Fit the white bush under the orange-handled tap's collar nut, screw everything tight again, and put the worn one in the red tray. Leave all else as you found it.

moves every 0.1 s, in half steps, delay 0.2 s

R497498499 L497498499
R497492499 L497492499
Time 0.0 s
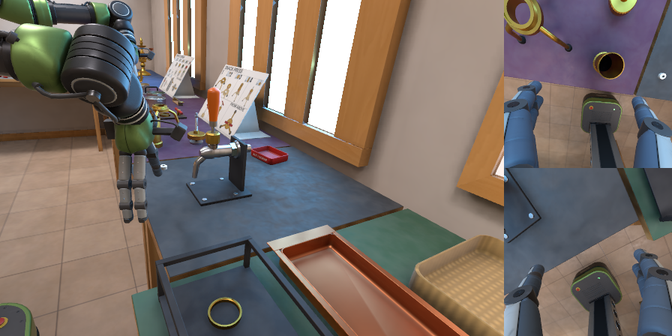C523 R459565367508599508506508400126t500425646i512574647m488574647e371496333 L403544499504600503554500416126t500575645i512426647m488426647e325483456

R497478499e503480501 L497478499e504480503
R497460499e503462501 L497460499e504462503
R497446499e504448500 L497446499e504446503
R497442499e504444500 L497442499e504442503
R497450499e505444502 L497450499e504442503
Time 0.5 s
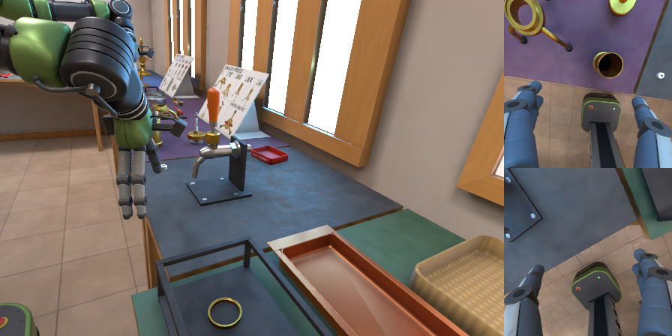C523 R459562367507599508506508400126t500425646i512574647m488574647e371494333 L403541499504600503554500416126t500575645i512426647m488426647e325481456

R500468500e505460502 L499468498e504458503
hold
L499496498
hold
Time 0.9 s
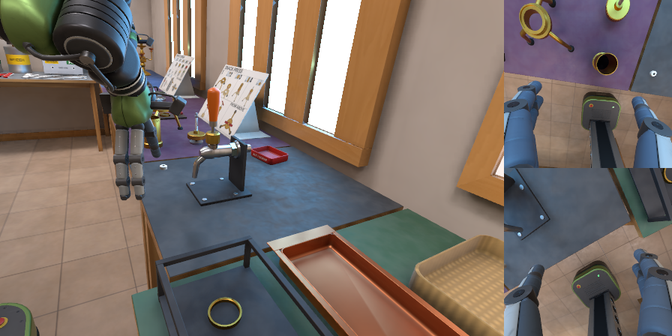C523 R459554367508599508506508400126t500425646i512574647m488574647e371485333 L403533499504600503554500416126t500575645i512426647m488426647e325473456

R497496499
hold
hold
R495484503t500506500i500494500m500494500 L493494499501498497500
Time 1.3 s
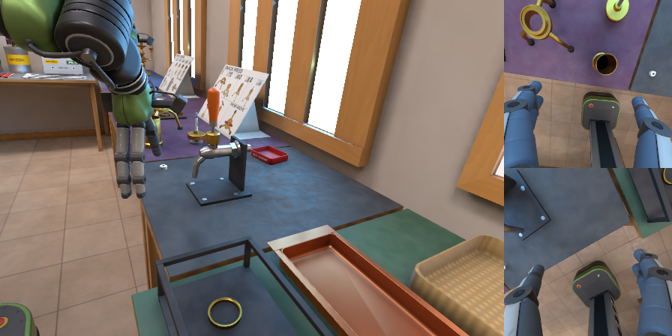C523 R459554367507599508506508400126t500425646i512574647m488574647e371485333 L404533499504600503554500416126t500575645i512426647m488426647e325472456

R492466511502498499500t500512500i500488500m500488500 L488492502501494497500
R485434524503496496500t500511500i500489500m500489500 L479486502502488495500
R479406534503492496500t500511499i500490499m500490499 L471480504502482492500
R472384546504492495500t500511499i500490499m500490499 L463476506503478489500
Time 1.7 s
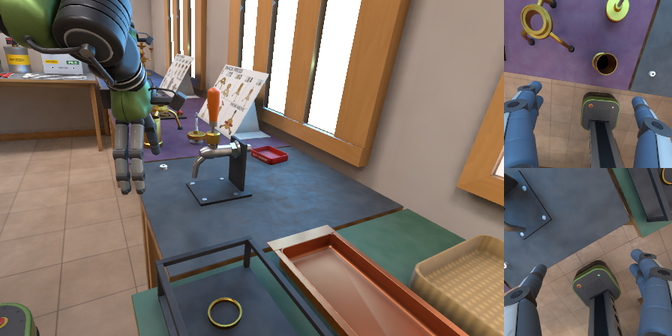C523 R459552368508599508506508400119t500431646i512567647m488567647e371485333 L403532499505600503555500416126t500575645i512426647m488426647e324473456

R467376558505490497500t500511500i500489500m500489500 L459472508505476488500
R460384573505490497500t500512500i500488500m500488500 L459474508505474488500
R454396588505490497500t500512500i500487500m500487500 L460474505503474489500
R445416601505490497500t500512500i500488500m500488500 L460476505502474487500
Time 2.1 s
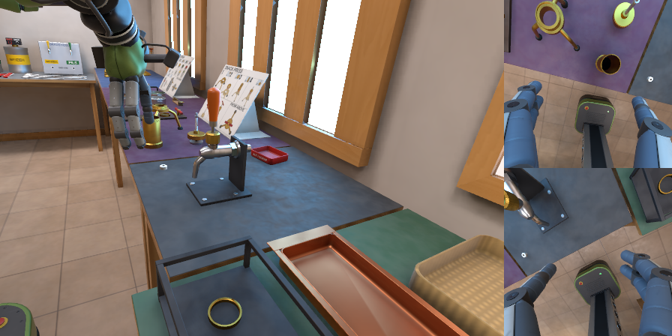C523 R455535375510599511510510401091t500446645i512554646m488554646e367486334 L398529500509599505564498423126t500575645i512426647m488426647e317477452

R440434613505490497500t500512500i500488500m500488500 L458476506502476487500
R435454621504490495500t500512500i500488500m500488500 L456478507505476488500
R435468625504490495500t500505500i500496500m500496500 L456478507505476488500
R431478627504490495500t500518496i500486498m500486498 L456478507505474488500
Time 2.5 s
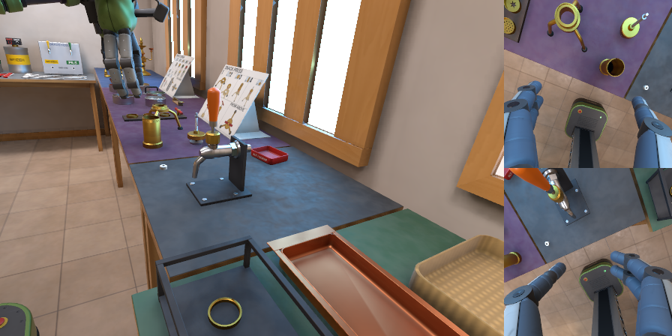C523 R447520391511598514516512402062t500460646i512539647m488539647e365486337 L392525501515598509574495433126t500575645i512426647m488426647e309482447

R431482627507490496500t500503500i500498500m500498500 L458478506503474489500
R431484627507490496500t500517495i500486497m500486497 L456480507503474489500
R434484628507490496500t500495502i500502501m500502501 L458480506505476488500
R434484628505490497500 L455482506505476488500
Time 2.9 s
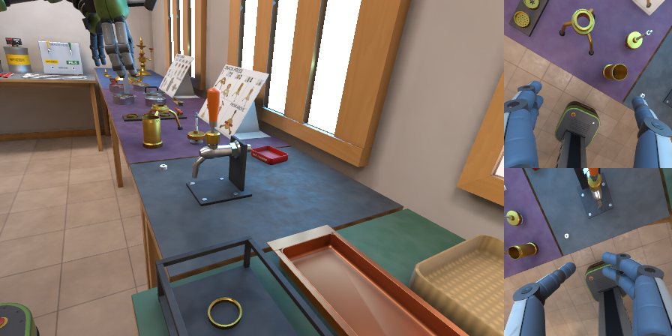C523 R437516412513598516522513403036t500474644i512528646m488528646e363486341 L385521503520597514583491445126t500575645i512426647m488426647e302485442

R432484629505490497500 L455482506505476488500
R431484627507490496500 L455484506503474489500
R431482627507490496500 L455484506502474487500
R433482626506490494500 L456482507504474486500
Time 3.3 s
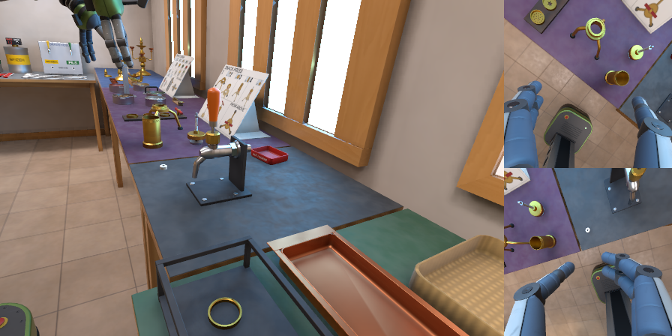C523 R426513433514597520528515405041t500471646i512528647m488528647e363485348 L378518504524595519589486456126t500575645i512426647m488426647e295487436

R433482626506490494500 L455482506505474488500
R434484623506490494500 L457484505505476488500
R438484614505492497500 L460486505504478491500
R451486592504492498500 L468488503502482492500
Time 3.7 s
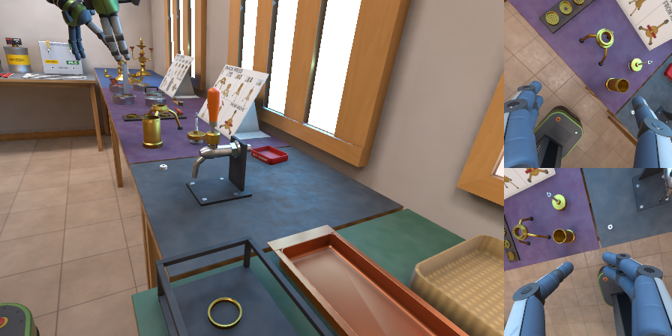C523 R415511455515596523534517407042t500470646i512529647m488529647e364482357 L371516506528593525593480470126t500575645i512426647m488426647e290488429

R464490564 L477490503503486494500
R480494535
hold
L498496496
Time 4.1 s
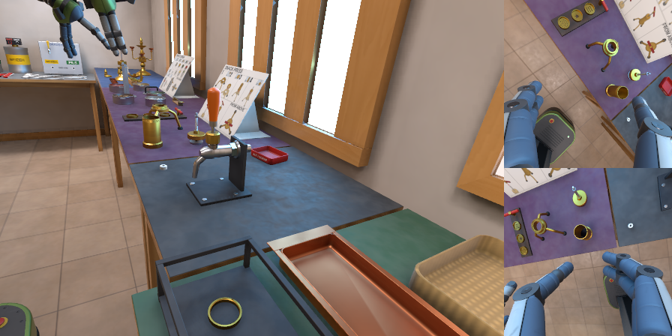C523 R407509472515595525538518409042t500470646i512529647m488529647e365478367 L365514507529591530595476480126t500575645i512426647m488426647e286489424

R500496496502500499500 L498498496500500500500
L498498496
R500498496502500499500
hold
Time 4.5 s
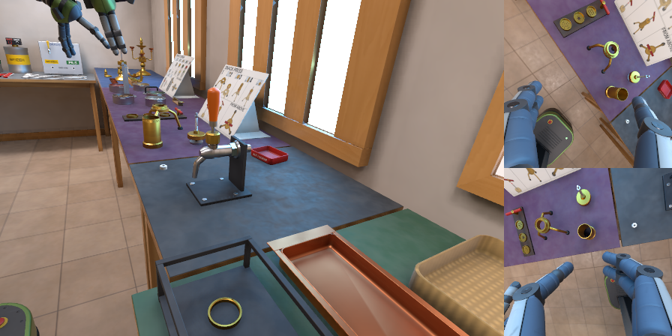C523 R406508474515595526538518409042t500470646i512529647m488529647e365478369 L365514507529591531595476481126t500575645i512426647m488426647e285489424

hold
hold
R499498494 L499496494
hold
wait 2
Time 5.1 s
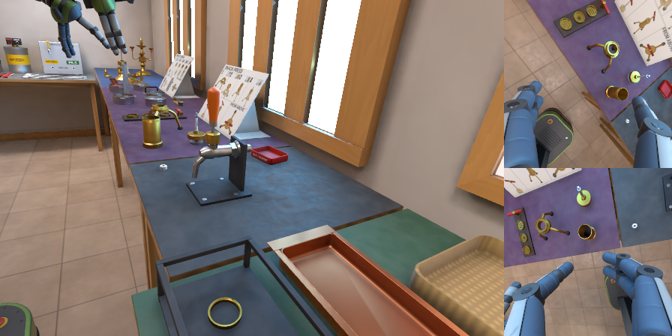C523 R406508474516595527538519410042t500470646i512529647m488529647e365478368 L365514507529591531595475481126t500575645i512426647m488426647e285489424

hold
B502497497
B509490490
B518479479
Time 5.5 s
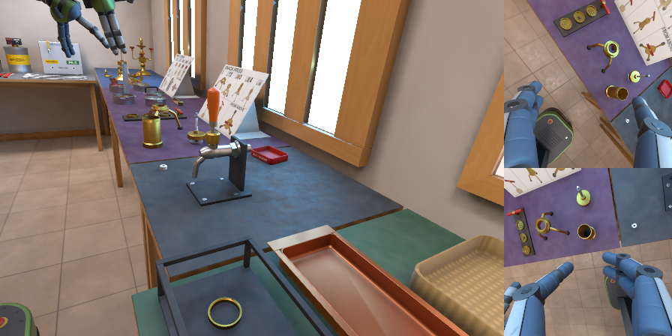C523 R406508474516595527538519410042t500470646i512529647m488529647e364478368 L365513507529591531595475481126t500575645i512426647m488426647e285489423

B527468468
B533458458
B538452453
B539450450
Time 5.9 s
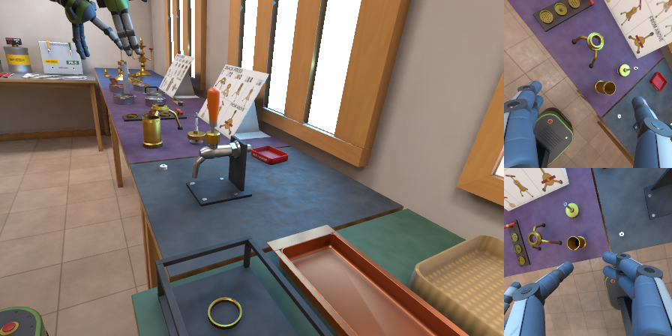C523 R423508463518595525532518407043t500470646i512529647m488529647e374478362 L385513499532590528593475475126t500575645i512426647m488426647e297489421

B539451451
B535455455
B530462462
B522472471
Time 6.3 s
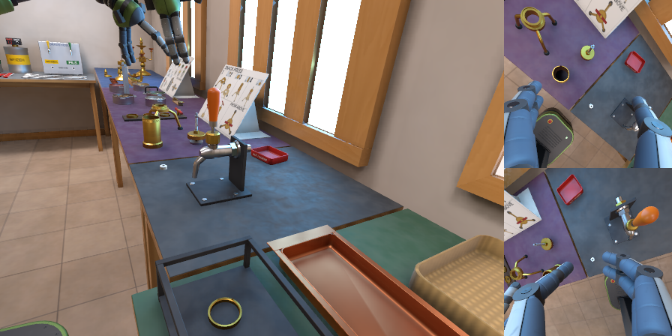C523 R463509434520595523519519404043t500470646i512529647m488529647e397478342 L430514475535591524589476462126t500575645i512426647m488426647e329489412

L492498502 B514483481
hold
hold
hold
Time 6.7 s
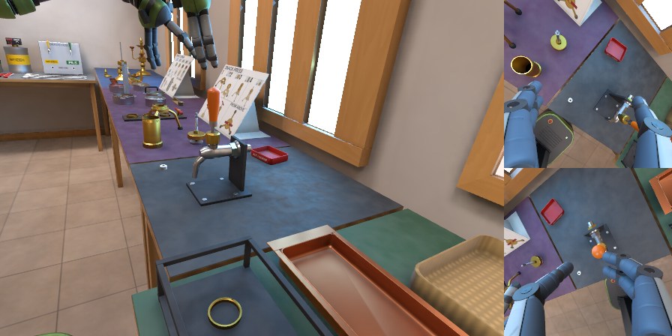C523 R480508416522595522511519403043t500470646i512529647m488529647e409478328 L450513460536591522586476455126t500575645i512426647m488426647e348489403

hold
hold
hold
hold
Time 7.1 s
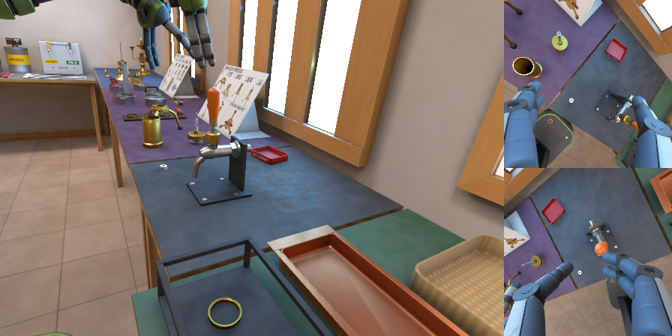C523 R477508419523595521512519402043t500470646i512529647m488529647e409478328 L447513462537591521586475456126t500575645i512426647m488426647e348489403

hold
hold
hold
hold
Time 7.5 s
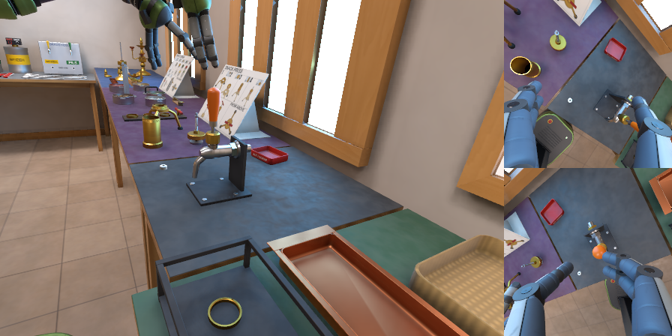C523 R479508418522595521511519403043t500470646i512529647m488529647e410478328 L449513461537591521586476455126t500575645i512426647m488426647e349489403

hold
hold
hold
hold
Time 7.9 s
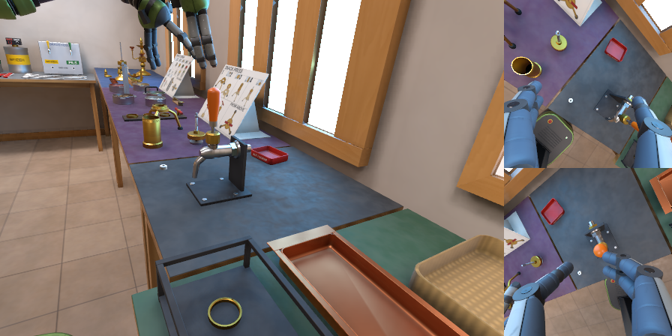C523 R478508418523595521512519402043t500470646i512529647m488529647e409478328 L448513462537591521586475456126t500575645i512426647m488426647e349489403

hold
hold
hold
hold
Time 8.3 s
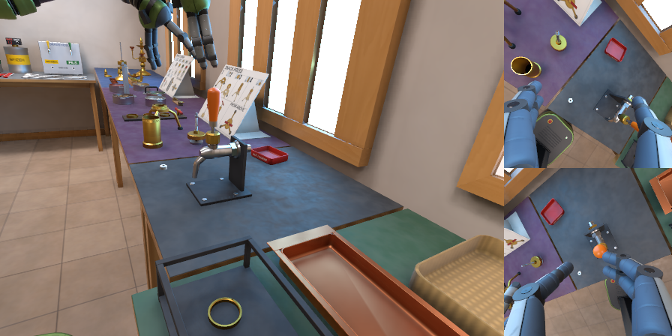C523 R479508418522595521512519402043t500470646i512529647m488529647e410478328 L449513461537591521586476455126t500575645i512426647m488426647e349489403

hold
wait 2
R501506497492506506500t500502500i500499500m500499500 Lt500494500i500506500m500506500
R504514495481514512500t500506498i500496499m500496499 Lt500488500i500512500m500512500
R512524496468522521500t500504499i500497499m500497499 Lt500488500i500512500m500512500
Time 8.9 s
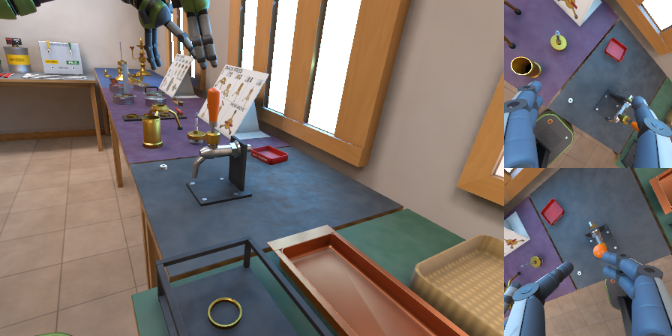C523 R479508418522595521511519402042t500470646i512529647m488529647e410478328 L449513461537591521586476455126t500575646i512426647m488426647e349489403

R516532496459528526500t500499500i500499500m500499500 Lt500489500i500511500m500511500
R518538495455532531500t500498501 Lt500489500i500511500m500511500
R515540494455532531500 Lt500489500i500511500m500511500
R512546493465528523500 Lt500489500i500511500m500511500
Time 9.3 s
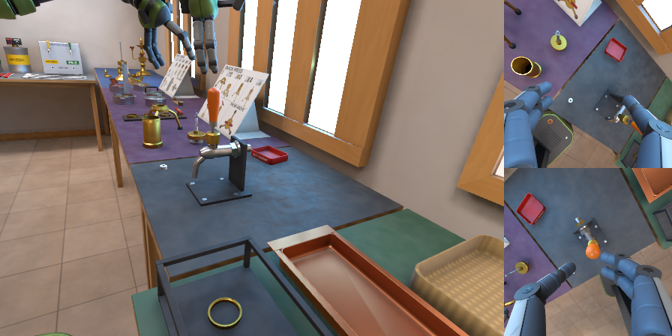C523 R480513417512599502498502400037t500473645i512527646m488527646e414473334 L448513461537591521586476455101t500560646i512441647m488441647e349489403

R508550494478520514500 Lt500489498i500511497m500511497
R503550494489514506500 Lt500489494i500511493m500511493
R502544495 Lt500488488i500512487m500512487
R499532494500504500500 Lt500488486i500512487m500512487
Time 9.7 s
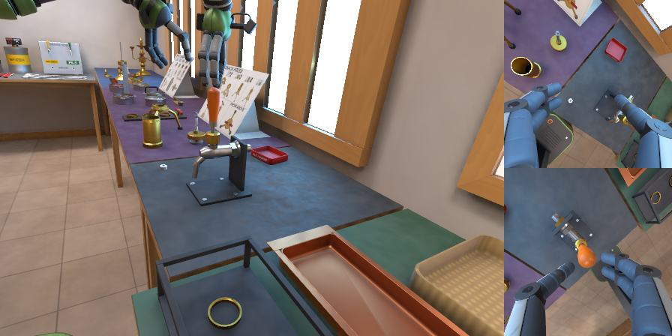C523 R482521416498598482484482403039t500472646i512527647m488527647e422463344 L449513462537591521586476455072t500546645i512456645m488456645e349489403

R500522496 Lt500491491i500507493m500507493
R501512497 Lt500493498i500504499m500504499
R499506498 Lt500499498i500501498m500501498
Lt500496498i500502499m500502499
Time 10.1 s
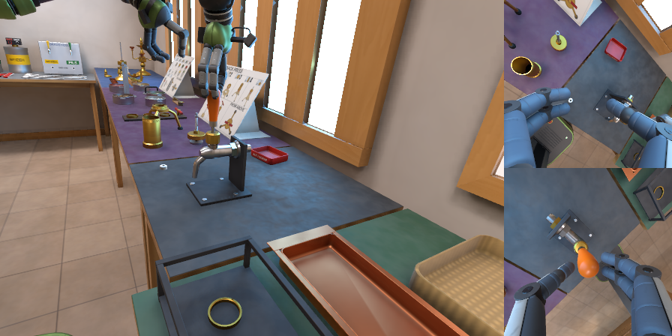C523 R483527416497598481482481404039t500472646i512527647m488527647e423462345 L448513461537591521586475455045t500532631i512469632m488469632e349489403

Lt500486492i500510496m500510496
Lt500500499i500501499m500501499
R498498496500502500500
hold
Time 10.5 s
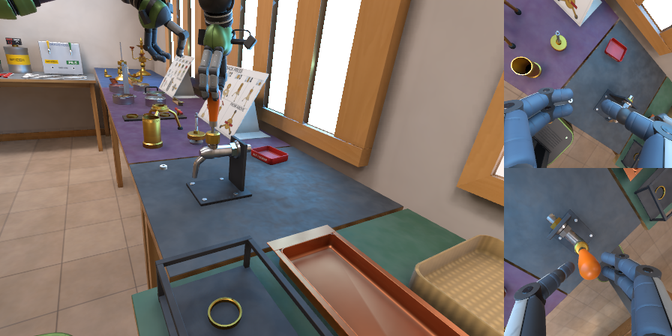C523 R483528416497598481482481404039t500472646i512527647m488527647e423462345 L449513462537591521586475455030t500523627i512475630m488475630e349489403

hold
hold
R498496496500498500500t500509500i500492500m500492500
Rt500512500i500488500m500488500
Rt500513500i500488500m500488500
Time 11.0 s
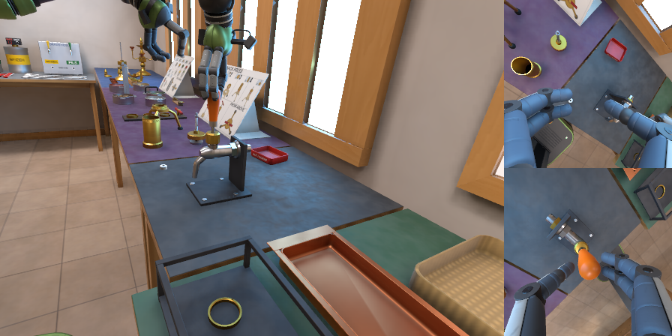C523 R483528416496598481481481404038t500472646i512527647m488527647e423462345 L448513461537591521586476455040t500530629i512472630m488472630e349489403

R498498496500498500500t500503498i500499499m500499499
R497498495500496500500t500514493i500493496m500492496
R497498495500492500500t500526486i500483492m500482492
R497496495500484500500t500531483i500478490m500478490
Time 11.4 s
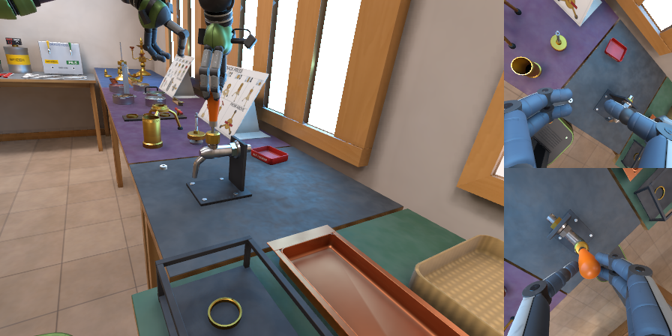C523 R483527416497598481482481404023t500479646i512519647m488519647e423462345 L448513462537591521586475456040t500530629i512472630m488472630e349489403

R497496495500474500500t500529484
R495494496500460500500t500530484i500477490m500477490
R495494496500446500500
R494494494500430500500
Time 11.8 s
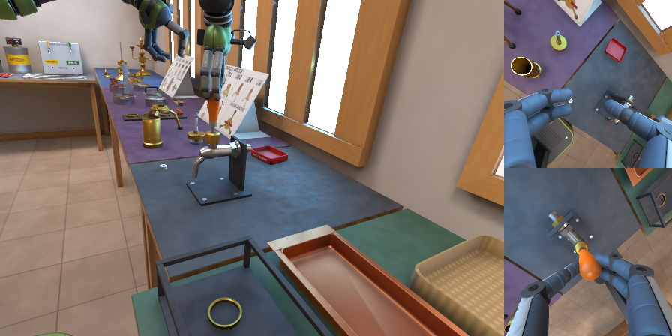C523 R483528416499598481491481402019t500482644i512518645m488518645e423462345 L449513462537591521586476456040t500530629i512472630m488472630e349489403

R494494494500416500500
R494494492500394500500
R495494491501374502500
R495494491501360502500
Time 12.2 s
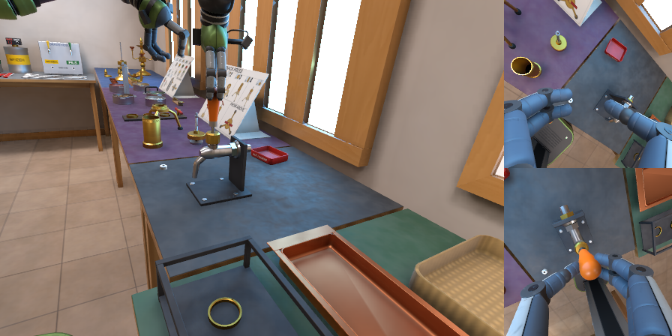C523 R482528416506598481529480406019t500482644i512517645m488518645e425461346 L449513462537591521586475456040t500530629i512472630m488472630e348489403

R495494491501356502500
R497494490500354500500
R499494489498354501500
R499494489498354501500
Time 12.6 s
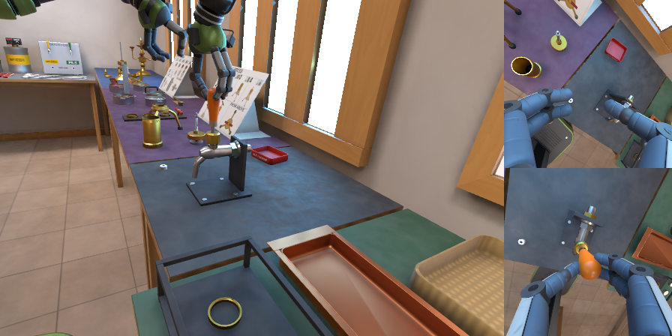C523 R482528416518598491586480453019t500482644i512517645m488518645e428455349 L448513462537591521586475456040t500530629i512472630m488472630e348489403

R502494490498354501500
R502494490498354501500
R502494492498354501500
R503494494500356500500
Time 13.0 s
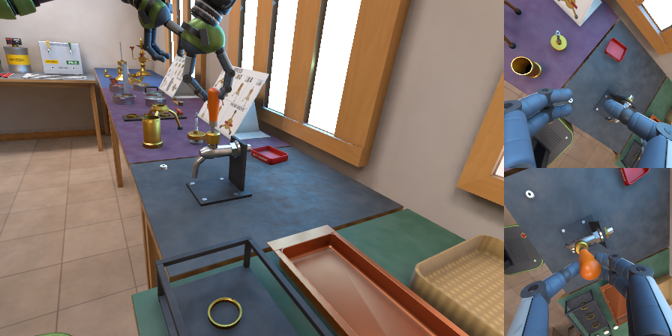C523 R482528415518598507593480531019t500482644i512517645m488518645e432448354 L448513461537591521586475455040t500530629i512472630m488472630e349489403

R503494494499354498500
R504494495499354498500
R504494495499354498500
R505494497499354498500
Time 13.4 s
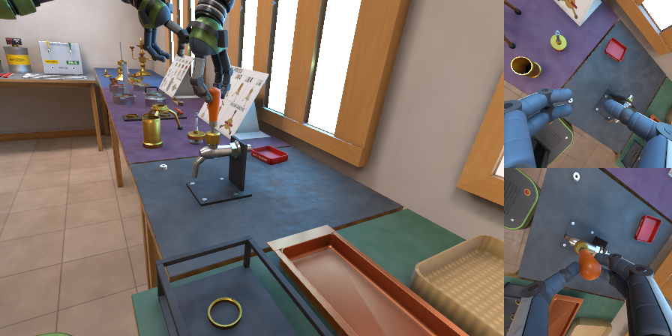C523 R482528415508598518541480589019t500482644i512517645m488518645e431444357 L449513461537591521586476455040t500530629i512472630m488472630e349489403

R504494498499354498500
R503494501501354497500
R503494501501354497500
R501494502501354497500
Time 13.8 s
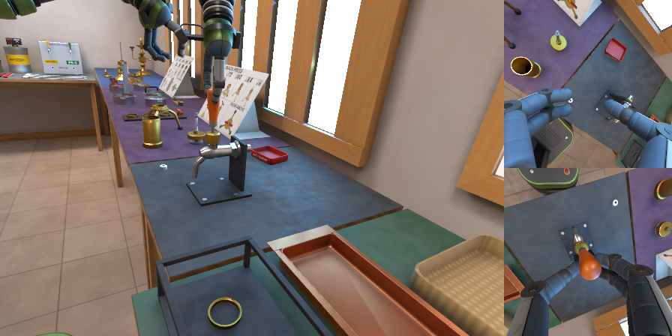C523 R483527415492598518462480590019t500482644i512517645m488518645e427450355 L449513461537591521586476455040t500530629i512472630m488472630e349489403

R499494503501354497500
R499494503501354497500
R496494502502356499500
R496494502502356499500
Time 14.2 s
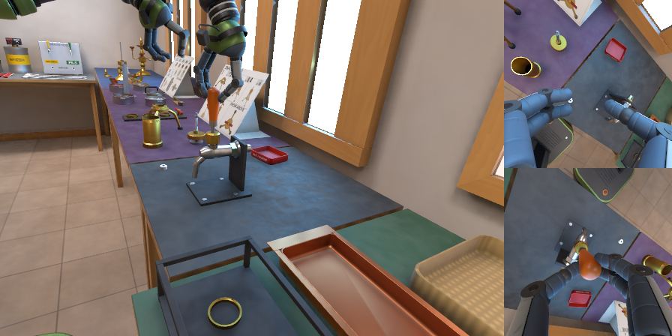C523 R483527415481598506408480533019t500482644i512517645m488518646e423458351 L449513462537591521586476455040t500530629i512472630m488472630e349489403

R495494503502362499500
R496494500502400499500
R496494497502444499500
hold
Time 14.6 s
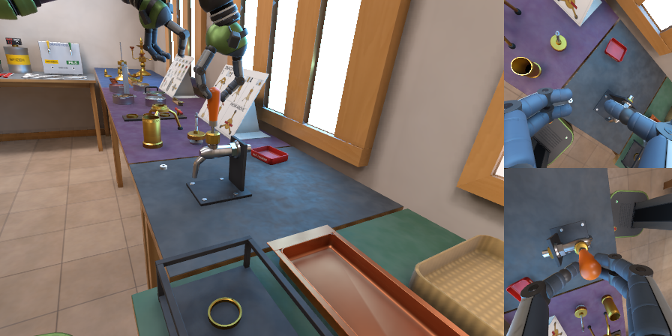C523 R483527416483598491412480457019t500482644i512517645m488518646e421462347 L449513462537591521586476456040t500530629i512472630m488472630e348489403

hold
hold
hold
R497494495501506502500t500515494i500488496m500487496
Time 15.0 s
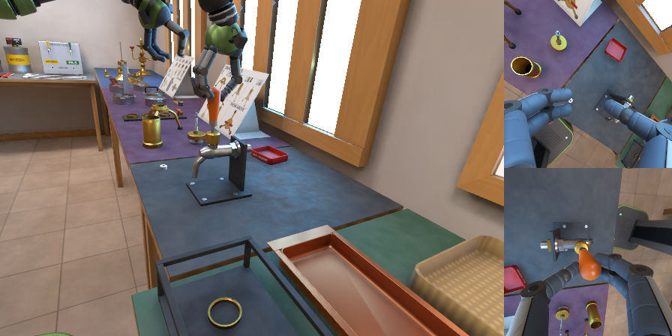C523 R483527416485598489420481443019t500482644i512517645m488518646e421463346 L448513462537591521586476456040t500530629i512472630m488472630e348489403

R497494495500520500500t500499500i500499500m500499500
R497494495500560500500t500499500i500501500m500501500
R498496492500604500500t500498500i500503500m500503500
R498496492501636502500t500498500i500504500m500503500
R498498492500648500500
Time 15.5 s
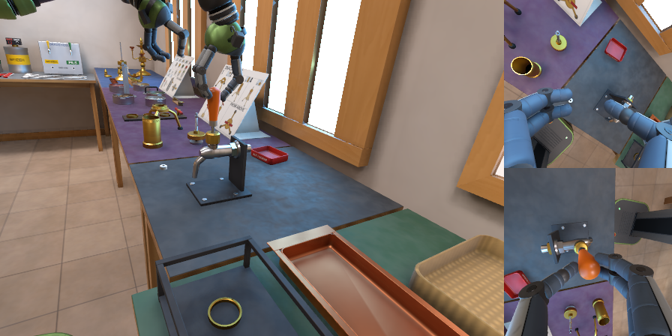C523 R483527416483598492411481459023t500479645i512518646m488519646e421463346 L448513461537591521586475455040t500530629i512472630m488472630e348489403

R499498494499652498500
R497498495499654498500
R497498495499654498500
R497498495499654498500i500501500m500502500
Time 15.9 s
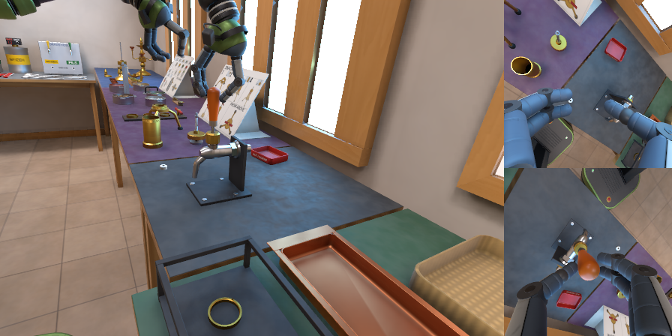C523 R483527415482598507410480538028t500477645i512522646m488522646e422459350 L449513461537591521586476455040t500530629i512472630m488472630e349489403

R497498495499654498500
R497496495500654500500m500501500
R494496494500652500500
R494496497500652500500
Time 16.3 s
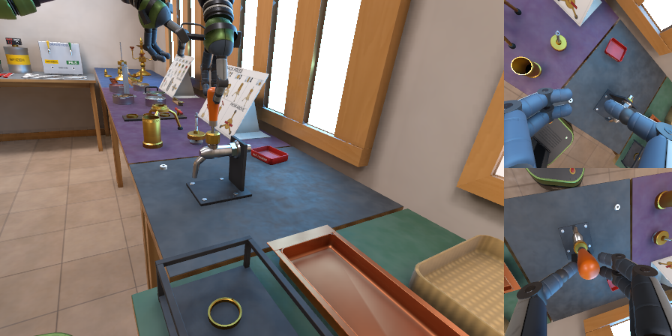C523 R483527415495598519472480594029t500477645i512523646m488523646e426452355 L448513462537591521586475455040t500530629i512472630m488472630e349489403

R494496497498652501500
R494496497498654501500
R495496498501654502500
R495498498501654502500
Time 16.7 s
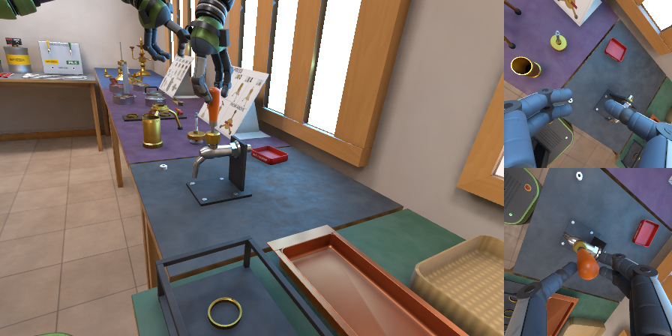C523 R483527415511598516553480582030t500476645i512523646m488523646e431445357 L449513461537591521586476455040t500530629i512472630m488472630e349489403

R495498498501654502500
R496498497501654502500
R497496499501654502500
R500498500501654502500
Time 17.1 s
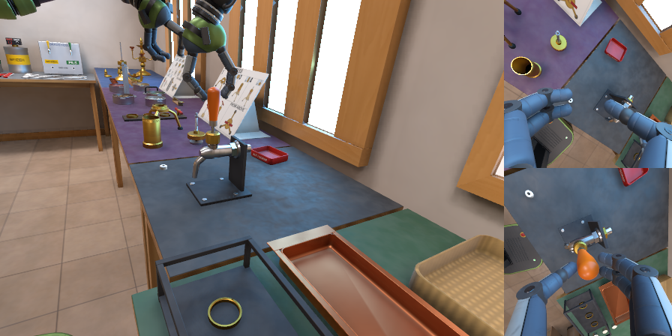C523 R482527416520598502597480512030t500476645i512523646m488523646e432447355 L448513461537591521586475455040t500530629i512472630m488472630e349489403

R500498500500654500500
R499498498500654500500
R499498498502652499500
R500498500502644499500
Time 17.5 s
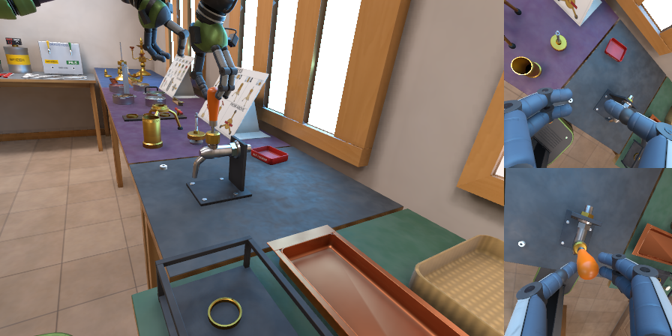C523 R483527416514598486571480433030t500476645i512523646m488523646e429454350 L448513461537591521586475455040t500530629i512472630m488472630e349489403

R500498500504604500500
R497498499503558501500
hold
Rt500499500i500501500m500501500
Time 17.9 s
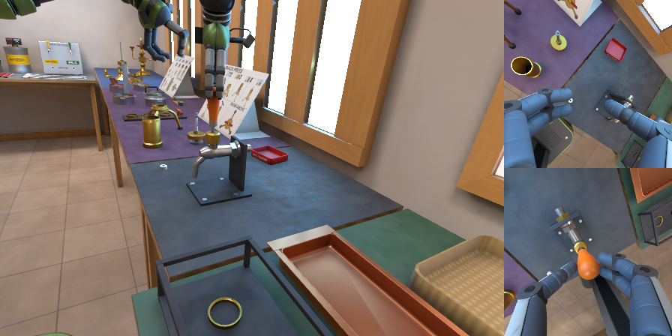C523 R483527416501598481507481402030t500476645i512523646m488523646e425461346 L448513461537591521586475455040t500530629i512472630m488472630e349489403

Rt500498500
Rt500498501i500502501
R498498496499498498500t500503501i500496501m500496501
R498498496499496498500m500496500
Rt500505500i500495500m500495500
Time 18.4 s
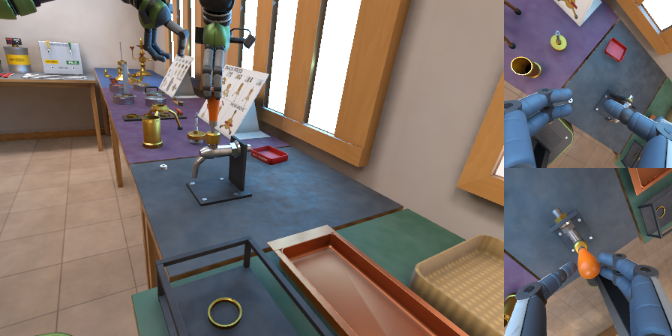C523 R482527416500598481502481402032t500475645i512524646m488524646e424461346 L449513462537591521586475455040t500530629i512472630m488472630e349489403

R498498496500494500500t500503500i500494500m500495500
R498498496500492500500t500501500i500499500m500498500
R500498496500490500500t500507498i500495499m500497499
R498498496500466500500t500513495i500491496m500493497
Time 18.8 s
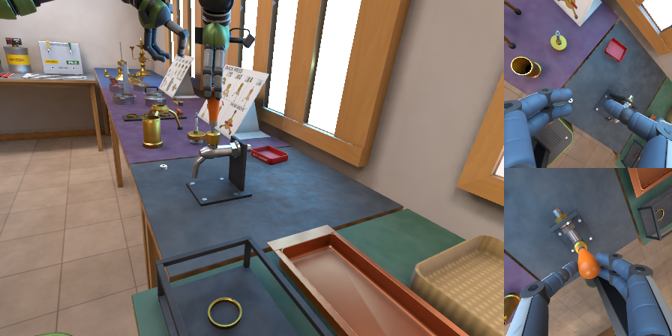C523 R482527416501598481504481402024t500478646i512519647m488519647e424461346 L448513462537591521586475455040t500530629i512472630m488472630e349489403

R495498496500422500500t500517493i500488495m500489496
R494498494500382500500
R494496494501358502500t500517494i500489496m500489496
R495496491501348502500t500516494
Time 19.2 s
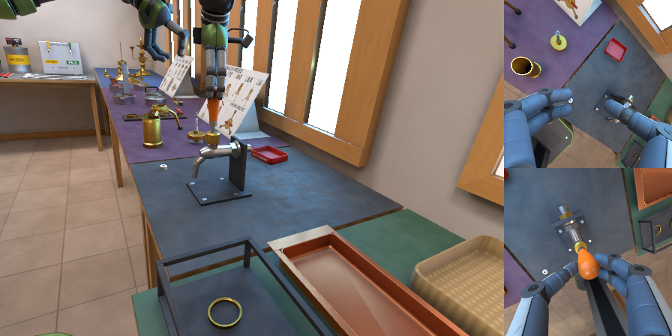C523 R482527416506598481529480406020t500480645i512517646m488517646e425460346 L448513462537591521586475456040t500530629i512472630m488472630e349489403

R495496491501346502500
R497496490501346502500
R498496492498346501500
R500496491498346501500
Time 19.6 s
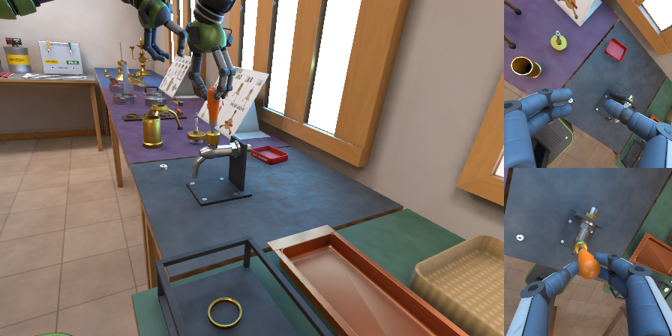C523 R482527416518598492589480460020t500480645i512517646m488517646e429455350 L448513462537591521586475456040t500530629i512472630m488472630e349489403

R500496491498346501500
R502496490498346501500
R502496492498346501500
R502496492499346498500
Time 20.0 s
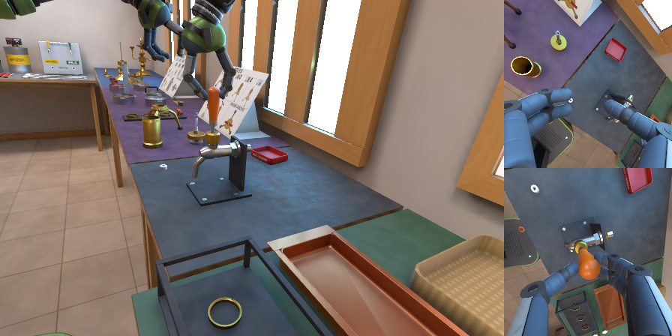C523 R482527415518598509588480543020t500480645i512517646m488517646e432446355 L448513461537591521586475455040t500530629i512472630m488472630e349489403

R503496494499346498500
R504496495499346498500
R504496495499346498500
R504496498499346498500
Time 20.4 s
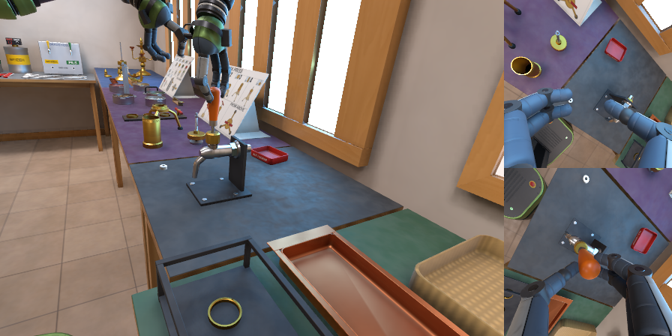C523 R482527415504598520524480595020t500480645i512517646m488517646e430446357 L449513461537591521586476455040t500530629i512472630m488472630e349489403

R504496498499346498500
R502496499499346498500
R502496499501346497500
R500496500501346497500
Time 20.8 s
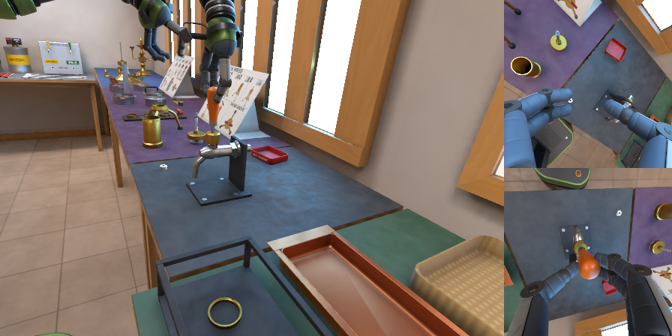C523 R483527415488598516443480580020t500480645i512517646m488517646e426452354 L449513461537591521586476455040t500530629i512472630m488472630e349489403

R500496500501348497500
R498496501501348497500
R498496501502348499500
R498496501502372499500
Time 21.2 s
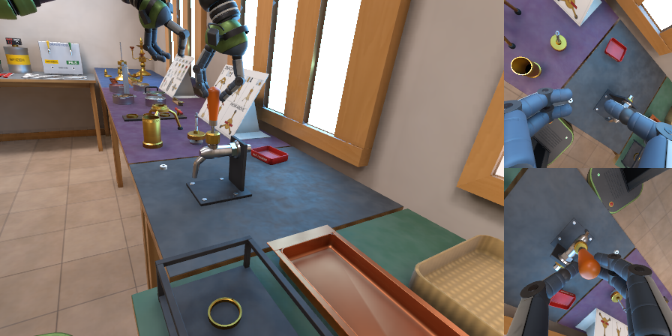C523 R483527415480598501402480507020t500480645i512517646m488517646e422460350 L449513462537591521586476455040t500530629i512472630m488472630e349489403

R497496499502418499500
hold
hold
hold
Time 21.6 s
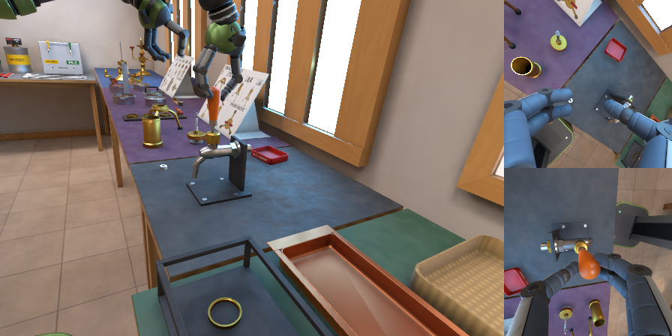C523 R483527416485598489418481445020t500480645i512517646m488517646e421463346 L448513462537591521586475455040t500530629i512472630m488472630e349489403

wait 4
R497494495
hold
hold
hold
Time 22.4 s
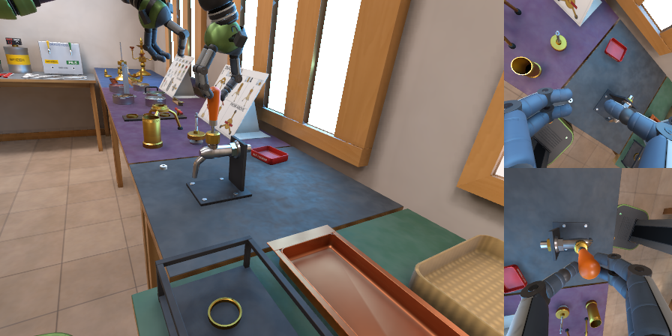C523 R483527416485598489420481444020t500480645i512517646m488517646e421463346 L449513462537591521586476455040t500530629i512472630m488472630e349489403

hold
R498494496500506500500t500508497i500494498m500495498
R497494495500518500500t500501500i500500501m500500501
R499494494500558500500t500499500i500502500m500502500
R498496492500602500500t500498500i500503500m500503500
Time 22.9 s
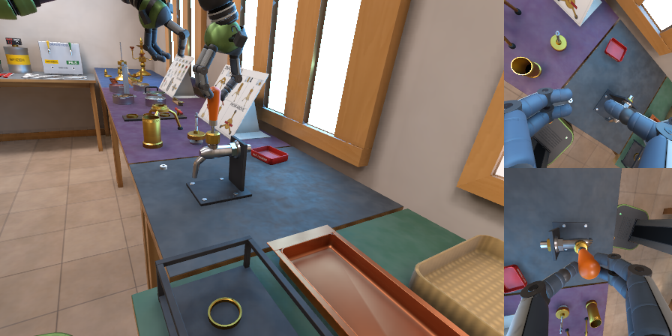C523 R483527416484598489419481444020t500480645i512517646m488517646e421463346 L449513462537591521586476456040t500530629i512472630m488472630e348489403

R498498492500636500500t500497499i500504499m500504499
R498500492500650500500i500504500
R499498494499652498500t500498500
R499498494499654498500i500502500m500502500
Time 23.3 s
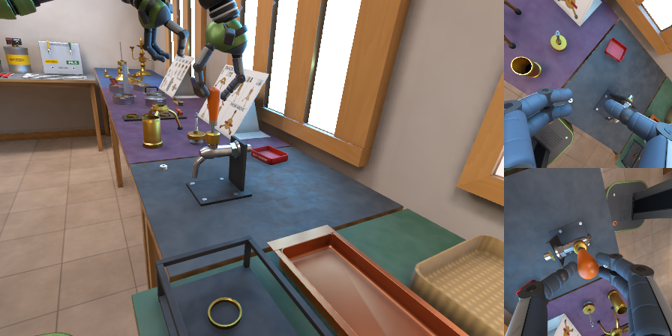C523 R483526415481598497403480486027t500476645i512520646m488520646e421462347 L448513461537591521586476455040t500530629i512472630m488472630e349489403

R497498495499654498500i500502500
R497498495499654498500i500502500m500502501
R495496496500652500500
R496496493500652500500i500501500
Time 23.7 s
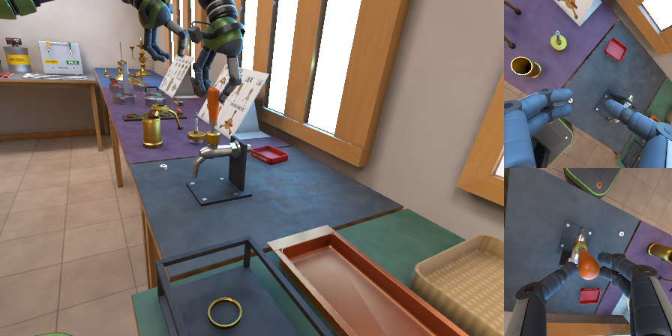C523 R483527415485598513427480565032t500474645i512523646m488523646e424456352 L448513462537591521586476455040t500530629i512472630m488472630e349489403

R494496494500654500500
R494496494498654501500
R494496497498654501500
R494496497498652501500
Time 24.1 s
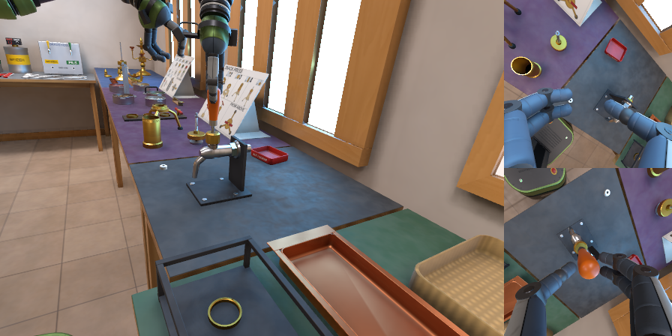C523 R482526415501598520503480598033t500474645i512524646m488525647e428449356 L448513462537591521586475455040t500530629i512472630m488472630e349489403

R495498498500654500500
R496498497501654502500
R496498497501654502500
R497496499501654502500
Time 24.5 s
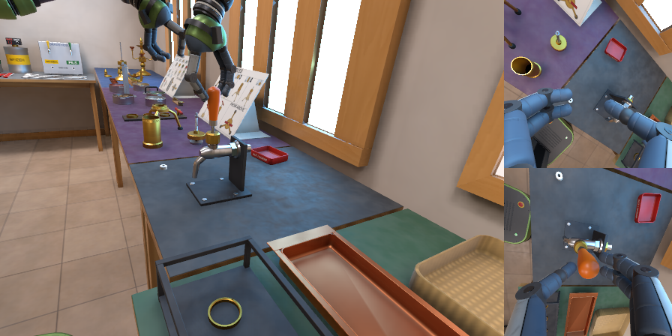C523 R482526415516598512577480561033t500474645i512524646m488525647e432445356 L449513462537591521586475455040t500530629i512472630m488472630e349489403

R497498499501654502500
R497498499503654501500
R497498499502652499500
R497498499502652499500
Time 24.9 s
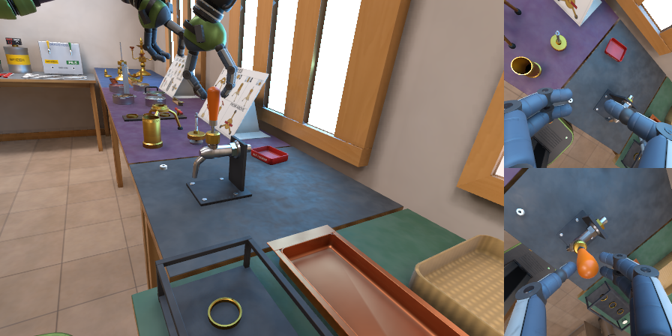C523 R482526416519598496596480479033t500474645i512524646m488525647e431451352 L448513461537591521586476455040t500530629i512472630m488472630e349489403

R500498500500652500500
R500498500503646501500
R500498500503606501500
hold
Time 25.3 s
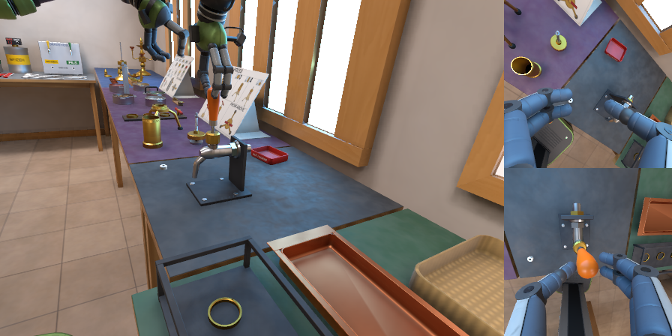C523 R482526415510598482546480413033t500474645i512524646m488525647e426459347 L448513461537591521586475455040t500530629i512472630m488472630e349489403

hold
hold
hold
hold
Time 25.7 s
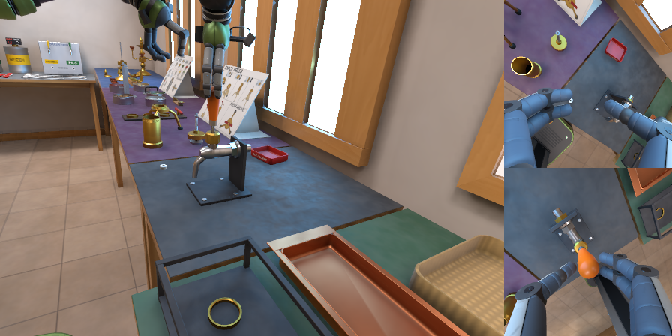C523 R483526416500598481502481402033t500474645i512524646m488525647e424461345 L448513461537591521586475455040t500530629i512472630m488472630e349489403

hold
hold
hold
R498500496
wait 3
Rt500503500i500496500m500496500
R499498498500496500500t500504500i500495500m500495500
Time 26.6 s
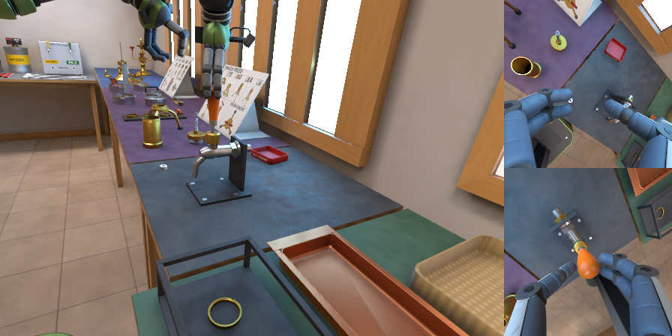C523 R482527416500598481502481402033t500474645i512524646m488525647e424462345 L448513461537591521586475455040t500530629i512472630m488472630e349489403

Rt500504500m500495500
R499498498500494500500t500504500i500495500m500495500
R498498496500492500500t500499500i500495500m500495500
R498498496500482500500t500503499i500498499m500498499
R495498496500444500500t500509497i500495498m500494498
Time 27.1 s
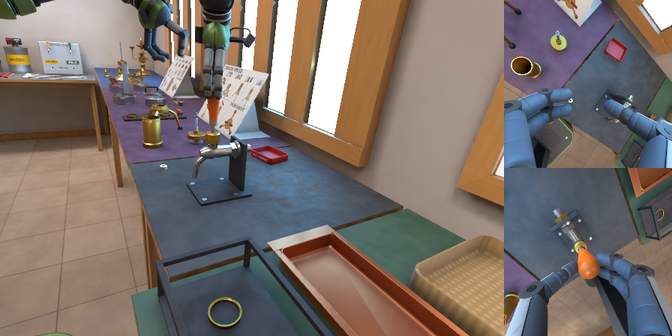C523 R483527416501598481504481402025t500478645i512519646m488519647e424461346 L448513462537591521586475455040t500530629i512472630m488472630e349489403

R495498496500400500500t500516494i500491496m500491496
R494498494500366500500t500516494i500490496m500490496
R494496494500352500500m500489496
R495496491501348502500i500490497
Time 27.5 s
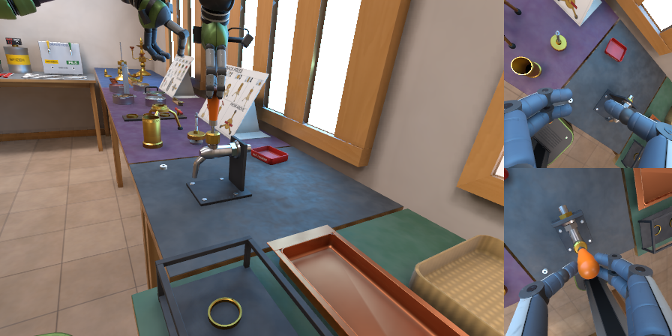C523 R482527416506598481529480406021t500479645i512517646m488517646e425460346 L448513461537591521586476455040t500530629i512472630m488472630e349489403

R495496491501346502500
R498496492501346502500
R498496492498346501500
R500496491498346501500
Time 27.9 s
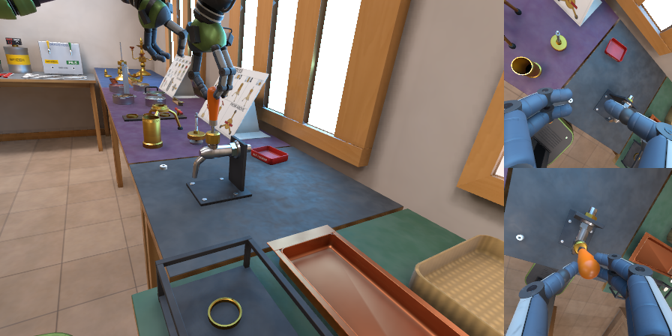C523 R482527416518598492589480460020t500479644i512517646m488517646e429454350 L448513462537591521586475456040t500530629i512472630m488472630e349489403

R500496491498346501500
R500496491498346501500
R502496492497346499500
R502496492497346499500
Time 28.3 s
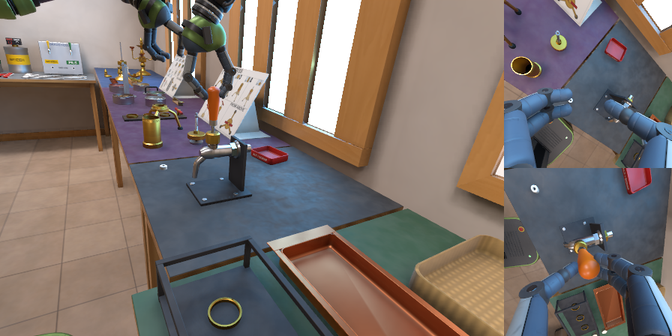C523 R482527415518598509588480543020t500479644i512517646m488517646e432446355 L448513461537591521586475455040t500530629i512472630m488472630e349489403

R503496494499346498500
R503496494499346498500
R504496495499348498500
R503496496499348498500
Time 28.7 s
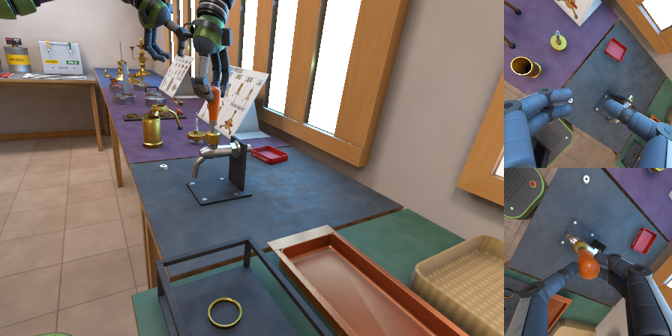C523 R482527415504598519524480595020t500480644i512517646m488517646e430446357 L449513461537591521586476455040t500530629i512472630m488472630e349489403

R504496498499346498500
R502496499499346498500
R500496500499346498500
R500496500501348497500
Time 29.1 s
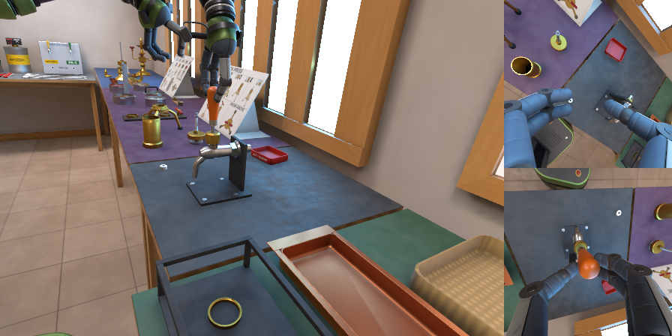C523 R483527415488598516443480579020t500480644i512517646m488517646e425454354 L448513461537591521586475455040t500530629i512472630m488472630e349489403

R500496500501348497500
R498496501502348499500
R498496501502354499500
R497496499502396499500
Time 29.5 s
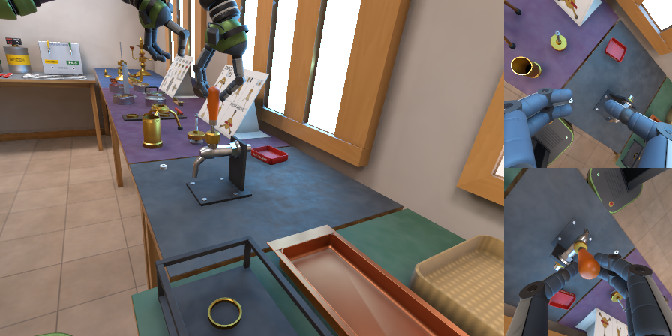C523 R483526415480598501402480507020t500480644i512517646m488517646e422460349 L449513461537591521586476455040t500530629i512472630m488472630e349489403

R499496498502442499500
hold
hold
hold
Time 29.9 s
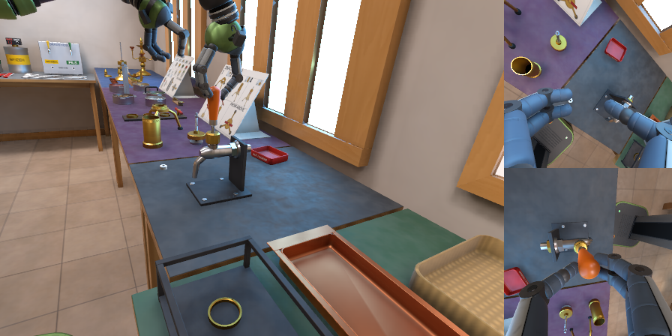C523 R483526416484598489418481446020t500480644i512517646m488517646e421463346 L449513461537591521586476455040t500530629i512472630m488472630e349489403

hold
hold
R500496496502506499500t500511496i500492497m500492497
R500496496500518500500t500504499i500497499m500497499
R499498494500558500500t500499500i500501500m500501500
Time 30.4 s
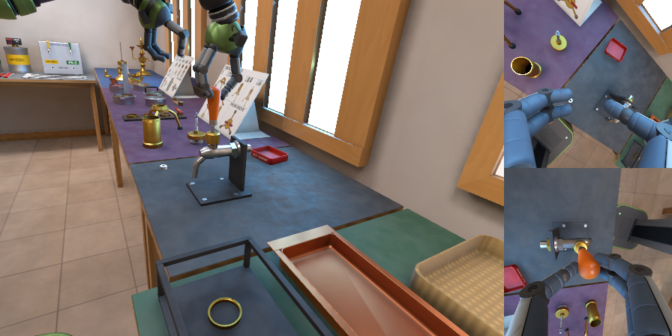C523 R483526416484598489420481444020t500480644i512517646m488517646e421463346 L448513462537591521586476456040t500530629i512472630m488472630e349489403

R499498494500602500500t500498500i500502500m500502500
R498498492500636500500t500497500i500503500m500503500
R498498492499650498500t500497500i500503500
R499498494499652498500
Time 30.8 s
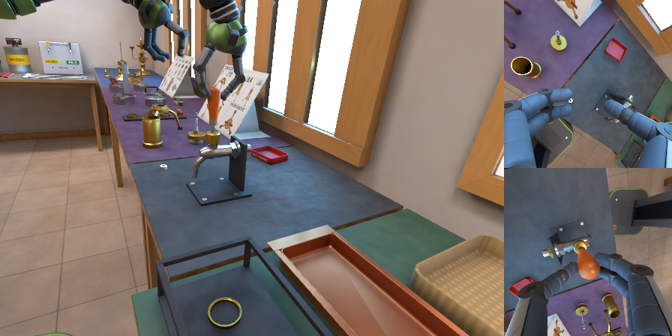C523 R483526415481598495405480476025t500477645i512519646m488519646e421462347 L448513461537591521586476455040t500530629i512472630m488472630e349489403

R497498495499654498500t500499500i500504500m500503500
R497498495499654498500m500503500
R496498493500654500500m500503500
R496496493500652500500
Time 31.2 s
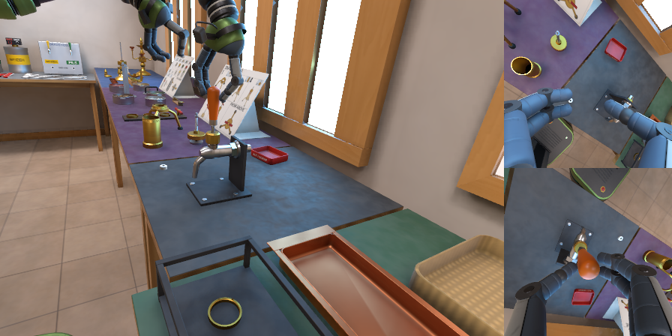C523 R483526415484598512420480557030t500475645i512522646m488522646e423458351 L448513461537591521586475455040t500530629i512472630m488472630e349489403

R496496493500652500500t500499501i500501500
R495496496498652501500
R494498497498654501500
R494496497498654501500
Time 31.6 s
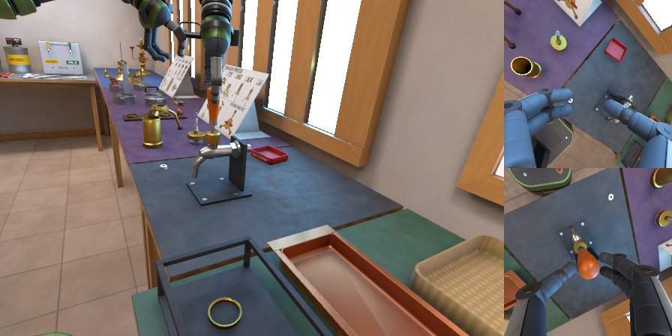C523 R483526415499598520492480598033t500475645i512524646m488525647e427451355 L449513461537591521586476455040t500530629i512472630m488472630e349489403

R494496497498654501500
R495496496500654500500
R495498496501654502500
R494498497501654502500
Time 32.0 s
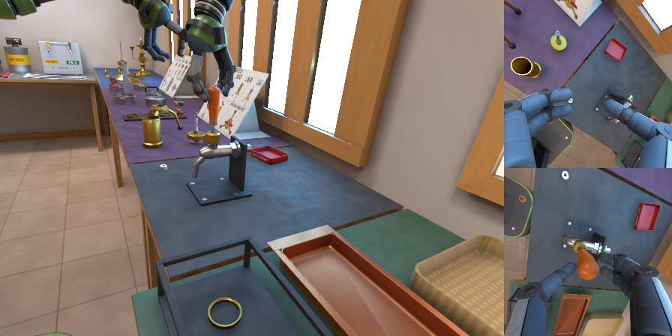C523 R482526416514598514570480569034t500474646i512525646m488525647e431444357 L448513462537591521586475455040t500530629i512472630m488472630e349489403

R497496499501654502500
R497498499501654502500
R498498501501654502500
R498498501503652501500
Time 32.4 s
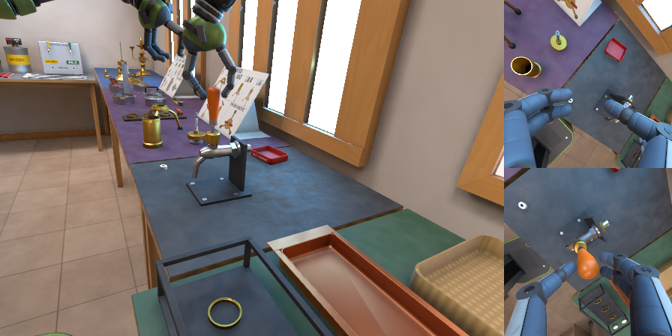C523 R482526416520598498598480490034t500474646i512525646m488525647e431449353 L448513461537591521586476455040t500530629i512472630m488472630e349489403

R498498501502652499500
R499498498502652499500
R499498498502646499500
R499498498503606501500
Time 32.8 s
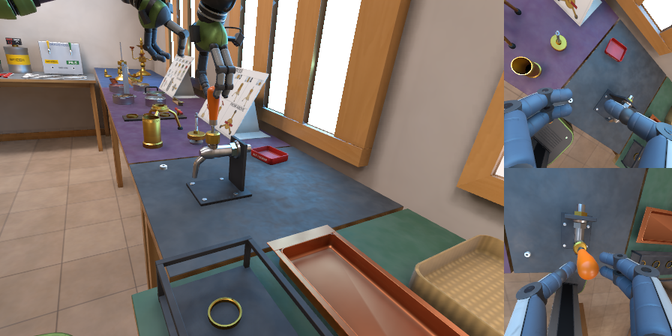C523 R483526416511598484555480419034t500474646i512525646m488525647e428457348 L448513462537591521586475455040t500530629i512472630m488472630e349489403

hold
hold
hold
hold
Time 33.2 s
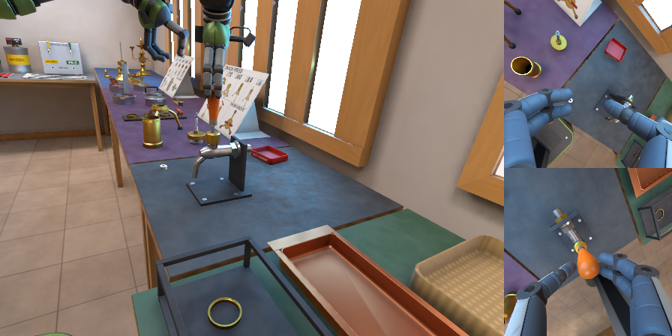C523 R483526416500598481503481402034t500474646i512525646m488525647e424461345 L448513461537591521586475455040t500530629i512472630m488472630e349489403

hold
Rt500505500i500496500m500495500
R498498496500496500500
R498498496500494500500t500506500i500496500m500495500
R498498496500494500500t500501500i500496500m500495500
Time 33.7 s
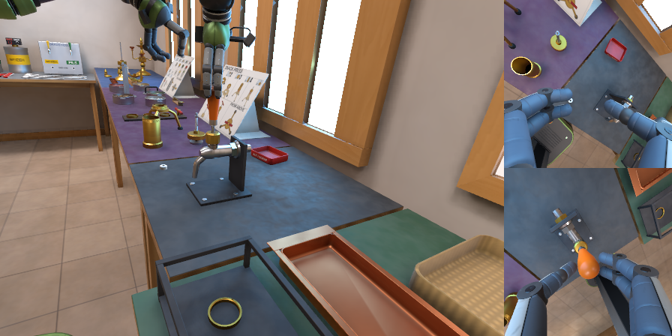C523 R483526416500598481502481402029t500476646i512523646m488523647e424462345 L448513461537591521586475455040t500530629i512472630m488472630e349489403

R498498496500492500500i500496500m500495500
R498498496500482500500i500496500
R495498496500444500500t500505498i500499499m500498499
R495498496500400500500t500512496i500495498m500494498
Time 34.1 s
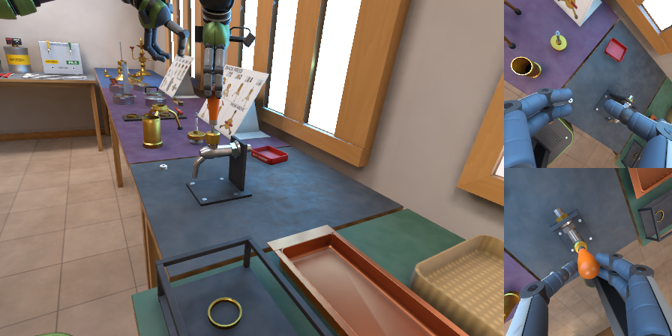C523 R483526416501598481506481402024t500477646i512519646m488518647e424461345 L448513462537591521586475455040t500530629i512472630m488472630e349489403

R495498496500366500500t500517494i500491497m500490496
R494498494500352500500t500518493i500490497m500489496
R496498493500348500500
R496496493501348502500t500516494
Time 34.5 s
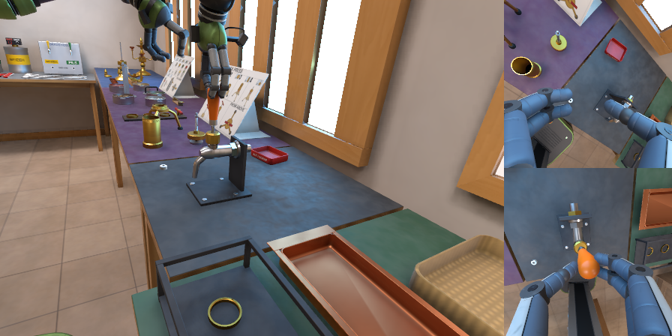C523 R482526416511598484556480420021t500480645i512517646m488517646e426459347 L448513462537591521586475456040t500530629i512472630m488472630e349489403

R498496492501346502500
R498496492499346503500
R500496491498346501500
R501496493498348501500
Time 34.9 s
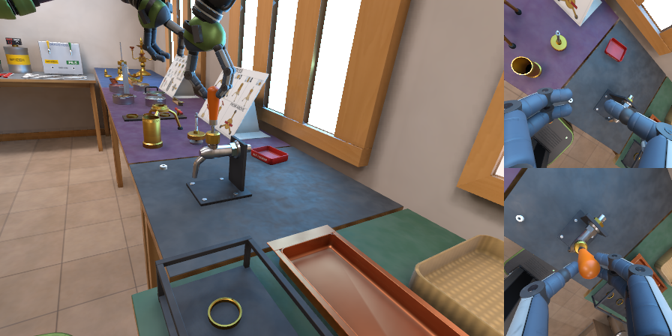C523 R482526415520598499598480491020t500480645i512517646m488517646e430452352 L448513461537591521586475455040t500530629i512472630m488472630e349489403

R502496492498348501500
R502496492499346498500
R503496494499346498500
R503496494499346498500
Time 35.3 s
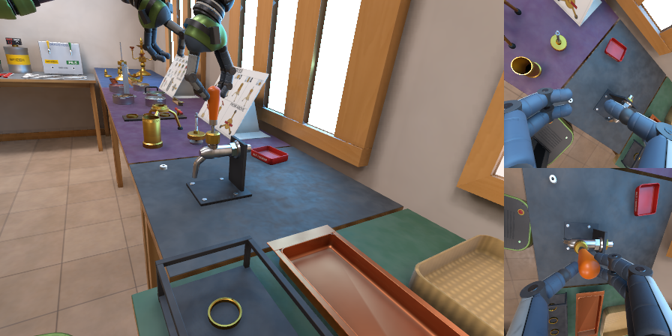C523 R482526415513598514570481568020t500480645i512517646m488517646e432444356 L448513461537591521586475455040t500530629i512472630m488472630e349489403

R504496495499346498500
R503496496499346498500
R504496498498346496500
R502498499500346496500
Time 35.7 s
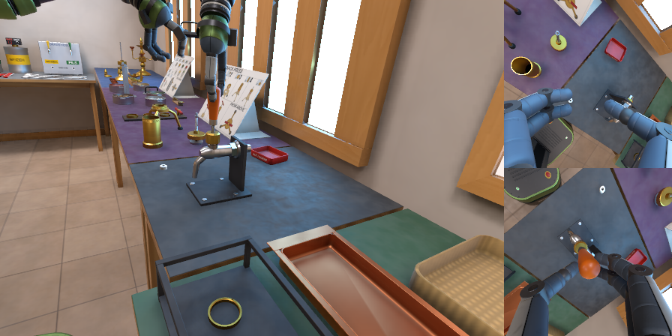C523 R483526415497598520493480598020t500480645i512517646m488517646e429448356 L449513461537591521586476455040t500530629i512472630m488472630e349489403

R502498499501346497500
R500496500501346497500
R500496500501346497500
R498498501501346497500
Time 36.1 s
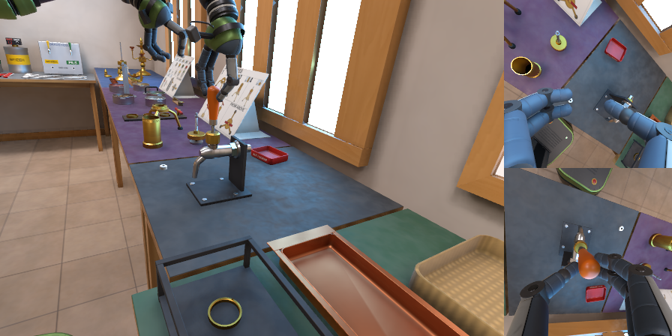C523 R483526415483598511420480557020t500480645i512517646m488517646e424456352 L449513461537591521586475455040t500530629i512472630m488472630e349489403

R498498501501346497500
R498496501501356497500
R497496499502396499500
R499498498502442499500
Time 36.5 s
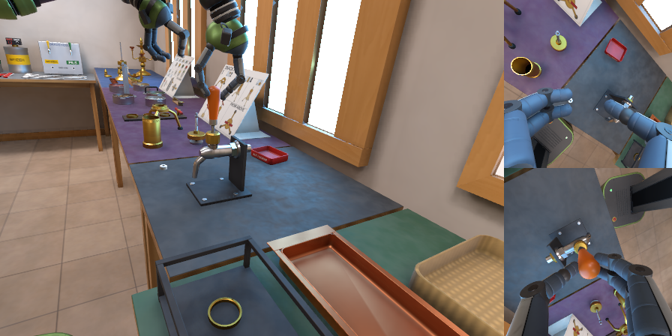C523 R483526416481598494405480475020t500480645i512517646m488517646e421461348 L449513462537591521586475456040t500530629i512472630m488472630e349489403

hold
hold
Rt500513496i500491497m500490496
Rt500511497i500493498m500491497
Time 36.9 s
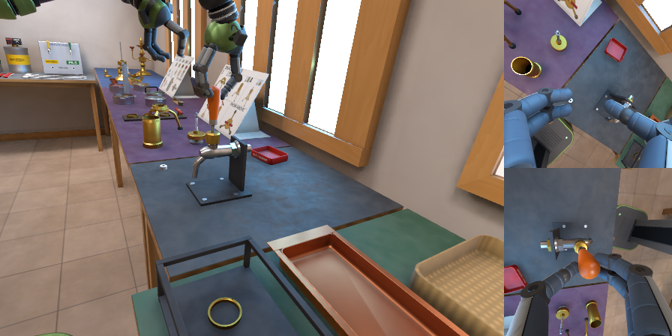C523 R483526416485598488420481444020t500480645i512517646m488517646e421463346 L448513462537591521586475456040t500530629i512472630m488472630e349489403

R498498496502504499500t500506499i500496499m500495499
R498498496502510499500t500500499i500499500m500499500
R499498494500536500500t500499500i500501500m500501500
R499498494501580502500t500498500i500503500m500502500
R499498494501620502500t500497500i500504500m500504500
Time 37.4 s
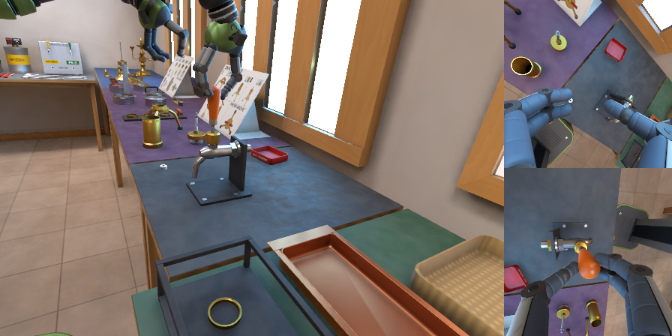C523 R483526416485598489419481445022t500479645i512518646m488518647e421463346 L448513462537591521586475455040t500530629i512472630m488472630e349489403

R499498494500644500500i500504500
R499498494499652498500t500497500
R499496494499654498500t500499500i500502500m500503500
R496498493499654498500i500502500
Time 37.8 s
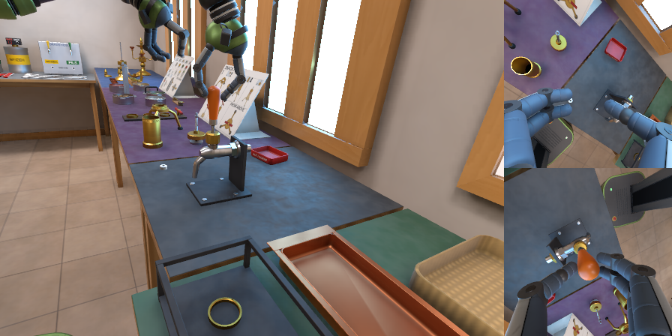C523 R483526415480598499402480496029t500476645i512521646m488521647e422461348 L449513461537591521586476455040t500530629i512472630m488472630e349489403

R497496495499654498500m500502500
R497498495499654498500
R495498496500654500500i500501500m500501500
R494498494500652500500
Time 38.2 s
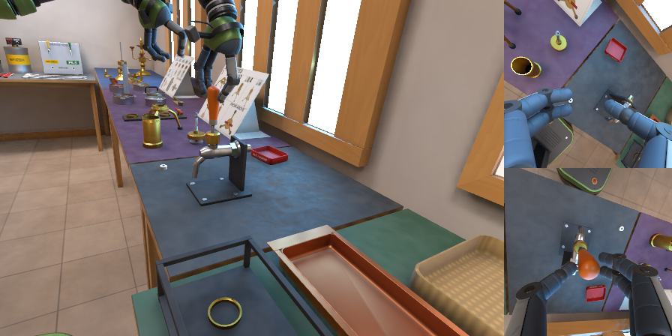C523 R483526415487598515434480573032t500475645i512524646m488524647e424455353 L448513462537591521586475455040t500530629i512472630m488472630e349489403

R494496494498652501500t500499500
R494496494498652501500
R494496497500654500500
R494496497500654500500
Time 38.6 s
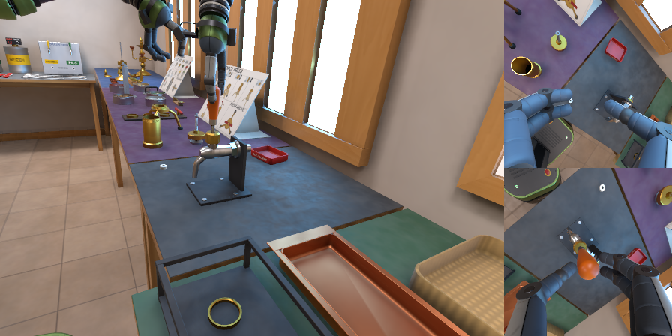C523 R482526415503598520513480597033t500474645i512525646m488525647e429448356 L449513462537591521586476455040t500530629i512472630m488472630e349489403

R495496498501654502500
R496496497501654502500
R496498497501654502500
R497498499501654502500
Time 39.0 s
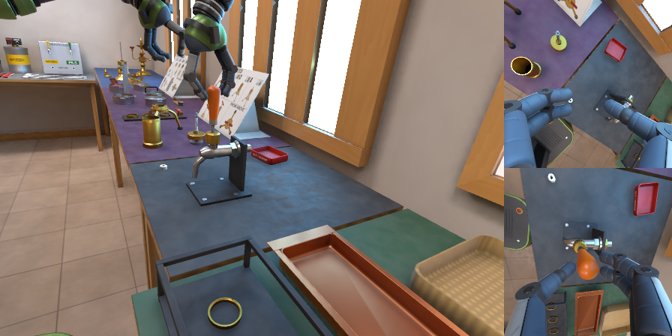C523 R482526416517598510583480552034t500474645i512525646m488525647e432446356 L448513462537591521586475455040t500530629i512472630m488472630e349489403

R497498499501654502500
R497498499501654502500
R497498499503652501500
R500498500502652499500
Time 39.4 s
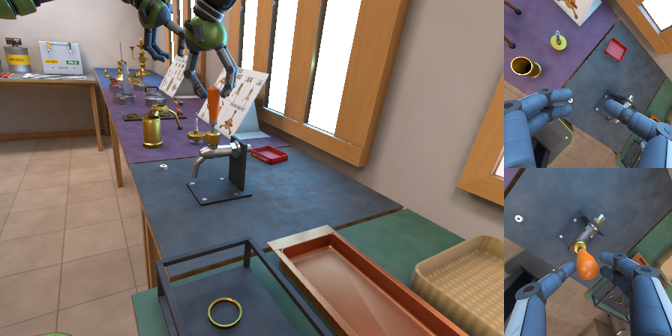C523 R483526416519598494593480469034t500474645i512525646m488525647e430452351 L448513461537591521586475455040t500530629i512472630m488472630e349489403

R500498500502652499500
R500498500502628499500
R497498499503580501500
R497498499
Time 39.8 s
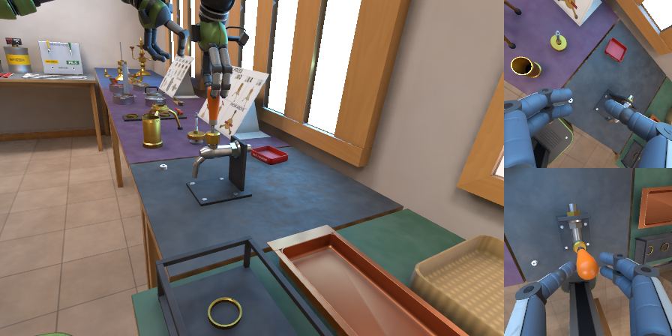C523 R483526416507598481536480409034t500474645i512525646m488525647e426459347 L448513461537591521586475455040t500530629i512472630m488472630e349489403

hold
R498498496500502500500
R498498496
hold
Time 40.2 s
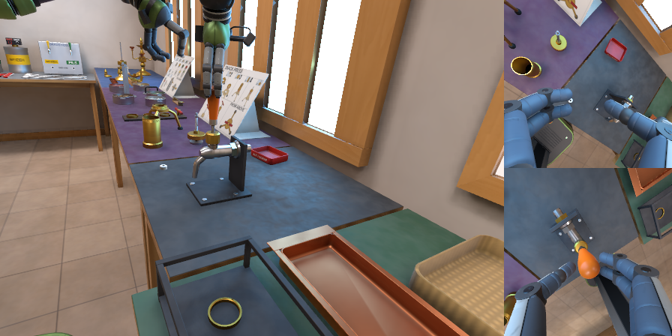C523 R483526416500598481503481402034t500474645i512525646m488525647e424461345 L448513461537591521586475455040t500530629i512472630m488472630e349489403

Rt500504500i500496500m500495500
Rt500505500m500494500
R498498496500496500500i500495500m500494500
R498498496500494500500t500505500i500495500m500494500
R498498496500494500500t500499500i500495500
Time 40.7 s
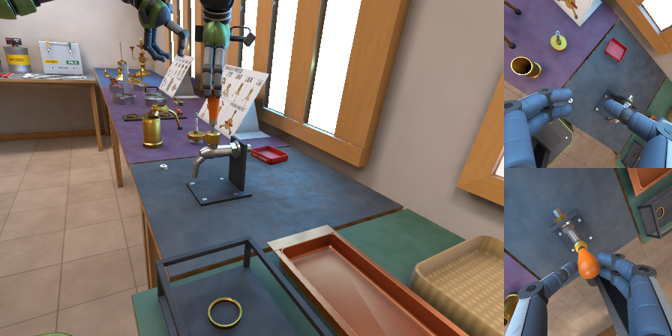C523 R482526416500598481502481402027t500477645i512522646m488520647e424461345 L448513461537591521586475455040t500530629i512472630m488472630e349489403

R498498496500492500500t500501500i500500499m500498499
R498500496500482500500t500507498i500497499m500495498
R498500496500444500500t500514495i500493497m500491496
R495498496500400500500t500517493i500489496m500488495
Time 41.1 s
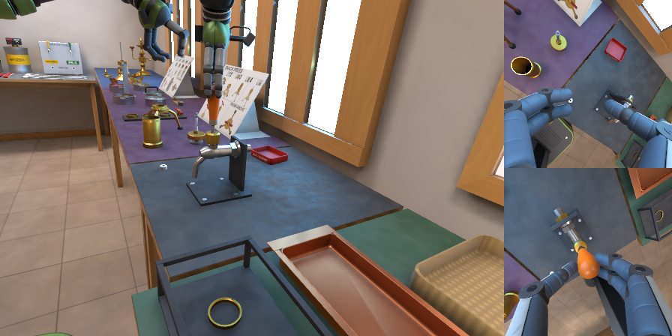C523 R482526416501598481506481402024t500478646i512519646m488518647e424461346 L448513461537591521586475455040t500530629i512472630m488472630e349489403

R494498494500366500500
R494498494500352500500i500490497m500488496
R496496493500348500500
R497496490501346502500t500515495
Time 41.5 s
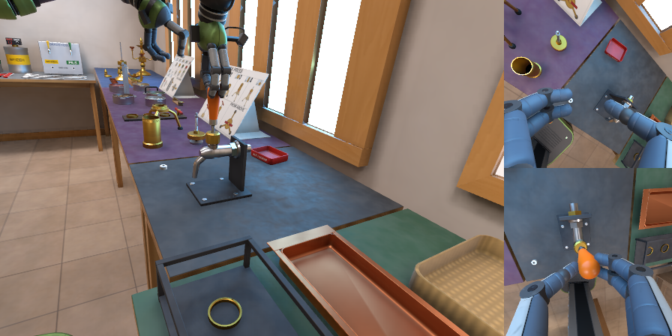C523 R482526416511598484556480420020t500480645i512518646m488517646e426459347 L448513462537591521586475456040t500530629i512472630m488472630e349489403

R498496492501346502500
R498498492499346503500
R500498491498346501500
R500496491498346501500
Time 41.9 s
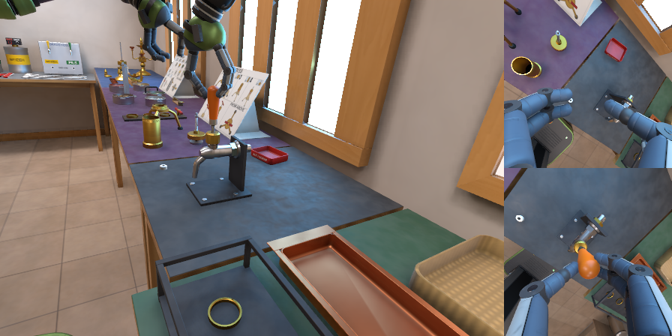C523 R482526416520598499598480491020t500480645i512517646m488517646e430452352 L448513461537591521586475455040t500530629i512472630m488472630e349489403

R502496492498346501500
R502496492498346501500
R503496494499346498500
R503498494499346498500
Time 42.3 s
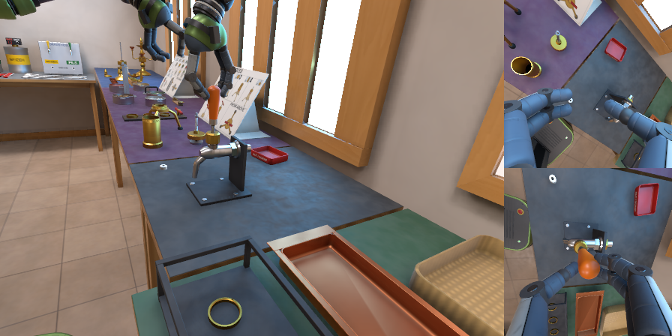C523 R482526415514598514570480569020t500480645i512517646m488517646e432445356 L448513461537591521586475455040t500530629i512472630m488472630e349489403

R504498495499346498500
R503498496499346498500
R504498498499346498500
R502498499499346498500
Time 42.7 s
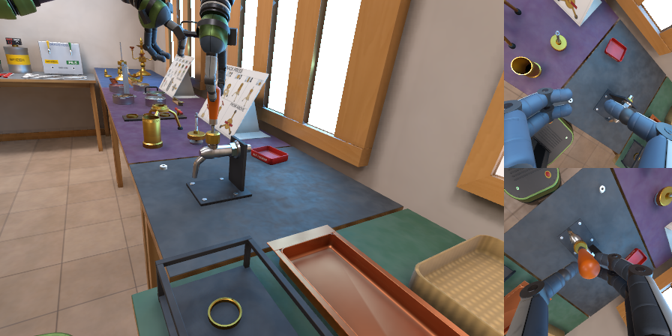C523 R483526415498598520493480598020t500480645i512517646m488517646e429448356 L449513461537591521586476455040t500530629i512472630m488472630e349489403

R502496499501346497500
R500496500501346497500
R500494500501346497500
R498494501501348497500
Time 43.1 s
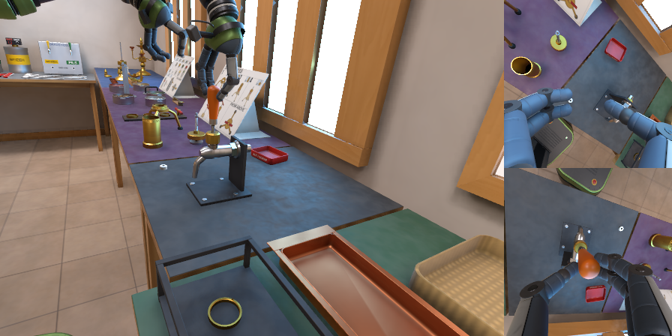C523 R483526415483598511420480557020t500480645i512517646m488517646e425455353 L449513461537591521586476455040t500530629i512472630m488472630e349489403

R498494501501348497500
R500494500501356497500
R501494497501396497500
R501496497502442499500
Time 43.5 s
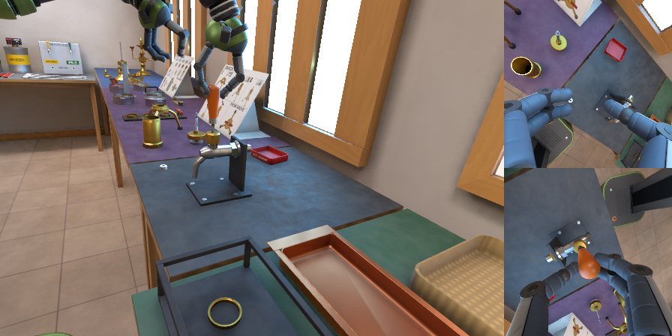C523 R483525416481598495405480475020t500480645i512517646m488517647e421461348 L448513462537591521586475456040t500530629i512472630m488472630e349489403

hold
hold
hold
hold
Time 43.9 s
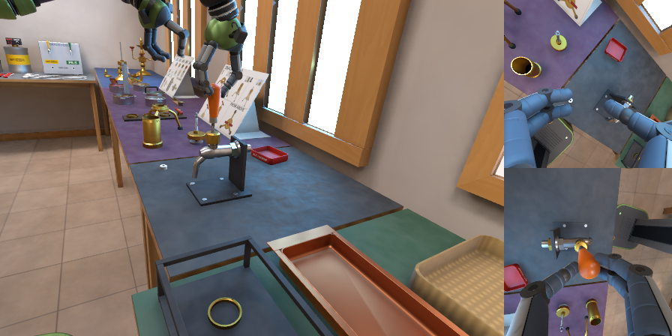C523 R483525416485598489420481444020t500480645i512517646m488517647e421463346 L448513461537591521586476455040t500530629i512472630m488472630e349489403

R498484496 Lt500499500
R498470496
R498450492
R498440483502502499500 L500498496
R497442461505512493500 L506502486499502503500
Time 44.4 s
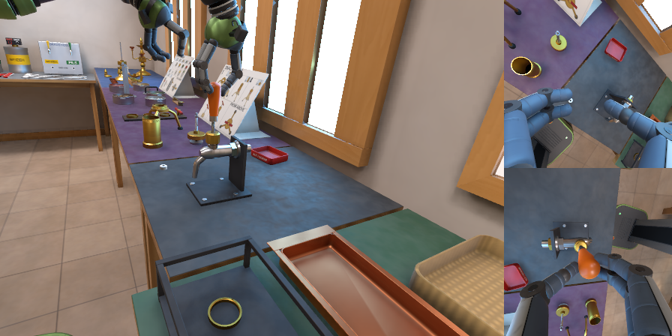C523 R483523416484598489420481444020t500480645i512517646m488517647e421463346 L448513462537591521586475455040t500529629i512472630m488472630e349489403

R496454437511522487500 L517510473499504507500
R494470417516530483500 L535520447498510517500
R494478408518534479500 L555530425497516524500
R495484405518536479500 L570538406495520530500
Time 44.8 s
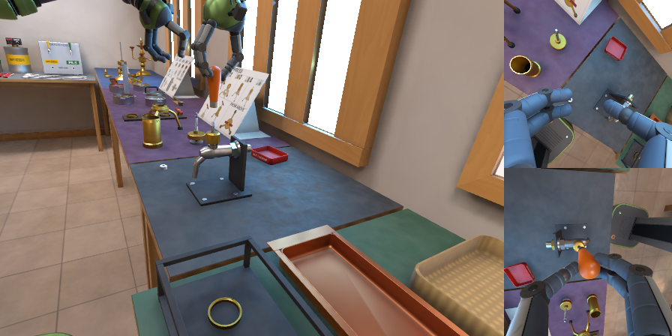C523 R483515411487599493416485448020t500480645i512517646m488517647e418468341 L449514460536591520586477455040t500529629i512472630m488472630e349489404

R496486407518536479500 L579544397495520532500
R497486409518536479500 L581548392494520535500
R497486409518536479500 L581548392494522535500
R494486408518534479500 L581548392494522535500
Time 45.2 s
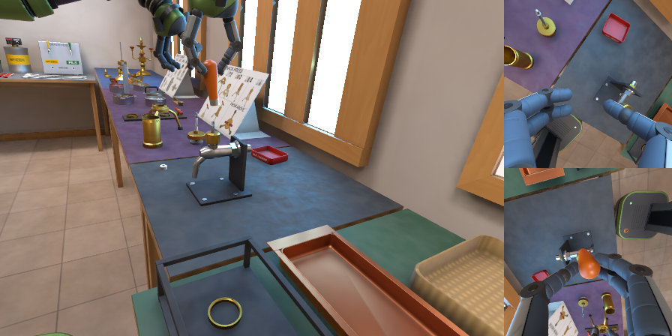C523 R483512397499600505407501465020t500480645i512517646m488517647e409479327 L459520447523596516584489447040t500529629i512472630m488472630e357488408

R492488409518534479500 L579546393495522532500
R493488406518534479500 L576550396495520532500
R494488408518536479500 L568554405495522530500
R494486408518536479500 L549562431495530521500
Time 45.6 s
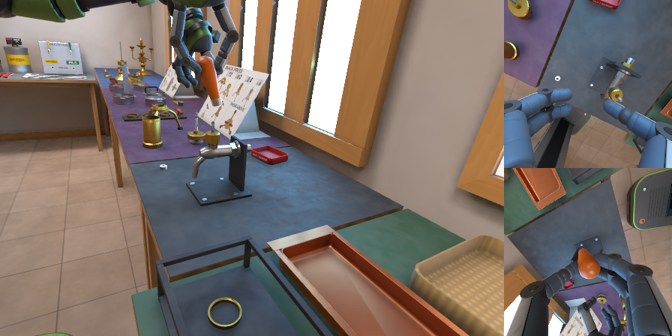C523 R483509382513598515402515485020t500480645i512517646m488517647e398485315 L473529429504599511578504437040t500529629i512472630m488472630e374485410

R494486412518534479500 L529572457497542511500
R493488427516528483500 L510580481499550503500
R493492445511522487500 L501582493499556498500
R495494469505514493500 L496578497499558498500
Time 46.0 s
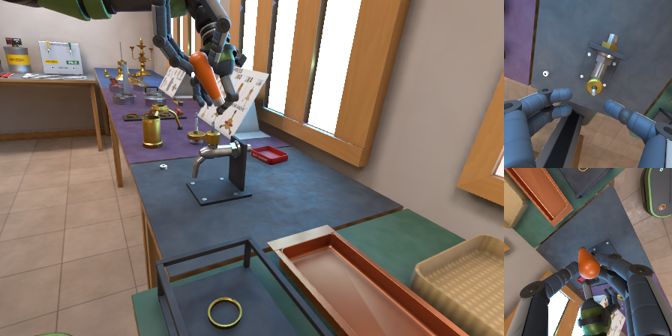C523 R482507367528594521404527507020t500480645i512517646m488517647e387488303 L482539416492599510565513425040t500529629i512472630m488472630e390478409

L498568501499566498500
L498546501500586500500
L500522500500610500500
L499504498500628500500
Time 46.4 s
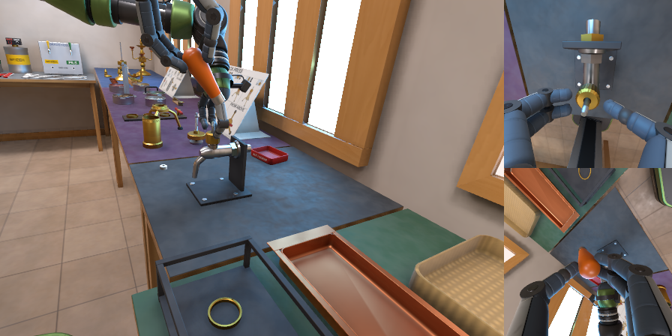C523 R482506360536591522407532518020t500480645i512517646m488517647e382489299 L482552415495599512537513408040t500529629i512472630m488472630e395475411

L496498497498636501500
L496496497498640501500
L495496498498642501500
L497496499498642501500
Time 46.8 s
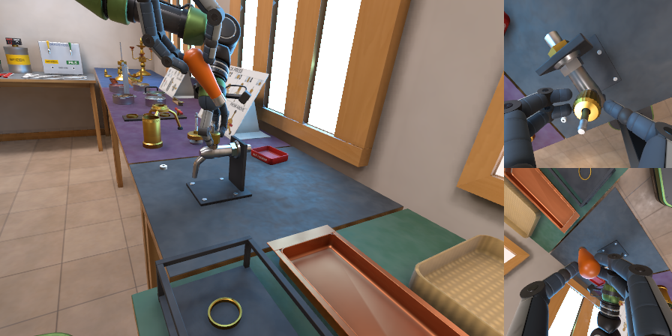C523 R482506360536591522407532518020t500480645i512517646m488517647e382489299 L483556416504599513473513405040t500529629i512472630m488472630e405469412

L497496499498642501500
L497496499501640502500
L495496498501640502500
L495496498501636502500
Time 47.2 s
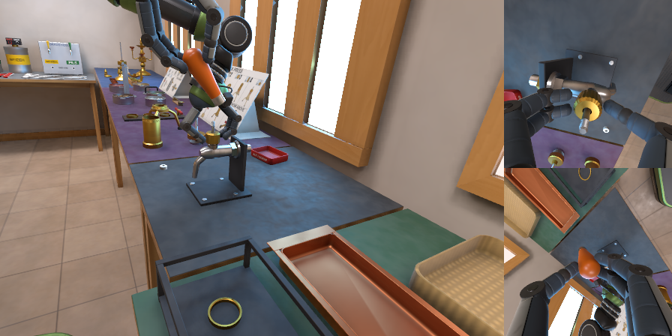C523 R482506360536591522407532518020t500480645i512517646m488517647e382489299 L483556416511599506412513454040t500529629i512472630m488472630e415460411

L495496498501628502500
R497498499 L495496498500604500500
L496498500500574500500
L496498500500542500500
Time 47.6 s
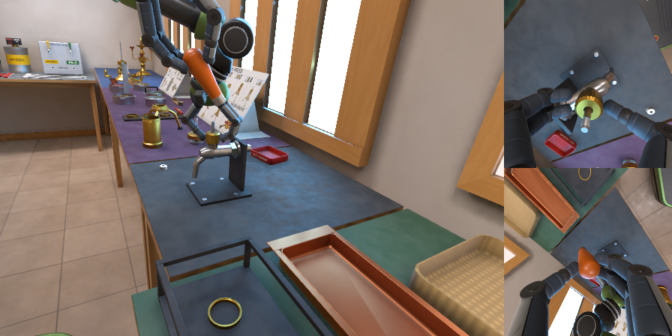C523 R482506360536591522407532518020t500480645i512517646m488517647e382489299 L483556415512599496405512529040t500529629i512472630m488472630e415460407

hold
hold
hold
hold
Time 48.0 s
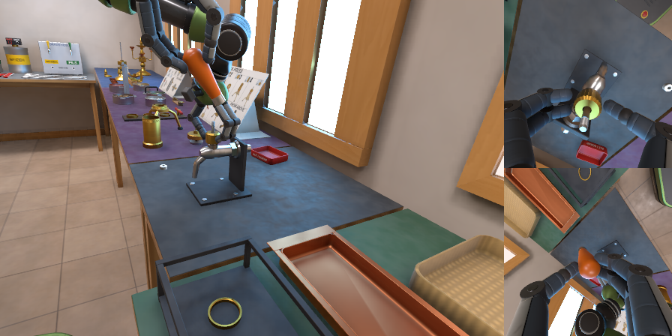C523 R482506360536591522407532518020t500480645i512517646m488517647e382489299 L483555415509599492420512559040t500529629i512472630m488472630e412463405

hold
L496498500
R496500502
L495498503
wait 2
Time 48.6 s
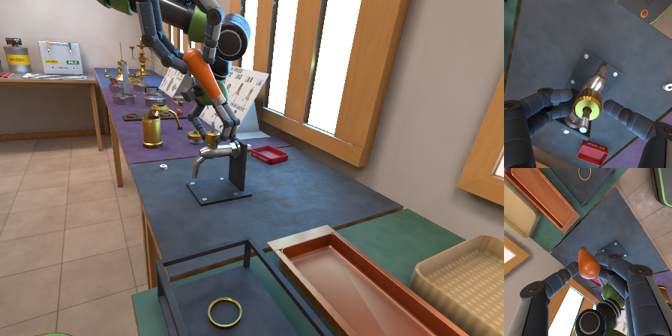C523 R482507360536591522407532518020t500480645i512517646m488517647e382489299 L483555415510599493420512559040t500529629i512472630m488472630e412463405

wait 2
Lt500492500i500508500m500508500
L496498500502498499500t500488500i500512500m500512500
Lt500488500i500512500m500512500
L496498500500496500500t500500499i500502500m500505500
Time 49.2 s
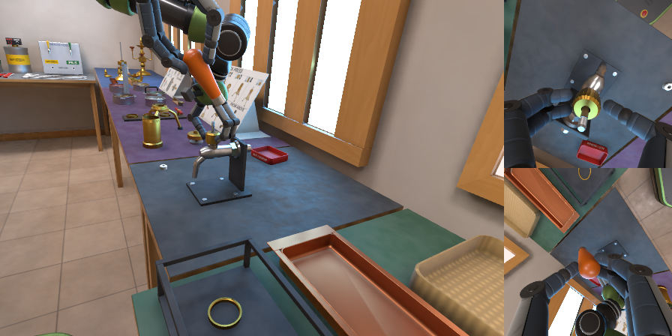C523 R482507360536591522407532518020t500480645i512517646m488517647e382489299 L483555416510599493420512559036t500527629i512473631m488473631e412463405

L496500500500496500500t500492494i500505496m500505496
R498498501m500487495 L496500500500494500500t500484489i500512493m500511493
L496500500500484500500t500478485i500516491m500515491
L495496498500474500500t500480487
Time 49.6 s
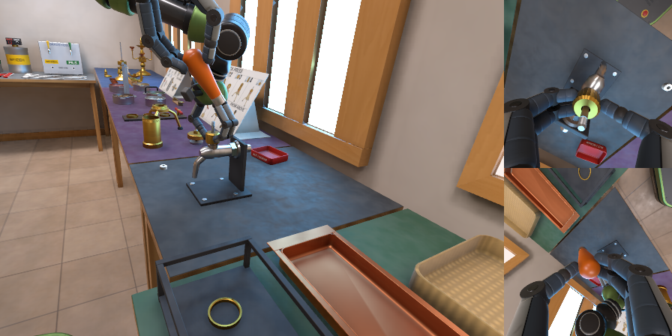C523 R482507360536591522407532518020t500480645i512517646m488517647e382489299 L482555416510599493419512558026t500522630i512478631m488479631e412463405

L496496497500460500500i500517492m500516492
L496496497500448500500
L496496497500432500500
L497496499500416500500
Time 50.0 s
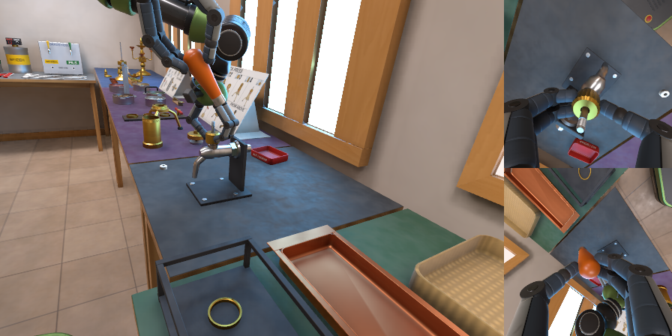C523 R482507360536591522407532518020t500480645i512517646m488517646e382489299 L482556416511599494413512547025t500521628i512479630m488479630e412463406

L497496499500392500500
L497496499500372500500
L497496499500356500500
L497496499498350501500
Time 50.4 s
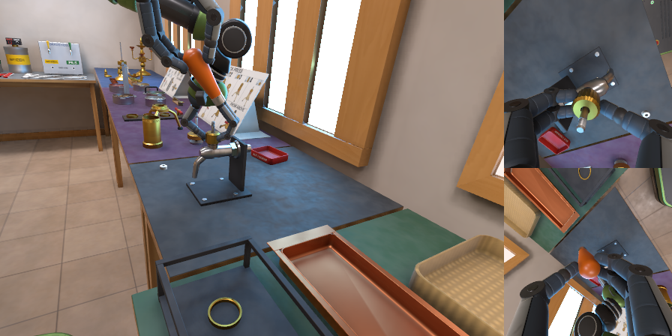C523 R482506360536591522407532518020t500480645i512517646m488517646e382489299 L482556416513599500401513505024t500521628i512479630m488479630e415460408

L497496499498348501500
L498496501497346499500
L498496501497346499500
L498496501497346499500
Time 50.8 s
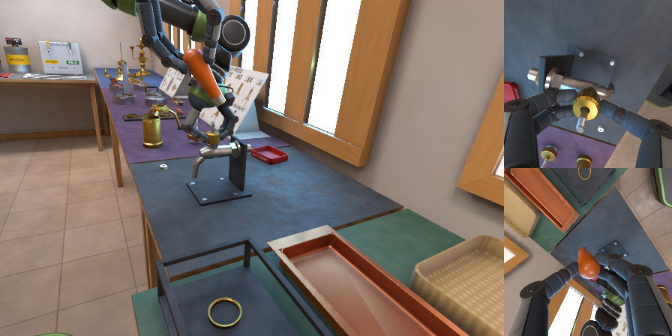C523 R482507360536591522407532518020t500480645i512517646m488517646e382489299 L482556415509599510429513430024t500521628i512479630m488479630e411464411

L498496501499346498500
L499496503499346498500
L497496504499346498500
L497496504498346496500
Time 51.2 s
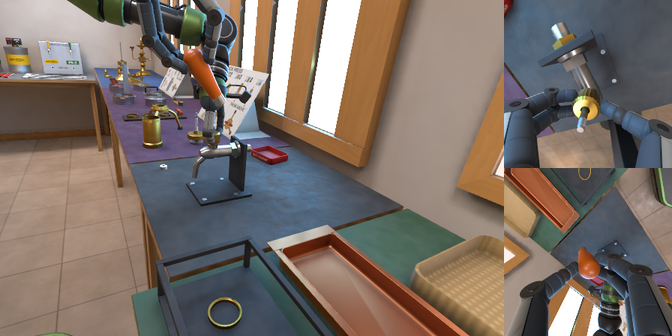C523 R482507360536591522407532518020t500480645i512517646m488517646e382489299 L482556415498599513508513401024t500521628i512479630m488479630e400472411

R496498500 L497496504500350496500
L496496502502358495500
L496496502502394495500
L496496502
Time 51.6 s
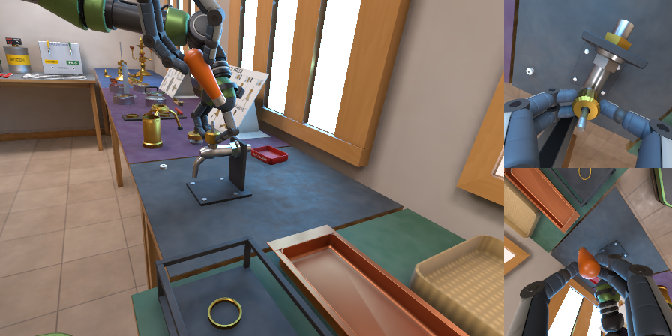C523 R482507360536591522407532518020t500480645i512517646m488517646e382489299 L482556415488599507581514442024t500521628i512479630m488480630e391478409

L496496502501476497500t500481489m500516491
hold
hold
hold
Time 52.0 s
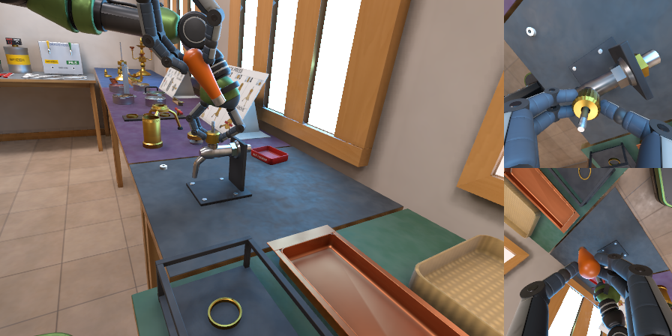C523 R482507360536591522407532518020t500480645i512517646m488517646e382489299 L482555415488599502598512485024t500521628i512479630m488480630e388480407

L496496502502506499500t500488494i500510495m500510495
L496496502502518499500t500498499i500502499m500502499
L494496501502556499500t500501500i500499500m500499500
L494496501502596499500t500502500i500497500m500497500
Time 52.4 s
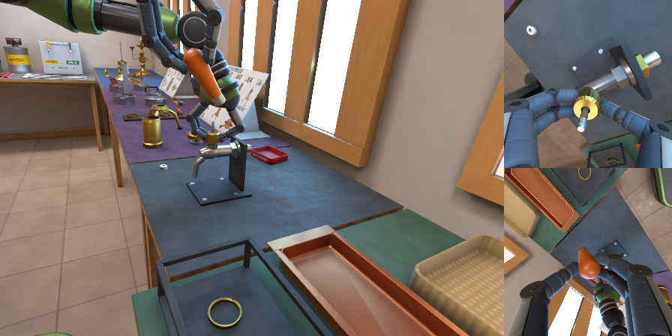C523 R482507360536591522407532518020t500480645i512517646m488517646e382489299 L482555415487599502598513485025t500521628i512479630m488480630e388480407

L496498500500628500500t500502499i500496500m500496500
L497500499500646500500t500501499
L499498498499654498500
L499498498497656499500
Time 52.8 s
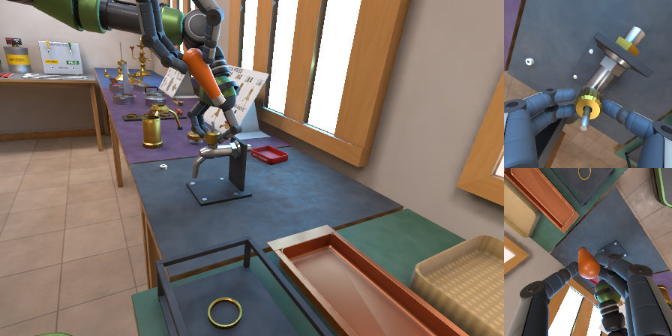C523 R482507360536591522407532518020t500480645i512517646m488517646e382489299 L482555416489599509577514438032t500526629i512476631m488476631e390479409

L499496498497656499500
L499496498498654501500
L497496499498654501500
L497498499499654503500
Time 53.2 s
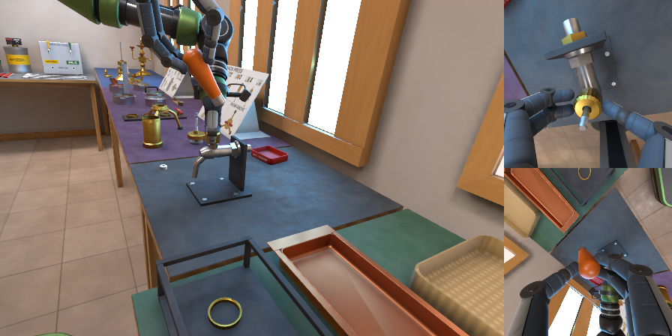C523 R482507360536591522407532518020t500480645i512517646m488517646e382489299 L482555416500599513501513401034t500526628i512474631m488475631e399473411

L497498499499654503500
L496496497499654503500
L496496497499654503500
L495496498499654503500
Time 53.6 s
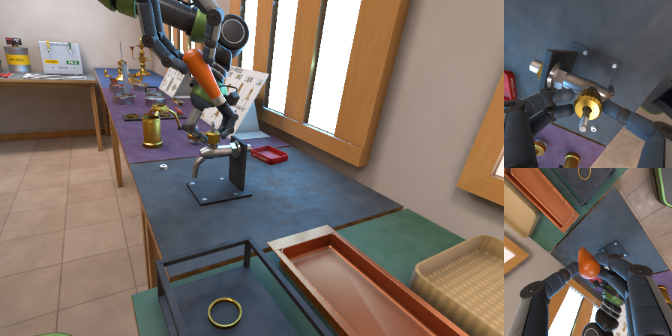C523 R482507360536591522407532518020t500480645i512517646m488517646e382489299 L483556416510599509424513436034t500526628i512474631m488475631e410464412

L495496498500654500500
L495496498500656500500
L496496500500656500500m500499500
L496496500503654501500t500500501
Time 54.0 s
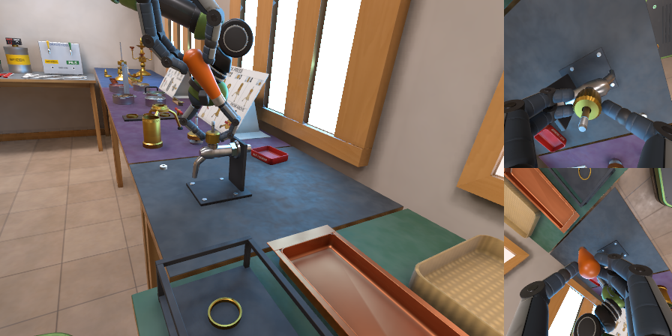C523 R482507360536591522407532518020t500480645i512517646m488517646e382489299 L483555416513599498402513518034t500526628i512474631m488475631e415460408

L496498500503654501500t500501501
L497498499503654501500
L496498500503654501500
L496498500502654499500
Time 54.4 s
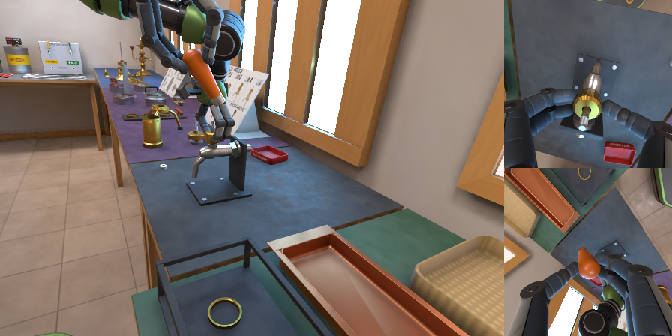C523 R482507360536591522407532518020t500480645i512517646m488517646e382489299 L483555415506599489452513587034t500526629i512474631m488474631e407467404

L496498500502654499500
L498498501502654499500
L498498501502652499500t500501501
L498498501502646499500
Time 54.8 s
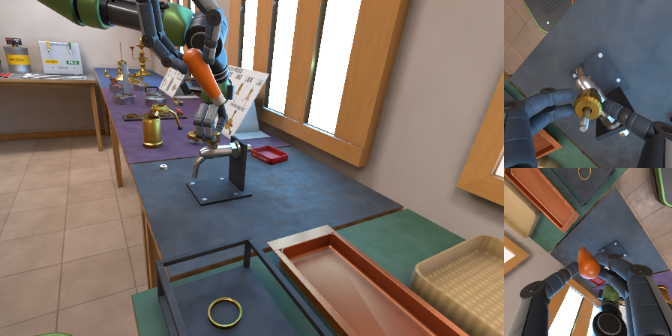C523 R482507360536591522407532518020t500480645i512517646m488517646e382489299 L482555415495599488536513592035t500526629i512474631m488474631e396475403

L499498503501614497500
L499498503501570497500
hold
hold
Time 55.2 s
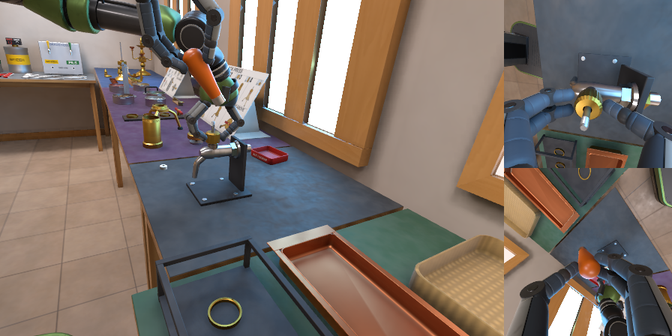C523 R482507360536591522407532518020t500480645i512517646m488517646e382489299 L482555415488599495590513541036t500527630i512474631m488474631e388479405

hold
hold
L497498499500498500500t500494500i500505500m500505500
L497500499500496500500
L497500499500494500500t500494500i500505500m500505500
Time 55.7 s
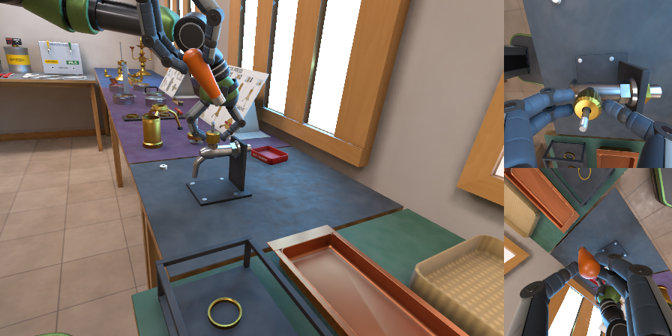C523 R482507360536591522407532518020t500480645i512517646m488517646e382489299 L482555416489599496593512534035t500527630i512475631m488474631e387480405

L497500499500494500500t500499499i500501500m500501500
L497498499500492500500t500495497i500502499m500503499
L497498499500484500500t500491495i500505497m500506497
L497498499500448500500t500488494i500507497m500508496
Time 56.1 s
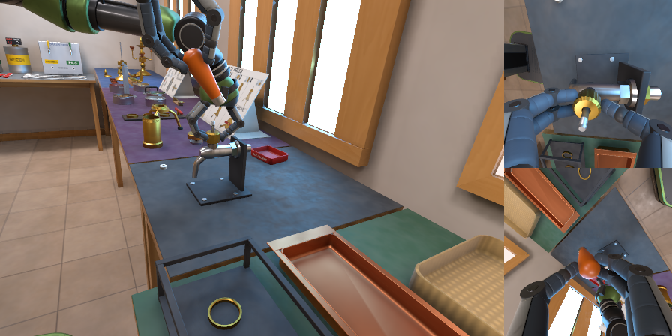C523 R482507360536591522407532518020t500480645i512517646m488517646e382489299 L482555416489599496592512537028t500524630i512479631m488478631e388480405

L496498500500408500500
L495498498500374500500
L495498498500356500500i500507497
L497498499502348499500
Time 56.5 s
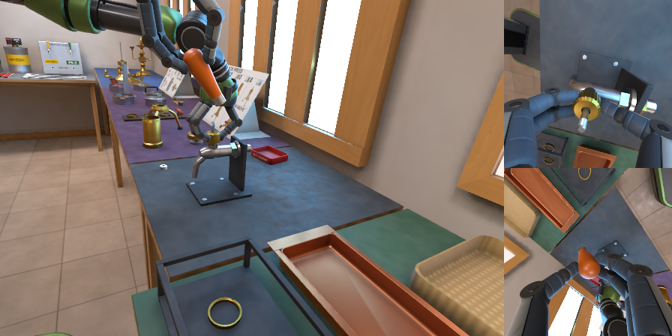C523 R482507360536591522407532518020t500480645i512517646m488517646e382489299 L482555416490599492576513564025t500522629i512480630m488479630e389479405

L497498499502344499500
L497496499503344501500
L497496499503344501500
L497496499501344502500
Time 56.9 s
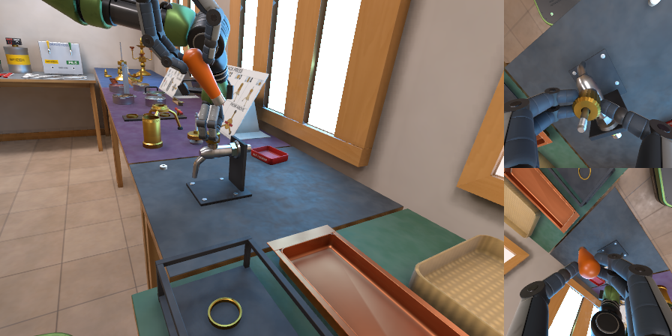C523 R482507360536591522407532518020t500480645i512517646m488517646e382489299 L482555415500599487502513599025t500522629i512480630m488479630e397475403

L497496499501344502500
L497496499501344502500
L497496499501344502500
L497496499499344503500
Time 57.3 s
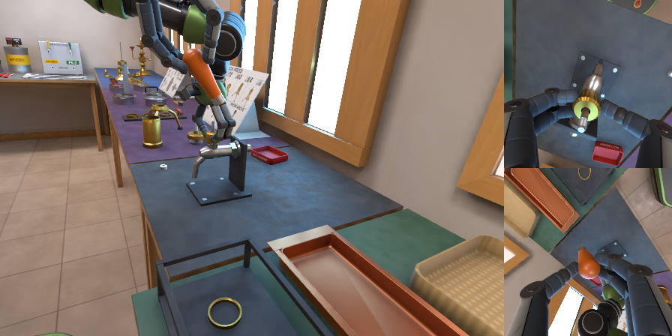C523 R482507360536591522407532518020t500480645i512517646m488517646e382489299 L482555415510599492425513564025t500522629i512480630m488479630e408466405

L497496499498344501500
L497496499498344501500
L497496499498346501500
L497496499497346499500
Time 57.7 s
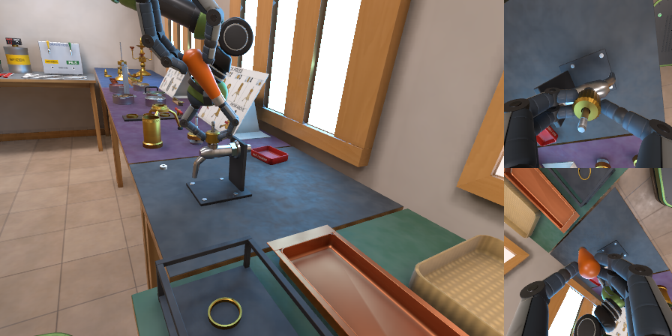C523 R482507360536591522407532518020t500480645i512517646m488517646e382489299 L483555415513599503402513483025t500522629i512480630m488479630e415460409

L497496499499344498500
L497498499499344498500
L497496499497344499500
L498496501497344499500
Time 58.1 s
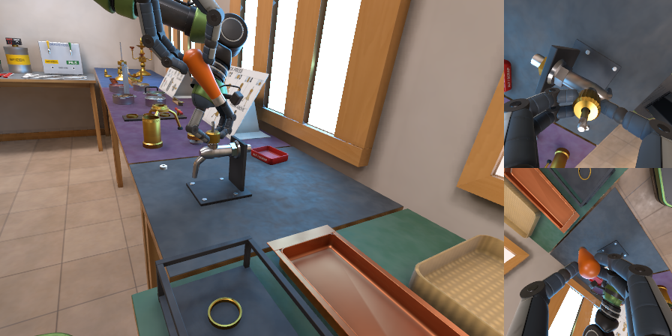C523 R482507360536591522407532518020t500480645i512517646m488517646e382489299 L483555415506599512450513414025t500522629i512480630m488479630e409465411

L496496502499344498500
L496498500499344498500
L496498500500344496500
L496498500500348496500
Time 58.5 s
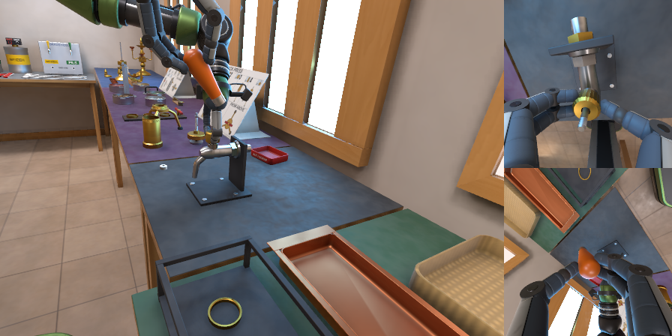C523 R482507360536591522407532518020t500480645i512517646m488517646e382489299 L483555416494599513534514407025t500522629i512480630m488479630e398473411

L496498500500354496500
L497496499500384496500
L497496499500430496500
hold
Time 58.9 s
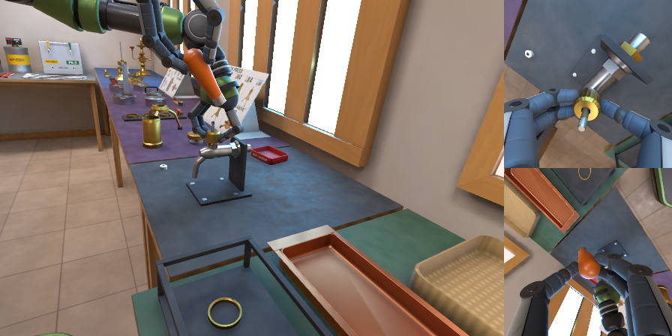C523 R482507360536591522407532518020t500480645i512517646m488517646e382489299 L482555416487599505593514465025t500522629i512480630m488479630e389479408

hold
hold
hold
L497498499500506500500t500493497i500505498m500506498
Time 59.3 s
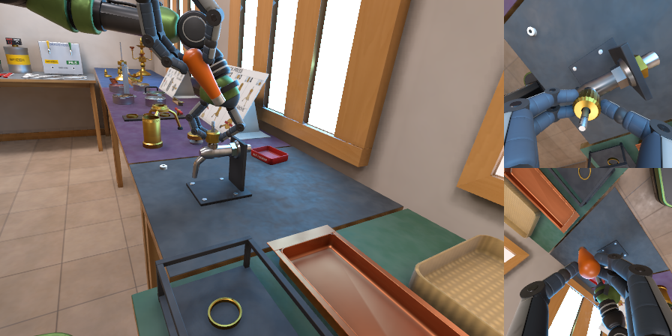C523 R482507360536591522407532518020t500480645i512517646m488517646e382489299 L482555416488599502598512485025t500522629i512480630m488479630e387480407

L497498499500518500500t500498499i500502499m500502499
L495498498500554500500t500501500i500499500m500499500
L495498498502594499500t500502500i500498500m500498500
L496498497500628500500t500503500i500496500m500496500
L497498499500646500500
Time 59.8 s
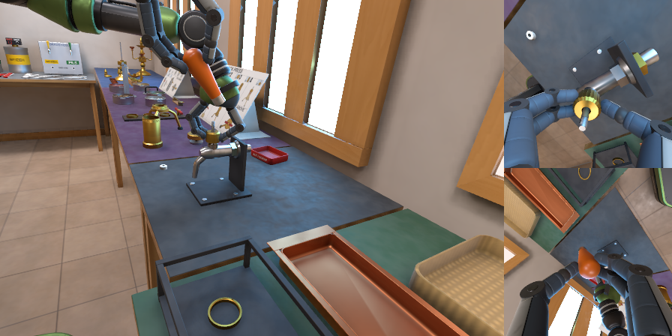C523 R482507360536591522407532518020t500480645i512517646m488517646e382489299 L482555416488599503596513476027t500524629i512479630m488479630e388479407

L499498498499652498500
L500498500497654499500
L499498498497654499500
L501496497498654501500i500499500
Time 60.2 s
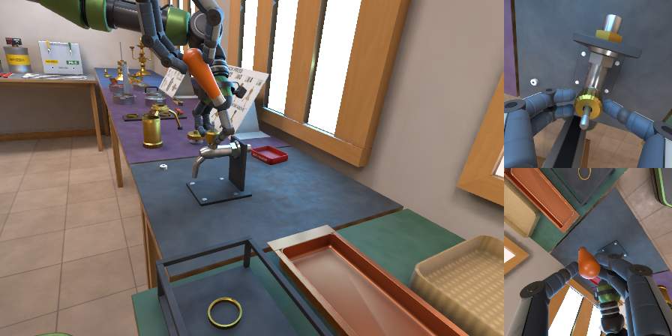C523 R482507360536591522407532518020t500480645i512517646m488517646e382489299 L482555416493599512553514416034t500527629i512476630m488475630e393476410

L499496498498654501500m500499500
L499496498498654501500
L496496497498654501500i500499500
L496496497499654503500
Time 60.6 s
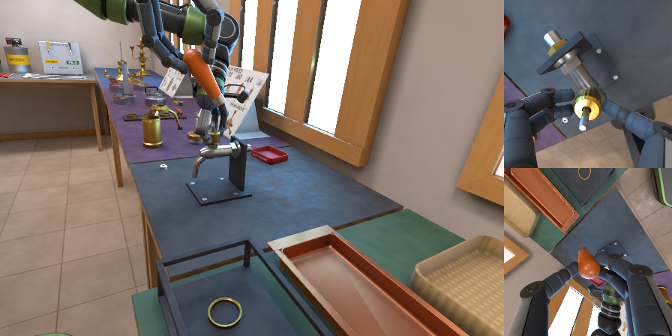C523 R482507360536591522407532518020t500480645i512517646m488517646e382489299 L482555416504599513469513406035t500527629i512475630m488475630e405469412

L495496498501654502500
L496496497501656502500
L495496498501656502500
L496496497501654502500
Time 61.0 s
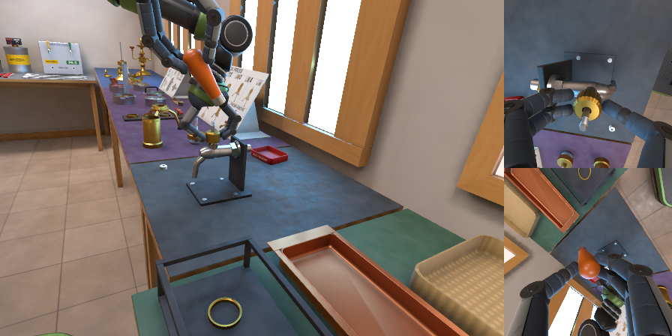C523 R482507360536591522407532518020t500480645i512517646m488517646e382489299 L483555416512599505408513464035t500527629i512474630m488474630e414460410

L496496500501654502500
L496498500500654500500
L496498500500654500500
L496498500502654499500
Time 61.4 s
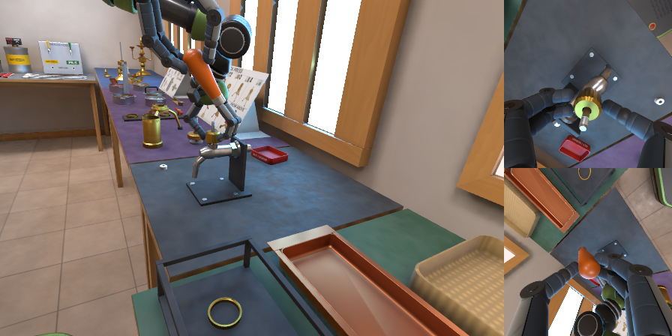C523 R482507360536591522407532518020t500480645i512517646m488517646e382489299 L483555415511599494414513549035t500527629i512474630m488474630e412463406

L496498500503654501500
L496498500502656499500
L497498499502656499500
L496498502502654499500
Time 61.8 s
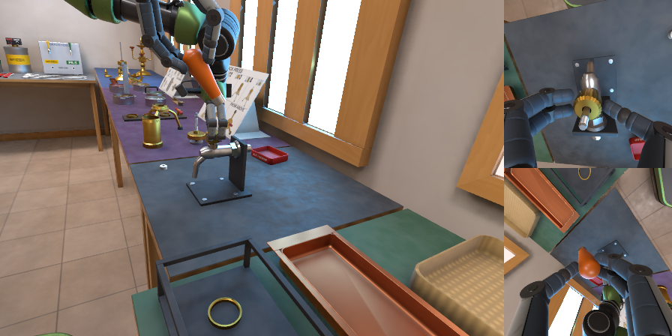C523 R482507360536591522407532518020t500480645i512517646m488517646e382489299 L483555415502599487482513598035t500527629i512474630m488474630e402472403

L498498501502650499500
L498498501501646497500
L499498503501614497500
L499498503501570497500
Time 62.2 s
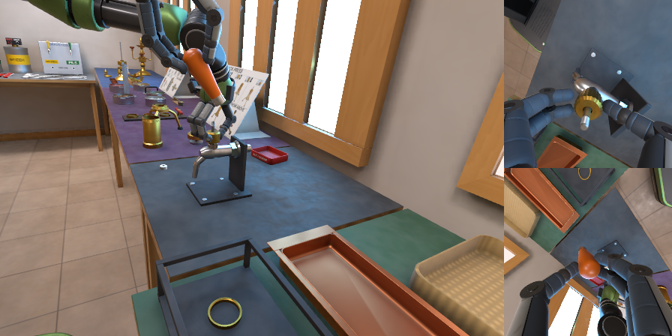C523 R482507360536591522407532518020t500480645i512517646m488517646e382489299 L482555415491599490564513576036t500527629i512474630m488474630e391478404

hold
hold
hold
hold
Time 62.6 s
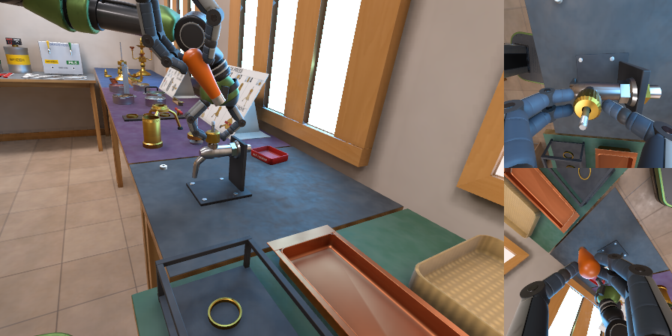C523 R482507360536591522407532518020t500480645i512517646m488517646e382489299 L482555415488599496593512535036t500527629i512474630m488474630e388480405

L497498499500498500500t500495500i500505500m500505500
L497498499500496500500
L497498499500494500500t500495500m500505500
L497500499500494500500t500501500i500505500m500505500
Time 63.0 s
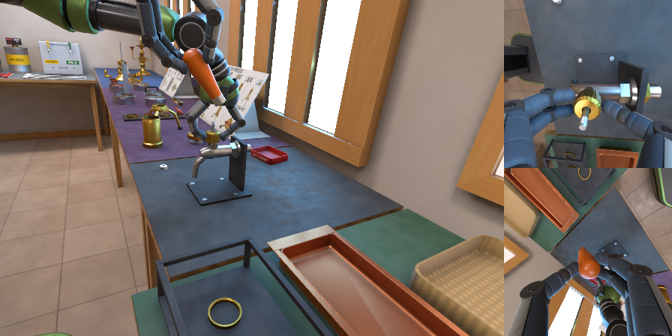C523 R482507360536591522407532518020t500480645i512517646m488517646e382489299 L482555415488599496593512535031t500525629i512476630m488476630e388480405

L497500499500492500500t500498499i500501500m500501500
L497500499500484500500t500493496i500503498m500504498
L497498499500448500500t500489494i500505497m500506497
L496498500500408500500t500489494i500506497
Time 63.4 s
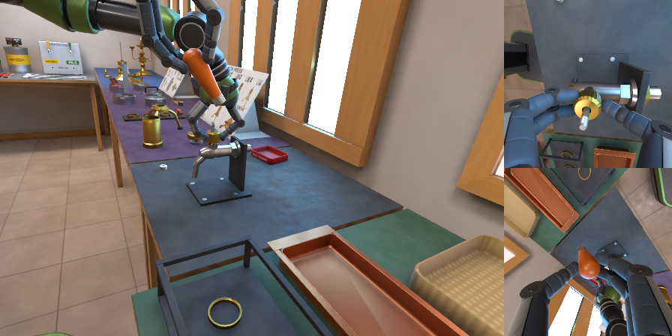C523 R482507360536591522407532518020t500480645i512517646m488517646e382489299 L482555415489599495592512538028t500524629i512479630m488479631e388480405

L496498500500374500500t500489495i500506498m500507497
L496498500502356499500
L496496500502348499500t500490496
L496496500502344499500
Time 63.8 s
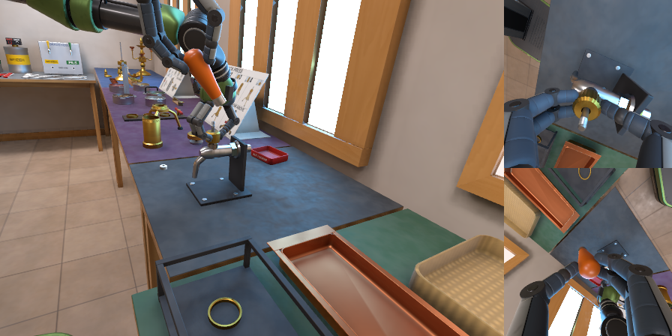C523 R482507361536591522407532518020t500480645i512517646m488517646e382489299 L482555415492599489562513577025t500522628i512480630m488479630e390478404

L496496500503344501500
Rt500514495m500486494 L497498499503344501500
L497498499501344502500
L497496499501346502500
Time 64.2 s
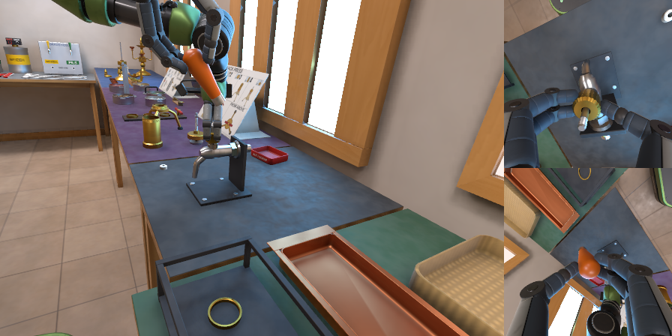C523 R482507360536591522407532518020t500480645i512517646m488517646e382489299 L482555415503599487480513597025t500522628i512480630m488479630e400473403

L496496500501346502500
L497496499499346503500
L497496499499346503500
L497496499498346501500
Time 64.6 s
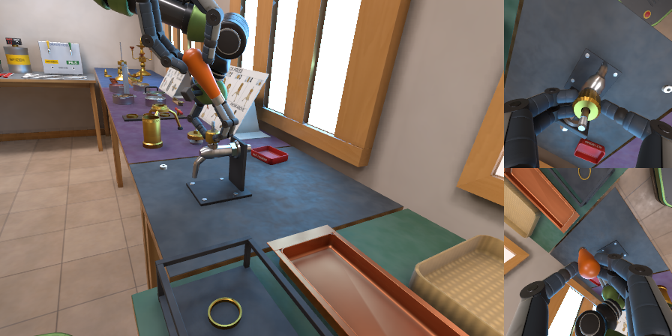C523 R482507360536591522407532518020t500480645i512517646m488517646e382489299 L483555415512599495412513546025t500522628i512479630m488479630e411464405

L497496499500346500500
L497496499500344500500
L497496499499344498500
L497496499497344499500
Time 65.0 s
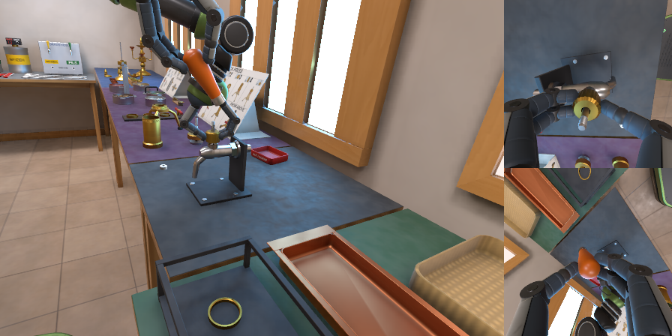C523 R482507360536591522407532518020t500480645i512517646m488517646e382489299 L483555415512599506408513463025t500522628i512479630m488479630e415460410

L497498499497346499500
L497498499497346499500
L498498501499346498500
L498498501501344497500
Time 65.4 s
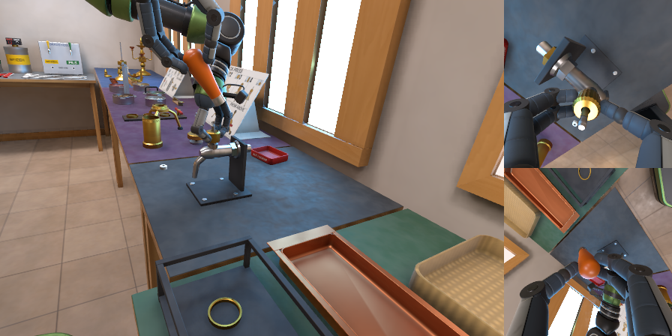C523 R482507360536591522407532518020t500480645i512517646m488517646e382489299 L482555415503599513470513405025t500522628i512479630m488479630e406467412

L498498501501344497500
L498498501500344496500
L496498502500348496500
L496498502500354496500
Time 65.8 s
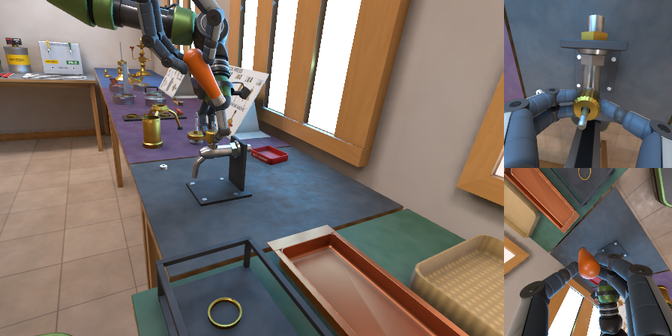C523 R482507360536591522407532518020t500480645i512517646m488517646e382489299 L482555416492599511554514417025t500522628i512479630m488479630e396475410

L497498499500386496500
L497498499502430495500
hold
hold
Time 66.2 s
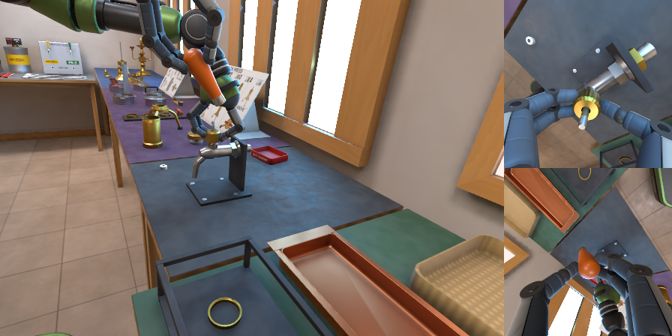C523 R482507360536591522407532518020t500480645i512517646m488517646e382489299 L482555415487599502597513478025t500522628i512479630m488479630e388479408

hold
hold
L497498499502506499500t500493498i500505498m500505498
L497498499500518500500t500498499i500502499m500502499
L496498500501556502500t500501500i500499500m500499500
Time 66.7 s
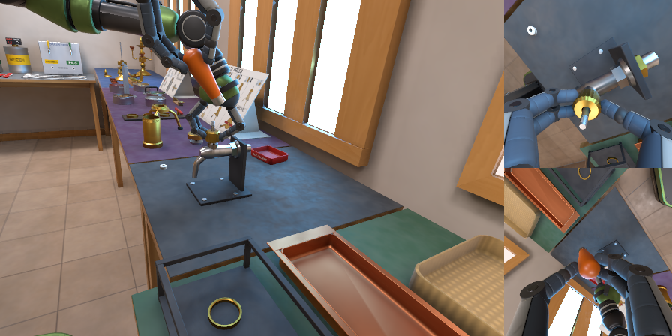C523 R482507361536591522407532518020t500480645i512517646m488517646e382489299 L482555415488599501598512486025t500522629i512479630m488479630e387480407

L496498500503596501500t500502500i500498500m500498500
L497498499502630499500t500503500i500496500m500496500
L497500499500646500500
L499498498499652498500t500501499
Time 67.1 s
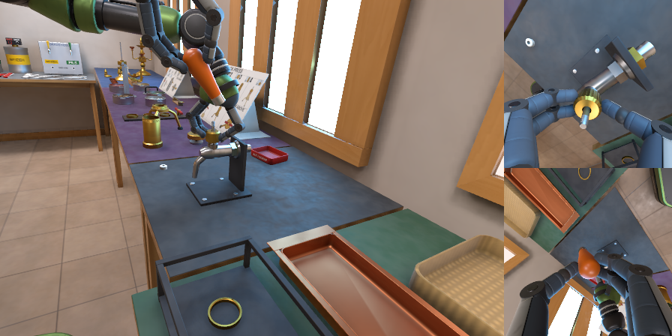C523 R482507360536591522407532518020t500480645i512517646m488517646e382489299 L482555416488599505592513463029t500525629i512478630m488478630e388479408

L500498500497654499500m500498500
L500496500497654499500i500499500
L499496498498654501500t500500501
L498496496498654501500
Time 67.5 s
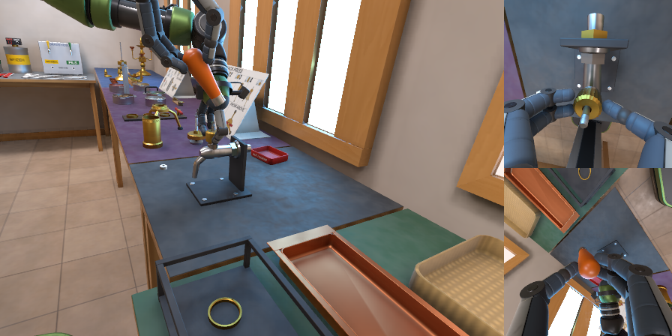C523 R482507360536591522407532518020t500480645i512517646m488517646e382489299 L482555416496599513533514407034t500527629i512475630m488475630e396475411

L498498496498656501500
L496496497498656501500i500499500
L496496497499654503500
L495496498501654502500
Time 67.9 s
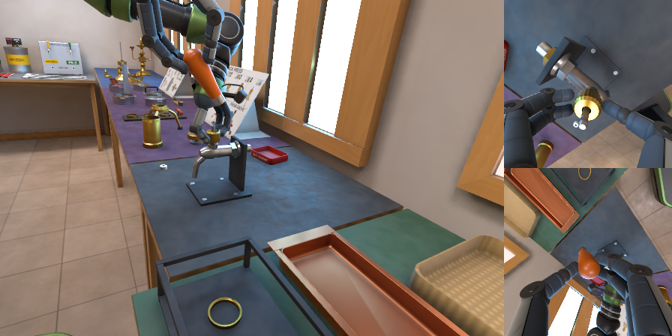C523 R482507360536591522407532518020t500480645i512517646m488517646e382489299 L483555416507599511449513415035t500527629i512475630m488474630e407467412

L497496499501654502500
L496496500500654500500
L495496498501654502500
L495498498501654502500
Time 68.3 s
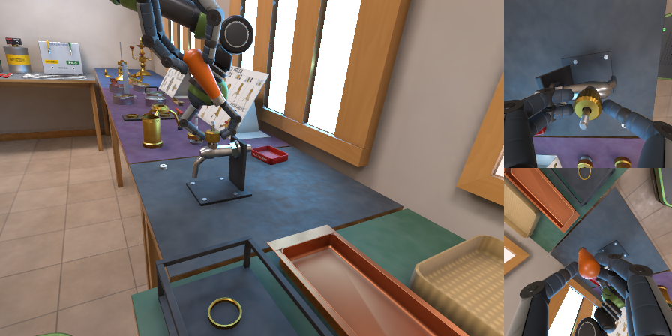C523 R482507360536591522407532518020t500480645i512517646m488517646e382489299 L483555416513599502402513486035t500527629i512474630m488474630e415460409

L496498500501654502500
L496498500501654502500
L496498500502656499500
L496498500502656499500
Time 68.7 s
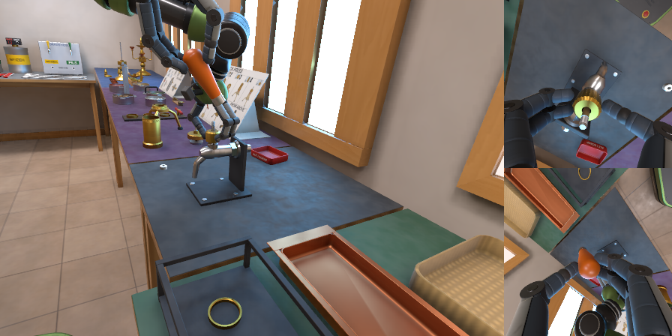C523 R482507360536591522407532518020t500480645i512517646m488517646e382489299 L483555415509599491426513566036t500527629i512474630m488474630e410465405

L496498500502654499500
L497498499502654499500
L498498501502654499500
Ri500489496m500487495 L498498501502650499500
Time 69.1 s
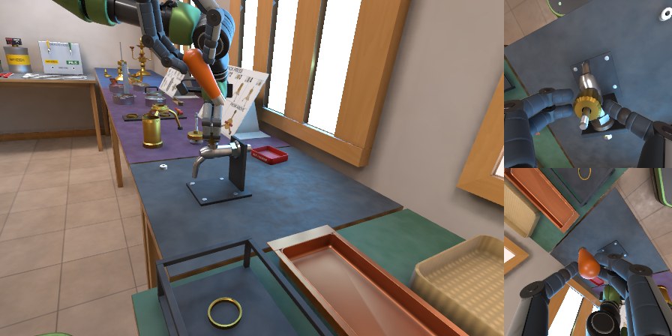C523 R482507360536591522407532518020t500480645i512517646m488517646e382489299 L482555415499599487505513599036t500527629i512474630m488474630e398474403

L498498501501646497500
L499498503501614497500
L499498503501570497500
hold
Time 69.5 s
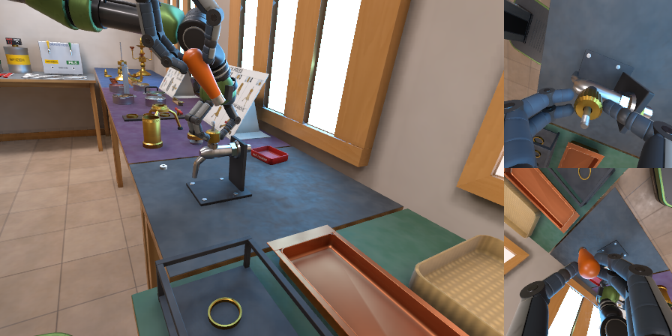C523 R482507360536591522407532518020t500480645i512517646m488517646e382489299 L482555415489599492578513561036t500527630i512474630m488474630e390479404

hold
hold
hold
L497498499500498500500t500495500i500505500m500505500
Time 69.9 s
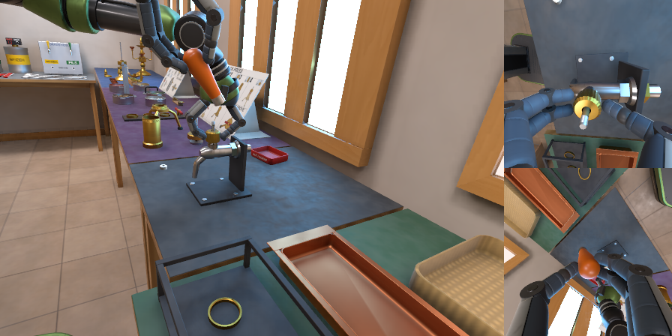C523 R482507360536591522407532518020t500480645i512517646m488517646e382489299 L482555415488599496593512534036t500527630i512474630m488474630e388480405

L497498499500496500500
Lt500495500m500505500
L497498499500494500500t500501499i500505500m500505500
L497498499500492500500t500498499i500501500m500501500
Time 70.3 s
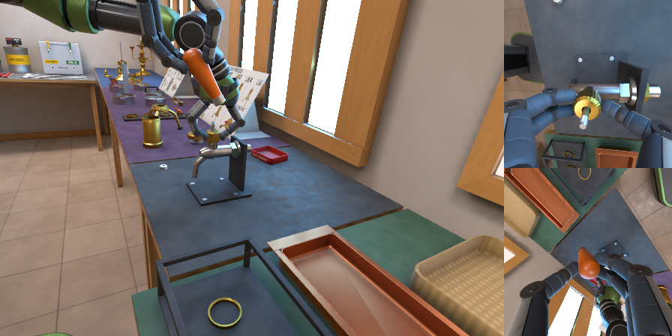C523 R482507360536591522407532518020t500480645i512517646m488517646e382489299 L482555415489599496593512536029t500524630i512478630m488478631e388480405

L497498499500482500500t500493496i500503498m500504498
L497500499500448500500t500488495i500505498m500506497
L497500499500408500500t500488494i500506497m500507496
L496498500500374500500m500507497
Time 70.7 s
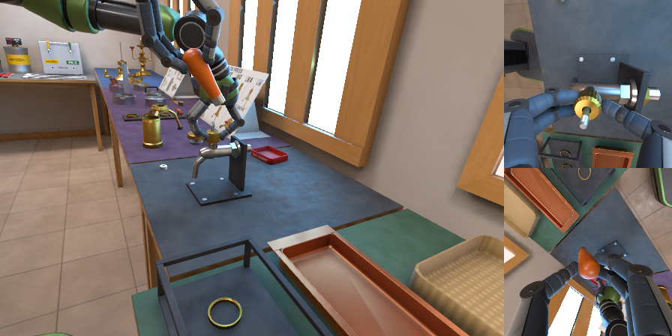C523 R482507360536591522407532518020t500480645i512517646m488517646e382489299 L482555415489599495590512541027t500523629i512479630m488479630e388480405

L496498500502356499500i500507497
L496496500502348499500
L496496500502344499500
L496498500503344501500
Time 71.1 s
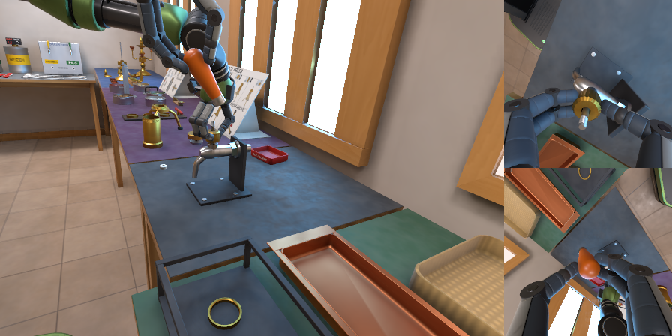C523 R482507361536591522407532518020t500480645i512517646m488517646e382489299 L482555415494599488544513589025t500522629i512480630m488479630e392477404

L497498499501344502500
L496496497501346502500
L497496499501346502500
L497496499501346502500
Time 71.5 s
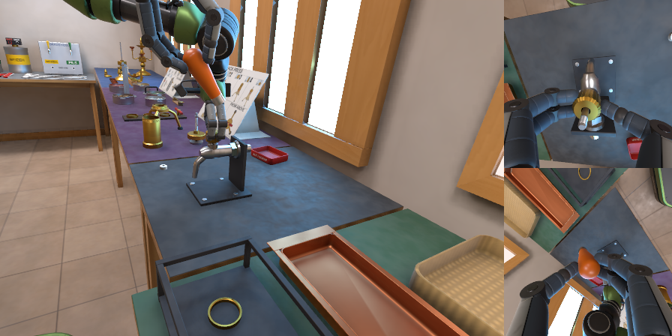C523 R482507360536591522407532518020t500480645i512517646m488517646e382489299 L482555415506599488459513590025t500522628i512479630m488479630e403471404

L497496499499346503500
L496496497498346501500
L497496499498346501500
L497496499498344501500
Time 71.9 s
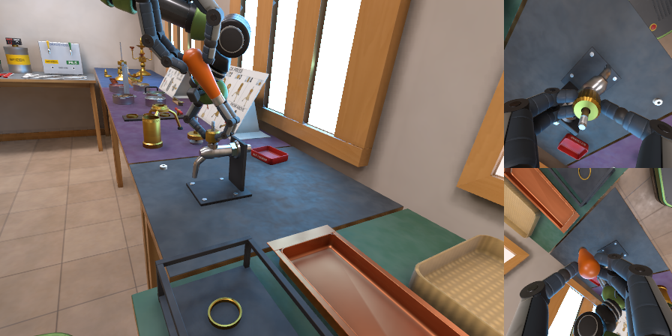C523 R482507360536591522407532518020t500480645i512517646m488517646e382489299 L483555415513599497404513526025t500522628i512479630m488479630e413463406

L497496499498344501500
L497496499498344501500
L497496499499346498500
L497496499499346498500
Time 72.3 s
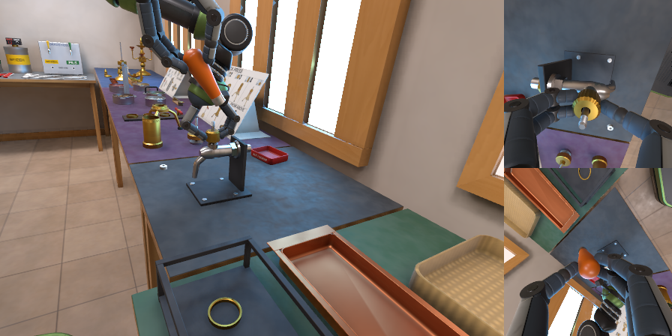C523 R482507360536591522407532518020t500480645i512517646m488517646e382489299 L483555415510599508419513443025t500522628i512479630m488479630e413462410

L497498499499346498500
L497498499498344496500
L498498501498344496500
L498496501498344496500t500490496m500508496
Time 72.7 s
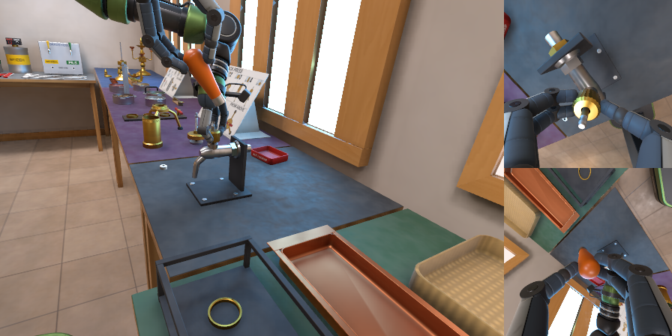C523 R482507360536591522407532518020t500480645i512517646m488517646e382489299 L482555416500599514491514401025t500522628i512479630m488479630e403470412

L498496501498346496500
L497498499501348497500
L497498499501354497500
L497498499500384496500
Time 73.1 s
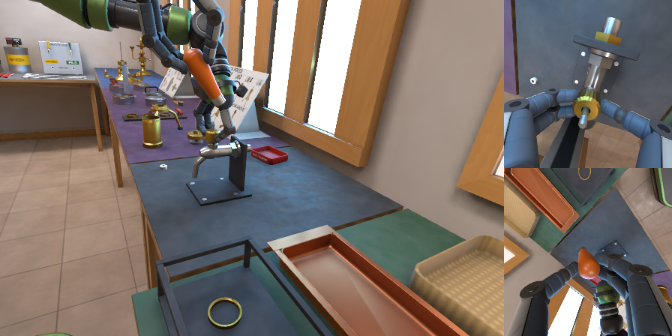C523 R482507360536591522407532518020t500480645i512517646m488517646e382489299 L482554416490599509571513431026t500522629i512480630m488480630e393477410

L497498499502430495500
hold
L497498499
hold
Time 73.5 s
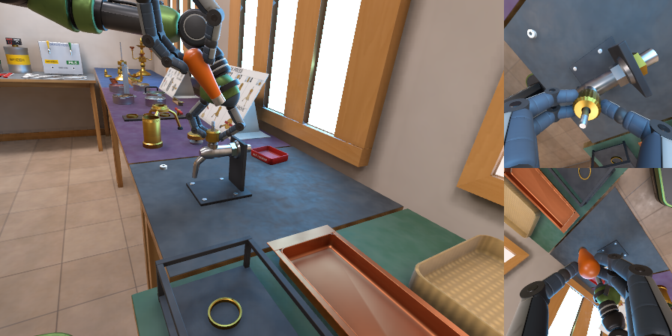C523 R482507361536591522407532518020t500480645i512517646m488517646e382489299 L482554415488599501598512483026t500522629i512480630m488480630e388480407

hold
L497498499502506499500t500493497i500505498m500505498
L497498499500518500500t500498499i500502499m500502499
L496498500500556500500t500501500i500499500m500499500
L496498500500596500500t500502500i500498500m500498500
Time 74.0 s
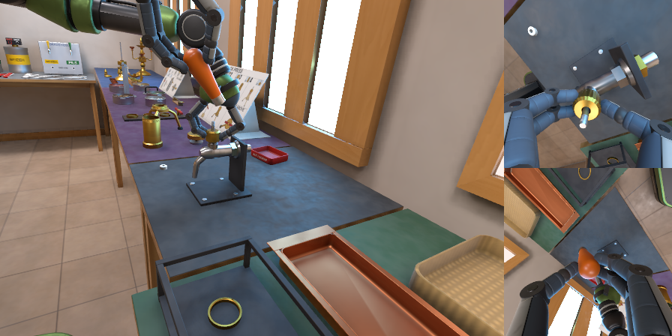C523 R482507361536591522407532518020t500480645i512517646m488517646e382489299 L482554415488599502598512485026t500523629i512480630m488480630e387480407

L497498499502628499500t500503500i500497500m500496500
L497498499502644499500i500497500
L499498498499652498500
L500498500497654499500i500498500
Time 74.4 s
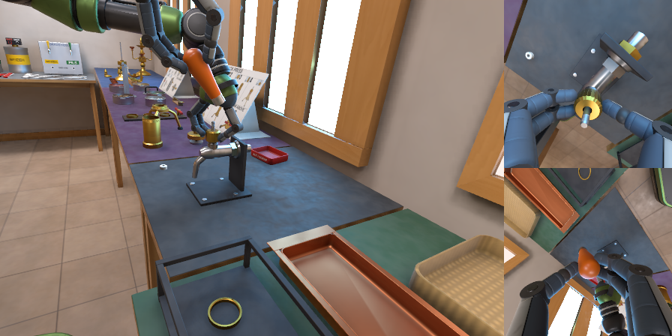C523 R482507360536591522407532518020t500480645i512517646m488517646e382489299 L482554416489599507583513445031t500526629i512478630m488478630e389479409

L502498499497656499500m500499500
L501496497498654501500
L498496496498654501500
L496496497501654502500m500499500
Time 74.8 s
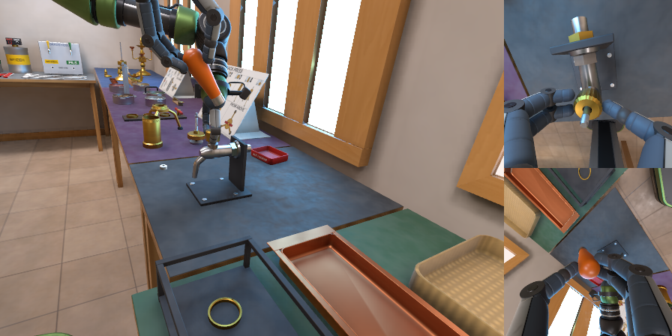C523 R482507360536591522407532518020t500480645i512517646m488517646e382489299 L482555416499599513512513402035t500527629i512475630m488475630e399473411

L496496497499654503500
L496496497501654502500
L496496497499654503500
L495498498499654503500
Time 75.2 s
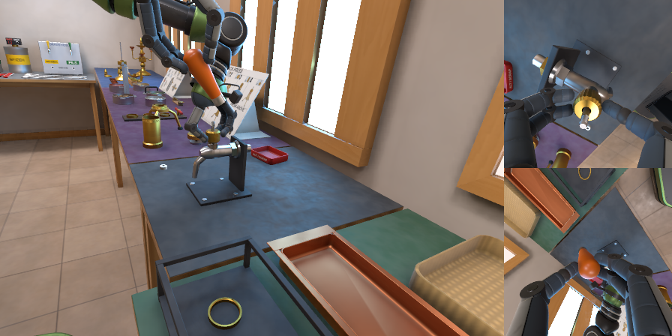C523 R482507360536591522407532518020t500480645i512517646m488517646e382489299 L483555416509599510432513428035t500527629i512475630m488474630e410465411

L496496500499656503500
L495496498501656502500
L496496500500654500500
L496498500500654500500
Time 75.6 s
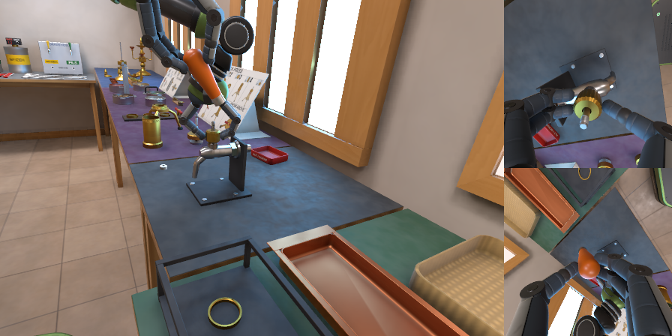C523 R482507360536591522407532518020t500480645i512517646m488517646e382489299 L483555416513599499401513507035t500527629i512475630m488474630e415460408

L496498500503654501500
L496498500503654501500
L496498500502654499500
L496498500502654499500
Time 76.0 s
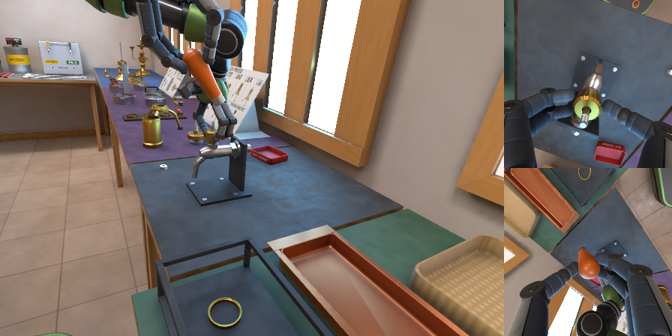C523 R482507360536591522407532518020t500480645i512517646m488517646e382489299 L483554415507599489443513581035t500527629i512475630m488474630e407467404

L497498499502656499500
L497498499502654499500
L498498501502650499500
L498498501502646499500
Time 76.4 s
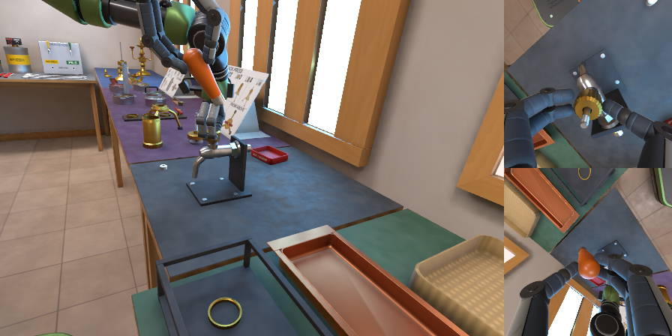C523 R482507360536591522407532518020t500480645i512517646m488517646e382489299 L482554415496599488526513596035t500527629i512475630m488474630e396475403

L499498503501614497500
L499498503501570497500
hold
hold
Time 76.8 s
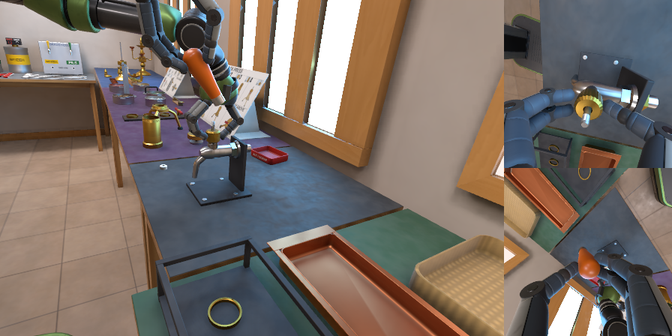C523 R482507360536591522407532518020t500480645i512517646m488517646e382489299 L482554415488599494588513546035t500527629i512475630m488474630e388479405

hold
hold
L497498499500498500500t500495500i500504500m500505500
L498498501500496500500
L498498501500494500500t500495500i500504500
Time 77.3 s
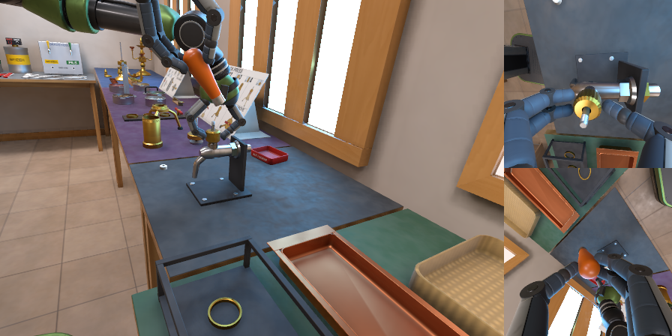C523 R482507360536591522407532518020t500480645i512517646m488517646e382489299 L482554415489599496593512534035t500527629i512475630m488474630e387480405

L497500499500494500500t500501500i500504500m500505500
L497500499500492500500t500498499i500501500m500501500
L497498499500484500500t500494497i500503499m500503499
L497498499500448500500t500489495i500505498m500506497
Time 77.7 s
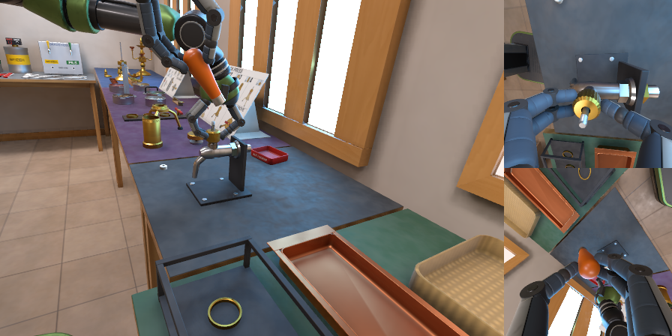C523 R482507360536591522407532518020t500480645i512517646m488517646e382489299 L482554416489599496592512537028t500524630i512478630m488478630e388480405

L497498499500408500500t500489494i500506497
L496498500500374500500t500489495i500507497m500507497
L496498500502356499500m500507497
L496498500502348499500
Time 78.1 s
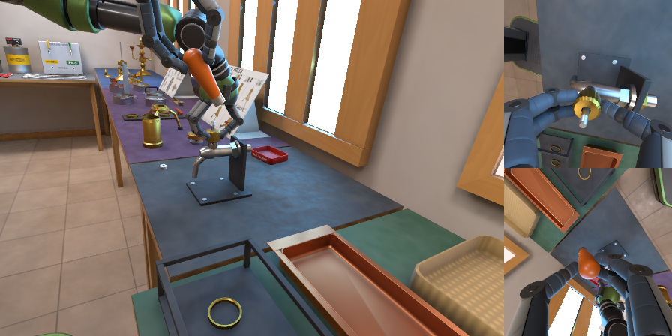C523 R482507360536591522407532518020t500480645i512517646m488517646e382489299 L482554415490599493581513557026t500522629i512479630m488479630e389479405

L496498500502344499500
L496498500503344501500
L497498499501346502500
L496498497501346502500
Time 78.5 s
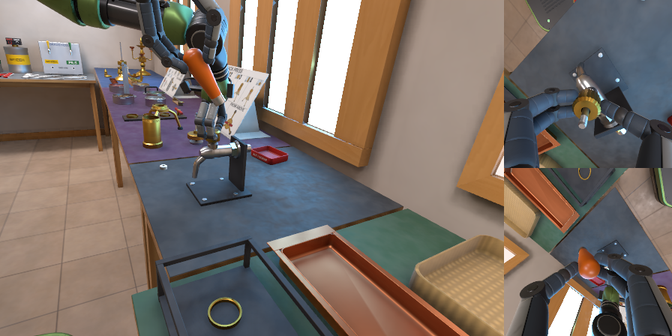C523 R482507360536591522407532518020t500480645i512517646m488517646e382489299 L482554415499599487512513598025t500522628i512479630m488479630e397475403

Rm500488496 L497496499501346502500
L496496497501346502500
L497496499501346502500
L497496499500346500500
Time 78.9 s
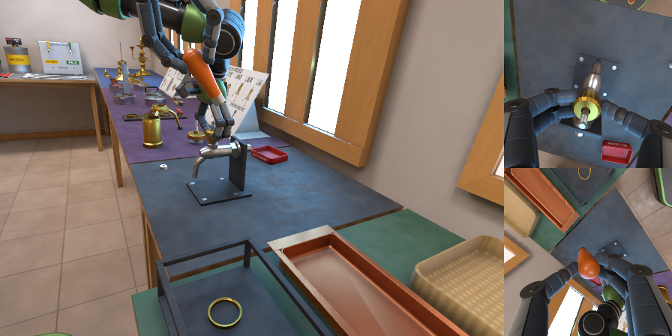C523 R482507360536591522407532518020t500480645i512517646m488517646e382489299 L482554415509599491432513572025t500522628i512479630m488479630e408467405

L497496499498346501500
L497496499498344501500
L497496499498344501500
L497496499499344498500
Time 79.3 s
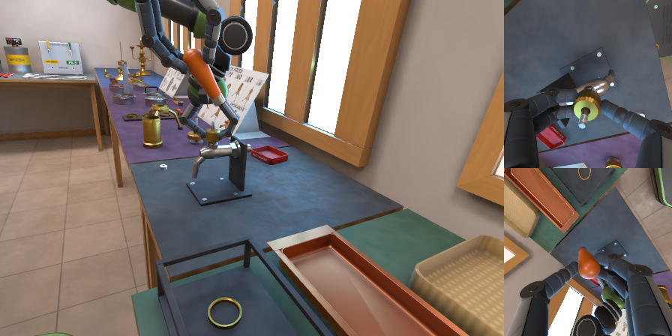C523 R482507360536591522407532518020t500480645i512517646m488517646e382489299 L483554415513599502401513494025t500522628i512479630m488479630e414461408

L497498499499346498500
L497498499499346498500
L497498499497346499500
L498496501499346498500
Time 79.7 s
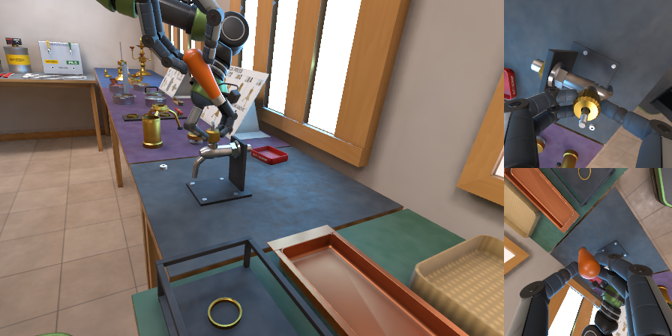C523 R482507360536591522407532518020t500480645i512517646m488517646e382489299 L482554415507599511442513420025t500522628i512479630m488479630e408466411

L498496501499344498500
L498494501499344498500
L498494501501346497500
L498492501501350497500
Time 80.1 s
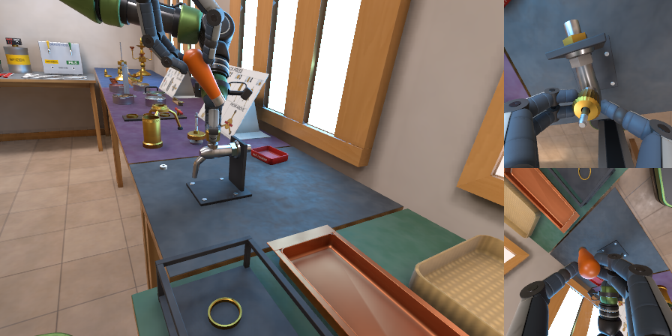C523 R482507360536591522407532518020t500480645i512517646m488517646e382489299 L482554416496599513524513404025t500522628i512479630m488479630e398474411

L498492501503354496500
L498494501502384495500
L499496498502430495500
hold
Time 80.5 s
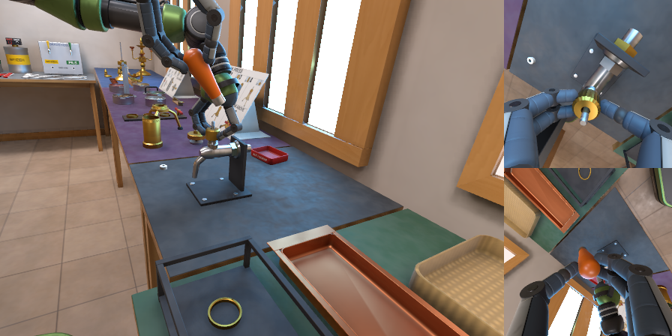C523 R482507360536591522407532518020t500480645i512517646m488517646e382489299 L482553416487599505589514456025t500522628i512479630m488479630e389479408

hold
hold
L500498500500500500500t500491497i500508497m500508497
hold
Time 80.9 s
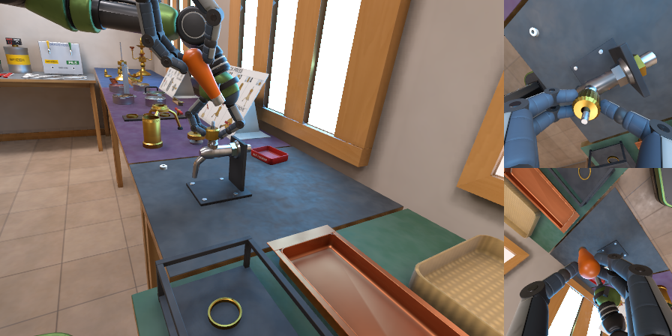C523 R482507360536591522407532518020t500480645i512517646m488517646e382489299 L482553415488599502598512485025t500522628i512479630m488479630e387480407

hold
L497482499
L497464499
L497434499
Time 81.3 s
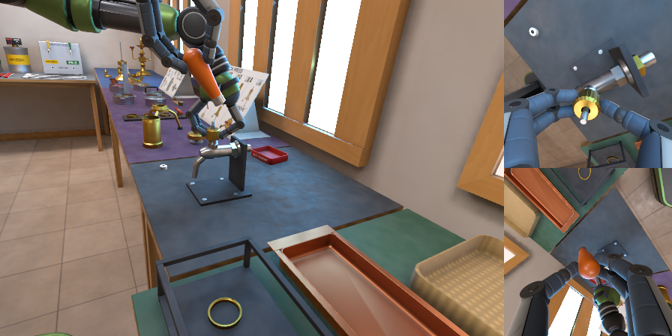C523 R482507360536591522407532518020t500480645i512517646m488517646e382489299 L482553415488599502598512485026t500522629i512479630m488479630e387480407

L491418500
L468432508
L438468515500502500500
L408518524501504502500
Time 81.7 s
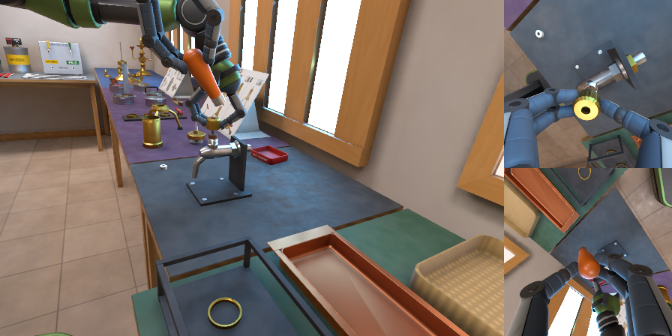C523 R482507360536591522407532518020t500480645i512517646m488517646e382489299 L482545415488599502598512485026t500522629i512479630m488479630e386481407

L393552529501506502500
L388574532501506502500
L388582532501506502500
L392588530501506502500
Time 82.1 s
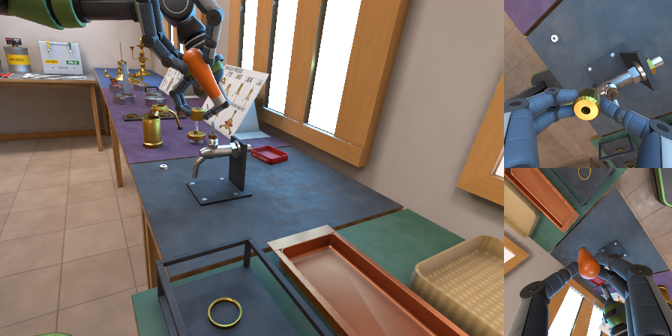C523 R482507360536591522407532518020t500480645i512517646m488517646e382489299 L470544419488599503598512483026t500522629i512479630m488479630e374485407

L399594527501506502500
L418608521501506502500
L439620514500506500500
L465626507500506500500
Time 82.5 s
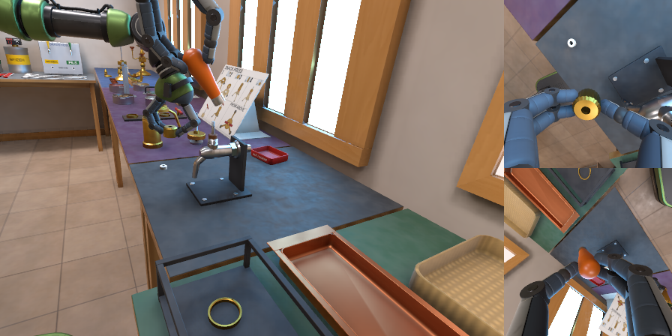C523 R482507360536591522407532518020t500480645i512517646m488517646e382489299 L453558424487599503597513480026t500522629i512479630m488479630e360488405

L481624503500506500500
L494600501
L498572501
L498544501
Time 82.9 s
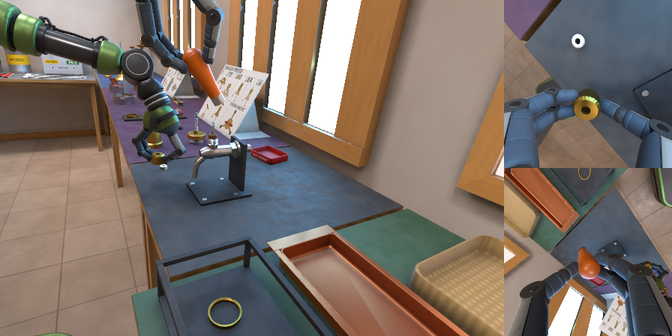C523 R482507360536591522407532518020t500480645i512517646m488517646e382489299 L445579426487599503596514477026t500522629i512479630m488479630e359488406

L497526499
L497514499
hold
hold
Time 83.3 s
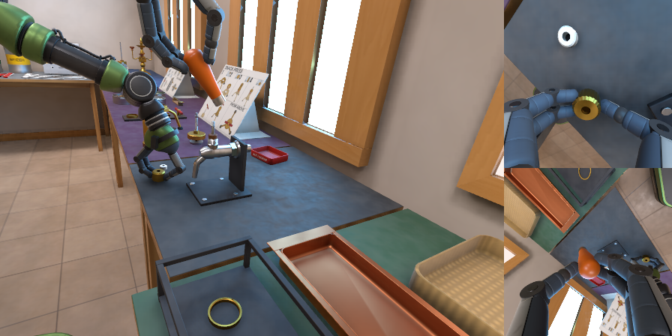C523 R482507360536591522407532518020t500480645i512517646m488517646e382489299 L445589426487599504596514476026t500522629i512479630m488479630e364487407

hold
hold
L499500498500504500500t500495498i500504498m500504498
L499498498t500501500i500501500m500501500
L499486498t500502500i500499500m500499500
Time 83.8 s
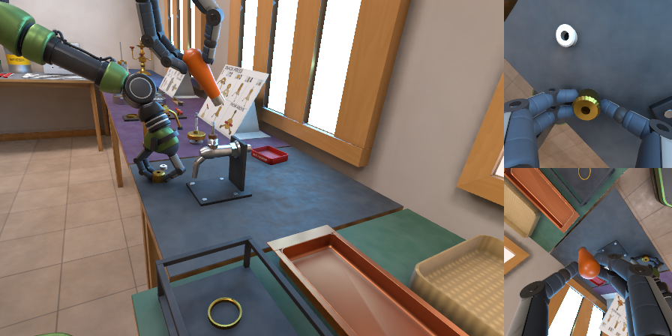C523 R482507360536591522407532518020t500480645i512517646m488517646e382489299 L445590426487599504596513476025t500522629i512479630m488479630e365487407

L497468499499500498500t500503500i500497500m500497500
L499436498t500503500i500496500m500497500
L503410496500500496500i500497500
L511394494499502494500t500501500m500498500
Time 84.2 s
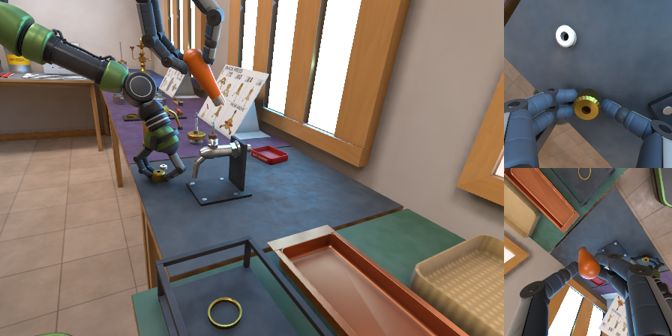C523 R482507361536591522407532518020t500480645i512517646m488517646e382489299 L445588426487599504596513474030t500525630i512478630m488478631e363487407

L520388491499504494500
L537386489497504495500
L551388484497504495500
L571390480496504493500
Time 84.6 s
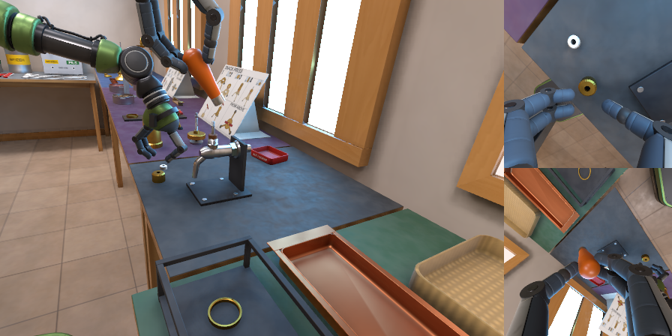C523 R482506360536591522407532518020t500480645i512517646m488517646e382489299 L447573426491600503596510474034t500526630i512475630m488475631e356488405

L584396476498504492500
L598402471498504492500
L603408468498504492500
L607414466496504493500
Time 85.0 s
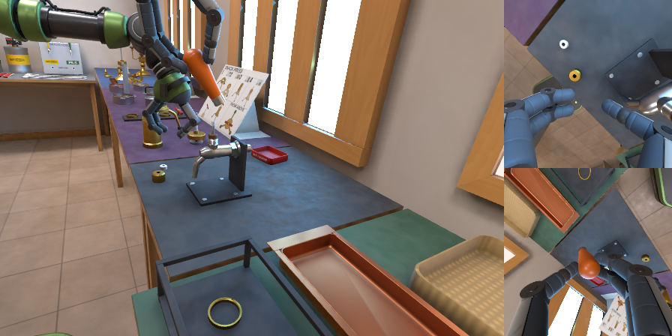C523 R482507360536591522407532518020t500480645i512517646m488517646e382489299 L457555423494600502596506471035t500526630i512475630m488475631e360488406

L601424469496504493500
L582462475
L559506483
L531548490
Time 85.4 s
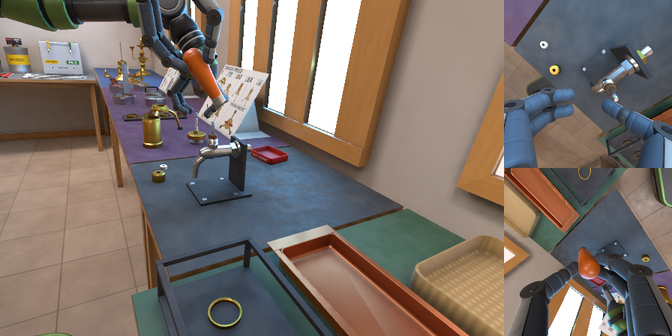C523 R482507360536591522407532518020t500480645i512517646m488517646e382489299 L475541418498600501595502469035t500526630i512475630m488475631e374485407

L512568496
L500568500
L497558499
L498540501501500497500
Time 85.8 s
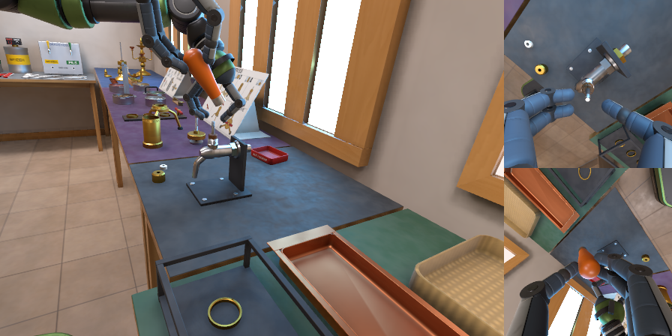C523 R482507360536591522407532518020t500480645i512517646m488517646e382489299 L483545415499600500595501468035t500526630i512475630m488475631e381482408

L499528498
L499516498
hold
hold
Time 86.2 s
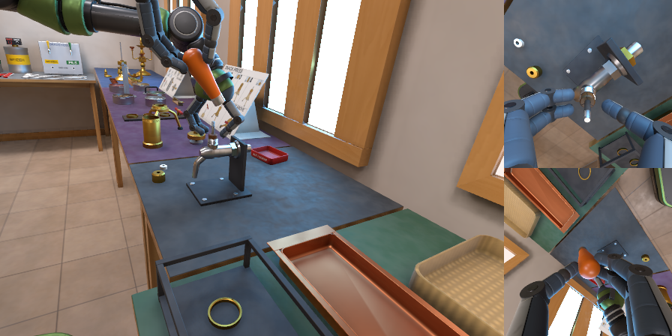C523 R482507360536591522407532518020t500480645i512517646m488517646e382489299 L483553415500600500595500468035t500526630i512475630m488475631e382482408

hold
Lt500496500i500504500m500504500
Lt500495500i500505500m500505500
Lt500495500i500505500m500505500
Lt500495500i500505500m500505500
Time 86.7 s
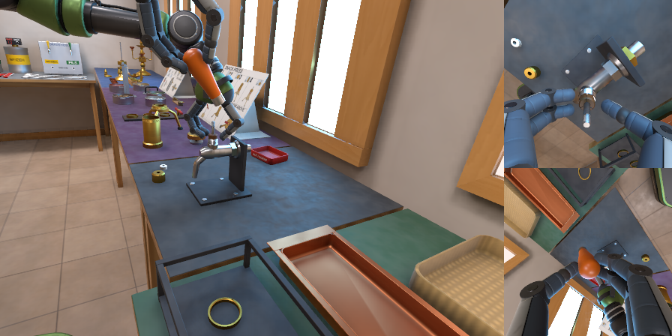C523 R482507360536591522407532518020t500480645i512517646m488517646e382489299 L483554415500600500595500468031t500525630i512476630m488476631e382482408

Lt500495500i500505500m500505500
Lt500495500i500505500m500505500
Lt500495500i500505500m500505500
Lt500495500i500505500m500505500
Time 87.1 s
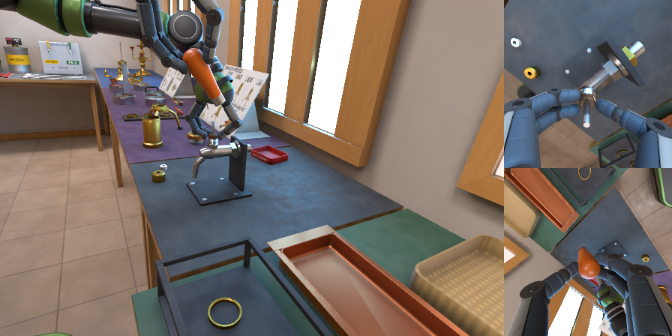C523 R482507360536591522407532518020t500480645i512517646m488517646e382489299 L483554415500600500595500468019t500518629i512482630m488482631e382482408

Lt500500499i500500501m500505500
Lt500498499i500501499m500501499
Lt500497498i500502499
L498492501
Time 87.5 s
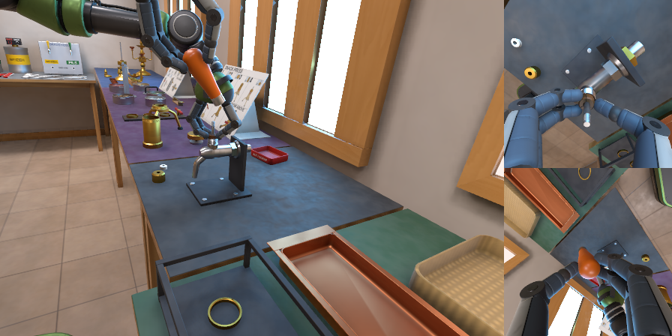C523 R482507360536591522407532518020t500480645i512517646m488517646e382489299 L483554415500600500595500468014t500516630i512485631m488486631e382482408

L497482499i500502499m500501499
L497466499
L497452499
L497438499
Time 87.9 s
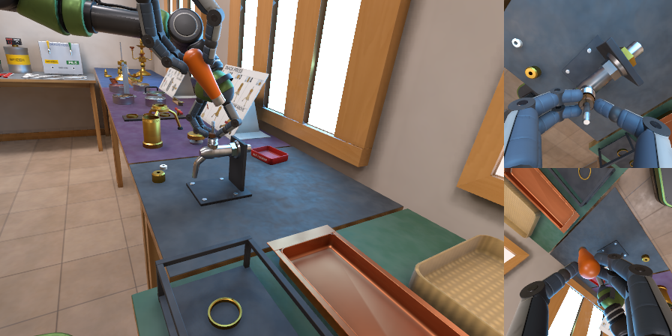C523 R482507360536591522407532518020t500480645i512517646m488517646e382489299 L483553415500600500595500468013t500516629i512485631m488485630e382482408

L497430499
L497432499
L497440499
L497456499
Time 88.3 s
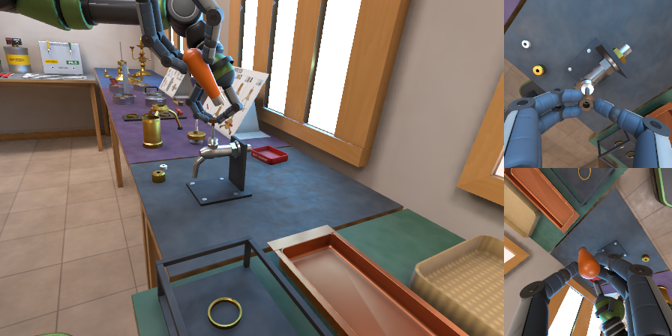C523 R482507360536591522407532518020t500480645i512517646m488517646e382489299 L483543415500600500595500468013t500516629i512485631m488485630e380483407

L498470501
L498482501
hold
hold
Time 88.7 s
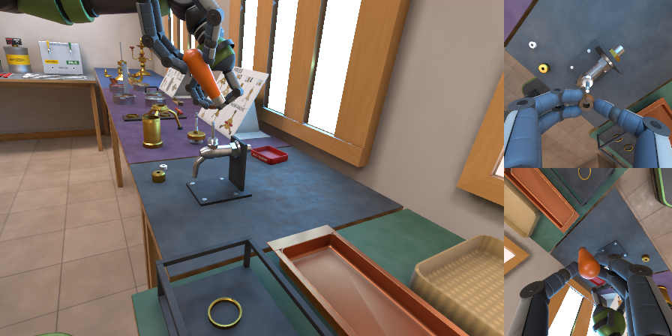C523 R482507360536591522407532518020t500480645i512517646m488517646e382489299 L483536415500600500595500468013t500516629i512485631m488485630e380483407

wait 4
L499498498m500502499
hold
hold
L493510508
L483522520500498500500
L468548542501496502500
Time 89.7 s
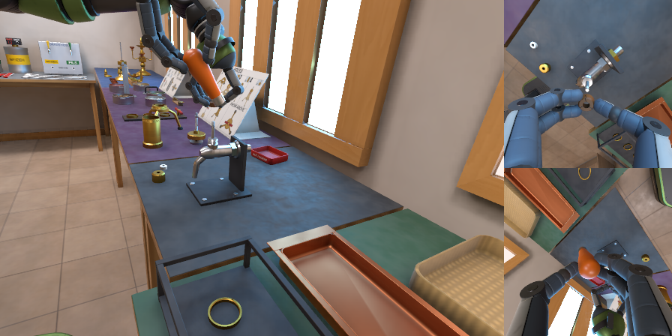C523 R482507360536591522407532518020t500480645i512517646m488517646e382489299 L483535415500600500595500468013t500516629i512485631m488485630e380483407

L455566560501494502500
L445584576503492501500
L442592583503490501500
L442602583503490501500
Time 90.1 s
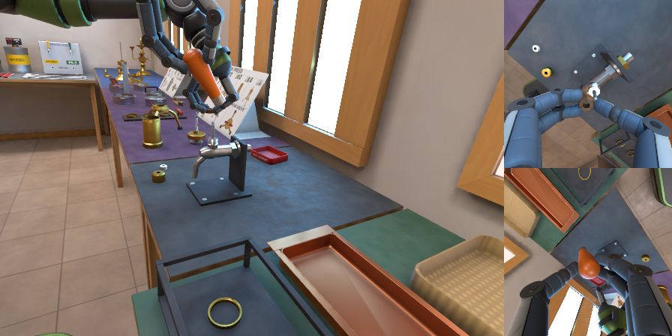C523 R482507360536591522407532518020t500480645i512517646m488517646e382489299 L479542421499600501595501470013t500516629i512485631m488485630e378484409

L447608576504490503500
L456620562504490503500
L469628544504490503500
L481632524503492501500
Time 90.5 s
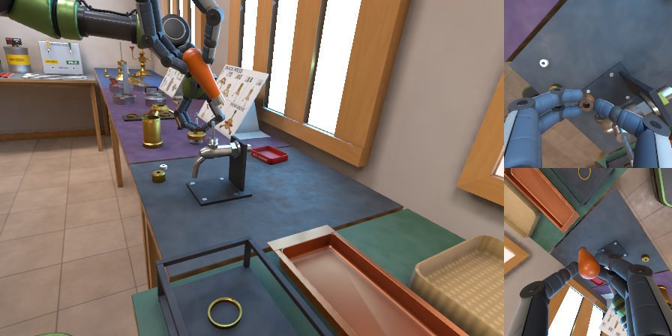C523 R482507360536591522407532518020t500480645i512517646m488517646e382489299 L470558434498600501597502475013t500516629i512485631m488485630e373485411

L491626509503492501500i500503498
L495602503
L497574499503496501500
L496548497
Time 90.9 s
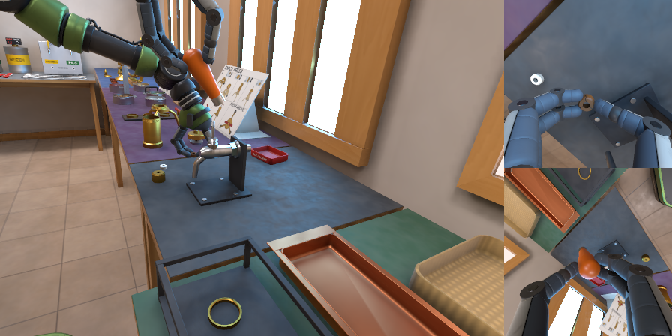C523 R482507360536591522407532518020t500480645i512517646m488517646e382489299 L466580440497600502598503480013t500516629i512485631m488485630e380482415

L496530497502498499500
hold
hold
hold
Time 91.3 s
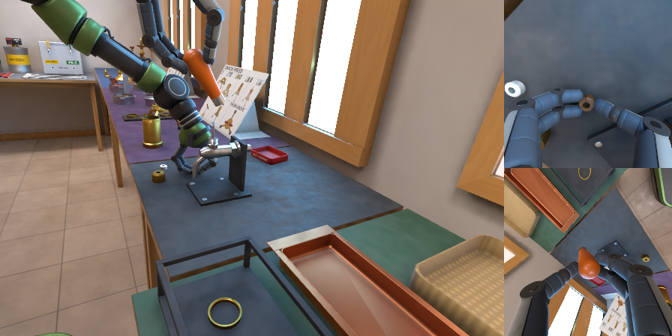C523 R482507361536591522407532518020t500480645i512517646m488517646e382489299 L466590440496600504598504482013t500516629i512485630m488485630e389477418

hold
hold
L495500498498502501500t500499500i500502499m500501500
L495498498500504500500t500500501i500501500m500501500
L495488498500500500500t500502500i500499500m500498500
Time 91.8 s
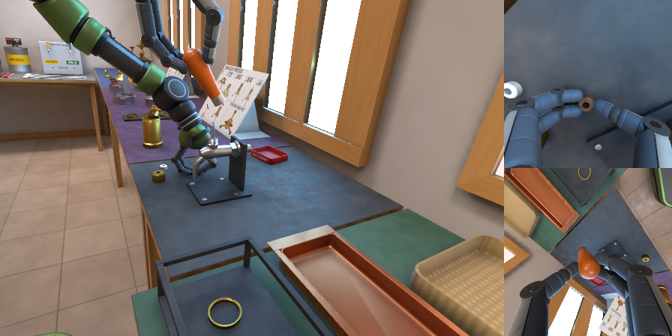C523 R482507360536591522407532518020t500480645i512517646m488517646e382489299 L467591440497600504598503482013t500515628i512485630m488485630e390477419

L495474498500494500500t500503500i500497500m500497500
L487448500498488496500t500504500i500496500m500496500
L469430505497484495500t500507500i500493500m500493500
L435438514496482493500
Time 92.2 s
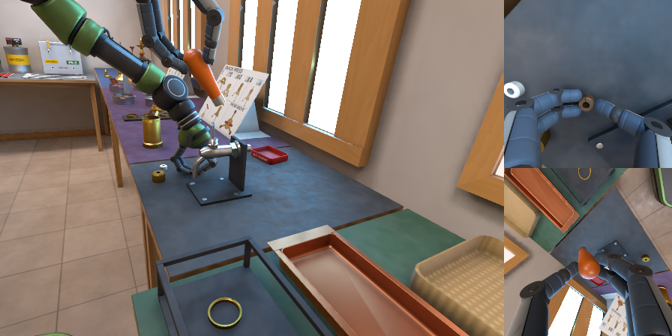C523 R482507361536591522407532518020t500480645i512517646m488517646e382489299 L466590440497600504598503482016t500517629i512483631m488484631e388478418

L407460522496480493500
L398482525497482495500t500502501
L407494522497484495500
L428498518498488496500
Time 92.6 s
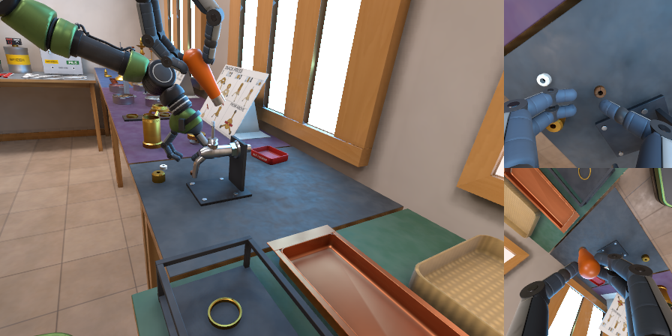C523 R482507360536591522407532518020t500480645i512517646m488517646e382489299 L459580442500600501600500492029t500523629i512477631m488477631e370486412

L446500513498490496500
L464498508
L473498505500496500500
L485498501
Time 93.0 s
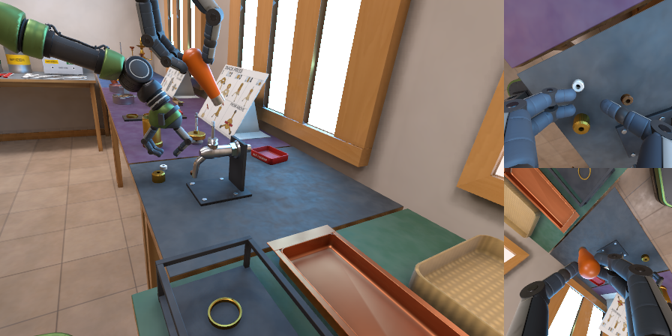C523 R482507361536591522407532518020t500480645i512517646m488517646e382489299 L445580446503600500600497500030t500524630i512476631m488477631e357488408

L491500500500498500500
L496498500
hold
hold
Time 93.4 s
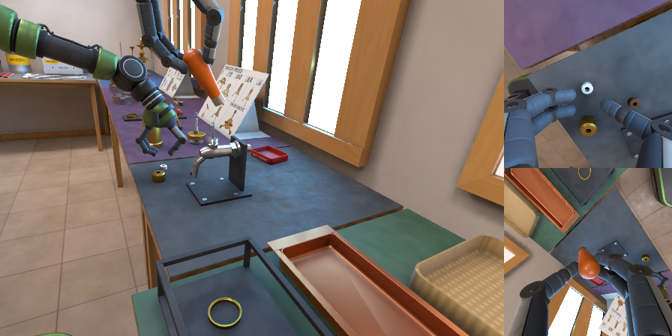C523 R482507360536591522407532518020t500480645i512517646m488517646e382489299 L442580446503600500600497502030t500524630i512476631m488477631e355488407

hold
L499510498
L499522498
L500538500
L500548500
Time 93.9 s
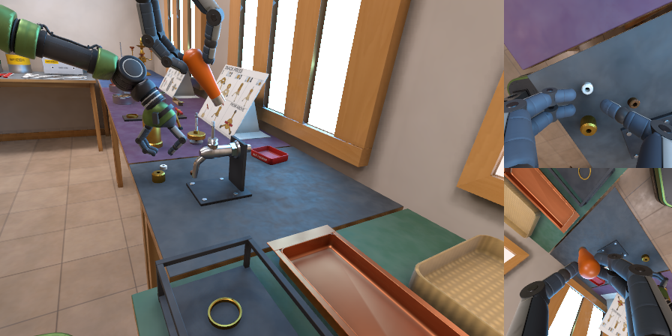C523 R482507360536591522407532518020t500480645i512517646m488517646e382489299 L442580447503600500600497502030t500524630i512476631m488477631e355488407

L500546500
L500538500
L499526498
L499518498
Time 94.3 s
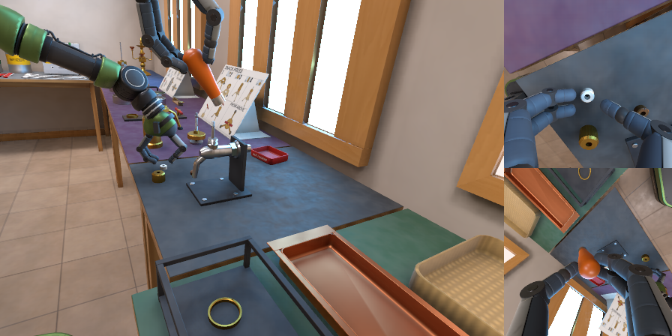C523 R482507360536591522407532518020t500480645i512517646m488517646e382489299 L442587447503600500600497502030t500524630i512476631m488477631e359488409

L499510498
hold
hold
Lt500501500
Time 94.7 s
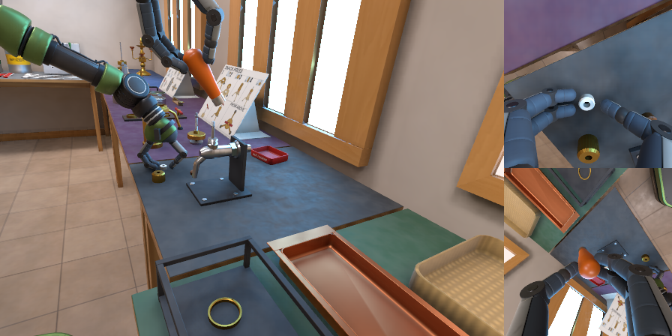C523 R482507361536591522407532518020t500480645i512517646m488517646e382489299 L443591447503600500600497502030t500524630i512476631m488477631e361487410

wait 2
Lt500495500i500505500m500505500
hold
Lt500495500i500505500m500505500
Lt500495500i500505500m500505500
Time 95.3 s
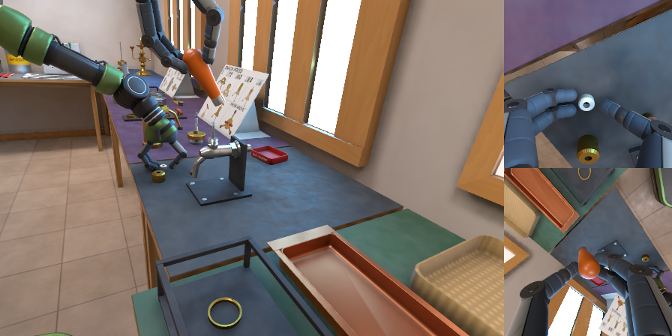C523 R482507360536591522407532518020t500480645i512517646m488517646e382489299 L443591447504600500600496502026t500522629i512479630m488479630e361487410

Lt500495500i500505500m500505500
Lt500496500i500505500m500505500
Lt500496500i500505500m500505500
Lt500499500i500500499m500501500
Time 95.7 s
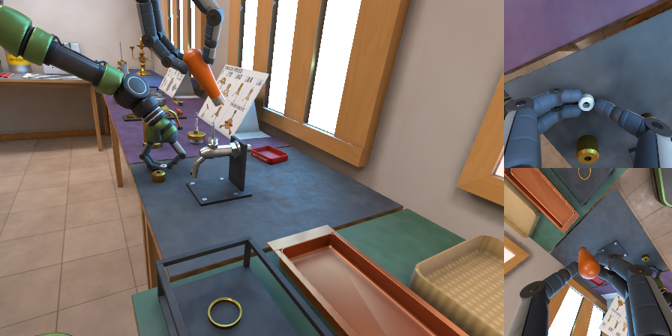C523 R482507360536591522407532518020t500480645i512517646m488517646e382489299 L443591447504600500600496502015t500516629i512484630m488485631e361487410

Lt500498499i500501499m500501499
hold
L496492497t500497499m500502499
L495478498500502500500i500502499
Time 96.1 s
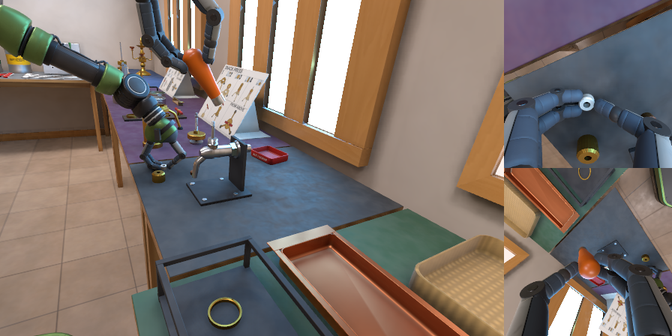C523 R482507360536591522407532518020t500480645i512517646m488517646e382489299 L443591447504600500600496502014t500516629i512485630m488485631e361487410

L503452494500506500500
L515422485500508500500
L535402472500512500500
L555396455500514500500
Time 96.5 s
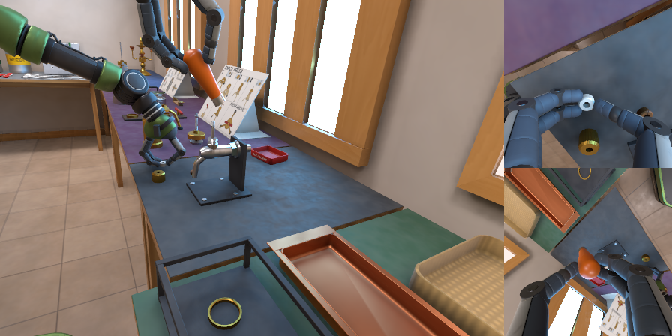C523 R482507361536591522407532518020t500480645i512517646m488517646e382489299 L443587446504600500600496500013t500516629i512485631m488485631e359488409

L574396443500514500500
L583400434500514500500
L586400432500514500500
L588400431500516500500
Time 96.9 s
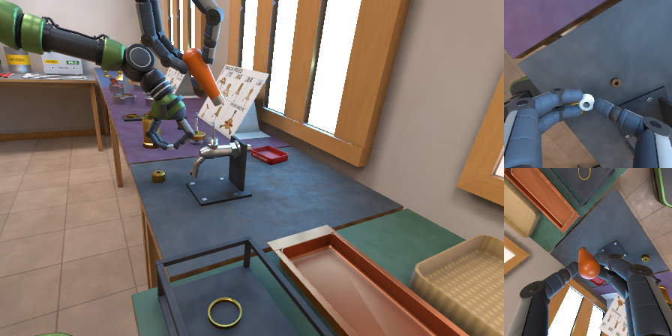C523 R482507360536591522407532518020t500480645i512517646m488517646e382489299 L452570439503600500600496493013t500516629i512485631m488485631e357488407

L586398432500516500500
R497498499502500499500 L586398432500516500500
L579404436500514500500
L573414441499512498500
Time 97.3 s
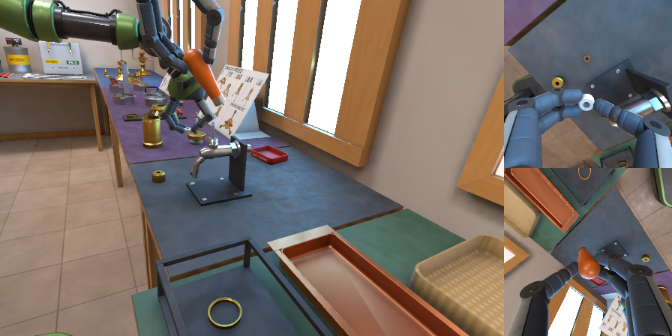C523 R482507360536591522407532518020t500480645i512517646m488517646e382489299 L467554428503600500599497484013t500516629i512485631m488485631e364487407

L560428450497510499500
L547444461497508499500
L532458472498506501500
L521472480500504500500
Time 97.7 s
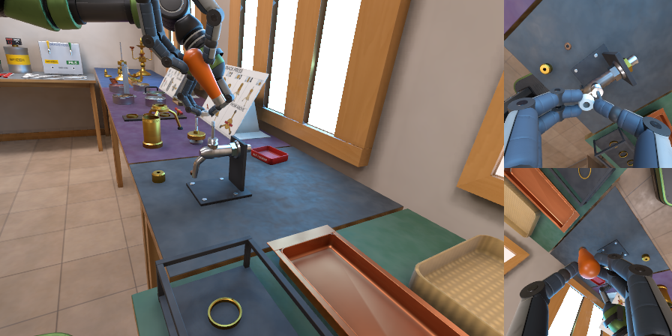C523 R482507360536591523407532518020t500480645i512517646m488517646e382489299 L479540419503600499597497477013t500516629i512485631m488485631e373485407

L512482489
L506490494
L501494497
hold
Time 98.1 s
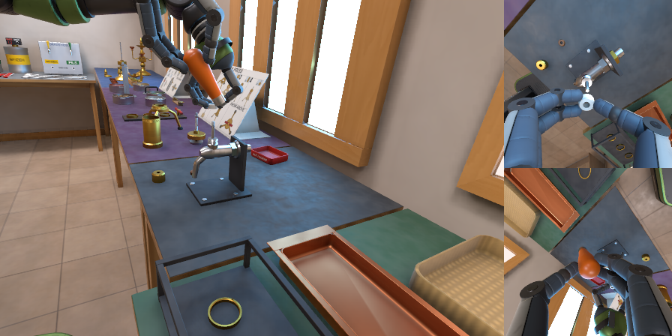C523 R482507361536591523407532518020t500480645i512517646m488517646e382489299 L483536415503600499597497475013t500516629i512485631m488485631e378484407

hold
hold
L498506501499500503500
L498516501498500505500
L498528501
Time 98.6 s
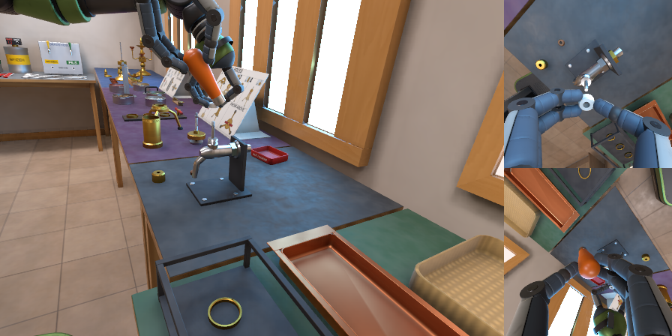C523 R482507361536591523407532518020t500480645i512517646m488517646e382489299 L483535415503600499597497475013t500516629i512485631m488485631e378483407

L499534498500500504500
L497536499
L497532499
L497530499
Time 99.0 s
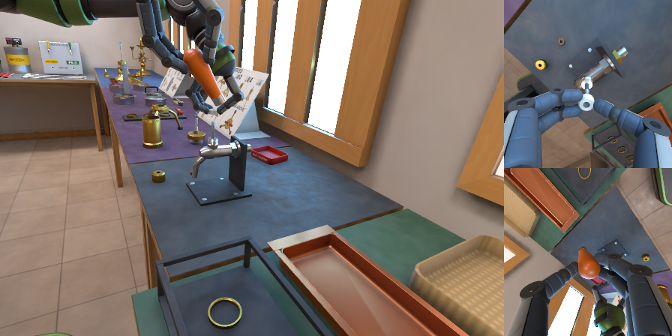C523 R482507361536591523407532518020t500480645i512517646m488517646e382489299 L483540415500600499597499475013t500516629i512485631m488485631e380483407

L497526499
L497530499
L499534498
L499540498
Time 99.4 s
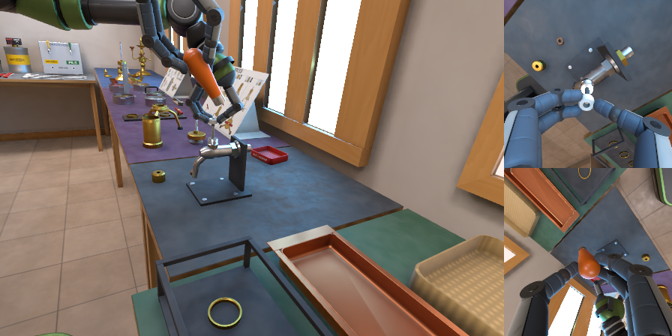C523 R482507361536591523407532518020t500480645i512517646m488517646e382489299 L483545415500600499597500475013t500516629i512485631m488485631e380483407

L499540498
L497532499
L498524501
hold
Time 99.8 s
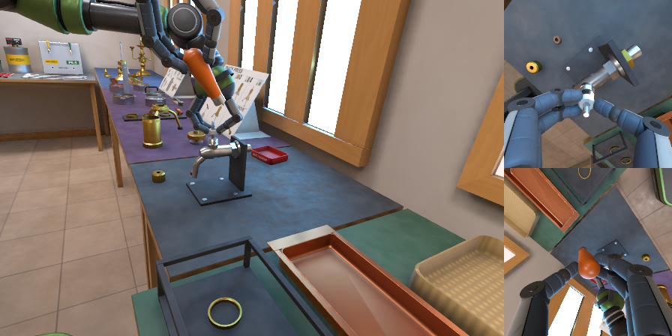C523 R482507361536591523407532518020t500480645i512517646m488517646e382489299 L483552415500600499597500475013t500516629i512485631m488485631e381482407

hold
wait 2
L497500499500504500500t500499499i500501500m500502499
L497498499t500500501i500501500m500501500
L497486499t500502500i500498500m500498500
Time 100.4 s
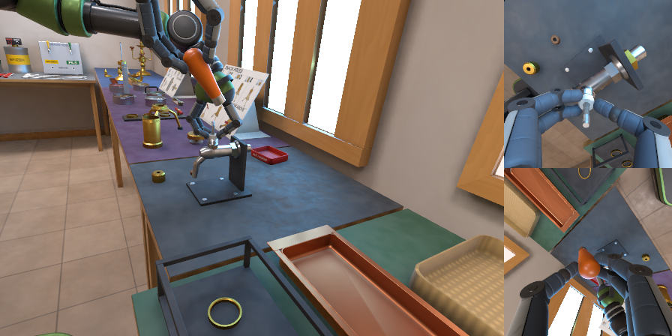C523 R482507361536591523407532518020t500480645i512517646m488517646e382489299 L483554415500600499597500475013t500516629i512485631m488485631e382482408

L497470499500498500500t500503500i500497500m500497500
L497440499t500504500i500495500m500495500
L496418500t500508500i500492500m500492500
L480412504t500511500i500489500m500489500
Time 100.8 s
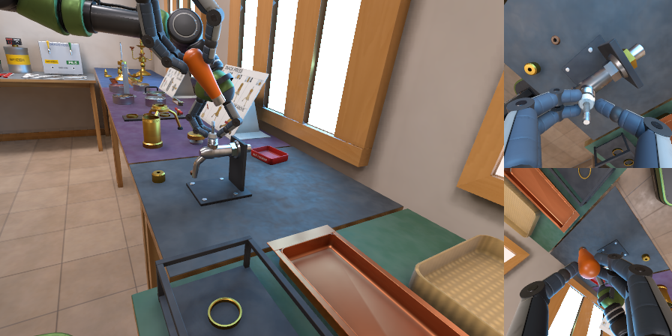C523 R482507361536591523407532518020t500480645i512517646m488517646e382489299 L483552415500600499596500474017t500517630i512483631m488484631e381482408

L456428510500498500500
L423470521501498502500
L400508528502496504500t500502500
L384540532502496504500
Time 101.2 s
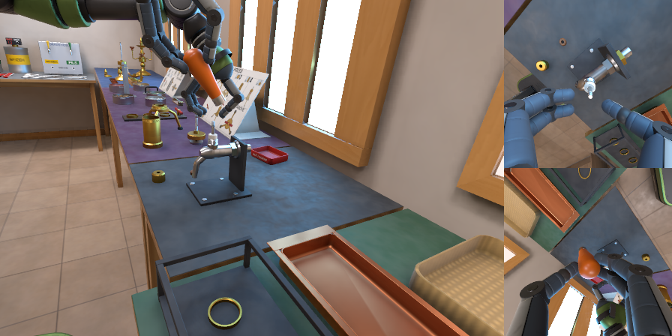C523 R482507360536591523407532518020t500480645i512517646m488517646e382489299 L480540416500600499597499475037t500528630i512473631m488473631e377484407

L379554532500496504500
L384570530500496504500
L397582527502494504500
L416598522502494504500
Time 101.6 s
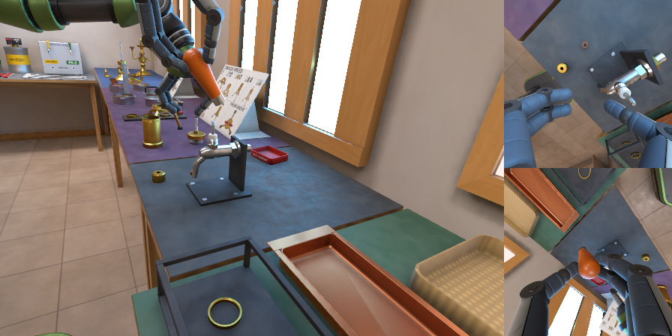C523 R482507361536591523407532518020t500480645i512517646m488517646e382489299 L463543421499600499597501477041t500530630i512471631m488471631e362487406

L436606516502496504500
L458604511502496504500
L473594505
L488574502504498503500
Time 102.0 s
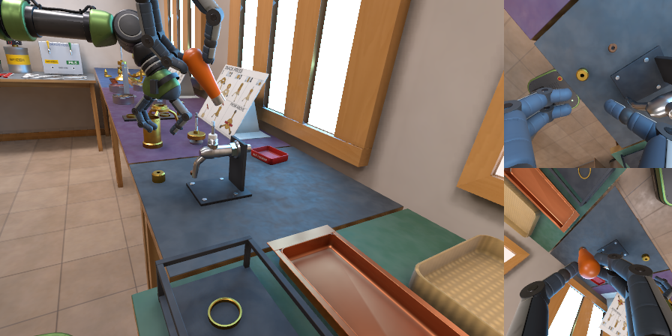C523 R482506361536591523407532518020t500480645i512517646m488517646e382489299 L448558425497600500598503480041t500530630i512471631m488471631e351489404

L494556501
L497536499
L497524499500498500500
L499512498
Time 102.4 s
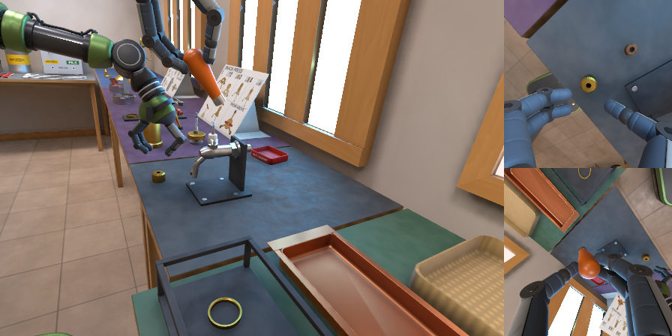C523 R482507361536591523407532518020t500480645i512517646m488517646e382489299 L445572426495600501598505481041t500530630i512471631m488471631e352489404

L499506498
hold
hold
hold
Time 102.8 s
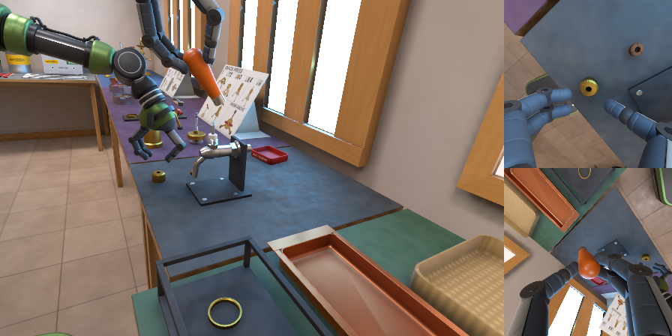C523 R482507361536591523407532518020t500480645i512517646m488517646e382489299 L445575426495600501598505482041t500530630i512471631m488471631e353488404

L498510501
L498522501
L498538501
L496546502
L498546501
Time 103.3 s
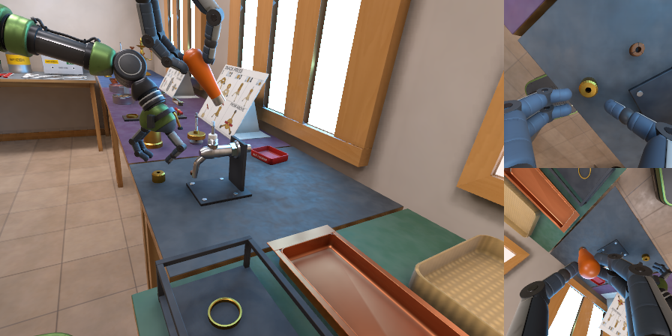C523 R482507361536591523407532518020t500480645i512517646m488517646e382489299 L445577426495600501598505482041t500530630i512471631m488471631e354488404

L498542501
L497536499
L497532499
L500524500
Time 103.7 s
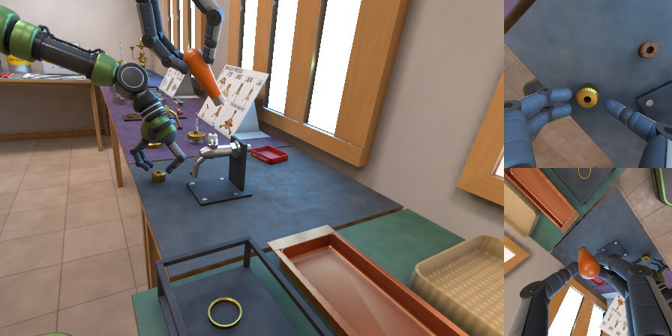C523 R482507361536591523407532518020t500480645i512517646m488517646e382489299 L445585427495600501598505482041t500530630i512471631m488471631e358488406

L499516498
L497510499
hold
hold
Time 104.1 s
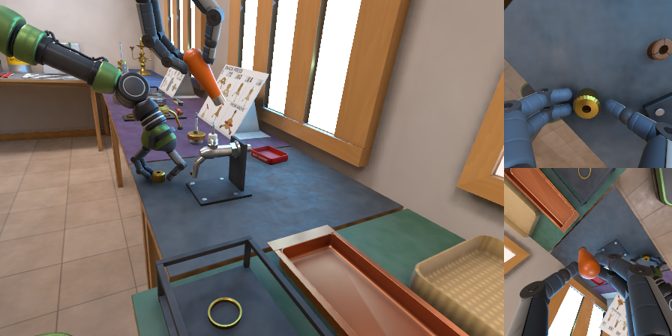C523 R482507361536591523407532518020t500480645i512517646m488517646e382489299 L445589427495600501598505482041t500530630i512471631m488471631e360488406

hold
Lt500496500i500504500m500505500
Lt500488500i500512500m500513500
Lt500488500i500512500
Lt500498499i500502499m500502499
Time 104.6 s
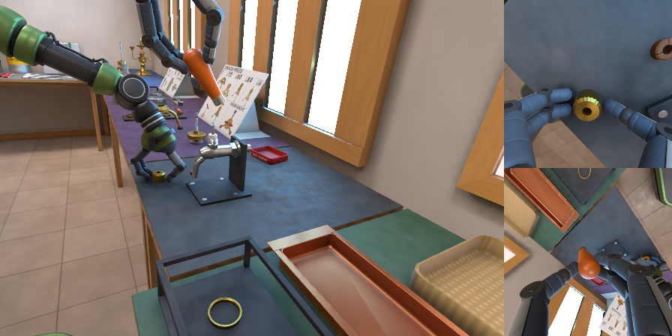C523 R482507361536591523407532518020t500480645i512517646m488517646e382489299 L445590427495600501598505482040t500529630i512472631m488472631e361488407

Lt500498497i500500498m500502497
L499500498t500494495i500502497m500504496
L500496500i500503498
L500482500t500493497i500505499m500506498
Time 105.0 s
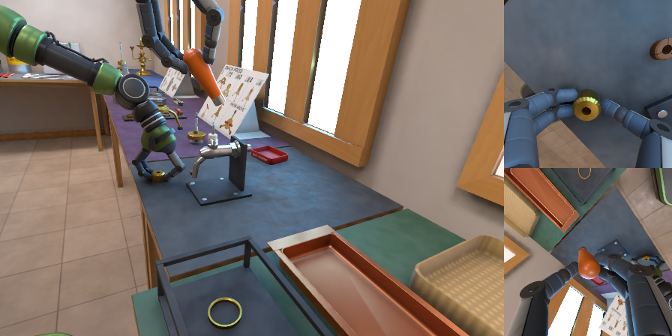C523 R482507361536591523407532518020t500480645i512517646m488517646e382489299 L445590427495600501598505482028t500523630i512478631m488478631e361488407

L499464498500502500500
L499436498
L503410496500504500500i500505498
L509390495
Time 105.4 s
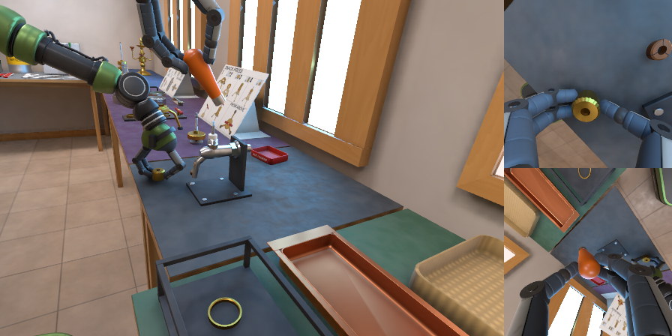C523 R482507361536591523407532518020t500480645i512517646m488517646e382489299 L445588427495600501598505482026t500522628i512479630m488478630e359488406

L517384493500504500500
L531384490
L543390486500504500500
L560394482
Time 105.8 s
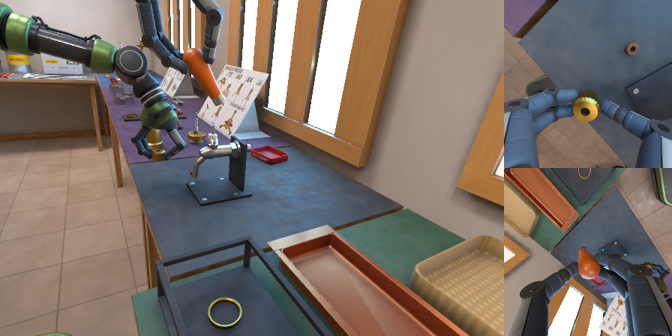C523 R482507361536591523407532518020t500480645i512517646m488517646e382489299 L447572426495600501598505480026t500522628i512479630m488478630e354488404

L575398476500504500500
L593406471500504500500
L605418467501504502500
L607436466500504500500
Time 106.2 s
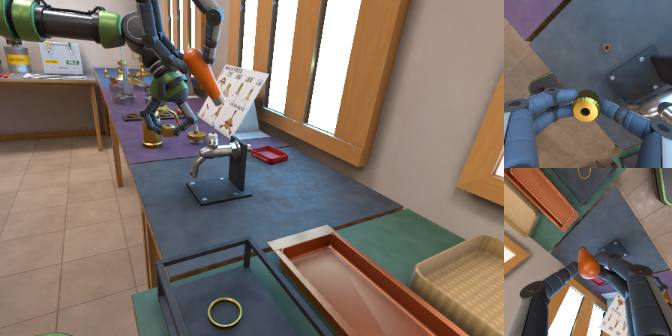C523 R482507361536591523407532518020t500480645i512517646m488517646e382489299 L455555423495600501597505478026t500522628i512479630m488478630e358488405

L599452470
L580466476
L560476482500502500500
L541484487
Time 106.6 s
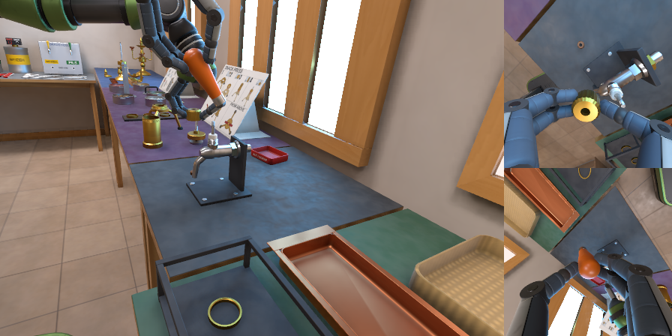C523 R482507361536591523407532518020t500480645i512517646m488517646e382489299 L473543418495600502597505476026t500522628i512479630m488478630e373485407

L527490490
L512494493
L507496496
hold
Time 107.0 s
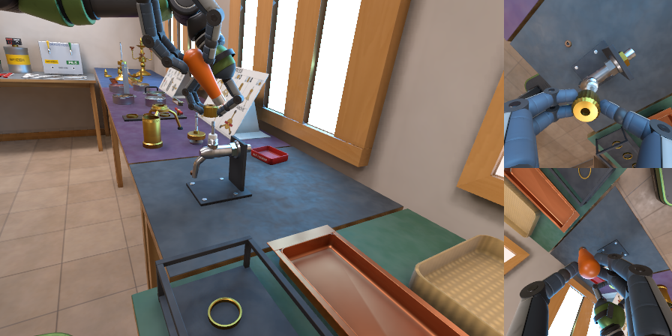C523 R482507361536591523407532518020t500480645i512517646m488517646e382489299 L482540416495600502597506475026t500522628i512479630m488478630e382482407

hold
L497498499
hold
hold
L497508499501500502500
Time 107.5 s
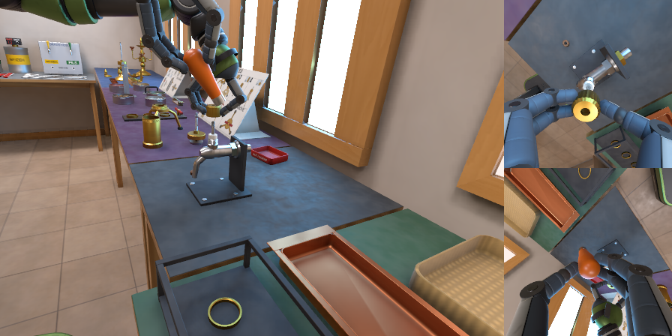C523 R482507361536591523407532518020t500480645i512517646m488517646e382489299 L483540415495600502597505475026t500522628i512479630m488478630e383482407

L498520501502500504500
L498536501503500505500
L498546501
L497548499
L497544499t500495498m500507497
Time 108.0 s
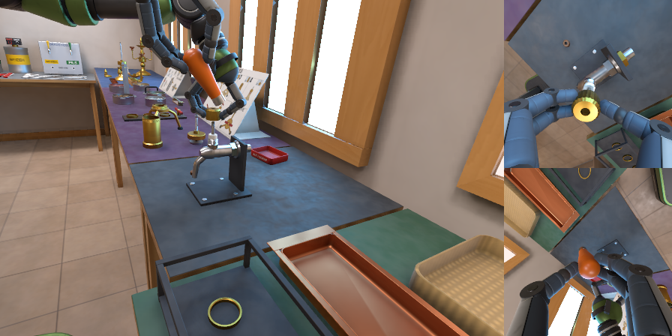C523 R482507361536591523407532518020t500480645i512517646m488517646e382489299 L483543415493600502597507475026t500522628i512479630m488478630e384481407

L497538499
L497532499
L497526499
L497520499
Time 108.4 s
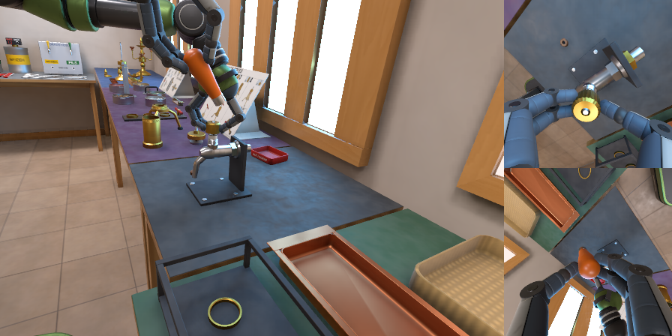C523 R482507361536591523407532518020t500480645i512517646m488517646e382489299 L483551415492600503596508475026t500522628i512479630m488478630e385481407

hold
hold
L497500499
hold
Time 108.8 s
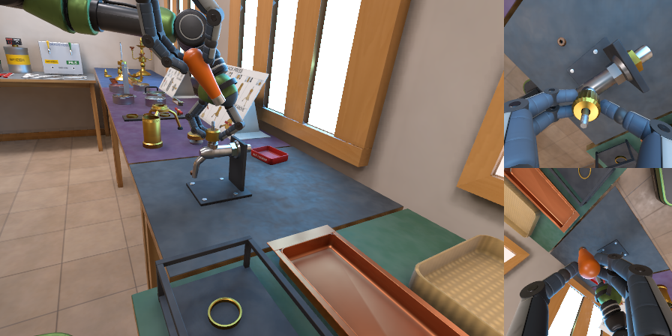C523 R482507361536591523407532518020t500480645i512517646m488517646e382489299 L483555416492600503597508475026t500522628i512479630m488479630e386481407

hold
L499500498500516500500t500492498i500507497m500508497
L499500498500534500500t500492497
L497500499500560500500t500491497
L497500499500582500500i500508496m500509496
L496500497500610500500
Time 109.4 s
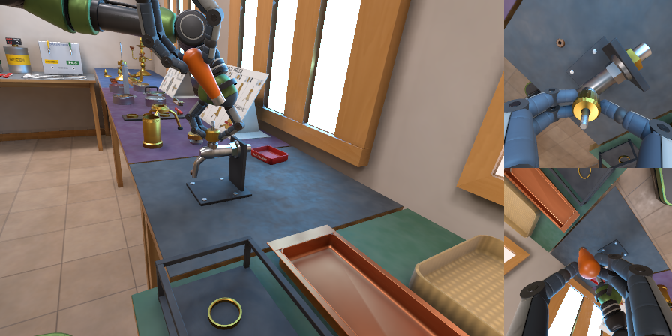C523 R482507361536591523407532518020t500480645i512517646m488517646e382489299 L483555416493600503595508469026t500522629i512479630m488479630e386480408

L496500497500632500500
R497498499 L496500497501646502500
L496500497501652502500
L496500497503654501500
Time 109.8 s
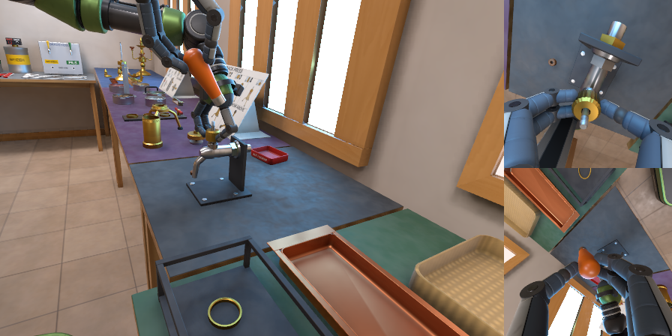C523 R482507360536591523407532518020t500480645i512517646m488517646e382489299 L483555415495600508564509424026t500522629i512479630m488479630e391478410

L496500497503654501500
L496500497504654500500
L495500498504654500500
L496500500504654500500
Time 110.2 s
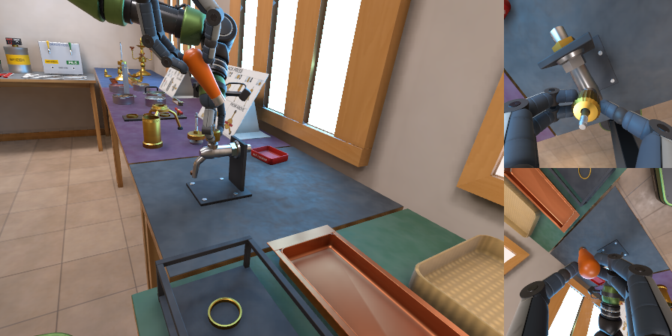C523 R482507360536591523407532518020t500480645i512517646m488517646e382489299 L483555415503599510483511402025t500522628i512479630m488479630e403470412

L496500500503656501500
L496500500503656501500
L496500500503656501500
L496500502502654499500
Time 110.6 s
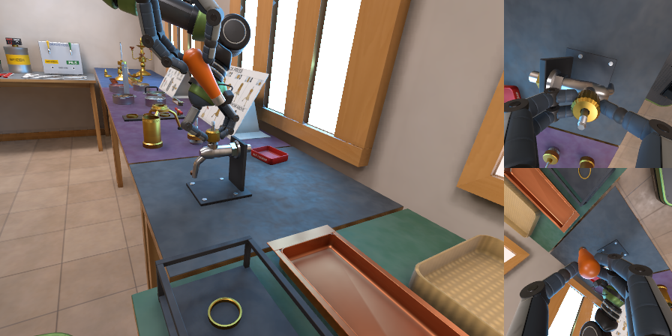C523 R482507360536591523407532518020t500480645i512517646m488517646e382489299 L482555415511599505414512450025t500521628i512479630m488479630e413462411

L496500502502654499500
L498500501504656498500
L498500501504656498500
L498500501503656496500
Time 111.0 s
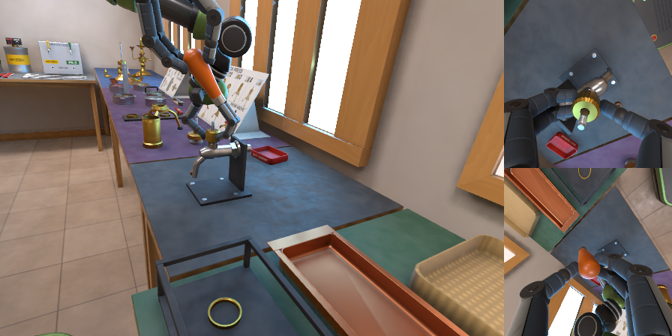C523 R482507361536591523407532518020t500480645i512517646m488517646e382489299 L482555415511599494407513534025t500521628i512479630m488479630e413462407

L498500501503656496500
L500500500503656496500
L500500500503656496500
L499500498501656497500
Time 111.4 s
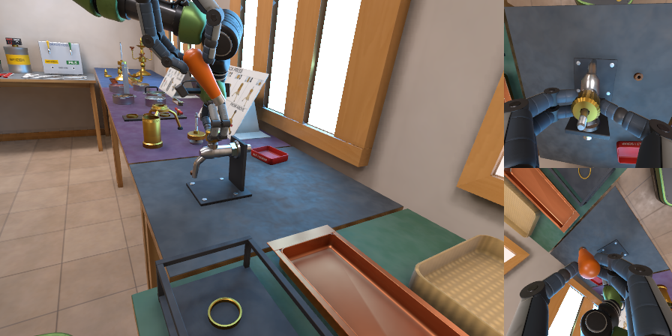C523 R482507360536591523407532518020t500480645i512517646m488517646e382489299 L482555416504599487467513593025t500521628i512479630m488479630e404470404

L499500498501656497500
L499500498501652497500
L499500498500644496500
L499500498502606495500
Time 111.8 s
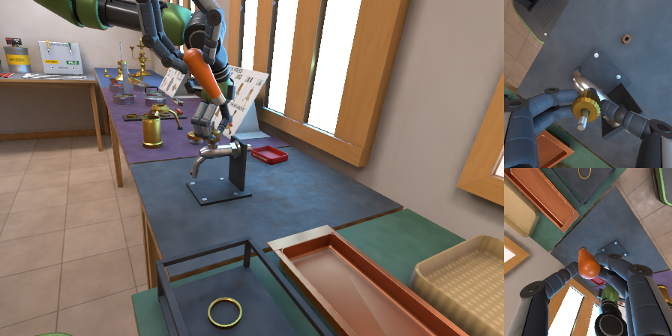C523 R482507361536591523407532518020t500480645i512517646m488517646e382489299 L482555416492599489551514585025t500522628i512479630m488479630e393477404

L499500498499562494500
L500500500500524496500
hold
hold
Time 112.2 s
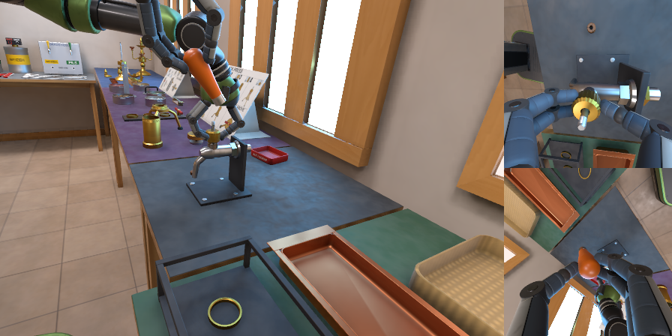C523 R482507360536591523407532518020t500480645i512517646m488517646e382489299 L482555416488599496593513536025t500522628i512479630m488479630e388479405

hold
L497500499499494498500t500495499i500505498m500505498
L497500499499482498500t500499500i500501500m500501500
L497500499500444500500t500501500i500499500m500499500
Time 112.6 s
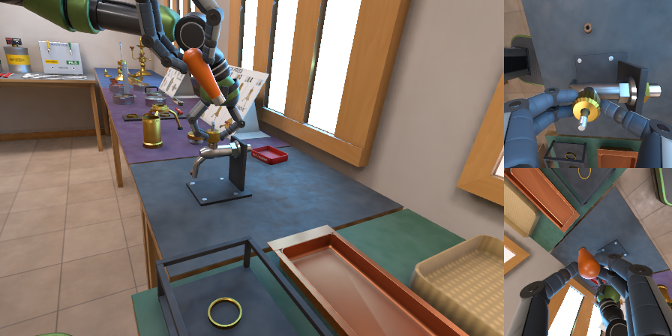C523 R482507360536591523407532518020t500480645i512517646m488517646e382489299 L482555416488599496594512533025t500522628i512479630m488479630e388480405

L496498497498404501500t500502500i500497500m500498500
L496496497500372500500t500503500i500496500m500497500
L497494499502360499500
L500492500502356499500
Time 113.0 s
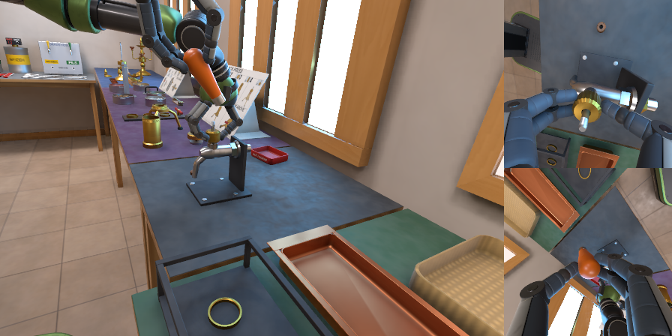C523 R482507360536591523407532518020t500480645i512517646m488517646e382489299 L482555415490599492577513562030t500525629i512477630m488477631e389479405

L500494500502356499500t500500499
L500496500502356499500
L500496500503356501500m500499500
L498496501503356501500
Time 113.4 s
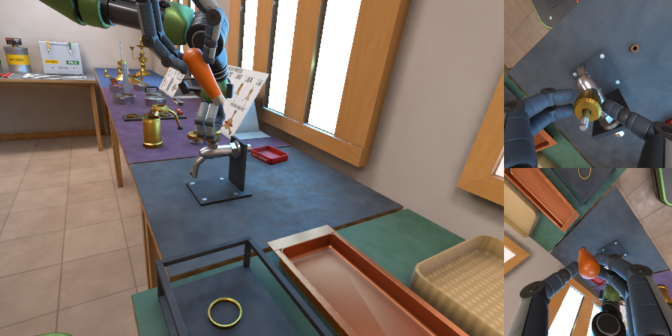C523 R482506360536591523407532518020t500480645i512517646m488517646e382489299 L482555415499599487508513599034t500526629i512475630m488475631e396475403

L498496501501356502500t500500501
L496498502500358500500
L496496502500358500500
L496496500500358500500
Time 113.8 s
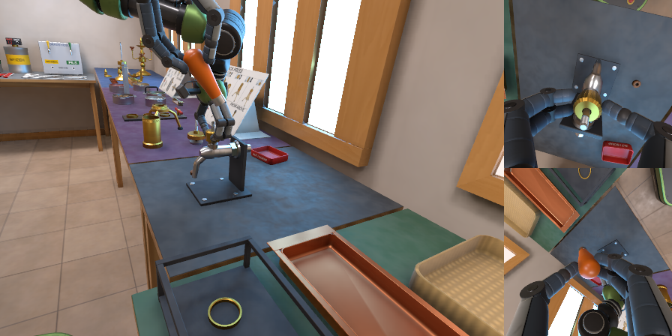C523 R482507360536591523407532518020t500480645i512517646m488517646e382489299 L483555415509599491433513573034t500526629i512475630m488474631e407468404

L496496500499356503500t500501500i500499500
L496498500498356501500
L496498500498356501500
L496498500498356501500
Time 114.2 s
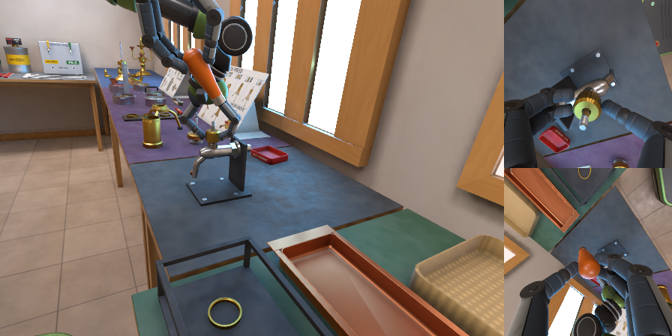C523 R482507360536591523407532518020t500480645i512517646m488517646e382489299 L483555415513599500401513501035t500527629i512474630m488474631e414461408

L496498500498356501500
L497496499498356501500
L495498498498358501500
L496498497500358500500
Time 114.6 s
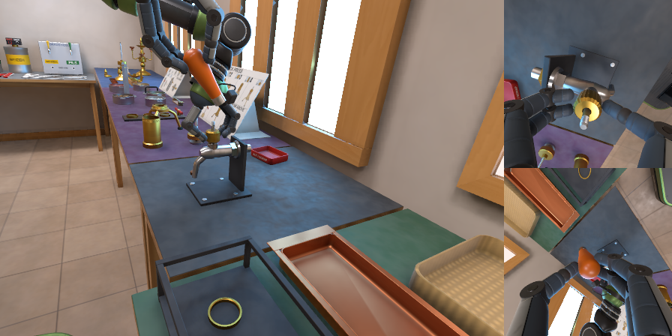C523 R482507360536591523407532518020t500480645i512517646m488517646e382489299 L483555416509599509432513428036t500527629i512474630m488474631e411463411

L497498499500356500500
L497498499499356498500
L497498499499356498500
L496498497499356498500
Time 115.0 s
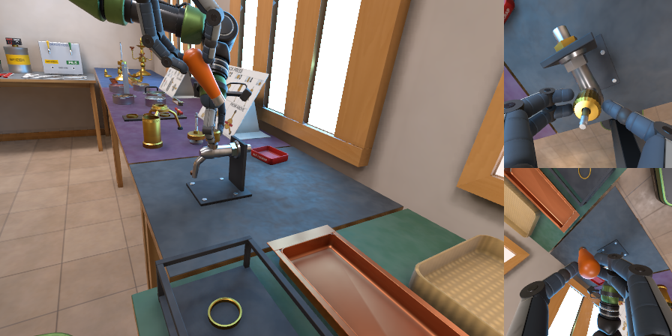C523 R482507360536591523407532518020t500480645i512517646m488517646e382489299 L483555416499599513505513401036t500527629i512474630m488474631e402471412

L498498496499364498500
L498498496499402498500
hold
hold
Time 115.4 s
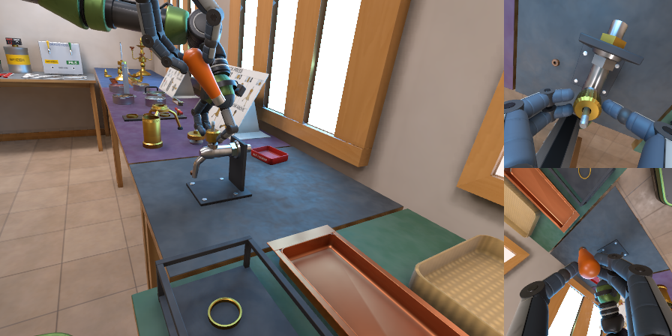C523 R482506360536591523407532518020t500480645i512517646m488517646e382489299 L482554416490599508575513435036t500527629i512474630m488474631e392477410

hold
hold
hold
L497498499500502500500t500495500i500505500m500505499
L497498499500504500500
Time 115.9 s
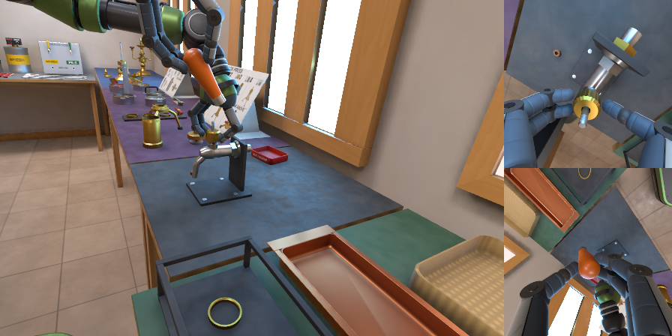C523 R482507360536591523407532518020t500480645i512517646m488517646e382489299 L482554415490599507584512446036t500527629i512474630m488474631e389479409

Lt500495500i500505500m500505500
L498498501500506500500t500501500i500502500m500505500
L498498501500508500500t500496498i500502499m500502499
L498498501500518500500t500492496i500505498m500504498
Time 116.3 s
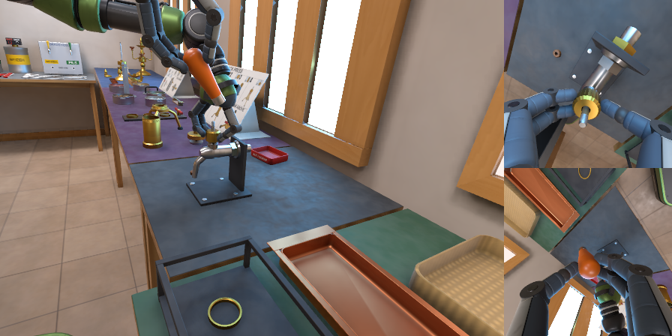C523 R482507360536591523407532518020t500480645i512517646m488517646e382489299 L482554415490599507583512445028t500524630i512478631m488478631e390479409

L497498499500552500500
L497498499500594500500t500492497i500506498m500505498
L497498499500626500500t500492496
L497498499499640498500t500491496i500507497m500506497
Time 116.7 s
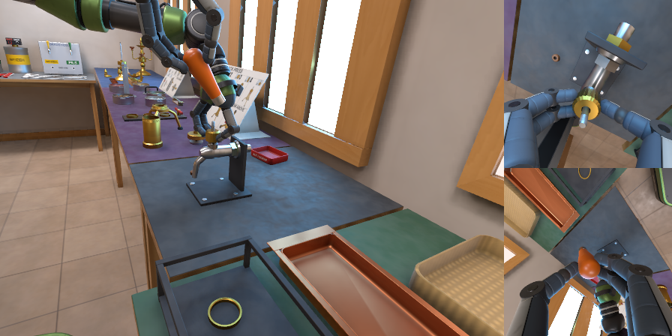C523 R482507360536591523407532518020t500480645i512517646m488517646e382489299 L482555415491599509572513432026t500523629i512478630m488479630e391478409

L497498499497642499500t500490495i500508497m500507497
L497498499498644501500
L497498499498644501500
L497498499498644501500
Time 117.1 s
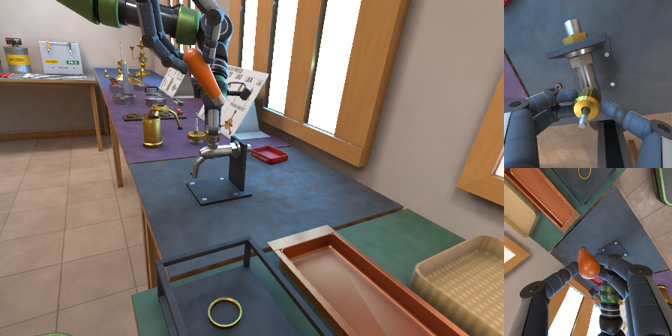C523 R482506360536591523407532518020t500480645i512517646m488517646e382489299 L482555416500599513504513401026t500522628i512479630m488480630e398473411

L497496499499644503500
L497496499501644502500
L497496499501644502500
L497496499501644502500
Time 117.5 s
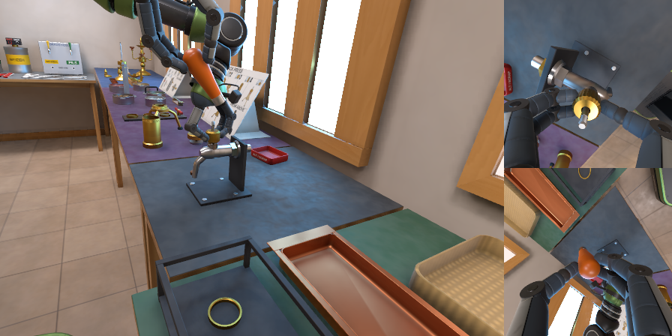C523 R482507360536591523407532518020t500480645i512517646m488517646e382489299 L482555416509599509431513429025t500522628i512479630m488480630e409465412

L497496499501644502500
L497496499503644501500
L497496499502644499500
L497498499502644499500
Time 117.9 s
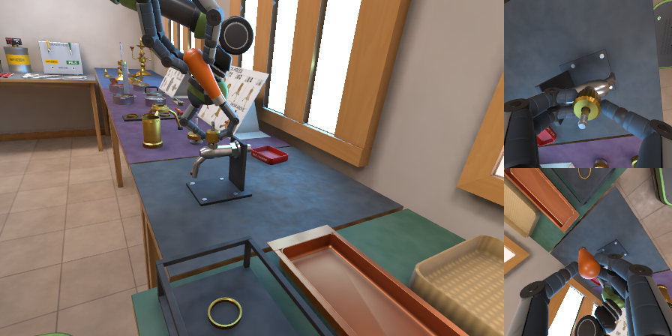C523 R482507361536591523407532518020t500480645i512517646m488517646e382489299 L483555416513599499401513502025t500522628i512479630m488480630e415460409

L497498499502644499500
L497496499503644501500
L497498499504644498500
L497498499504644498500
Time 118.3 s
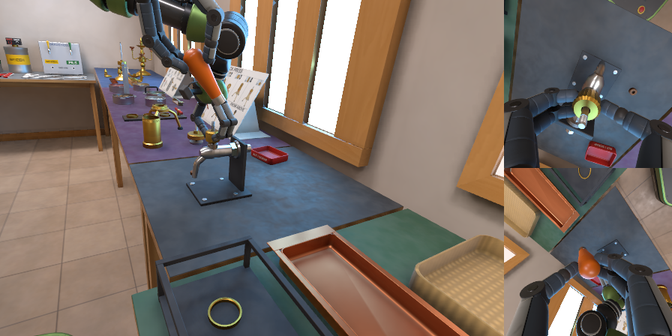C523 R482507361536591523407532518020t500480645i512517646m488517646e382489299 L483555415508599489433514573025t500522628i512479630m488480630e410465405

L497498499503644496500
L497498499504644498500
L497498499501644497500
L497498499501644497500
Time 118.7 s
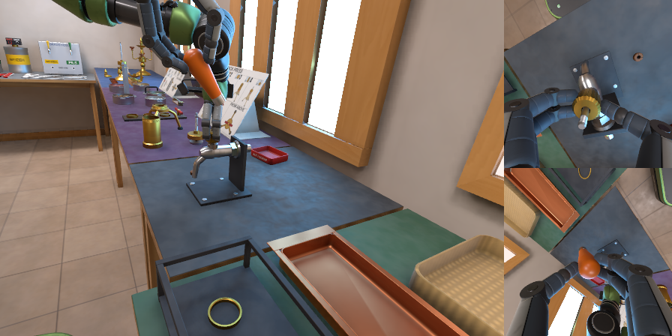C523 R482507360536591523407532518020t500480645i512517646m488517646e382489299 L483555415498599486508514599025t500522628i512479630m488480630e400473403

L497498499501646497500
L497498499502638495500
L497498499502598495500
L498496501500554496500
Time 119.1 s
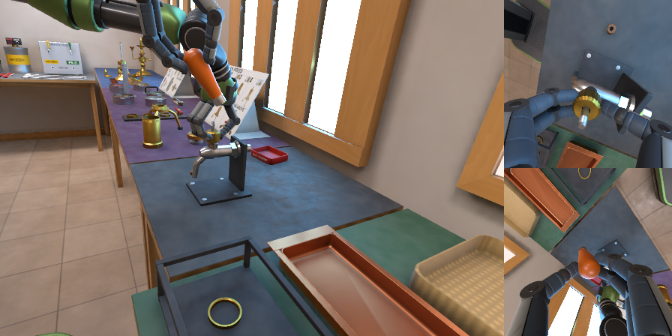C523 R482507360536591523407532518020t500480645i512517646m488517646e382489299 L482555415489599492577514562025t500522628i512479630m488480630e391478404

hold
hold
hold
hold
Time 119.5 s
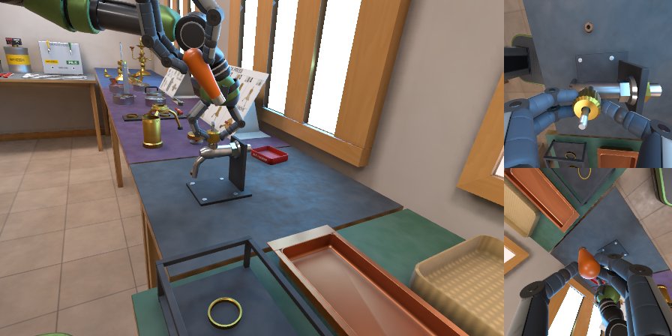C523 R482507360536591523407532518020t500480645i512517646m488517646e382489299 L482555415488599496594513533025t500522628i512479630m488480630e388480405

L497498499501494497500t500495498i500504498m500504498
L497498499501482497500t500501500i500501500m500501500
L496498500500444500500t500502500i500499500m500499500
L496498500498404501500t500502500i500497500m500497500
L496498502500372500500t500502500i500496500m500496500
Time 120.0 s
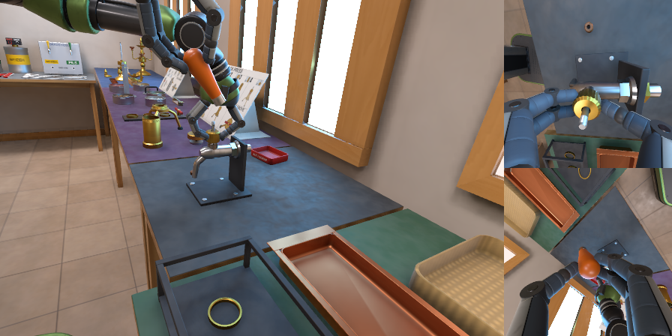C523 R482507360536591523407532518020t500480645i512517646m488517646e382489299 L482555415489599496593512536027t500523629i512479630m488479630e388480405

L498498501502360499500
L500498500502356499500t500501499
L500498500502356499500
L500496500502356499500t500500501i500499500m500499500
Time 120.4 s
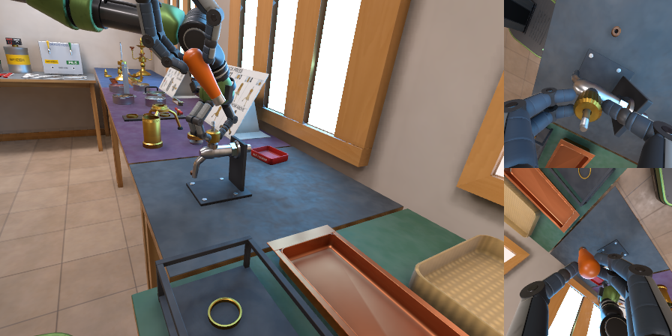C523 R482507361536591523407532518020t500480645i512517646m488517646e382489299 L482555415493599489555513582033t500526629i512476631m488476630e392478404

L500496500503356501500t500500501m500499500
L498496501501356502500m500499500
L498498501501356502500m500499500
L496498502500358500500
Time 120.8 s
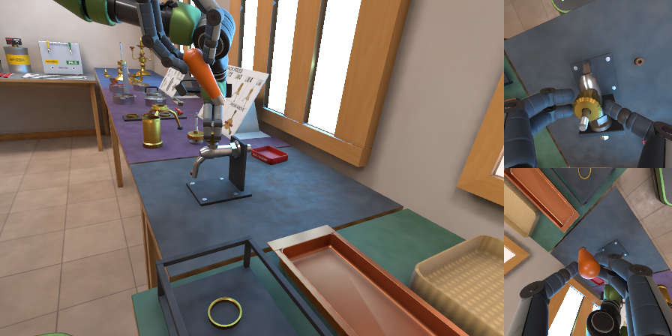C523 R482507360536591523407532518020t500480645i512517646m488517646e382489299 L482555415503599488477513597035t500527629i512474631m488475631e402472403

L496496500500358500500
L496496500500358500500
L496496500499356503500
L496496500499356503500
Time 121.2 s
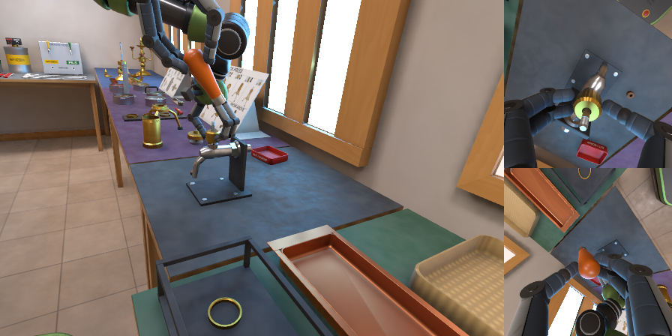C523 R482507360536591523407532518020t500480645i512517646m488517646e382489299 L483555415511599494414513550035t500527629i512474631m488474631e411464406

L496496500498356501500
L496498500500356500500
L496498500500356500500
L496498500498356501500
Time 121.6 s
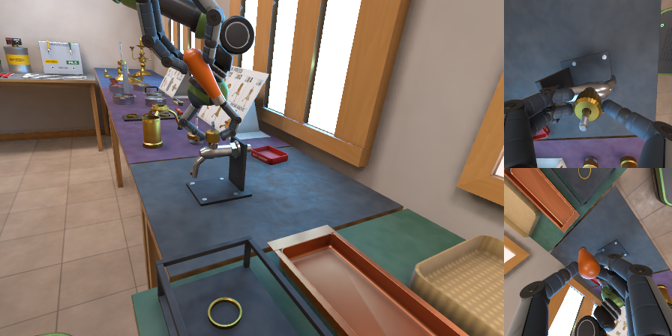C523 R482507360536591523407532518020t500480645i512517646m488517646e382489299 L483555415512599504405513471035t500527629i512474631m488474631e415460410

L496496500497358499500
L497498499497358499500
L497498499499358498500
L496498497500356500500
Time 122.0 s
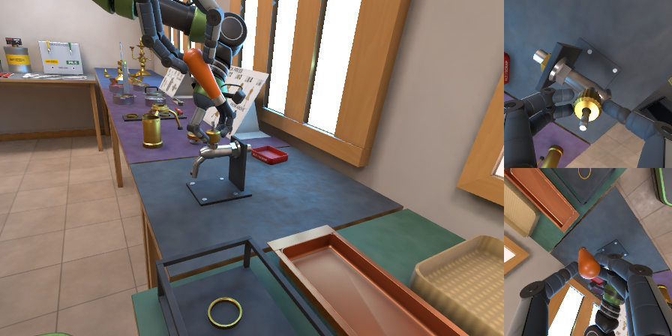C523 R482507360536591523407532518020t500480645i512517646m488517646e382489299 L483555416505599512456513411035t500527629i512474631m488474631e407467412

L496498497500356500500
L496498497499356498500
L498498496499364498500
L499498498499402498500
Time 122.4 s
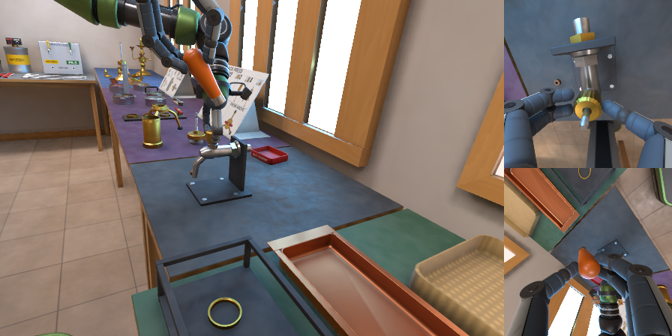C523 R482507360536591523407532518020t500480645i512517646m488517646e382489299 L482555416495599512535513407035t500527629i512474631m488474631e396475411

hold
hold
hold
hold
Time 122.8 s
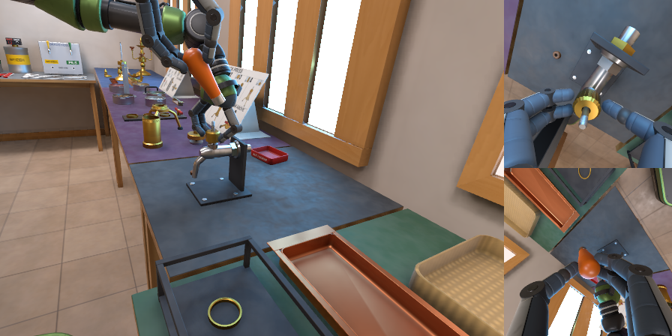C523 R482506360536591523407532518020t500480645i512517646m488517646e382489299 L482555416490599507583512445035t500527629i512474631m488474631e390478409

hold
Lt500495500i500505500m500505500
L496498497500504500500
Lt500495500i500505500m500505500
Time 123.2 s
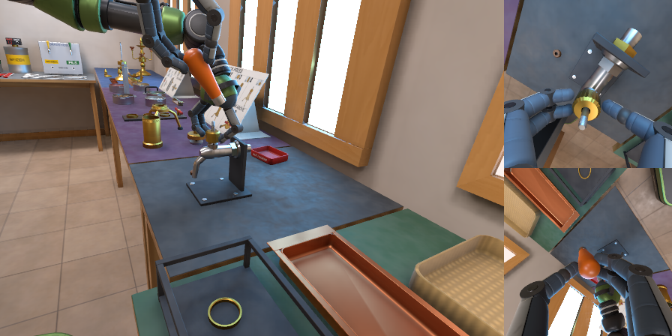C523 R482507360536591523407532518020t500480645i512517646m488517646e382489299 L483555416490599507583512446035t500527629i512474631m488474631e390478409

L497498499500506500500t500501500i500505500m500505500
L497500499500508500500t500496498i500503499m500502499
L497500499500518500500t500492496i500505497m500505497
L497500499500554500500t500488494i500507496m500506496
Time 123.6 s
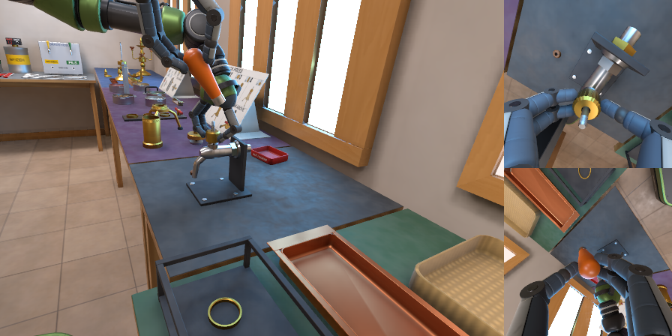C523 R482507360536591523407532518020t500480645i512517646m488517646e382489299 L482555416490599507582512444028t500524630i512479631m488479631e390478409

L496498500500594500500
L496498500500626500500i500507497m500507497
L496498500499638498500m500507498
L496498500497642499500
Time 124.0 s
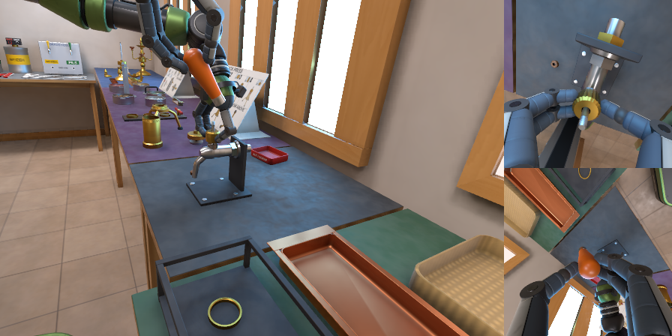C523 R482507360536591523407532518020t500480645i512517646m488517646e382489299 L482555416492599510559513421026t500522628i512479630m488479630e392477410

L496498500498644501500
L496498500498644501500
L497498499500644500500
L496498500498644501500
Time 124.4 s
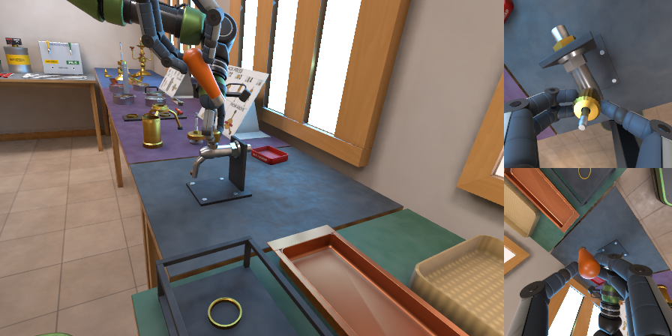C523 R482506360536591523407532518020t500480645i512517646m488517646e382489299 L482555416502599513484513402025t500522628i512479630m488480630e401471412

L496496500501644502500
L496496500501644502500
L496496500501644502500
L496498502501644502500
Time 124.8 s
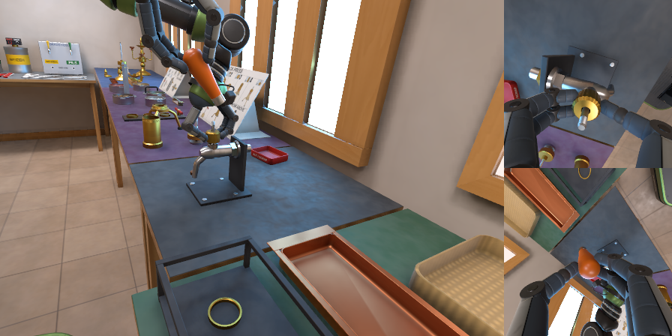C523 R482507360536591523407532518020t500480645i512517646m488517646e382489299 L482555416511599507418513445025t500522628i512479630m488479630e411463411

L498498501501644502500
L498498501503644501500
L497498499502644499500
L497498499502644499500
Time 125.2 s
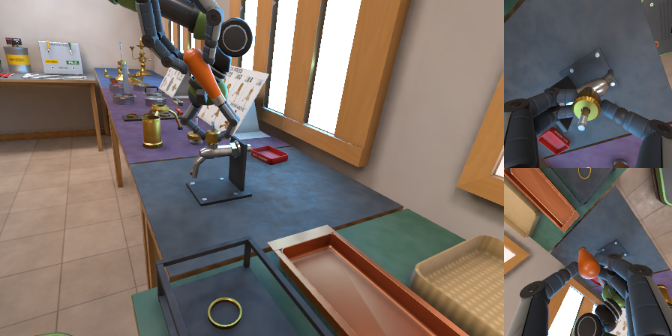C523 R482506360536591523407532518020t500480645i512517646m488517646e382489299 L483555415512599496403513522025t500522628i512479630m488479630e415460408

L497498499502644499500
L497498499502644499500
L497498499502644499500
L497498499502644499500
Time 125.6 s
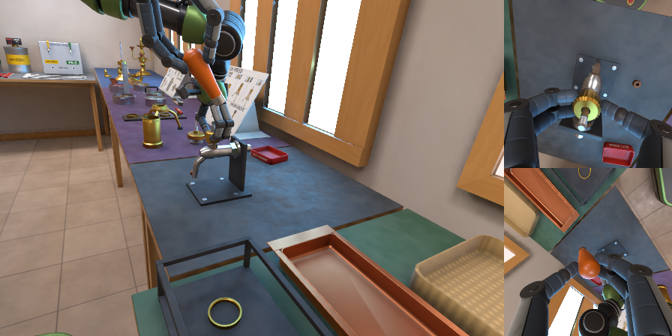C523 R482507361536591523407532518020t500480645i512517646m488517646e382489299 L482555415506599488450513586025t500522628i512479630m488479630e407467404

L497498499502644499500
L499498498501644497500
L499498498501642497500
L497498499500640496500
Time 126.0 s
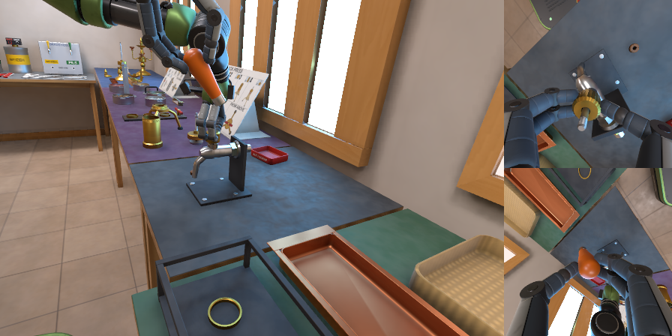C523 R482507360536591523407532518020t500480645i512517646m488517646e382489299 L482555415495599487528513595025t500522628i512479630m488479630e397475403

L497498499500634496500
L497498499500598496500
L499496498500556496500
hold
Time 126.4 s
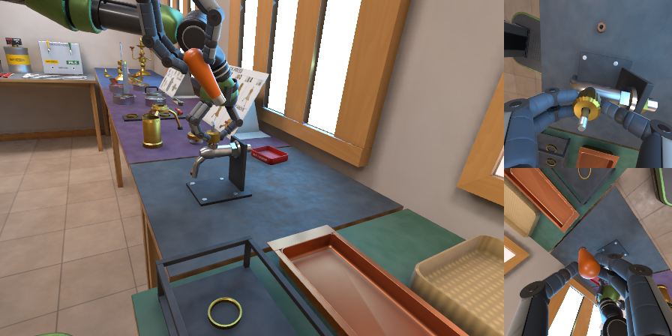C523 R482507360536591523407532518020t500480645i512517646m488517646e382489299 L482555415488599494587513547025t500522628i512479630m488479630e389479405

hold
hold
L497498499
L497498499500498500500t500495498i500504498m500504498
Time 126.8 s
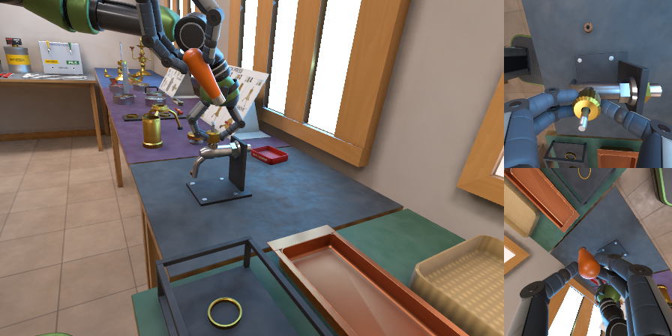C523 R482507360536591523407532518020t500480645i512517646m488517646e382489299 L482555415488599496594512533025t500522628i512479630m488479630e388480405

L497498499500492500500t500499500i500501500m500501500
L497498499500468500500t500501500i500499500m500499500
L496498500500428500500t500502500i500497500m500497500
L496498500500390500500t500503500i500497500m500497500
L496498500500368500500i500497500
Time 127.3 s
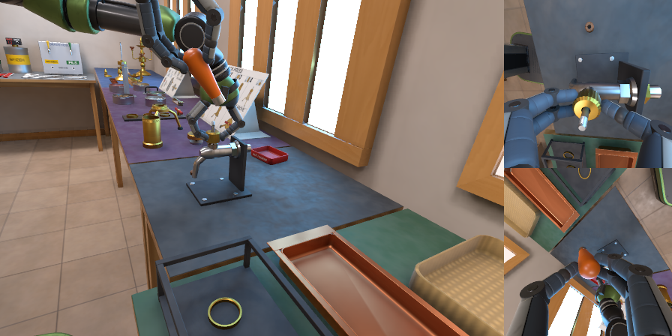C523 R482506360536591523407532518020t500480645i512517646m488517646e382489299 L482555415489599495592512538028t500524629i512479630m488479631e388480405

L500498500502358499500t500501499
L500498500502356499500m500499500
L500498500502356499500
L498498501502356499500i500499500m500498500
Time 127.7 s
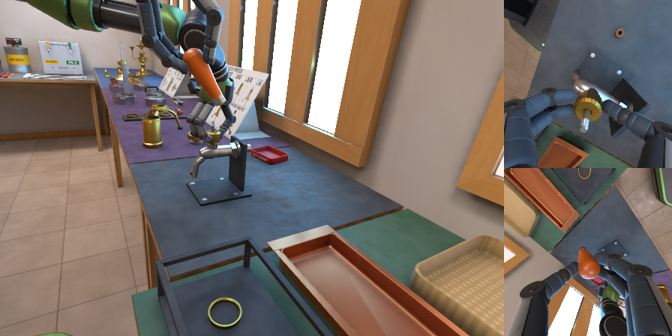C523 R482507360536591523407532518020t500480645i512517646m488517646e382489299 L482555415494599488549513586034t500527629i512475630m488476631e393477404

L498496501501356502500t500500501
L498496501501356502500
L498496501501358502500
L496498500501358502500t500501501
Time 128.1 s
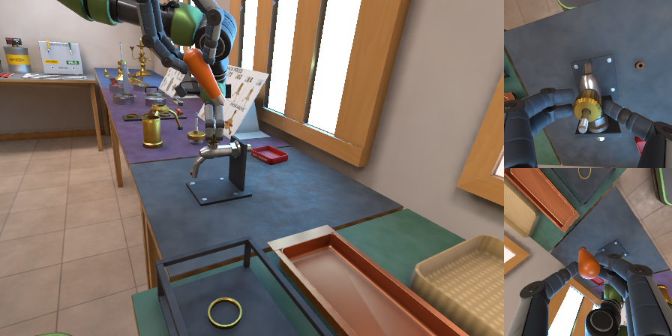C523 R482507360536591523407532518020t500480645i512517646m488517646e382489299 L482555415504599488470513594035t500527628i512475631m488474631e403471403

L496496500500358500500
L496496500500356500500
L496496500500356500500
L496496502498356501500
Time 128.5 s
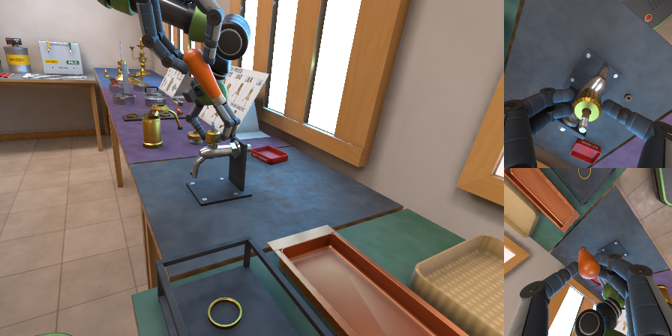C523 R482507360536591523407532518020t500480645i512517646m488517646e382489299 L483555415512599495410513543036t500527630i512474631m488474631e413462406

L496498500498356501500
L496498500498356501500
L495498498498356501500
L496496500498358501500
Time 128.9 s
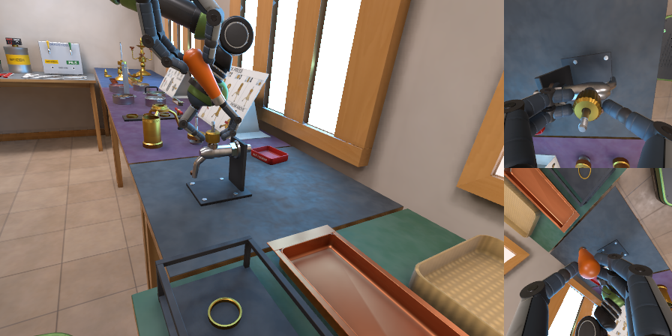C523 R482507360536591523407532518020t500480645i512517646m488517646e382489299 L483555415512599505408513463036t500527630i512474631m488474631e414461410

L497498499498358501500
L497498499500358500500
L497498499499356498500
L496498497499356498500
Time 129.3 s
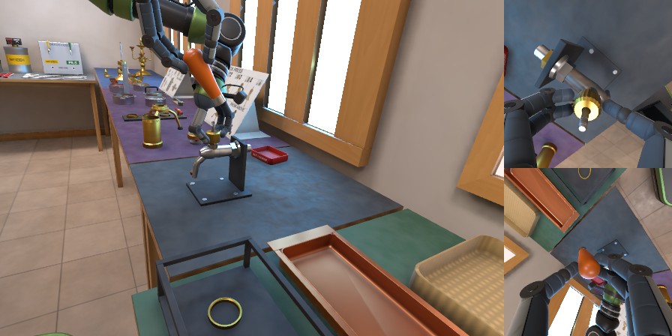C523 R482507360536591523407532518020t500480645i512517646m488517646e382489299 L483555416504599512463513408036t500527630i512474631m488474631e406467412

L496498497499356498500
L496498497499356498500
L498498496499378498500
L499498498499420498500
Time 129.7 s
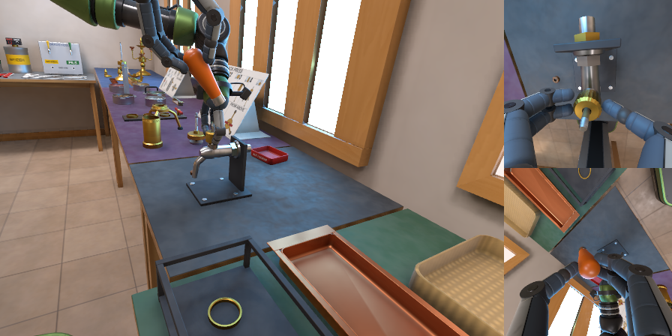C523 R482507360536591523407532518020t500480645i512517646m488517646e382489299 L482555416494599511543513411036t500527630i512474631m488474631e395475411

hold
hold
hold
L497498499
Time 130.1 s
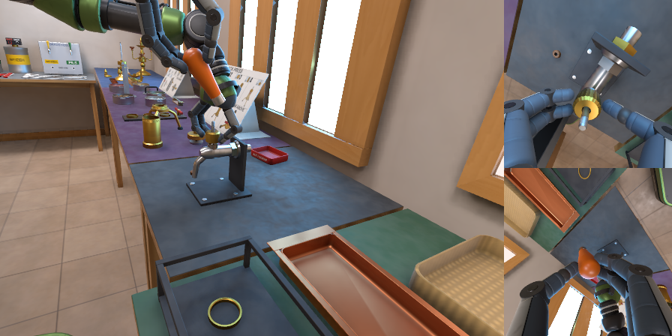C523 R482506360536591523407532518020t500480645i512517646m488517646e382489299 L482555416490599506583512446036t500527630i512474631m488474631e390478409

Lt500496500i500503500m500503500
L497498499500502500500t500495500i500505500m500505500
L497498499500504500500t500495500i500505500m500505500
L497498499500506500500t500499500i500505500m500505500
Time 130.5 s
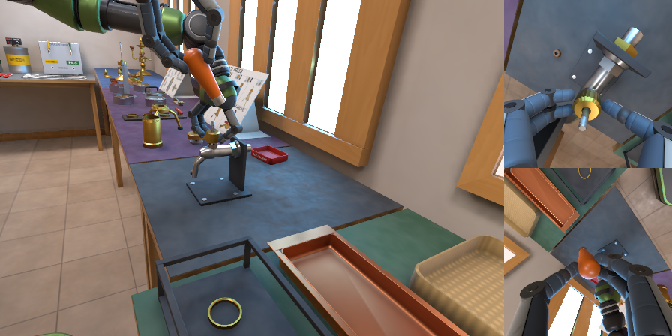C523 R482507360536591523407532518020t500480645i512517646m488517646e382489299 L482555416490599506584512447033t500526630i512476630m488475631e390479409

L497498499500506500500t500498499i500501500m500501500
L497498499500508500500t500494496i500503498m500503498
L497498499500514500500t500489494i500506497m500505497
L497498499500548500500t500488494i500507497m500507497
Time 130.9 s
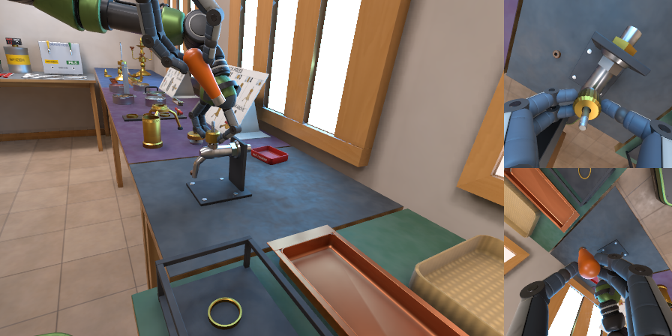C523 R482507360536591523407532518020t500480645i512517646m488517646e382489299 L482555415490599507582512444028t500524630i512479631m488479631e390478409

L497498499500590500500i500507497
L496498500500624500500i500508497
L496498500499638498500
L497498499497642499500
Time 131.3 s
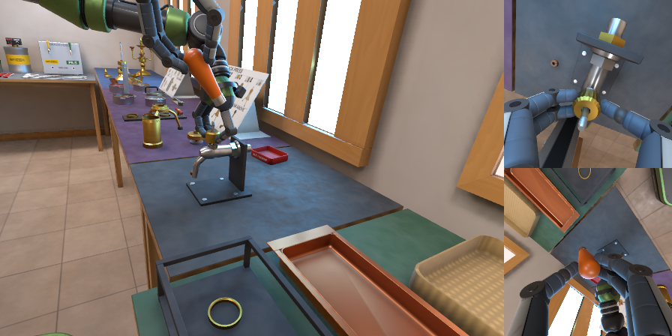C523 R482507360536591523407532518020t500480645i512517646m488517646e382489299 L482555415492599510561513422025t500522629i512479630m488479630e392477410

L497498499497644499500
L497496499498644501500
L497496499498644501500
L496496500501644502500
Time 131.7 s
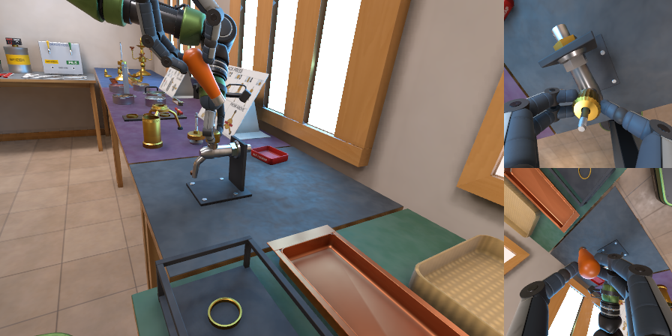C523 R482506360536591523407532518020t500480645i512517646m488517646e382489299 L482555416502599513486513402025t500522629i512479630m488479630e401471412

L496496500501644502500
L496496500501644502500
L497496499501644502500
L497496499501644502500
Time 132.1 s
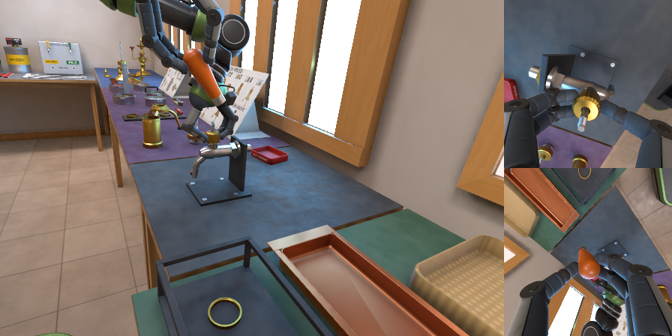C523 R482507360536591523407532518020t500480645i512517646m488517646e382489299 L482555416511599507419513443025t500522629i512479630m488479630e411463411

L497496499501644502500
L498496501501644502500
L497498499502644499500
L497498499502646499500
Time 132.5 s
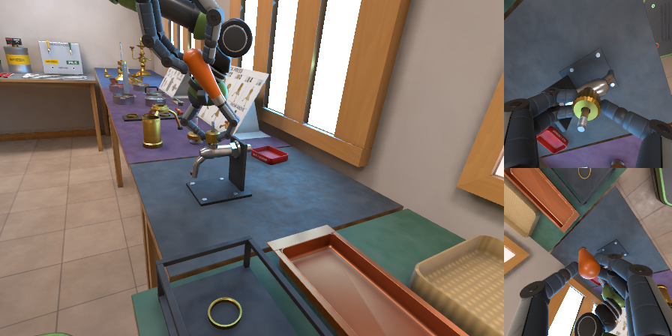C523 R482507361536591523407532518020t500480645i512517646m488517646e382489299 L482555415512599497403513519025t500522629i512479630m488479630e415460408

L497498499502646499500
L497496499502646499500
L499498498504644498500t500490496i500508496m500507497
L499498498504644498500
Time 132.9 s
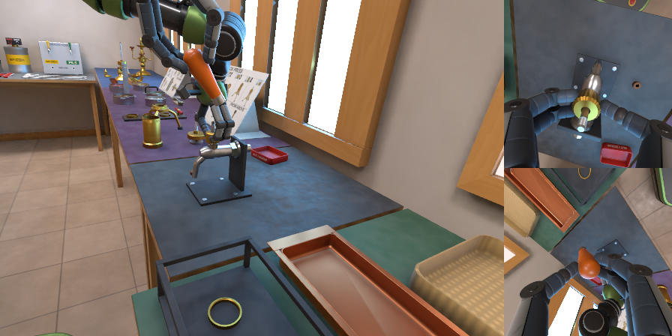C523 R482507361536591523407532518020t500480645i512517646m488517646e382489299 L482555415506599488448513584025t500522628i512479630m488479630e408467405

L499498498504644498500
L499496498501644497500
L497498499501644497500
L497498499500642496500
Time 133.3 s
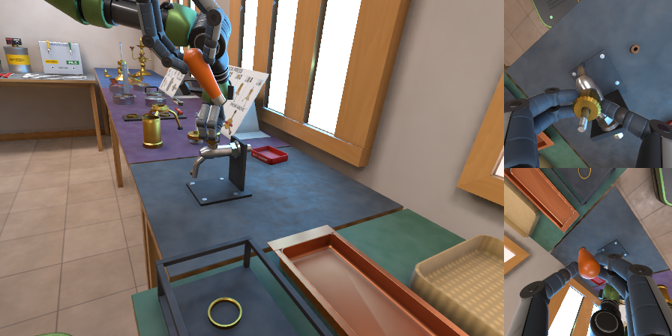C523 R482507361536591523407532518020t500480645i512517646m488517646e382489299 L482555415496599487525513596025t500522629i512480630m488480630e398474403

L497498499500638496500
L499496498502604495500
hold
L497496499501524497500
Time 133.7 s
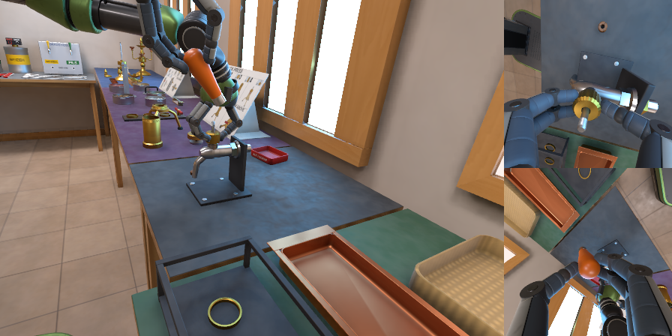C523 R482507360536591523407532518020t500480645i512517646m488517646e382489299 L482556415488599493586514549025t500522629i512480630m488480630e390479405

hold
hold
hold
L497498499499494498500t500494498i500505498m500504498
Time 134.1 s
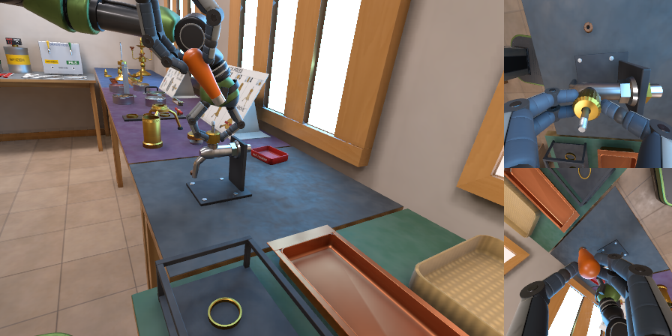C523 R482507360536591523407532518020t500480645i512517646m488517646e382489299 L482555415488599496594512533025t500522629i512480630m488480630e388480405

L497498499499482498500t500499500i500501500m500501500
L497498499500444500500t500501500i500499500m500499500
L496498500500404500500t500502500i500497500m500497500
L497498499500374500500t500503500i500496500m500496500
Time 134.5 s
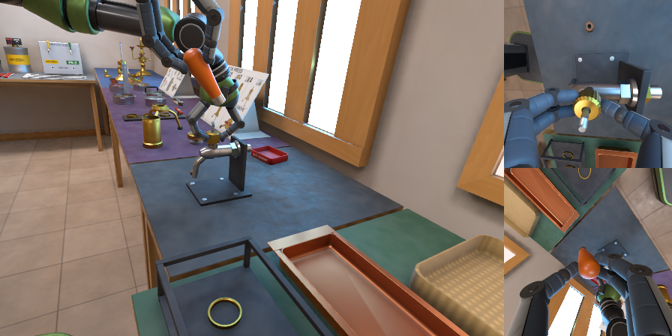C523 R482506360536591523407532518020t500480645i512517646m488517646e382489299 L482555415489599495592512538027t500523630i512479630m488479630e388480405

L498498501500360500500
L500496500502356499500t500501499
L498498501502356499500
L498498501503356501500i500499500m500499500
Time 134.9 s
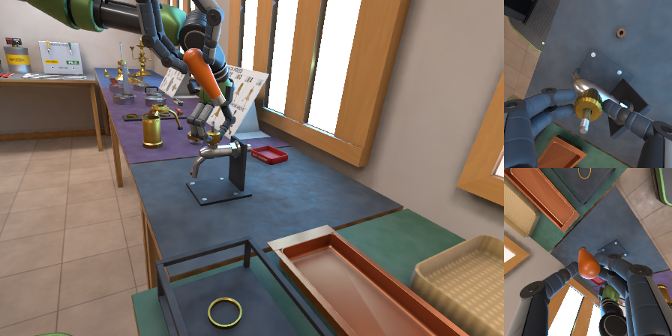C523 R482507360536591523407532518020t500480645i512517646m488517646e382489299 L482556415494599488547513587034t500527630i512476630m488475631e392478404

L500498500501356502500
L500496500501356502500i500499500
L498496501500358500500t500500501
L496496500501358502500
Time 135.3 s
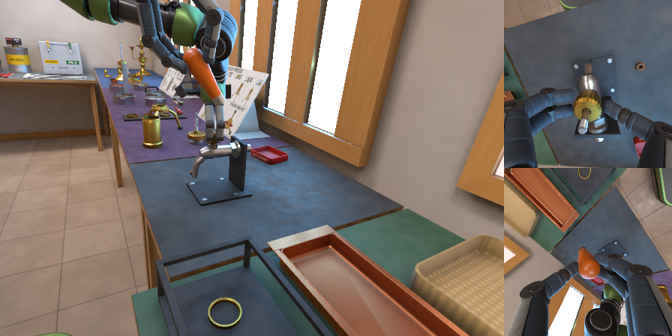C523 R482507360536591523407532518020t500480645i512517646m488517646e382489299 L482556415504599488468513594035t500527629i512475631m488475631e402471403

L496496500501358502500
L496496500501356502500
L496496500500356500500
L496496502500356500500
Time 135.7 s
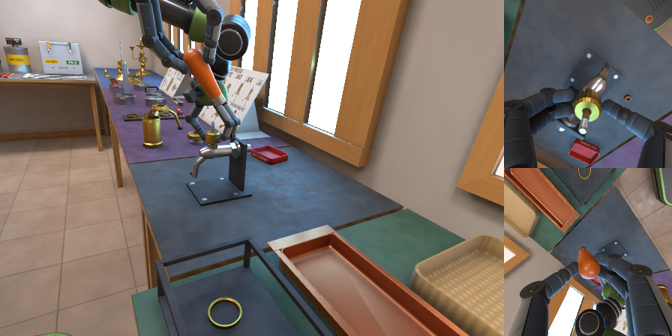C523 R482507360536591523407532518020t500480645i512517646m488517646e382489299 L483556415512599495410513541035t500527630i512474631m488474631e412463406

L496498500498356501500
L496496500498356501500
L496498500498356501500
L496498500498358501500
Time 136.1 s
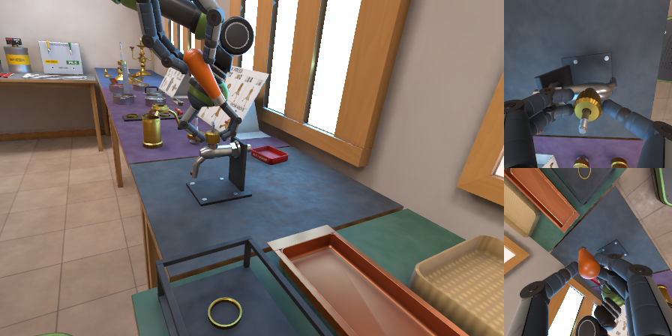C523 R482507360536591523407532518020t500480645i512517646m488517646e382489299 L483555415512599505409513462035t500527630i512474631m488474631e415460410

L497498499500358500500
L496498497499358498500
L496498497499356498500
L496498500499356498500
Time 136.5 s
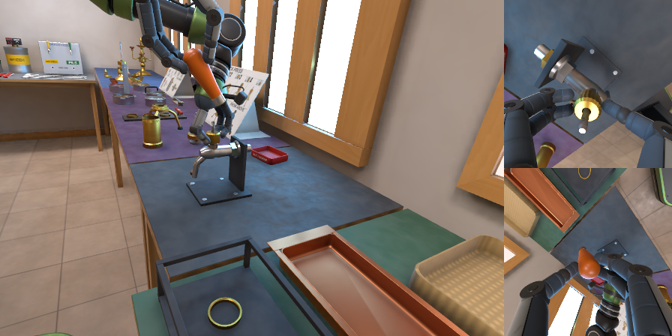C523 R482507360536591523407532518020t500480645i512517646m488517646e382489299 L483555416504599512465513407035t500527630i512474631m488474631e408466412

L497496499499356498500
L497498499499356498500
L498498496499364498500
L498498496499402498500
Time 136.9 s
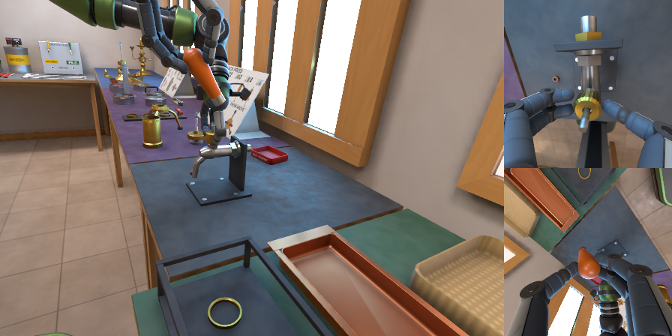C523 R482507360536591523407532518020t500480645i512517646m488517646e382489299 L482555416494599512545513411035t500527630i512474631m488474631e396475411

hold
L499498498499482498500
hold
hold
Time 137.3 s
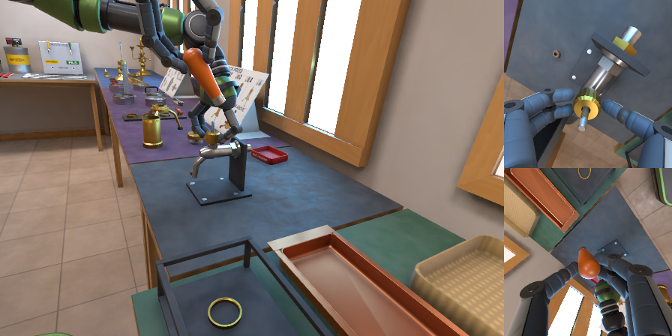C523 R482506360536591523407532518020t500480645i512517646m488517646e382489299 L482555415490599507583512446035t500527630i512474631m488474631e390478409

hold
L496498500500502500500t500491500i500508500m500508500
L496498500500504500500t500488500i500512500m500512500
L496498500500506500500t500488500i500512500m500512500
L496500500500506500500t500496496i500501498m500501498
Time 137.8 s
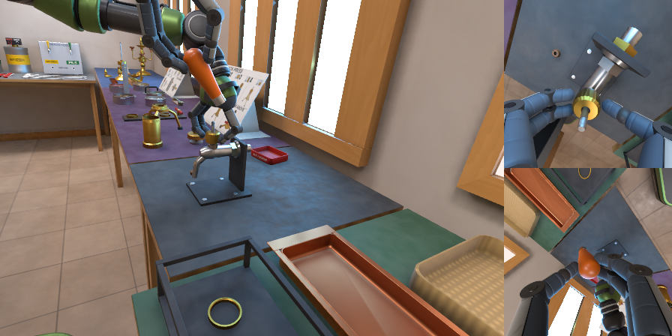C523 R482507360536591523407532518020t500480645i512517646m488517646e382489299 L482555415490599506583512446032t500525630i512476631m488476631e390479409

L496502500500508500500t500489491i500506495m500506495
L497502499501516502500t500482486i500512492m500512492
L497498499501552502500t500481487i500513493m500513493
L496498500500590500500t500481488i500514493m500514493
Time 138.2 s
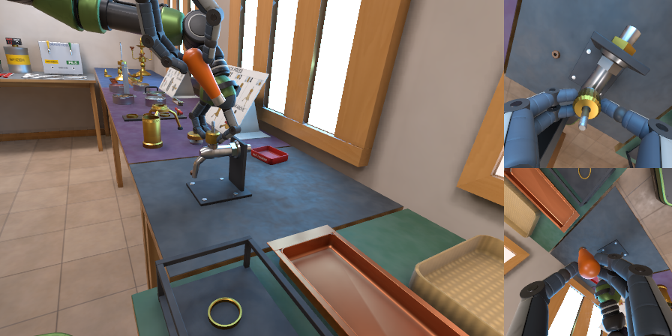C523 R482507360536591523407532518020t500480645i512517646m488517646e382489299 L482555415491599507582512444026t500522630i512479631m488479631e390479409

L496498500500620500500t500481489
L496498500497632499500
L496496500497636499500
L496496500497638499500
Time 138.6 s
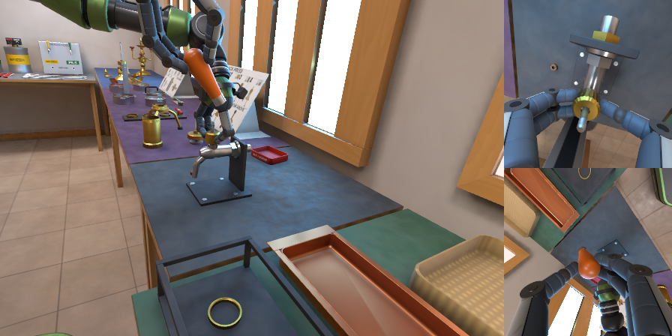C523 R482507360536591523407532518020t500480645i512517646m488517646e382489299 L482556415493599511553513416025t500521628i512479630m488479630e394476410

L496496500498638501500
L496498500498638501500
L496496500498638501500
L496496502498638501500
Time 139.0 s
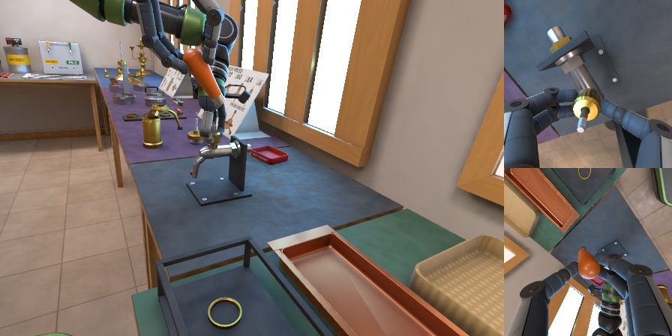C523 R482507360536591523407532518020t500480645i512517646m488517646e382489299 L482556415503599513479513403025t500521628i512479630m488479630e403470412

L496496502499638503500
L498496501499638503500
L498496501499638503500
L498496501501638502500
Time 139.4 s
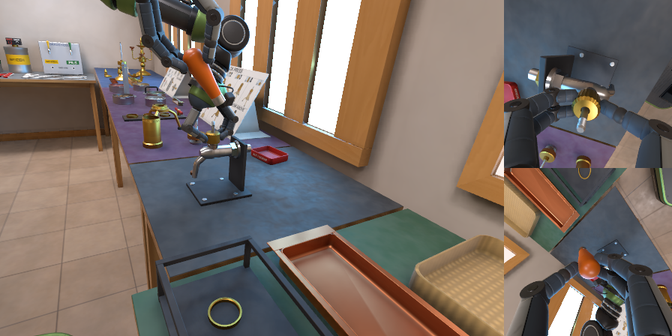C523 R482507360536591523407532518020t500480645i512517646m488517646e382489299 L482556416511599507417513446025t500521628i512479630m488479630e412462411

L497496499501638502500
L497496499501638502500
L497496499501638502500
L497496499502638499500
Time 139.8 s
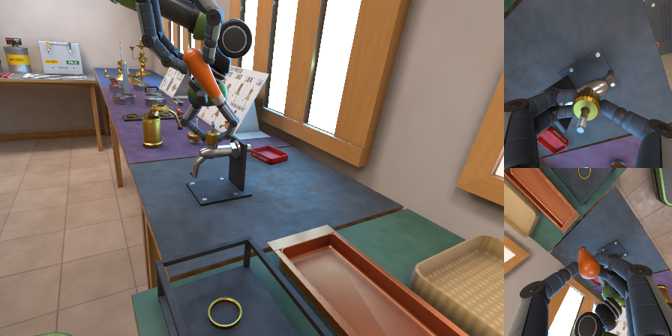C523 R482507361536591523407532518020t500480645i512517646m488517646e382489299 L482556416513599497403513520025t500521628i512479630m488479630e415460408

L497496499502638499500t500482490
L497496499502638499500
L497496499502638499500
L497496499504636498500
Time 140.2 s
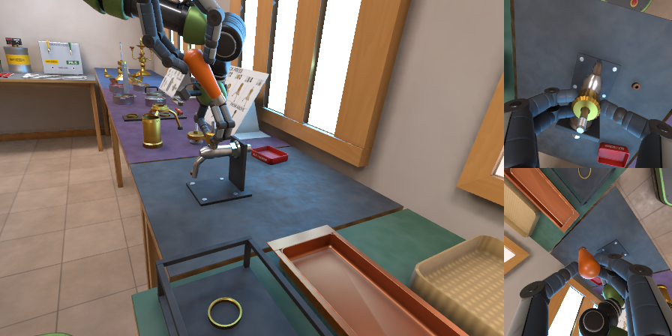C523 R482507361536591523407532518020t500480645i512517646m488517646e382489299 L482556416507599489445514582025t500521628i512479630m488479630e407468404

L497496499504626498500
L496496497504614498500
L496496497502600499500
L496496497501588497500
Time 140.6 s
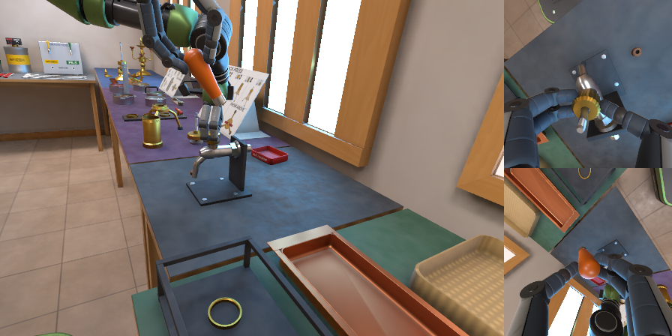C523 R482507360536591523407532518020t500480645i512517646m488517646e382489299 L483556415497599487517513598025t500521628i512479630m488479630e397475403

L496496497501576497500
L493498499501564497500
L494498501501544497500
L494498501i500516492
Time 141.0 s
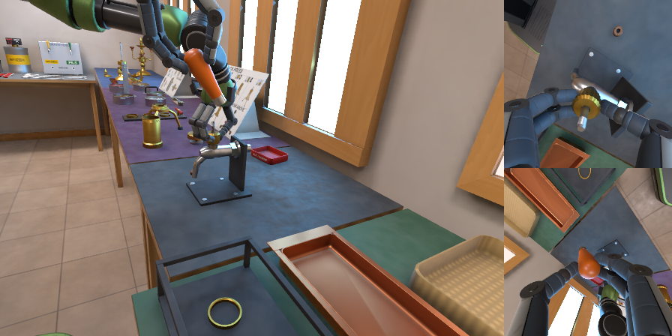C523 R482507360536591523407532518020t500480645i512517646m488517646e382489299 L483556415491599490563513577024t500521628i512479631m488480630e392478404

hold
L493498504500506500500
hold
hold
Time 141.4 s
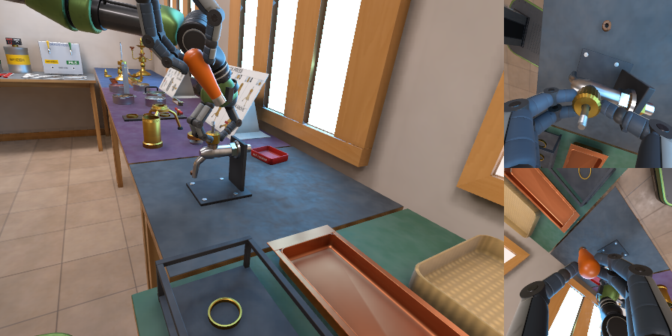C523 R482507360536591523407532518020t500480645i512517646m488517646e382489299 L483556415491599492576512564024t500521628i512478631m488481630e390479404

hold
L491496505t500491496i500509496m500506497
L491492505t500501500i500501500m500501500
L491484505t500501500i500499500m500498500
L492470502t500502500i500497500m500497500
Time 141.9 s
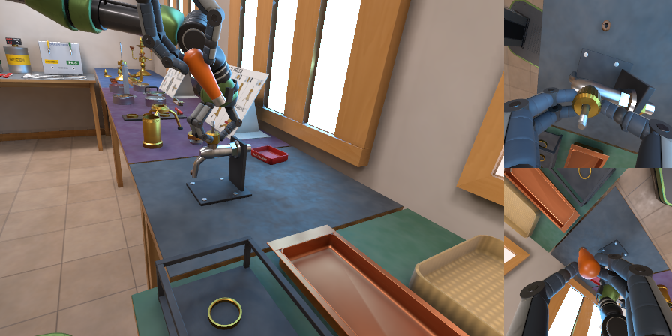C523 R482507360536591523407532518020t500480645i512517646m488517646e382489299 L483556415490599493576512564025t500521629i512478631m488481630e390478404

L496444502t500502499i500496500m500496499
R496498502 L496422502499500498500t500505499i500495500m500493499
R498500513496496502500 L494408506499498498500t500504500m500494500
R500500530494490506500 L485408515500494496500
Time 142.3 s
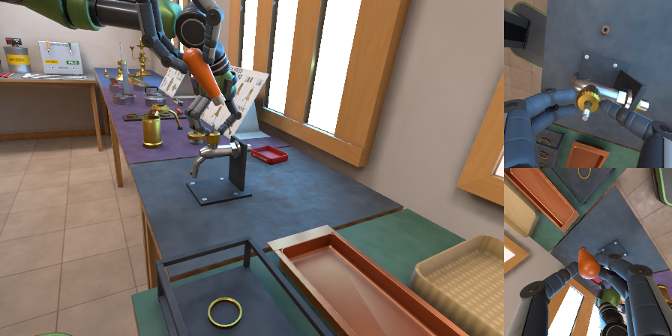C523 R482506361536591523407532518020t500480645i512517646m488517646e382489299 L482550416490599493577512563032t500525629i512475631m488477630e389479404

R501500558489482513500 L473422535503486489500t500501501
R501500583484474517500 L457440555507476483500
R501500601482468521500 L444456570508468477500
R500502611480466522500 L441464577509464475500
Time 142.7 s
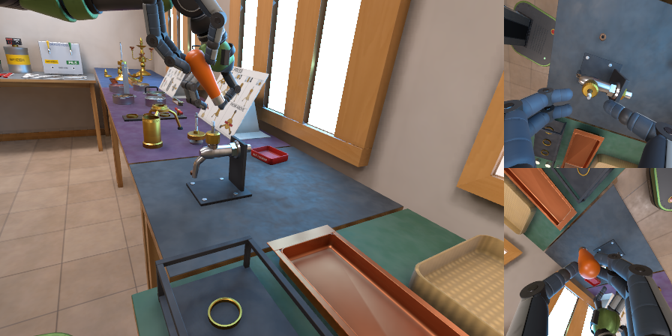C523 R482507366531593521405529511020t500480645i512517646m488517646e385488302 L480536419495600493574509566039t500529629i512472631m488472630e385481405

R500502611481464524500 L439466577508464473500
R500502611481464524500 L441468577508464473500
R501502608481464524500 L441468577509464475500
R502502610481464524500 L442470574511462474500
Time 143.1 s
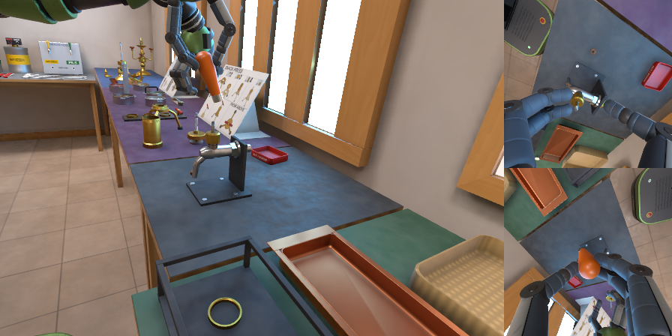C523 R482508384515598514402516490020t500480645i512517646m488517646e397485314 L471530432510599498560495580040t500529629i512472631m488472631e371486406

R502502610481466524500 L442470574511462474500
R502504610481466524500 L442470574511464474500
R500514598482468521500 L440468575511464474500
R498526582484470517500 L443470571509466475500
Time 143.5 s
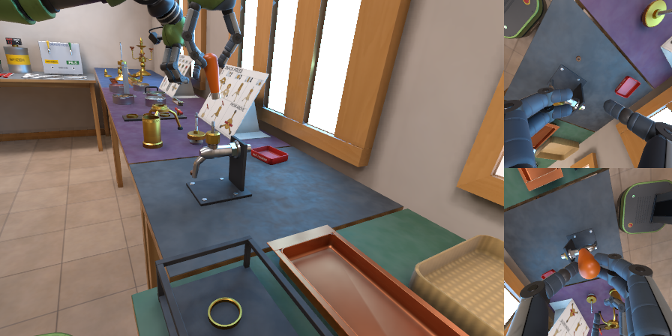C523 R483509402499600504405500469020t500480645i512517646m488517646e409477330 L462525444525597507540483590040t500529629i512472631m488472631e359488405

R499536553488476515500 L452474559508470477500
R500538530490482512500 L464480544505478484500
R498532510495488507500 L480488522504486491500
R498524501498492505500
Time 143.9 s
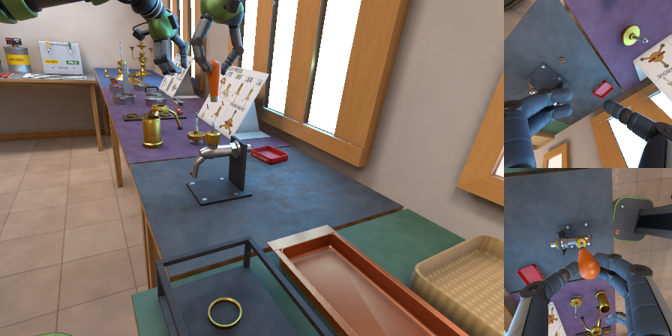C523 R483514415488599493412486455020t500480645i512517646m488517646e418466344 L454520457536592517520475595040t500529629i512472631m488472631e350489403

R499514498499494503500
hold
L497498499
L497498499
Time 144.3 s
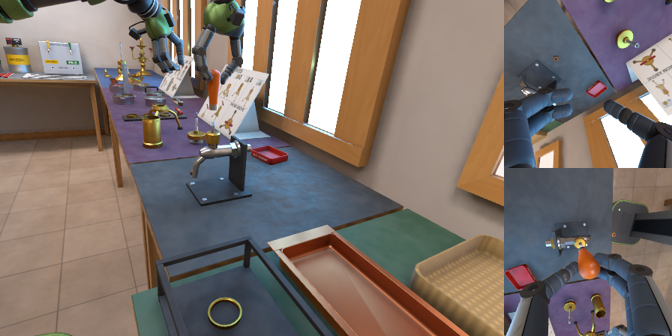C523 R483518416485598490415483450020t500480645i512517646m488517646e420464346 L452519459537591520515473595040t500529629i512472631m488472631e348489403

hold
hold
hold
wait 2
R500498496 L500498496
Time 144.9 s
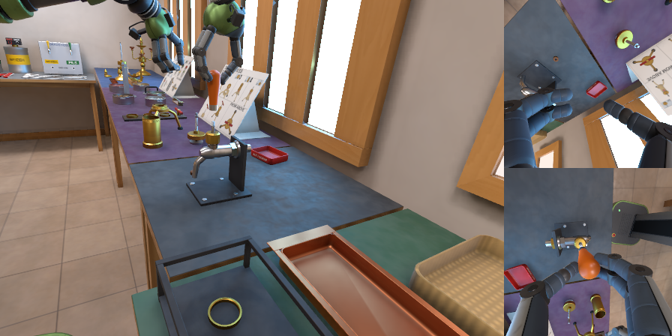C523 R483518416485598490415483450020t500480645i512517646m488517646e420463346 L452519459537591520515473595040t500529629i512472631m488472631e348489403

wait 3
R499506494 L498496496
R499514494
R497526495497500499500
R498530496 L498498496
R499530498
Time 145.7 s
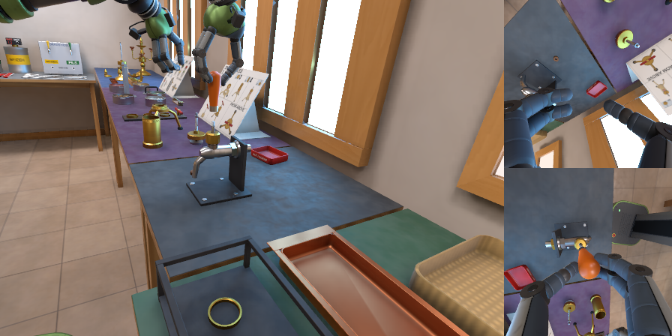C523 R483519416485598490415482450020t500480645i512517646m488517646e420464346 L452519459537591520515473595040t500529629i512472631m488472631e348489403

R499524498
R498520496
R498516496502500499500
R498512496
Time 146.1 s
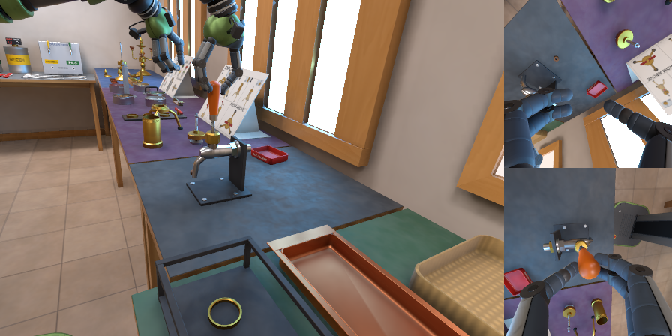C523 R483524416486598489415482450020t500480645i512517646m488517646e420463346 L452519459537591520515473595040t500529629i512472631m488472631e348489403

hold
hold
hold
hold
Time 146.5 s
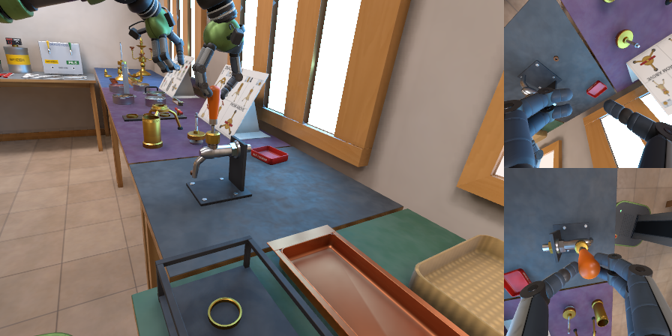C523 R483526416486598490415483450020t500480645i512517646m488517646e420463346 L452519459537591520515473595040t500529629i512472631m488472631e348489403

R498502496500516500500
R498502496500534500500
R500502496500560500500
R500502496500580500500
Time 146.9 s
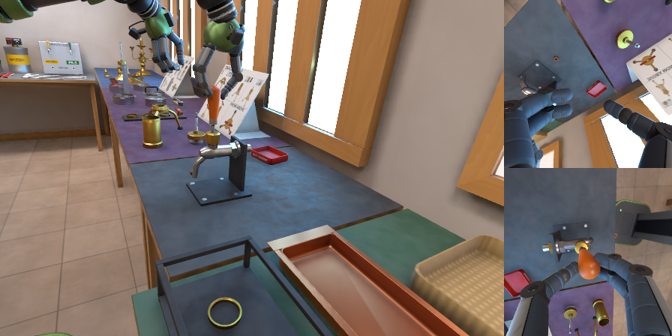C523 R483526416486598490413483454020t500480645i512517646m488517646e420463346 L452519459537591520515473595040t500529629i512472631m488472631e348489403

R500502496500606500500
R502502495500624500500
R501502493500638500500
R501502493500644500500
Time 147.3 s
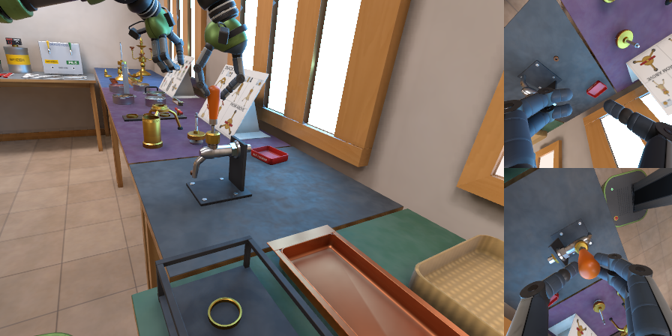C523 R483526416482598498402482498020t500480645i512517646m488517646e421461348 L452519459537591520515473595040t500529629i512472631m488472631e348489403

R501502493502646499500m500487495
R499502494502646499500
R499500494502644499500
R499500494500644500500
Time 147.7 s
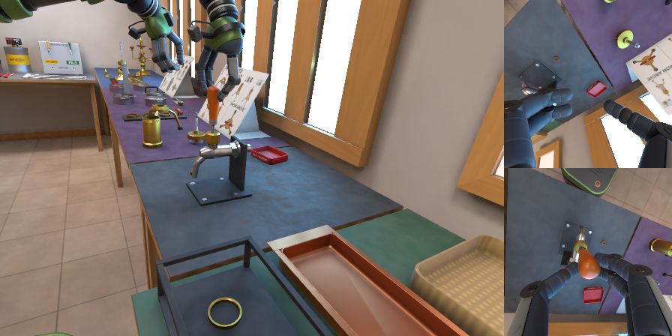C523 R483526415486598513430481569020t500480645i512517646m488517646e424455353 L452519458537591520515473595040t500529629i512472631m488472631e348489403

R499502494500644500500
R499500494500646500500
R497500495500646500500
R497500495500646500500
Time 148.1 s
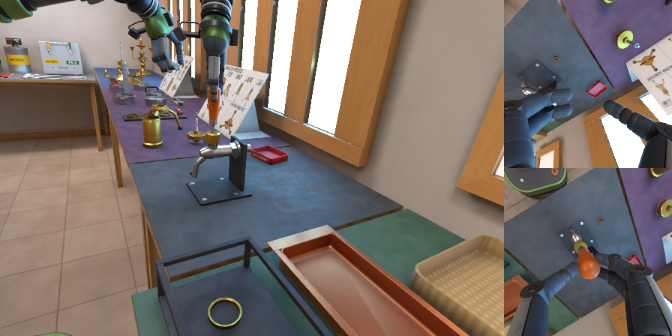C523 R483526415500598520501480598020t500480645i512517646m488516646e429448357 L452519458537591520515473595040t500529629i512472631m488472631e348489403

R497500495500644500500
R497502495501644502500
R497502495501644502500
R498502496501646502500
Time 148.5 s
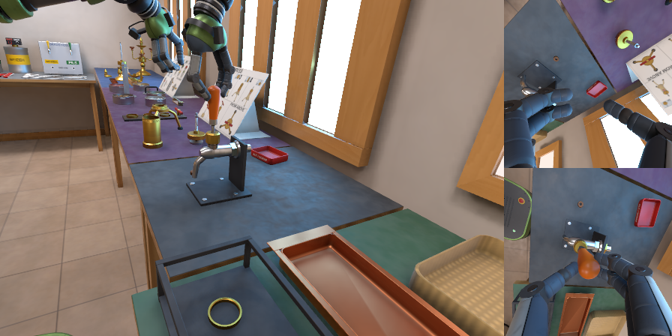C523 R482526415515598513572480566020t500480645i512517646m488516646e432444357 L452519459537591520515473595040t500529629i512472631m488472631e348489403

R498502496501646502500
R500502496501646502500
R500502496503644501500
R500502496502644499500
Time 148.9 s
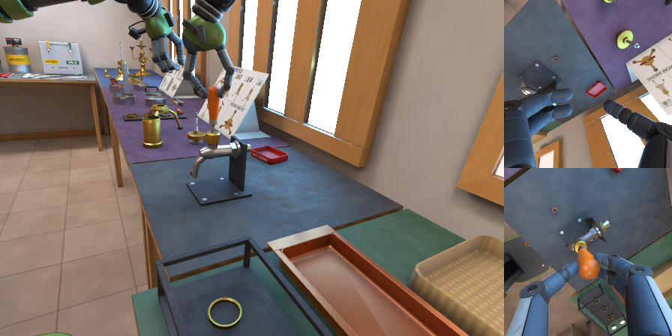C523 R482526415520598498598480493020t500480645i512517646m488516646e431449353 L452519459537591520515473595040t500529629i512472631m488472631e348489403

R500502496502646499500
R501502497500646500500
R501502497503646501500
R501502497502644499500
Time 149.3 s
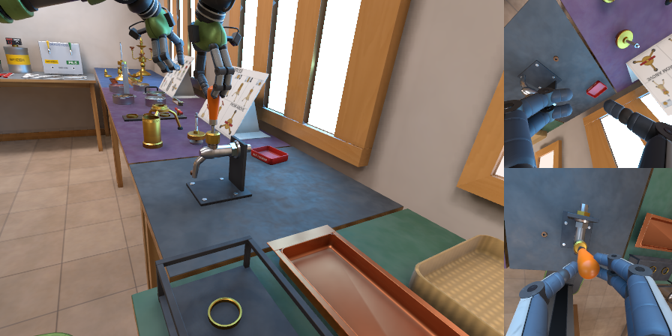C523 R482526416513598485562480424020t500479645i512516645m488516646e428457348 L452519459537591520515473595040t500529629i512472631m488472631e348489403

R500502496502644499500
R501502497502636499500
R501502497502600499500
hold
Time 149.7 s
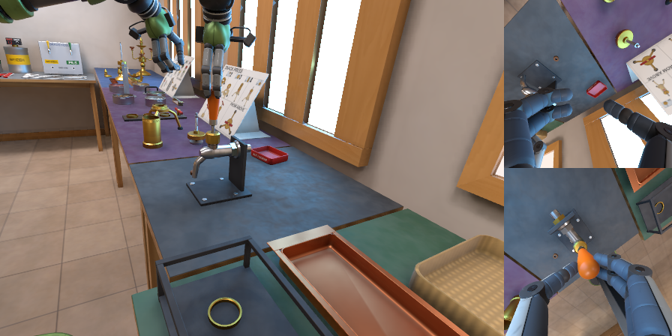C523 R482526416497598481487481403020t500479645i512516645m488516646e424462345 L452519459537591520515473595040t500529629i512472631m488472631e348489403

hold
hold
hold
hold
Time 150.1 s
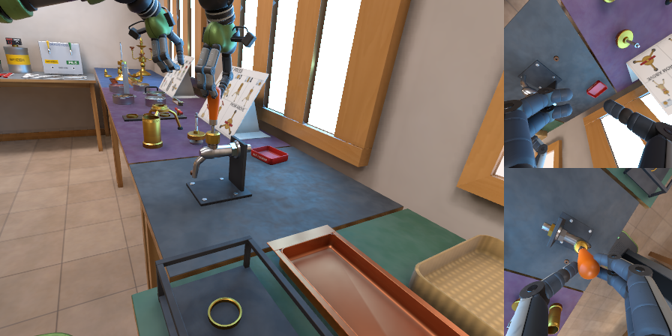C523 R483526416492598484456482412020t500479645i512517645m488516646e422463345 L452519458537591520515473595040t500529629i512472631m488472631e348489403

R499498498
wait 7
R498500496500496500500t500510497i500493497m500491497
R496500497500482500500t500503499i500498499m500497499
R495500496498442501500t500499500i500501500m500501500
R495500496498400501500t500498500i500502500m500502500
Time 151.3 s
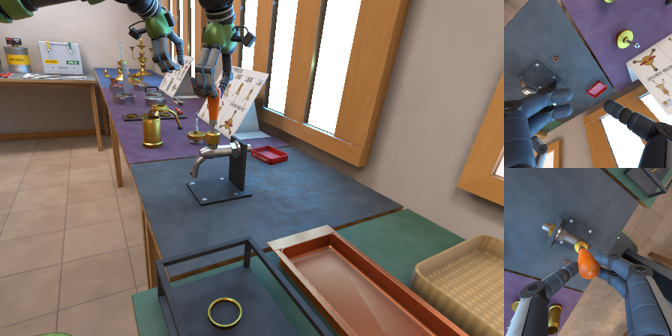C523 R483526416492598483457481412020t500480645i512517646m488517646e422463345 L452519459537591520515473595040t500529629i512472631m488472631e348489403

R495498496500366500500t500497500i500503500m500503500
R497496495500352500500t500497500i500503500m500503500
R497494495503348501500
R495496496501346502500
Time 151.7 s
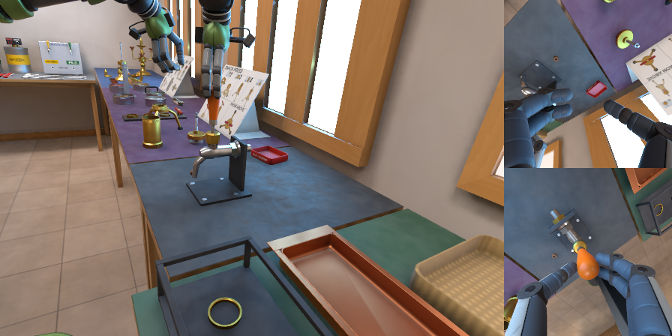C523 R482527416502598480509480402027t500476645i512520646m488519646e424462345 L452519459537591520515473595040t500529629i512472631m488472631e348489403

R495496496501346502500m500501500
R495498496501346502500
R495496496501348502500
R497498495501348502500
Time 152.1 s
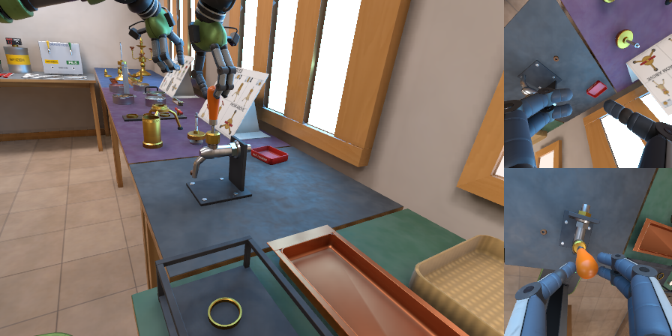C523 R483526415517598489581480444030t500474645i512522646m488521646e428456349 L452519459537591520515473595040t500529629i512472631m488472631e348489403

R496496493500348500500
R498496492500346500500i500501500m500502500
R498496492498346501500
R498496492498346501500t500501500i500502500m500502500
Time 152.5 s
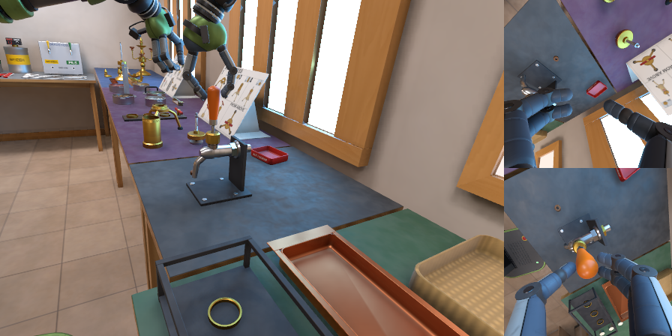C523 R483526415519598505595480526030t500474645i512522646m488521646e432448354 L452519459537591520515473595040t500529629i512472631m488472631e348489403

R499498494498348501500m500502500
R499498494498348501500t500500501
R500498496500348500500i500501500
R500496496499346498500t500499500i500501501
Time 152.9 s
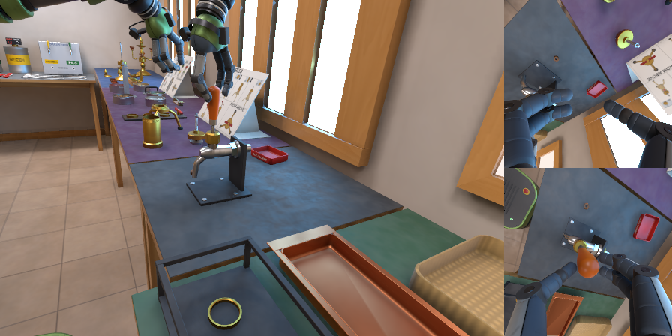C523 R483526415508598518541480589032t500475645i512523646m488524646e431445357 L452519459537591520515473595040t500529629i512472631m488472631e348489403

R500498496499346498500
R501498497499346498500
R501498497499346498500
R502498499499346498500
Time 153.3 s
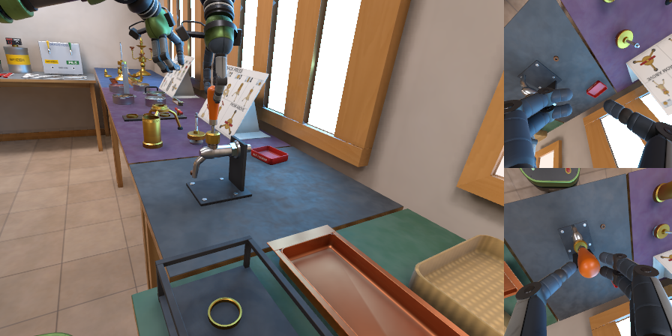C523 R483526415492598518458480589034t500474645i512525647m488524646e427451355 L452519459537591520515473595040t500529629i512472631m488472631e348489403

R499498498499348498500
R500498500499356498500
R501498497501396497500
R501498497501442497500
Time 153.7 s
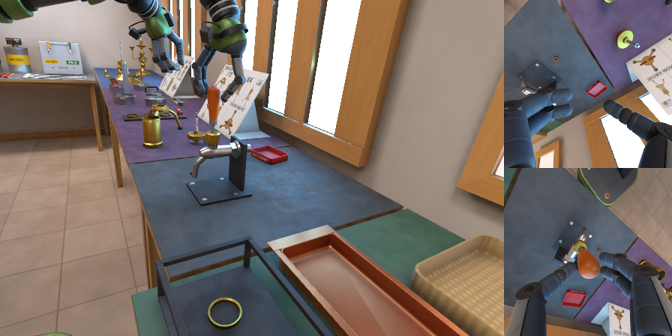C523 R483526415481598505405480525034t500474645i512525647m488524646e423458351 L452519459537591520515473595040t500529629i512472631m488472631e348489403

hold
hold
hold
hold
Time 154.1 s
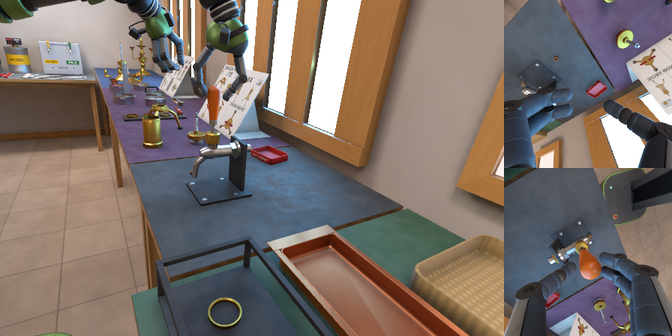C523 R484526415481598498402481490034t500474645i512525647m488524646e421461348 L452519459537591520515473595040t500529629i512472631m488472631e348489403

R496498497500502500500t500504500i500495500m500495500
R496498497500504500500
R496498497500506500500t500504500i500494500m500495500
R498498496500506500500t500504500i500494500m500495500
R498498496500508500500t500504500m500495500
R498498496500516500500t500502499i500498499m500498499
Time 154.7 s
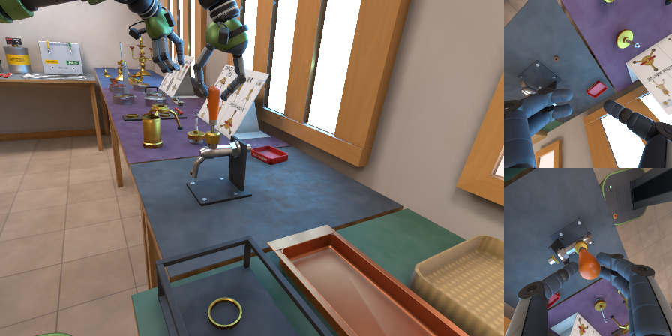C523 R483526415481598498402481492026t500478645i512520647m488520647e421461348 L452519459537591520515473595040t500529629i512472631m488472631e348489403

R497500495500552500500t500508497i500494497m500494497
R499500494500592500500t500514495i500489496m500489496
R498498492500624500500t500515494i500489496m500488496
R496498493500636500500t500512496i500491497m500490497
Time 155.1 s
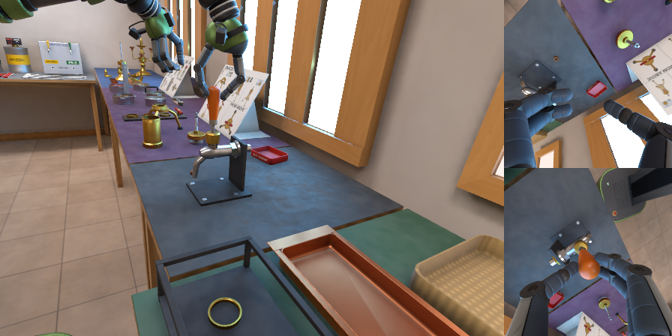C523 R483526415481598500402481502022t500479645i512517646m488519646e422461348 L452519459537591520515473595040t500529629i512472631m488472631e348489403

R496498493500640500500t500509497i500492498m500491498
R497498495500642500500t500511496i500491497m500490497
R495498496500642500500t500510497i500492497
R495498496500642500500t500512496i500490497m500489496
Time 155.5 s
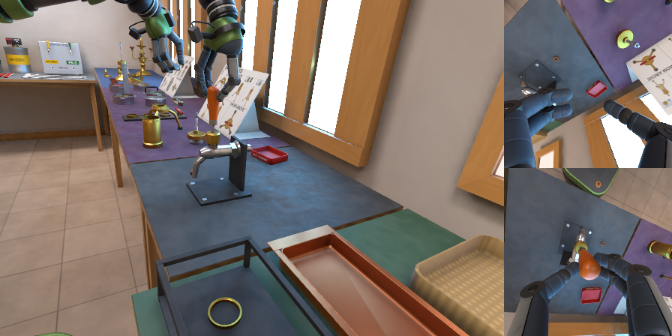C523 R483526415486598513428480566021t500480645i512517646m488519646e424456352 L452519459537591520515473595040t500529629i512472631m488472631e348489403

R495498496500640500500t500513495i500489496m500488496
R496498497500640500500t500514495
R496498497500640500500
R496498497501642502500m500488496
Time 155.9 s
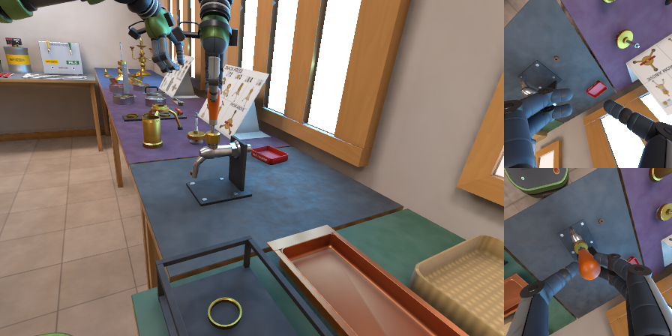C523 R482526415500598520498480598020t500480645i512517646m488518646e428449356 L452519459537591520515473595040t500529629i512472631m488472631e348489403

R499498498501642502500
R499498498501642502500
R499498498501642502500
R499498498503642501500
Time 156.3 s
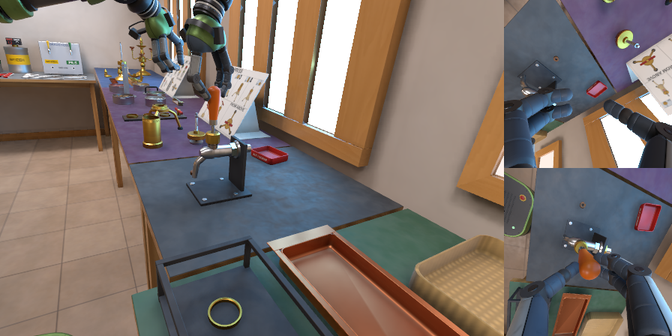C523 R482526415514598514569480570020t500480644i512517646m488518646e431445357 L452519459537591520515473595040t500529629i512472631m488472631e348489403

R501498497503642501500
R501498497503642501500
R502498499503642501500
R502498499502642499500
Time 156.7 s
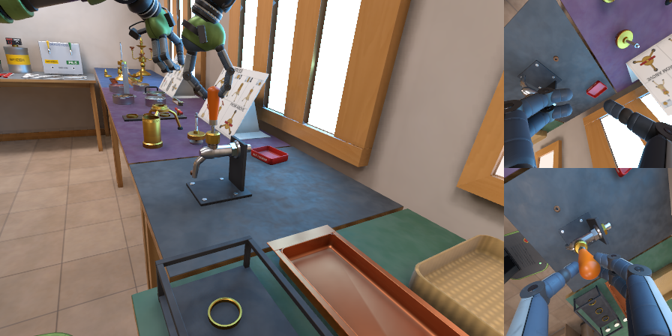C523 R482526416520598499598480500020t500480645i512517646m488518646e431449353 L452519459537591520515473595040t500529629i512472631m488472631e348489403

R503498496502642499500
R503498496504642498500
R503498496504642498500
R503498496504642498500
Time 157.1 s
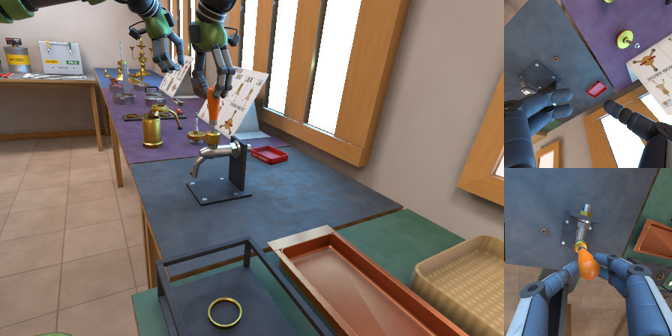C523 R482526416513598485568480430020t500480645i512516646m488518646e428456349 L452519459537591520515473595040t500529629i512472631m488472631e348489403

R502498495502642499500
R502498495501636497500
R500498496501598497500
R501498497
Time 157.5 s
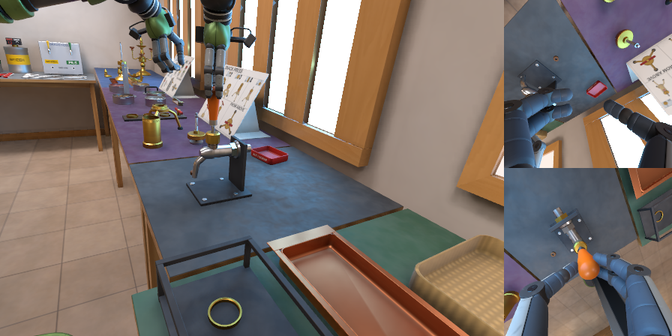C523 R483526416498598480496480402020t500479645i512516646m488517646e424462345 L452519459537591520515473595040t500529629i512472631m488472631e348489403

hold
hold
hold
hold
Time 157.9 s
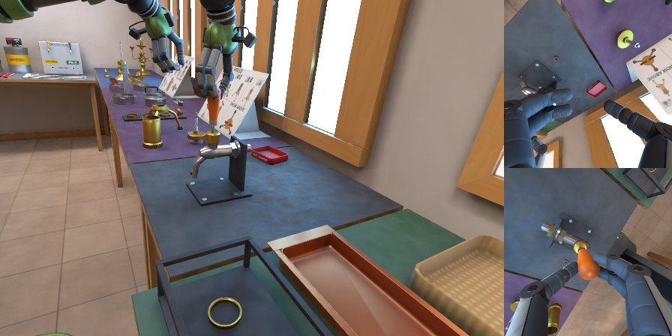C523 R483526416491598483456481412020t500479645i512516646m488517646e422463345 L452519458537591520515473595040t500529629i512472631m488472631e348489403

R498498496502494499500t500508497i500495498m500494498
R498498496502482499500t500499500i500499500m500499500
R495498496500442500500t500498500i500501500m500501500
R494498497500398500500t500497500i500503500m500503500
R494498497500366500500t500497500i500504500m500504500
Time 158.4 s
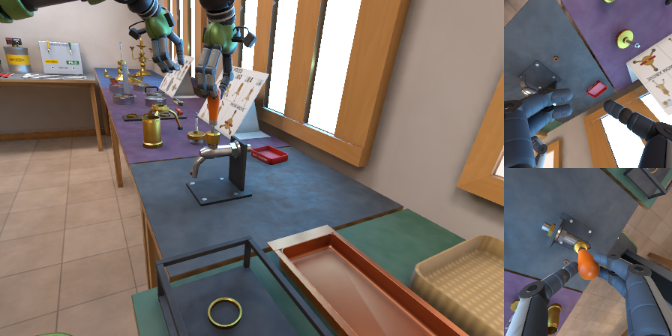C523 R483526416492598483458481411022t500479645i512516646m488518646e422463345 L452519459537591520515473595040t500529629i512472631m488472631e348489403

R495498498500352500500t500498500m500504500
R495498498500348500500t500499500
R495498498500346500500
R495498496501346502500i500504500m500502500
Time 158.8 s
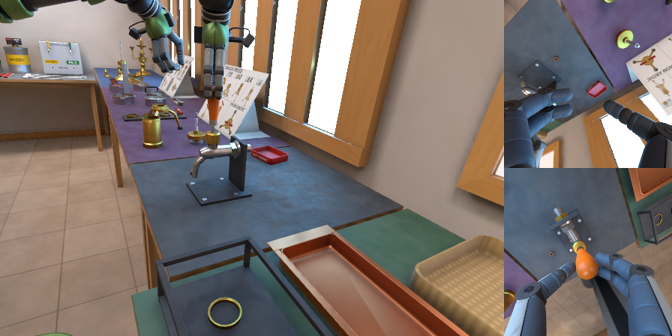C523 R482527415504598481520480404029t500474645i512520646m488521646e425461346 L452519459537591520515473595040t500529629i512472631m488472631e348489403

R495496496501348502500t500501500m500502500
R497496495501348502500
R497496495501348502500i500502500
R496496493501346502500t500500501m500501500
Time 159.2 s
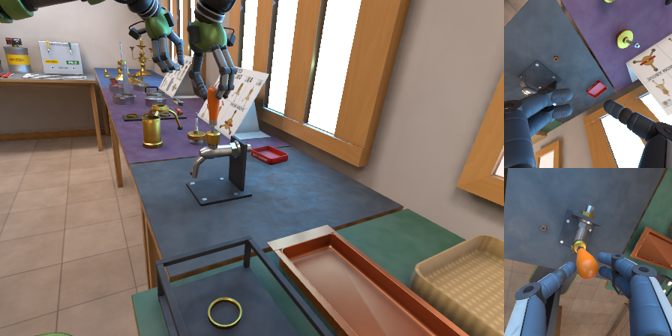C523 R482527415518598490586480454032t500474645i512523646m488523646e429454350 L452519459537591520515473595040t500529629i512472631m488472631e348489403

R496496493499346503500
R498498492498348501500
R498496492498348501500
R499496494500348500500
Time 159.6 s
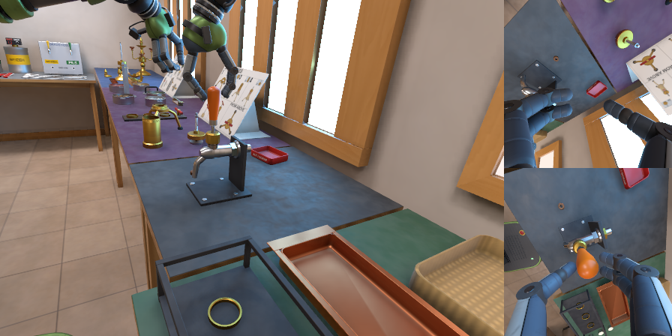C523 R483527415518598508591480536033t500474646i512525646m488525647e432447355 L452519459537591520515473595040t500529629i512472631m488472631e348489403

R499498494500346500500
R499498494499346498500
R502498495499346498500
R500498496497348499500
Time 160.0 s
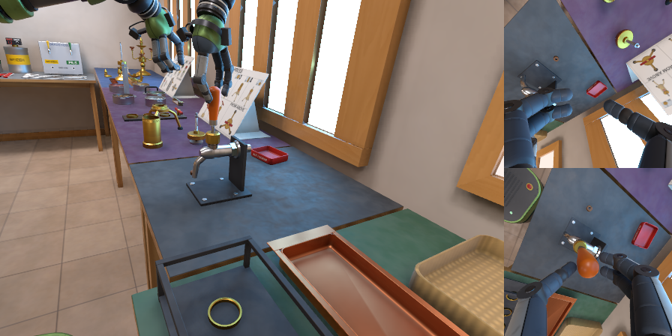C523 R483526415506598519531480593033t500474646i512525646m488525647e430446357 L452519459537591520515473595040t500529629i512472631m488472631e348489403

R501498497497348499500
R499498498499346498500
R499498498499346498500
R500498500499346498500
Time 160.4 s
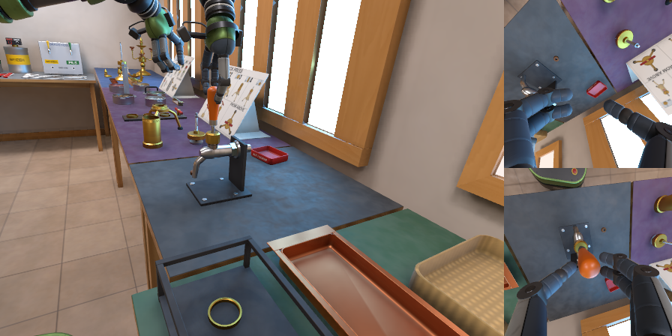C523 R483526415490598517449480584033t500474646i512525646m488525647e426453354 L452519459537591520515473595040t500529629i512472631m488472631e348489403

R500498500501356497500
R502498499501396497500
hold
hold
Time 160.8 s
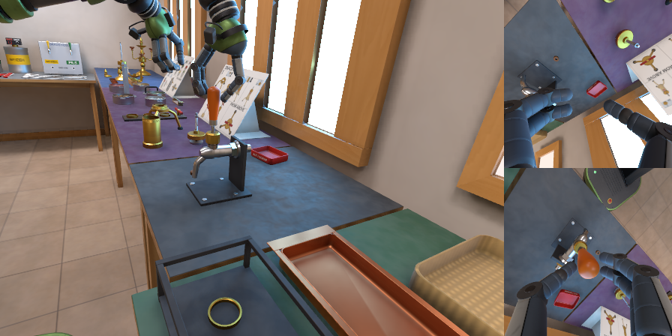C523 R483526416480598503403480515033t500474646i512525646m488525647e422460350 L452519459537591520515473595040t500529629i512472631m488472631e348489403

R498498496
hold
R498498496500500500500
hold
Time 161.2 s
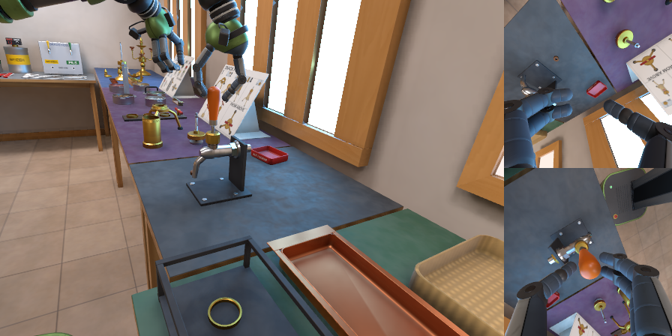C523 R483526415481598498402481490033t500474646i512525646m488525647e421461348 L452519459537591520515473595040t500529629i512472631m488472631e348489403

R498498496t500506499i500495500m500495500
R498498496500502500500
R498498496500504500500t500506500i500495500m500495500
R498498496500506500500t500505500i500495500m500495500
R498498496500508500500t500499500i500495500m500499500
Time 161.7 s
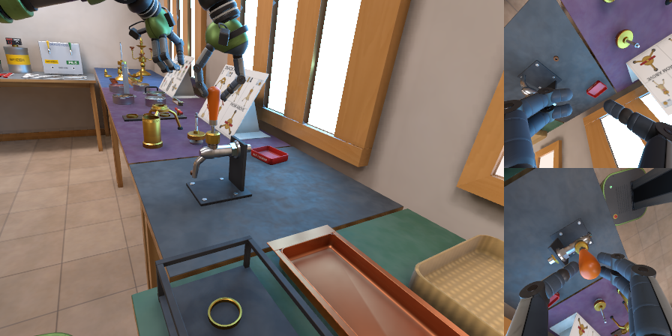C523 R483526415481598498402481491025t500479645i512521646m488521647e421461348 L452519459537591520515473595040t500529629i512472631m488472631e348489403

R496498497500510500500t500505498i500497499m500496499
R497498495500532500500t500512495i500493497m500491497
R497498495500572500500
R496498493500610500500t500512496i500493498m500491497
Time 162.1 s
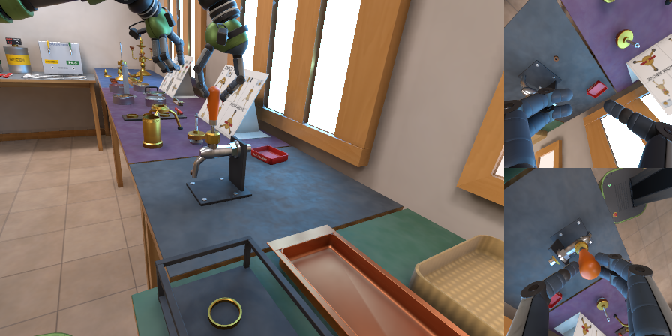C523 R483526415481598499402481496022t500480645i512518647m488520647e421461348 L452519459537591520515473595040t500529629i512472631m488472631e348489403

R496498493500632500500
R494498494500638500500t500513496i500492498m500490497
R494498494500640500500t500515495i500491497m500489497
R495498496500640500500t500516494i500489496m500488496
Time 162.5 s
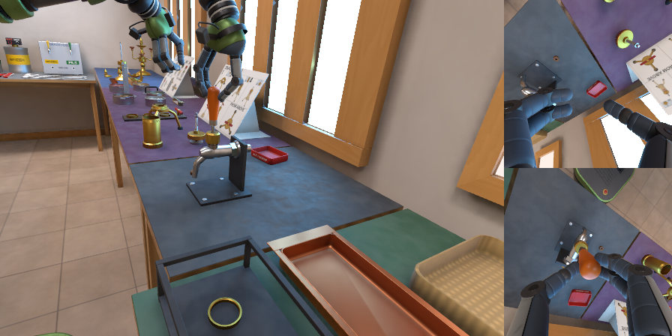C523 R483527415483598510416481551021t500481645i512518646m488519646e423458351 L452519459537591520515473595040t500529629i512472631m488472631e348489403

R495498496500642500500
R494498497500642500500
R495498498500642500500
R495498498501640502500
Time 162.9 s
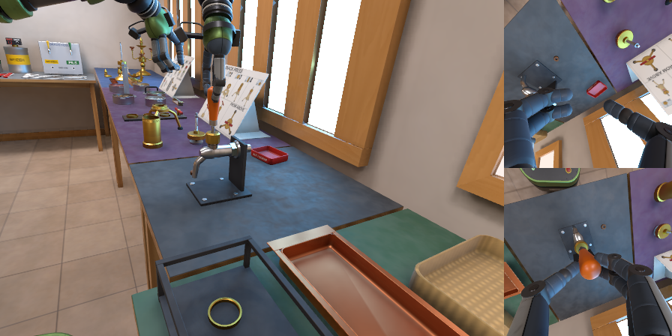C523 R483527415496598519478480596020t500481645i512517646m488519646e427452355 L452519458537591520515473595040t500529629i512472631m488472631e348489403

R497498499501640502500
R497498499501642502500
R498496501501642502500
R500498500501642502500
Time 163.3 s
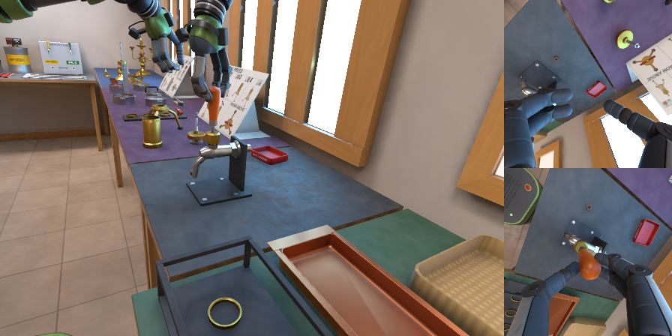C523 R482527415511598516553480583020t500481645i512517646m488519646e430446357 L452519459537591520515473595040t500529629i512472631m488472631e348489403

R500498500503642501500
R500498500503642501500
R502498499503642501500
R502498499503642501500
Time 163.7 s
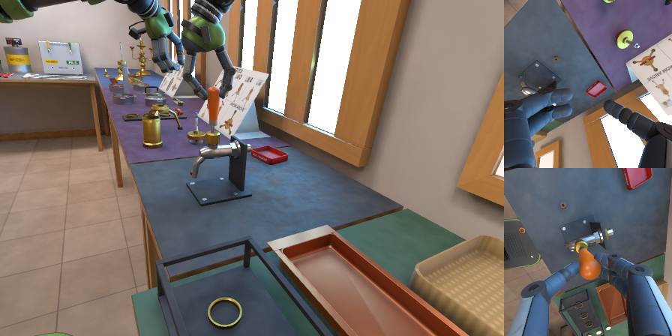C523 R482527416520598503596480519020t500481645i512517646m488519646e432446355 L452519459537591520515473595040t500529629i512472631m488472631e348489403

R504498498503642501500
R504498498502642499500
R503498496502642499500
R504498495504642498500
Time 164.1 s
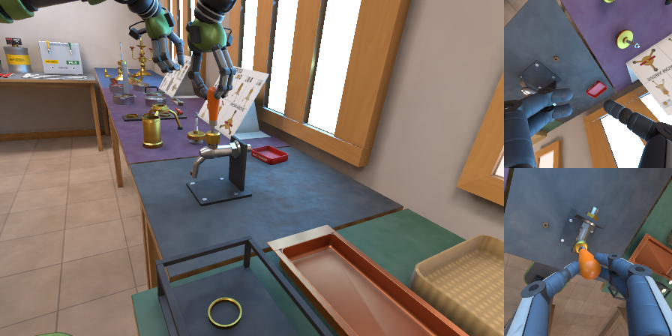C523 R482527416516598488581480444020t500481645i512517646m488519646e429453350 L452519459537591520515473595040t500529629i512472631m488472631e348489403

R503498494504642498500
R503498494502642499500
R503498494501642497500
R502498495501618497500
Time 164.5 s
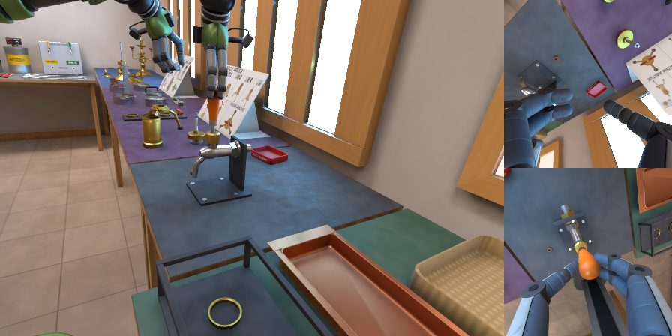C523 R483527416503598481516480403020t500480645i512517646m488518646e425460346 L452519459537591520515473595040t500529629i512472631m488472631e348489403

R500498496501576497500
hold
hold
hold
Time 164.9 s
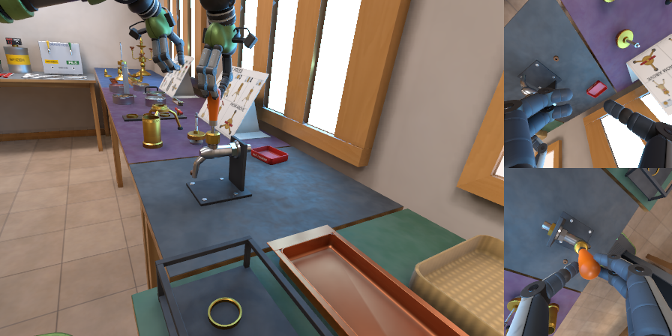C523 R483527416491598483457481412020t500480645i512517646m488518646e423463345 L452519459537591520515473595040t500529629i512472631m488472631e348489403

hold
R497498495500494500500t500512496i500493498m500492497
R497498495500480500500t500504499i500498499m500497499
R495498496500440500500t500499500i500501500m500501500
R493498495499398498500t500498500i500502500m500502500
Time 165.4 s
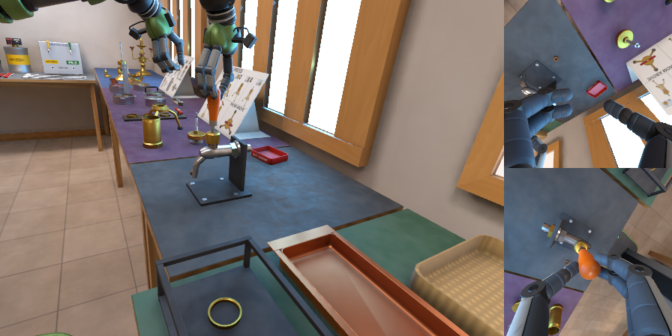C523 R483527416491598483455481413020t500480645i512517646m488518646e422463345 L452519459537591520515473595040t500529629i512472631m488472631e348489403

R493498495500364500500t500497500i500503500m500504500
R494498497502350499500t500497500i500504500m500505500
R496498497503346501500
R496498497503346501500t500499499m500502500
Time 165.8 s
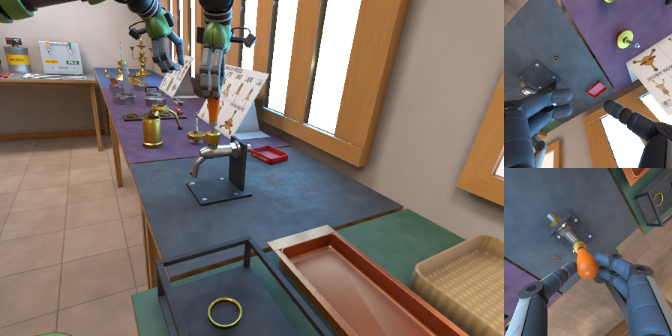C523 R482527415500598480498480402027t500476645i512519646m488520646e424462345 L452519459537591520515473595040t500529629i512472631m488472631e348489403

R495498496501346502500
R495498496501346502500t500501500i500502500m500501500
R495498496501348502500t500500501i500502500
R495496496501348502500i500502500
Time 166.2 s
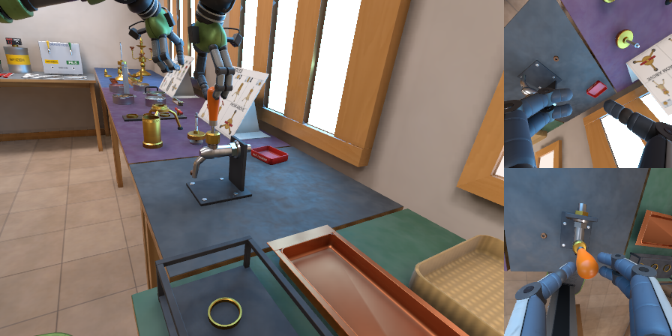C523 R482527415516598487574480436032t500474645i512522646m488524646e428456349 L452519459537591520515473595040t500529629i512472631m488472631e348489403

R496496493500348500500
R496496493498346501500
R498496492498346501500
R499496494498348501500
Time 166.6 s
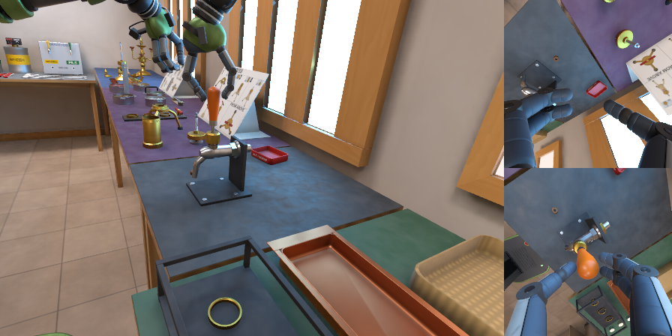C523 R483527415520598504597480516033t500474646i512524646m488524647e431449354 L452519459537591520515473595040t500529629i512472631m488472631e348489403

R499496494498348501500
R499498494498348501500
R499498494500346500500
R501498493499346498500
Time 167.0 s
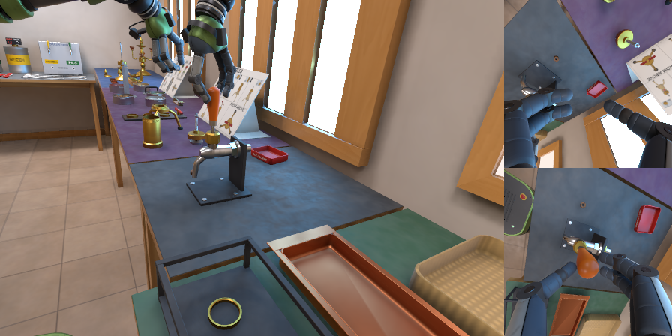C523 R483527415510598517550480584033t500474646i512524646m488525647e431444357 L452519459537591520515473595040t500529629i512472631m488472631e348489403

R502498495499346498500
R501498497499348498500
R499498498499348498500
R500498500499348498500
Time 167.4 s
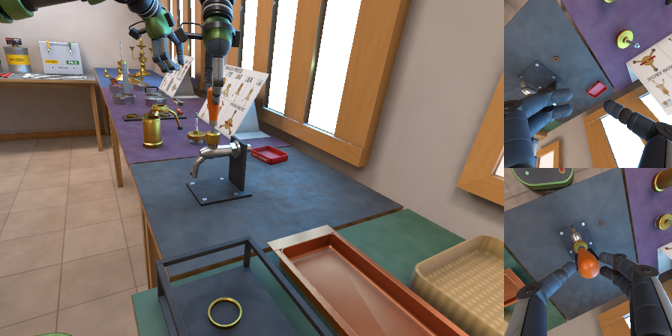C523 R483527415494598519468480592033t500474646i512524646m488525647e427451355 L452519459537591520515473595040t500529629i512472631m488472631e348489403

R500498500499346498500
R500498500499354498500
R501498497501396497500
R500498496501442497500
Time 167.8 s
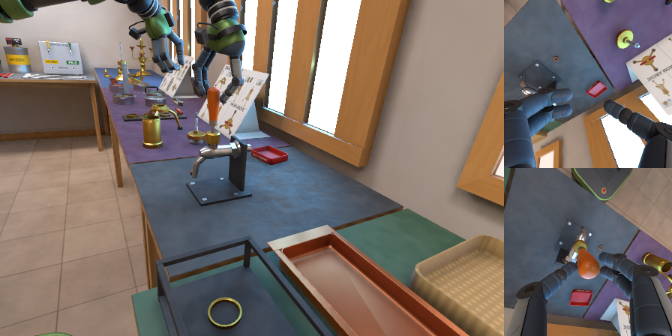C523 R483527416481598507408480535033t500474646i512524646m488525647e423458351 L452519459537591520515473595040t500529629i512472631m488472631e348489403

hold
hold
hold
hold
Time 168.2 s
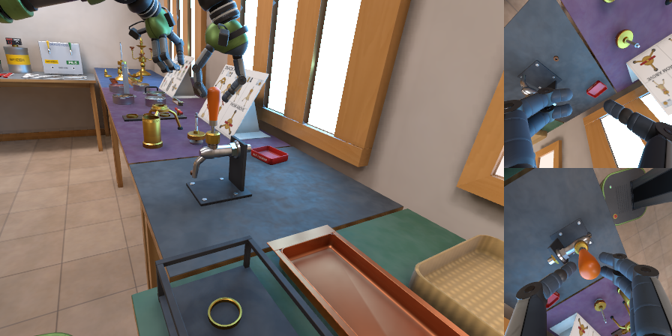C523 R483527415481598498402481490033t500474646i512524646m488525647e421462348 L452519459537591520515473595040t500529629i512472631m488472631e348489403

R499498498500504500500t500506500i500496500m500495500
hold
R498498496500506500500t500506500i500496500m500495500
R498498496500506500500t500505500i500496500m500495500
R498498496500508500500t500501499i500496500m500499500
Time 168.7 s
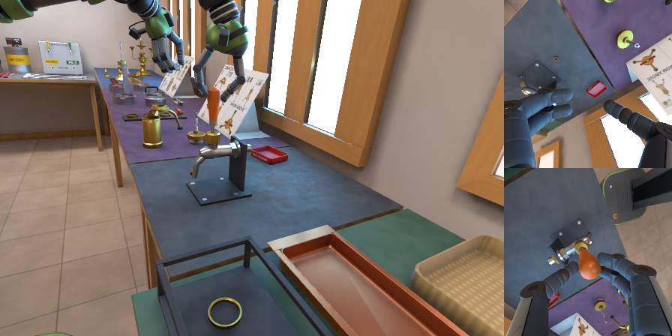C523 R483527415481598498402481491025t500479646i512521646m488521647e421461348 L452519459537591520515473595040t500529629i512472631m488472631e348489403

R498498496500518500500t500502499i500499500
R497498495500552500500t500508497i500497499m500494498
R496498493500592500500t500514495i500493497m500490496
R496498493500622500500m500490497
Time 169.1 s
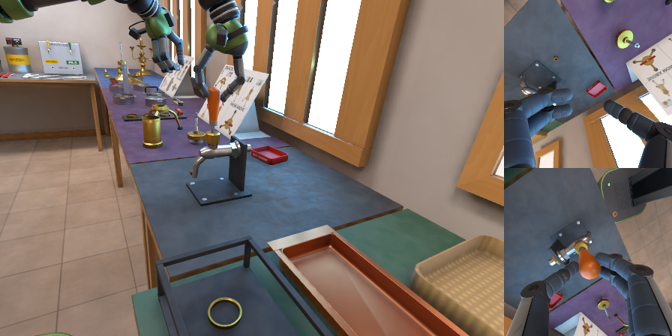C523 R483527415481598499402481498023t500479646i512519647m488520647e421461348 L452519459537591520515473595040t500529629i512472631m488472631e348489403

R494498494500636500500t500514495i500493497
R494498494500640500500t500515495i500492498m500490497
R493496495500642500500t500516494i500490497m500488496
R494496497500642500500t500517494
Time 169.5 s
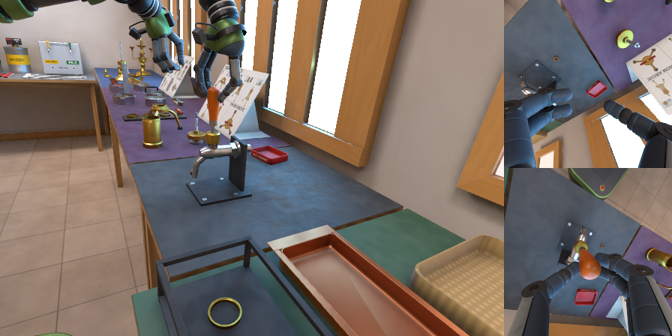C523 R483527415485598512421481559021t500481645i512518646m488519646e423457351 L452519459537591520515473595040t500529629i512472631m488472631e348489403

R494498497500642500500m500487496
R495496498500640500500t500516494
R495496498501640502500
R496496500501640502500
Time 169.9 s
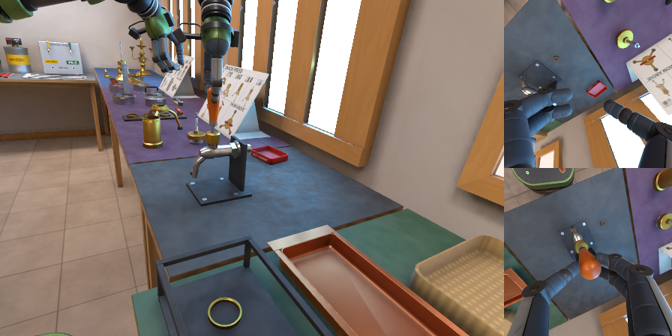C523 R483527415498598520488480597020t500481645i512518646m488519646e427451355 L452519458537591520515473595040t500529629i512472631m488472631e348489403

R496498500501642502500
R496498502501642502500
R498498501501642502500
R498498501503642501500
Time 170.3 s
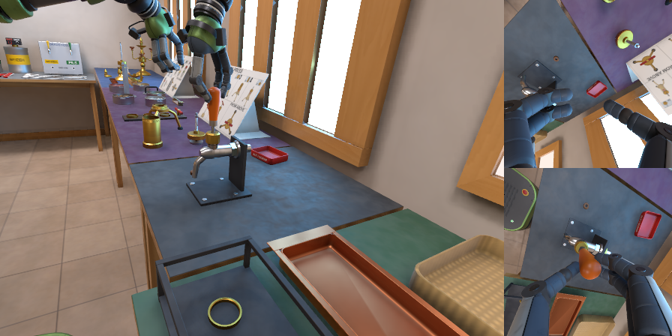C523 R482527415513598515561480577020t500481645i512518646m488519646e431445357 L452519459537591520515473595040t500529629i512472631m488472631e348489403

R500498500503642501500
R501498502503642501500
R503498501503642501500
R503498501503642501500
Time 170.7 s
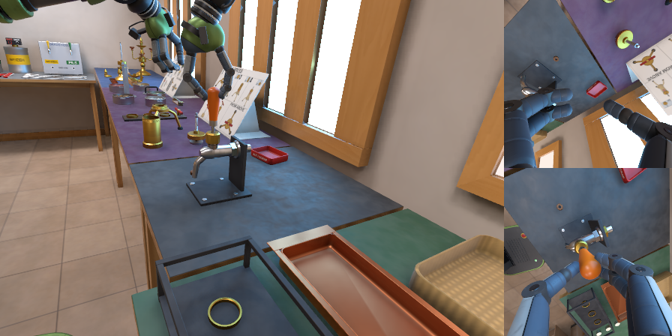C523 R482527416520598501598480509020t500481645i512518646m488519646e431447355 L452519459537591520515473595040t500529629i512472631m488472631e348489403

R504498498502642499500
R504498498502642499500
R504498498504642498500
R504498495504642498500
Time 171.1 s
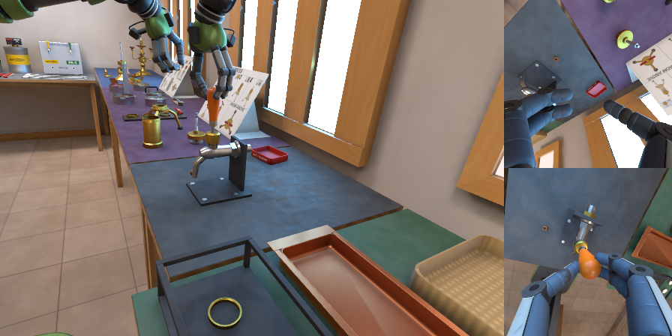C523 R482527416514598486575480436020t500481645i512518646m488518646e429454350 L452519459537591520515473595040t500529629i512472631m488472631e348489403

R504498495504642498500
R503498494502642499500
R503498494501634497500
R502498495501596497500
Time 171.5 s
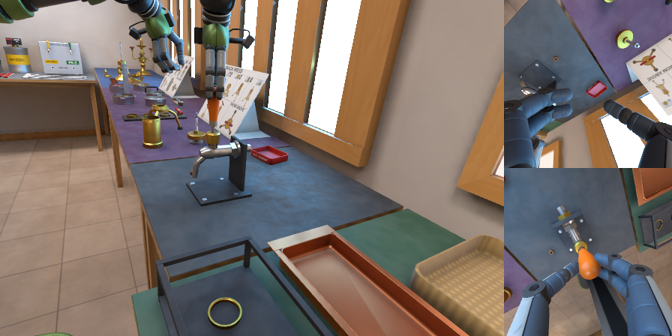C523 R483527416500598480506480402020t500481645i512517646m488518646e425460346 L452519459537591520515473595040t500529629i512472631m488472631e348489403

R500498496501554497500
hold
hold
hold
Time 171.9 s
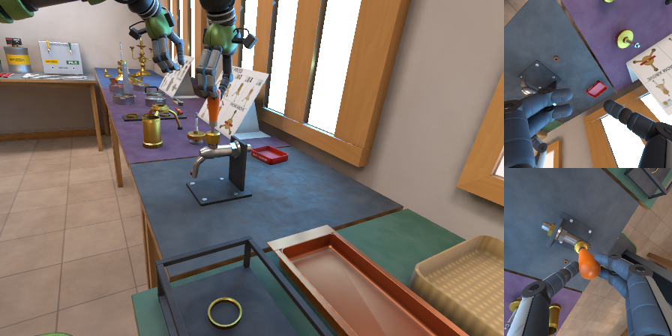C523 R483527416491598483456481412020t500481645i512517646m488518647e422463345 L452519459537591520515473595040t500529629i512472631m488472631e348489403

hold
R497498495500492500500t500508497i500495498m500494498
R497498495500480500500t500499500i500499500m500499500
R495498496500440500500t500499500i500501500m500501500
R494498497499398498500t500498500i500503500m500503500
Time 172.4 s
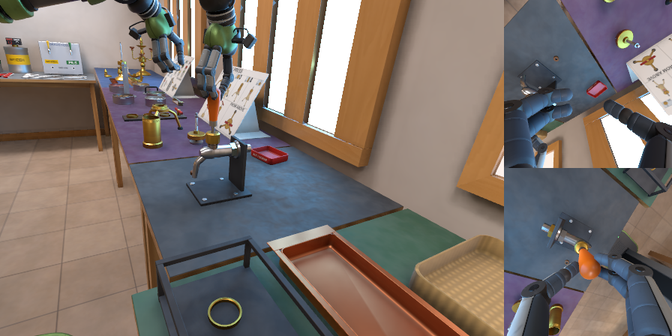C523 R483527416491598483455481413020t500481645i512518646m488518647e422463345 L452519459537591520515473595040t500529629i512472631m488472631e348489403

R494498497500366500500t500497500i500504500m500505500
R494498497500352500500t500497500i500505500m500506500
R495498496503348501500t500497500m500504500
R495498496503346501500i500503501
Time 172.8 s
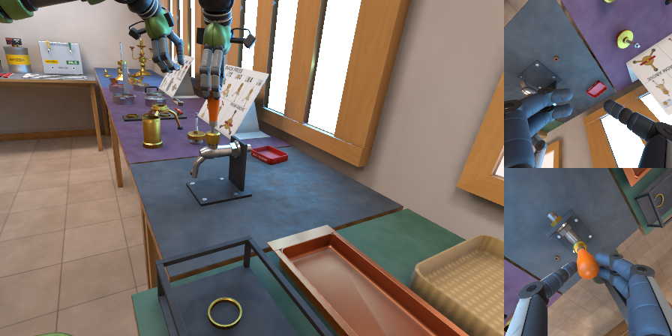C523 R482527416500598480499480402027t500476646i512520646m488521647e424462346 L452519459537591520515473595040t500529629i512472631m488472631e348489403

R495496496503346501500
R495496496501346502500t500501500i500501500
R495496496501348502500t500501500
R495496496498348501500
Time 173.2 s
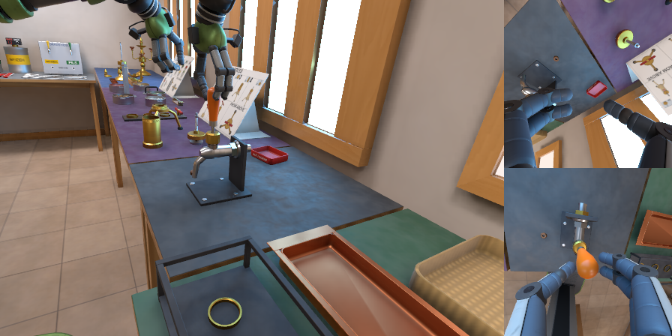C523 R482527415515598487574480436034t500473646i512524647m488525647e428456348 L452519459537591520515473595040t500529629i512472631m488472631e348489403

R497498495498348501500
R496498493498348501500
R498496492499348503500
R498496492498346501500
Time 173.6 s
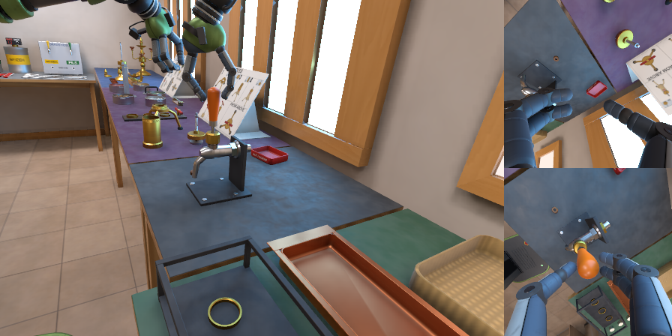C523 R482527415520598503597480516033t500474646i512524646m488525647e431448354 L452519459537591520515473595040t500529629i512472631m488472631e348489403

R499496494500346500500
R499498494500346500500
R499498494500348500500
R502496495497348499500
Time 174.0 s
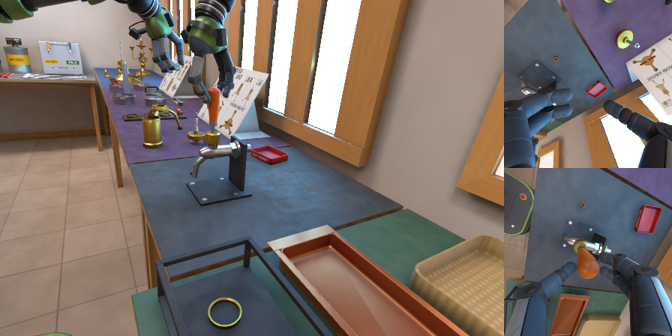C523 R483527415510598517550480584033t500474646i512524646m488525647e431444357 L452519459537591520515473595040t500529629i512472631m488472631e348489403

R500498496497348499500
R501498497499346498500
R501498497499346498500
R501498497499346498500
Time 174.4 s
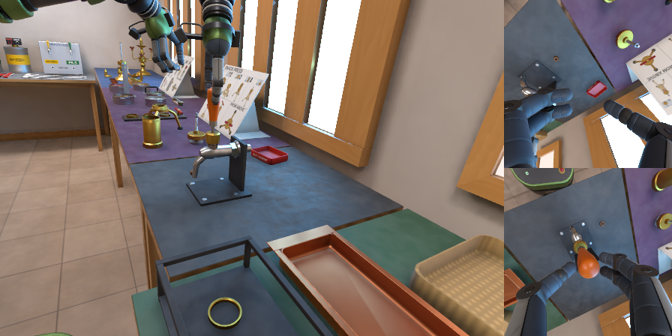C523 R483527415494598519468480593033t500474646i512524646m488525647e427451355 L452519459537591520515473595040t500529629i512472631m488472631e348489403

R500498500499348498500
R500498500499356498500
R502498499501396497500
hold
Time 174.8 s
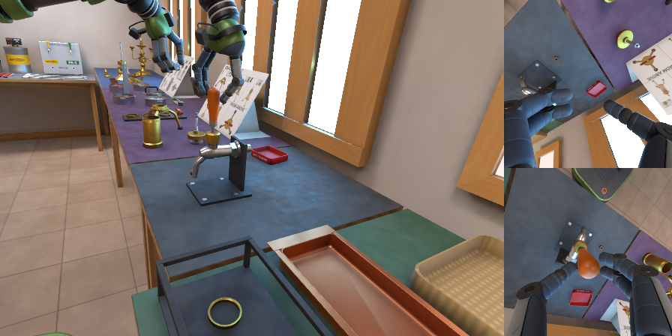C523 R483527415481598507408480535033t500474646i512524646m488525647e423458351 L452519459537591520515473595040t500529629i512472631m488472631e348489403

R498498496502480499500
hold
hold
hold
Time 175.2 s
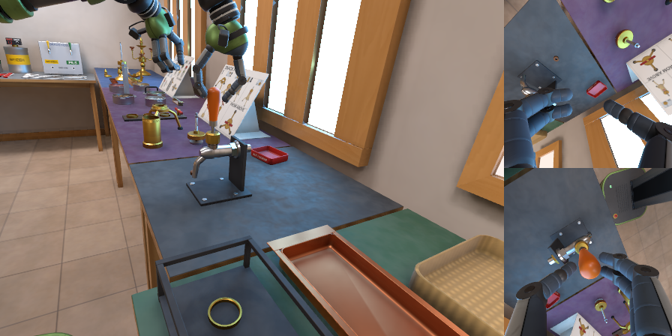C523 R483527415481598498402481491033t500474646i512524646m488525647e421461348 L452519459537591520515473595040t500529629i512472631m488472631e348489403

R498498496500502500500t500509500i500492500m500491500
R498498496500504500500t500512500i500489500m500488500
R498498496500506500500t500509500i500492500m500492500
R498498496500506500500t500506497i500498499m500496498
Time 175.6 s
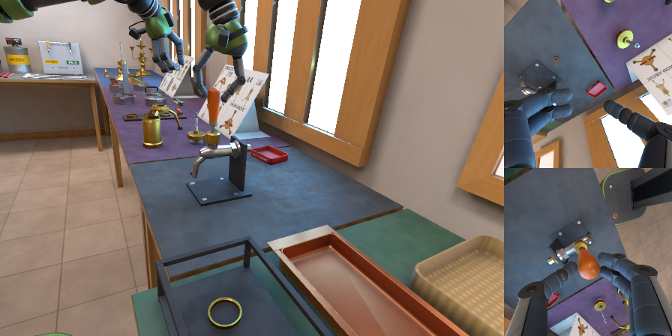C523 R483527415481598498402481491026t500478646i512521646m488521647e421462348 L452519459537591520515473595040t500529629i512472631m488472631e348489403

R498500496500508500500t500516491i500491495m500489494
R498500496500516500500t500525486i500483492m500481491
R497498495500554500500t500524488
R496496493500596500500t500524489i500482493m500480492
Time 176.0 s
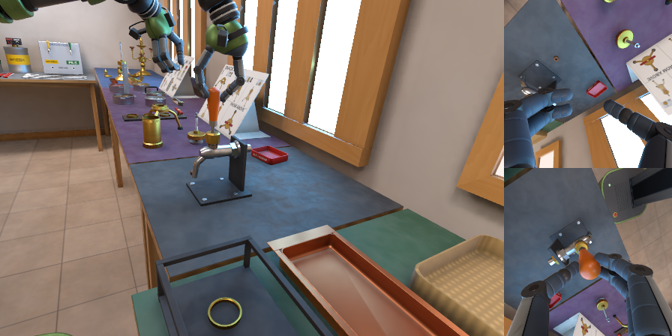C523 R483527415481598499402481495020t500481645i512518646m488519646e421461348 L452519459537591520515473595040t500529629i512472631m488472631e348489403

R494496494500630500500
R494496494500644500500
R494496494500648500500
R493496495500648500500
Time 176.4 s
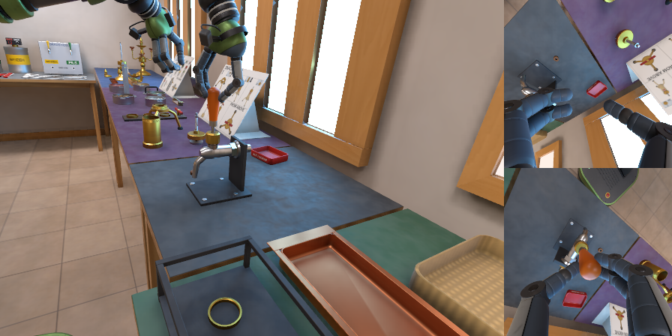C523 R483527415483598509413480544019t500482644i512517646m488518646e423459350 L452519459537591520515473595040t500529629i512472631m488472631e348489403

R494496497500648500500
R494496497498648501500
R495494498498648501500
R495494498498648501500
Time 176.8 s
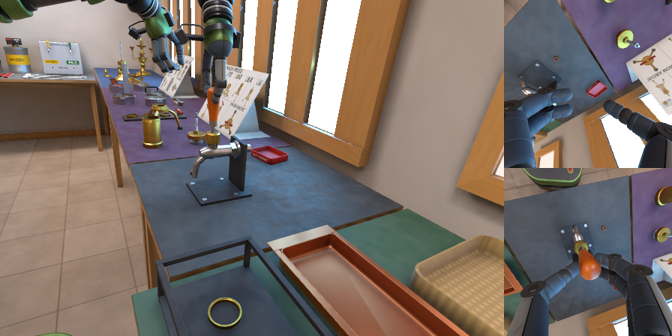C523 R483527415495598519474480595019t500482644i512517646m488518646e426452355 L452519458537591520515473595040t500529629i512472631m488472631e348489403

R496494500500648500500
R496496500501648502500
R496496500501648502500
R498496501503648501500
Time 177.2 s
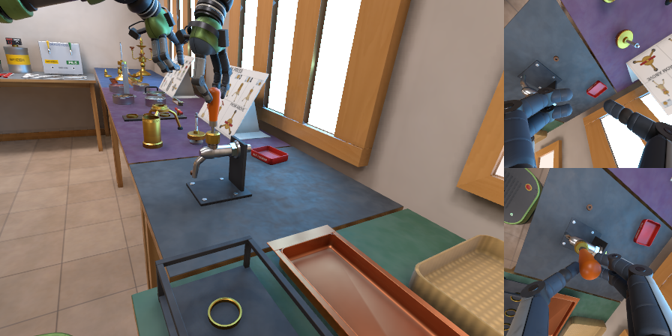C523 R482527415511598516553481583019t500481644i512517646m488518646e431445358 L452519459537591520515473595040t500529629i512472631m488472631e348489403

R498496501503650501500
R500496500503650501500
R501496502503650501500
R503496501503648501500
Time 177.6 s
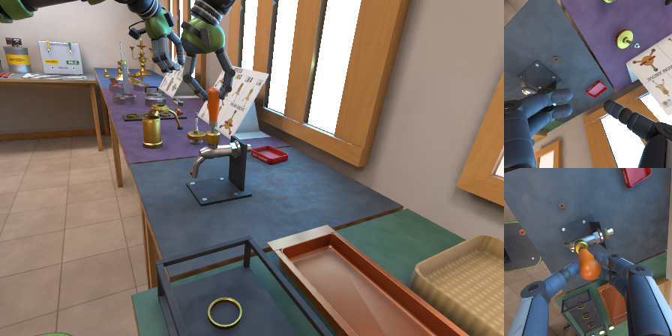C523 R482527416520598503597480516019t500482644i512517646m488518646e432447355 L452519459537591520515473595040t500529629i512472631m488472631e348489403

R502496499503648501500
R504496498503646501500
R504496498502634499500
R503496496502618499500
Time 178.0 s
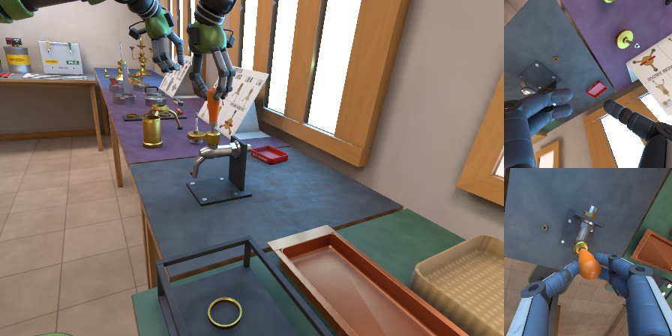C523 R482527416515598487576480439019t500481644i512517646m488518646e429454350 L452519459537591520515473595040t500529629i512472631m488472631e348489403

R503496496502602499500
R502496495502590499500
R500496496502578499500
R497496495501564497500i500486494m500479491
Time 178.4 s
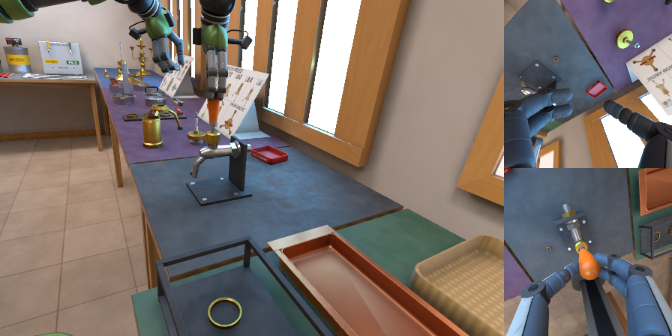C523 R483527416504598481523481405019t500482644i512516645m488518646e426460347 L452519459537591520515473595040t500529629i512472631m488472631e348489403

R494496494501544497500
Rt500523490i500489495m500477490
hold
hold
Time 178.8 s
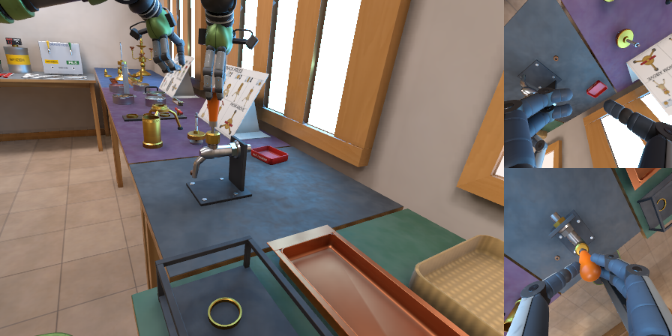C523 R484527416498598482491481402017t500482644i512512645m488520647e424462345 L453519459537591520515473595040t500529629i512472631m488472631e348489403

hold
Rt500517493i500493497m500482493 L501512493501504502500t500496500i500504499m500504500
R491492496t500506498i500498499m500494498 L504530486501510506500t500495498m500503499
R491480496t500499500i500501500m500501500 L511562478499520512500t500497500i500503500m500503500
R490464494t500498500i500502500m500502500 L518588470499528519500t500495498i500504499m500504499
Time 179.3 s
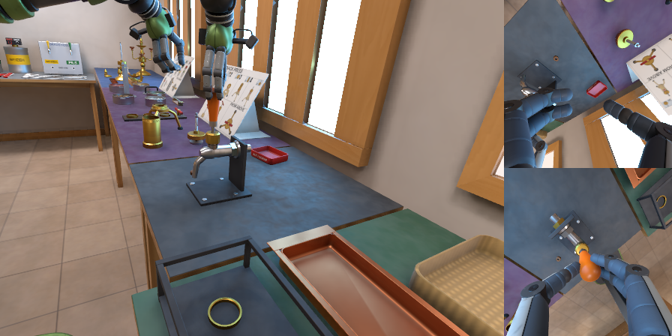C523 R484527416498598482489482402017t500482644i512512645m488520647e423462345 L453520459537591520515473595038t500528629i512473631m488473631e348489402

R492440484t500498500i500503500m500504500 L524612465496534522500t500489495i500509497m500509497
R495424469503504496500t500497499i500503499m500505500 L529624460498538526500t500498500i500502500m500502500
R502434431510506490500t500489500i500514501m500509500 L533630460496540527500t500504502i500498501m500498501
R506450395518508483500t500491501 L532632458496542527500m500496502
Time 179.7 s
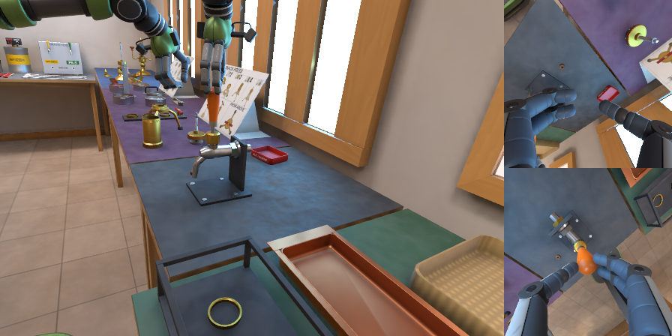C523 R482523416498598482488482402024t500478645i512515645m488522647e423463344 L455533455531594515530476592025t500521627i512479629m488479629e350489403

R502470363525508478500i500511501 L534632457495540525500t500504502
R502476350527510474500 L529628457497540524500
R498478347526510473500t500499500 L527616461498536522500
R499480349526510473500 L521600466497532520500
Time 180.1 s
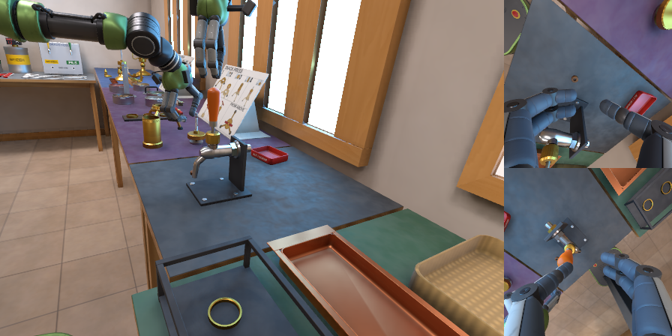C523 R483513402505599490484491402043t500469645i512528646m488530647e416474332 L460555448518598507554484583030t500524629i512477630m488477630e359488406

R499480349526510473500 L518578475498524517500
R500482351526510473500 L513560482499518512500
R502482354525510475500i500501500 L510540488499514507500
R501484366524510476500 L504526491500510504500
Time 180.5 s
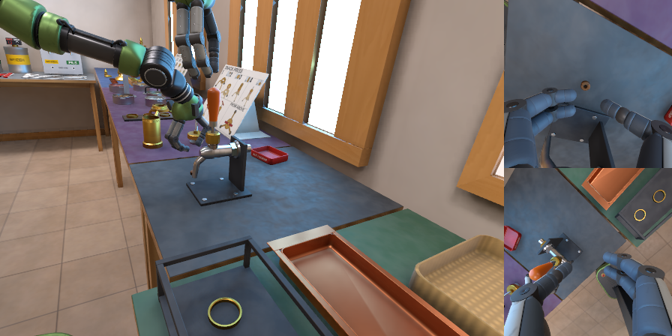C523 R484510378521598505478509403045t500468645i512530646m488531647e401485312 L464573442507600503570493571031t500525630i512477630m488477630e371486408

R499486392519508481500 L502514495
R498490424513506486500 L501506497
R500494457507504492500 L499502498
hold
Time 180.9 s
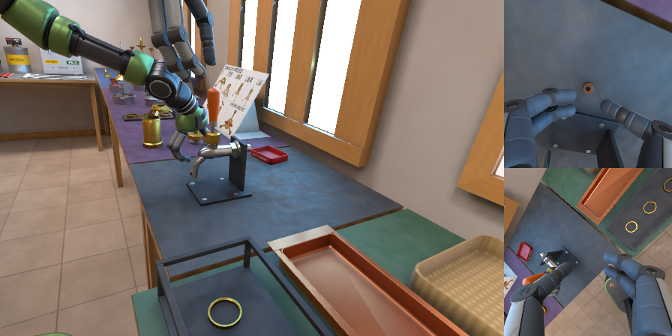C523 R484507356534592517475526407046t500468645i512531646m488531647e385488299 L466579441503600503575496566031t500525630i512477630m488477630e376484409

hold
hold
R497498499
hold
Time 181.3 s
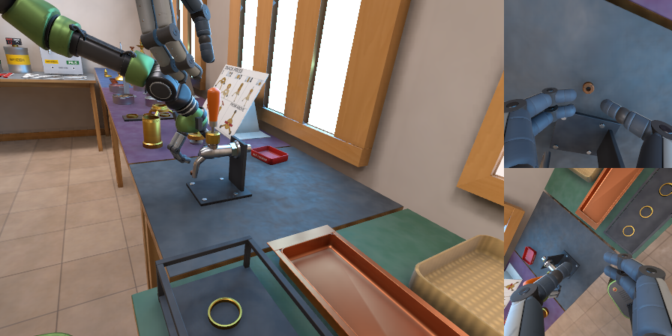C523 R485507350538591519475530408046t500468645i512531646m488531647e381489297 L466579440503600503575496566031t500525630i512477630m488477630e377484409

hold
hold
R496500502 L496498502
hold
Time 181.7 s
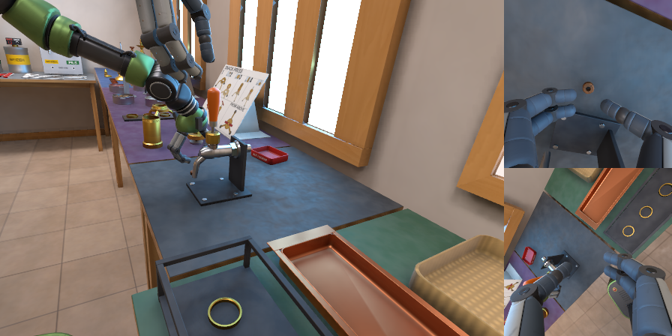C523 R485507350538591519475530408046t500468645i512531646m488531647e381489297 L466579440503600503575496566031t500525630i512477630m488477630e377484409

hold
R497498499
hold
hold
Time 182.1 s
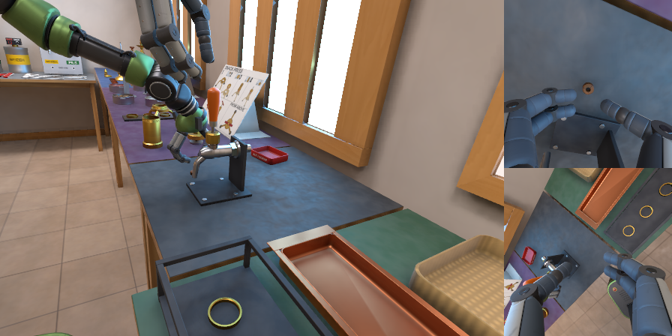C523 R484507351538591519475530408046t500468645i512531646m488531647e381489297 L466579441503600503575496566031t500525630i512477630m488477630e376484409

L500510500
L501522502
L502538504
L502548504
L501546502
L498538501
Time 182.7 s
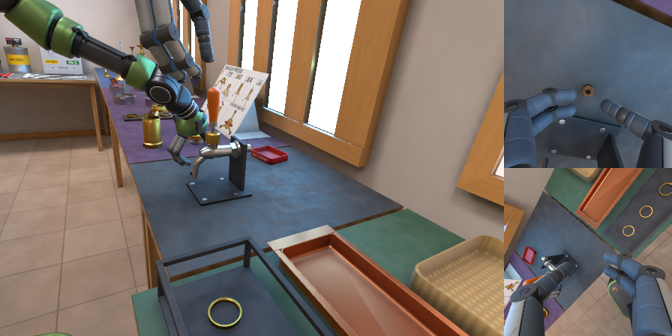C523 R484507351538591519475530408046t500468645i512531646m488531647e381489297 L466583441503600503575496566031t500525630i512477630m488477630e379483410

L497526499
L497516499
L497508499
L497504499
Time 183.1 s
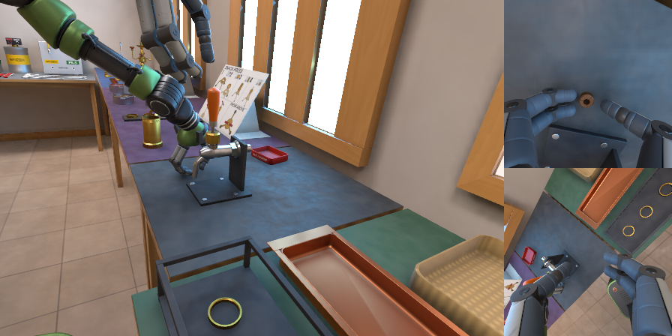C523 R485507351537591519475530408046t500468645i512531646m488531647e381489297 L466590441503600503575496566031t500525630i512477630m488477630e386480412

hold
hold
hold
Lt500496500i500504500m500504500
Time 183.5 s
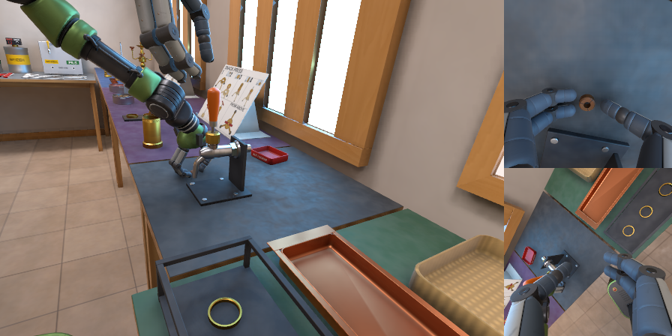C523 R484507351538591519475530408046t500468645i512531646m488531647e381489297 L466591441503600503575496566031t500525629i512477630m488477630e388479412

Lt500495500m500505500
Lt500495500i500505500
Lt500495500i500505500m500505500
Lt500495500i500504500m500505500
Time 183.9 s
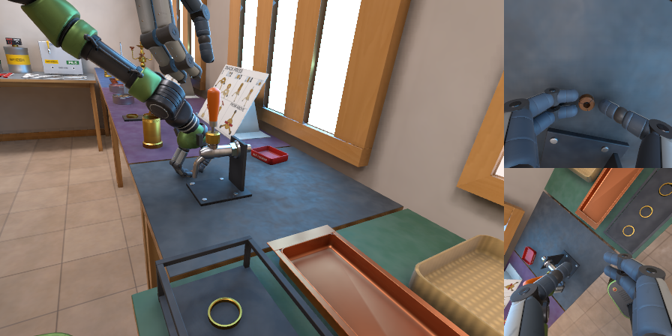C523 R484507351537591519475530408046t500468645i512531646m488531647e381489297 L467591441503600503575496566024t500521629i512480630m488480630e388479413

Lt500496500i500505500
Lt500496500i500504500m500505500
Lt500501500i500505500m500505500
Lt500499499i500500499m500501499
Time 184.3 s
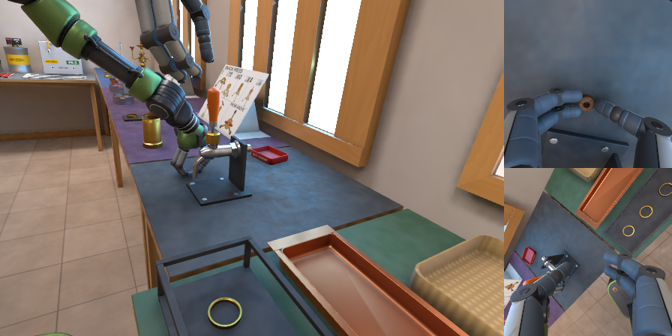C523 R484507351538591519475530408046t500468645i512531646m488531647e381489297 L467591441503600503575496566014t500516629i512485630m488485630e388479413

Lt500498499i500500499
L497496499
L497484499499496498500i500501500
L496468500500490496500
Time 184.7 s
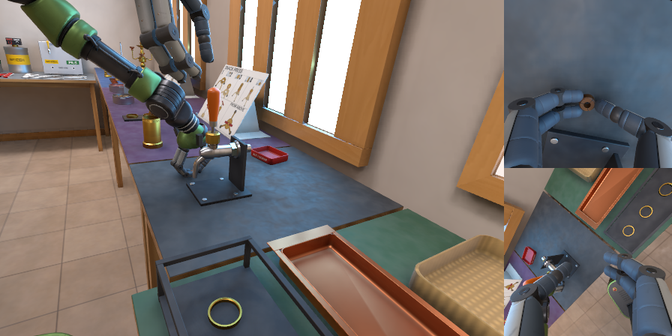C523 R484507351538591519475530408046t500468645i512531646m488531647e381489297 L466591441503600503575496566014t500517629i512485630m488485630e388479413

L491438509502482490500
L483412518504474486500
L466396538506466481500
L453392557505462479500
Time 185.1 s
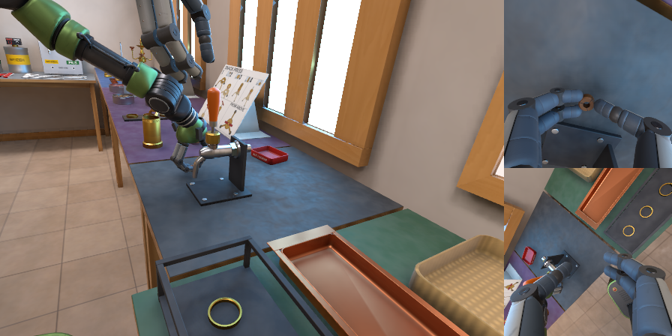C523 R485507351537591519475530408046t500468645i512531646m488531647e381489297 L466585442506600503570494571014t500516629i512485631m488485630e382482411

L443392571506458477500
L442392578506458477500
L440394579506456477500
L440394579507456478500
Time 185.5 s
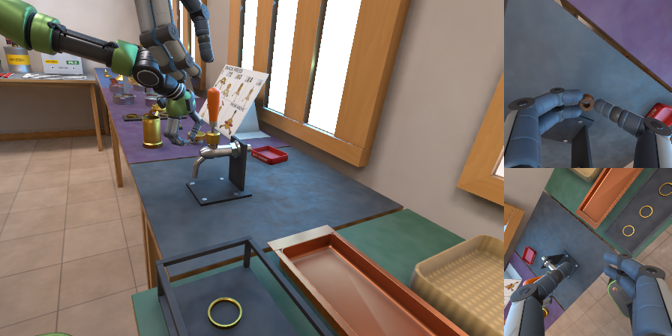C523 R484507351537591519475530408046t500468645i512531646m488531647e381489297 L459568451516598508552484584014t500516629i512485631m488485630e365487408

L440394579507456478500
L442394578507458478500
L443398576505460479500
L446406569505462479500
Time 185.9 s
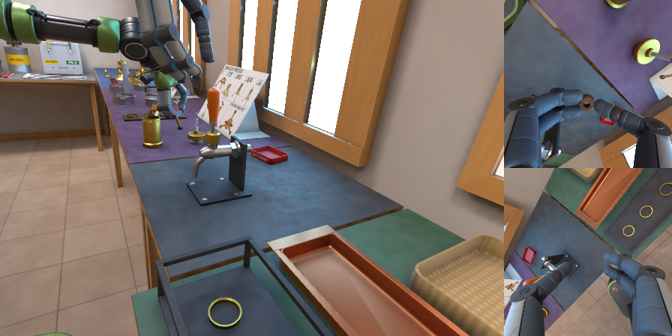C523 R484507351537591519475530408046t500468645i512531646m488531647e381489297 L450550465526595516528476593014t500516629i512485631m488485630e353489405

L457424555505470484500
L470446538503478489500
L482470521
hold
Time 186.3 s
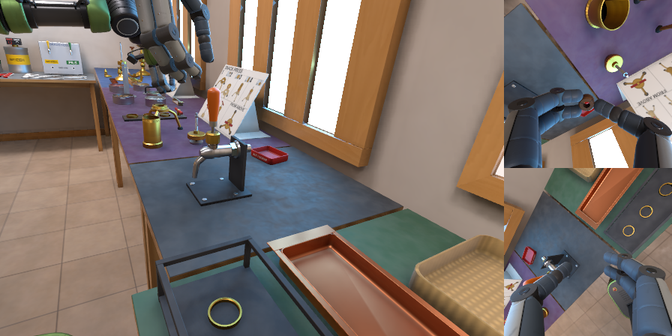C523 R484507351538591519475530408046t500468645i512531646m488531647e381489297 L442536476532591524506472596014t500516629i512485631m488485630e348489403

L496494502502498499500
hold
hold
hold
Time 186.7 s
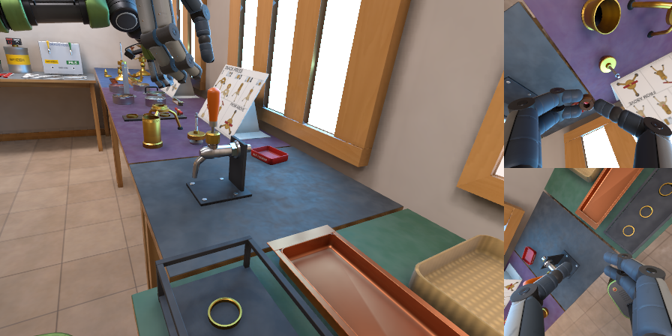C523 R484507351537591519475530408046t500468645i512531646m488531647e381489297 L441533478533591526502472596014t500516629i512485631m488485630e348489402

B503501497
B511503487
L500500500 B523506473
B535508459
B544511448
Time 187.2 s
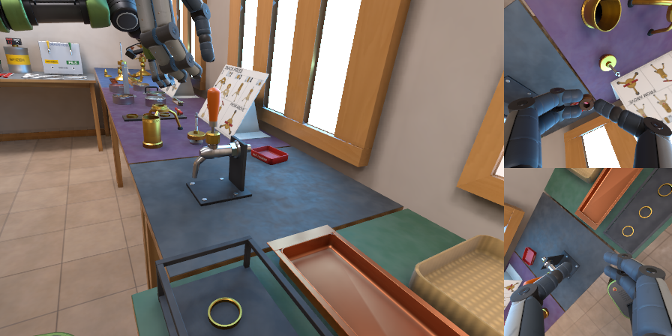C523 R485506349538591519474530408046t500468645i512531646m488531647e382489298 L443533477534591526503471596014t500516629i512485631m488485630e350489403

Li500502499 B551512440
B556513435
B557512434
B554512436
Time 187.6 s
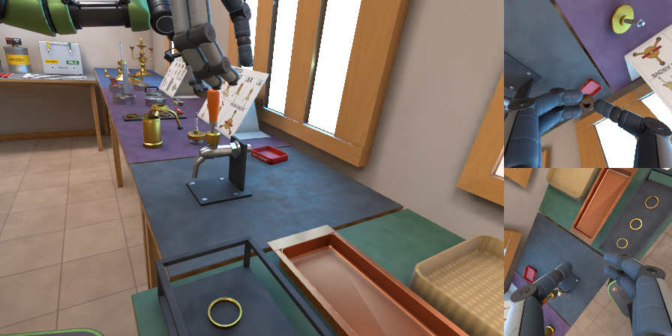C523 R500507339540591513461530413046t500468645i512531646m488531647e391489301 L476533471537591521516471594014t500516629i512485631m488485630e373489410

B548511442
B540509451
B530507463
B519505478
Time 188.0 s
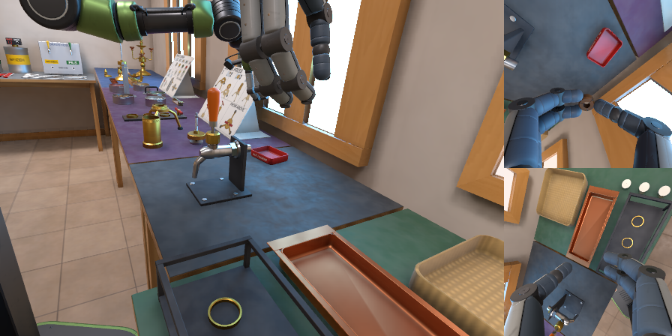C523 R518507321541591506446530421046t500468645i512531646m488531647e402489304 L518533455540591514533472590014t500516629i512485631m488485630e405489414

hold
hold
hold
hold
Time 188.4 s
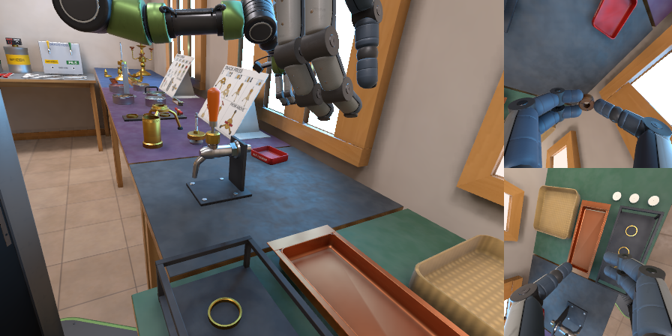C523 R524507313542591503440530426046t500468645i512531646m488531647e407489305 L534533446540591511540472587014t500516629i512485631m488485630e417489414

hold
hold
hold
hold
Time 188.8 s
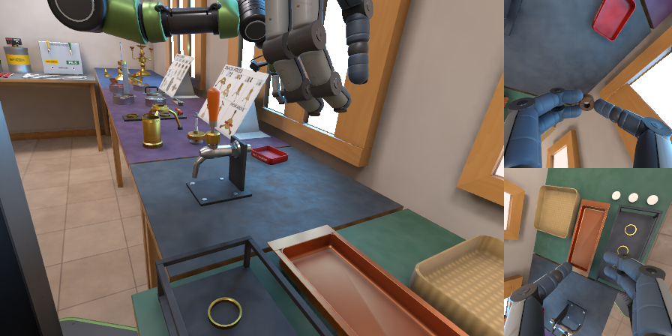C523 R522506313542591503441530425046t500468645i512531646m488531647e407489305 L532533447541591511539471587014t500516629i512485631m488485630e417489414

hold
hold
hold
hold
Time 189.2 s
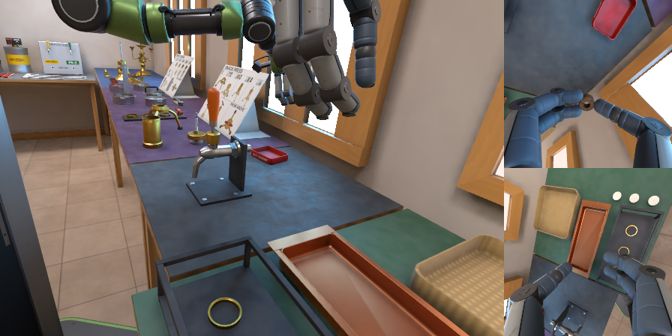C523 R523507313542591503440530425046t500468645i512531646m488531647e407489305 L533533447541591511539472587014t500516629i512485631m488485630e417489414

hold
L497508511497496499500
L493520524495488498500
L487542548492478498500
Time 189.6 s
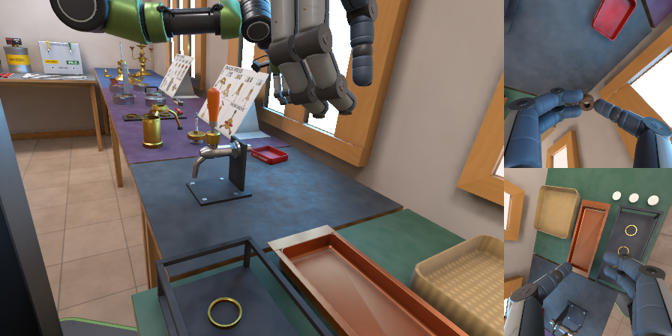C523 R523507313542591503440530425046t500468645i512531646m488531647e407489305 L533533447541591511539471587014t500516629i512485631m488485630e418489414

L484560567489468497500
L480576583486462494500
L481582592484458495500
L480586594484456495500
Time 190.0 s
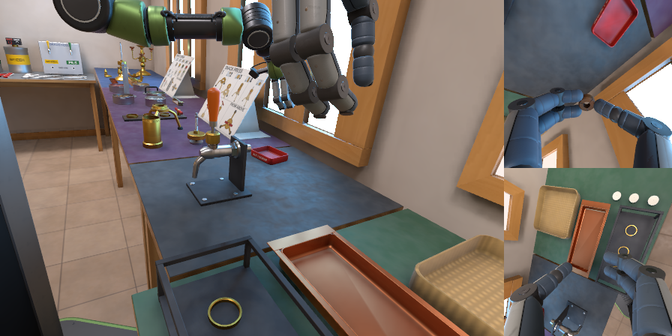C523 R523507313542591503440530425046t500468645i512531646m488531647e407489305 L532539453541591512530475592014t500516629i512485631m488485630e419489415

L478586595484454495500
L478586595486454494500
L477584594486456494500
L480576585486460494500
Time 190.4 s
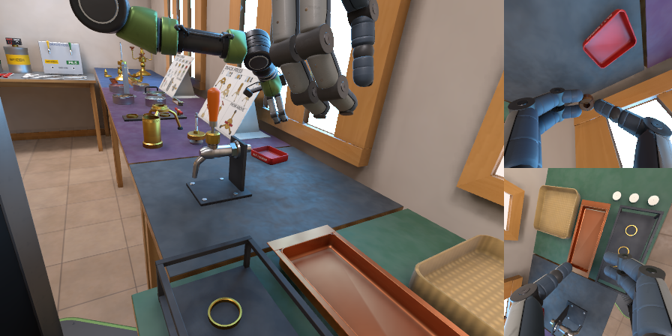C523 R523507313542591503440530425046t500468645i512531646m488531647e407489305 L529553468540591513506484598014t500516629i512485631m488485630e425488417

L481566576486464496500
L486552559489472497500
L489538547492478498500
L492526532495484498500
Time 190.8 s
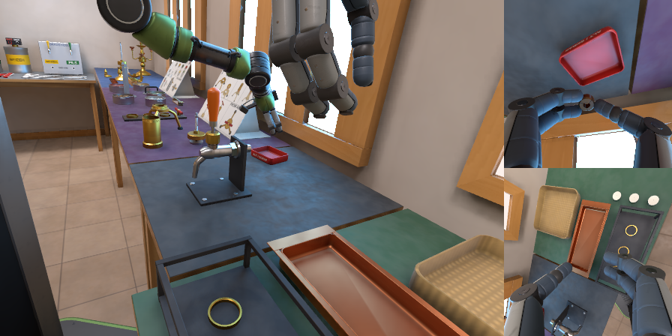C523 R523507313542591503440530425046t500468645i512531646m488531647e407489305 L526566483540591514482493598014t500516629i512485631m488485630e434487422

L492516520497490499500
hold
L496504505500498500500
hold
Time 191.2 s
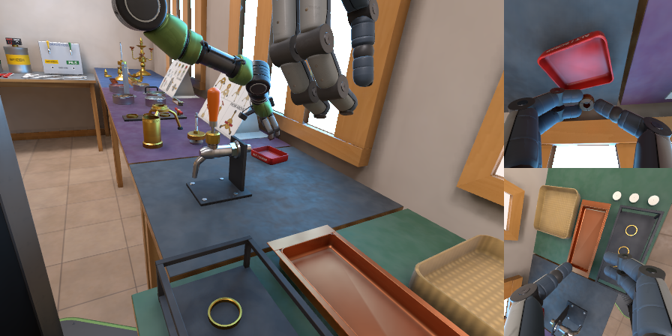C523 R523507313542591503440530425046t500468645i512531646m488531647e407489305 L525572490540591515472497596014t500516629i512485631m488485630e439485427

hold
hold
hold
hold
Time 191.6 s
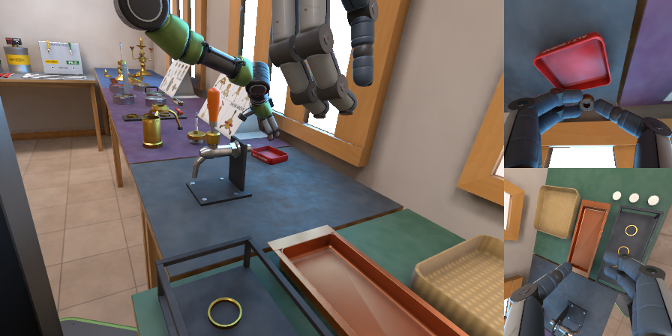C523 R523507313542591503440530425046t500468645i512531646m488531647e407489305 L525573491540591515471497596014t500516629i512485631m488485630e440485427

hold
L499498498
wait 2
L503506494
L505516488
L510534481500502500500
L514546479
L511554483
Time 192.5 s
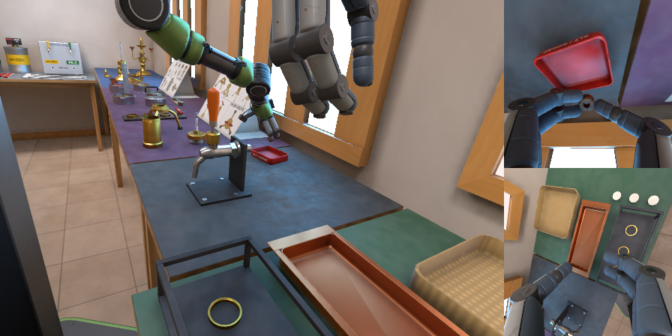C523 R523507313542591503440530425046t500468645i512531646m488531647e407489305 L525574490540591515471497596014t500516629i512485631m488485630e441485427

L508552489
L500544496
L498534496
L496522497
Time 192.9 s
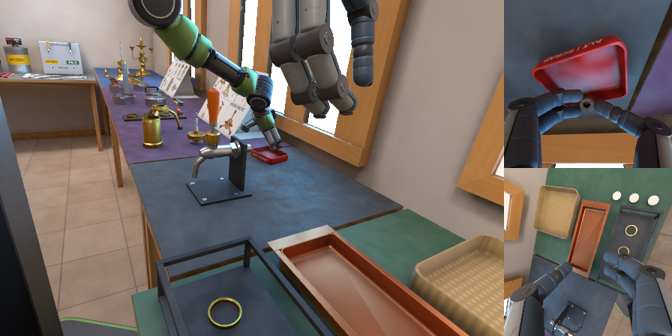C523 R523507313542591503440530425046t500468645i512531646m488531647e407489305 L527582487540591515472497596014t500516629i512485631m488485630e447483430

L496516497
hold
hold
hold
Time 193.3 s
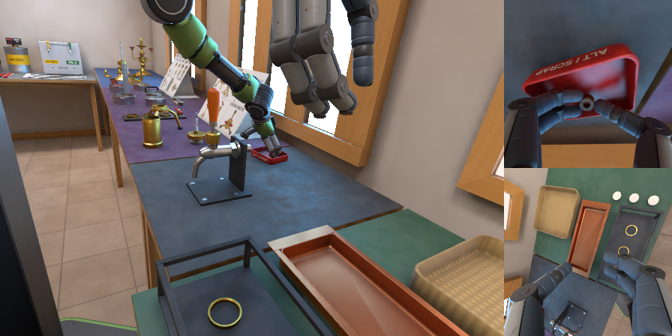C523 R523507313542591503440530425046t500468645i512531646m488531647e407489305 L527587487540591515472497596014t500516629i512485631m488485630e452480432

hold
Lt500499500i500501499m500501500
Lt500500501i500501500m500501500
Lt500502500i500498500m500498500
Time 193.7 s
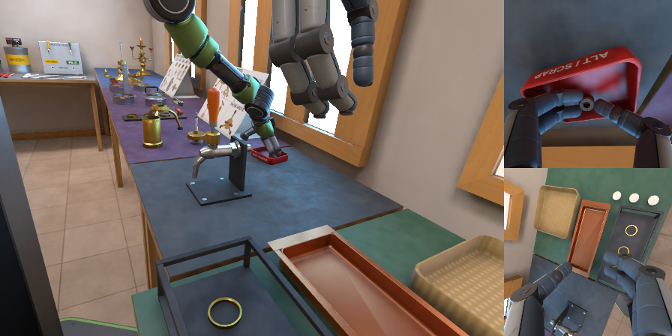C523 R523507313542591503440530425046t500468645i512531646m488531647e407489305 L527588487540591515472497596014t500516629i512485631m488485630e453480433

hold
Li500498500m500498500
Li500498500
L497494499t500501500m500499500
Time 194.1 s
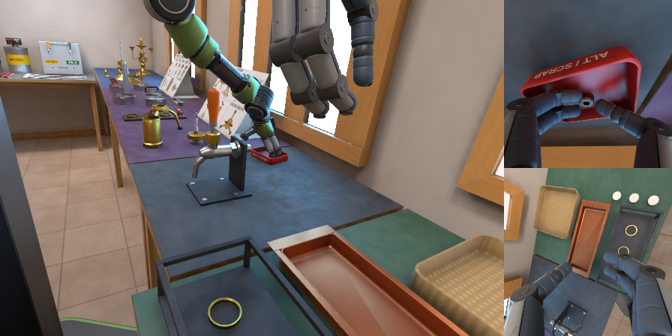C523 R523507313542591503440530425046t500468645i512531646m488531647e407489305 L527588487540591515472497596017t500518629i512484631m488484630e453480433

L497488499
L498472501m500499500
L497450499
L497436499
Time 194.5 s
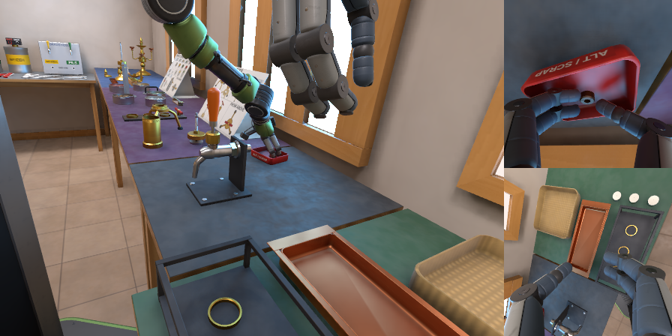C523 R523507313542591503440530425046t500468645i512531646m488531647e407489305 L527587487540591515472497596019t500519629i512482631m488483630e452480432

L498434496
L498450496
hold
L497488499
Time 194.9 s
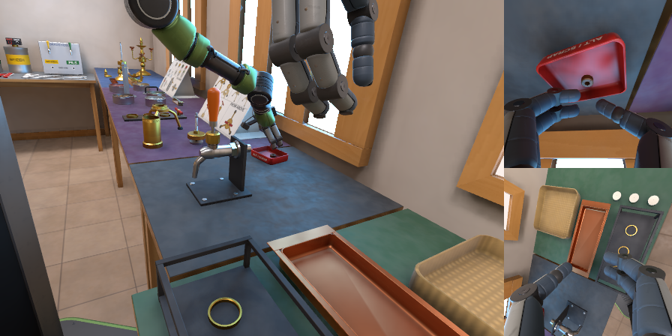C523 R523507313542591503440530425046t500468645i512531646m488531647e407489305 L527578487540591515472497596020t500519629i512482631m488482630e445484428

hold
hold
hold
L494488497t500505500i500496500m500496500
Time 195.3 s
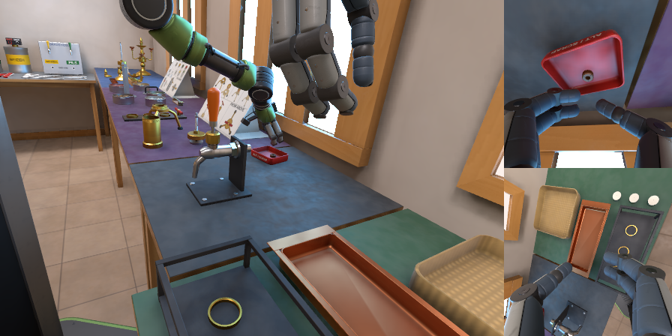C523 R523507313542591503440530425046t500468645i512531646m488531647e407489305 L527576487540591515472497596020t500519629i512482631m488482630e442484427

L489474492503500501500t500513500i500487500m500487500
L478448484505500502500t500517505i500483505m500483505
L468424478506500503500
L460402471508498502500i500493503
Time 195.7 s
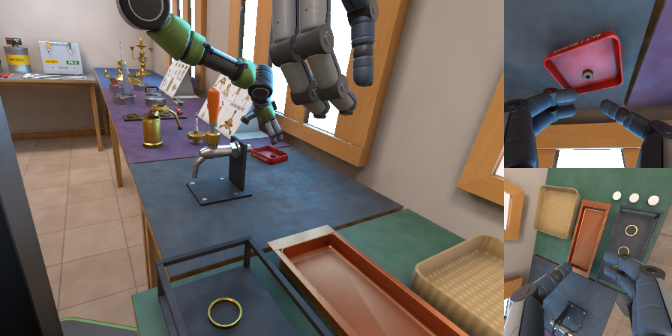C523 R523507313542591503440530425046t500468645i512531646m488531647e407489305 L527574486539591515472496596035t500527630i512475631m488475631e441485426

L456390469509498504500t500502501
L456390469509498504500
L458398472507498505500
L467420477506498503500
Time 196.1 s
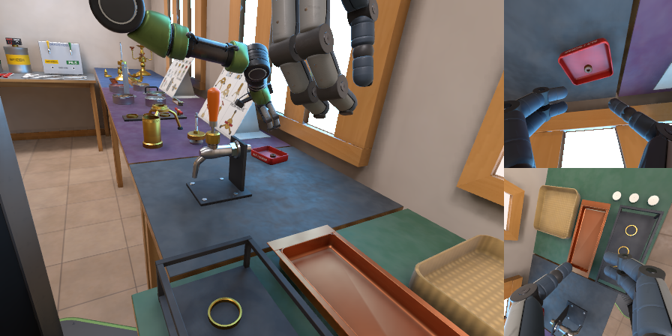C523 R523507313542591503440530425046t500468645i512531646m488531647e407489305 L520558482537591520471491595054t500536634i512465635m488465635e430488420

L475444484
L486468491
hold
hold
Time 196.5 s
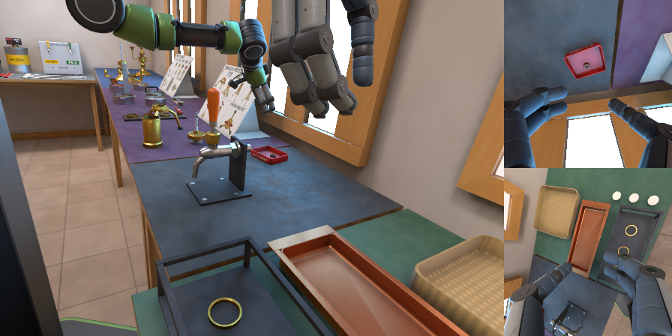C523 R523507313542591503440530425046t500468645i512531646m488531647e407489305 L515545479535591523470487595055t500536634i512465635m488465635e422489416

hold
hold
hold
hold
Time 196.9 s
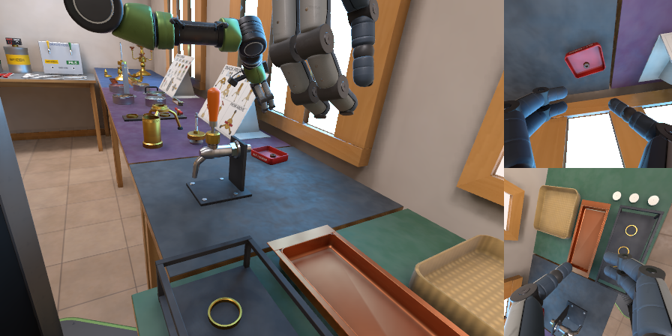C523 R523507313542591503440530425046t500468645i512531646m488531647e407489305 L515544479535591523470487595055t500536634i512465635m488465635e421489416

hold
hold
hold
hold
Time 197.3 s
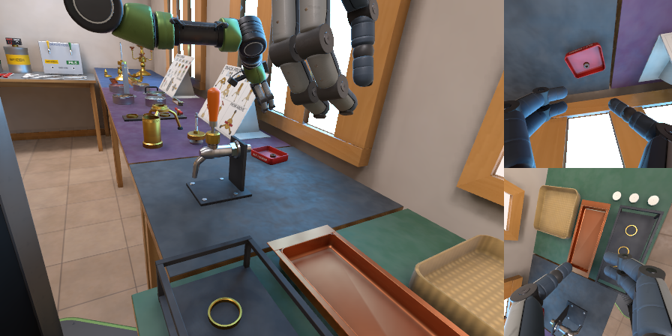C523 R523507313542591503440530425046t500468645i512531646m488531647e407489305 L515544479535591523470487595055t500536634i512465635m488465635e421489416

done
